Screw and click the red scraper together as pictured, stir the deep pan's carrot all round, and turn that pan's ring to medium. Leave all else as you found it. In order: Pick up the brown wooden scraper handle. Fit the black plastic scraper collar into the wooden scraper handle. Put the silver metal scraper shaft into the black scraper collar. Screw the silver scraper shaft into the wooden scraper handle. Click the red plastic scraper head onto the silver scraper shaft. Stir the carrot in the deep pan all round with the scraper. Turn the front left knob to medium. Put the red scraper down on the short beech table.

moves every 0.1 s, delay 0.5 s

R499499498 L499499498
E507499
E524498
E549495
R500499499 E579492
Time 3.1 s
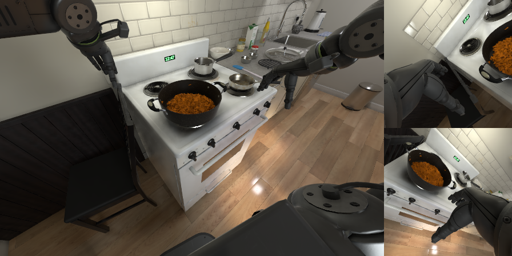C546 R559554334500600500459500591080t513490603i518589604m503590605r489590602l476588586e614515253 L441547349500600500540500408080t513510603i518411604m503410605r489410602l476412586e414504260 E476546

E607489
E632487
E651485
L499500499 E664484
E671483
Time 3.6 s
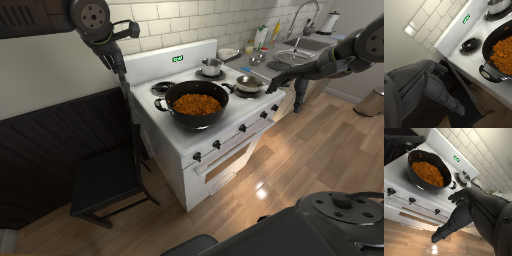C545 R576555323500600500475500597080t513490603i518589604m503590605r489590602l476588586e616515234 L462548356500600500525500403080t513510603i518411604m503410605r489410602l476412586e420504273 E486545

E672483
E665483
E652485
E632487
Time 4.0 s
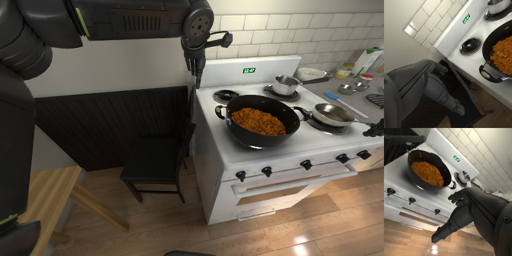C542 R616556264500600500534500594080t513490603i518589604m503590605r489590602l476588586e599516167 L540549356500600500466500406080t513510603i518411604m503410605r489410602l476412586e459506310 E520542

E608489
E579492
E548495
hold
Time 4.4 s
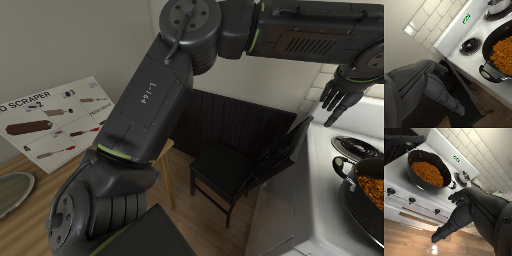C538 R614557188500600500583500556080t513490603i518589604m503590605r489590602l476588586e544518121 L608550307500600500417500444080t513510603i518411604m503410605r489410602l476412586e515507318 E556538

hold
hold
hold
hold
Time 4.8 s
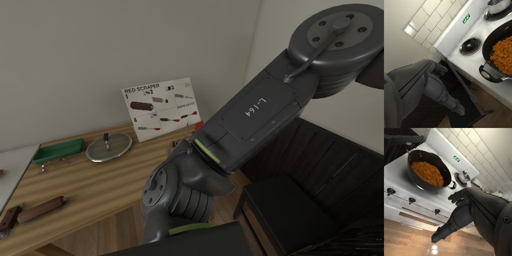C535 R586558142500600500599500514080t513490603i518589604m503590605r489590602l476588586e493519112 L632551252500600500401500486080t513510603i518411604m503410605r489410602l476412586e553508302 E582535

hold
hold
B501500505
B502500513
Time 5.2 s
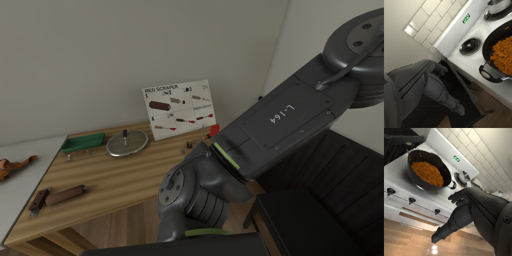C535 R581559138500600500600500509080t513490603i518589604m503590605r489590602l476588586e487519113 L633552245500600500400500491080t513510603i518411604m503410605r489410602l476412586e557508299 E585535

B504500524
B506500534
B507500544
B508500553
B510500561
B511500568
L499499501 B512500573
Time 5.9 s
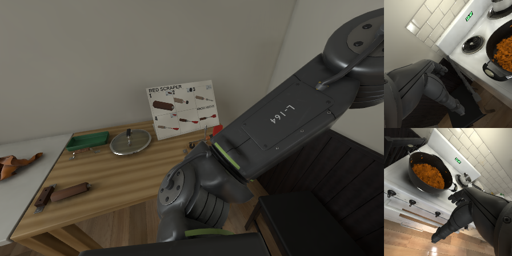C535 R581559138500600500600500509080t513490603i518589604m503590605r489590602l476588586e489519113 L633552245500600500400500491080t513510603i518411604m503410605r489410602l476412586e557508300 E585535

B513500577
B513501581
B513501583
B513501583
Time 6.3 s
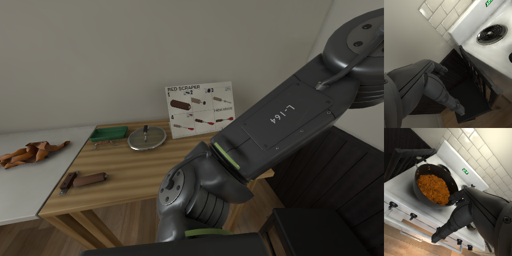C535 R581559138500600500600500509080t513490603i518589604m503590605r489590602l476588586e491519113 L633552245500600500400500491080t513510603i518411604m503410605r489410602l476412586e556508301 E585535

B513500581
B513500579
B512500575
B511501569
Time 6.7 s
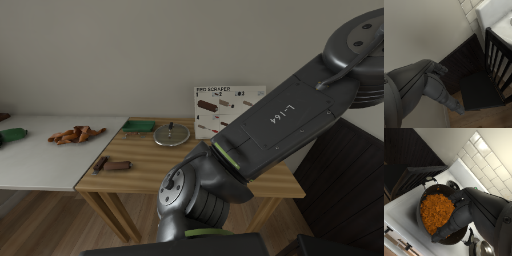C535 R581559138499600500600501509080t513490603i518589604m503590605r489590602l476588586e486519113 L633552245500600500400500491080t513510603i518411604m503410605r489410602l476412586e557508299 E585535

B510500563
B509500555
B508500547
B506500537
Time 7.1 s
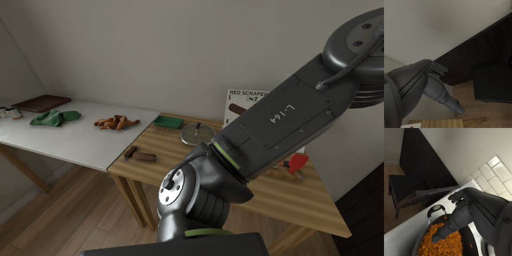C535 R581559138500600500600500509080t513490603i518589604m503590605r489590602l476588586e490519113 L633551245500600500400500491080t513510603i518411604m503410605r489410602l476412586e556508301 E585535

B505500527
B503500517
B501500508
B501500507
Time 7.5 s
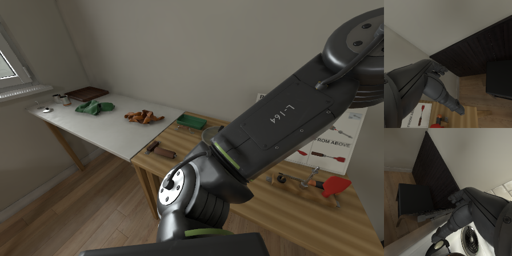C535 R581559138499600500600501509080t513490603i518589604m503590605r489590602l476588586e488519113 L633552245500600500400500491080t513510603i518411604m503410605r489410602l476412586e556508300 E585535

B502500514
B504500525
B506500536
B507500546
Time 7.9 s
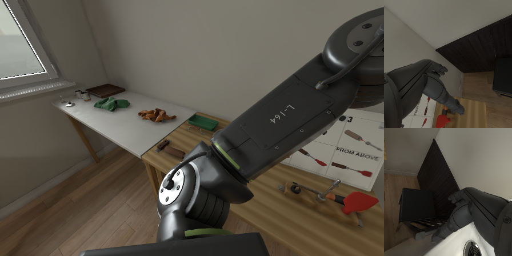C535 R581559138499600500600501509080t513490603i518589604m503590605r489590602l476588586e486519113 L633552245500600500400500491080t513510603i518411604m503410605r489410602l476412586e557508299 E585535

B508500554
B510500562
B511500569
B512500574
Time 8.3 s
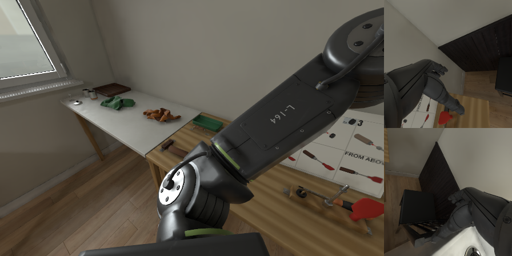C535 R581559138500600500600500509080t513490603i518589604m503590605r489590602l476588586e490519113 L633551245500600500400500491080t513510603i518411604m503410605r489410602l476412586e557508301 E585535

B513500578
B513501581
B513501583
B513501583
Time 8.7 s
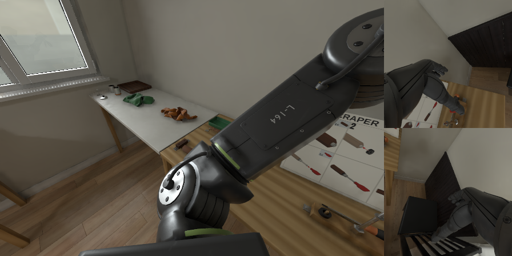C535 R581559138500600500600500509080t513490603i518589604m503590605r489590602l476588586e491519113 L633551245500600500400500491080t513510603i518411604m503410605r489410602l476412586e556508301 E585535

B513500581
B512500578
B512500575
B511500570
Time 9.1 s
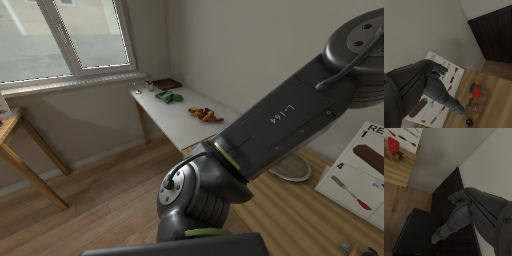C535 R581559138499600500600501509080t513490603i518589604m503590605r489590602l476588586e491519113 L633552245500600500400500491080t513510603i518411604m503410605r489410602l476412586e555508302 E585535

B510500563
B509501555
B508500546
B506500537
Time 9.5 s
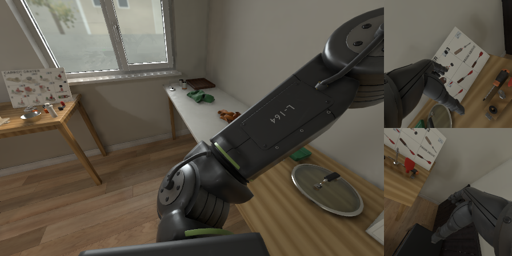C535 R581559138499600500600501509080t513490603i518589604m503590605r489590602l476588586e490519113 L633552245500600500400500491080t513510603i518411604m503410605r489410602l476412586e556508301 E585535

B504500527
B502500517
hold
hold
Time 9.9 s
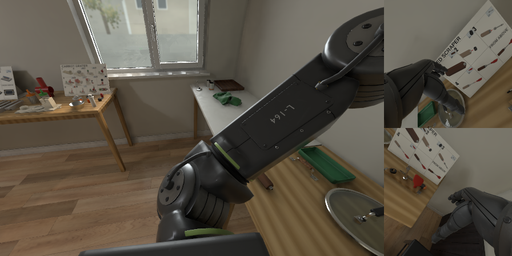C535 R581559138499600500600501509080t513490603i518589604m503590605r489590602l476588586e488519113 L633552245500600500400500491080t513510603i518411604m503410605r489410602l476412586e556508300 E585535

hold
hold
hold
hold
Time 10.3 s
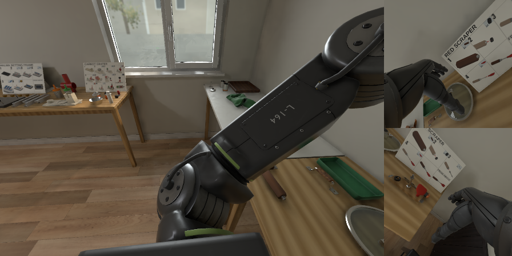C535 R581559138499600500600501509080t513490603i518589604m503590605r489590602l476588586e486519113 L633552245500600500400500491080t513510603i518411604m503410605r489410602l476412586e557508299 E585535

R498496501e501497500 L498496501e500497500
R498491501e501492500 L498491501e500492500
R498485501e501485500 L498485501e501486500
R499479501e501479500 L499479501e501480499
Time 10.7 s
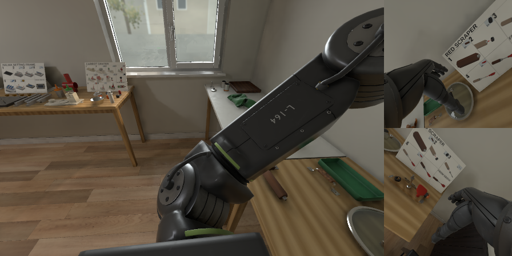C535 R581559138500600500600500509080t513490603i518589604m503590605r489590602l476588586e487519113 L633551245500600500400500491080t513510603i518411604m503410605r489410602l476412586e557508299 E585535

R499473501e501475500 L499474501e501476499
R499468501e502473500 L499468501e500473498
R499468501e501473500 L499468501e500473499
R499470501e501474500 L499470501e500474499
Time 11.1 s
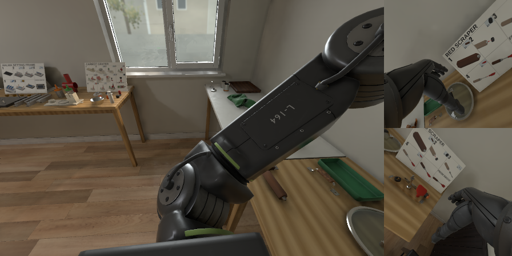C535 R581558138500600500600500509080t513490603i518589604m503590605r489590602l476588586e486518113 L633551245500600500400500491080t513510603i518411604m503410605r489410602l476412586e557507299 E585535

R499472501e501475500 L498472501e500475499
R499474501e501476499 L498474501e501476500
R499474501e501475499 L499474501e501475500
R498473501e501474499 L499473501e501474500
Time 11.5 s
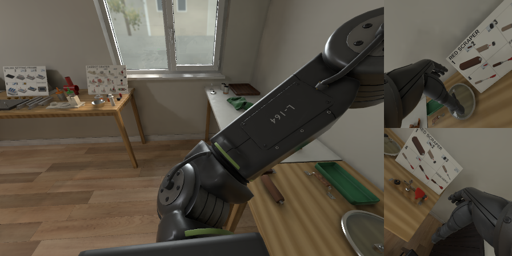C535 R581557138500600500600500509080t513490603i518589604m503590605r489590602l476588586e487518113 L633550245500600500400500491080t513510603i518411604m503410605r489410602l476412586e557507299 E585535

R498473501e501473500 L499473501e501473500
R498473501e501472500 L498473501e500473500
R499472501e501472500 L498472501e500473500
R499472501e501472500 L499472501e500473499
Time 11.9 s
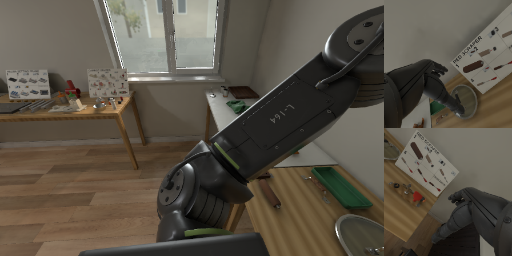C535 R581557138500600500600500509080t513490603i518589604m503590605r489590602l476588586e487518113 L633550245500600500400500491080t513510603i518411604m503410605r489410602l476412586e557507299 E585535

R499471501e501473500 L499472501e501474499
R499473501e501474500 L499474501e501474500
R498473501e501473500 L498473501e501474500
R498472501e501473500 L498472502e500473500
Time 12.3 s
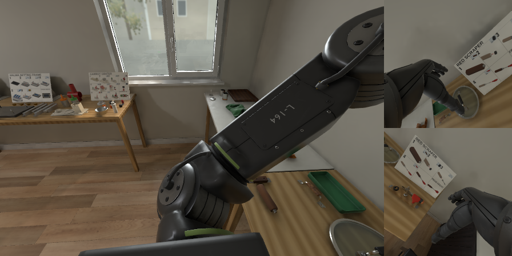C535 R581557138500600500600500509080t513490603i518589604m503590605r489590602l476588586e487519113 L633550245500600500400500491080t513510603i518411604m503410605r489410602l476412586e557508299 E585535

R498472501e501473500 L498472502e500473500
R499473501e501473500 L498473502e501474500
R499474501e501473500 L499474501e501474499
R499474501e501473500 L499474501e501474499
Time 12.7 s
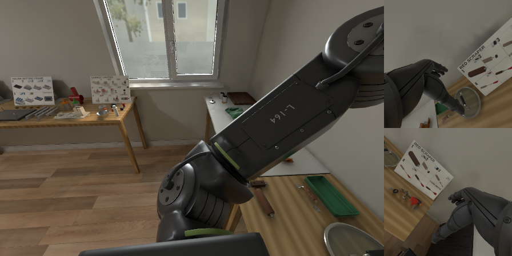C535 R581557138500600500600500509080t513490603i518589604m503590605r489590602l476588586e487519113 L633550245500600500400500491080t513510603i518411604m503410605r489410602l476412586e557508299 E585535

R498477501e501474499 L499477501e501475500
R498481501e501477499 L498481501e501478500
R498487502e501484499 L498488501e501485500
hold
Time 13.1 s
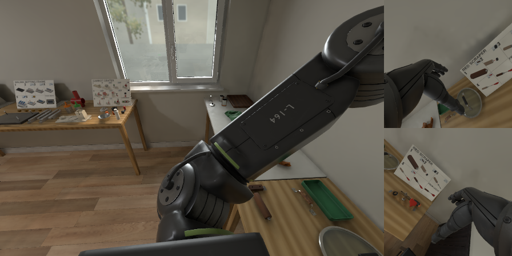C535 R581557138500600500600500509080t513490603i518589604m503590605r489590602l476588586e487518113 L633550245500600500400500491080t513510603i518411604m503410605r489410602l476412586e557507299 E585535

hold
R499499501
hold
hold
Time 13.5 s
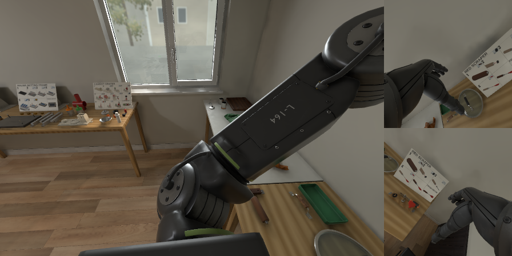C535 R581559138500600500600500509080t513490603i518589604m503590605r489590602l476588586e486519113 L633551245500600500400500491080t513510603i518411604m503410605r489410602l476412586e557508299 E585535

hold
E496501
E480504
E453508
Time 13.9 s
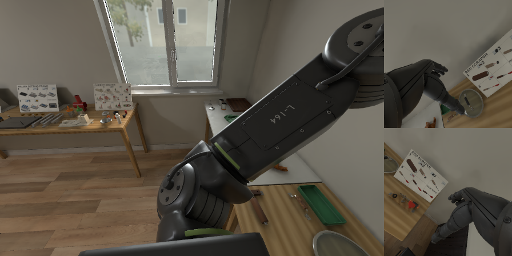C535 R581559138500600500600500509080t513490603i518589604m503590605r489590602l476588586e487519113 L633552245500600500400500491080t513510603i518411604m503410605r489410602l476412586e557508299 E585535

E421514
E390519
E365524
E347527
E339528
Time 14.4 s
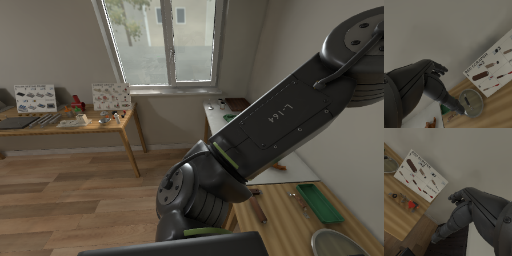C536 R587558144500600500599500516080t513490603i518589604m503590605r489590602l476588586e494519112 L631551254500600500401500484080t513510603i518411604m503410605r489410602l476412586e552508303 E581536

E340528
E350526
E369523
E396518
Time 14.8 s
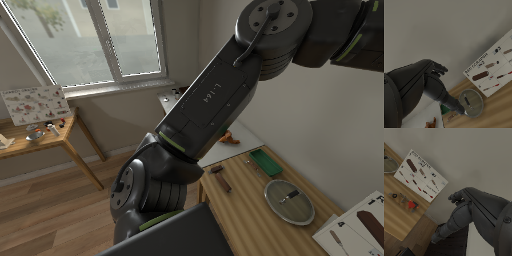C540 R614557188500600500583500556080t513490603i518589604m503590605r489590602l476588586e543517121 L608550307500600500417500445080t513510603i518411604m503410605r489410602l476412586e516506318 E556540

L498499499 E429513
hold
hold
hold
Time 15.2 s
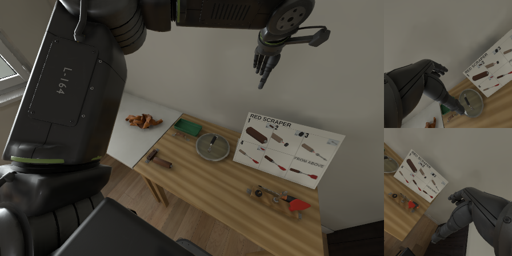C547 R615554268500600500531500595080t513490603i518589604m503590605r489590602l476588586e601515172 L536547358500600500469500405080t513510603i518411604m503410605r489410602l476412586e457504310 E518547

hold
hold
hold
hold
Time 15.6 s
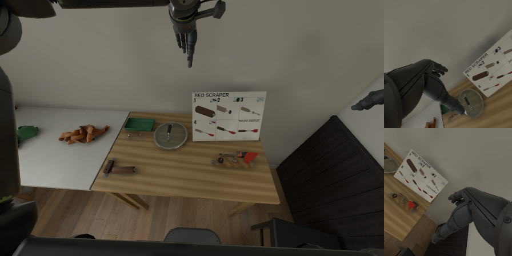C550 R598553302500600500501500600080t513490603i518589604m503590605r489590602l476588586e613513205 L496546363500600500499500400080t513510603i518411604m503410605r489410602l476412586e435503293 E501550

hold
Rr500495501l500499500
Ri501500500m501500500r500472498l501485506
Ri502500500m502500500r501448478l504459500
Rr502453460l506447479
Rr501474458l504462462
Rr501493476l501485465
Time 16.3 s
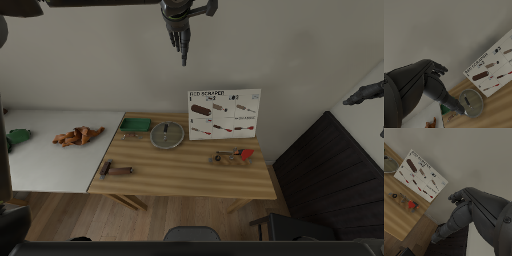C550 R597553303500600500500500600080t513490603i518589604m503590605r489587603l476587586e614513206 L495546363500600500500500400080t513510603i518411604m503410605r489410602l476412586e434503293 E500550

Rl501499483
Rr500500496l501500495
R497500500t500505501i500495501m500495500l501501497 L497500498t500498500i500501500m500501500r500502500l500501501
R494503502 L493503496t500493502i500504501m500502500
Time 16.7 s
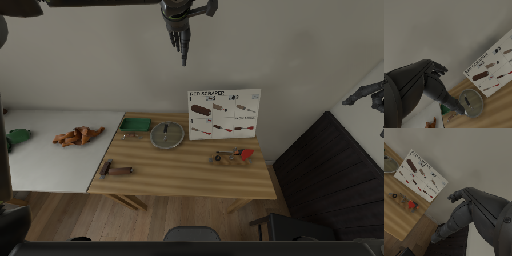C550 R597553303500600500500500600080t513490603i520589604m505590605r491535567l482533569e614513206 L495546363500600500500500400080t513510603i518411604m503410605r489410602l476412586e434503293 E500550

R489507506t500508501i500493501m500495500r500500499 L488507493t500498501i500502501r500503500l500502501
R482511510t500506500i500495500m500495500 L481511490m500502500
R475517516t500505500i500491500m500491500 L473516487t500499500i500502500m500501500r500502500l500502501
R469522522t500505500i500496500m500494500 L466521484t500493501i500505501m500501500
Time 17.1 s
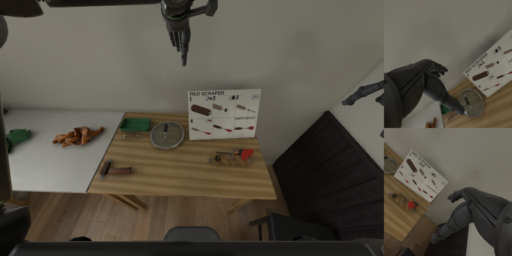C550 R597553303500600500500500600080t513492604i520586605m505587605r491534556l482533551e614513206 L494546363500600500500500400080t513509604i518412605m503411605r490411602l476413586e434503293 E500550

R463528527t500509500i500493500m500493500e500481546 L459527480t500498500i500501500m500502500r500502500l500499499e460505487
R458532531t500506500m500495500e496477557 L453531477t500498500i500501500m500501500r500502500l500501501e456507483
R454536533t500505500i500491500m500491500 L449534474t500495501i500503501m500503501r500503500l500502501e452511480
R452538534t500505500i500496500m500495500 L446536473t499500500i500502500m500504500l500501501e451516478
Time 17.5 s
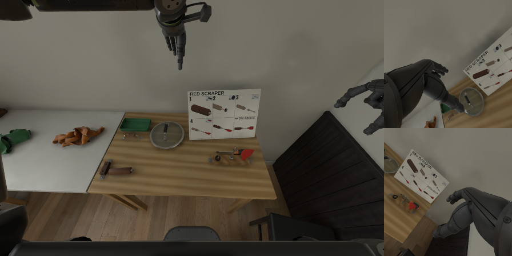C550 R591558307500600499500501600066t513499604i520577605m505579605r492534556l482533550e614511211 L488550360500600500500500400079t513506604i518415605m503413605r490414602l476415587e428503291 E500550

R453541532i500496500m500495500 L446537472t500497500i500501500m500501500r500503500l500503502e449525478
R455544530t500505500i500498500m500497500e488501576 L446537473t500502499i500499499m500500499l500498499e448533478
R459547528501500501500t500503500i500498500e490513575 L448538473m500501500l500502501e449541478
R464551526t500501500e493526573 L450540475t500497500i500502500m500503500e452546476
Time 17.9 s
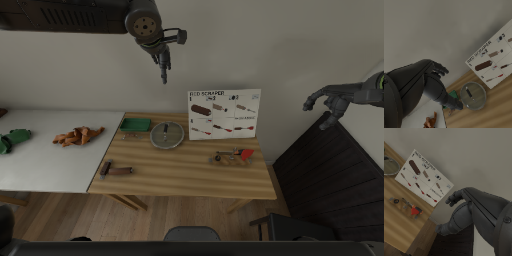C550 R580567317501600499500501600053t513506604i520571605m505573605r492534556l482533550e613504229 L475560354500600501500501400074t513502605i518417606m503414605r490416602l476415588e413505286 E500550

R468555523501501501500t500502500i500498500m500498500e494536569 L455543476t500501500i500501500m500501500e458549475
R472559520502502501500t500501500i501500500m500499500 L458547478t500501500i500501500m500502500e464549475
R474562519 L462551480499499500500e470548475
R476563518502502501500 L465554482e477545477
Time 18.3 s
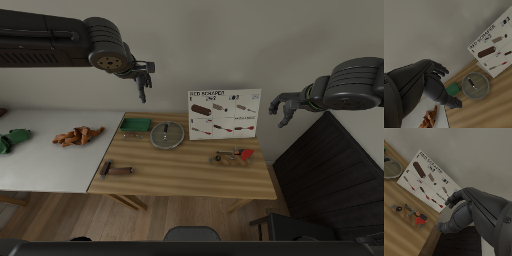C550 R565582327501600498500502600043t513511604i519567606m505567605r492534556l482533550e609501254 L457572345500600501500501400072t513502605i518418605m503416605r490419602l476416588e396515278 E500550

R477562517 L469557483500498500500e481543478
R479558515501501501500 L471560484e486538480
R481552513501501501500 L473562485500498500500e490531483
R486541510e478529527 L474562485e492529484
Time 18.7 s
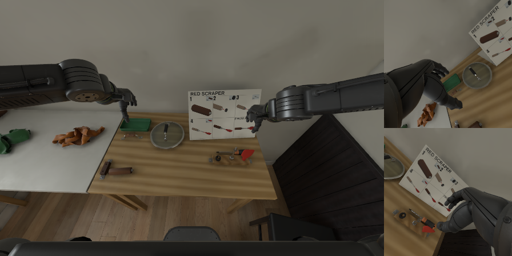C550 R554604336501600499502501600041t513512604i520567606m505566605r492534556l482533550e605513277 L441590337500600500500500400070t513502605i518419605m503419605r490419602l476418589e382532269 E500550

R492526506e481515518 L479552487500499501500e495523488
R497512503 L486533491
hold
hold
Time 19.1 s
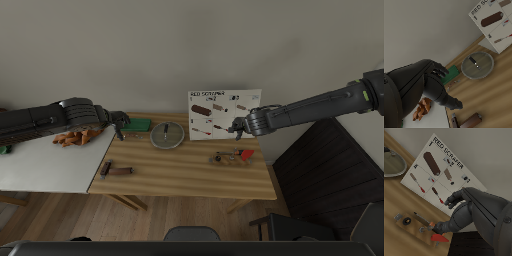C550 R547624341501600499504501600041t513512604i520567606m505566605r492534556l482533550e597527293 L431611332501600500502500400070t513502605i518419605m503419605r490419602l476418589e376546261 E500550

hold
hold
L501499499
hold
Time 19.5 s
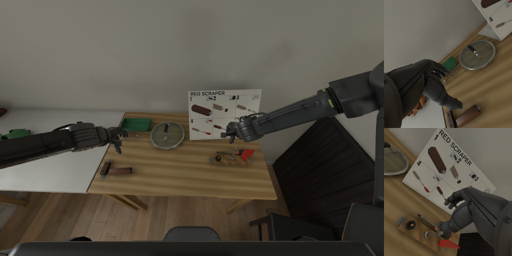C550 R545628343500600500504500600041t513512604i520567606m505566605r492534556l482533550e593530297 L426622330500600500503500400070t513502605i518419605m503419605r490419602l476418589e375552257 E500550

R500499498
R501499497 L501498498
hold
hold
hold
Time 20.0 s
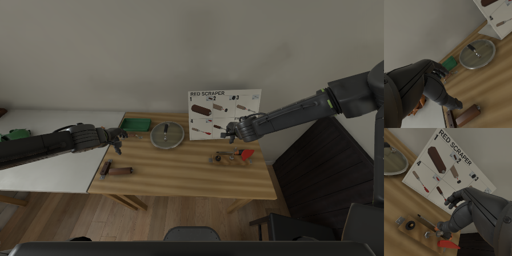C550 R545628343500600500504500600041t513512604i520567606m505566605r492534556l482533550e592530297 L426622330500600500503500400070t513502605i518419605m503419605r490419602l476418589e375552258 E500550

hold
hold
R503497500
R507493502501501501500
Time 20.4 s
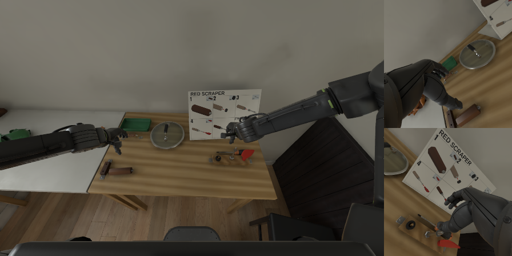C550 R545628343500600500504500600041t513512604i520567606m505566605r492534556l482533550e593530297 L426622330500600500503500400070t513502605i518419605m503419605r490419602l476418589e375552257 E500550

R512487505503501502500e507491492
R517481507504500503500e511486487
R522475508505500504500e516481481
R527469508506500505500e520480475
R530464507507500506500e524479469
R532459505507499508500e527479463
R532455502508498510500e529481457
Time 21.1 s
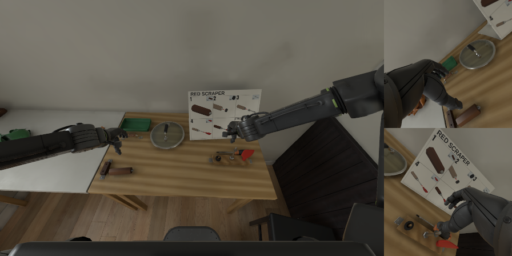C550 R548626344499600502505498600041t513512604i520567606m505566605r492534556l482533550e595527294 L426622330500600500503500400070t513502605i518419605m503419605r490419602l476418589e375552257 E500550

R530453498509497512500e530484452
R526452493510496514500e531490447
R521452488510494516500e532498444
R516453483510493518500e532507442
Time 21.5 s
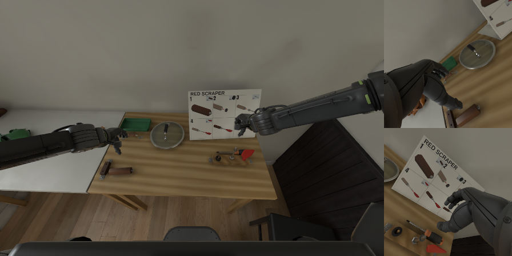C550 R556615347493599509504492600041t513512604i520567606m505566605r492534556l482533550e603520284 L426622330500600500503500400070t513502605i518419605m503419605r490419602l476418589e375551257 E500550

R518460481510495518500e530516443
R527474482509501517500e527524446
R539492484506509514500e524532452
R543510486502514513500e521539459
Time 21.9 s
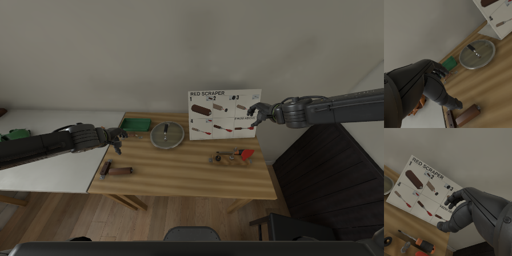C550 R566597347475595520502480598041t513512604i520567606m505566605r492534556l482533550e614516266 L426622330500600500503500400070t513502605i518419605m503419605r490419602l476418589e375552257 E500550

R538523487499515513500e518545466
R524533489497514514500e514551477
R508538494495512515500e511555487
R491540501494511514500e507557503
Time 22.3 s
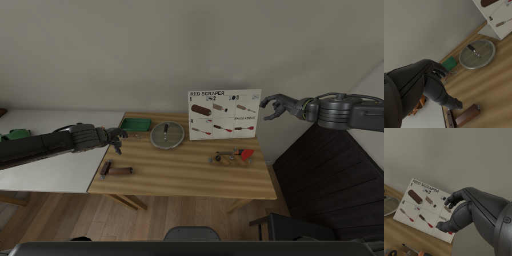C550 R572586342458586528504471596041t513512604i520567606m505566605r492534556l482533550e624523247 L426622330500600500503500400070t513502605i518419605m503419605r490419602l476418589e375552258 E500550

R474540507492509513500e502558516
R458538511490505510500e497557529
R445535512488501507500e492548540
R435529511488495503500e487536550
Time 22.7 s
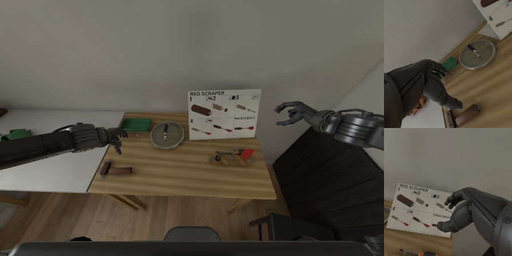C550 R584593338450579536525474593041t513512604i520567606m505566605r492534556l482533550e629540238 L426622330500600500503500400070t513502605i518419605m503419605r490419602l476418589e374552258 E500550

R431523508488492498500e484521556
R433518504489489493500e480509559
R439513501490488488500e479497558
R449510499492487485500e476488556
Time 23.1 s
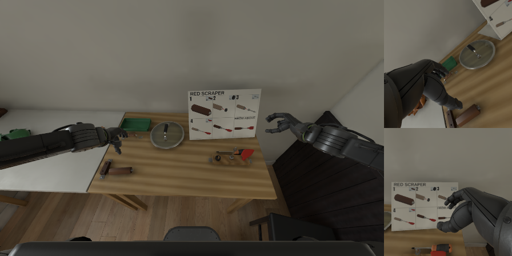C550 R575607341442574533536487592041t513512604i520567606m505566605r492534556l482533550e629559245 L426622330500600500503500400070t513502605i518419605m503419605r490419602l476418589e374551258 E500550

R460508498493487481500e475481552
R471506497495488479500e475475546
R482503497496490477500e475468541
R492501499498492477500e476467535
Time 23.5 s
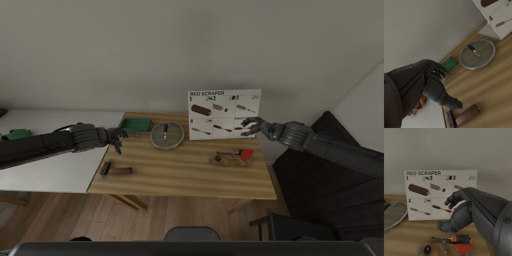C550 R552616343441579517527500596041t513512604i520567606m505566605r492534556l482533550e623564264 L426622330500600500503500400070t513502605i518419605m503419605r490419602l476418589e375551258 E500550

R500498500499493478500e477466528 Le499500501
R506497502500495479500e478467523
R510495502500496481500e480469518
R511495503500498483500e483473514
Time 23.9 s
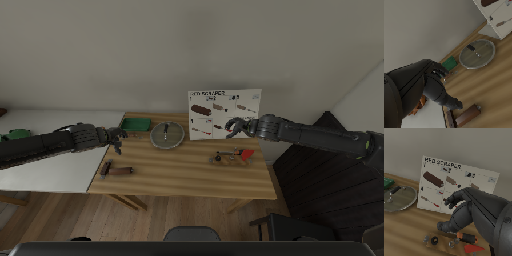C550 R538619342461592502512503599041t513512604i520567606m505566605r492534556l482533550e615557280 L426622330500600500503500400070t513502605i518419605m503419605r490419602l476418589e375551258 E500550

R511494502500499486500e486478510
R510495502501499489500e489484507
R507496501501499493500
hold
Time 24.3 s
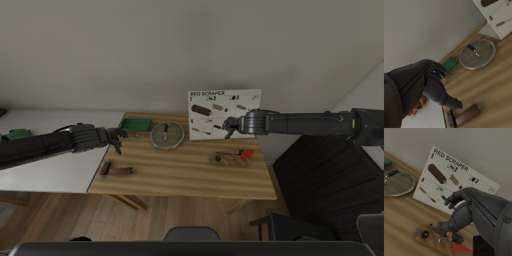C550 R540619343485599499506501600041t513512604i520567606m505566605r492534556l482533550e608546288 L426622330500600500503500400070t513502605i518419605m503419605r490419602l476418589e375552257 E500550

hold
hold
R500507499e500509502 L498506497500499500500
R500515499e500518503 L494516495
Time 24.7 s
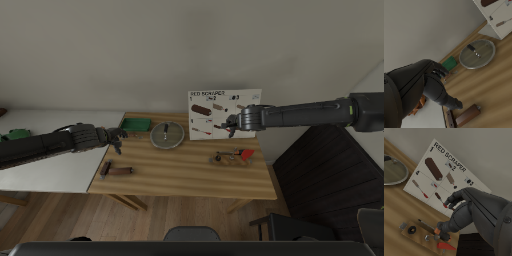C550 R543617344498600500505500600041t513512604i520567606m505566605r492534556l482533550e605539290 L426622330500600500503500400070t513502605i518419605m503419605r490419602l476418589e375552257 E500550

R501527498 L488531493
R501534498500501500500 L483544490500499499500
R501534499 L480552489
R500527499 L479554488501498500500
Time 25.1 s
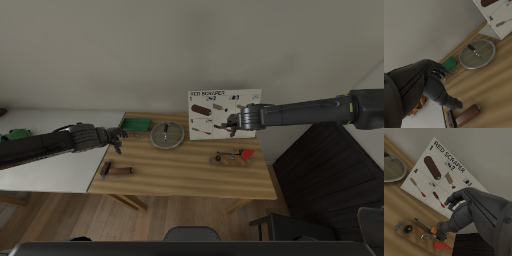C550 R544618344500600500504500600041t513512604i520567606m505566605r492534556l482533550e604539291 L426622330500600500503500400070t513502605i518419605m503419605r490419602l476418589e375552257 E500550

R500517499 L482545489
L487532491
R501502498 L493517494500499500500
hold
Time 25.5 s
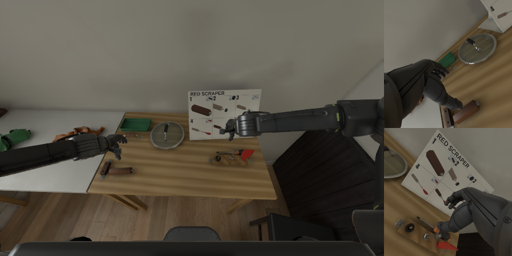C550 R544628344500600500505500600041t513512604i520567606m505566605r492534556l482533550e604548292 L421635327500600500504500400070t513502605i518419605m503419605r490419602l476418589e374555257 E500550

hold
hold
hold
L499505498
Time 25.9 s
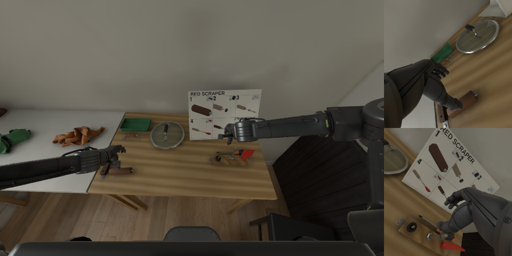C550 R544632344500600500505500600041t513512604i520567606m505566605r492534556l482533550e603551293 L416649324500600500506500400070t513502605i518419605m503419605r490419602l476418589e375559257 E500550

L496512496r500501500l500501500
L493524494t500495501i500503501m500502500
L491535492t500498500i500502500r500502500
L491543493t500496500i500503500r500504500l500502501
L492545494t500483500i500508500m500504500r500504500l501503502
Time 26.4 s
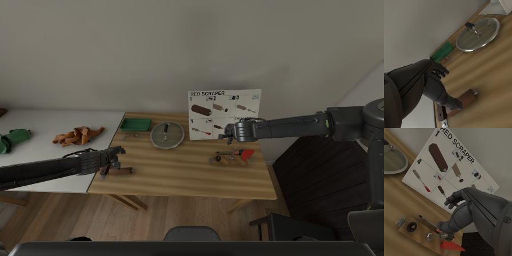C550 R544632344500600500505500600041t513512604i520567606m505566605r492534556l482533550e603551293 L416649324500600500506500400070t513502605i518419605m503419605r490419602l476418589e375559257 E500550

L496541496t500498500i500502500
L498534497t500492500i500505500m500504500
L500524498t500507499i500498500m500501500
L501515498
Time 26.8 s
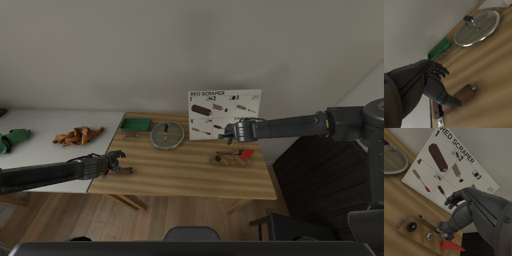C550 R544632344500600500505500600041t513512604i520567606m505566605r492534556l482533550e603550293 L413660322500600500506500400065t513499605i518422606m504421605r490421602l476420589e377563260 E500550

hold
hold
L500500499
Lt500497500i500501500m500503500r500503500l500503501
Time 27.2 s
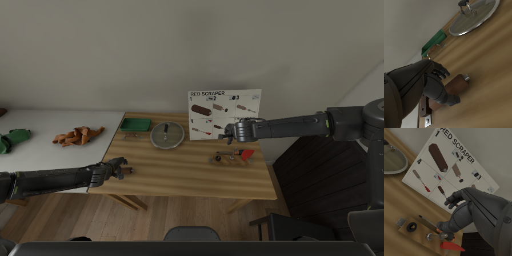C550 R544632344500600500505500600041t513512604i520567606m505566605r492534556l482533550e603550293 L411673322500600500506500400053t513491605i518427606m504425605r490424602l477423591e380570263 E500550

Lt500494500i500503500m500505500r500505500l500505501
L501499499m500505500r500505500l499505500
Lt500495500i500503500m500505500r500505500
Lt500495500i500503500m500505500r500505500
Lt500495500i500503500m500505500r500505500l500503499
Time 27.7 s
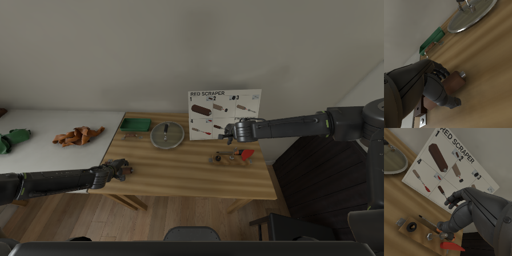C550 R544632344500600500505500600041t513512604i520567606m505566605r492534556l482533550e603550293 L411675321500600500506500400059t513497604i518425606m504425605r490424602l477424591e380572264 E500550

Lt500496500i500503500m500505500r500505500l500505500
Lt500496500i500503500m500505500r500505500l500506500
Lt500496500i500504500m500505500r500505500l500506500
Lt500496500i500504500m500505500r500505500l500506500
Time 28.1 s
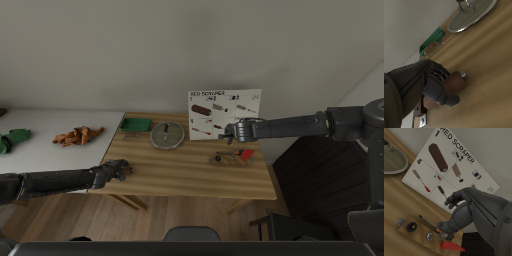C550 R544632344500600500505500600041t513512604i520567606m505566605r492534556l482533550e603550293 L412674321500600500506500400046t513489604i518429606m504433605r490431602l477430592e380572264 E500550

Lt500496500i500505500m500505500r500505500l500506500
Lt500501500i500505500m499500500r500499500l500505500
Li500506500m500499500r500499500l500505500
Li500506500l500505500
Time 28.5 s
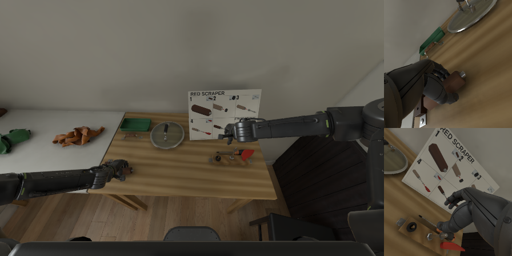C550 R544632344500600500505500600041t513512604i520567606m505566605r492534556l482533550e603550293 L412674321500600500506500400037t513485604i517432606m504438605r490437602l477436591e380572264 E500550

Li500507500l500505500
Lt500491499i500505499m500503499r500501500l501500500
Lt502473493i500512496m500508497r500503499l501498500
Lt504459484i499519493m500512496r500505499
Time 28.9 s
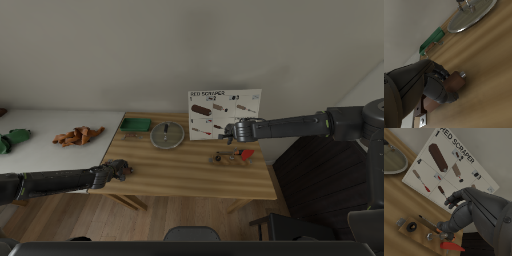C550 R544632344500600500505500600041t513512604i520567606m505566605r492534556l482533550e603550293 L412674321500600500506500400034t513486605i517438606m503439606r490438602l477443592e380572264 E500550

Lt504459481i499522491m500511496r500506499l500502500
Lt503468484i499522492m500510497l500506499
Lt501481491i500513496m500507498r500504499l501508499
Lt501484492i501513496m500505499r500504499l501508498
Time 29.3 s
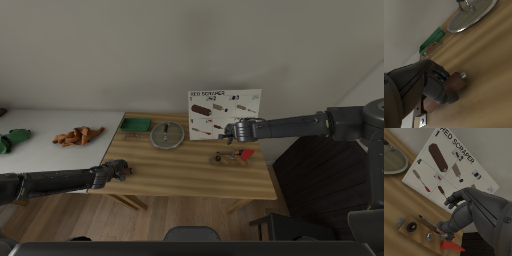C550 R544632344500600500505500600041t513512604i520567606m505566605r492534556l482533550e603550293 L412674321500600500506500400021t514477603i518444605m503443604r490440602l477444592e380572264 E500550

Lt501482491i503515495m500504500l501506499
Lt501480490i502516494m500504500r500502500l501506499
Lr500502500
hold
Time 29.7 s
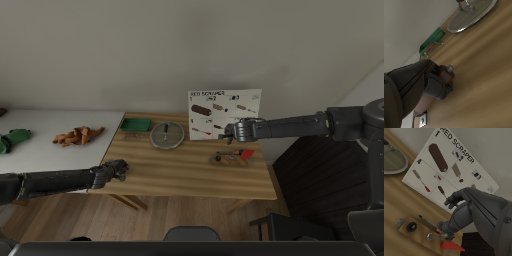C550 R544632344500600500505500600041t513512604i520567606m505566605r492534556l482533550e603550293 L412675321500600500506500400000t514462599i515453602m503454601r490445601l476447591e380572264 E500550

Lr500502500l501506499e499507492
Le498513485
Le497517478
L500499499t500478489i502516494r500502500l502506499e498517479
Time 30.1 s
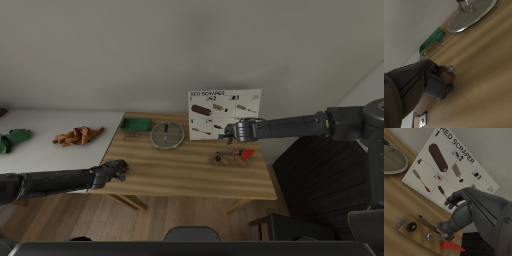C550 R544632344500600500505500600041t513512604i520567606m505566605r492534556l482533550e603550293 L412675321500600500506500400000t514464600i514454602m503458601r490448600l476450591e380572264 E500550

Le500517480
Le501517480
Lt499477488i499512495r500502500l502508498e502518480
Lt501476488i497513495m501503500l501506498e503519479
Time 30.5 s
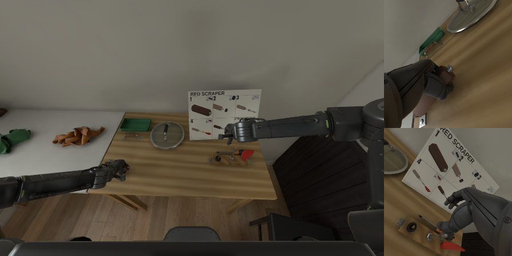C550 R544632344500600500505500600041t513512604i520567606m505566605r492534556l482533550e603550293 L412674321500600500506500400000t514464600i514454602m503458601r490450600l476451591e380575260 E500550

Le504520479
Lm500503499r500502500e506521478
Le508522478
Le510524477
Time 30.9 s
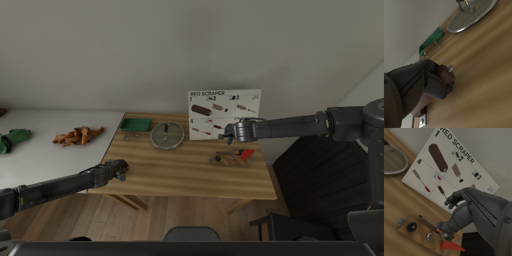C550 R544632344500600500505500600041t513512604i520567606m505566605r492534556l482533550e603550293 L412675322500600500506500400000t513464600i519457602m503459601r490452600l477454591e380581253 E500550

Lt502475487i496513493r500502500l501503500e513527476
Le516530474
Le521532474
L500495499501499499500i497512494r500502499l503505498e517524478
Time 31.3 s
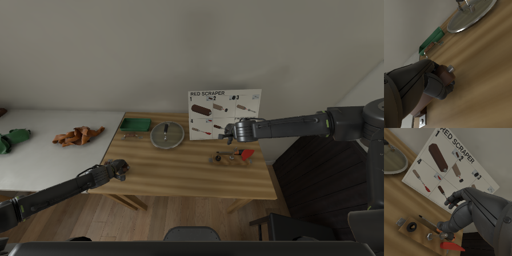C550 R544632344500600500505500600041t513512604i520567606m505566605r492534556l482533550e603550293 L412675322500600500506500400000t513464601i520458603m504460601r490454601l477457590e381587245 E500550

L500488499501499496500e507509486
L504480498502499491500
L513474498503498485500
L526472497505497479500
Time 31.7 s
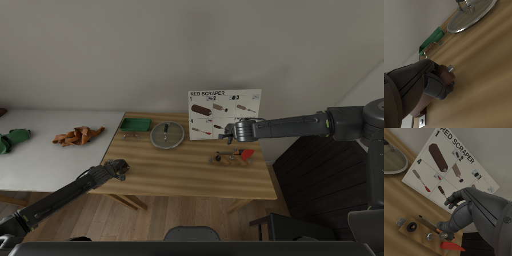C550 R544632344500600500505500600041t513512604i520567606m505566605r492534556l482533550e603550293 L412674322501600500506500400000t513464601i519458602m503460601r490456601l476456591e386596237 E500550

L542476496507496474500
L554483495508495471500
L563488494509494470500
L566491495509493469500
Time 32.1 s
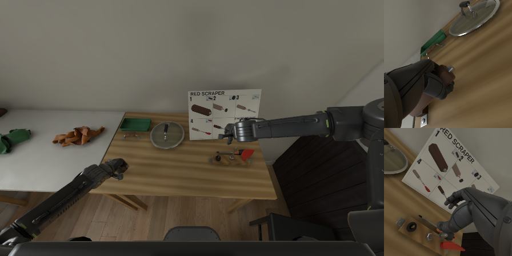C550 R544632344500600500505500600041t513512604i520567606m505566605r492534556l482533550e603550293 L413669321510600502507501400000t513464601i519458603m503460601r490457600l477458590e386597232 E500550

L568492494510493469500
L569494494510493469500t503476487i498513494
L569494494510493470500
L569495494510493470500
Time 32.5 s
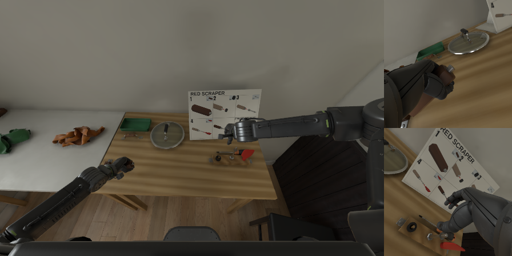C550 R544632344500600500505500600041t513512604i520567606m505566605r492534556l482533550e603550293 L431662321540591511514506401000t513464601i519458603m503460601r490457600l477458590e389599227 E500550

L569495494510493469500
L570494495510493469500t503476488i500515492
L570494495510493469500
L568495495510494471500
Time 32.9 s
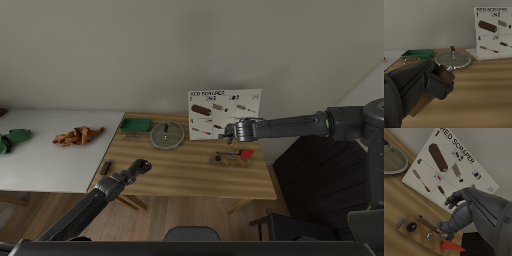C550 R544632344500600500505500600041t513512604i520567606m505566605r492534556l482533550e603550293 L455660320568569525525510404000t513464600i517457603m503460601r490457600l477458590e402611220 E500550

L564496494509494472500
L554496495508495477500
L541497496505496482500
L526498497503498489500
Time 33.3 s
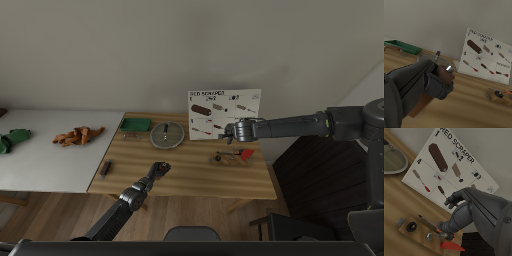C550 R544632344500600500505500600041t513512604i520567606m505566605r492534556l482533550e603550293 L482657319586533539538509408000t513464601i516458602m503460601r490457600l477459589e418620218 E500550

L513498498
L504499499501500498500
L500499499
Li500514494l501503499
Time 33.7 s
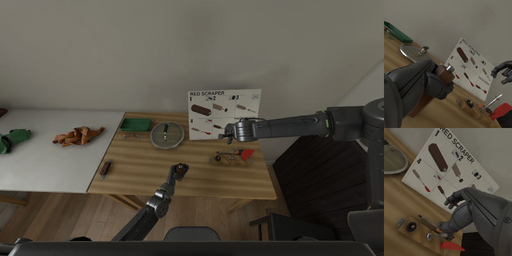C550 R544632344500600500505500600041t513512604i520567606m505566605r492534556l482533550e603550293 L499655317589506546546506411000t513464601i516458602m503460601r490457600l477459589e431625221 E500550

hold
hold
hold
L499500499
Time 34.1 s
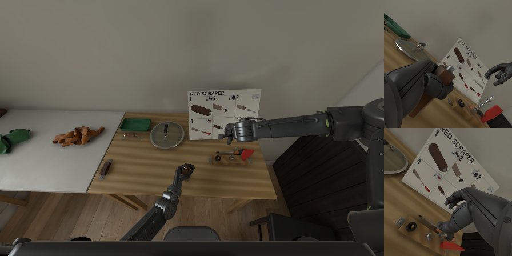C550 R544632344500600500505500600041t513512604i520567606m505566605r492534556l482533550e603550293 L502654317589503546546506411000t513464601i516458602m503460601r490457600l477459589e434626223 E500550

L498500499
hold
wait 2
R496505496 L499501499501500500500t503477488i499515492
R492513492 L499502499503500500500
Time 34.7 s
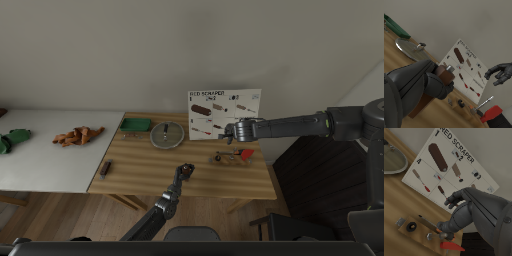C550 R544632344500600500505500600041t513512604i520567606m505566605r492534556l482533550e603550293 L502654317589503546546506411000t513464601i517457603m503460601r490457600l477460589e433626223 E500550

R486527487e486518510 L499504499505500500500
R483540484i499499500e482526512 L499505499507500499500t502477489i499513494
R484552485500499499500e479534512 L499507498506500499500
R487559488t500502500i500498500m500498500e482544506 L499507498504500500500
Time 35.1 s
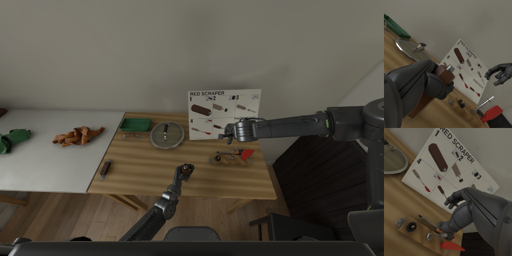C550 R544633344500600500505500600041t513512604i520567606m505566605r492534556l482533550e603551293 L501655317589503546546506411000t513464601i517457603m503460601r490457600l477460589e433626223 E500550

R492559492t500505500i500498500r500500499e484544502 L500505498502500500500i500515493
R497554495t500502500r500500499e486540499 L500503498
R499543497t500504500i500497500m500498500e488530499 L500501499
R500532498t500499500i500499500m501500500r500500501e490522499
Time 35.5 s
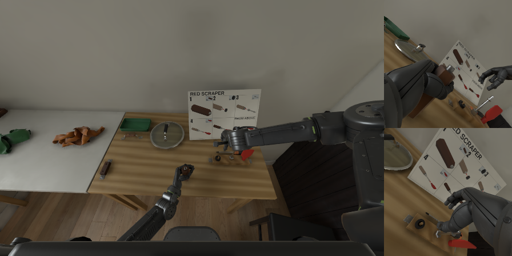C550 R538647340501600500505500600041t513513604i520566606m505566605r492534556l482533550e598558297 L501657317589499546546512412000t513465601i516457603m503460601r490457600l476460589e433626226 E500550

R500521499e493514499
R500513499i500501500m500501500e495509499
L500500499
R500502499
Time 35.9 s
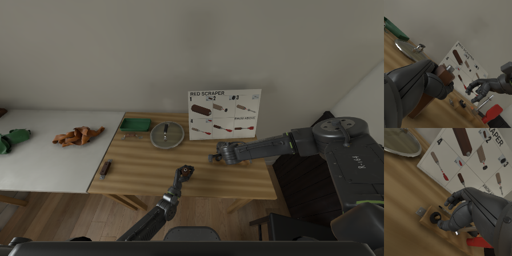C550 R537663338501600499504500600035t513516604i520564606m505564605r492534555l482533550e592572297 L501658317589498546546513412000t513465601i517457603m503460601r490457600l476460589e433626227 E500550

hold
Rt500503500i500496500m500497500
Rt500505500i500494500m500495500
Rm500495500
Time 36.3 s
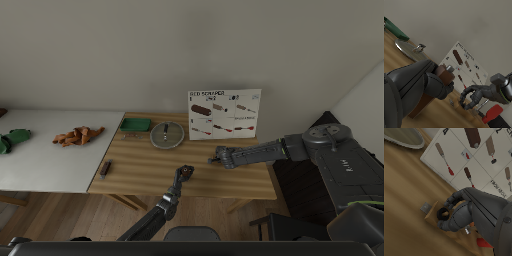C550 R537670338501600500504500600036t513515604i520564606m505564605r492534556l482533550e590576297 L501658317589498546546513412000t513465601i517457603m503460601r490457600l476460589e433626228 E500550

Rt500505500i500494500m500495500
Rt500504500i500494500m500495500 Ll501501500
Rt500499500i500499500m500495500
Rt500502499i500498499m500499499r500500499
Rt500508498i499496499m500498499
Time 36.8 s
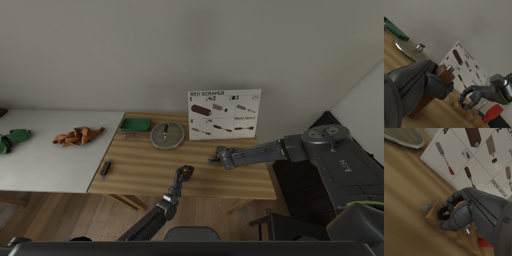C550 R537670338501600500504500600030t513518605i520560606m505561605r492534556l482533550e590576297 L501658317589499546546513412000t513465601i517457603m503460601r490457600l476460589e433626228 E500550

Rt501514497i499494498m500497498r500500497l500500498
Rt501512498
Rm500496499
Ri499494499m500495499r500500498l501500498
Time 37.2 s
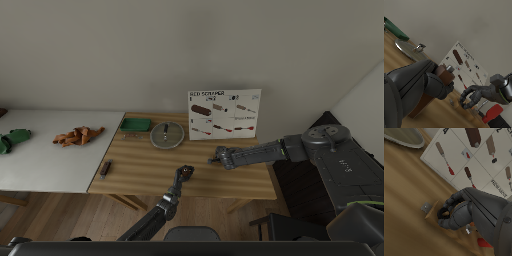C550 R537670338501600500504500600026t513518605i520557606m505557606r492534556l482533550e590576297 L501658317589499546546513412000t513465601i517457603m503460601r490457600l476459590e433626228 E500550

Rr500500498
hold
Rt501512497i499493498m500495498r500500498l500500498
Rr500500498
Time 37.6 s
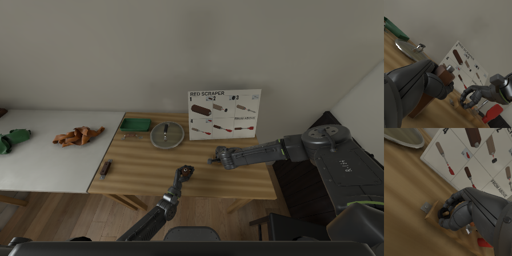C550 R537670338501600500504500600024t512520604i520557605m505557605r492534553l482533548e590576297 L501658317589499546546513412000t513465601i517457603m503460601r490457600l476459590e433626228 E500550

Rt502512497r500500498l500500498
Rr500500498
hold
R499499499
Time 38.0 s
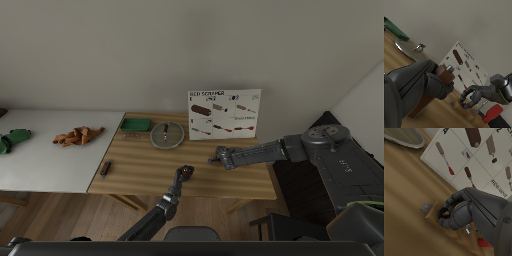C550 R537670338501600500504500600024t512520604i520556605m505557605r492533550l482533545e590576297 L501658317589499546546513412000t513465601i517457603m503460601r490457600l476459590e433626228 E500550

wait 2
R499496499
R499491499500500501500
R496482497500498501500
R492474495500494501500
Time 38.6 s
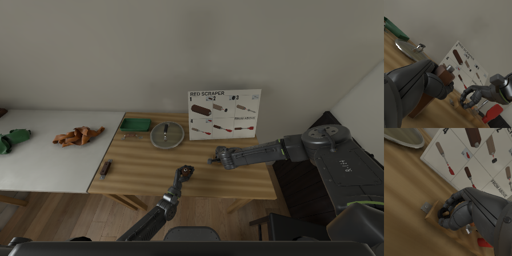C550 R537670338501600500504500600024t513520604i520556605m506557605r492533549l482533544e590576297 L501658317589499546546513412000t513465601i517457603m503460601r490457600l476459590e433626228 E500550

R483466491500489500500e506477504
R476461487500484500500e504473506
R470458484500479500500e502470507
R467458482500476500500e500470507
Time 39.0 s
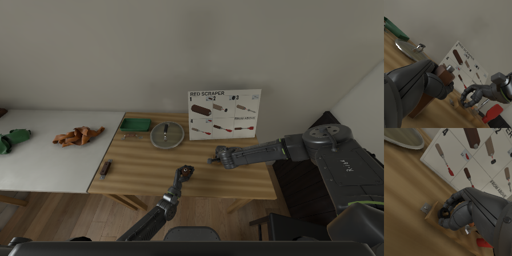C550 R536666338500600500503500600024t512521604i520556605m506558605r492533549l482533544e591575297 L501658317589499546546513412000t513465601i517457603m503460601r490457600l476459590e433626228 E500550

R462461480500475500500e494472509
R457467477500475500500e486475512
R450476473500475500500
R445483471500475500500
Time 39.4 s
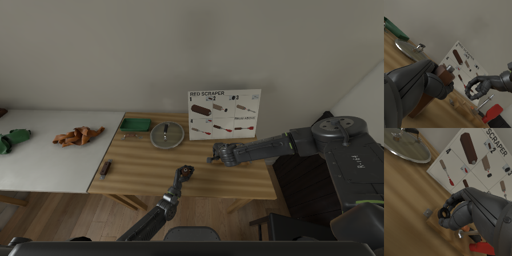C550 R530655335500600500488500599024t513520604i520556605m506557605r492533549l482533544e593567299 L501658317589499546546513412000t513465601i517457603m503460601r490457600l476459590e433626228 E500550

R443490470500476500500e463496517
R446494472500478500500e462497516
R457496476499483500500e468498512
R469497483499488501500e476498508
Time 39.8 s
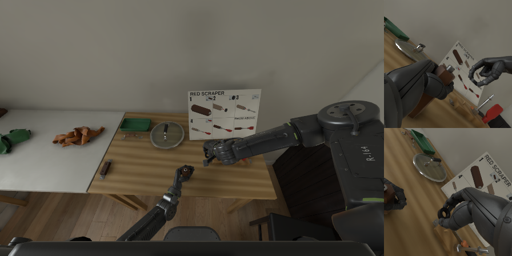C550 R516644328500600500460500591024t513520604i520556605m506557605r492533549l482533544e589558302 L501658317589499546546513412000t513465601i517457603m503460601r490457600l476459590e433626228 E500550

R483498490500493501500e488499504
hold
hold
hold
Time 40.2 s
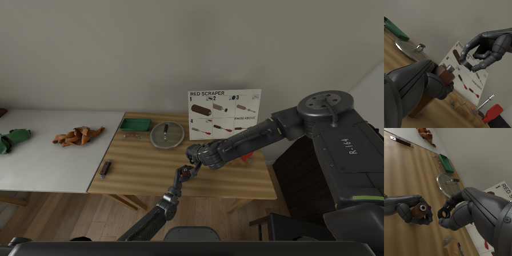C550 R498641318500600500437500578024t513520604i520556605m506557605r492533549l482533544e577557308 L501658317589499546546513412000t513465601i517457603m503460601r490457600l476459590e434626227 E500550

hold
R500500498
R500501497
R500502495501500500500
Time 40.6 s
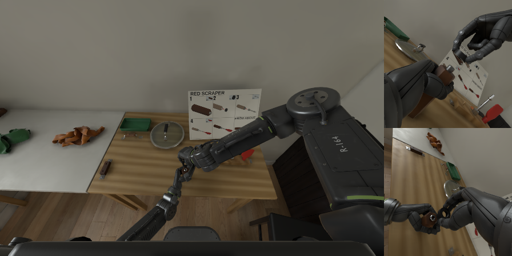C550 R494640316500600500433500574024t513520604i520556605m506557605r492533549l482533544e574557309 L501658317589499546546513412000t513465601i517457603m503460601r490457600l476459590e434626227 E500550

R500503494
R499504494502500500500
R499504494
R499504494502500500500
R500504494502500500500
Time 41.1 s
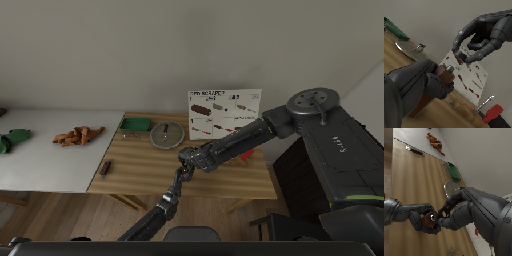C550 R494640316500600500433499574024t513520604i520556605m506557605r492533549l482533544e574557308 L501658317589499546546513412000t513465601i517457603m503460601r490457600l476459590e434626227 E500550

R500505493
R500505494502500500500
R500505495
R500506497 Li499514493l502503499
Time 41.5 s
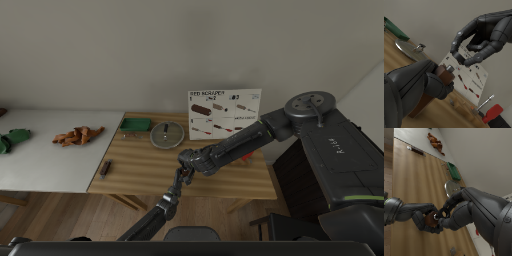C550 R493642314500600502433498574024t513520604i520556605m506557605r492533549l482533544e573560308 L501658317589499546546513412000t513465601i517457603m503460601r490457600l476459590e433626227 E500550

R500506498
R500506499
R500506499 Li498512494
R500506499
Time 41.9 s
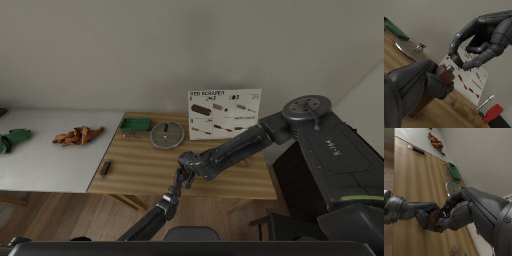C550 R493644312500600504433496574024t513520604i520556605m506557605r492533549l482533544e573562308 L501658317589499546546513412000t513465601i517457603m503460601r490457600l476459590e433626227 E500550

R500506499
R500504499
hold
hold
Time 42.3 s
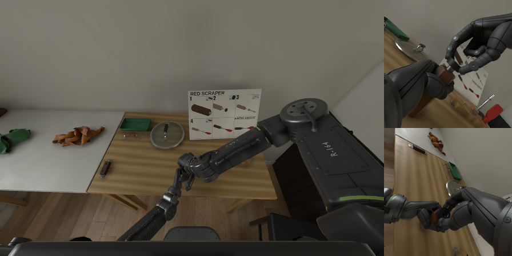C550 R493646312500600505433496574024t513520604i520556605m506557605r492533549l482533544e573564308 L501658317589498546546513412000t513465601i519458603m503461601r490457600l477459590e434626227 E500550

hold
Rt500509498i500495499m499496499r500501499l500501499
Rt500503500i500498500m500499500l500501500
Rt500499500i500501500m500501500r500499500l500500501
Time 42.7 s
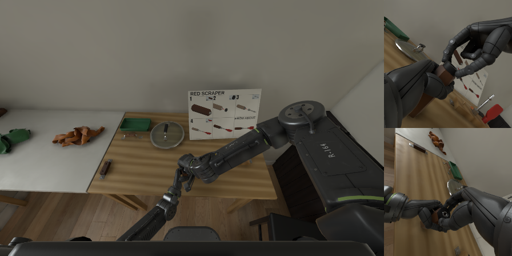C550 R493648312500600505433496574024t513520604i520556605m506557605r492533549l482533544e573566308 L501658317589498546546513412000t514465601i519458603m503461601r490457600l477459590e433626227 E500550

Rt500499500i499501500r500499501l500499501 Li497511495l503503499
Rt500498500i500502500m500502500l500499500
Rt500498500i500503500m500503500
Rt500495500i500507500m500506500r500500501l500500501 Li495509496l502505498
R500499499t500495500r500500503
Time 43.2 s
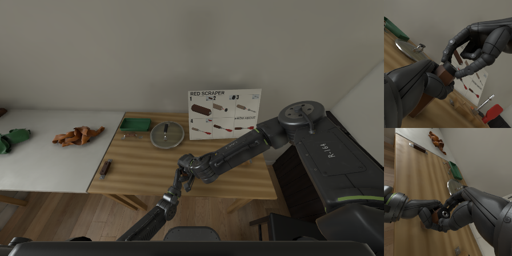C550 R493648312500600505433496574026t513519605i520557606m505558605r492534548l482534544e573566308 L501658317589498546546513412000t514465601i519458603m503461601r490457600l477459590e434626227 E500550

Rt500497500l500501503 Lt502476489i496511495
Rr500501504l500500503 Lt503477489i501516492l503502499
Rr500501503
Rr500500502
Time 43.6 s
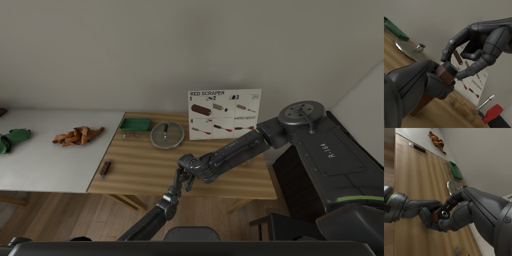C550 R493648312500600505433496574032t513516605i520561606m505562605r492533549l482533544e573566308 L501658317589498546546513412000t514465601i520458603m503461600r490457600l478458590e434626227 E500550

R501498499r500500502l501499502 Li500515493l502503499
R501496499
R500493499l500500501
R500486499l500500501e502487502
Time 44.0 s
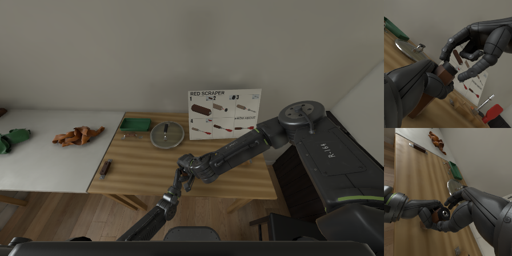C550 R493647312500600505433496574039t512513605i520565606m505565605r492534554l482533548e573566308 L501658317589498546546513412000t513464601i516457603m503461601r490457600l478460590e433626227 E500550

R502480500500501500500t500501500i500499500e503482502 Ll502502499
R510476503500504500500m500499500
R520477507500507500500t500503500i500497500m500498500
R535482513499512500500t500505499i500497499
R547487518499517500500t500502500i500497500m500498500e540487486
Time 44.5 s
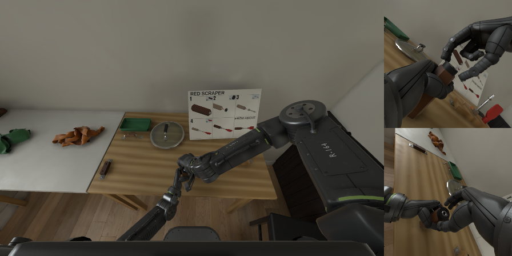C550 R493645312500600505433496574039t512513605i520565606m505565605r492534555l482533549e573564308 L501658317589499546546513412000t513464601i517457603m503461601r490457600l477460590e433626227 E500550

R557492523499521500500t500503500i500498500e545489481
R561494525499523500500t500506499i500496499m500497499r500500498l500501498e544490478
R563496526499523500500t500501500i500499500m500499500r499500500l500501500e546496473
R563496525499524500500t500504499i500497499m500497499r500500499l500500499e546501469
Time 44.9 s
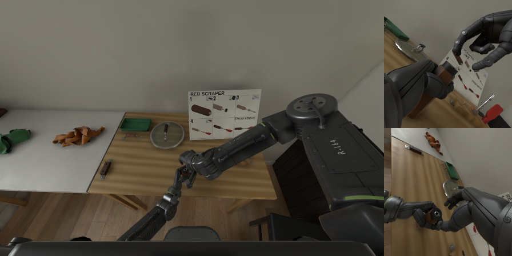C550 R498639314500600505437496577036t513515605i520563606m505564605r492534555l482532550e579558307 L501658317589498546546513412000t513464601i517457603m503461601r490457600l477460589e434626228 E500550

R564496525499524500500t500499501i500500501m500499501r500500501l500500501e543499468 Lt502477488l501501500
R564496525499524500500t500502500i500499500m500499500e536495470
R561497525499522500500t500506499i500497500m500497500r500501499l500500499
R556499523499521500500t500502500i500497500m500496500r500500501l500500501
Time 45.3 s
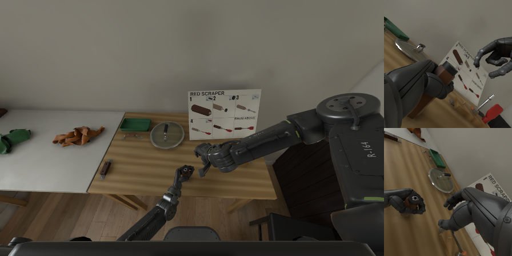C550 R519636323500600503460497592027t513521604i520559605m505561605r492534554l482533549e594555299 L501658317589499546546513412000t513464601i517457603m503461601r490457600l477460589e433626228 E500550

R545503518499517500500t500502500i500498500m500498500r499500500l501500500
R534508513499513500500t500499501i500499500m500499500r500500501l500500501
R520514507
R509518503500504499500t500505499i500497499m500497499r500500499l500500499
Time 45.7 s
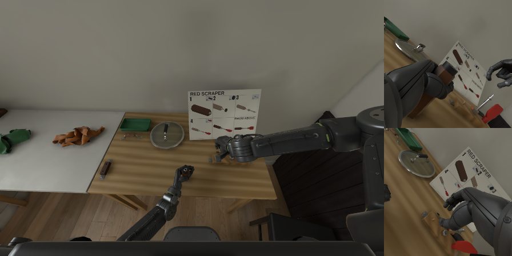C550 R538635331500600501483499599025t513521604i520559605m505560605r492534555l482533550e607554289 L501658317589499546546513412000t513464601i517457603m503461601r490457600l476459590e433626228 E500550

R502519500t500501500i499500500m500500501r500500501l501500500e494509506
R499518500t500504499i500498500m500498500r500500499e493508507
R498514499t500499501i500500501r500500501l500500501
R499510499t500502500i500499500r500500499
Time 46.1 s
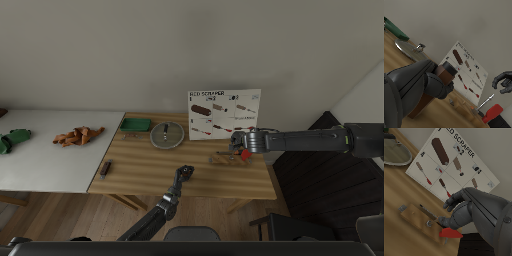C550 R553637337499600500503500600020t513523604i520556605m505557605r492534555l482533550e612555284 L501658317589499546546513412000t513464601i517457603m503461601r490457600l476459590e433626228 E500550

Rt500498500r500500501
hold
Rt500498500
Rt500502500i500498500m500498500
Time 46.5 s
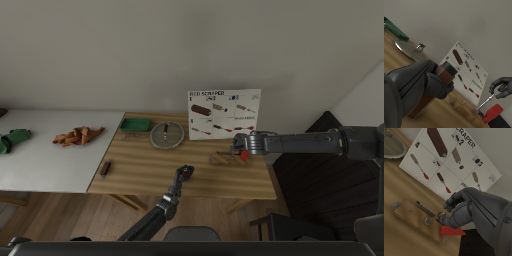C550 R555643338500600500505500600016t513526604i520554605m505555605r492534555l483533550e610558286 L501658317589499546546513412000t513464601i517457603m503461601r490457600l476459590e433626228 E500550

Rt500503500i500496500m500496500
Rt500504500m500496500
Rt500503500i500496500m500496500
Rt500503500i500496500m500496500
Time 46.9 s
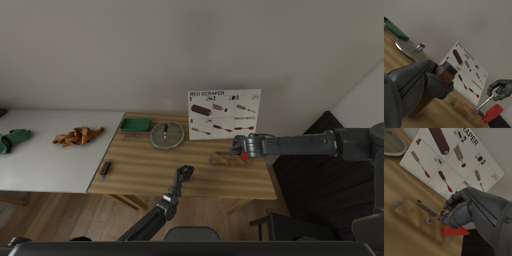C550 R555645338500600500505500600016t513525604i519554605m505554605r492534556l482533550e610559286 L501658317589499546546513412000t513464601i517457603m503461601r490457600l476459590e433626228 E500550

Rt500503500i500496500m500496500
Rt500503500i500496500m500495500
Rt500503500i500495500m500497500
Rt500499500i500495500m500501500
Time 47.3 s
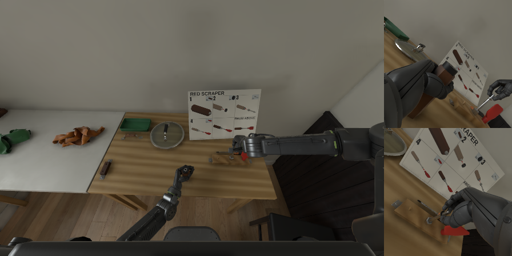C550 R555645338500600500505500600009t513528604i519550605m505550605r492534556l482533550e610559286 L501658317589499546546513412000t513464601i517457603m503461601r490457600l476459590e433626228 E500550

Rt500504499i500499499m500498499r500500499l500500499
Rt501509497i499499498m500496498r500500497l500500498
Rt501507498i500501499l501500498
Ri500499499l501500498
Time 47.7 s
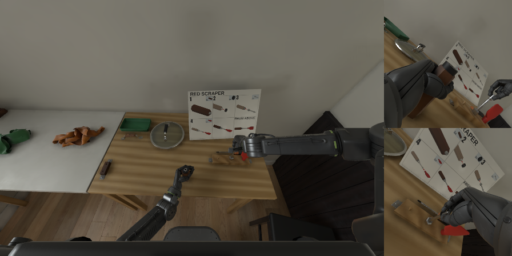C550 R555645338500600500505500600003t513530605i520545605m505547606r492534556l482533550e610559286 L501658317589499546546513412000t513464601i517457603m503461601r490457600l476459590e433626228 E500550

Rr500500498l501500498
Rt499505498r500500498l500500498
Ri499498500r500500498l500500498
hold
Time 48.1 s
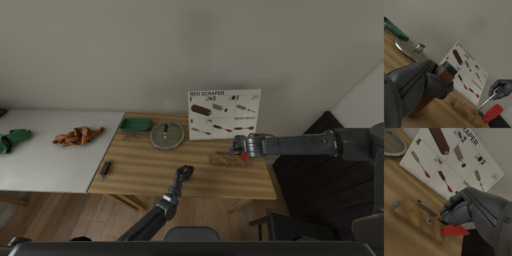C550 R555645338500600500505500600002t513531604i520545605m506547605r492534553l482533549e610559286 L501658317589499546546513412000t513464601i517457603m503461601r490457600l476459590e433626228 E500550

hold
R499497499r500501499l500501499
R498493499
R494485497500498500500
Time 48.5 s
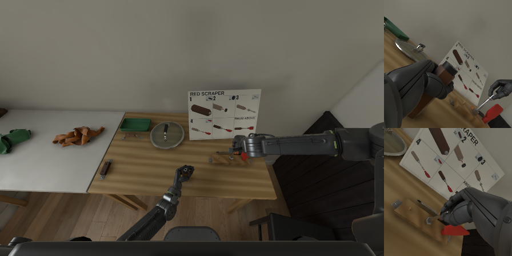C550 R555645338500600500505500600001t513531604i520545605m506547605r492534551l482533546e610559286 L501658317589499546546513412000t513464601i517457603m503461601r490457600l476459590e433626228 E500550

R487477494500496500500
R477470489500493500500
R467464485500490500500e495482507
R457460481500488500500t500506499m499495498r499501499e491480512
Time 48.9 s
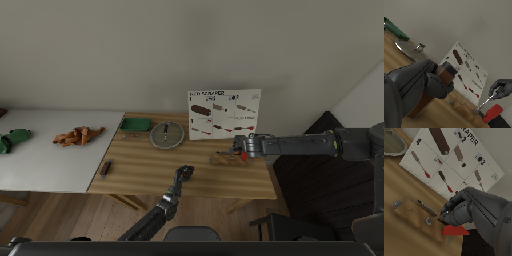C550 R555645338500600500505500600001t513531604i520544605m506547605r492534550l482534545e610559286 L501658317589499546546513412000t513464601i517457603m503461601r490457600l476459590e433626228 E500550

R451458479500486500500e486479515
R449458477500485500500t500507498l500500499e482479517
R448459477500483500500t500508498i500498499m500495498r500501499e480478518
R452464478500479500500t500508497r500501498l500501498e482478515 Lt501477489l501502499
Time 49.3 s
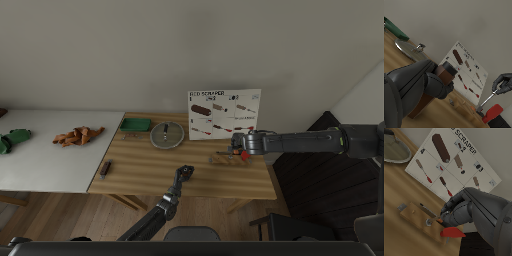C550 R546634334500600500496500600001t513531604i520544605m506547605r492535550l482534545e610555286 L501658317589499546546513412000t513464601i517457603m503461601r490457600l476459590e433626228 E500550

R455469480500473500500i499497499m500494497e483478512
R462479482500465501500i499497499e491480505
R467486485500458501500r500500499
R471493487500452501500
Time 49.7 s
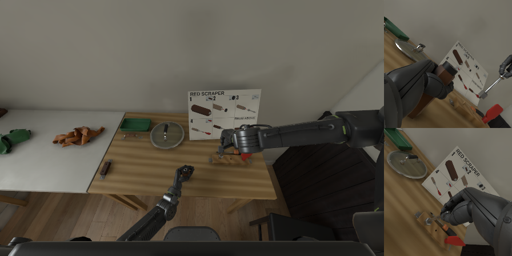C550 R532622328500600501481499598001t513532604i520544605m505546605r491535549l482534545e605548291 L501658317589499546546513412000t513464601i517457603m503461601r490457600l476459590e433626228 E500550

R474496488500449501500
R475498489499449502500e482475507
R476498490500450502500e477478510
R476497492501453502500e483497511
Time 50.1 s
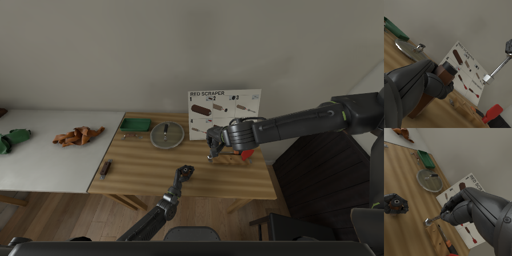C550 R517613322500600500441500580001t513532604i520544605m506546605r491536547l482535543e600541294 L501658317589499546546513412000t513464601i517457603m503461601r490457600l476460590e434626228 E500550

R477497493501455502500e489520512
R477498492500454502500e490537514
R477498490499451502500e485543516 Ll500501500
R476498489499450503500e475539518
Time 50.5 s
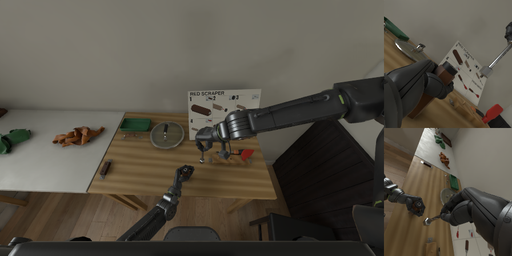C550 R510613318500600499408501540001t513532604i520544605m506546605r491536547l482535543e595533296 L501658317589499546546513412000t513464601i517457603m503461601r490457600l476459590e433626228 E500550

R476498489500452503500
R479498490500458502500
R484499492500468501500
R490499494500479501500t498508497i500498499
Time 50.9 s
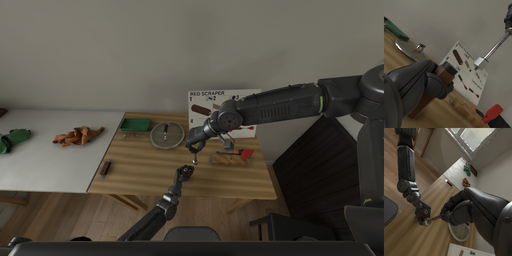C550 R501612315499600499402499479001t513532604i520544605m506546605r491536547l482535543e590541301 L501658317589499546546513412000t513464601i517457603m503461601r490457600l476459590e433626227 E500550

R495499497
Rt498506498i500499500
Rt499505499r500500501
Rl501499501
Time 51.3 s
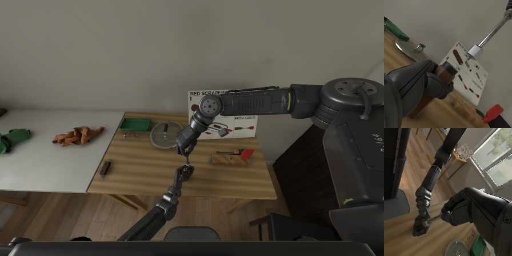C550 R495611312498600498420497440001t513532604i520544605m506546605r491536547l482535543e580550306 L501658317589499546546513412000t513464601i517457603m503461601r490457600l476459590e434626227 E500550

hold
R500500499t499507498
R500502499
R500505499500500499500
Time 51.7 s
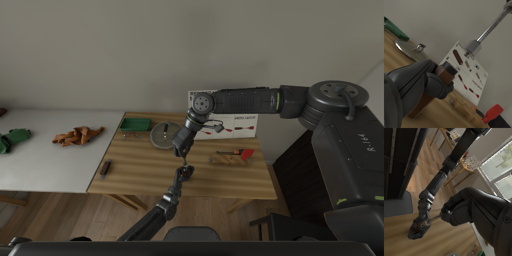C550 R494611312497600498426496433001t513531604i520544605m506546605r491536547l482535543e578551307 L501658317589499546546513412000t513464601i517457603m503461601r490457600l476459590e433626227 E500550

R499510500499500499500
R499514500
R499514500498500499500
R499512500t499507497e493505502
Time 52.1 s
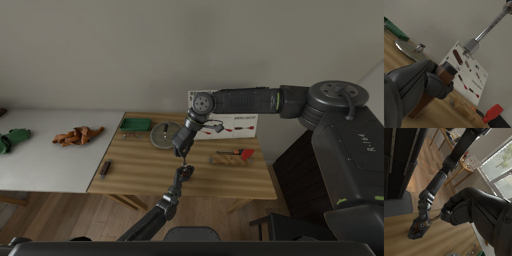C550 R494612312497600498426497433001t513531605i520544605m506546605r491536548l482534544e578551307 L501658317589499546546513412000t513464601i517457603m503461601r490457600l476459590e433626227 E500550

Rt499508497
R500503499
hold
Rr500500499l500501499
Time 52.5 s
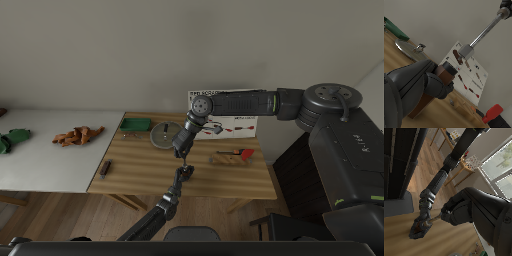C550 R493616312498600496426496433001t513531605i520544605m506546605r491536548l482534544e577554308 L501658317589499546546513412000t513464601i517457603m503461601r490457600l476459590e433626227 E500550

Ri499498499
Rm499493497
hold
R500500499
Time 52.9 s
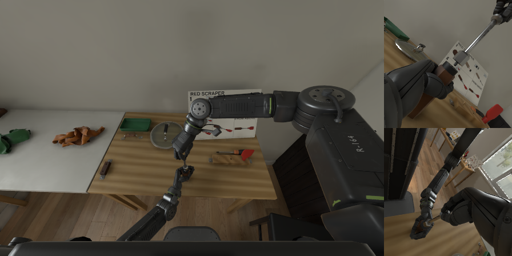C550 R493618312499600496426496433001t513532604i520544605m506546605r491536548l482534544e576555308 L501658317589499546546513412000t513464601i517457603m503461601r490457600l476459590e434626227 E500550

R499501499
R499503499
R499503499
R500504499
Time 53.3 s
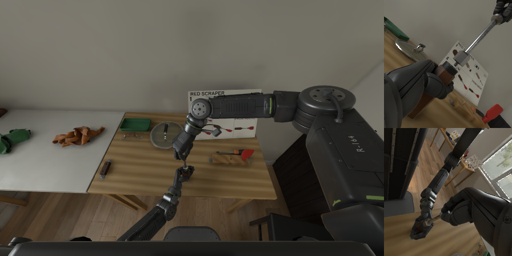C550 R493618312499600496426496433000t513532604i520544605m505546605r492536547l482535543e576555308 L501658317589499546546513412000t513464601i517457603m503461601r490457600l476459590e434626227 E500550

R500504499
hold
R500502499
hold
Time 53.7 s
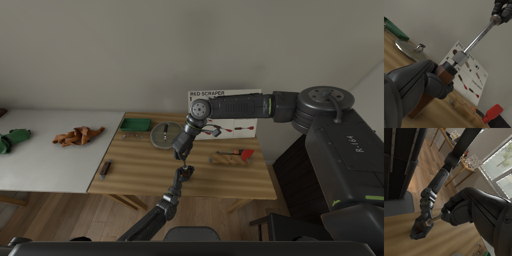C550 R493619312499600496426496433000t513532604i520544605m505546605r492536547l482535543e575555308 L501658317589499546546513412000t513464601i517457603m503461601r490457600l476459590e434626227 E500550

hold
R500500499500521498500
R500501499500542498500e522480494
R501500498500554498500
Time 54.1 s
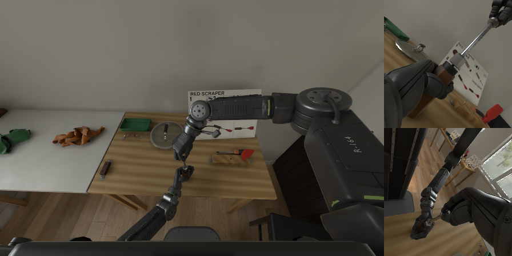C550 R493620313499600496426496433000t513532604i520544605m505546605r492536547l482535543e575556308 L501658317589499546546513412000t513464601i517457603m503461601r490457600l476459590e434626227 E500550

R500500498500554499500e505445495
R499500498500548499500e478425497
R500500496498538499500e471438498
R501500496498529500500e493480498
R501500497498524500500e514517499
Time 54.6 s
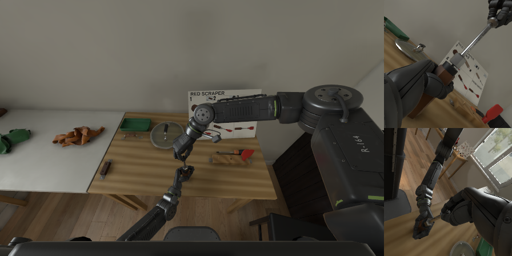C550 R493620313500600497404499471000t511532604i519543605m505546605r492536547l482535543e580551307 L501658317589499546546513412000t513464601i517457603m503461601r490457600l476459590e433626228 E500550

R501500500500524500500t502508498i500501500 Lt501476488i500514493l501502499
R502500501501525499500
R500501500500534498500
R499500500500548497500e503542503
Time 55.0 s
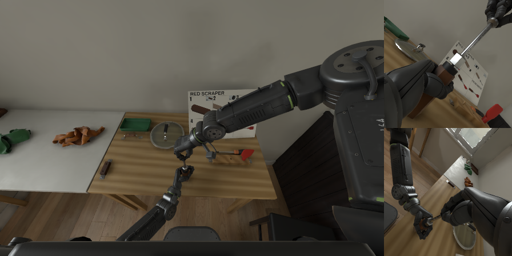C550 R493620312500600496401501512000t511532604i519543605m505546606r492536547l482535543e575532306 L502658317589498546546513412000t513464601i517457603m503461601r490457600l476459590e434626228 E500550

R499500500500560497500e488538507
R499500501501565498500t503508497i500498499e468524511
R499500500501567498500e449500515
R499500499500567497500e426467514
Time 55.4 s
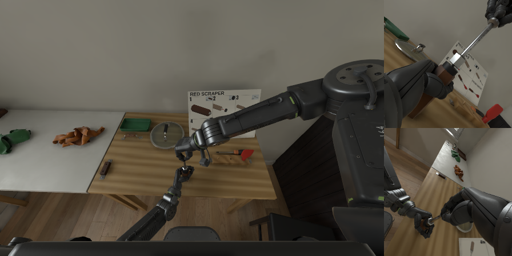C550 R493621312500600495408502540000t511532604i520544605m505546606r492536547l482535543e581543306 L501658317589499546546513412000t512464601i517457603m503461601r490457600l476459590e433626228 E500550

R499500499500567496500i499497500m500495498e412443507
R500500500500567495500e407438495
R501500500501567495500e414448486
R502500500500567495500e428465482
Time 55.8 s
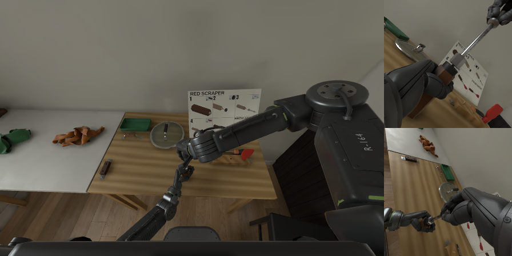C550 R493620312498600494466505594000t511532604i520544604m505546605r492536547l482535543e574551309 L501658317589499546546513412000t512464601i517457603m503461601r490457600l476459590e433627228 E500550

R502500500500567495500e440478481
R502500499499566496500t502507498i499498499m500496498e451486482
R500500498499552497500t501503499i500499499m500498499
R499500497499532498500t501500500i500501500m500501500e481498493
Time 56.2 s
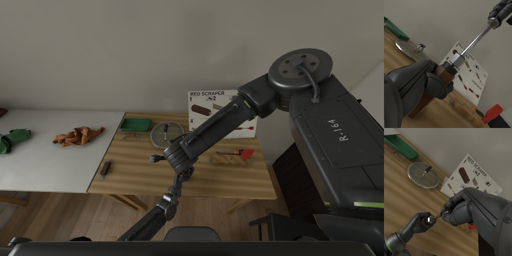C550 R493620313498600495532506594000t511532604i520543605m505545605r492536547l482535543e546533309 L501658317589498546546513412000t512464601i517457603m503461601r490457600l476459590e434627228 E500550

R500500498499515498500t501499500i500502500m500501500
Rt501498500i500503501m500502500
R502500498500486500500t501498500i500504501m500502500e505501502
R502500498500461502500t501496500i500505500m500504500e520504508
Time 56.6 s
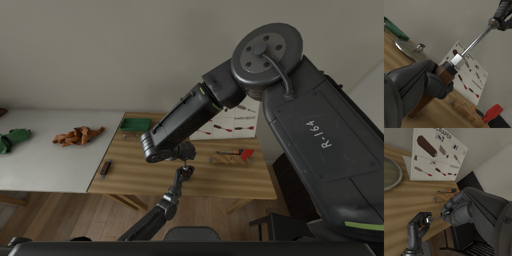C550 R493620313498600496588503548000t510532604i520542605m505546605r492536547l482535543e529527303 L502658317589499546546513412000t512464601i517457603m503461601r490457600l476459590e434627228 E500550

R501501498501440502500t501491500i501515500m500511500r500500501l500498502e536509514
R501501498501430503500t501491501i500518500m500513500r500498505l501498503e550516518
R500501498501428503500t501494500l500499504e554511515
R500500498501427504500t501498500i500503500m500503500r500499503l500499503e550498507
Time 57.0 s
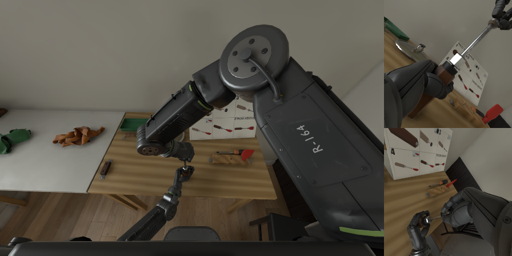C550 R493621313500600496592502539004t510529604i520544605m505548605r492536547l482535543e527527303 L501658317589499546546513412000t512464601i517457603m503461601r490457600l476459590e434626228 E500550

R500500497501427503500m500499500r500500502e551493502
R500500497502427503500i500497500r500500502l500500501
R500500497502427503500l500500501e551489495
R501500498501427503500r500500502l501500501
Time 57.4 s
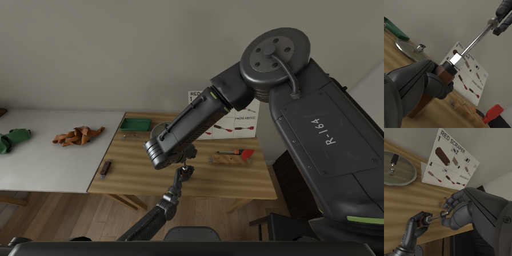C550 R493621313500600496532504594027t512521604i520561605m505560605r492534552l482533546e541530308 L501658317589499546546513412000t512464601i517457603m503461601r490457600l476459590e434626227 E500550

R502500498501426502500r500500502l501500501
R502499498501426502500l500500501
R502499499501427502500l500500501
R501499499501427502500l500500501
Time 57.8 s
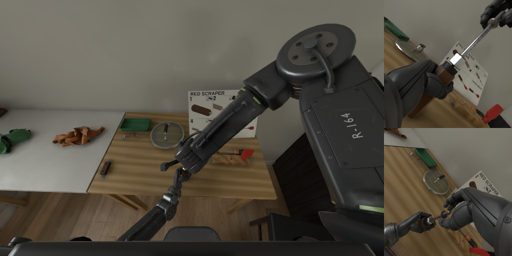C550 R493621313500600497460503592025t512521604i520559605m505559605r492534554l482533548e557527308 L501658317589499546546513412000t512464601i517457603m503461601r490457600l476459590e434626228 E500550

R500499499500427502500e482504504
R501500499500426502500e490522510
R503501499500426500500e497541515
R505502500501427499500e497556517
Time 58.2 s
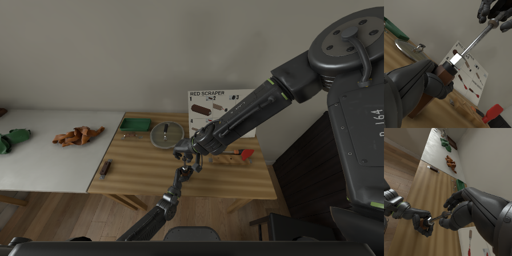C550 R492622312500600498404501530025t512521604i520559605m505559605r492534555l482533549e563521305 L501658317589499546546513412000t512464601i517457603m503461601r490457600l476459590e433626227 E500550

R504502501502428499500e490561515
R504502503502428499500e476551510
R502502502501428499500e457530504
R500501501501428499500e440503497
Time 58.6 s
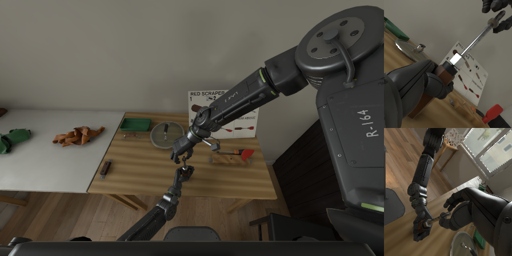C550 R492622312498600498416498447025t512521604i520559605m505559605r492534555l482533550e559526307 L501658317589499546546513412000t512464601i517457603m503461601r490457600l476459590e434626228 E500550

R499500499500445499500e444487493
R499499499500467499500
hold
hold
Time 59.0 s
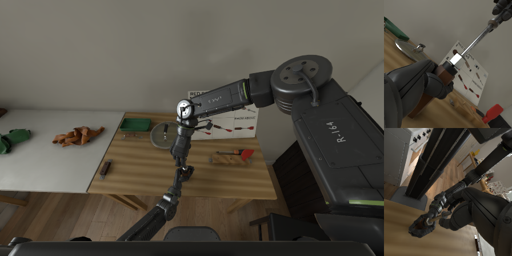C550 R493622312500600500484500401025t512520604i520559605m505559605r492534556l482533550e553543311 L501658317589499546546513412000t512464601i517457603m503461601r490457600l476459590e433626227 E500550

hold
hold
hold
hold
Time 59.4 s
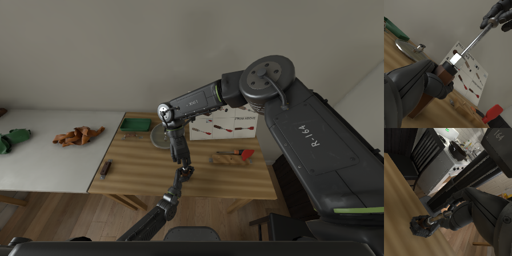C550 R493623312501600500533500406025t512520604i520559605m505559605r492534556l482533550e540540309 L502658317589498546546513412000t512464601i517457603m503461601r490457600l476459590e434626228 E500550

R500499498
R501500498
hold
hold
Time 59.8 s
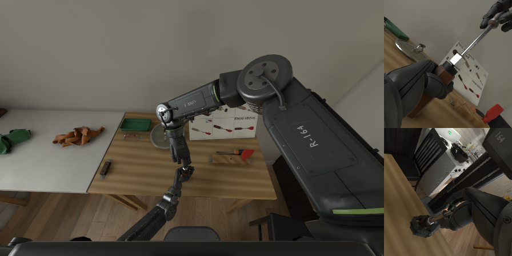C550 R493623313501600500533500406025t512520604i520559605m505559605r492534556l482533550e539540309 L501658317589499546546513412000t512464601i517457603m503461601r490457600l476459590e434626227 E500550

hold
R501499499500501501500t500503500i500498500m501496500
R501498499500502501500t500504500i500497500m501495500
R501498500500503501500t500504500i500497500m500495500
R501498500500503501500t500504500i500497500m500495500e506505502
R501499499500503501500i500497500m500495500e506505502
R501500499500503500500t500503500i500497500m500495500e506507502
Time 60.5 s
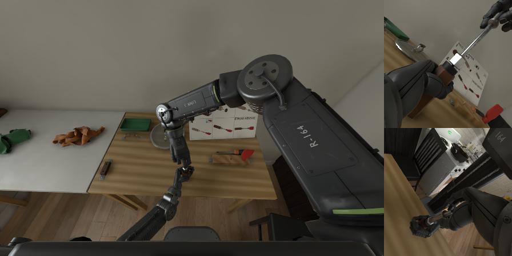C550 R493623312501600500533500406024t512521604i520558605m505558605r492534556l482533550e539540309 L501658317589499546546513412000t512464601i517457603m503461601r490457600l476459590e434626228 E500550

R501500499500503500500t500499500i500497500m500500499
R501500499500507500500i500497500m500501499
R501500498500525500500i500496501e522508504
R500500498500546500500
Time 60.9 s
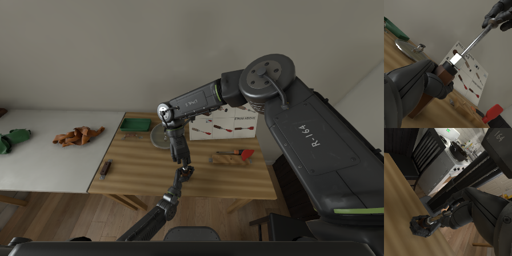C550 R493623313500600500530500405016t513525604i520555605m505553605r492534556l482533550e541540310 L501658317589499546546513412000t512464601i517457603m503461601r490457600l476459590e434627227 E500550

R501500498500562500500i500495500e555508503
R502499499500569501500i500493499e566509499
R501499499500571501500t501505499i500497499m500498500
R501499499500572501500t501512497i499495498m499495498r500500498l500500499
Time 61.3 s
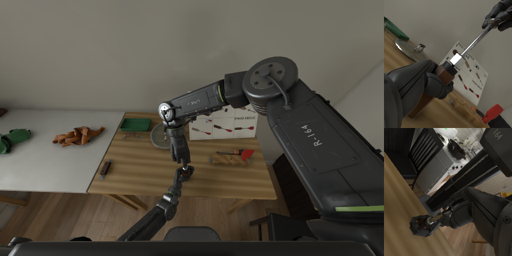C550 R493623313500600500520500402015t512524604i520551605m506553605r492534556l482533550e544541310 L501658317589499546546513412000t512464601i517457603m503461601r490457600l476459590e434626227 E500550

R499498499499572501500t502518495i498494497m499492497l501500498
R499498498499570502500t502516495i498493497m499491496r500500497
R498497498500562502500i498492497m500490496l501500498
R499497499500553502500t501514495m500489496r500500498l500500498
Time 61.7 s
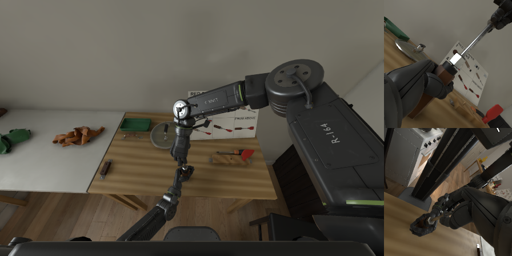C550 R493623312501600501448501415012t513524604i520546605m506553605r492534556l482533550e563543310 L501658317589499546546513412000t512464601i517457603m503461601r490457600l476459590e433626227 E500550

R499497500500547502500t501515495r500500498e460454488
R499498501500551501500i499495498m499489495r500500498l500500498e463468490
R501499502501559500500m499488495r500500498e468481494
R503499502501566498500t501516494i499497499r500500498l500501498e478498500
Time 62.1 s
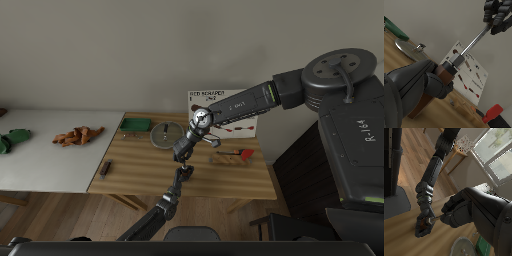C550 R493623312501600500404501471007t513529604i519544604m505552605r492534553l483533548e568529307 L501658317589499546546513412000t513464601i517457603m503461601r490457600l476459590e433626227 E500550

R504499500500569498500e491519509
R503500499500570498500t500517494r500501498e500541517
R503500498499570498500e492548517
R503500498499571498500t500516494i500497499m500487494l500501499e475539512
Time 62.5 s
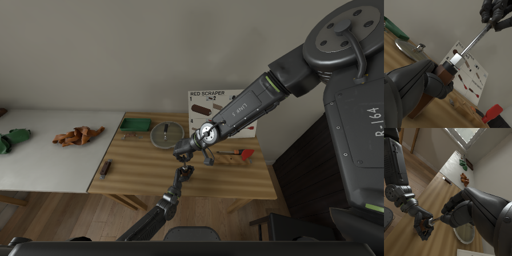C550 R492622312497600499405498530005t513529604i519541604m505552606r492534551l482533546e556517304 L501658317589499546546512412000t513464601i517456603m503461601r490457600l476459590e434626227 E500550

R501499497499571499500e459524504
R499499497500571499500m499486493r500501499e446504495
R498500497500571499500e442493488
R498499498500571500500i499498499e444487483 Lt502477488i500513494
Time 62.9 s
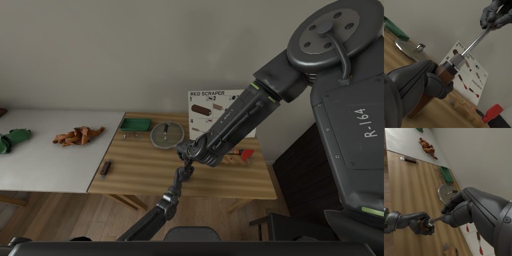C550 R493623313499600500466500594005t513529604i519541604m505552606r492535548l482534544e554527308 L501658317589499546546513412000t512464601i517457603m503461601r490457600l476459590e433626228 E500550

R499499498500570500500t500514495i499499499m499486493e453490483
R499499498500555500500t500506498i500499500m500494497e469495488
R500499498500533500500t500499500i501500500m501500500 Li501514493l501502499
R501499498500515500500t500499500i500501500m500501500 Li501515493
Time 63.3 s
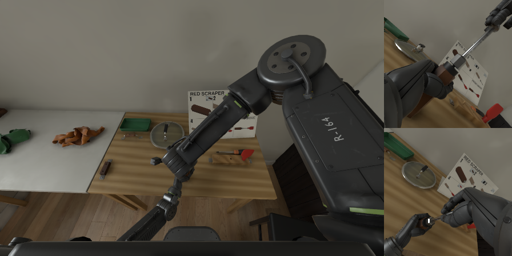C550 R494623313500600499537501593004t513529604i519541604m506553606r492535548l482535543e538531307 L502658317589499546546514412000t512464601i517457603m503460601r490457600l475458590e434626227 E500550

Rt500498500i500502500m500501500
R502499498500485500500t500498500i500503500m500502500e505500502 Li500513494l501503500
R501499498500461500500t500496500i500505500m500503500e516501506 Li499512495
R501500498500440500500t500493500i501515501m500506499r500500501l500500501e532505512
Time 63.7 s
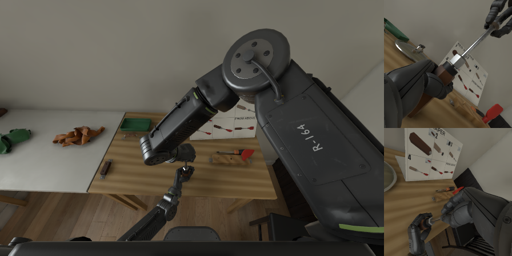C550 R493623313499600500592500540006t513529604i520541604m506554606r492536547l482535543e526528303 L502658317588499547546514412000t512464601i515457603m503460601r490457600l475458590e434627228 E500550

R501500498500430500500t500495500i501518501m500503499r500499505l500498505e547513517
R500499498500427501500i500514501m500501499r500500504l500499504e557515517 Li497508496l501502499
R500499498501427501500i499504500r500499502l500499502
R500499498501427501500i499499500r500498503l500500501e556497505
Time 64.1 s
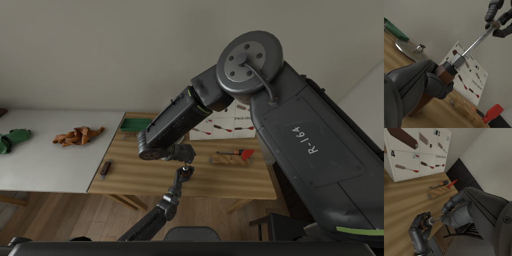C550 R493623313500600500590500543010t513526604i520543604m506556607r492536547l482535543e527528303 L501658317589499547546514412000t512464601i517457603m503460601r490457600l475458590e434627228 E500550

R500499497501426501500m500499500r500498503l500500501 Lt502478490i498512495l502503499
R500498497501426501500r500500504e553485495 Li499514494
R501498497501426501500i500499500l501499503
R501498497500426501500 Li501518491l502502499
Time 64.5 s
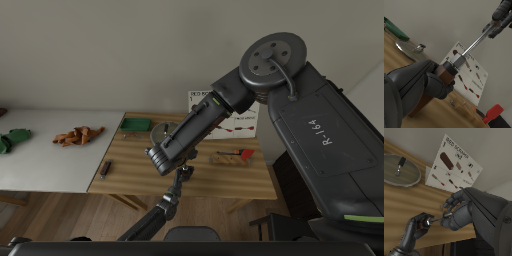C550 R493623313500600499533501594026t513521604i520561605m506559605r492535551l482533547e544532308 L501658317589499546546513412000t513464600i519457603m503461601r490457600l476458590e434626228 E500550

R501499498500426501500
R501498498500426501500 Lt502478488i501516492
R502498499501426501500 Li499512494l502502499
R501498498501426501500e485503503
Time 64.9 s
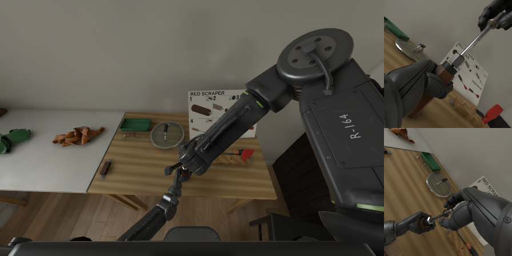C550 R493623313500600500442500581025t513521604i520559605m506558605r492534555l482533548e560527307 L501658317589498546546513412000t512463601i515456603m503460601r490457600l475459590e434626228 E500550

R501498498500426501500e489521509 Lt502478489i500514494
R503500498500426499500e497538513 Li501516492
R505501499501426498500e497553515
R505501501501427498500e491561514
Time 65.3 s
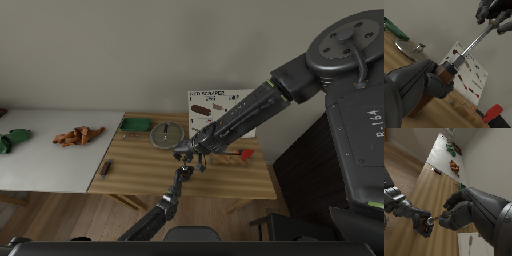C550 R492623313500600500402500520025t513521604i520558605m506558605r492534556l482532550e562522305 L501658317589498546546513412000t513463601i517457603m503460601r490457600l476459590e433626228 E500550

R505501502502427499500e475549510 Li500514494
R503501502501428499500e458528504
R501500501501428499500e442501497
R500499499500444499500e445488494 Li501516492
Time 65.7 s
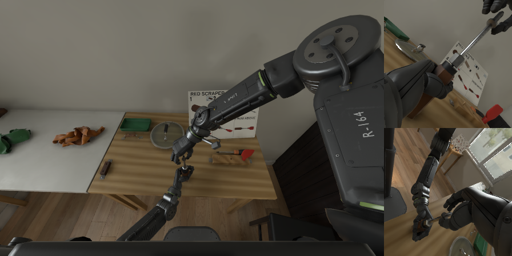C550 R492622312498600499428498430025t513520604i520558605m506558605r492534556l482532550e560531309 L501658317589498546546513412000t513463601i517457603m503460601r490457600l476459589e434626228 E500550

R500498499500467499500
hold
hold
hold
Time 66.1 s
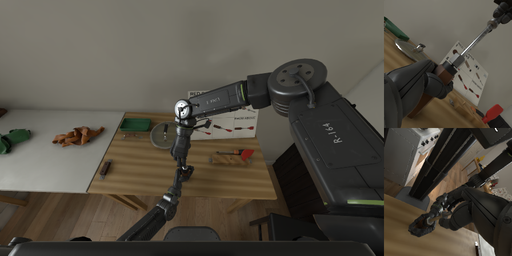C550 R493623312499600500504500400025t513521604i520558605m506558605r492534556l482532550e548543311 L501658317589499546546513412000t512463601i515456603m503460601r490457600l476459589e433626227 E500550

Lt501478489i500515493
hold
Rm500498500
R501500500t500504500i500496500m500495500 Li499514494
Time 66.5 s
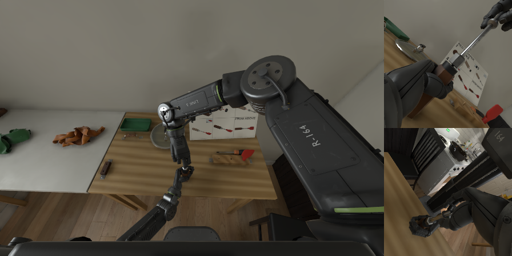C550 R493623312499600500532500405025t513521604i520558605m506558605r492534556l482532550e540540310 L501658317589498546546513412000t512463601i516457603m503460601r490457600l476459589e434626228 E500550

R502500501501501500500m500495500
R502500501501502500500m500494500
R501499500500503500500t500503500i500496500m500499499 Lt501478489i498511495
R501499499500503500500t500503500i500496500m500500499
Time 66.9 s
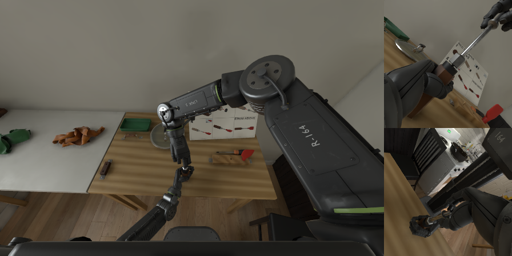C550 R493623312500600500532500405025t513521604i520558605m506558605r492534556l482532550e540540309 L501658317589498546546513412000t512463601i517457603m503460601r490457600l476459589e434626228 E500550

R501499499500503500500t500503500i500496500
R501500499500503500500t499503500i500501500e504504501 Lt501478489i496508497l502503499
R501500500500503500500t499503500e505505501
R500500499500519500500t500503500e517510504
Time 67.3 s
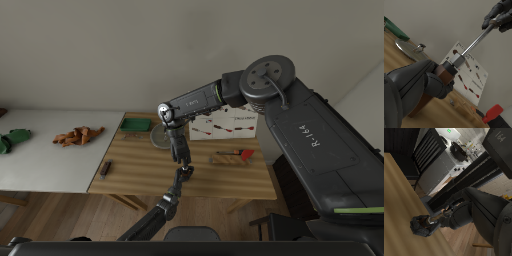C550 R493623313500600500531500405016t513525604i520554605m506554606r492534556l482532550e540540309 L501658317589498546546513412000t513463601i520457603m503460601r490457600l476459590e434626228 E500550

R501500499501540500500t500503499i500497499m499498499e535509505 Li497513494
R501500498500559500500t501509497i499494498m499495498r500500498l500501498e554510504
R502499499500568501500t502515494i499491497m499491497l500500498e565513501 Li498514493
R502499499500571501500t503516494r500500497
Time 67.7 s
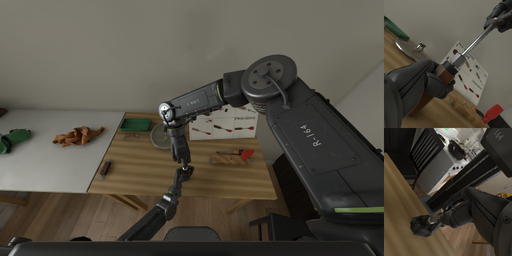C550 R494623313500600500528500404014t513527604i520553605m506555605r492534556l482532550e542540310 L501658317589498546546512412000t513463600i520456603m503461601r490457600l477459590e434627227 E500550

R501499498500571501500m500491497l501500498
R500499498500571501500t502514495i499494499r500500498 Li500516492
R499498498500571502500r500500498l501500498
R499498498500565502500r499500498l500500498
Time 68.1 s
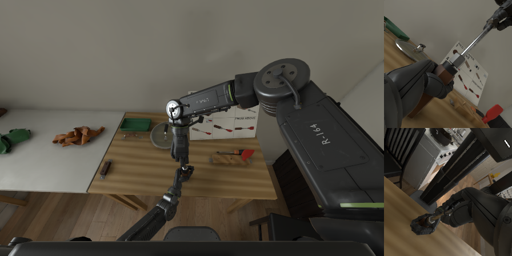C550 R494623313501600501482501402011t512529604i520551604m505555605r492534555l482533549e557543311 L501658317589498546546513412000t513463600i518456603m503461601r490457600l476460589e434626227 E500550

R499498498500557502500
R499498498499550502500r500500498l500500498e459451488
R499498500500552501500e460464489
R500499502501560500500e467480493
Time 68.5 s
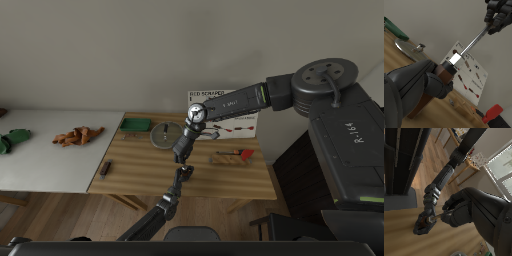C550 R493623313502600501415502447009t513530604i520550605m505554605r492534552l483533547e570536308 L501658317589498546546513412000t513463600i517456603m503461601r490457600l476460589e433626228 E500550

R503500502501566499500t501515494r500501498l500501499e478497500
R504500501501570498500e490518509
R503500499500570498500e501541517
R503500498500570498500e495549518
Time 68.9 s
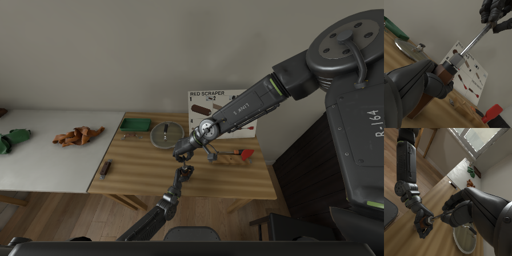C550 R493623312499600499401499512009t513530604i520549605m505554605r492534550l482533545e559519304 L501658317589498546546513412000t513463600i517456603m503461601r490457600l476460589e433626228 E500550

R502500498499570499500i499495498r499501499l500501499e479542513
R501500498500570499500e460525505
R499499498500571499500e445504495
R498499498500571499500e439491487
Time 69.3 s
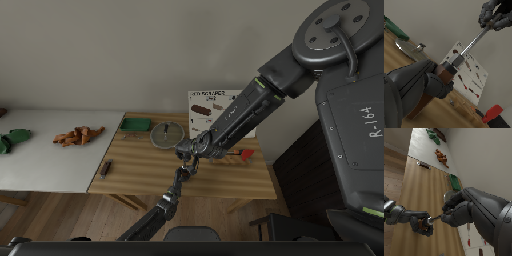C550 R493623314498600500437499578009t513530604i520549605m505554605r492535548l482534544e554522306 L501658317589498546546512412000t513463600i517456603m503461601r490457600l477461589e434626228 E500550

R497499498501571500500e442487483 Lt503479489i499515493l500501500
R498499498501571500500t502513495e451490483
R499499498500557500500t501507498i499498499m500496498e466495487
R500499498500535500500t500501500i500501500m500501500 Li498513494l501501500
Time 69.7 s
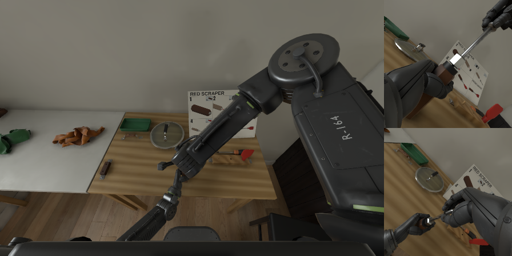C550 R494623313499600500515501599009t513530604i520550605m505554605r491535547l482535543e544532309 L501658317589499546546513412000t513463600i517457603m503461601r490457600l477461589e433627227 E500550

R500499498500516500500t500499500i500501500
R501499498500506500500t500499500i500502500m500502500
R501499499500488500500t500498500i500502500m500502500e506501503
R501500499500463500500t500497500i500503500m500503500e517501507
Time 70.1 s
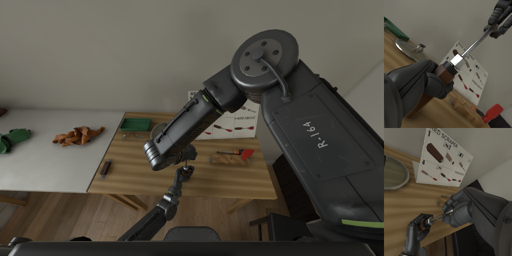C550 R494623313500600501587500549009t513530604i520550605m505554605r491536547l482535543e528528303 L502658317589499546546513412000t513463600i519457603m503461601r490457600l477460590e434626228 E500550

R501500499499442500500t500494500i500505500r500499503l500499502e531505512
R501500498500431500500t500493500i500505500m500501500l500499505e545510516
R501499498500428501500t500494500r501498504l500499503e557515517
R501499498501427501500t500498500r500499505
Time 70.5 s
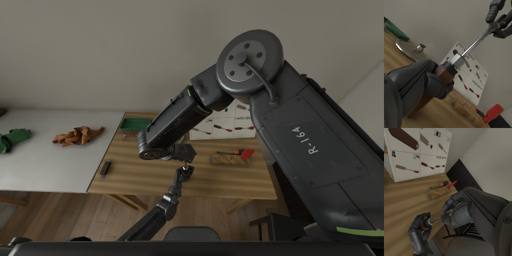C550 R494623313500600500593500536014t512527604i520552605m505556605r491536547l482535543e526528303 L501658317589499546546513412000t513463600i519457603m503461601r490457600l477459590e434626227 E500550

R500499498500427501500l500500501e561502507
R500499497500427500500t500501500e564502502
R500499497500427500500r500500502
R501499498501427501500l500500501e551488492
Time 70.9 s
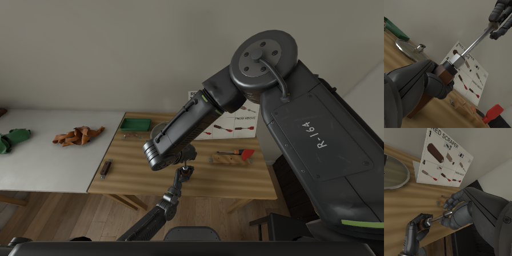C550 R494623313501600500544500590025t512520604i520557605m505559605r491534551l482533546e539531307 L501658317589498546546513412000t513463600i519457603m503461601r490457600l476459590e434626228 E500550

R501499498501426502500l500500501
R501498498500426501500
R501498498500426501500l501500501
R501498499500427501500l501499502
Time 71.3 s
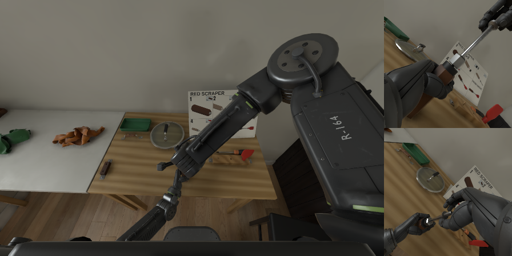C550 R493623313501600499472501596025t512520604i520558605m506559605r491534554l481533547e558532309 L501658317589498546546513412000t513463600i519457603m503461601r490457600l476459590e434627228 E500550

R501498499500427501500e474493501
R501498499499427500500e481513507
R503499498499426499500e491534513
R505501500500427498500e495549515 Lt503479490l502502499
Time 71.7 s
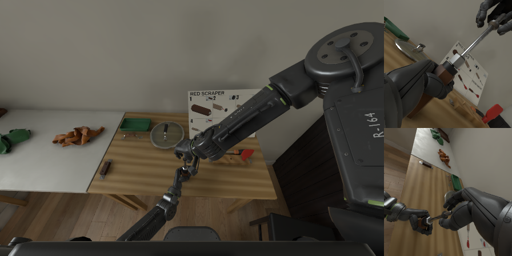C550 R493623313501600501409500541025t512520604i520558605m506559605r492533555l481533548e565524306 L501658317589498546546513412000t513463600i519457603m503461601r490457600l476459590e433626228 E500550

R505501501501427498500e492559515
R504501502502428498500e478551511
R503500502502428498500 Ll502503499
R501500501501428499500e444507498
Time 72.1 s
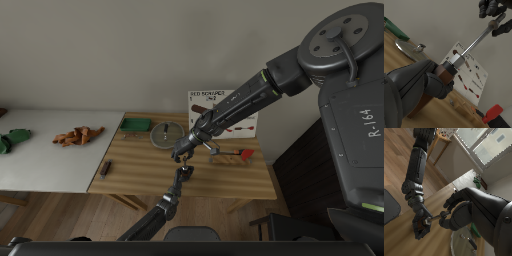C550 R492622313498600500409498458025t512520604i520558605m506559605r492533556l482532550e559526307 L501658317589498546546513412000t513463600i519457603m503461601r490457600l476459590e434627228 E500550

R500499500500442499500e444492494
R499499499500465499500
hold
R502499499500496499500
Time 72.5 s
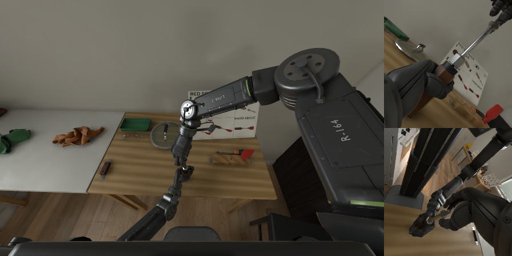C550 R493623313499600501482500402025t512520604i520558605m506559605r492533556l482532550e553542311 L501658317589498546546513412000t513463600i519457603m503461601r490457600l477459590e433626227 E500550

hold
hold
R501499498500501500500t500503500i500498500m500496500
R501499497500502500500t500504500i500496500m500495500
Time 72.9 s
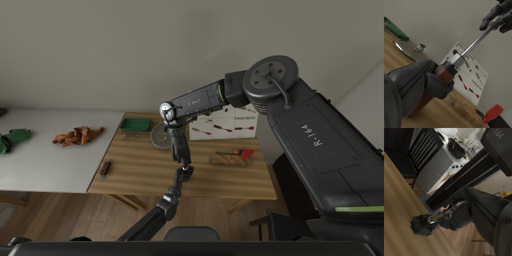C550 R494623313499600500532500405025t512520604i520558605m506559605r492533556l482532550e540539309 L502658317589498546546513412000t513463600i519457603m503461601r490457600l477459590e434626227 E500550

Rt500504500m500495500
R501499498500503500500t500504500i500496500m500494499
R501499499500503500500t500503500i500496500m500495499e505503501
R501499499500503500500t500503500i500496500m500495500e506506502
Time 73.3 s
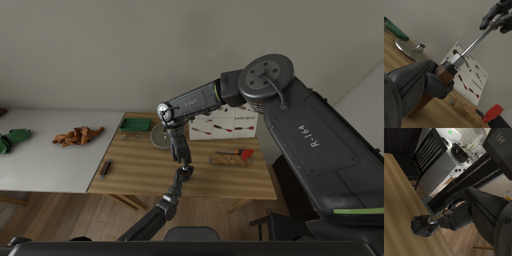C550 R494623313500600500533500406025t512520604i520558605m506559605r492533556l482532550e539539309 L501658317589498546546513412000t513463600i519457603m503461601r490457600l477459590e433626227 E500550

R501500499500503500500t500499500i500496500m500501500
R501500499501507500500i500496500m500501500
R500500498501525500500i500497500e522508504
R501500498501546500500t501507498i499498499m499495498r500500499
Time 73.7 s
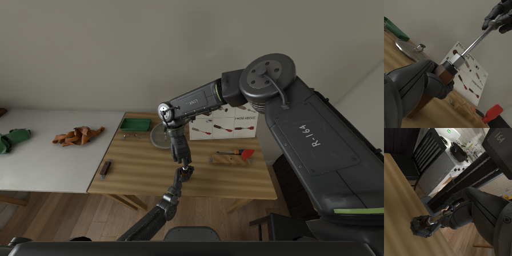C550 R494623313500600500530500405014t513525604i520553605m506552605r492533556l482532550e540539309 L501658317589498546546513412000t513463600i519457603m503461601r490457600l477460590e434626227 E500550

R501500498500562500500t501512497i499497498m499492498r500500498l500500498e559512503
R502499500500569501500t502516495i499495497m499491496r500500497l501500498e567510499
R502499499500571501500t502516495i499494498m500490496
R501499499500572502500t501516495r500500498l501500498
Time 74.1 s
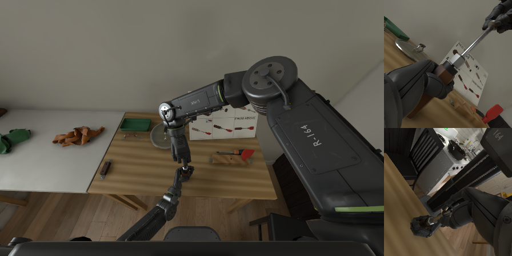C550 R494623313500600500525500403014t512524604i520549605m506552605r492533556l482532550e544541310 L501658317589498546546513412000t513463600i519457603m503461601r490457600l477460590e434626227 E500550

R500498498500572501500m500490496r500500498
R498498498500570502500r500500498l500500498
R499498498500560502500r500500498l500500498
R499499499500550502500 Lt504478490i498514493l501502499
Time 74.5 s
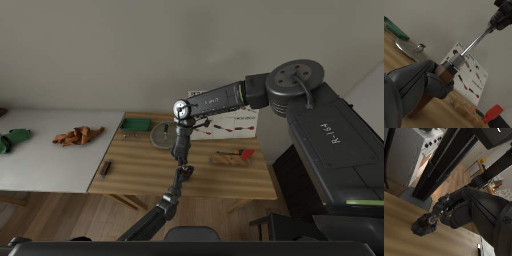C550 R494623313501600501457501410010t513527604i520548604m505551605r492533553l482533548e563543310 L501658317589498546546513412000t514463600i519457603m503461601r490457600l478460590e433626227 E500550

R500498499500542501500m499489495r500500498l500501498e464456489
R500498500500542501500e466468491
R501499501501551500500e469479493 Lt504478489i499516492l501501499
R501500501501560499500r500501499l500501499e476493498
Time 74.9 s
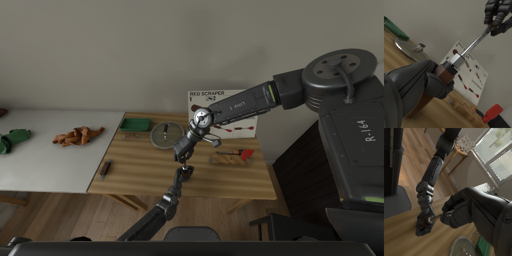C550 R493623312501600500404501470009t513527604i520548604m505551606r492533551l483533546e569530307 L501658317589498546546513412000t514463600i519457603m503461601r490457600l478460590e433626228 E500550

R503500500501567498500e486511505
R503500499500570498500e498533514
R503500498500571498500e500549519
R503500498499571498500r500501499l500501499
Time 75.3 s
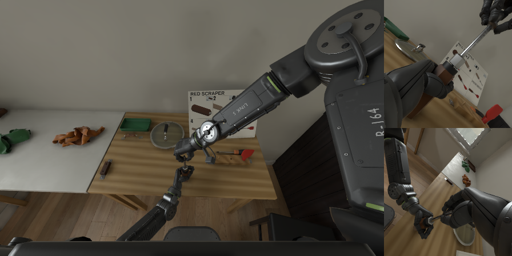C550 R493623313499600499403499523009t512527604i520547604m505551606r492533549l482533544e558518304 L501658317589498546546513412000t514463601i516456603m503461601r490457600l477460589e434626228 E500550

R502500497499570499500e466533508
R500500497500570499500e446510498
R498499497501571499500e437492489
R498499497501571499500r499501499e438486484
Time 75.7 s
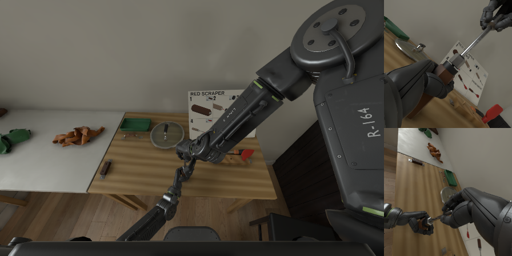C550 R493623313499600500447499585009t512527604i520547604m504551606r492534548l482534543e555525307 L501658317589499546546512412000t514463601i518457603m503461600r490457600l478460589e434626228 E500550

R498499498501571499500e448488483
R499499498500564500500t501510497i499497499m500493497r500501500e460493485
R500499498500544500500t500502499i500499499m500498499r501500500
R500499498500524500500t500499500i500501500m500501500r501499501
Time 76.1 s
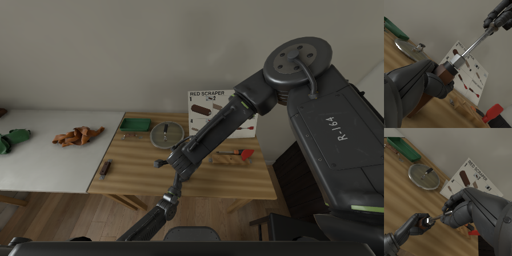C550 R494623313500600499527501596009t512527604i520547604m504551606r492535548l482535543e541532308 L501658317589499546546513412000t514463601i519457603m503461600r490457600l477460589e433626227 E500550

R501499498500509500500t500499500i500501500m500501500 L501499499
R501499498500497500500t500499500i500502500m500502500
R501500499500473500500t500498500i500503500m500502500e511499504
R501500499500450500500t500495500i500508500m500506500r500500502l500499501e524501509
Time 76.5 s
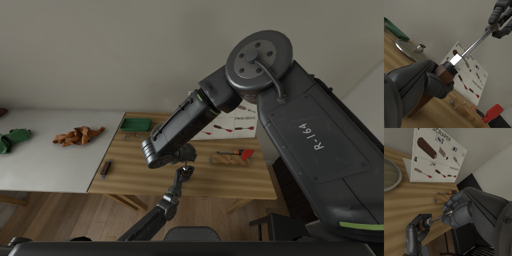C550 R494623313500600500588500548010t512527604i520548605m504551606r492536547l482535543e527528303 L502658317589499546546513412000t514463601i519457603m503461600r490457600l477459589e434627228 E500550

R501500499499434500500t501494500r499499503l501497503e540508515
R501499498499429501500m501503499l500499504e552514517
R501499498500427501500t501499500r499499505l500499503e557510514
R500499498501427501500t500501500r500500504l500500504
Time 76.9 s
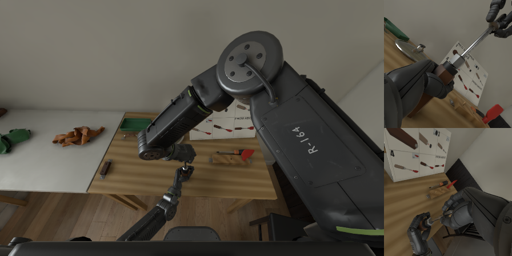C550 R494623313501600500592499539014t512525604i520550605m504553606r492535548l482535543e526528303 L501658317589498546546513412000t514463601i519457603m503461600r490457600l477459589e434626227 E500550

R500499497501427501500e563503504
R500499497500427501500r500500502l501500503
R501499497500427501500
R501499498500427501500r500500501l500500501e540482490
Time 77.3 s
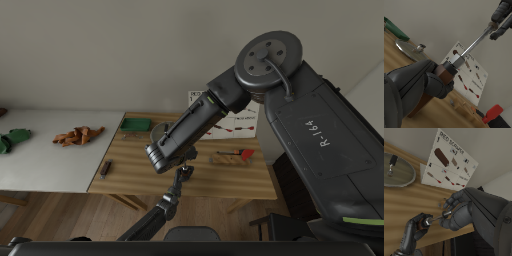C550 R494623313501600499542501591026t513519604i520557605m505558605r492534551l482533546e542531308 L501658317589498546546513412000t514463601i519457603m503461600r490457600l477459589e434626228 E500550

R501498498500426501500
R501498499500426501500
R501498499500426501500
R501498499500427501500e476488499
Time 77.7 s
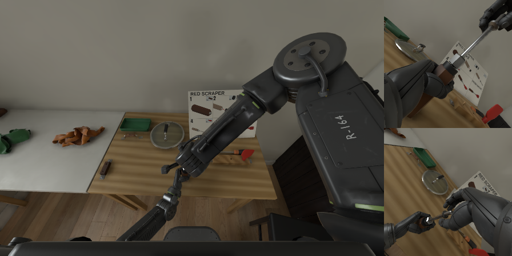C550 R493623313501600499460501592025t513520604i520557605m505558605r492533555l482533549e561530308 L501658317589498546546513412000t514463601i519457603m503461600r490457600l477459589e434626228 E500550

R501498499500427501500e479505505
R502499499499427500500e488526511
R504500499500427498500e495545515
R505501500500427498500e495556515
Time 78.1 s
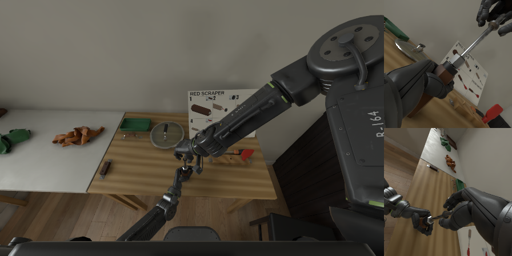C550 R493623313501600500404500529025t513520604i520557605m505558605r492534555l482533550e564522305 L501658317589498546546513412000t514463601i519457603m503461600r490457600l477459589e433626227 E500550

R505501502501428498500e488560513
R504501503501428498500e468543508
R502500502501428499500e452521502
R500499500500435499500e440494495
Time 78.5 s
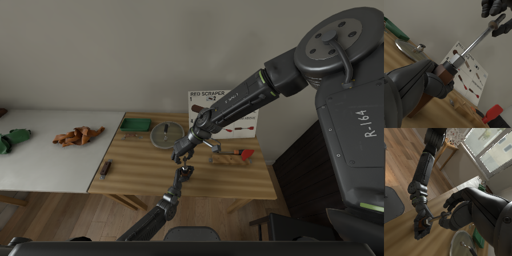C550 R493623312498600500415498447025t513520604i520557605m505558605r492534555l482533550e559528308 L501658317589498546546513412000t514463601i519457603m503461600r490457600l477459589e434627228 E500550

R499498499500456499500
R500498499500478499500
hold
hold
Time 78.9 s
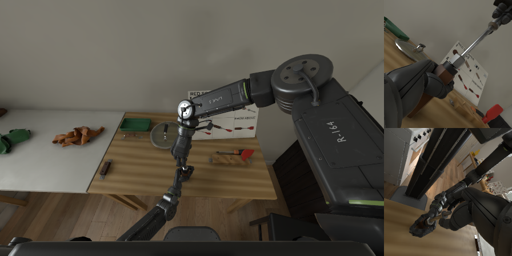C550 R494623312499600500484500401025t513520604i520557605m505558605r492534555l482533550e551543311 L501658317589498546546513412000t514463601i519457603m503461600r490457600l477459589e433626227 E500550

hold
hold
hold
Rt500503500i500498500m500497500
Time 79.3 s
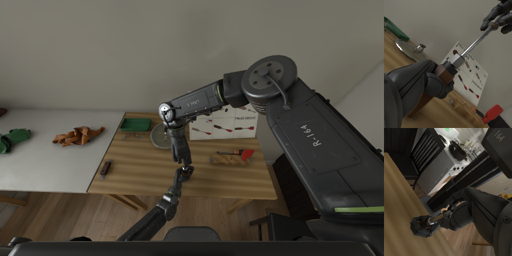C550 R494623313500600500532500405025t513520604i520557605m505558605r492534555l482533550e541540310 L502658317589498546546513412000t514463601i519457603m503461600r490457600l477459589e434626228 E500550

R500500498501501500500t500504500i500497500m500496500
R500500499501502500500t500504500m500496500
R501500499500503500500t500504500i500497500m500496500
R501499499500503500500t500503500i500497500m500496500
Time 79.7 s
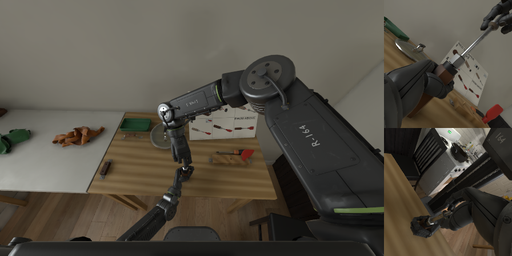C550 R494623313500600500533500406025t513520604i520557605m505558605r492534555l482533550e540540309 L501658317589498546546513412000t514463601i519457603m503461600r490457600l477459589e434626227 E500550

R501499499500503500500t500503500m500496500e505506502
R500499499500503500500i500497500m499500500
R500500499500507500500t500499500i500497501m500501500
R501500499500525500500i500497501e522509504
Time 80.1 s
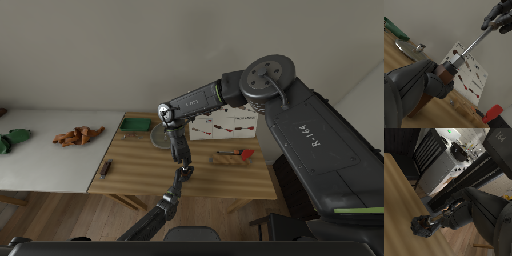C550 R494623313500600500531500405017t513524604i520554605m505554605r492534555l482533550e540540309 L501658317589498546546513412000t514463601i519457603m503461600r490457600l477459589e434626227 E500550

R501500498501547500500t500504499i499500500m500497499
R502500498501562501500t501510497i499498498m500494498r500501498l500500498e560510503
R502499499501569501500t501515495i499496497m500492497r500500497l501500498e567510499
R502499499500571501500t502516495i499494497m500492497
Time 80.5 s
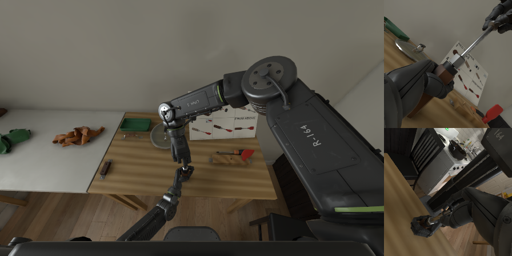C550 R494623313500600500528500404014t513526605i520552605m505553606r492534555l482533550e542541310 L501658317589498546546513412000t514463601i519457603m503461600r490457600l477459589e434626228 E500550

R501499499500572502500t502516495i499493498m499491496r500500498l501500498 Li498517491l501503499
R499498498500572502500r500500498
R498498497500569502500r500500498l500500498
R499498497500557502500r500500498l500500498 Li499518490l501501500
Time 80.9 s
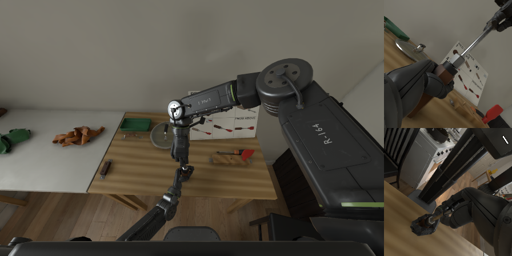C550 R494623313501600502466502406011t512527604i520551605m506552605r492534554l482533549e558544311 L501658317589498546546513412000t514463601i519457603m503461600r490457600l477460589e434626227 E500550

R500498498500544502500
R500498499500534501500r500500498l500500498
R500498500500530501500e470470492
R500498500500531501500e475479493
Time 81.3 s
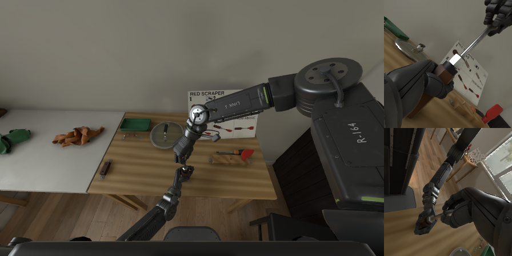C550 R493623313502600501412502453010t512528604i520550605m505552605r492534552l483533547e570535308 L501658317589498546546513412000t514463601i517457603m503461600r490457600l477461589e433626227 E500550

R500499500501542500500r500501499l500501499e478485495
R501499500501555500500e481495499
R502500500501565499500e489511506
R502500499500569499500e498532513
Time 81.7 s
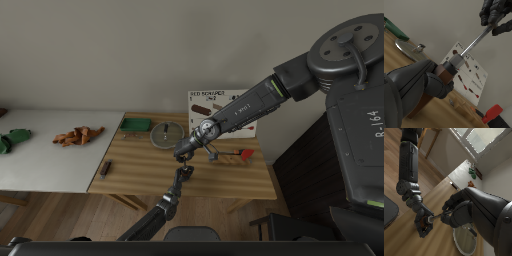C550 R493623313500600500400500504010t512528604i520550605m505552605r492534550l482533545e561521305 L501658317589498546546513412000t514463601i517457603m503461600r490457600l477460589e433626228 E500550

R503500499500571498500m500491496r500501499l500501499e501551518
R503500498499571498500
R503499498499571499500e466533508
R501499497500571499500e447509499
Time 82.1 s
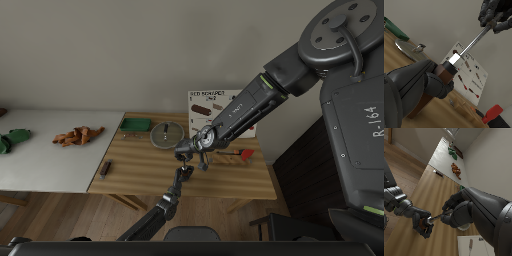C550 R493623313498600500415498553010t512528604i520550605m505552605r492534548l482534544e555519304 L501658317589498546546513412000t514463601i517457603m503461600r490457600l477460589e433626228 E500550

R499499497501571499500e436491490
R498499498502571499500e437485484
R498499499502571500500e445486482
R499499499501567500500t502512496i499496498m500493497r499501499e457492484
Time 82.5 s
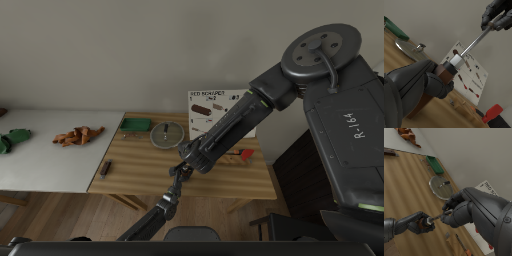C550 R494623313500600500482500598010t512528604i520550605m505552605r492535548l482535543e552533309 L501658317589499546546513412000t514463601i517457603m503461600r490457600l477460589e433626227 E500550

R499498498501549500500t501504499i500499500m500497499r500501500
R500498498500527500500t500499500i500501500m500501500r500499500
R501499498500511500500t500499500i500501500m500501500r500499500e495500498
R501499499500500500500t500498500i500502500m500502500
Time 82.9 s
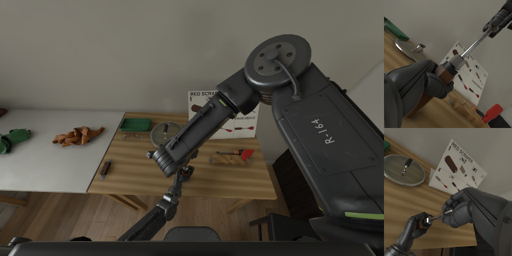C550 R494623313500600500568500573010t512528604i520550605m505552605r492535547l482535543e532529305 L502658317589499546546513412000t513463601i517457603m503461600r490457600l477460589e434626228 E500550

R501500499500478500500t500498500i500502500m500502500e508500503
R501500499500454500500t500495500i500505500m500504500r500500501l500500501e522503509
R501500498499437500500r500499503e538507515
R501499498500430500500m500503500l500499503e549512517
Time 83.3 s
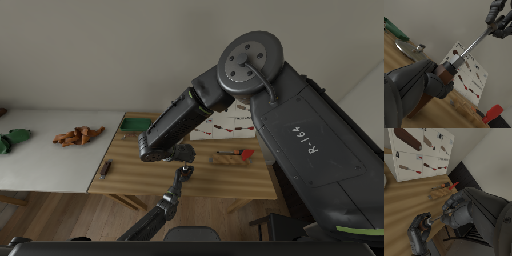C550 R494623313500600500593499538013t512527604i521552605m505553606r492535547l482535543e526529303 L501658317589499546546513412000t513463601i517457603m503461600r490457600l477460589e434626227 E500550

R501499498500428501500r500499505l501498505e557512515
R501499498500427501500i499501500r500500504
R500499497500427501500l500500503e565503506
R500499497500427500500r500500503l500500501
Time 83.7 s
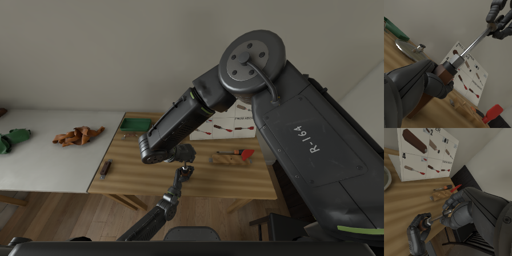C550 R494623313501600500571500570022t512522604i521556605m506557605r492535548l482535543e531529305 L501658317589498546546513412000t513463601i517457603m503461600r490457600l477460589e434626228 E500550

R500499497501427501500r500500502l500500501
R501499498501426501500l500500501
R502499498500426501500l500500501e527477489 Lt503479489
R502498499500427501500
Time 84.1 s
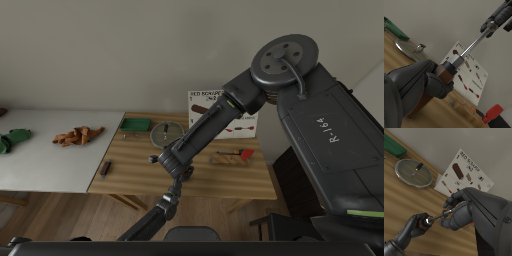C550 R494623313501600500505500600024t512521604i520558605m505558606r492534553l482533548e549531309 L501658317589499546546513412000t513463601i517457603m503461600r490457600l477460589e433626227 E500550

R501498499499427500500
R501498499499427500500
R501498499499427500500e478501503
R501498499499427500500e488523510
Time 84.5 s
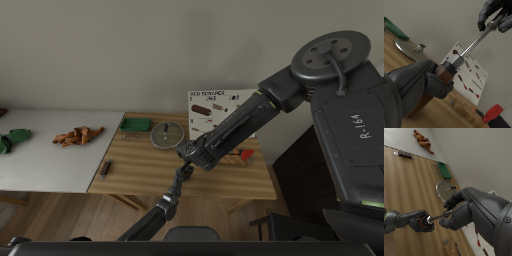C550 R493623313501600500428500569024t512521604i520558605m505558606r492534555l482533549e565528307 L501658317589498546546513412000t513463601i517457603m503461600r490457600l477460589e433626228 E500550

R504500499500427499500e496543515
R505501500500427498500e495556516
R505501502501427498500e488557513
R504501503501428498500e470546509
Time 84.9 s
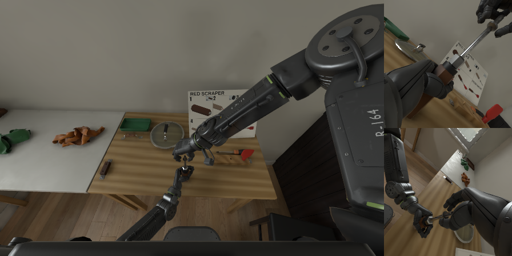C550 R493623313500600501400500491024t512521604i520558605m505558606r492534555l482533549e559521305 L501658317589498546546513412000t513463600i517457603m503461600r490457600l477460589e433626228 E500550

R502500502501428499500e457526503
R500500500500432499500e442500496
R499499499500451499500e451490494
hold
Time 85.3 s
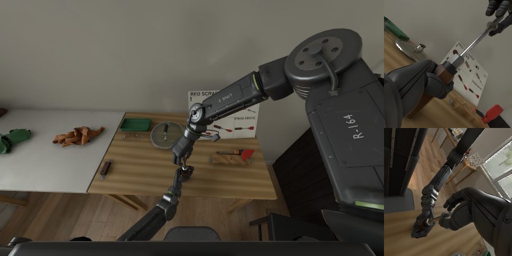C550 R493623312499600500442499419025t513520604i520558605m505558606r492534555l482533549e558537310 L501658317589498546546513412000t513463600i517457603m503461600r490457600l477460589e433626227 E500550

R501498499500491499500
hold
hold
hold
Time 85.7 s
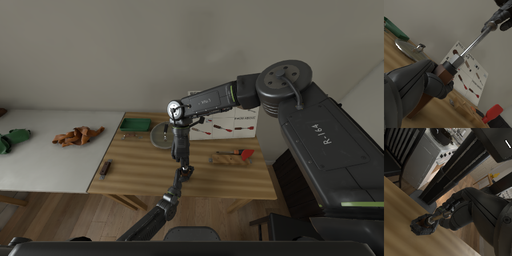C550 R494623313499600500526501403025t513520604i520558605m505558606r492534555l482533549e543541310 L501658317589498546546513412000t513463600i517457603m503461600r490457600l477460589e434626227 E500550

hold
R500500499t500502500i500498500m500497500
R501500500500502500500t500504500i500496500m500494500
R501500500500503500500t500504500
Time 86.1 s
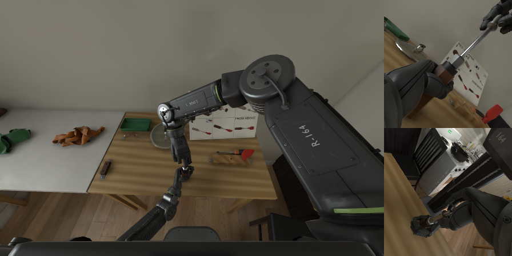C550 R494623313500600500533500406025t513520604i520558605m505558606r492534555l482533549e540540309 L501658317589498546546513412000t513463600i517457603m503461600r490457600l477460589e434626227 E500550

R501500500500503500500t500504500i500496500m500494499
R501499499500503500500t500504500i500496500m500494499
R501499499500503500500t500504500i500496500m500497500
R501499499500503500500t500499500i500496500m499500500e505503501
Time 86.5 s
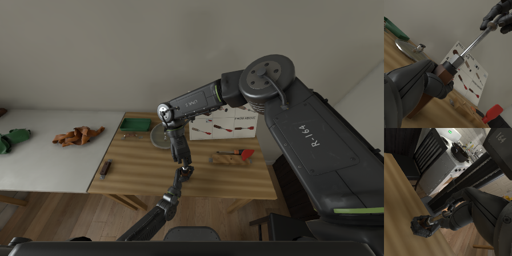C550 R494623313500600500533500406023t513521604i520557605m505557606r492534555l482533549e540540309 L501658317589498546546513412000t513463600i517457603m503461600r490457600l477460589e434626227 E500550

R501500499500506500500i500496500m500500499e508506502
R501500499501525500500t500505499i500499500m500497499e525508504
R500500498501546500500t501512497i499497499m500493498r500500499l501500499
R501500498501563500500t501516496i499495498m499491497r500500497l501500498e559510503
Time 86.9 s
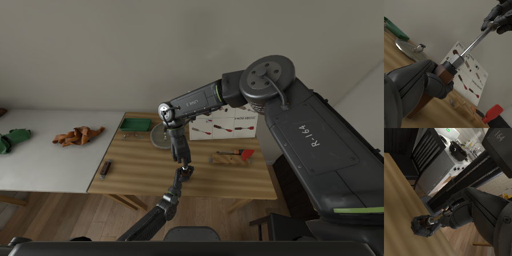C550 R494623313500600500530500404014t513525605i520552605m506551606r492534555l482533549e541540309 L501658317589498546546513412000t513463600i517457603m503461600r490457600l477460589e434626227 E500550

R501499499500569501500t502516495i499493497m499490496e565512500
R502499499500571501500t503517494i499493497m499490495l500500498
R501499499500572502500t503517494r500500498l500500498
R500499499500572502500m500490495r500500498
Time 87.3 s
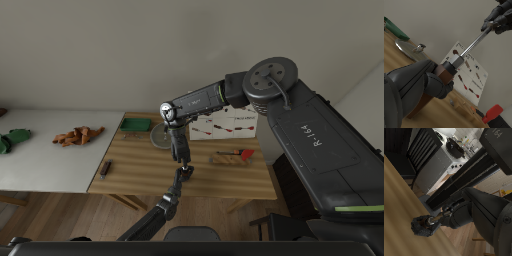C550 R494623313501600501514501401013t512525604i520550606m506552606r492534555l482533549e547542311 L501658317589498546546513412000t513463600i517457603m503461600r490457600l477460589e434626228 E500550

R499499498500570502500r500500498l500500498
R499498498500560502500
R500498498500549501500t501517494r500500498l500501498
R500498499500540501500
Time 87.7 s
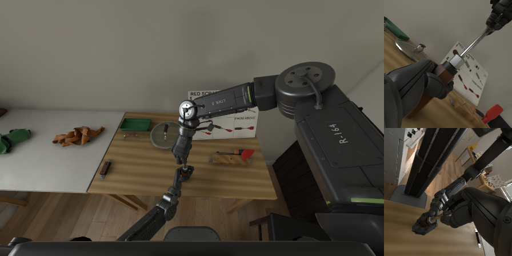C550 R494623313502600501439502421010t512527604i520549605m505551605r492534552l482533547e566542310 L501658317589499546546513412000t513463600i517457603m503461600r490457600l477460589e433626227 E500550

R500499500500538501500e468470492
R499499500501547501500r500501499l500501499e472481494
R501499501501558500500e479494498
R503500500501566498500e486508504
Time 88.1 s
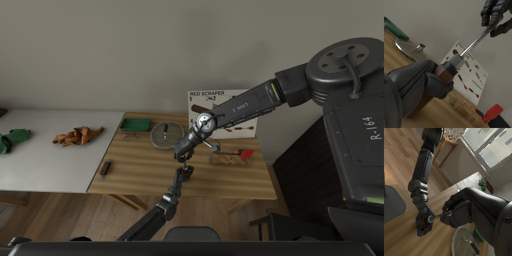C550 R493623313501600500400501492010t513527604i520549605m505550605r492534550l482534545e566526306 L501658317589498546546513412000t513463600i517457603m503461600r490457600l477460589e433626228 E500550

R503500499501569498500t502517494r499501499e496529512
R503500498500570498500e501548518 Lt502479490l500501500
R503500498500571499500
R502500498500571499500e470536510
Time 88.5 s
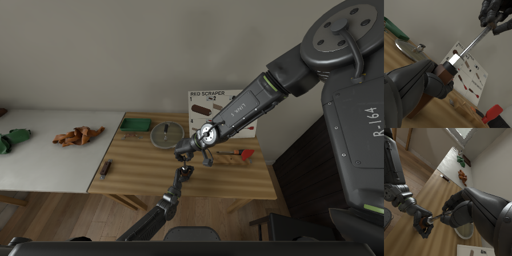C550 R493623313498600499410499544010t512527604i520549605m505551605r492534548l482535543e556518304 L501658317589498546546513412000t513463600i517457603m503461600r490457600l477460589e433626228 E500550

R500500498500571499500e449514500
R498499498501571499500e439494491
R497499498501571500500e439486485
R498499499502571500500e444487482
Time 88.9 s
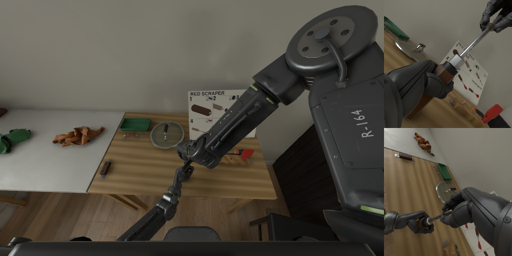C550 R494623314500600500472500596010t512527604i520549605m505551605r491535548l482535543e554530309 L501658317589499546546513412000t513463601i517457603m503461600r490457600l476460590e433626228 E500550

R498499499501568500500t502513496i499495498m499492496r500501499e457492484
R499499498501549500500t501504499i500498500m500497499r500501500
R499499498500527500500t500499500i500501500m500501500r500499500e487500495
R501499498500511500500t500499500i500501500r500499500
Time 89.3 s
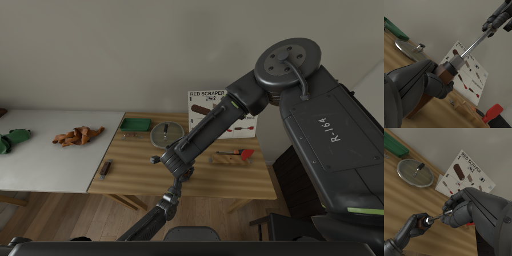C550 R494624313501600499552500586010t512527604i520549605m505551605r491535548l482535543e537531307 L501658317589499546546513412000t513463601i517457603m503461600r490457600l476460590e434626228 E500550

R501499499500501500500t500498500i500502500m500502500
R501500499500481500500t500498500i500502500m500502500e508499503
R501500499500460500500t500495500i500506500m500506500r500500501l500500501e518501507
R501500498499444500500r500499503l500500502e531505512
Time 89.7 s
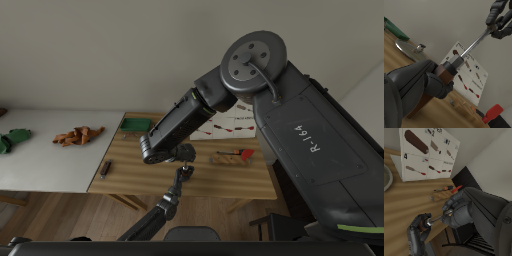C550 R494623313501600500591499541011t512527604i520550605m505552606r491536547l482535543e526529303 L501658317589499546546513412000t513463601i517457603m503461600r490457600l476460590e434626228 E500550

R501499498500438500500l500498504e542509515
R501499498500436501500t501499500i500502500r500499506l500499503e552515516
R501499499500436501500l501498504e553510512
R500499498500436501500m500500499l501499503
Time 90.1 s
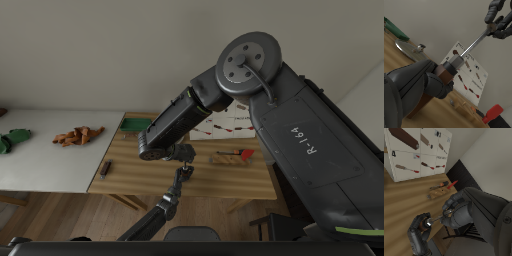C550 R494623313501600500589499546016t512524604i520552605m505554606r491535547l482535543e528529304 L501658317589498546546513412000t513463601i517457603m503461600r490457600l476460590e434626228 E500550

R500499498500439501500e556505504
R501499497500456500500r500500501l500500501e547508503
Rl500500501
hold
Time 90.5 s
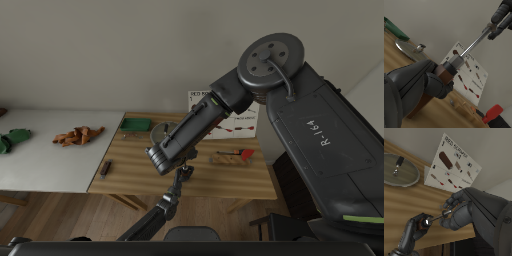C550 R494623313501600500528500596025t513520604i520557605m505559606r491533553l482534547e543532308 L501658317589498546546513412000t513463601i517457603m503461600r490457600l476460590e434626228 E500550

R500500499500498501500
hold
hold
hold
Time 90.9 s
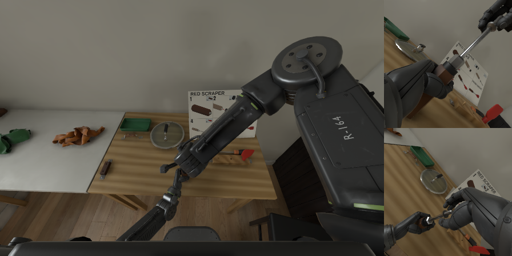C550 R494623313501600500473500596025t513520604i520558605m505559605r491533555l482533549e557534309 L501658317589499546546513412000t513463601i517457603m503461600r490457600l476460590e433626228 E500550

hold
hold
R501499500 Lt503478489l502501499
hold
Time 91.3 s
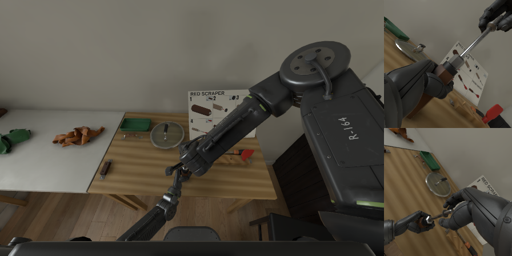C550 R494623313500600500471500596025t513520604i520558605m505559605r491533555l482533550e559534310 L501658317589498546546513412000t513463601i517457603m503461600r490457600l476460590e434626228 E500550

hold
R500500500
Ll501503499
R500500499
hold
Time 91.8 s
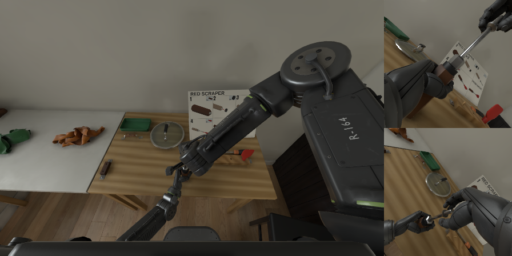C550 R494623313500600500471500596025t513520604i520558605m505559605r491533555l482533550e559534310 L501658317589498546546513412000t513463601i517457603m503461600r490457600l477459589e434626228 E500550

Rt500505500i500496500m500496500 Ll501501500
R500499497501502500500
R500499496t500505500i500496500m500496500
R500499496500503500500t500504500i500495500m500496500
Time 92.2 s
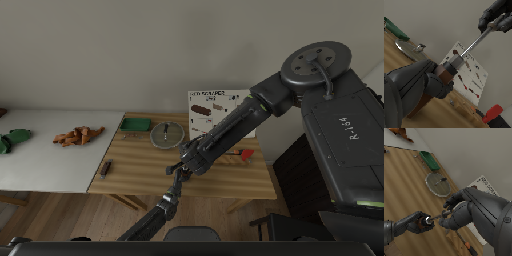C550 R494623314500600500471500596025t513520604i520558605m505559605r491533555l482533550e559534310 L501658317589498546546513412000t513463601i517457603m503461600r490457600l477460589e434626228 E500550

R500499498500503500500t500504500m500496500
R500499499500503500500t500504500i500495500m500496500
R500500499500503500500t500501500i499499500m500499500
R500500499500503500500t501508498i499496499m500498499r500501499l500500499
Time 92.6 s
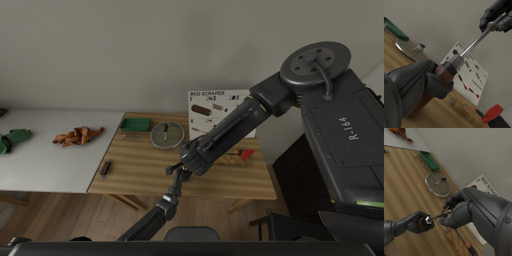C550 R494623313500600501473500596016t513525605i520554605m505554605r491533555l482533550e558535310 L501658317589498546546513412000t513463601i517457603m503461600r490457600l476460590e433626228 E500550

R500500499500515500500t501515494i498494497m500495497r500500498l501500498e488503501
R500500499500536500500t502519493i498491497m500492497r500500497e465497499
R500500499500555500500m500493497l501501498e447492496
R500499498501566500500i499491497m499491496r500500498l501500498e435483489
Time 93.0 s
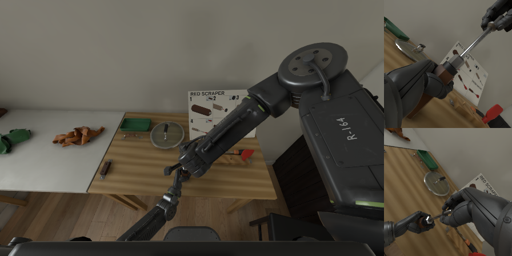C550 R494623313500600500476500597013t513526605i520551606m505552605r491533555l482533550e557535310 L501658317589498546546513412000t513463601i517457603m503461600r490457600l476460590e434626228 E500550

R500499498501570499500r500500498l500500498e436481484
R500499498501571499500r500500498l500500498e443485482
R500499498501559500500t502509498i499496499m500496499r500500499l500500499e459490485
R500499499501538500500t500501500i499500500m501500500r500500501l500500501
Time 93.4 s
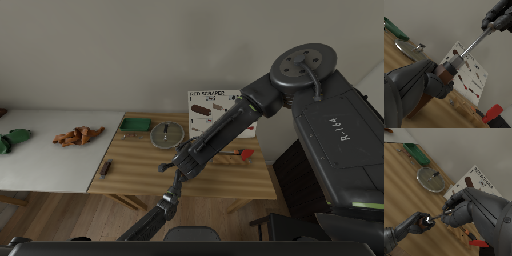C550 R494623313500600499509501600010t512528604i520551605m506552605r492534553l482533548e548534309 L501658317589499546546513412000t513463601i517457603m503461600r490457600l476460590e433626228 E500550

R501499499500518500500t500499500i499501500m501501500
R502500499500507500500t500499500i499502500m500502500
R502500499500503500500t500498500i500502500m500502500
Rt501498500i500503500m500503500
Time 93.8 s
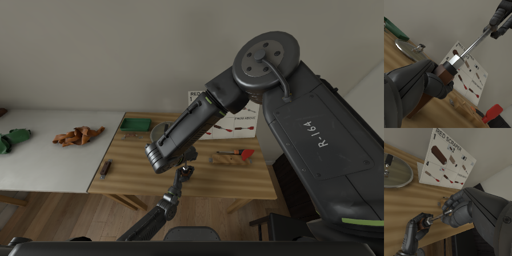C550 R494623313500600500577500564010t512528604i521550605m505552605r492533551l482533546e530529305 L502658317589498546546513412000t513463601i517457603m503461600r490457600l476460590e434626228 E500550

Rt501494500i500506500m500504500r500500501l500500501
Rt501495500i500505500r500500502
Rt501497500r500500503l500500501
Rr500500502l500500501
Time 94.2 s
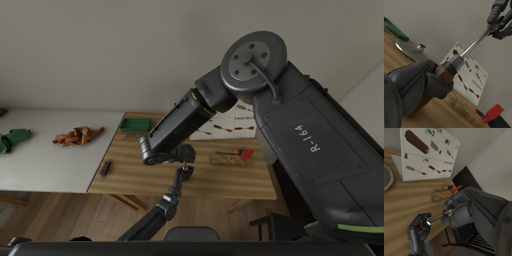C550 R494623313500600501587500549016t511525605i520553606m505555605r492533552l482533547e528529304 L501658317589499546546513412000t513463601i517457603m503461600r490457600l476460590e434626228 E500550

Rl500500501
Rt500496501i499504501m500497498
Rt500487502i498514502m499486489
Rt500477500i497524500m499481475l501500501
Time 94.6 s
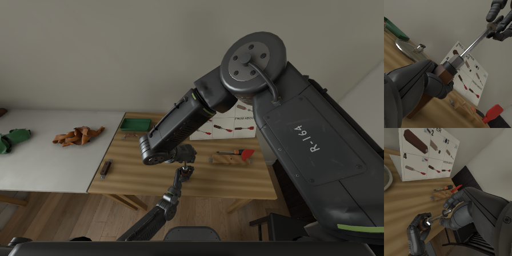C550 R494623313500600501587500549025t512521605i520558606m505558605r492533555l482533548e528529304 L501658317589498546546513412000t513463601i517457603m503461600r490457600l476460590e434626228 E500550

Rt501474498i496525497m500484467r500500501
Rt501480497i495517496m501493472
Rt500489498m501499484l500500501
Ri497503499m500499492 Lt503479489i499517491
Rm500499496 Lt503480488i499516491
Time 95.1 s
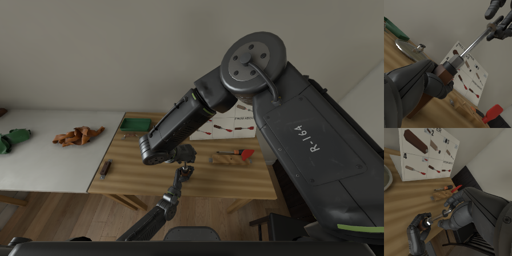C550 R494623313500600501587500549041t512505606i518577607m504541587r492533555l482533549e528529304 L501658317589498546546513412000t513463601i517457603m503461600r490457600l476460590e434626228 E500550

R501499499499497500500t500506501i499492502 Lt503479489
R502499499498482502500t500512501i500485502e514501505 Lt503480489i499515491
R502499500497465504500t500515501i500484501e531505511 Lt503480490i499516491
R502499500498452504500t500512500i500488500e544511515
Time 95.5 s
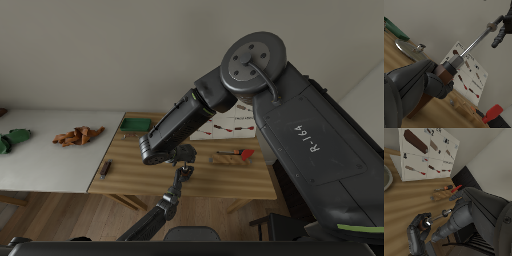C550 R494623313500600501587500549061t513490603i513589604m505537564r492533556l482533550e528529304 L501658317589498546546513412000t513463600i517457603m503461600r490457600l476460590e434626228 E500550

R502499499500447504500t500512500i500489500e549515515
R502500499502446505500t500513500i500489500
R502500499504446509500t500506500i500495500m500500499r500501499l500500499e545495504
R502500499504446516500t500499500r500501500l501500500e555490500
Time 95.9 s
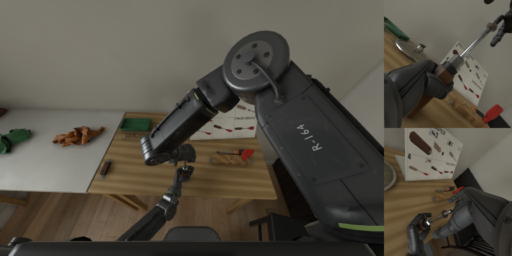C550 R494623313499600498577502564043t513500605i513576606m505537563r492533556l482533550e532529305 L501658317589498546546513412000t513463600i517458602m503461600r490457600l476460590e434626228 E500550

R503501499502445524500t500502500i500498500l501500500
R504508499497445528500t500503500e585516494
R505516500493445529500t500505500m500500501e582531491
R504522501490445527500t500506499i500492499m500499500r500500499l500500499
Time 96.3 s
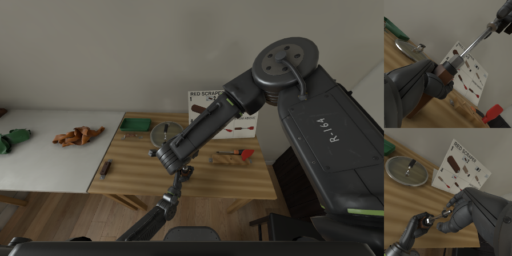C550 R494624314493600497517504598023t513514605i513564605m505537562r492534555l482533550e547532309 L501658317589499546546513412000t513463600i517458602m503461600r490457600l476460590e433626228 E500550

R504526502488445522500t500501500i500499500m500500501r500499500l499500500
R503527501490445514500i500501500
R501526501495445508500
R498525500499445504500
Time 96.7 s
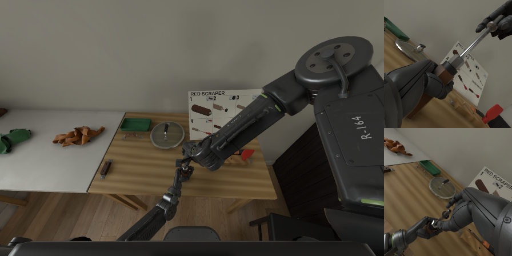C550 R493626314470594485461503592021t513516605i513562605m505537562r492534556l483533550e571535308 L501658317589499546546513412000t513463600i517458602m503461600r490457600l476460590e433626228 E500550

R495524500501445502500e455536511
R494524499501445502500l501500500e452546507
R495523498502448501500e456552501
R498516498501464500500e466538499
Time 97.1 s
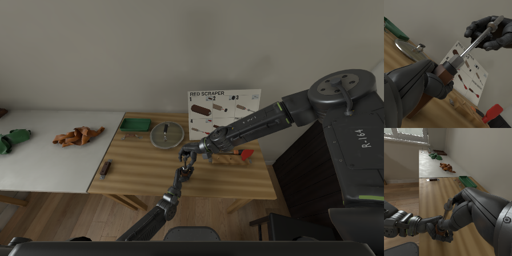C550 R493634313473585455413499550019t513517605i513561605m505537563r492533556l482533550e577548307 L501658317589499546546513412000t513463600i517458602m503461600r490457600l476460590e433626228 E500550

R500508498e481522499
R501502498500494499500
hold
hold
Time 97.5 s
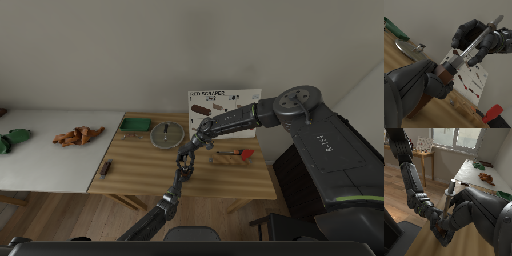C550 R493642313503585448401495487019t513517605i513562605m505537563r492533556l482533550e563561310 L501658317589499546546513412000t513463600i517458602m503461600r490457600l476460590e434626227 E500550

hold
Rt500503500i500497500m500500499
R500500500501500500500t501511498i501490498m500500498r500501498l500500499
Rt500505500i500496500m500499500r500501500l499500500
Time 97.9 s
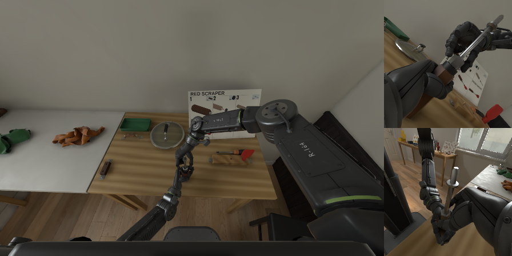C550 R493645313512585449404496471019t513517605i513562605m505537563r492533556l482533550e558566310 L501658317589498546546513412000t513463600i517458602m503461600r490457600l476460590e433626227 E500550

Rt500504500i500496500m500500501l500500501e502504499
Rt499498501i499502501m500500501r500500501l500500501
Rt501513496i502487496m500500499r500500499l501500499
Rt502527489i504474489m500500497r500500497l500500498
Rt504534483i506467483l501500498
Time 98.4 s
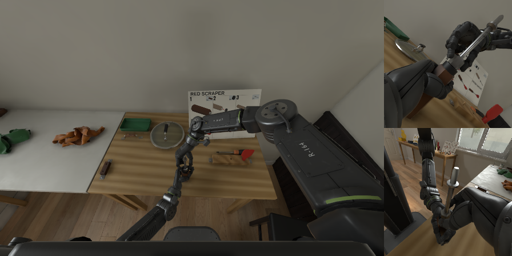C550 R493645313512586450404496471010t513524604i513556605m505537562r492534555l482533549e558566310 L501658317589498546546513412000t513463600i517458602m503461600r490457600l476460590e433626227 E500550

Rt504532484m500500497l501500498
R500499499500501500500m500500497r500500498l501500498
R501499499500507500500r500500498l500500498
R501499499500514500500m500500497r500500498l500500498e520504497
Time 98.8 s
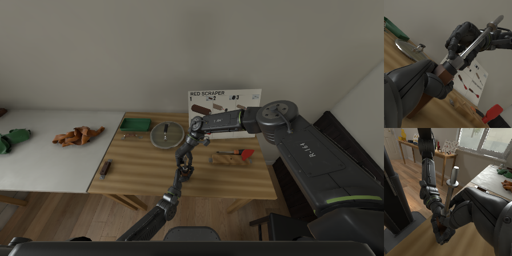C550 R493645313512586450404496471006t513526604i514554605m505536561r492534554l482533549e559567309 L501658317589498546546513412000t513463600i517458602m503461600r490457600l476460590e433626227 E500550

R502499499499522500500r500500498l500500498
R503499499499527500500
R504499499499532500500m500500498r500500498l500500498
R504499499499535499500
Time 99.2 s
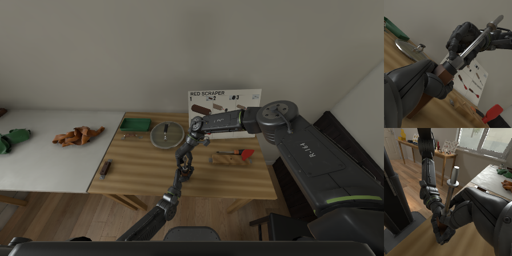C550 R493645313511586450404496473005t512527604i513553605m505537558r492534552l483533547e560567309 L501658317589498546546513412000t513463600i517458602m503461600r490457600l476460590e433626227 E500550

R503499498499537499500
R503500498499539499500t506531484m500501498r499501499l500501499
R503499497499541500500
R503499497499543500500
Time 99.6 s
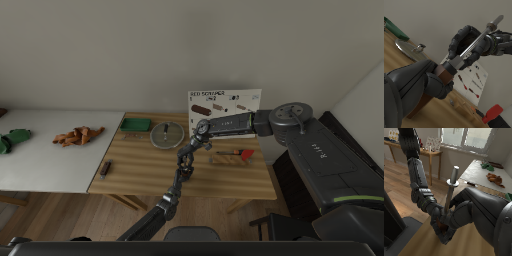C550 R493645313496585448400497501005t512527604i513553605m505537555r492534550l482533545e570567308 L501658317589498546546513412000t513463600i517458602m503461600r490457600l476460590e433626228 E500550

R502499497498544500500
R502499497498545499500r500501499l500501499e507496498
R502499497498547499500e511515493
R503500496499545498500e517533487
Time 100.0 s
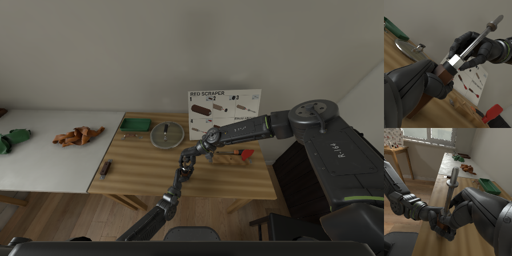C550 R493645313475585453411498545006t512527604i513553605m505537553r492535548l482534543e580562306 L501658317589498546546513412000t513463600i517458602m503461600r490457600l476460590e433626228 E500550

R503500496499532498500e513531488 Lt504478489i499517491m501502499l503503499
R502500497500517498500e507521492
R501499499500506499500
hold
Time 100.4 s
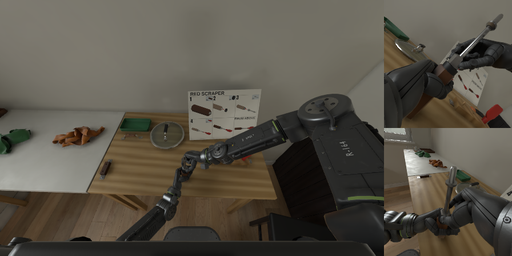C550 R493645313454584470446500584006t512526604i513553605m505538553r491535547l482535543e583560305 L501658317589498546546513412000t513463600i517458602m503461600r490457600l476460590e433626228 E500550

hold
hold
hold
hold
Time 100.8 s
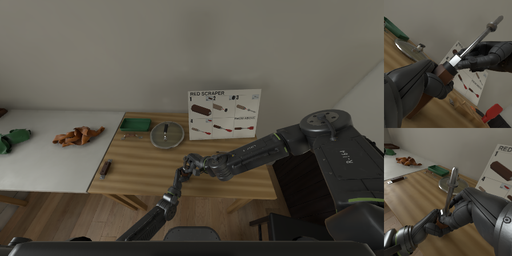C550 R494645313449585484472502596006t512527604i513553605m505538553r491536547l482535542e586568302 L501658317589499546546513412000t513463600i517457603m504461600r490457600l477461589e433626228 E500550

R499499498
hold
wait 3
R500499498500510500500 Li499518490l501502499
R500499497499520499500
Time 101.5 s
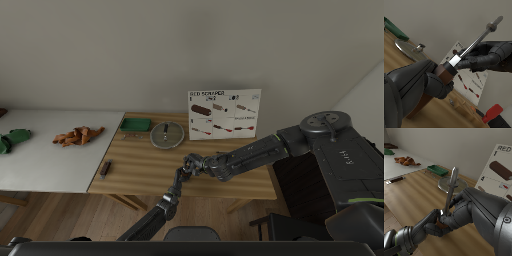C550 R494645313449584484472502596006t512527603i513553605m505538553r491536547l482535542e586569302 L501658317589499546546513412000t513463600i517457603m505461600r490457600l477461589e433626228 E500550

R500499496499528499500e495529493
R500499496499530499500t508531484r500501500e492533492
R500499496499531499500e487533493
R500499496499530499500e482530495
R500499497500521499500e485519498
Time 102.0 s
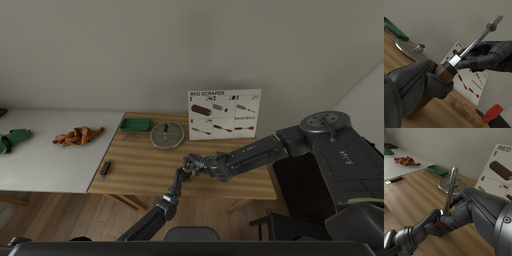C550 R494645313448584486477502597006t511527603i513553605m505538553r491536547l482535542e586571301 L501658317589499546546513412000t513463600i517457603m505461600r490457600l477461589e433626228 E500550

hold
hold
hold
R500499499500501500500t511531484
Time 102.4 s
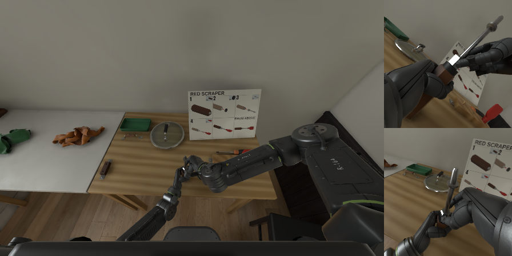C550 R494645312448585502511504599006t511527603i514554605m505538553r492536547l482535542e582581299 L501658317589499546546513412000t513463600i517458603m505461600r490457600l477461589e433626228 E500550

hold
hold
R500499499501500500500t506517494i502482493
R501500499501499500500t499500500i500499500
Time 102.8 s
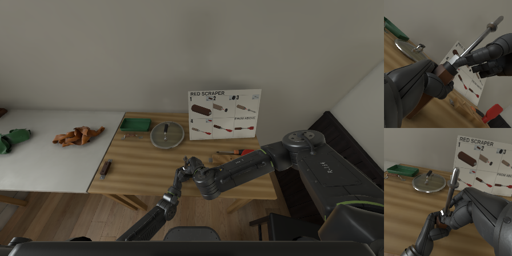C550 R494645312449585509524504597005t510527603i514554605m505538553r492536547l482535542e580584299 L501658317589499546546513412000t513463600i517458603m505461600r490457600l477461589e433626228 E500550

R501500499501498500500t500499500i500501500
R501500499500497500500t500499500i500501500
R500500499500497500500t500498500i500501500
R500499500500497500500t500498500i500502500 Lt503477489l500501500
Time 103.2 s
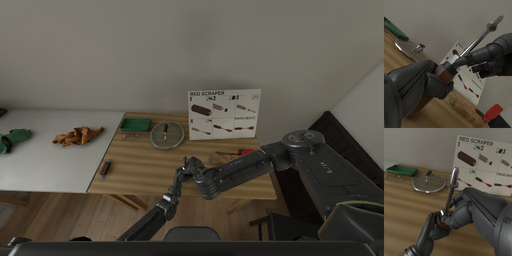C550 R494645312449585510525504597006t510527603i514554605m505538553r492536547l482535542e580584299 L501658317589499546546513412000t513463600i517458603m505461600r490457600l477461589e433626228 E500550

R500499500500497500500t502491500i500507499m500499504r500498502l500499502
R500499500500495500500t502492501i499508500m500500505r500499502l500498504
R500500500501482501500t502494501i499504500m500500505r500498505l500499503
R500500501501467501500i499500500m500500505r500500504l501499505e520471503
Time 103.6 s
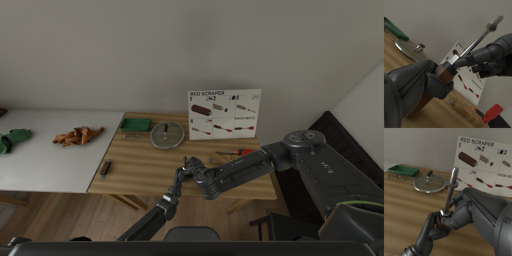C550 R494645312449585508522504598009t510525603i514557606m505538553r492536547l482535542e581583299 L501658317589498546546513412000t513463600i517458603m505461600r490457600l477461589e433626228 E500550

R501499503502455502500t501500500m500500504r500499503
R501499503502450502500t501500500m500499504r500500502e513455509
R500498503502449502500m500500502r500500502
R499498503501449501500r500500502l500500501
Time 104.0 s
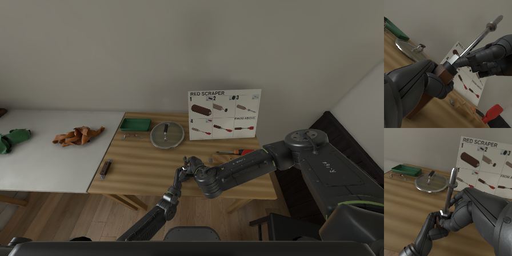C550 R494645312448585506517504598020t511518604i513563605m505537556r492535549l482533545e583582299 L501658317589498546546513412000t513463601i517458603m505461600r490457600l476460590e433626228 E500550

R498498503501449501500
R498498502501451501500
R500498501501465501500r500500501
R501498500500481500500
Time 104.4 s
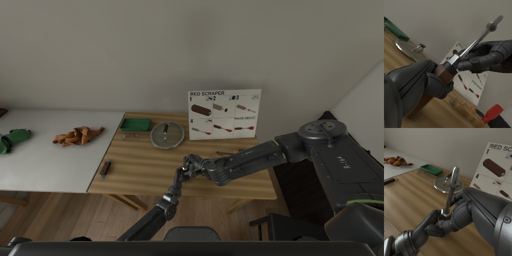C550 R493645313451584479461501592020t512517604i513562605m505536562r492534553l482533549e587569301 L501658317589499546546513412000t513463601i517458603m505461600r490457600l476460590e433626228 E500550

hold
hold
R500500499
hold
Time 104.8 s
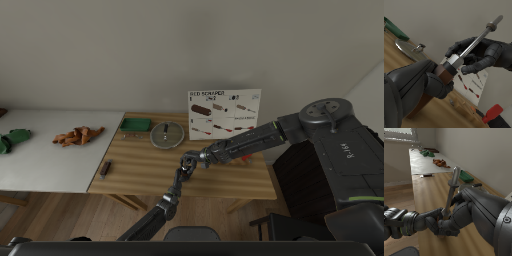C550 R493645313466584458421499562020t512517604i513562605m505537562r492534555l482533550e580559306 L501658317589498546546513412000t513463601i517458603m505461600r490457600l476460590e433626228 E500550

Rt500501500i500499500
R499500500501499500500t501510498i501490498m500500499r500500499l500500499
Rt500502500i500499500m500500501r500499500l500500501
R499500499t500504500i500497500m500500501
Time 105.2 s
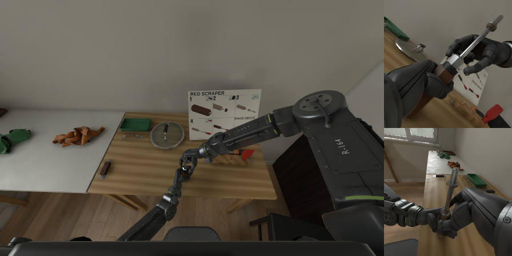C550 R494645313471584455415499553020t512517604i513562605m505537562r492534555l482533550e578558307 L501658317589498546546513412000t513463601i517458603m505461600r490457600l476460590e433626228 E500550

R499500499t500501501i500499501r500500501l500500501
Rt500503501
Rt500504500i500497500
Rt500505500i500496500
Rt500501500i500496500
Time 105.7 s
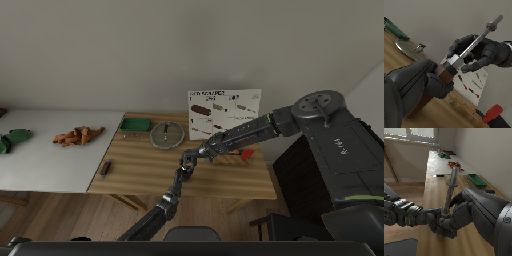C550 R494645313471585455415499553013t513521604i513558605m506537562r492534555l482533550e578558307 L501658317589498546546513412000t513463601i517458603m505461600r490457600l476460590e433626228 E500550

Rt500502500i500499500 Lt502477489i499517491l502502499
Rt501515495i502487495m500500498r500500498l501500498
Rt503529488i504475489m500500497
Rt504536481i506468482r500500497
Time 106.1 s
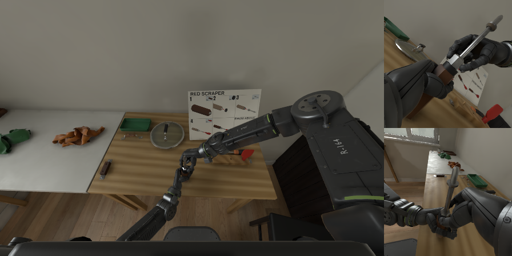C550 R493645313471585455415499553010t513523605i513556605m506537563r492534556l482533551e578558307 L501658317589498546546513412000t513463601i517458603m505461600r490457600l476460590e433626228 E500550

Ri506469483m500500497l501500498
R500499498500503500500t504534482i505468482m500500497r500500498
R501499498500510500500r500500498l500500498
R501499498500518499500m500500497r500500498l500500498
R502499498499524499500
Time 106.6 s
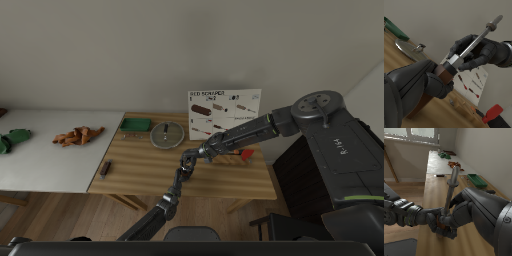C550 R493645313471585455415499553006t513526604i514553605m506537560r492534554l483533549e578558307 L501658317589498546546513412000t513463601i517457603m505461600r490457600l477460589e433626228 E500550

R501499498499529499500m500500498r500500498l500500498
R501500497499532500500t508533483m500500498r500500498e520521488
R501500497500534500500
R502500497500537500500
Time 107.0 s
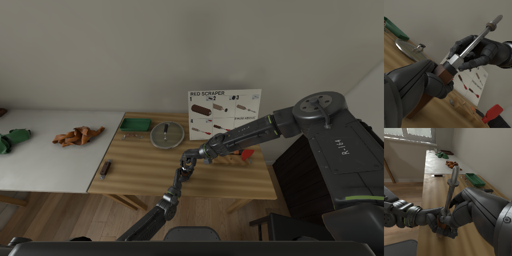C550 R493645313466585459422499563005t511527604i514553605m506537556r492534551l483533546e580559306 L501658317589498546546513412000t513463601i517457603m505461600r490457600l477460589e433626228 E500550

R501500497500532499500t513532483i505468482m500501498r500501498l500501499
R501500498
R500500500500509500500
hold
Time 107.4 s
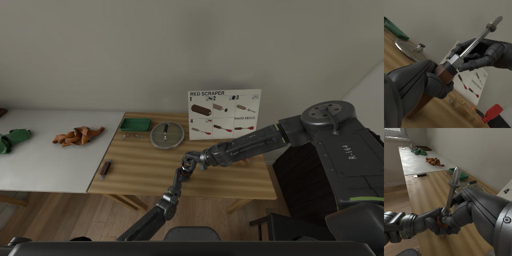C550 R493645313455585471446501584005t507528603i515553605m506537554r492533549l482533545e586564303 L501658317589499546546513412000t513463601i517457603m505461600r490457600l476460589e433626228 E500550

R500500500t516531484r499501499l500501499
hold
R500500499501503500500
R500500499501513500500t517532483r500501500e498512497
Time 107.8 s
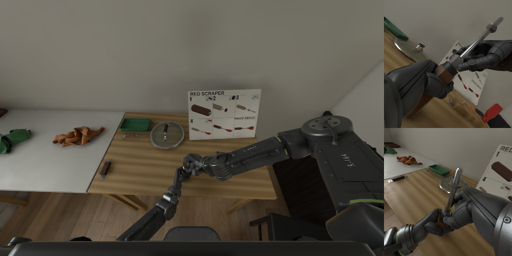C550 R494645313450585483471502596004t506529603i515554605m506538552r492534548l482534544e588571300 L501658317589499546545513412000t513463601i517457603m505461600r490457600l476460589e433626228 E500550

R501501498501526500500
R501501497500535500500e487531495
R500501496500537500500
R500500497500527500500t518532483
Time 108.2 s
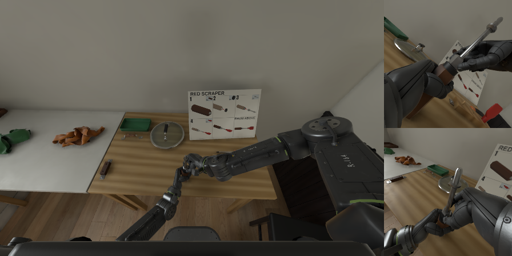C550 R494645313450585483472502596005t506529603i515554605m506538552r491535547l482535543e588572300 L501658317589499545545513412000t513463601i517457603m505461600r490457600l476460589e433626228 E500550

hold
R500500499501507500500
R501501500501503500500t520532483i505467482
hold
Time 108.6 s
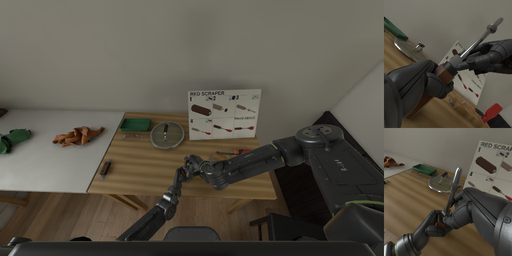C550 R494645312447585500504503600004t506529603i515554605m506538552r492536547l482535543e585580299 L501658317589499545545513412000t513463601i517457603m505461600r490457600l476460589e433626228 E500550

hold
Rt517527488i503472487m500500501
Rt514517495i500486496m499497509
Rt509496503i500509502m498505534r500500501l500500501
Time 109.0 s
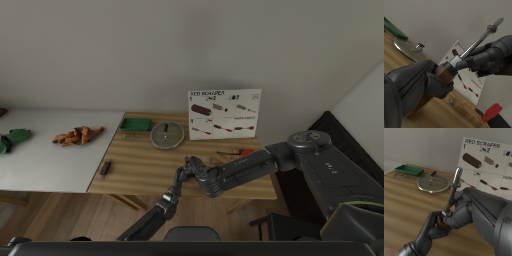C550 R494645312448585506516503599004t506529603i515554606m506538552r492536547l482535543e583583298 L501658317589499545545513412000t513463601i517457603m505461600r490457600l476460589e433626228 E500550

Rt507471503i503528500m499533549r500499503l500500502 Lt503477488i499518490l500502500
R500501499t505463500i502526499m500548542r500497506l501499505
Rt501469498i505523497m501544520r500498506l500499504
Rt501482497i503512497m502523503
Rm501513499r500501503l500500501 Lt502478488i499517490
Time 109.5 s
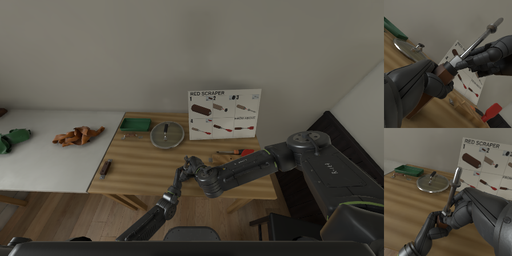C550 R494645312448585507517503599004t506528603i515557607m505534564r492536547l482535543e583583298 L501658317589499545545513412000t513463601i517457603m505461600r490457600l476460589e433626228 E500550

Rr500500502l500500501 Lt502479487i499516490
Rl500500501 Lt502479488i499517491l502503499
R501499499t500504501i500492501m500493500l501499502 Lt502479489
R504497498t500510501i500486501m500487500 Lt502479490m499501500
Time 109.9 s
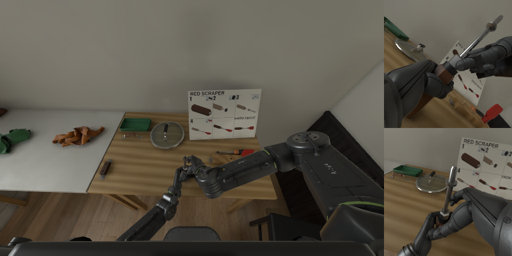C550 R494645312448585507518502598079t512492604i519586605m505583606r492533554l482534547e583584298 L501658317589498546546513412000t513463601i517457603m505461600r490457600l476459590e433626228 E500550

R510495498t500513501i500485501m500487500 Lt502478490i499518491
R520492497500500499500t500513500i500487500m500488500e518488496
R530491499500499498500t499512500i500488500m500488500e526482494 Lt502477489
R540490504500499495500t499512500i500490500m500488500e533476491
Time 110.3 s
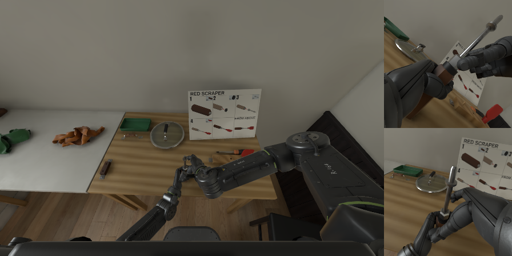C550 R494645312448585507518502598080t513490603i520587604m505588605r492533555l482533549e583584298 L501658317589498546546513412000t513463600i517457603m505461600r490457600l476460590e433626228 E500550

R549492510499498492500t500511500i500495500m500493500e538470488
R555494516499497489500t500504500i500496500m500495500e539466485
R560495521499496487500t500503500m500496500e538464482
R562497523499496485500t500503500e535464481
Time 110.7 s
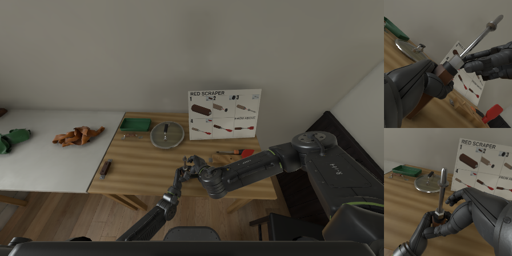C550 R500643312449585507517502598051t513506604i520569605m505571605r492533556l482533550e588581296 L501658317589498546546513412000t513464601i517458603m503461601r490457600l476460590e433626228 E500550

R563497524499496485500t501507499i500497499m500497499e533469477
R562497524499497485500t500501500i500499500m500499500e530477474
R562497524499497485500t500501500e528484471
R562497524499496485500t500510498i500496499m500495499r500501499l500500499e525487471
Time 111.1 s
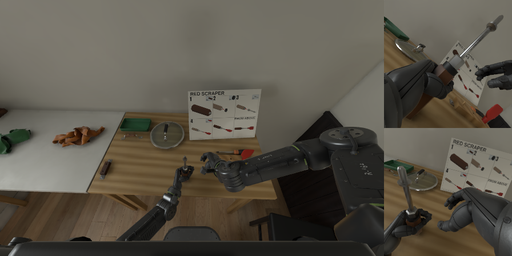C550 R518641317458591505514501599035t512514605i520562605m505563605r492533556l482533550e601570292 L501658317589498546546513412000t513463601i517458603m503461601r490457600l476460590e433626228 E500550

R562498524499496485500t500503500i500498500m500498500r500501500l500500501
R561498524500496485500t501509498i500496499m500496499r500500499l500500499e517489477
R557500522500496486500t500497501i500502501m500501501r500500501l500500501e512493482
R549504518500497488500t500502500i500499500m500499500r500499500e508497487
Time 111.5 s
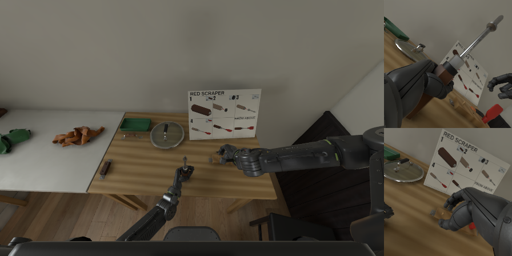C550 R540641325474597502510500599030t513518604i520560605m505561605r492533556l482533550e612561283 L501658317589499546546513412000t513463601i517458603m503461601r490457600l476460590e433626228 E500550

R537510513500498490500t501509498i500495499m500495499r500500498l500500499
R523516508t500499500i500498500m500498500r500501500l501500500
R511521504500499496500t500505499i500498500m500497500r500501499l500500499
R504523501500500498500t499494502i500501501m500501501r500500501l500500501
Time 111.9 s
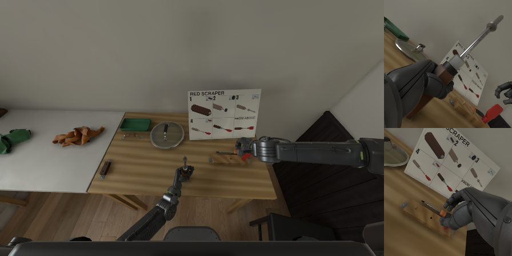C550 R564641334493600500504500600021t513524604i520558605m505557605r492534555l482533550e618558274 L501658317589499546546513412000t513463601i517458603m503461601r490457600l476460590e433626228 E500550

R500521499m500501501
R499516499
R499511499
hold
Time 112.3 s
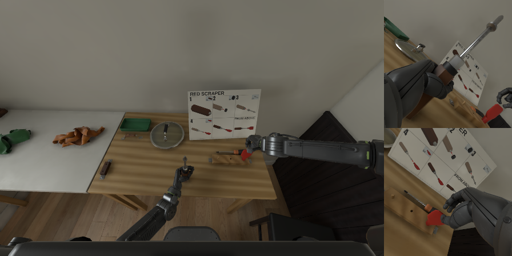C550 R572647337500600500503500600014t513528603i520555605m505554605r492534555l482533549e619559273 L501658317589499546546513412000t513463601i517458603m503461601r490457600l476460590e433626228 E500550

hold
hold
Rt500505500i500496500m500495500
Rt500506500i500495500
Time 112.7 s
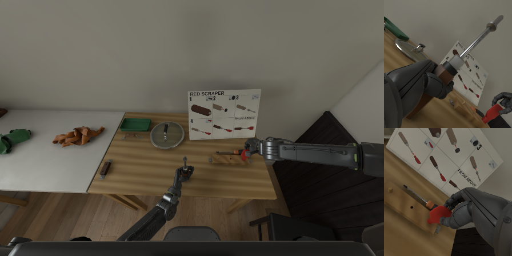C550 R572652337500600500503500600019t512523605i520555605m505555605r492534555l482533550e617562275 L501658317589499546546513412000t513463601i517458603m503461601r490457600l476460590e433626228 E500550

Rt500506500i500495500m500494500
Rt500506500i500495500m500494500
Rt500505500i500495500m500494500
Rt500505500i500495500m500494500
Rt500501499i500494500m500499499
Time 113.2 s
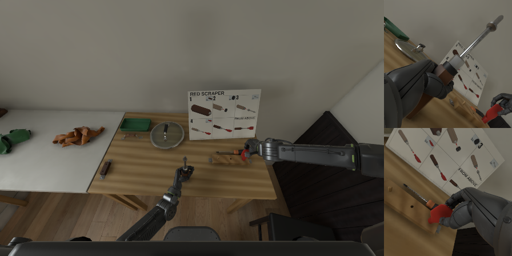C550 R572653337500600500503500600015t513525605i520554605m505553606r492534555l482533550e617563275 L501658317589499546546513412000t513463601i517458603m503461601r490457600l476460590e433626228 E500550

Rt501513496i499495498m499494497l500500499
Rt503526488i498490495m499488493r500500498l500500498
Rt505537478i496485491m498483489l501500498
Ri496484491m498482489r500500497l501500498
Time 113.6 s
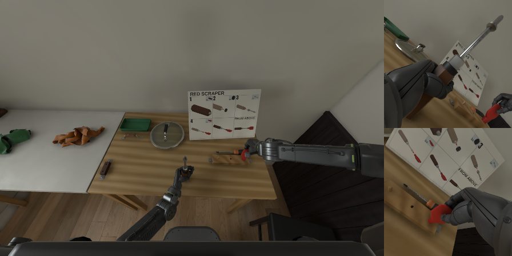C550 R572653337500600500503500600004t513530605i520548606m506547606r492534555l482533550e617563275 L501658317589499546546513412000t513463601i517458603m503461601r490457600l476460590e433626228 E500550

Rt505535479i495484492l501500498
Rm497480489r500500498
Rt507535479m498480488r500500498l500500498
hold
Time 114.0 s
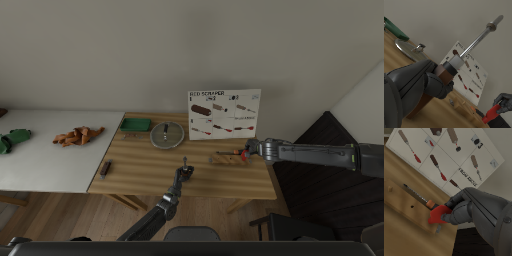C550 R572653337500600500503500600001t513533605i521546605m507546606r492534554l482533549e617563275 L501658317589499546546513412000t513463601i517458603m503461601r490457600l476460590e433626228 E500550

Rr500500498l500500498
hold
R499496499r500500498l500501498
R499491499
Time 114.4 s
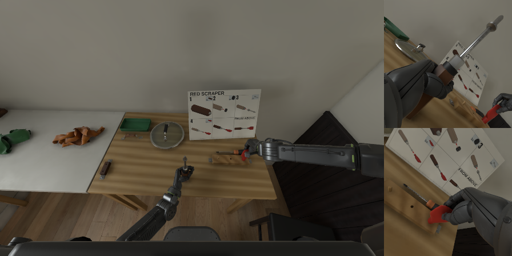C550 R572653337500600500503500600001t512533604i520545605m505547606r492534552l483533547e617563275 L501658317589499546546513412000t513463601i517458603m503461601r490457600l476460590e433626228 E500550

R497482498
R493473497i496483491r500501499l500501499
R487465495e505483496
R480460493e503481499
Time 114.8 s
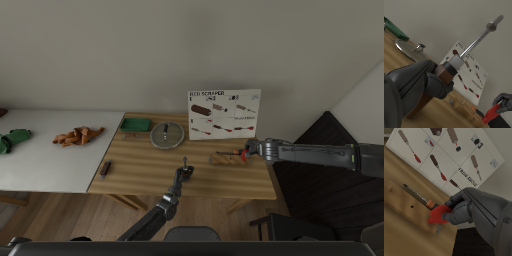C550 R572653337500600500503500600001t512533604i520546605m505546606r492533550l482533545e617563275 L501658317589499546546513412000t513463601i517458603m503461601r490457600l476460590e433626228 E500550

R479463492
R481471493r499501499
R487482495
hold
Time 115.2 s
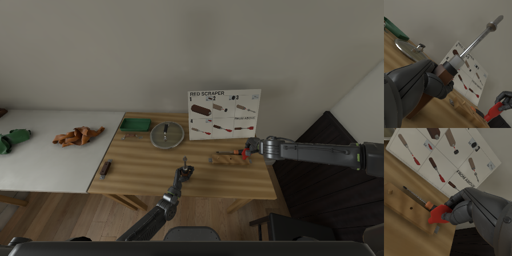C550 R571647337500600500503500600001t512533604i520546605m505546606r492534548l482534543e619559273 L501658317589499546546513412000t513463601i517458603m503461601r490457600l476460590e433626228 E500550

hold
hold
hold
hold
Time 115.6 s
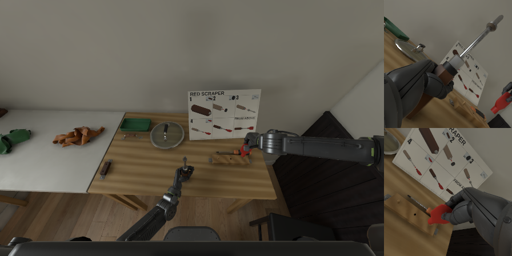C550 R565635335500600500503500600001t512533604i519546605m505546606r492535547l482535543e619555274 L501658317589498546546513412000t513463601i517458603m503461601r490457600l476460590e433626228 E500550

hold
R499499500
hold
hold
R498499499
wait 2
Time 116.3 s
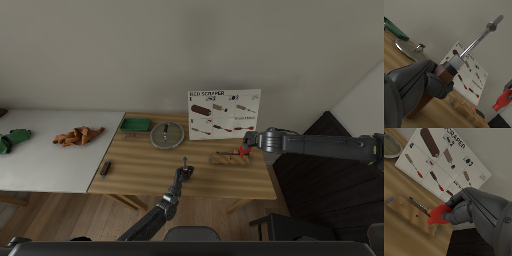C550 R564634335500600500503500600001t512533604i519546605m505546606r491535547l482535543e619555274 L501658317589499546546513412000t513463601i517458603m503461601r490457600l476460590e433626228 E500550

R494495497500497500500
R488490495500493500500
R477481492500486500500
R468474489500480500500
R458467486500475500500
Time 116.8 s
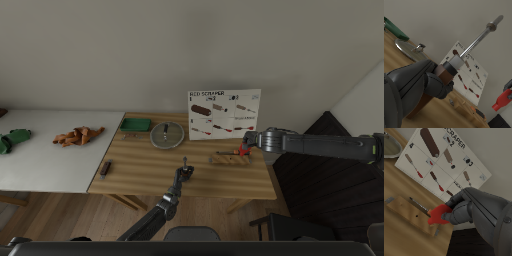C550 R563634335500600500503500600001t512533604i519546605m505546606r491535547l482535543e619555274 L501658317589499546546513412000t513463601i517458603m503461601r490457600l476460590e433626228 E500550

R452462484500472500500e495479509
R449460483500470500500e490475514
R448459482500469501500e488472515
R448459482500468501500
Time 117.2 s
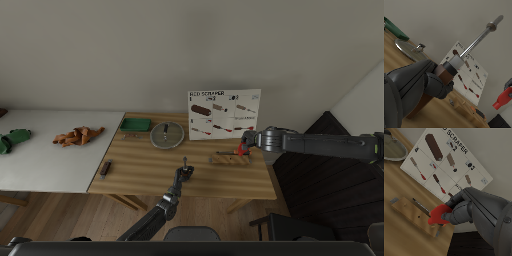C550 R559630333500600500493500600001t512533604i519546605m505546606r491535547l482535543e619553274 L501658317589499546546513412000t513463601i517458603m503461601r490457600l476460590e433626228 E500550

R448458482500468500500
R449459482500468500500
R449461483500467500500
R451467484500465501500t505534480m499482489r500501500
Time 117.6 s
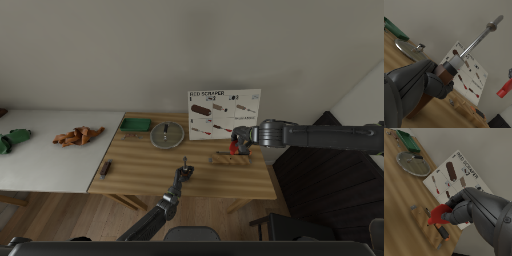C550 R543618329500600500461500592000t512533604i519546605m505546606r491535547l482535543e616545278 L501658317589499546546513412000t513463601i517458603m503461601r490457600l476460590e433627228 E500550

R454473484500462502500
R458482486500459503500
R462489487500456504500
R464495489500454504500
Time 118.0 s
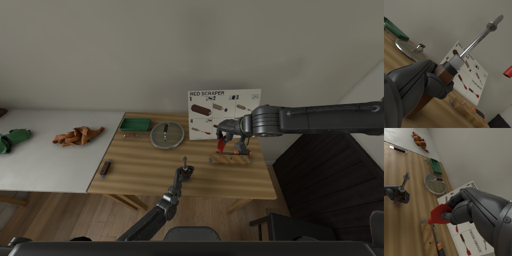C550 R526604323500600501430500572000t513533604i519546605m505546605r491535547l482535543e609535285 L501658317589498546546513412000t513463601i517458603m503461601r490457600l476460590e433626228 E500550

R465498489500453504500
R467499489500456504500
R471499489500460504500e470527524
R477499491500469504500e475520518
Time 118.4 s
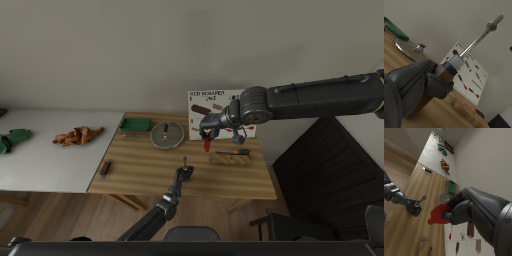C550 R511596318499600500406499534001t513533604i519546605m505546606r491536547l482535543e601530291 L501658317589498546546513412000t513463601i517458603m503461601r490457600l476460590e433626228 E500550

R484499493500478503500e479513513
R491500496500488502500
hold
hold
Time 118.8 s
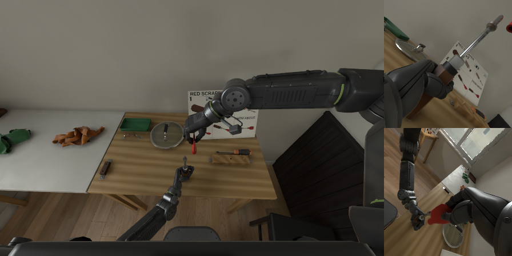C550 R499595314496600499403495476001t513533604i519546605m505546606r491536547l482535543e592540300 L501658317589499546546513412000t513463601i517458603m503461601r490457600l476460590e433626227 E500550

hold
hold
hold
hold
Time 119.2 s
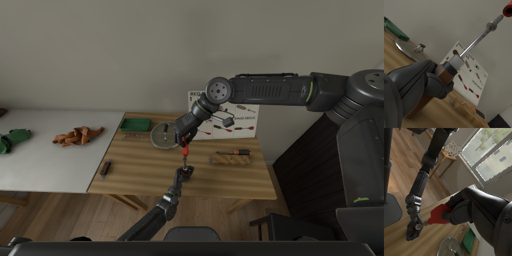C550 R495595313493600497410493458001t513533604i519546605m505546606r491536547l482535543e587543303 L501658317589498546546513412000t513463601i517458603m503461601r490457600l476460590e433626227 E500550

R501500499
hold
hold
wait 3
R499501499
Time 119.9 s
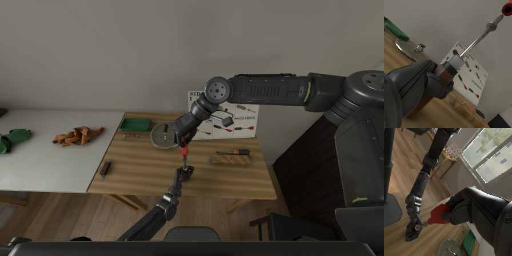C550 R495595313493600497410492458001t513533604i519546605m505546606r491536547l482535543e587544303 L501658317589498546546513412000t513463601i517458603m503461601r490457600l476460590e433626228 E500550

R499503499
R499505499
R500506499
R500506499
R500506499
R500506499
R499507499
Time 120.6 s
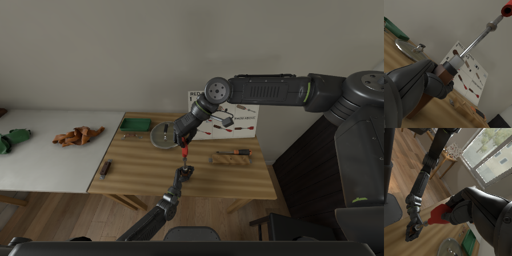C550 R495596313493600497410492458001t513533604i519546605m505546606r491536547l482535543e587544303 L501658317589498546546513412000t513463601i517458603m503461601r490457600l476460590e433626228 E500550

R499507499
R499507499
R500507499
R500507498 Lt503477488i499518489l503502499
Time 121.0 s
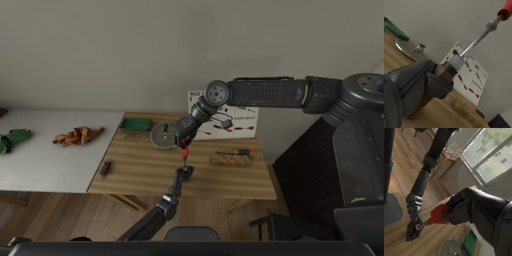C550 R495598313493600497410492458001t513533604i519546605m505546606r491536547l482535543e587545303 L501658317589498546546513412000t513463601i517458603m503461601r490457600l476460590e433626228 E500550

R500508498
R500509498
R500509499500499499500
R500510499
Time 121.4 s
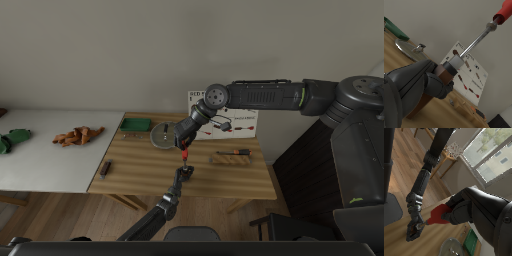C550 R494601313493600497410492458001t513533604i519546605m505546605r491536547l482535543e587547304 L501658317589498546546513412000t513463601i517458603m503461601r490457600l476460590e433626228 E500550

R500511499t504534480i497483492
R500512499
R500514499t505535479
R500513499e498505501
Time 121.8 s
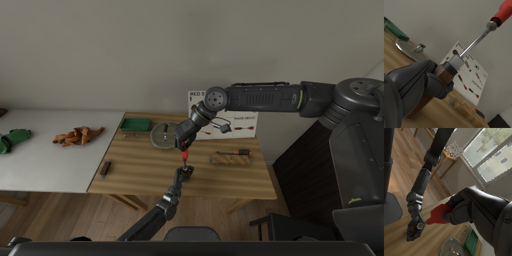C550 R494603313493600497410492458001t513533604i519546605m505546605r491536547l482535543e586548304 L501658317589498546546513412000t512463600i517458603m503461601r490457600l477460590e433626228 E500550

R501513499e498504501
R501513499e498504501
Re500504500
hold
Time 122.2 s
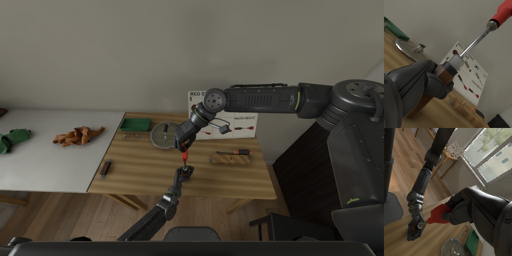C550 R494604313493600497410493457000t512533604i520546605m505546605r491536547l482535543e586549305 L501658318589498546546513412000t512463600i517458603m503461601r490457600l477460590e433627229 E500550

R500500501500500500500 L500500501
hold
R500501500 Lt504477489i499517491l502503499
hold
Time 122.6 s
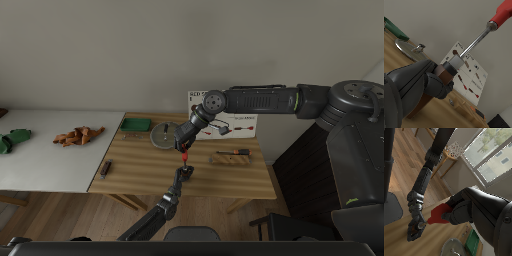C550 R494605314493600497410493457000t513533604i520546605m505546605r491536547l482535543e586549305 L501658318589498546546513412000t512463600i517458602m503461601r490457600l476460590e433627229 E500550

hold
Lm501501499l501501499
hold
R500500499499500499500
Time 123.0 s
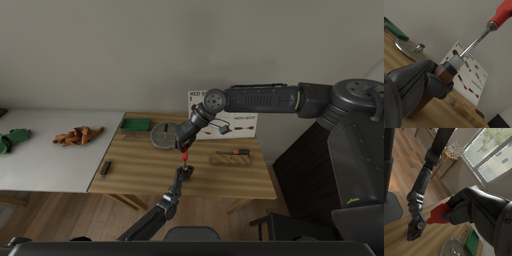C550 R494604314493600497410493457000t513533604i520547605m505546605r491536547l482535543e586548305 L501658318589498546546513412000t512463600i517458602m503461601r490457600l477460590e433626228 E500550

R501497499
R500495499
R500493499
R500493498
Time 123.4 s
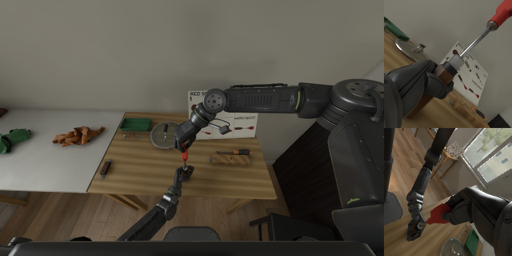C550 R494604313493600497410492457000t513533604i520547605m505546606r491536547l482535543e586548304 L501658317589498546546513412000t513463601i517458603m504461601r490457600l476460589e433626228 E500550

hold
R500495498
L499502498
hold
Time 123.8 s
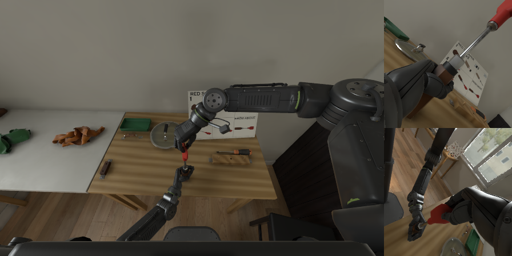C550 R495603313494600496410493457001t513533604i520547605m505546606r491536547l482535543e586548304 L501658317589498546546513412000t513463601i517458603m504461601r490457600l477460589e433626228 E500550

hold
Rt504527486i497486494m499485492
R500495498t501510497i499495499m500495498
Rt500499500i500501500m500501500
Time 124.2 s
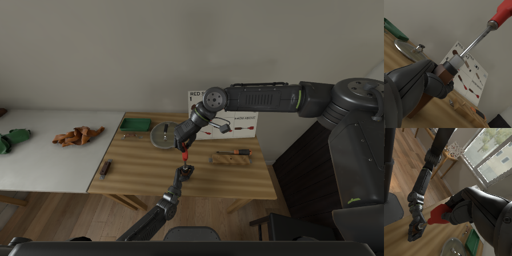C550 R495603313494600496410493457001t513533604i520547605m505546606r491536547l482535543e586548304 L501657317589499546546514412000t513463601i517457603m504461601r490457600l477460589e433626227 E500550

R500494499t500499500i500501500
R500492499t500499499i500502499m500502499
R500489499t500498500i500503500m500502500
R502483498500501500500t500494500i500506500m500506500r500499501l500500501
R505479498500502500500t500489500i500510500m500510500r500499504l501498502
R514480498500506500500t500490500i500509500m500510499r500499503l500499504
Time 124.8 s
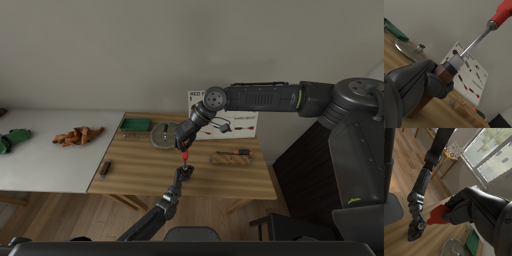C550 R494602313494600497410493457003t513531605i520548606m505547606r491536547l482535543e586547304 L501658317589499546546513412000t513463601i517457603m504461601r490457600l477460589e433626227 E500550

R524485497500510499500r500499506l500499503e525487485 L500499499
R535495496500515499500e536489477 L500495499
R544504496500519498500r500499504l500500501e543492470 L500490500501500501500
R550510496500521498500r500500502l500500501e546497464 L498482501502498503500
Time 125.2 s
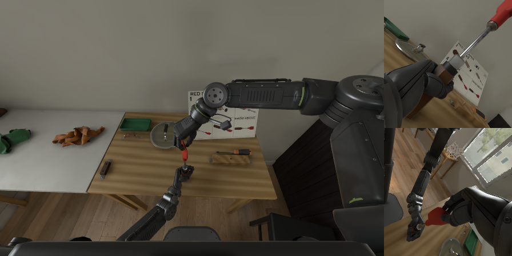C550 R495598313494600497410493458011t512528605i520552606m505551606r492535548l482535543e587545303 L501658317589499546546513412000t513463601i517457603m504461601r490457600l477460589e433626228 E500550

R553512495500522498500l500500501e546501459 L495475504503496506500
R553513494500523498500l500500501e543503456 L490468507505494511500
R553514495500523498500l501500501e542506452 L486462512507491515500
R552514495500523498500l501500501e538508450 L481457516510488521500
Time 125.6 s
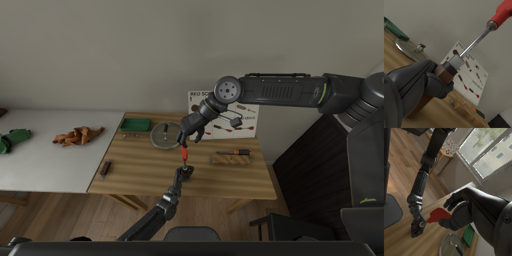C550 R505594312494600498404494473027t512520604i520560606m505560605r492534554l482533547e598542296 L501657317589499546546513412000t513463601i517457603m504461601r490457600l477460589e433626227 E500550

R552514495499523498500l500500501e533510449 L477454520512486525500
R552513495499523498500l500500501 L473453523514483530500
R552514495499523497500l500500501 L470455525515481533500
R549513496500521497500 L469456526515480535500
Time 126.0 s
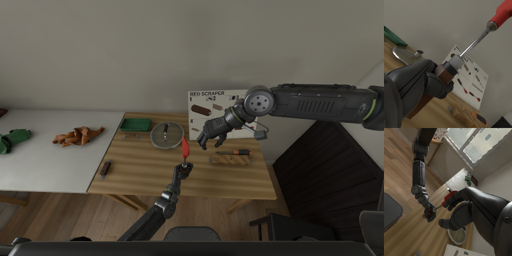C550 R521598311495600499400495496028t512519604i520560606m505560605r492534555l482533548e613542281 L499650319586504550549521415000t513463601i517457603m504461601r490457600l477460589e434626221 E500550

R543512497500519497500 L469457527515479535500
R533509497500515498500 L469457528516479535500e530502513
R522506497500510499500 L469457528516480535500e521503519
R512503498500506499500 L471457528516481535500e512504524
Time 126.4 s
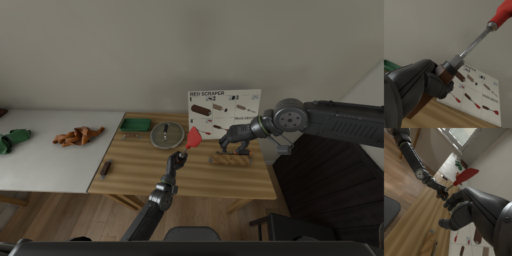C550 R539603310497600500403497523028t512519604i520560606m505560605r492534555l482533549e624547263 L491635327573520565551547428000t513463601i517457603m504461601r490457600l477460589e443626215 E500550

L472457527515482535500e505504528
L476456525514485536500e497504530
L478455523512487537500e490504531
L483453520510491539500e483503532
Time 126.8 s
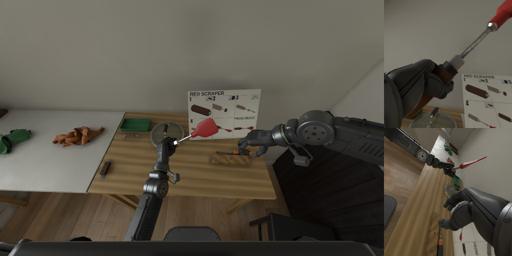C550 R554607310499600500410499544028t512519604i520560606m505560605r492534555l482533549e628551250 L478619339540532586536581454000t513463601i517458603m504461601r490457600l477460589e453626218 E500550

L486453518508494540500
L490451515505497541500
L493450514502500542500
L495449512500501542500
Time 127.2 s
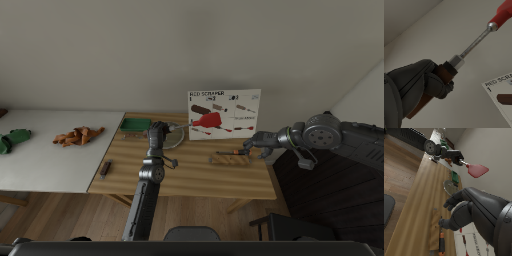C550 R556608309499600500412499547028t512519604i520560606m505560605r492534555l482533549e629551248 L470606347513528595509595471000t513463601i517458603m504461601r490457600l477460589e453628228 E500550

L496449512500502542500
L497449511500502542500i499519489l500502500
L497449511499503543500
L497449511499503543500
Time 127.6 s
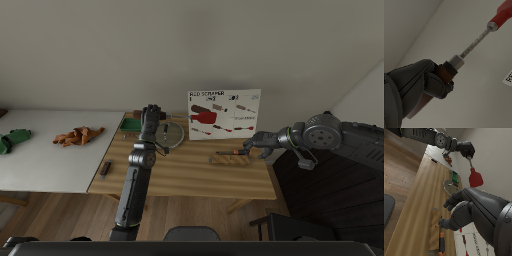C550 R556608309499600500412500547028t512519604i520560606m505560605r492534555l482533549e629551248 L465590354495521598465591479000t513463601i517458603m504461601r490457600l477460589e443628240 E500550

L496450511499502542500
L495453510499502540500
L496458509498502536500
L496464507498502531500
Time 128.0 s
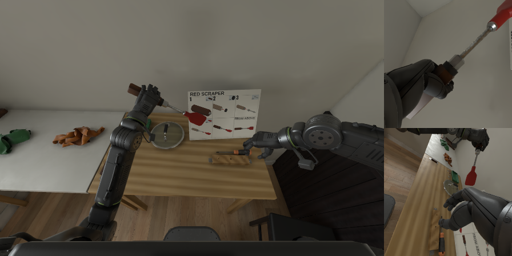C550 R556608309500600500412500547028t512519604i520560606m505560605r492534555l482533549e629551248 L464573359487516598425563480000t513463601i517458603m504461601r490457600l476460590e422619259 E500550

L497470506498502525500
L497477504499501518500
L498484502499501512500
L499491500499501507500t503477488i499518490
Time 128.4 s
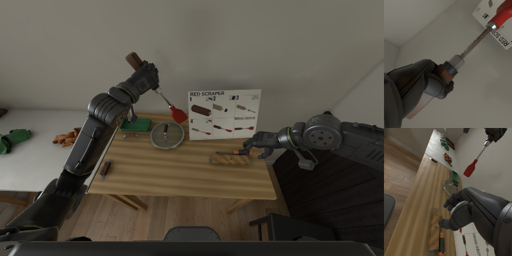C550 R556608309500600500412500547028t512519604i520560606m505560605r492534555l482533549e629551248 L464556363483509598404519481000t513464601i517458603m504461601r490457600l476460590e403597278 E500550

hold
hold
hold
hold
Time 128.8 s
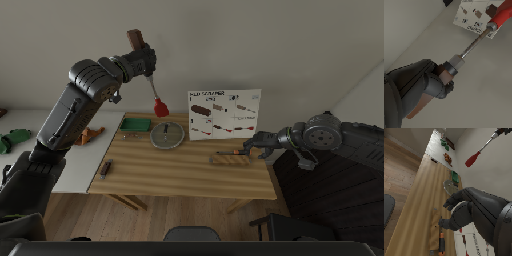C550 R556608309500600500412500547028t512519604i520560606m505560605r492534555l482533549e629551248 L462546365482505598402489482000t513464601i517458603m504461601r490457600l476460590e399583285 E500550

hold
hold
L500499499
hold
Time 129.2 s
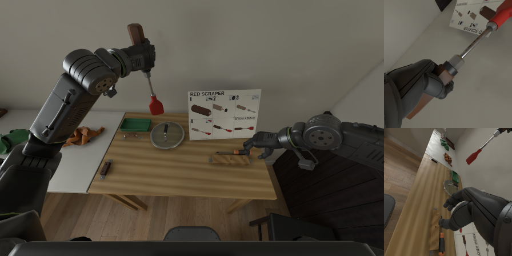C550 R556608309500600500412500547028t512519604i520560606m505560605r492534555l482533549e629551248 L463545366483505598402486483000t513463601i517458603m504461601r490457600l476460590e399581286 E500550

hold
L500499498 B500500498
B499500492
B497500484
B495499475
B494499466
B493499457
B492499450
B491499443
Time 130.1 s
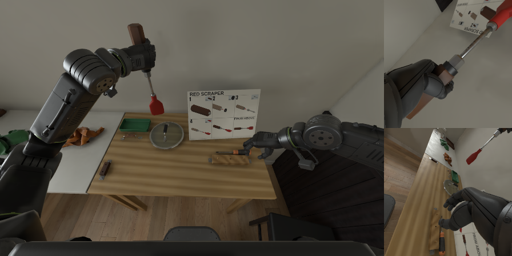C550 R556608309500600500412500547028t512519604i520560606m505560605r492534555l482533549e629551246 L463545365483505598402486483000t513463601i517458603m504461601r490457600l476460590e400581286 E500550

B490500437
B489500431
B488499426
B487499422
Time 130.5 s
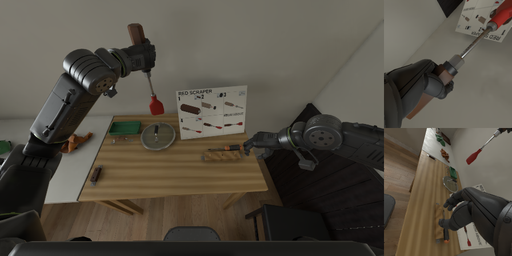C550 R556608309500600500412500547028t512519604i520560606m505560605r492534555l482533549e630551244 L463545365483505598402486483000t513463601i517458603m504461601r490457600l476460590e400581287 E500550

B486499419
B486499416
Lt502477488l502502499 B486499415
B486499415
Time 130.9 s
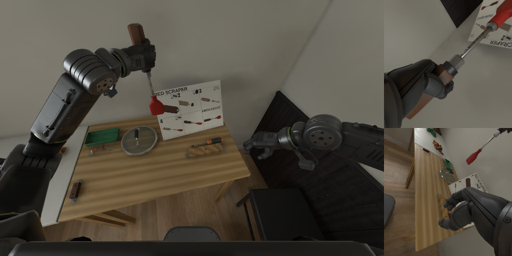C550 R556608309500600500412500547028t512519604i520560606m505560605r492534555l482533549e630551243 L463545365483505598402486483000t513463601i517458603m504461601r490457600l476460590e401581288 E500550

B486499416
B487499418
B487499420
B487499424
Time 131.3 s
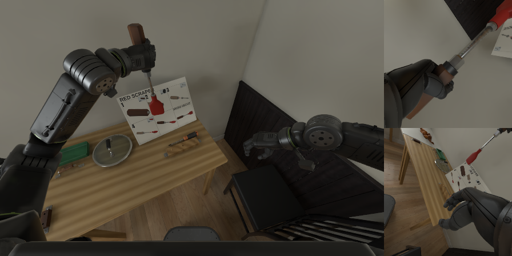C550 R556608309499600500412500547028t512519604i520560606m505560605r492534555l482533549e629551247 L463545365483505598402486483000t513463601i517458603m504461601r490457600l476460590e399581286 E500550

B488499428
B489499434
B490499440
B491500446
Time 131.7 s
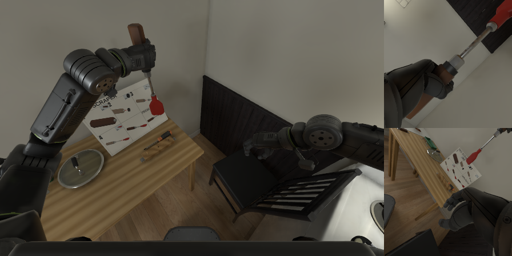C550 R556608309499600500412500547028t512519604i520560606m505560605r492534555l482533549e629551247 L463545366483505598402486483000t513463601i517458603m504461601r490457600l476460590e399581286 E500550

B493500453
B494499462
B495499471
B496500479
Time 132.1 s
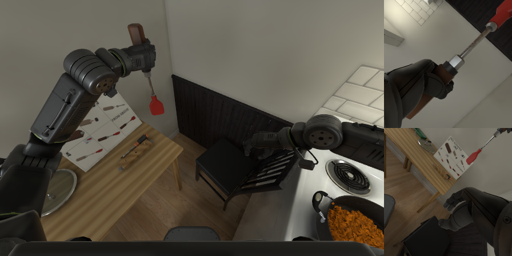C550 R556608309499600500412499547028t512519604i520560606m505560605r492534555l482533549e629551245 L463545366483505598402486483000t513463601i517458603m504461601r490457600l476460590e400581287 E500550

B498500487
B499500494
B499500494
B498500486
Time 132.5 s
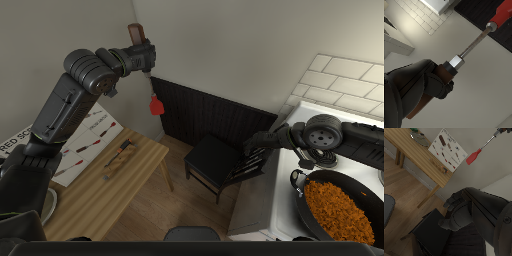C550 R556608309500600500412500547028t512519604i520560606m505560605r492534555l482533549e629551246 L463545366483505598402486483000t513463601i517458603m504461601r490457600l476460590e400581287 E500550

B497499477
B495499468
B493499459
B492499451
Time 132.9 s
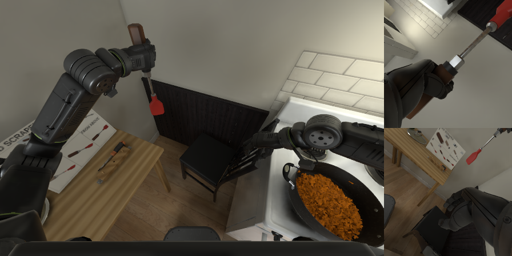C550 R556608309500600500412500547028t512519604i520560606m505560605r492534555l482533549e629551248 L463545366483505598402486483000t513463601i517458603m504461601r490457600l476460590e399581286 E500550

B491499445
B490499438
B489500432
B488500427
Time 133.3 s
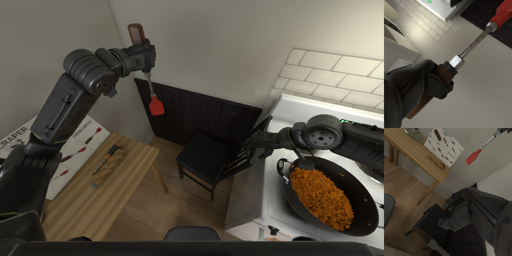C550 R556608309500600500412500547028t512519604i520560606m505560605r492534555l482533549e630551244 L463545365483505598402486483000t513463601i517458603m504461601r490457600l476460590e400581286 E500550

B487499423
B487499419
B487499417
B486499415
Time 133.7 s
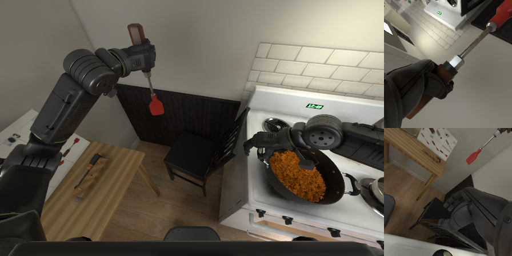C550 R556608309500600500412500547028t512519604i520560606m505560605r492534555l482533549e629551247 L463545365483505598402486483000t513463601i517458603m504461601r490457600l476460590e399581285 E500550

B486499415
B486499415
B487499417
B487499419
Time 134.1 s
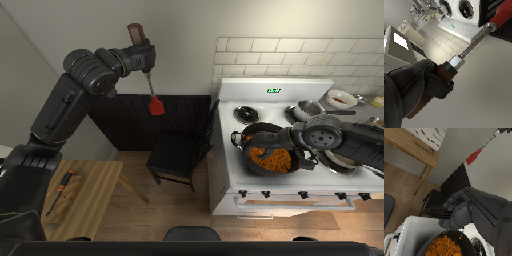C550 R556608309499600500412500547028t512519604i520560606m505560605r492534555l482533549e629551247 L463545365483505598402486483000t513463601i517458603m504461601r490457600l476460590e399581286 E500550

B488499422
B488499426
B489499432
B490499438
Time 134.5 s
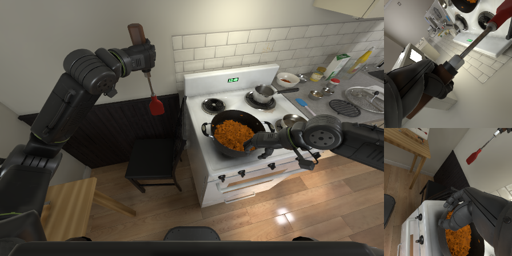C550 R556608309499600500412500547028t512519604i520560606m505560605r492534555l482533549e630551243 L463545365483505598402486483000t513463601i517458603m504461601r490457600l476460590e401581288 E500550

B491499444
B492500450
B493500458
B494499467
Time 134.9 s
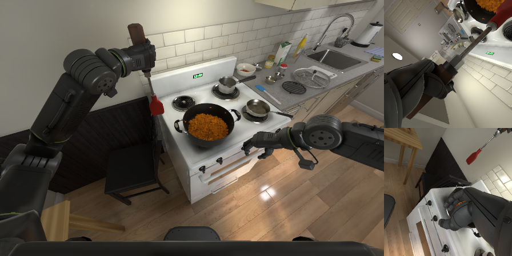C550 R556608309499600500412499547028t512519604i520560606m505560605r492534555l482533549e629551247 L463545366483505598402486483000t513463601i517458603m504461601r490457600l476460590e399581286 E500550

B496499476
B498500484
hold
hold
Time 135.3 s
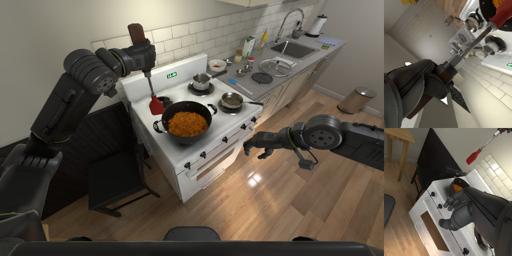C550 R556608309499600500412499547028t512519604i520560606m505560605r492534555l482533549e629551246 L463545366483505598402486483000t513463601i517458603m504461601r490457600l476460590e400581287 E500550

Lt502477489l500502499
hold
hold
R500499498
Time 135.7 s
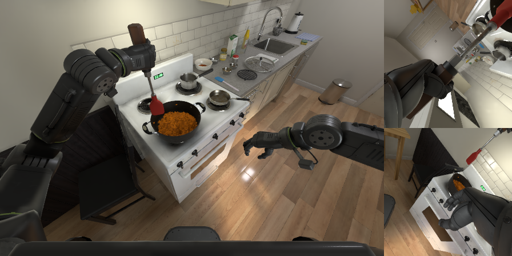C550 R556608309499600500412499547028t512519604i520560606m505560605r492534555l482533549e628551248 L463545366483505598402486483000t513463601i517458603m504461601r490457600l476460590e399581286 E500550

hold
hold
L503504502500499500500
L507511507500497500500
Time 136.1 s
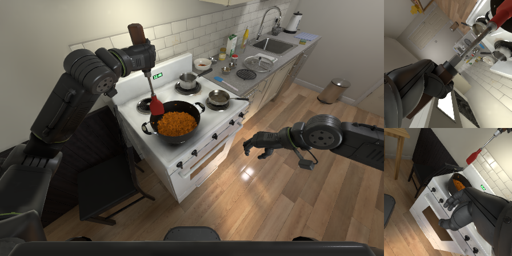C550 R556608309500600500412500547028t512519604i520560606m505560605r492534555l482533549e629551247 L463545366483505598402486483000t513463601i517458603m504461601r490457600l476460589e399581286 E500550

L515522514500495500500
L522531521499493500500
L529540527499491500500
L532545530499489500500
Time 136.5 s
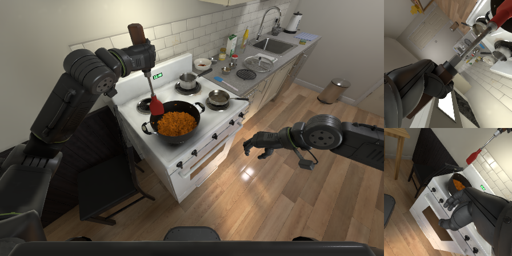C550 R556608309500600500412500547028t512519604i520560606m505560605r492534555l482533549e629551248 L463545366483505598402486483000t513463601i517458603m504461601r490457600l476460589e399581286 E500550

L532549529500489500500
L529553525500490500500
L523557517500493500500
L517560509500495500500
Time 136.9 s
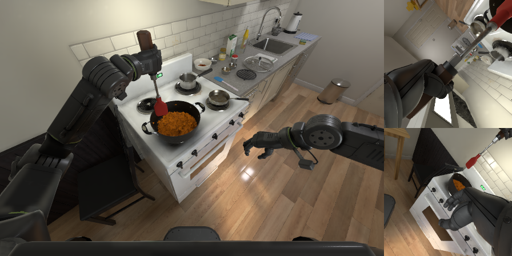C550 R556608309500600500412500547028t512519604i520560606m505560605r492534555l482533549e629551248 L469555373475505597404486476000t513464601i517458603m504461601r490457600l476460589e408587289 E500550

L510560501
L505556496
L502545494
L501532495
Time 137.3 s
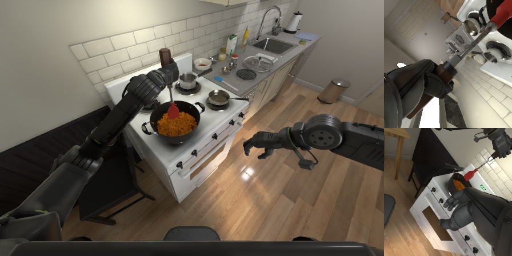C550 R556608309500600500412500547028t512519604i520560606m505560605r492534555l482533549e629551247 L478570381465506593407486466000t513464601i517458603m504461601r490457600l476460589e422597290 E500550

L500518497
hold
hold
hold
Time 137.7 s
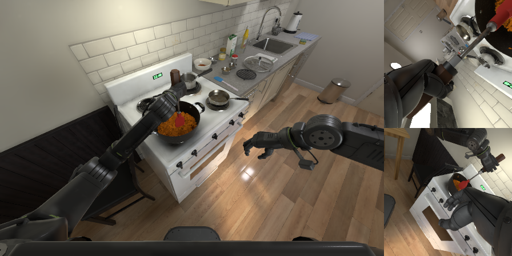C550 R556608309500600500412500547028t512519604i520560606m505560605r492534555l482533549e629551247 L481591382462505592408486463000t513464601i517458603m504461601r490457600l476460589e427606284 E500550

hold
hold
hold
L498498498
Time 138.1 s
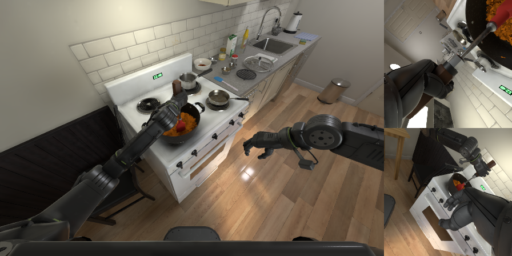C550 R556608309500600500412500547028t512519604i520560606m505560605r492534555l482533549e629551248 L482596382462505592408486463000t513464601i517458603m504461601r490457600l476460589e427608282 E500550

hold
hold
hold
hold
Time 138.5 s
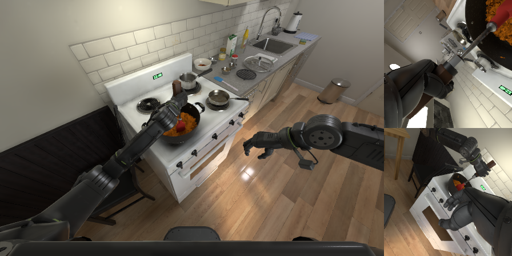C550 R556608309500600500412500547028t512519604i520560606m505560605r492534555l482533549e629551248 L482596382462505592408486463000t513464601i517458603m504461601r490457600l476460589e427608282 E500550

hold
hold
hold
L498500498
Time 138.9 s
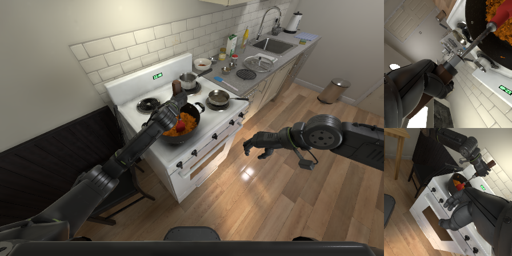C550 R556608309500600500412500547028t512519604i520560606m505560605r492534555l482533549e629551248 L481596382462505592408486463000t513464601i517458603m504461601r490457600l476460589e427608282 E500550

L498501497
L497503496
L497504496
L498505497
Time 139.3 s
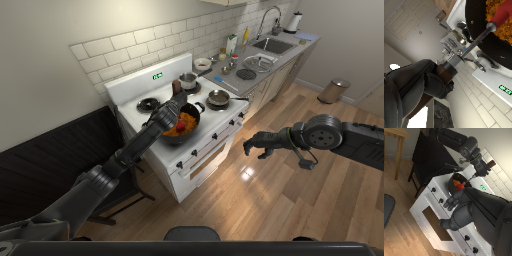C550 R556608309500600500412500547028t512519604i520560606m505560605r492534555l482533549e629551247 L481596382462505592408486463000t513464601i517458603m504461601r490457600l476460589e427608282 E500550

L498506498
L499506498
L499506498
L499506498
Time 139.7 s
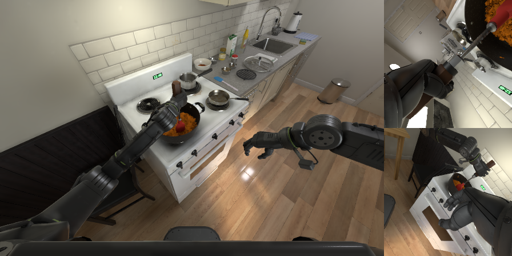C550 R556608309500600500412500547028t512519604i520560606m505560605r492534555l482533549e629551248 L481597381462505592408486463000t513464601i517458603m504461601r490457600l476460589e426608281 E500550

L499507499
L499499499
hold
hold
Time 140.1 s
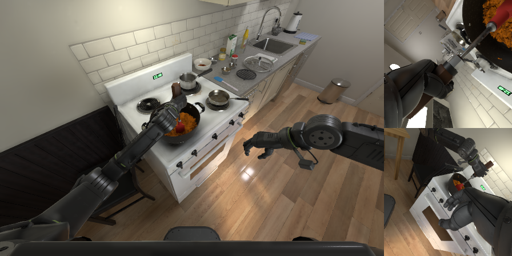C550 R556608309500600500412500547028t512519604i520560606m505560605r492534555l482533549e629551248 L481599381462505592408486463000t513464601i517458603m504461601r490457600l476460589e427609280 E500550

hold
hold
hold
L492496511
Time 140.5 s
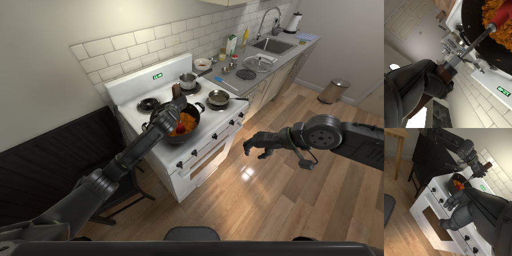C550 R556608309500600500412500547028t512519604i520560606m505560605r492534555l482533549e629551248 L481600381462506592408486463000t513463601i517458603m504461601r490457600l476460589e427609281 E500550

L486495526
L480496537
L479497540
L478498540
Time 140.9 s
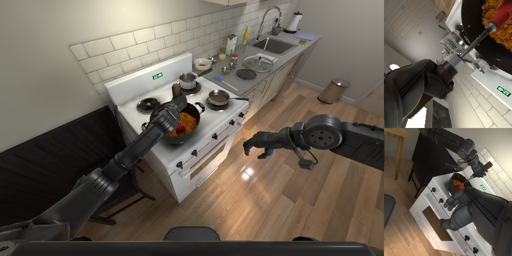C550 R556608309500600500412500547028t512519604i520560606m505560605r492534555l482533549e629551247 L481600381462506592408486463000t513463601i517458603m504461601r490457600l476460589e427609280 E500550

L479498540
L479498540
L479498540
L478498541
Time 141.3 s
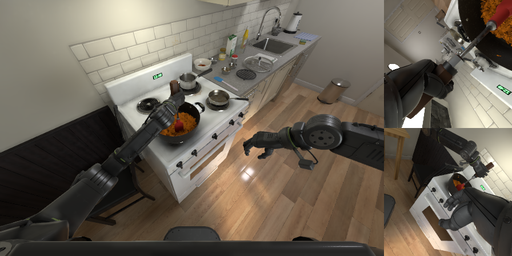C550 R556608309500600500412500547028t512519604i520560606m505560605r492534555l482533549e629551248 L477599390462506592408486463000t513463601i517458603m504461601r490457600l476460589e426605286 E500550

L477498537
L472498523t503477488l499502500
L466498504
L465498483
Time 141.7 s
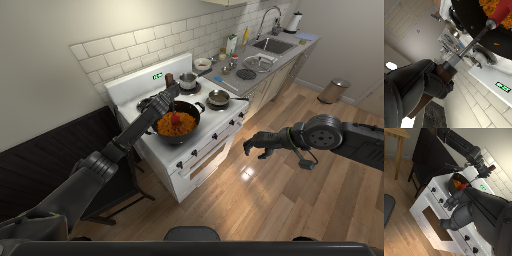C550 R556608309500600500412500547028t512519604i520560606m505560605r492534555l482533549e629551247 L469599406462506592408486463000t513463601i517458603m504461601r490457600l476460589e428597293 E500550

L469499469
L478499460
L487499455
L496499454
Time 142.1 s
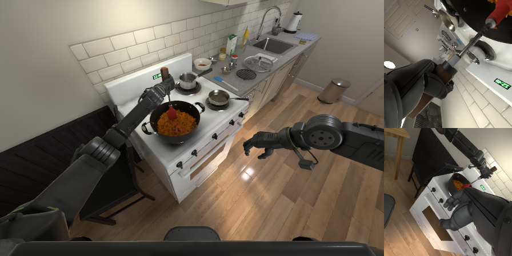C550 R556608309500600500412500547028t512519604i520560606m505560605r492534555l482533549e628551247 L462599415462506592408486463000t513463601i517458603m504461601r490457600l476459590e427590297 E500550

L503499453
L509499454
L514499456
L520499458
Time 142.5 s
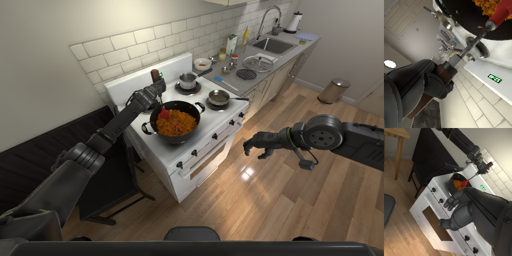C550 R556608309500600500412500547028t512519604i520560606m505560605r492534555l482533549e629551247 L453598406462506592408486463000t513463601i517458603m504461601r490457600l476459590e415594289 E500550

L526499461
L532499465
L536499470
L540499477
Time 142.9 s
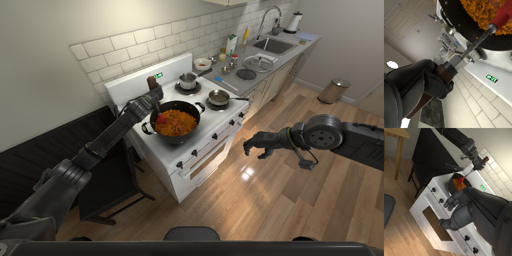C550 R556608309500600500412500547028t512519604i520560606m505560605r492534555l482533549e629551247 L454598390462505592408486463000t513463601i517458603m504461601r490457600l476459590e409600279 E500550

L543499483
L544499492
L545499500l501502499
L543499510
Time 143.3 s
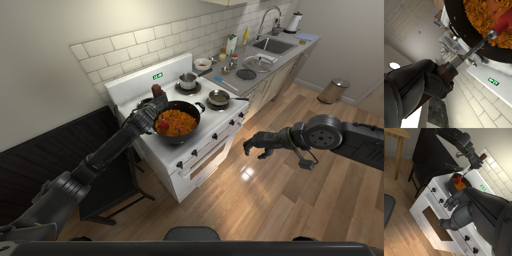C550 R556608309500600500412500547028t512519604i520560606m505560605r492534555l482533549e629551248 L465598377462505592408486463000t513463601i517458603m504461601r490457600l476460590e411606274 E500550

L539499519
L533499527
L526499533499501499500
L518499538
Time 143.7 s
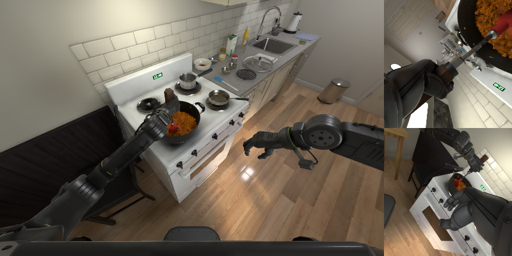C550 R556608309500600500412500547028t512519604i520560606m505560605r492534555l482533549e629551248 L477598373462505592408485463000t513463601i517458603m504461601r490457600l476460590e422610277 E500550

L511499542
L503498544
L496498544
L489498543
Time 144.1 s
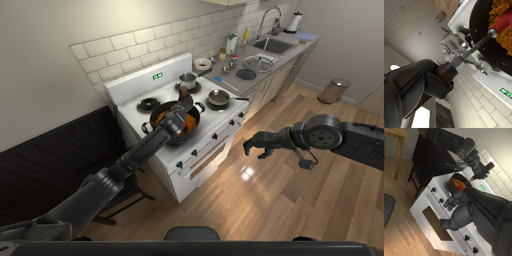C550 R556608309500600500412500547028t512519604i520560606m505560605r492534555l482533549e628551248 L491599382462505592408485463000t513463600i517458603m504461601r490457600l476460590e435609284 E500550

L482499542
L476498540
L471498537
L466498532
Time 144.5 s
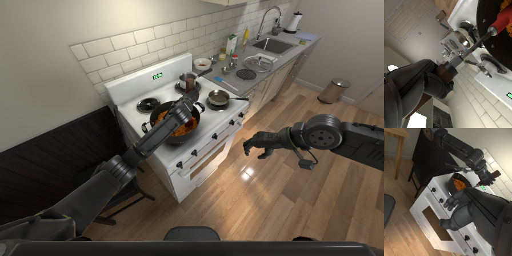C550 R556608309500600500412500547028t512519604i520560606m505560605r492534555l482533549e628551248 L495599395462506592408485463000t513463600i517458603m504461601r490457600l476460590e442602292 E500550

L461498527
L457499521
L454498515
L453498506
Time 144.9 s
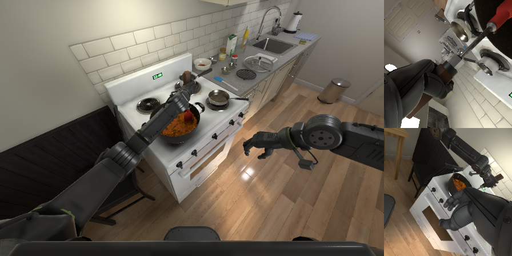C550 R556608309500600500412500547028t512519604i520560606m505560605r492534555l482533549e628551247 L488599411462506592408486463000t513463600i517458603m504461601r490457600l476460590e445593299 E500550

L453498498
L455499487
L459499479
L464499470
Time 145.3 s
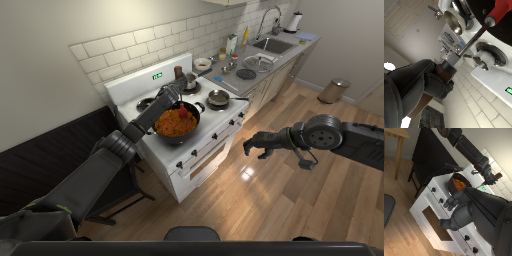C550 R556608309500600500412500547028t512519604i520560606m505560605r492534555l482533549e628551247 L477599419462507592408486464000t513463600i517458603m504461601r490457600l476460590e441587302 E500550

L471500464
L479499458
L487499455
L495499453
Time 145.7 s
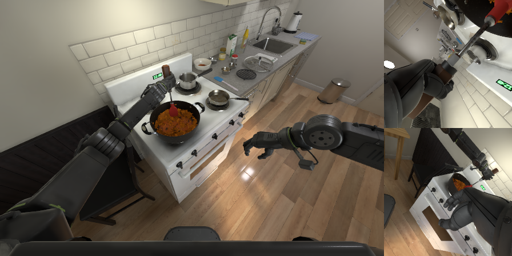C550 R556608309499600500412500547028t512519604i520560606m505560605r492534555l482533549e629551247 L461598417462507592408486463000t513463600i517457603m504461601r490457600l476460590e428587299 E500550

L502499453
L509498454
L514499456
L520499458
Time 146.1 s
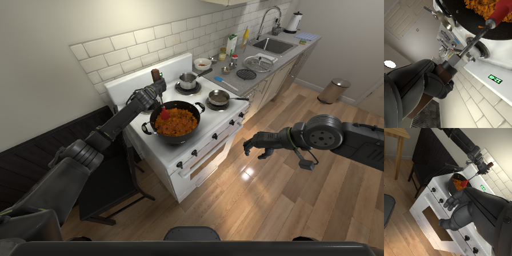C550 R556608309499600500412500547028t512519604i520560606m505560605r492534555l482533549e629551247 L454599406462506592408486464000t513463600i517458603m504461601r490457600l476460590e414592290 E500550

L526499461
L532498466
L536499471
L540499478
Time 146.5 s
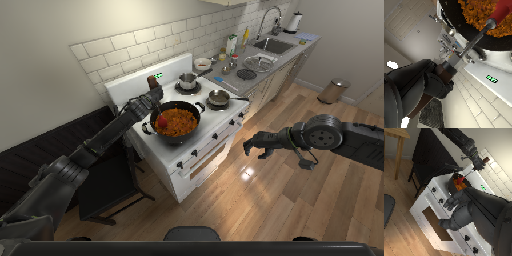C550 R556608309500600500412500547028t512519604i520560606m505560605r492534555l482533549e629551247 L454598391463506593408486464000t513463600i517458603m504461601r490457600l476460590e407597280 E500550

L543499484
L544498494
L544499502
L541499513
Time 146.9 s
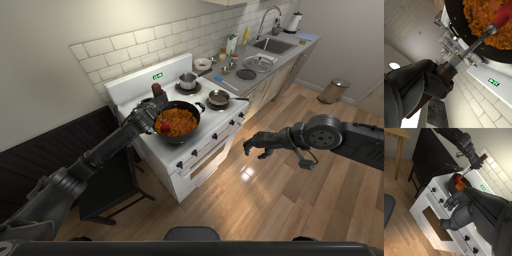C550 R556608309500600500412500547028t512519604i520560606m505560605r492534555l482533549e629551248 L465598378462506593408486464000t513463600i517458603m504461601r490457600l476460590e409603276 E500550

L537499521
L530498530
L523499536
L514499540
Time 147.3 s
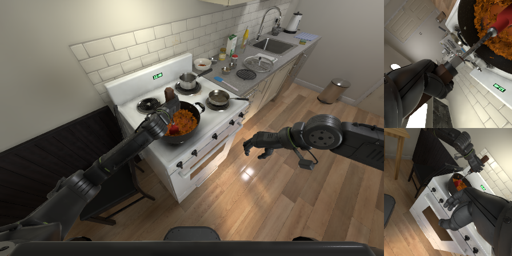C550 R556608309500600500412500547028t512519604i520560606m505560605r492534555l482533549e629551248 L480598375462506592408485463000t513463600i517458603m504461601r490457600l476460590e420607279 E500550

L506499543
L497498543
L490498543
L483498541
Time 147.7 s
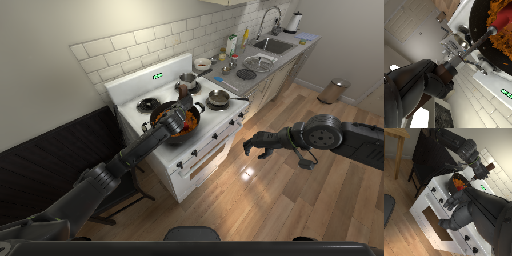C550 R556608309500600500412500547028t512519604i520560606m505560605r492534555l482533549e629551248 L490599383462506592408485463000t513463600i517458603m504461601r490457600l476460590e432606287 E500550

L477499539
L471499535
L466498531
L460498525
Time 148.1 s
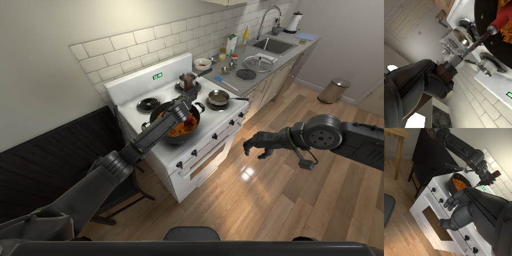C550 R556608309500600500412500547028t512519604i520560606m505560605r492534555l482533549e628551247 L492599399462506592408485463000t513463600i517458603m504461601r490457600l476460590e440599294 E500550

L456498518
L454498508
L456499499
L468499495
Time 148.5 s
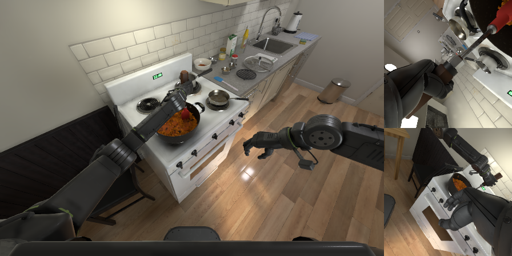C550 R556608309500600500412500547028t512519604i520560606m505560605r492534555l482533549e628551247 L484599412462506592408486463000t513463600i517458603m504461601r490457600l476460590e441592299 E500550

hold
hold
hold
hold
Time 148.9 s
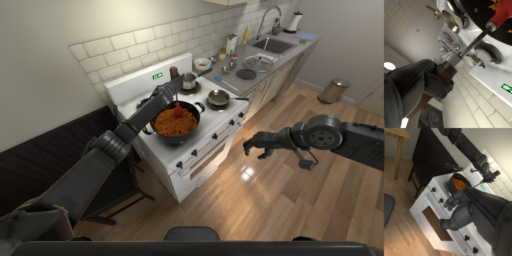C550 R556608309499600500412500547028t512519604i520560606m505560605r492534555l482533549e629551247 L470598417462506592408486464000t513463600i517458603m504461601r490457600l476460590e433588300 E500550

hold
L498498498501500501500
hold
hold
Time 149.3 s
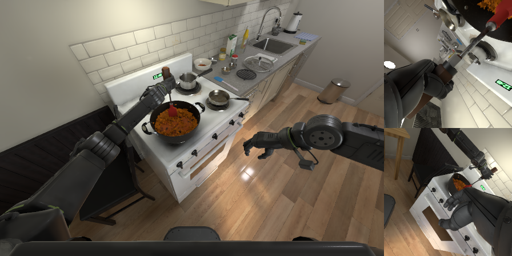C550 R556608309500600500412500547028t512519604i520560606m505560605r492534555l482533549e629551247 L466599416462506592408486464000t513463600i517458603m504461601r490457600l476460590e430588300 E500550

L489499488
L480499477501500501500
L476499465
L480499458
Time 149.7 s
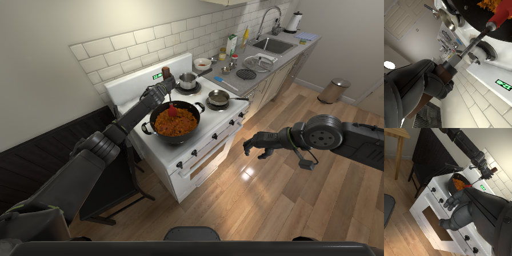C550 R556608309500600500412500547028t512519604i520560606m505560605r492534555l482533549e629551247 L466599416462506592408486463000t513463600i517458603m504461601r490457600l476460590e430588299 E500550

L489499455
L499499454
L510500456
L519500459
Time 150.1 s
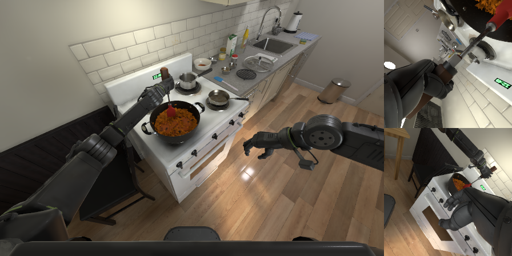C550 R556608309499600500412499547028t512519604i520560606m505560605r492534555l482533549e628551247 L462598412462505592408485463000t513463600i517457603m504461601r490457600l476460590e422591295 E500550

L528500464
L534499470
L539499480
L541499490
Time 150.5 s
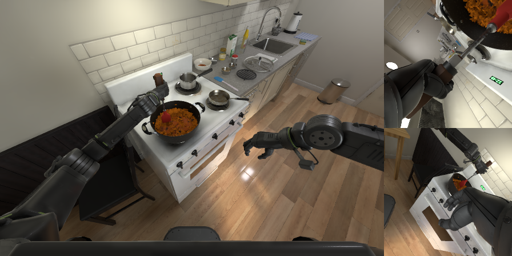C550 R556608309500600500412500547028t512519604i520560606m505560605r492534555l482533549e629551247 L460598396462505593408485463000t513463600i517458603m504461601r490457600l476460590e413597286 E500550

L539500505
L534499518
L523499530t502478489i498519489l501502499
L511498537
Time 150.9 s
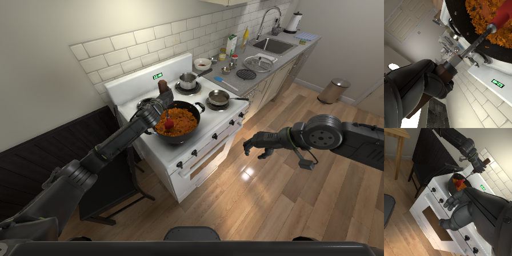C550 R556608309500600500412500547028t512519604i520560606m505560605r492534555l482533549e629551248 L470599385462504593408485463000t513463600i517458603m504461601r490457600l476460590e416602283 E500550

L497499539
L485498538500500499500
L474498531i498517490l501502500
L467498523
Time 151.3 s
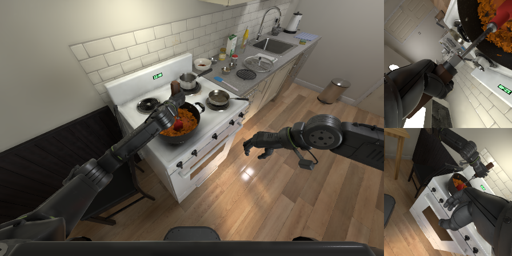C550 R556608309500600500412500547028t512519604i520560606m505560605r492534555l482533549e629551248 L481599389462504592408485463000t513463600i517458603m504461601r490457600l476460590e427602288 E500550

L464498509
L466498497t503478489i498519489
L474498483
L484499474
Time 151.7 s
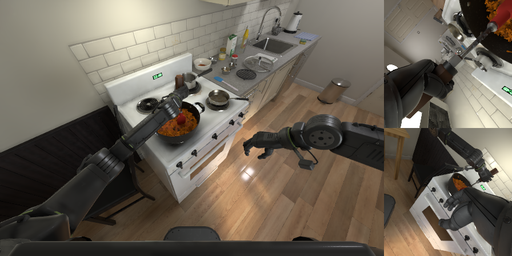C550 R556608309500600500412500547028t512519604i520560606m505560605r492534555l482533549e628551247 L481599402462504592408485463000t513463600i518458603m504461601r490457600l477460589e432597294 E500550

L496499470
L504499473
L506499481
hold
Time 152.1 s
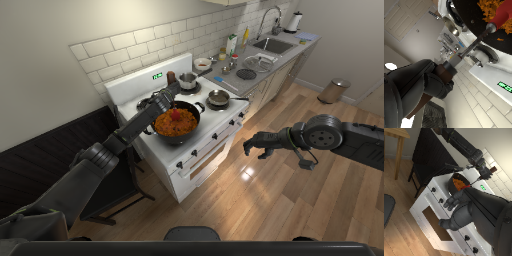C550 R556608309500600500412500547028t512519604i520560606m505560605r492534555l482533549e629551247 L470599405462505592408485463000t513463600i518458603m504461601r490457600l477461590e424595293 E500550

hold
hold
hold
hold
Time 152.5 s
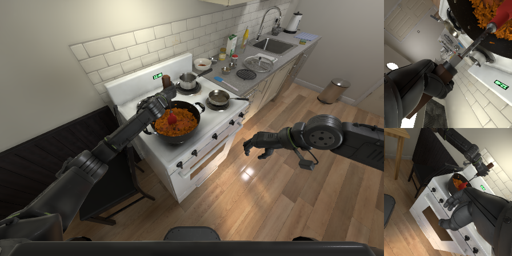C550 R556608309500600500412500547028t512519604i520560606m505560605r492534555l482533549e629551247 L469598396462504592408485463000t513463600i518458603m504461601r490457600l477461590e420599288 E500550

hold
hold
hold
R496503499500502502500 L499496499
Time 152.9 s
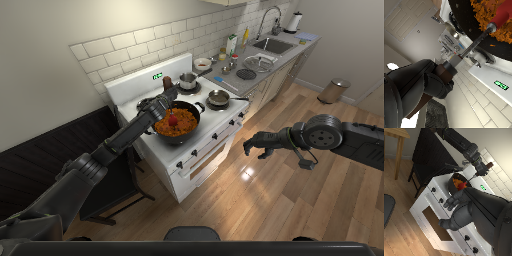C550 R556608309500600500412500547028t512519604i520560606m505560605r492534555l482533549e629551247 L470599395462505592408485463000t513463600i518458603m504461601r490457600l477461590e420599288 E500550

R492508500499505505500m500499500 L499492499
R486516501498510510500 L499484499
R481524503497514515500 L499478498
R475533505496519521500 L499472498
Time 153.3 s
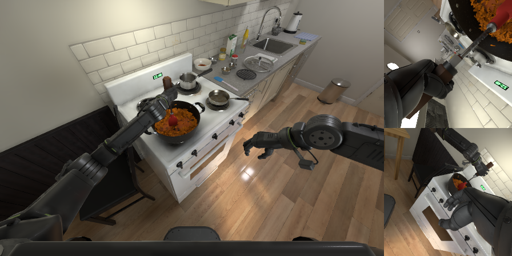C550 R556608309500600500412500547028t512519604i520560606m505560605r492534555l482533549e629551247 L470599395462504592408485463000t513463600i518458603m504461601r490457600l477461590e420599288 E500550

R471540506496523524500i500499500 L499469498e492481510
R471538505496522524500 L499469497
R473532502497518521500 L499472495
R476527500497515519500 L499475494
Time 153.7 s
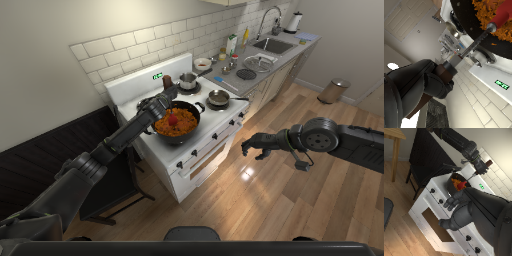C550 R553611309492600499415494553027t512519604i520560606m505559605r492534555l482533549e628552249 L470596395462504592408485463000t513463600i518458603m504461601r490457600l477461590e419597289 E500550

R478525499498514517500 L499475493
R478525500498515517500 L499472492
R479526502498516517500 L499469490
R479527503497517518500 L499468490
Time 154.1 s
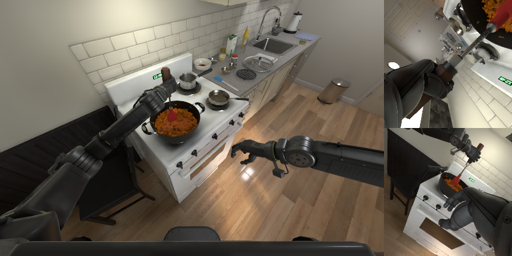C550 R542625312465594499437477574027t512519604i520559606m505559605r492534555l482533549e627557256 L470585394462504592408485463000t513463600i518458603m504461601r490457600l477461590e416592291 E500550

R477531504497518519500t500501500 L499464488
R471538504496522523500 L499454485
R466546505495527527500 L499446481
R464553505494531530500 L499444480
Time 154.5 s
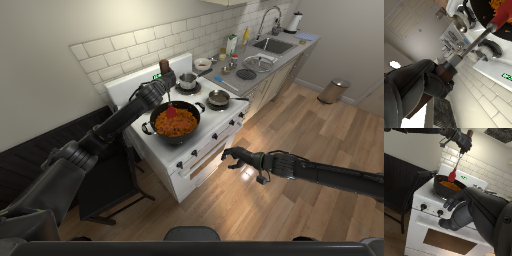C550 R534634313447585503455469584027t512519604i520559606m505559605r492534555l482533549e624574253 L470576392462504592408485463000t513463600i518458603m504461601r490457600l477461590e414588293 E500550

R467551503494529528500 L499451482
R477536500496521519500 L499468488
hold
R497506500
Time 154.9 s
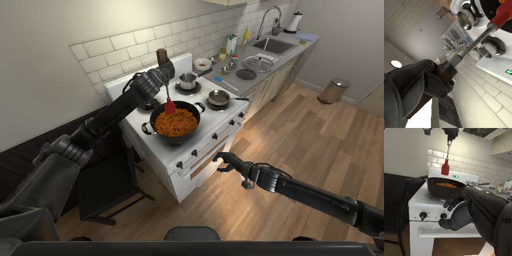C550 R524645315429569514484465592026t512520604i520559606m505559605r492534555l482533549e611601239 L470562388462504592408485463000t513463600i518458603m504461601r490457600l477461590e412581295 E500550

Re498502500
hold
Re504499503
hold
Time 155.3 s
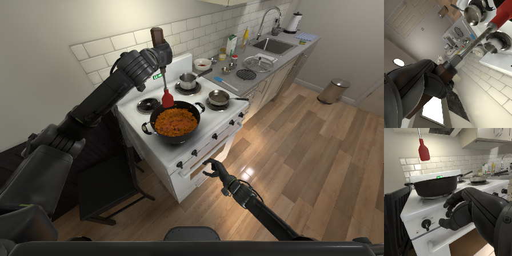C550 R515657317419551529515470594026t512520604i520559606m505559605r492534555l482533549e585620223 L470550384462504592408485463000t513463600i518458603m504461601r490457600l477461590e412575298 E500550

Re504499504
Re505499505
Re507498507
R496505500499503503500m500499500e505499511 L500497498
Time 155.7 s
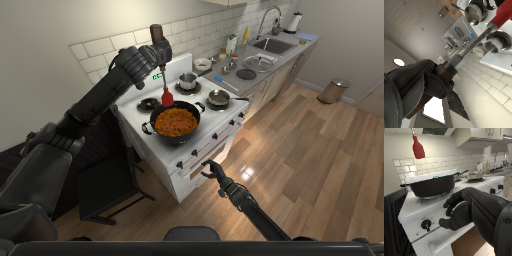C550 R515658317419550531518471594026t512520604i520559606m505559605r492534555l482533549e584621222 L470549384462505592408485463000t513463600i518458603m504461601r490457600l477461590e411575297 E500550

R484522502497512512500 L500491496
R471538503496521522500 L500487494
R463548504495526527500 L500489495
R461547503495526528500
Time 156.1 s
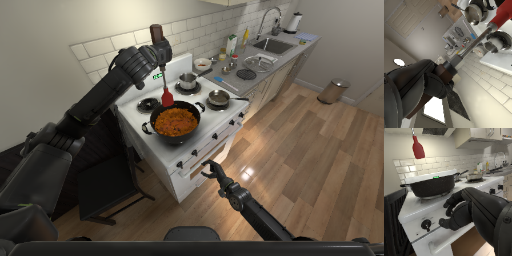C550 R515658317419550531518470594026t512520604i520559606m505559605r492534555l482533549e586620224 L470549384462505592408485463000t513463600i518458603m504461601r490457600l477461590e411575298 E500550

R464542502495523525500
R470534501496519520500
R478524501497514514500
R485516500498510509500
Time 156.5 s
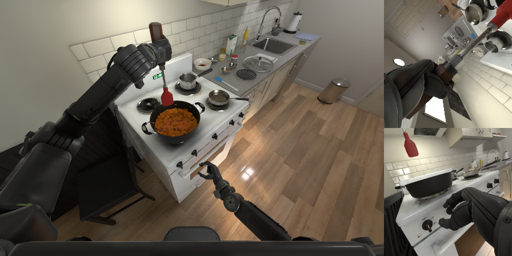C550 R509666319418538542536478591025t512520604i520559606m505558605r492534555l482533549e578624231 L470547383462505592408485463000t513463600i518458603m504461601r490457600l477461590e411574298 E500550

R492508500498505505500
hold
hold
hold
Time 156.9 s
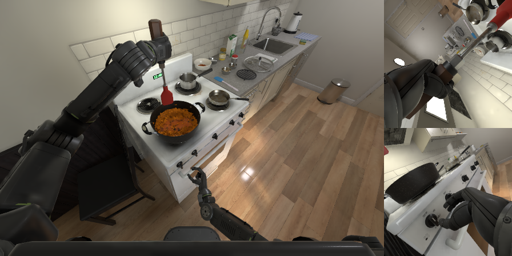C550 R498679320423517562562496578025t512520604i520559606m505558605r492534555l482533549e557628238 L470546383462505592408485463000t513463600i518458603m504461601r490457600l477461590e412573298 E500550

hold
hold
hold
R501499499 L502499498
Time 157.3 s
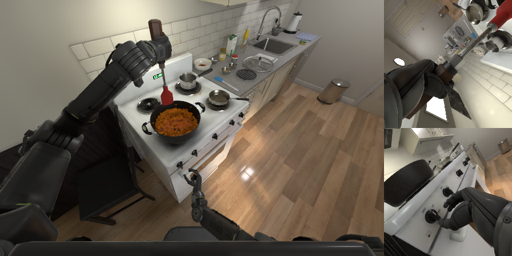C550 R495682321426514566567501574025t512520604i520559606m505558605r492534555l482533549e552628239 L470546383462505592408485463000t513463600i518458603m504461601r490457600l477461590e412573298 E500550

hold
hold
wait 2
R498500502
R494500506i500499500
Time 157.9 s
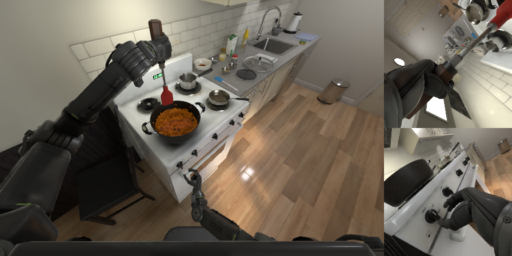C550 R495682321426514566567501574025t512520604i520559606m505558605r492534555l482533549e552628239 L470546383462505592408485463000t513463600i518458603m504461601r490457600l477461590e412574298 E500550

R489500511t501505499i500497499m500498499
R485500515t500502500i500498500m500498500 L501499499
R484500516t500505499i500497499
R486500515500501500500t501512497i499493499m500494499r500500498l500500499e482495522
R490500510t500503500i500498500m500499500r500499500l500500501e487495519
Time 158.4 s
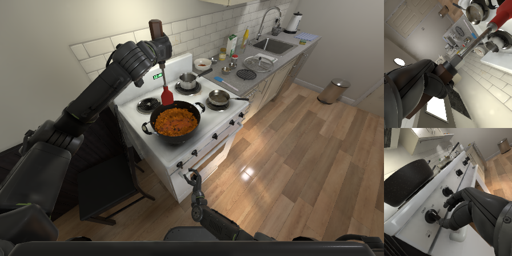C550 R494682322426514566567502574025t512520604i520558606m505558605r492534555l482533549e551628240 L470546383462505592408485463000t513463600i518458603m504461601r490457600l477461590e412574298 E500550

R494499507t501507498i500496499m500496498r500500498l500500499
R498499503500500500500t499497502i501503501m500498501r500500501l501500501
Rt499499501m500497501
R500499500t499494502
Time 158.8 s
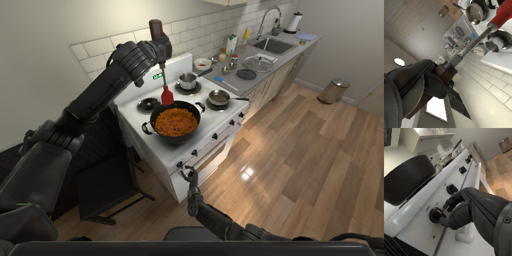C550 R489682327427514567567501574012t513529603i519553604m505554604r492534555l482533549e545627246 L470546383462505592408485463000t513463600i518458603m504461601r490457600l477461590e412573298 E500550

Ri500501500m500496500
Rt501508498i499495499m500496499r500500499l500500499
Rt502520493i499490497m500492496r500500498l500500498
Rt503527489i498487496m499489494r500500497
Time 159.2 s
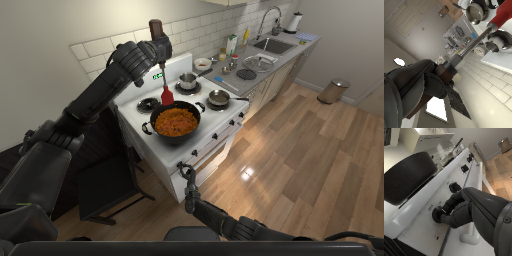C550 R488683329427514567567501574013t512527604i520555605m505551605r492534555l483533550e543626250 L470546383462505592408485463000t513463600i518458603m504461601r490457600l477461590e412574298 E500550

Rt503522490m499489494l500500498
Rt503522490i499490497m499488494r500500498l500500498
R501499499499500502500r500500498
R501499499491500510500i499490496r500500498l501500498e513502498
R501500499482500520500r500500498
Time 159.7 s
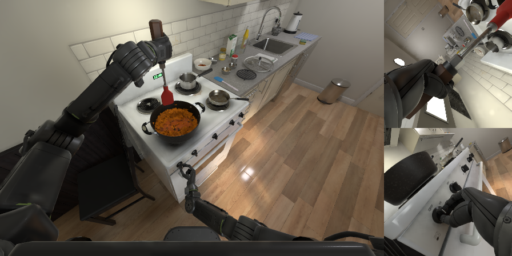C550 R487683329427514567567501574006t513531603i519550604m505550605r492534553l482533548e543626250 L470546383462505592408485463000t513463600i518458603m504461601r490457600l477461590e412574298 E500550

R501500499476499528500
R501500499473499531500r500500498l500500498
R501500499473499531500
R501500499472500531500e516502489
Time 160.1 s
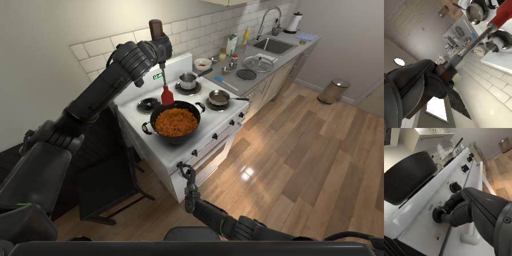C550 R487683329427514567567503574005t513531603i520550605m505550605r492534551l482533547e544626249 L470546383462505592408485463000t513463600i518458603m504461601r490457600l477461590e412574298 E500550

R501501499472500531500
R501500499473500531500t502522490r500501499l500501499
R501500499473499531500
R500500499473499531500
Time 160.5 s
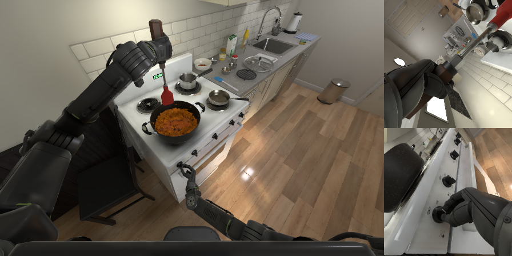C550 R487683329423508563560543567005t513531603i520549604m505550605r492533549l482533545e551627245 L470546383462504592408485463000t513463600i518458603m504461601r490457600l477461590e412574298 E500550

R500500498472499532500
R500500498472500532500r499501499l500501500e531487539
R500500498472500531500
R500500498472499531500
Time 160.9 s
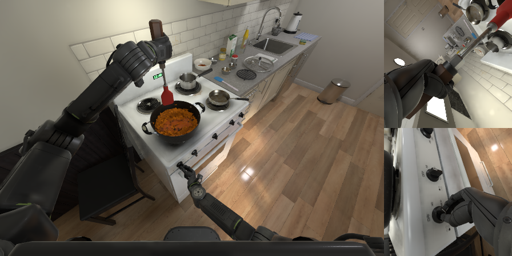C550 R487683329422500562537580547005t514531604i520549604m505549605r492534548l482534543e557627244 L470546383462504592408485463000t513463600i518458603m504461601r490457600l477461590e412574298 E500550

R500500498472499531500e509490523
R500500498474499529500
R500500498482499520500
hold
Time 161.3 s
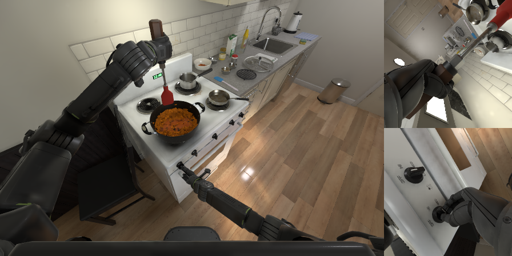C550 R487682329424490564498599513005t513532603i520550604m505550605r491535547l482535543e567624255 L470546382462505592408485463000t513463600i518458603m504461601r490457600l477461590e411573298 E500550

hold
R500499498499500501500
hold
hold
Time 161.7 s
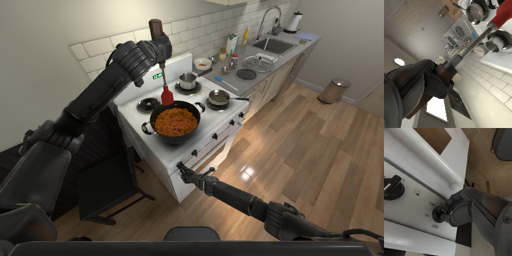C550 R487683329428485567468594486005t514532603i520550604m505550605r491535547l482535543e569622260 L470546382462505592408485463000t513463600i518458603m504461601r490457600l477461590e411573298 E500550

hold
R499499498494499507500e494502499
R498499497488499514500t501516493i498492497m499491496r500501500
R499500497489499513500t500506498i499497499m500497499
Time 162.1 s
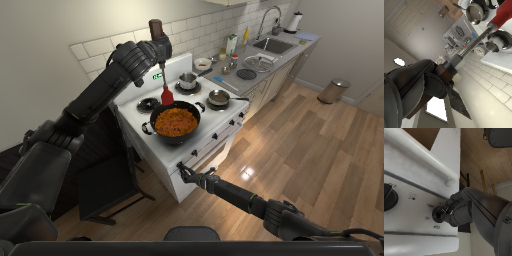C550 R487683329428485568463591481005t514532604i520550604m505550605r491535547l482535543e569621261 L470546382462505592408485463000t513463600i518458603m504461601r490457600l477461590e411573298 E500550

R499500496493500508500t500499500i500501500m500501500r500499500e492503497
Rt500499500r500499500e495502495
R500499496t500499500i501502500m500502500
Rt499499499i500503500m500503500
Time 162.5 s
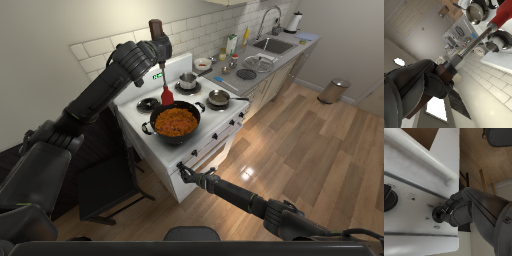C550 R487683329429484568457587475006t514531604i520550604m505550605r491535547l482535543e568622261 L470546382462505592408485463000t513463600i518458603m504461601r490457600l477461590e411573298 E500550

R502499498t499494499i500507500m500506500r500500501l500499501e498502496
R505500495t499492500i500506501m500506500l500500502e501502493
R508500491t499493501r500499505l500498504e506502489
R512500486r500499503l500499502e511502487
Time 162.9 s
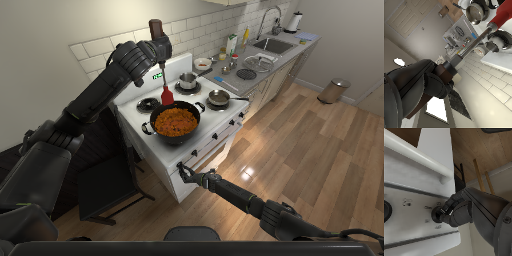C550 R487683328430484569451582470010t514528604i520551604m505551605r491535547l482535543e566623259 L470546382462505592408485463000t513463600i518458603m504461601r490457600l477461590e411573298 E500550

R515499484l501498503
R516499482m500501500r500501503l501499503 L501498498
R515499483
R510499488t500501500r500500503
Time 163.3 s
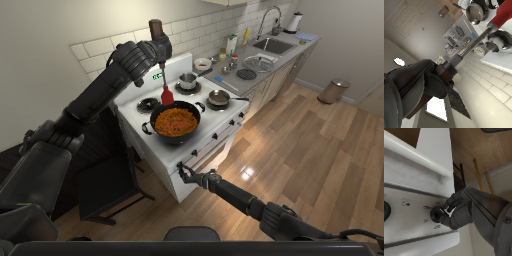C550 R488683327430484569451582470022t513522604i520557605m505557605r491534548l481535544e567623257 L470546383462505592408485463000t513463600i518458603m504461601r490457600l477461590e412574298 E500550

Rr500500502l500500501
hold
Rr500500501
hold
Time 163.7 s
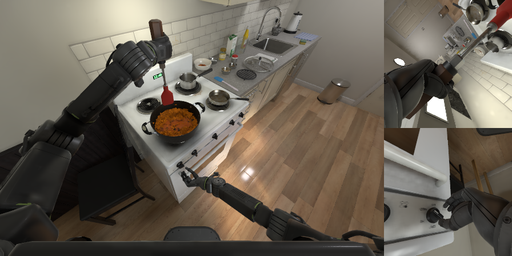C550 R493683322430484569451582470026t513519605i520558605m506558605r492534553l482532549e573623252 L470546383462504592408485463000t513463600i518458603m504461601r490457600l477461590e412573298 E500550

hold
R504493496
R508486492501500499500
R515474490503500496500
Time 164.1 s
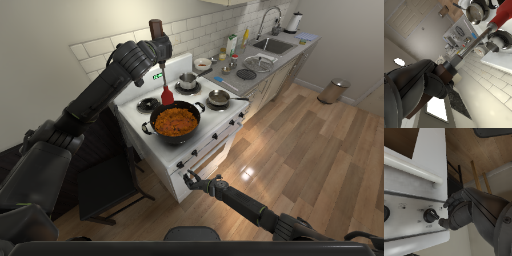C550 R494683320430484569451582470025t513520605i520558605m506559605r492534555l482532550e574623251 L470546383462505592408485463000t513463600i518458603m504461601r490457600l477461590e412573298 E500550

R520464491506501492500
R525454497511502485500
R528448504516504478500e558444555
R532446512521505471500
R536448516523506466500 Lt504478489i498520488l502501499
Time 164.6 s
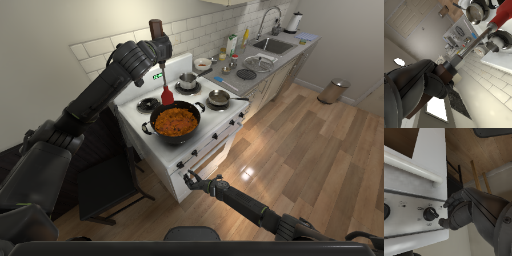C550 R497679319430484569452583471025t513520605i520558605m506559605r492534555l482532550e580622250 L470546383462505592408485463000t513463600i518458603m504461601r490457600l477461590e412573298 E500550

R538450519524507463500
R537450520524507462500
R535449520524506462500
R534448521524506462500
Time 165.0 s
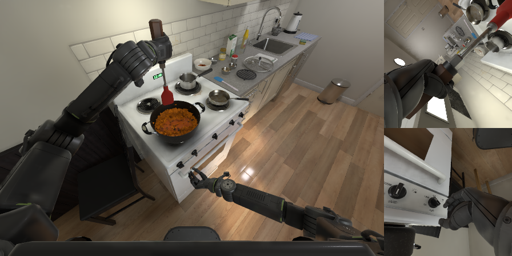C550 R503665319429488570468593484025t513520605i520558605m505559605r492534555l482532550e598606265 L470546383462504592408485463000t513463600i518458603m504461601r490457600l477461590e411573299 E500550

R533448521525506462500e506472514 Ll501502499
R532448522525507463500e503477512
R530450521524506465500e503484506
R528455519522506468500e505494497
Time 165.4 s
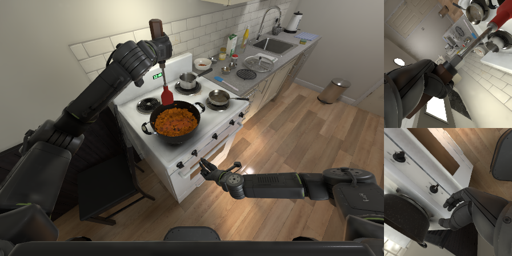C550 R518646326432499573514598515025t513520605i520558605m505559605r492534555l482532550e605588277 L470546382462504592408485463000t513463600i518458603m504461601r490457600l477461589e411573298 E500550

R522464514518505475500e506502492
R516474510514504482500e504506491 Ll500501500
R509485505508502490500e501506494
R503493503504501495500
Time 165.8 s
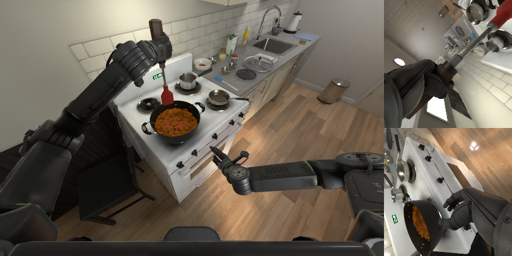C550 R528631333437505578550579535025t513520605i520558605m505559605r492534555l482532550e607579281 L470546383462504592408485463000t513463600i518458603m504461601r490457600l477461589e411573298 E500550

hold
hold
hold
hold
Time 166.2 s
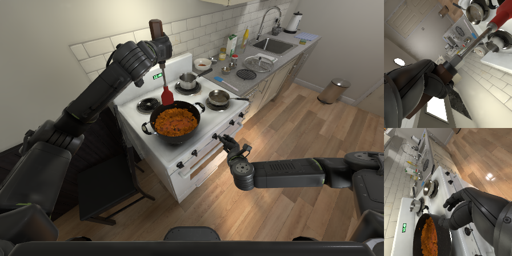C550 R535620338443507582571554545025t513520605i520558605m505559605r492534555l482532550e609580278 L470546382462504592408485463000t513463600i518458603m504461601r490457600l477461589e411573298 E500550

hold
hold
hold
R499500498
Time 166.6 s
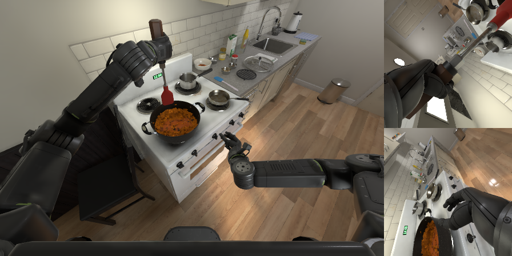C550 R536619339443507582573551546025t513520605i520558605m505559605r492534555l482532550e609580278 L470546382462505592408485463000t513463600i518458603m504461601r490457600l477461589e411573298 E500550

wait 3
Ll500501500
R500499499 B500500506
B500500515
B500500527
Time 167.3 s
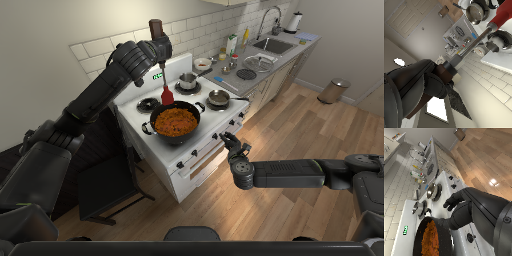C550 R536619338443507582573551546025t513520605i520558605m505559605r492534555l482532550e609580278 L470546382462504592408485463000t513463600i518458603m504461601r490457600l477461589e411573298 E500550

B500500537
B500500547
B500500556
B500500564
B500500571
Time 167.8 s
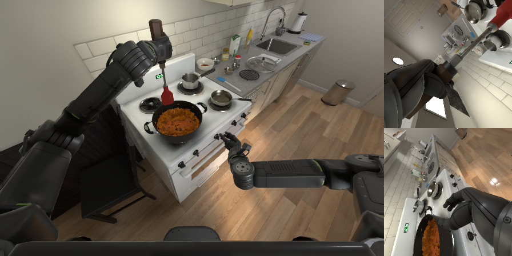C550 R535619338443507582573551546025t513520605i520558605m505559605r492534555l482532550e609580278 L470546382462504592408485463000t513463600i518458603m504461601r490457600l476460590e411573298 E500550

B500500576
B500500579
B500500581
B500500582
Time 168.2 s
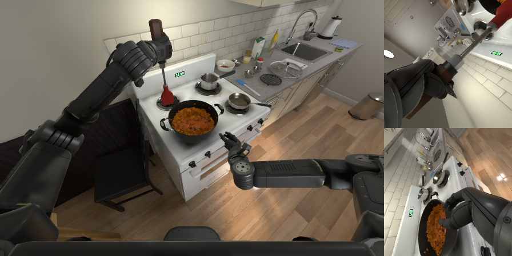C550 R536619338443507582573551546025t513520605i520558605m505559605r492534555l482532550e609580278 L470546382462504592408485463000t513463600i518458603m504461601r490457600l476460590e411573298 E500550

B500500581
B500500577
B500500572
B500500567
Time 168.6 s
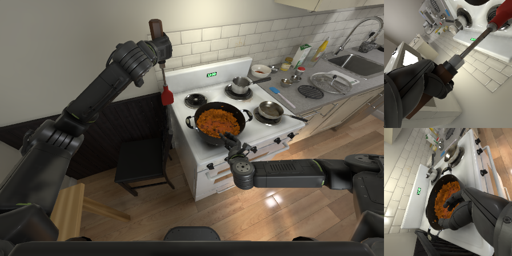C550 R536619338443507582573551546025t513520605i520558605m505559605r492534555l482532550e609580278 L470546382462505592408485463000t513463600i518458603m504461601r490457600l476460590e411573298 E500550

B500500560
B500500551
B500500541
B500500531
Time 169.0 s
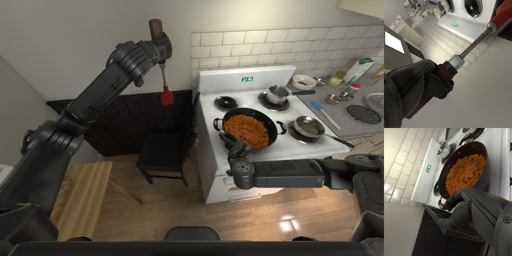C550 R536619338443507582573551546025t513520605i520558605m505559605r492534555l482532550e611580275 L470546382462505592408485463000t513463600i518458603m504461601r490457600l476460590e414573300 E500550

B500500520
B500500510
B500500507
B500500513
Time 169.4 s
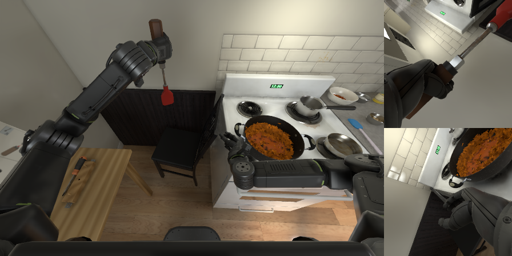C550 R536619338443507582573551546025t513520605i520558605m505559605r492534555l482532550e609580278 L470546382462505592408485463000t513463600i518458603m504461601r490457600l476460590e412573298 E500550

B500500524
B500500535
B500500545
B500500555
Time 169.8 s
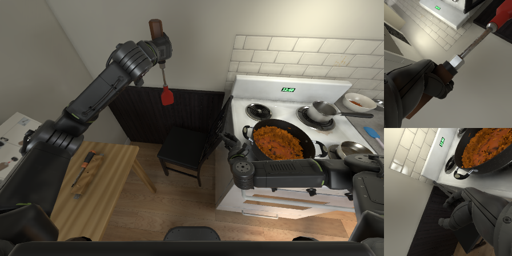C550 R536619338443507582573551546025t513520605i520558605m505559605r492534555l482532550e609580277 L470546382462504592408485463000t513463600i518458603m504461601r490457600l476460590e412573298 E500550

B500500563
B500500569
B500500574
B500500579
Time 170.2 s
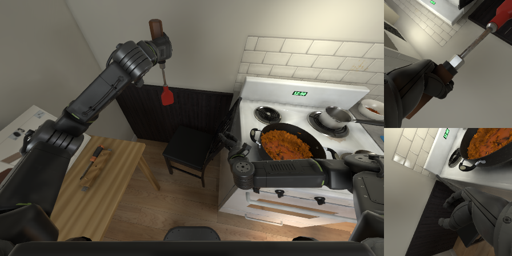C550 R536619338443507582573551546025t513520605i520558605m505559605r492534555l482532550e610580276 L470546382462504592408485463000t513463600i518458603m504461601r490457600l476460590e413573300 E500550

B500500581
B500500582
B500500582
B500500580
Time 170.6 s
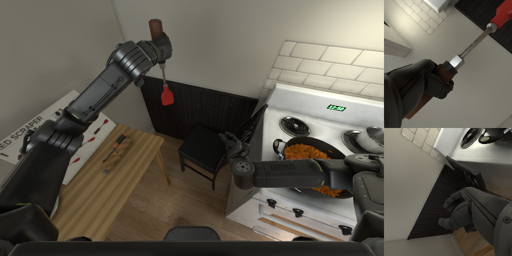C550 R536619338443507582573551546025t513520605i520558605m505559605r492534555l482532550e609580278 L470546382462504592408485463000t513463600i518458603m504461601r490457600l476460590e411573298 E500550

B500500575
B500500570
B500500564
B500500556
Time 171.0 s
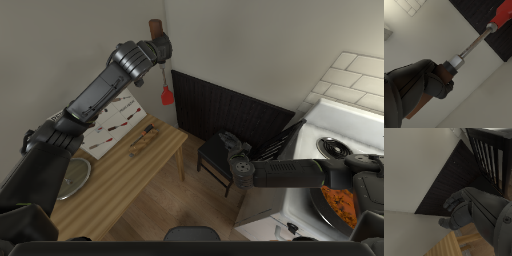C550 R536619338443507582573551546025t513520605i520558605m505559605r492534555l482532550e609580278 L470546382462505592408485463000t513463600i518458603m504461601r490457600l476460590e411573298 E500550

B500500547
B500500538
B500500528
B500500517
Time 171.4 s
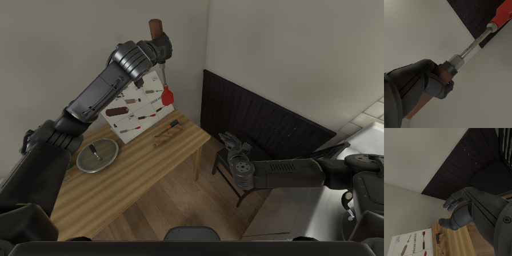C550 R536619338443507582573551546025t513520605i520558605m505559605r492534555l482532550e611580276 L470546382462505592408485463000t513463600i518458603m504461601r490457600l476460590e413573300 E500550

hold
hold
hold
hold
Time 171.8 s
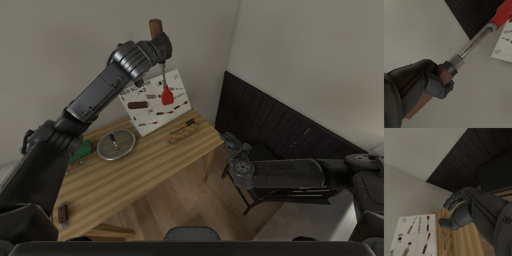C550 R536619338443507582573551546025t513520605i520558605m505559605r492534555l482532550e609580278 L470546382462505592408485463000t513463600i518458603m504461601r490457600l476460590e412573298 E500550

hold
hold
Le497495500
Le490481500
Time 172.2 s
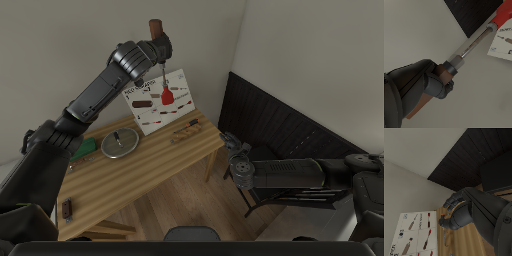C550 R536619338443507582573551546025t513520605i520558605m505559605r492534555l482532550e609580278 L470546382462504592408485463000t513463600i518458603m504461601r490457600l476460590e411573298 E500550

Le482464499
Le478453497
L499499498e482448497
Le485448496
Le489449494
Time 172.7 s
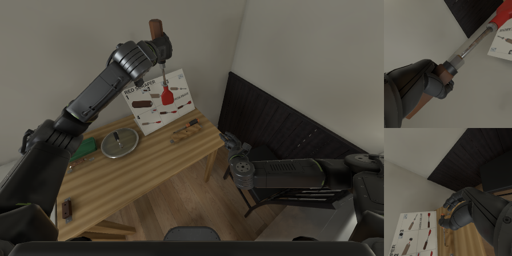C550 R536619338443507582573551546025t513520605i520558605m505559605r492534555l482532550e609580278 L470546382462504592408485463000t513463600i518458603m504461601r490457600l476460590e410572298 E500550

Le494449494
Le499449494
Le503451494
L498501497499499499500e504463495
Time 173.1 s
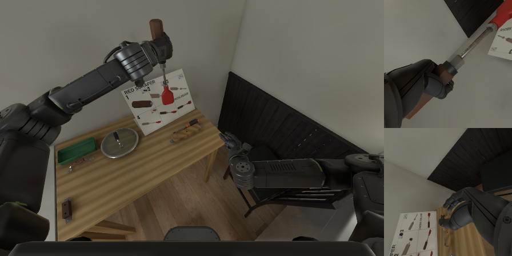C550 R536619338443507582573551546025t513520605i520558605m505559605r492534555l482532550e609580278 L471546382462504592408486463000t513463600i518458603m504461601r490457600l476460590e404555297 E500550

L497504494498497497500e501480496
L495509490497494493500e500497499
L492515486496491490500e499507501
L489523480495487486500e496515501
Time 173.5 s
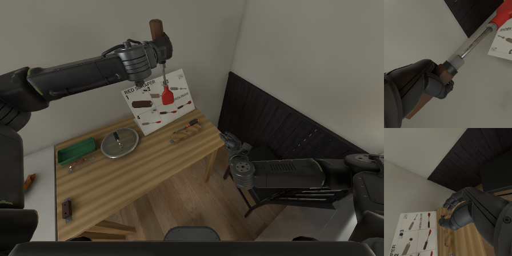C550 R536619339443507582573551546025t513520605i520558605m505559605r492534555l482532550e609580278 L471546382462504592408486463000t513463600i518458603m504461601r490457600l476460590e402539295 E500550

L487530475494483482500e497516502
L484536470493479478500e498515502
L481541466492476475500e498518502
L481542466492476475500e500511502
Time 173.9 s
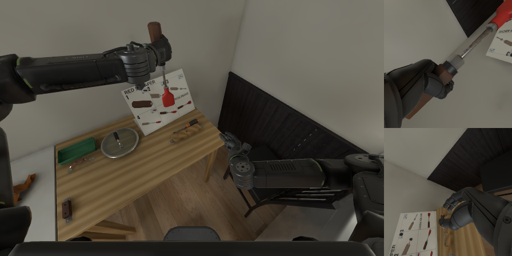C550 R536619339443507582573551546025t513520605i520558605m505559605r492534555l482532550e609580278 L469549380457509590410490458000t513463600i518458603m504461601r490457600l476460590e402535294 E500550

L485539468492479477500e510474501
L486534472493481480500e521442499
L483533472493480480500e531427497
L477537469492476477500e534438497
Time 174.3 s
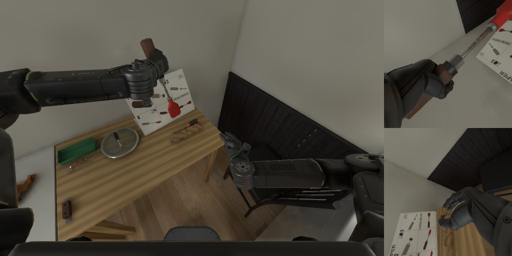C550 R536619339443507582573551546025t513520605i520558605m505559605r492534555l482532550e609580278 L463562371443527578421507439000t513463600i518458603m504461601r490457600l476460590e401540294 E500550

L474542465491473474500e528457497
L473545463490471472500e517478499
L473547462490471471500e503496499
L473547462490472471500e488511498
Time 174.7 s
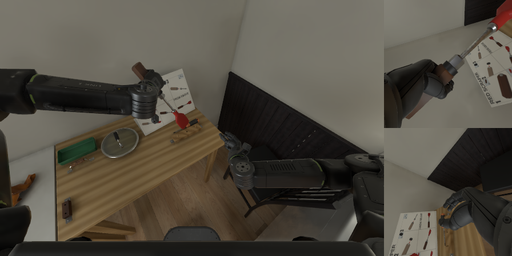C550 R536619339443507582573551546025t513520605i520558605m505559605r492534555l482532550e609580278 L458575361437548561440519423000t513463600i518458603m504461601r490457600l476460590e406527294 E500550

L473549462490472471500e475523496
L473549461490473471500e466530491
L474550462490474472500e462535487
L475550464491476474500e464537484
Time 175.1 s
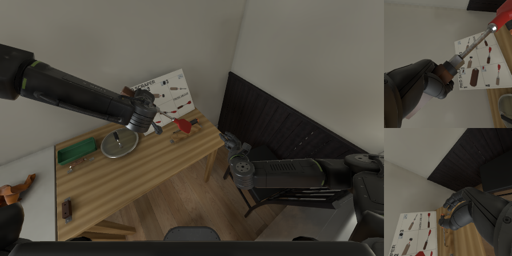C550 R536619339443507582573551546025t513520605i520558605m505559605r492534555l482532550e609580278 L448593347443576532479524405000t513463600i518458603m504461601r490457600l476460590e412517293 E500550

L477552466493479477500
L480555469494482481500
L483557473495486485500e475547485
L485559477496490489500e478554484
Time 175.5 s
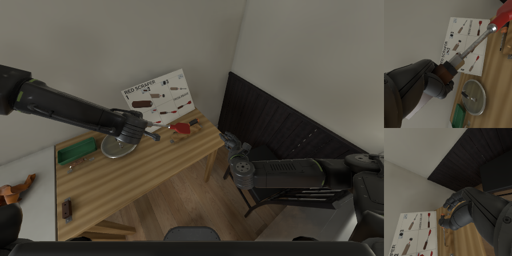C550 R536619339443507582573551546025t513520605i520558605m505559605r492534555l482532550e609580278 L441609335462592511511516402000t513463600i518458603m504461601r490457600l476460590e402526291 E500550

Re498500501 L488559480498494493500e483556484
L490556483e490553487
L492549487e495546489
L494541490501500499500e499538491
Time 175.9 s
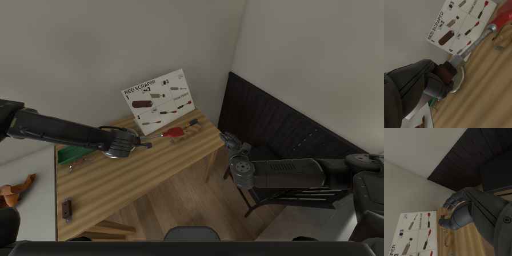C550 R536619339443507582573551546025t513520605i520558605m505559605r492534555l482532550e609580278 L434630323486599496537501407000t513463600i518458603m504461601r490457600l476460590e392540286 E500550

L497532492e499529492
L498523494e500521494
L499514496e500513496
Le500506498
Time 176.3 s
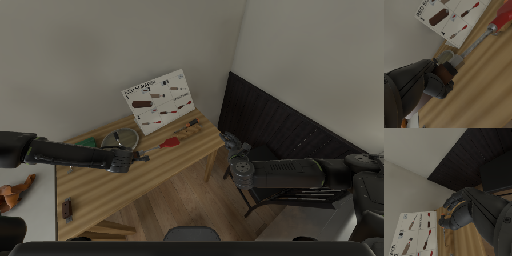C550 R536619339443507582573551546025t513520605i520558605m505559605r492534555l482532550e609580278 L431648319490599494541498409000t513463600i518458603m504461601r490457600l476460590e388558281 E500550

L500501499
hold
hold
L500504499
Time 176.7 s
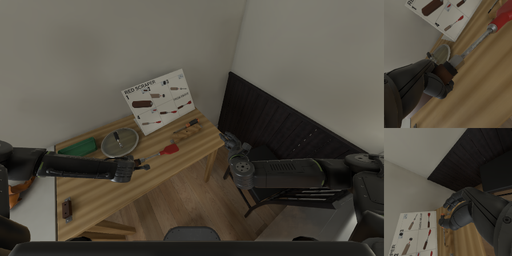C550 R536619339443507582573551546025t513520605i520558605m505559605r492534555l482532550e609580278 L430658316491599494541498409000t513463600i518458603m504461601r490457600l476460590e387566279 E500550

L501511499501500499500
L501522499502501498500e503517497
L501529499502502497500e505523496
L500532499502502497500
L500529499
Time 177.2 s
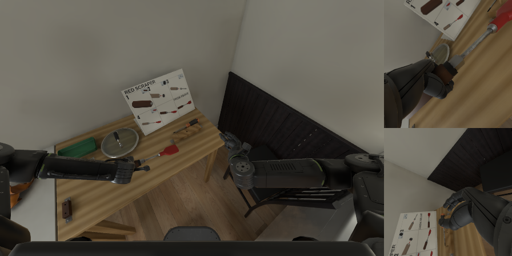C550 R536619339443507582573551546025t513520605i520558605m505559605r492534555l482532550e609580278 L430658317491599494541499409000t513463600i518458603m504461601r490457600l476460590e387567279 E500550

L501523499
L501517499501500499500
L501511499
L500507499
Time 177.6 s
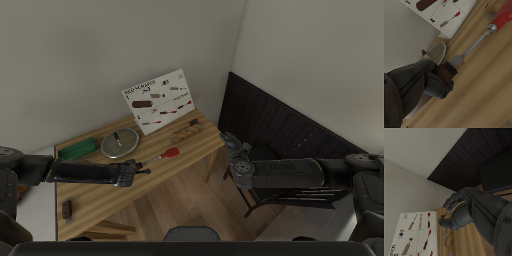C550 R536619339443507582573551546025t513520605i520558605m505559605r492534555l482532550e609580278 L430667317493600496540499408000t513463600i518458603m504461601r490457600l476460590e389573278 E500550

hold
hold
hold
hold
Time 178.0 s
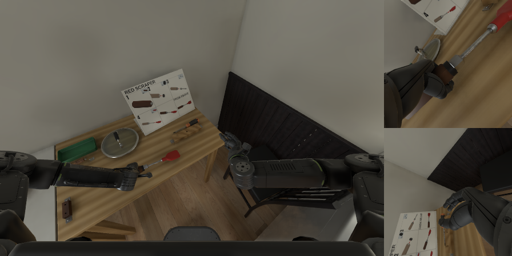C550 R536619339443507582573551546025t513520605i520558605m505559605r492534555l482532550e609580278 L430674317494600497539499408000t513463600i518458603m504461601r490457600l476460590e391578278 E500550

L500499499500501500500t502488496i499511495l501501500
Lt501500500i500501500m500501500l500501500
Lt500501500i500499500m500499500r500499500l500499500
L500498499500501499500t500499499i500501499m500499500
Lt499498499i500500499m500498500
Lt499499499r500499500l500499500
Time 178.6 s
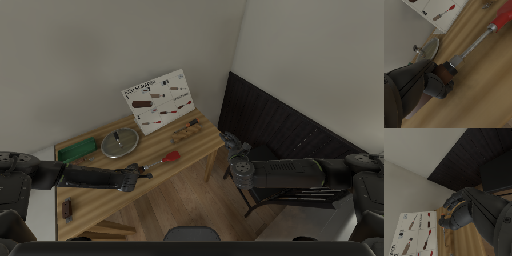C550 R536619339443507582573551546025t513520605i520558605m505559605r492534555l482532550e609580278 L430676317494600497539499408000t513463600i518458603m504461601r490457600l476460590e391578279 E500550

L501499499500501500500t499506501i500493501m500490502r500491501l499492500
Lt498507502m500491503r500492501l500490501
L501499499500501500500t498516503i500486501m500485503r500487502l500482501
L500499499500501500500t499512503i500491501m499492503r500495501l500490501
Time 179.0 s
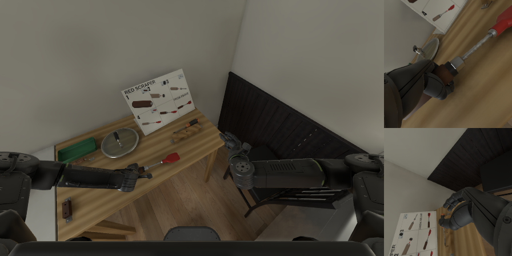C550 R536619339443507582573551546025t513520605i520558605m505559605r492534555l482532550e609580278 L430675317495600497538499408000t514466601i518456603m504461600r490457600l476459590e391578278 E500550

Lt499516502i499486501m499489502r500491501l502493501
L500499499500501500500t500510501i499493500m499495501r500496501l501495501
Lt500513499i500494500m500490500r500493501l501491501
L500499499500501500500t501505500i501501500m500495500r500496500l500494500
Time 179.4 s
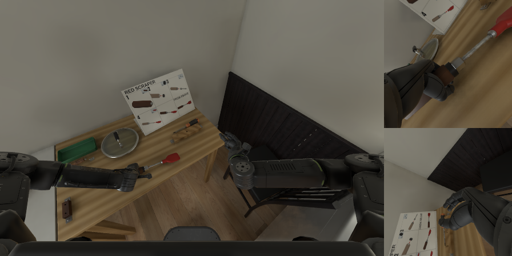C550 R536619339443507582573551546025t513520605i520558605m505559605r492534555l482532550e609580278 L430675317495600497537499407008t513472602i518449604m504452603r490449601l476451590e391578278 E500550

Lt501502500i501498500m500493500r500493500l500493500
L500500499500501500500i500496500m500494500r500493500l500494500
Lt500498500r500494500
L500499499500501500500t500499500i500496500m500496500r500496500l500496500
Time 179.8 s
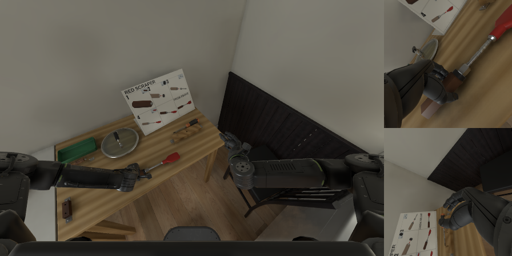C550 R536619339443507582573551546025t513520605i520558605m505559605r492534555l482532550e609580278 L430675317495600497536499407039t512490605i517435605m503440605r490440602l477438592e391578278 E500550

L500496499t500504500i500494500m500494500r500494500l500494499
L500490499500499500500t500502500i500497500m500498500r500497500l500497500
L500481499501498500500t500505500i500495500m500495500r500495500l501496499
L501470499501497500500
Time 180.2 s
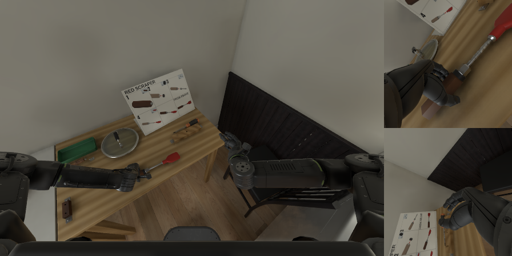C550 R536619339443507582573551546025t513520605i520558605m505559605r492534555l482532550e609580278 L430675317495600497535499406047t513492605i518433605m503432605r490432602l476431592e390578278 E500550

L500458499501497500500l500498499
L500448499500497500500
L500442499
L501442499e486473487
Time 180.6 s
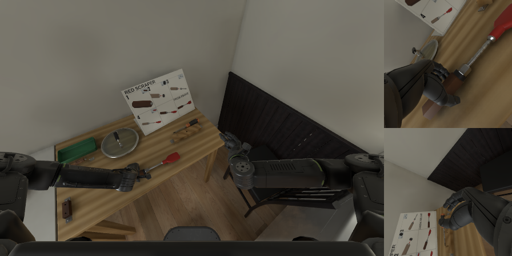C550 R536619339443507582573551546025t513520605i520558605m505559605r492534555l482532550e609580278 L430674317495600496535498406053t513494605i518428605m503427605r490427602l476425592e389576277 E500550

L501452499e489476490
L501465499
L500480499
hold
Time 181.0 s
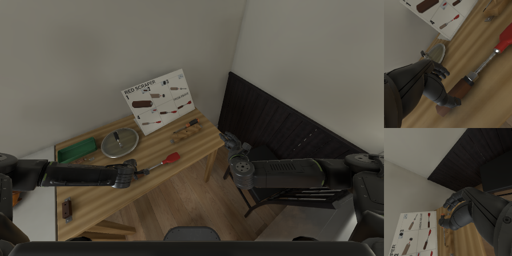C550 R536619339443507582573551546025t513520605i520558605m505559605r492534555l482532550e609580278 L430659317495600497539499408059t513497605i518425605m503424605r490424602l477425592e384569273 E500550

hold
hold
hold
hold
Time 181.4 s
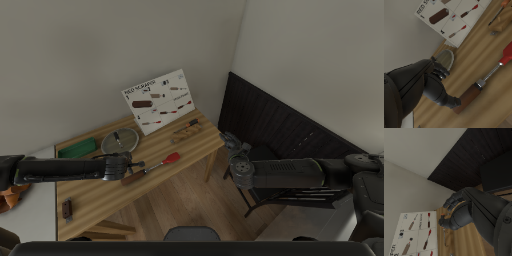C550 R536619339443507582573551546025t513520605i520558605m505559605r492534555l482532550e609581278 L430644317495600497539499408059t513497605i518425605m503424605r490424602l477426592e381562270 E500550

hold
hold
hold
hold
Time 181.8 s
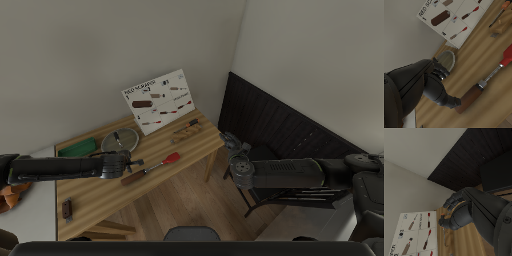C550 R536619339443507582573551546025t513520605i520558605m505559605r492534555l482532550e609580278 L430643317495600497539499408059t513497605i518425605m503424605r490424602l477426592e380562269 E500550

hold
hold
hold
hold
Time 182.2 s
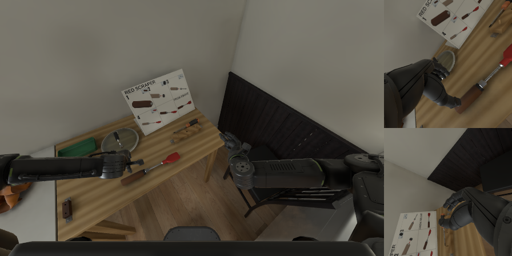C550 R536619339443507582573551546025t513520605i520558605m505559605r492534555l482532550e609580278 L430643317495600497539499408059t513497605i518425605m503424605r490424602l477426592e380562270 E500550

hold
hold
hold
hold
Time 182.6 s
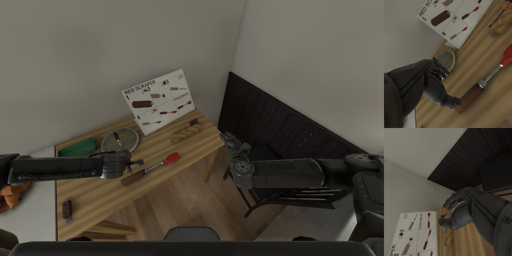C550 R536619339443507582573551546025t513520605i520558605m505559605r492534555l482532550e609580278 L430643317495600497539499408059t513497605i518425605m503424605r490424602l477426592e380562270 E500550

done
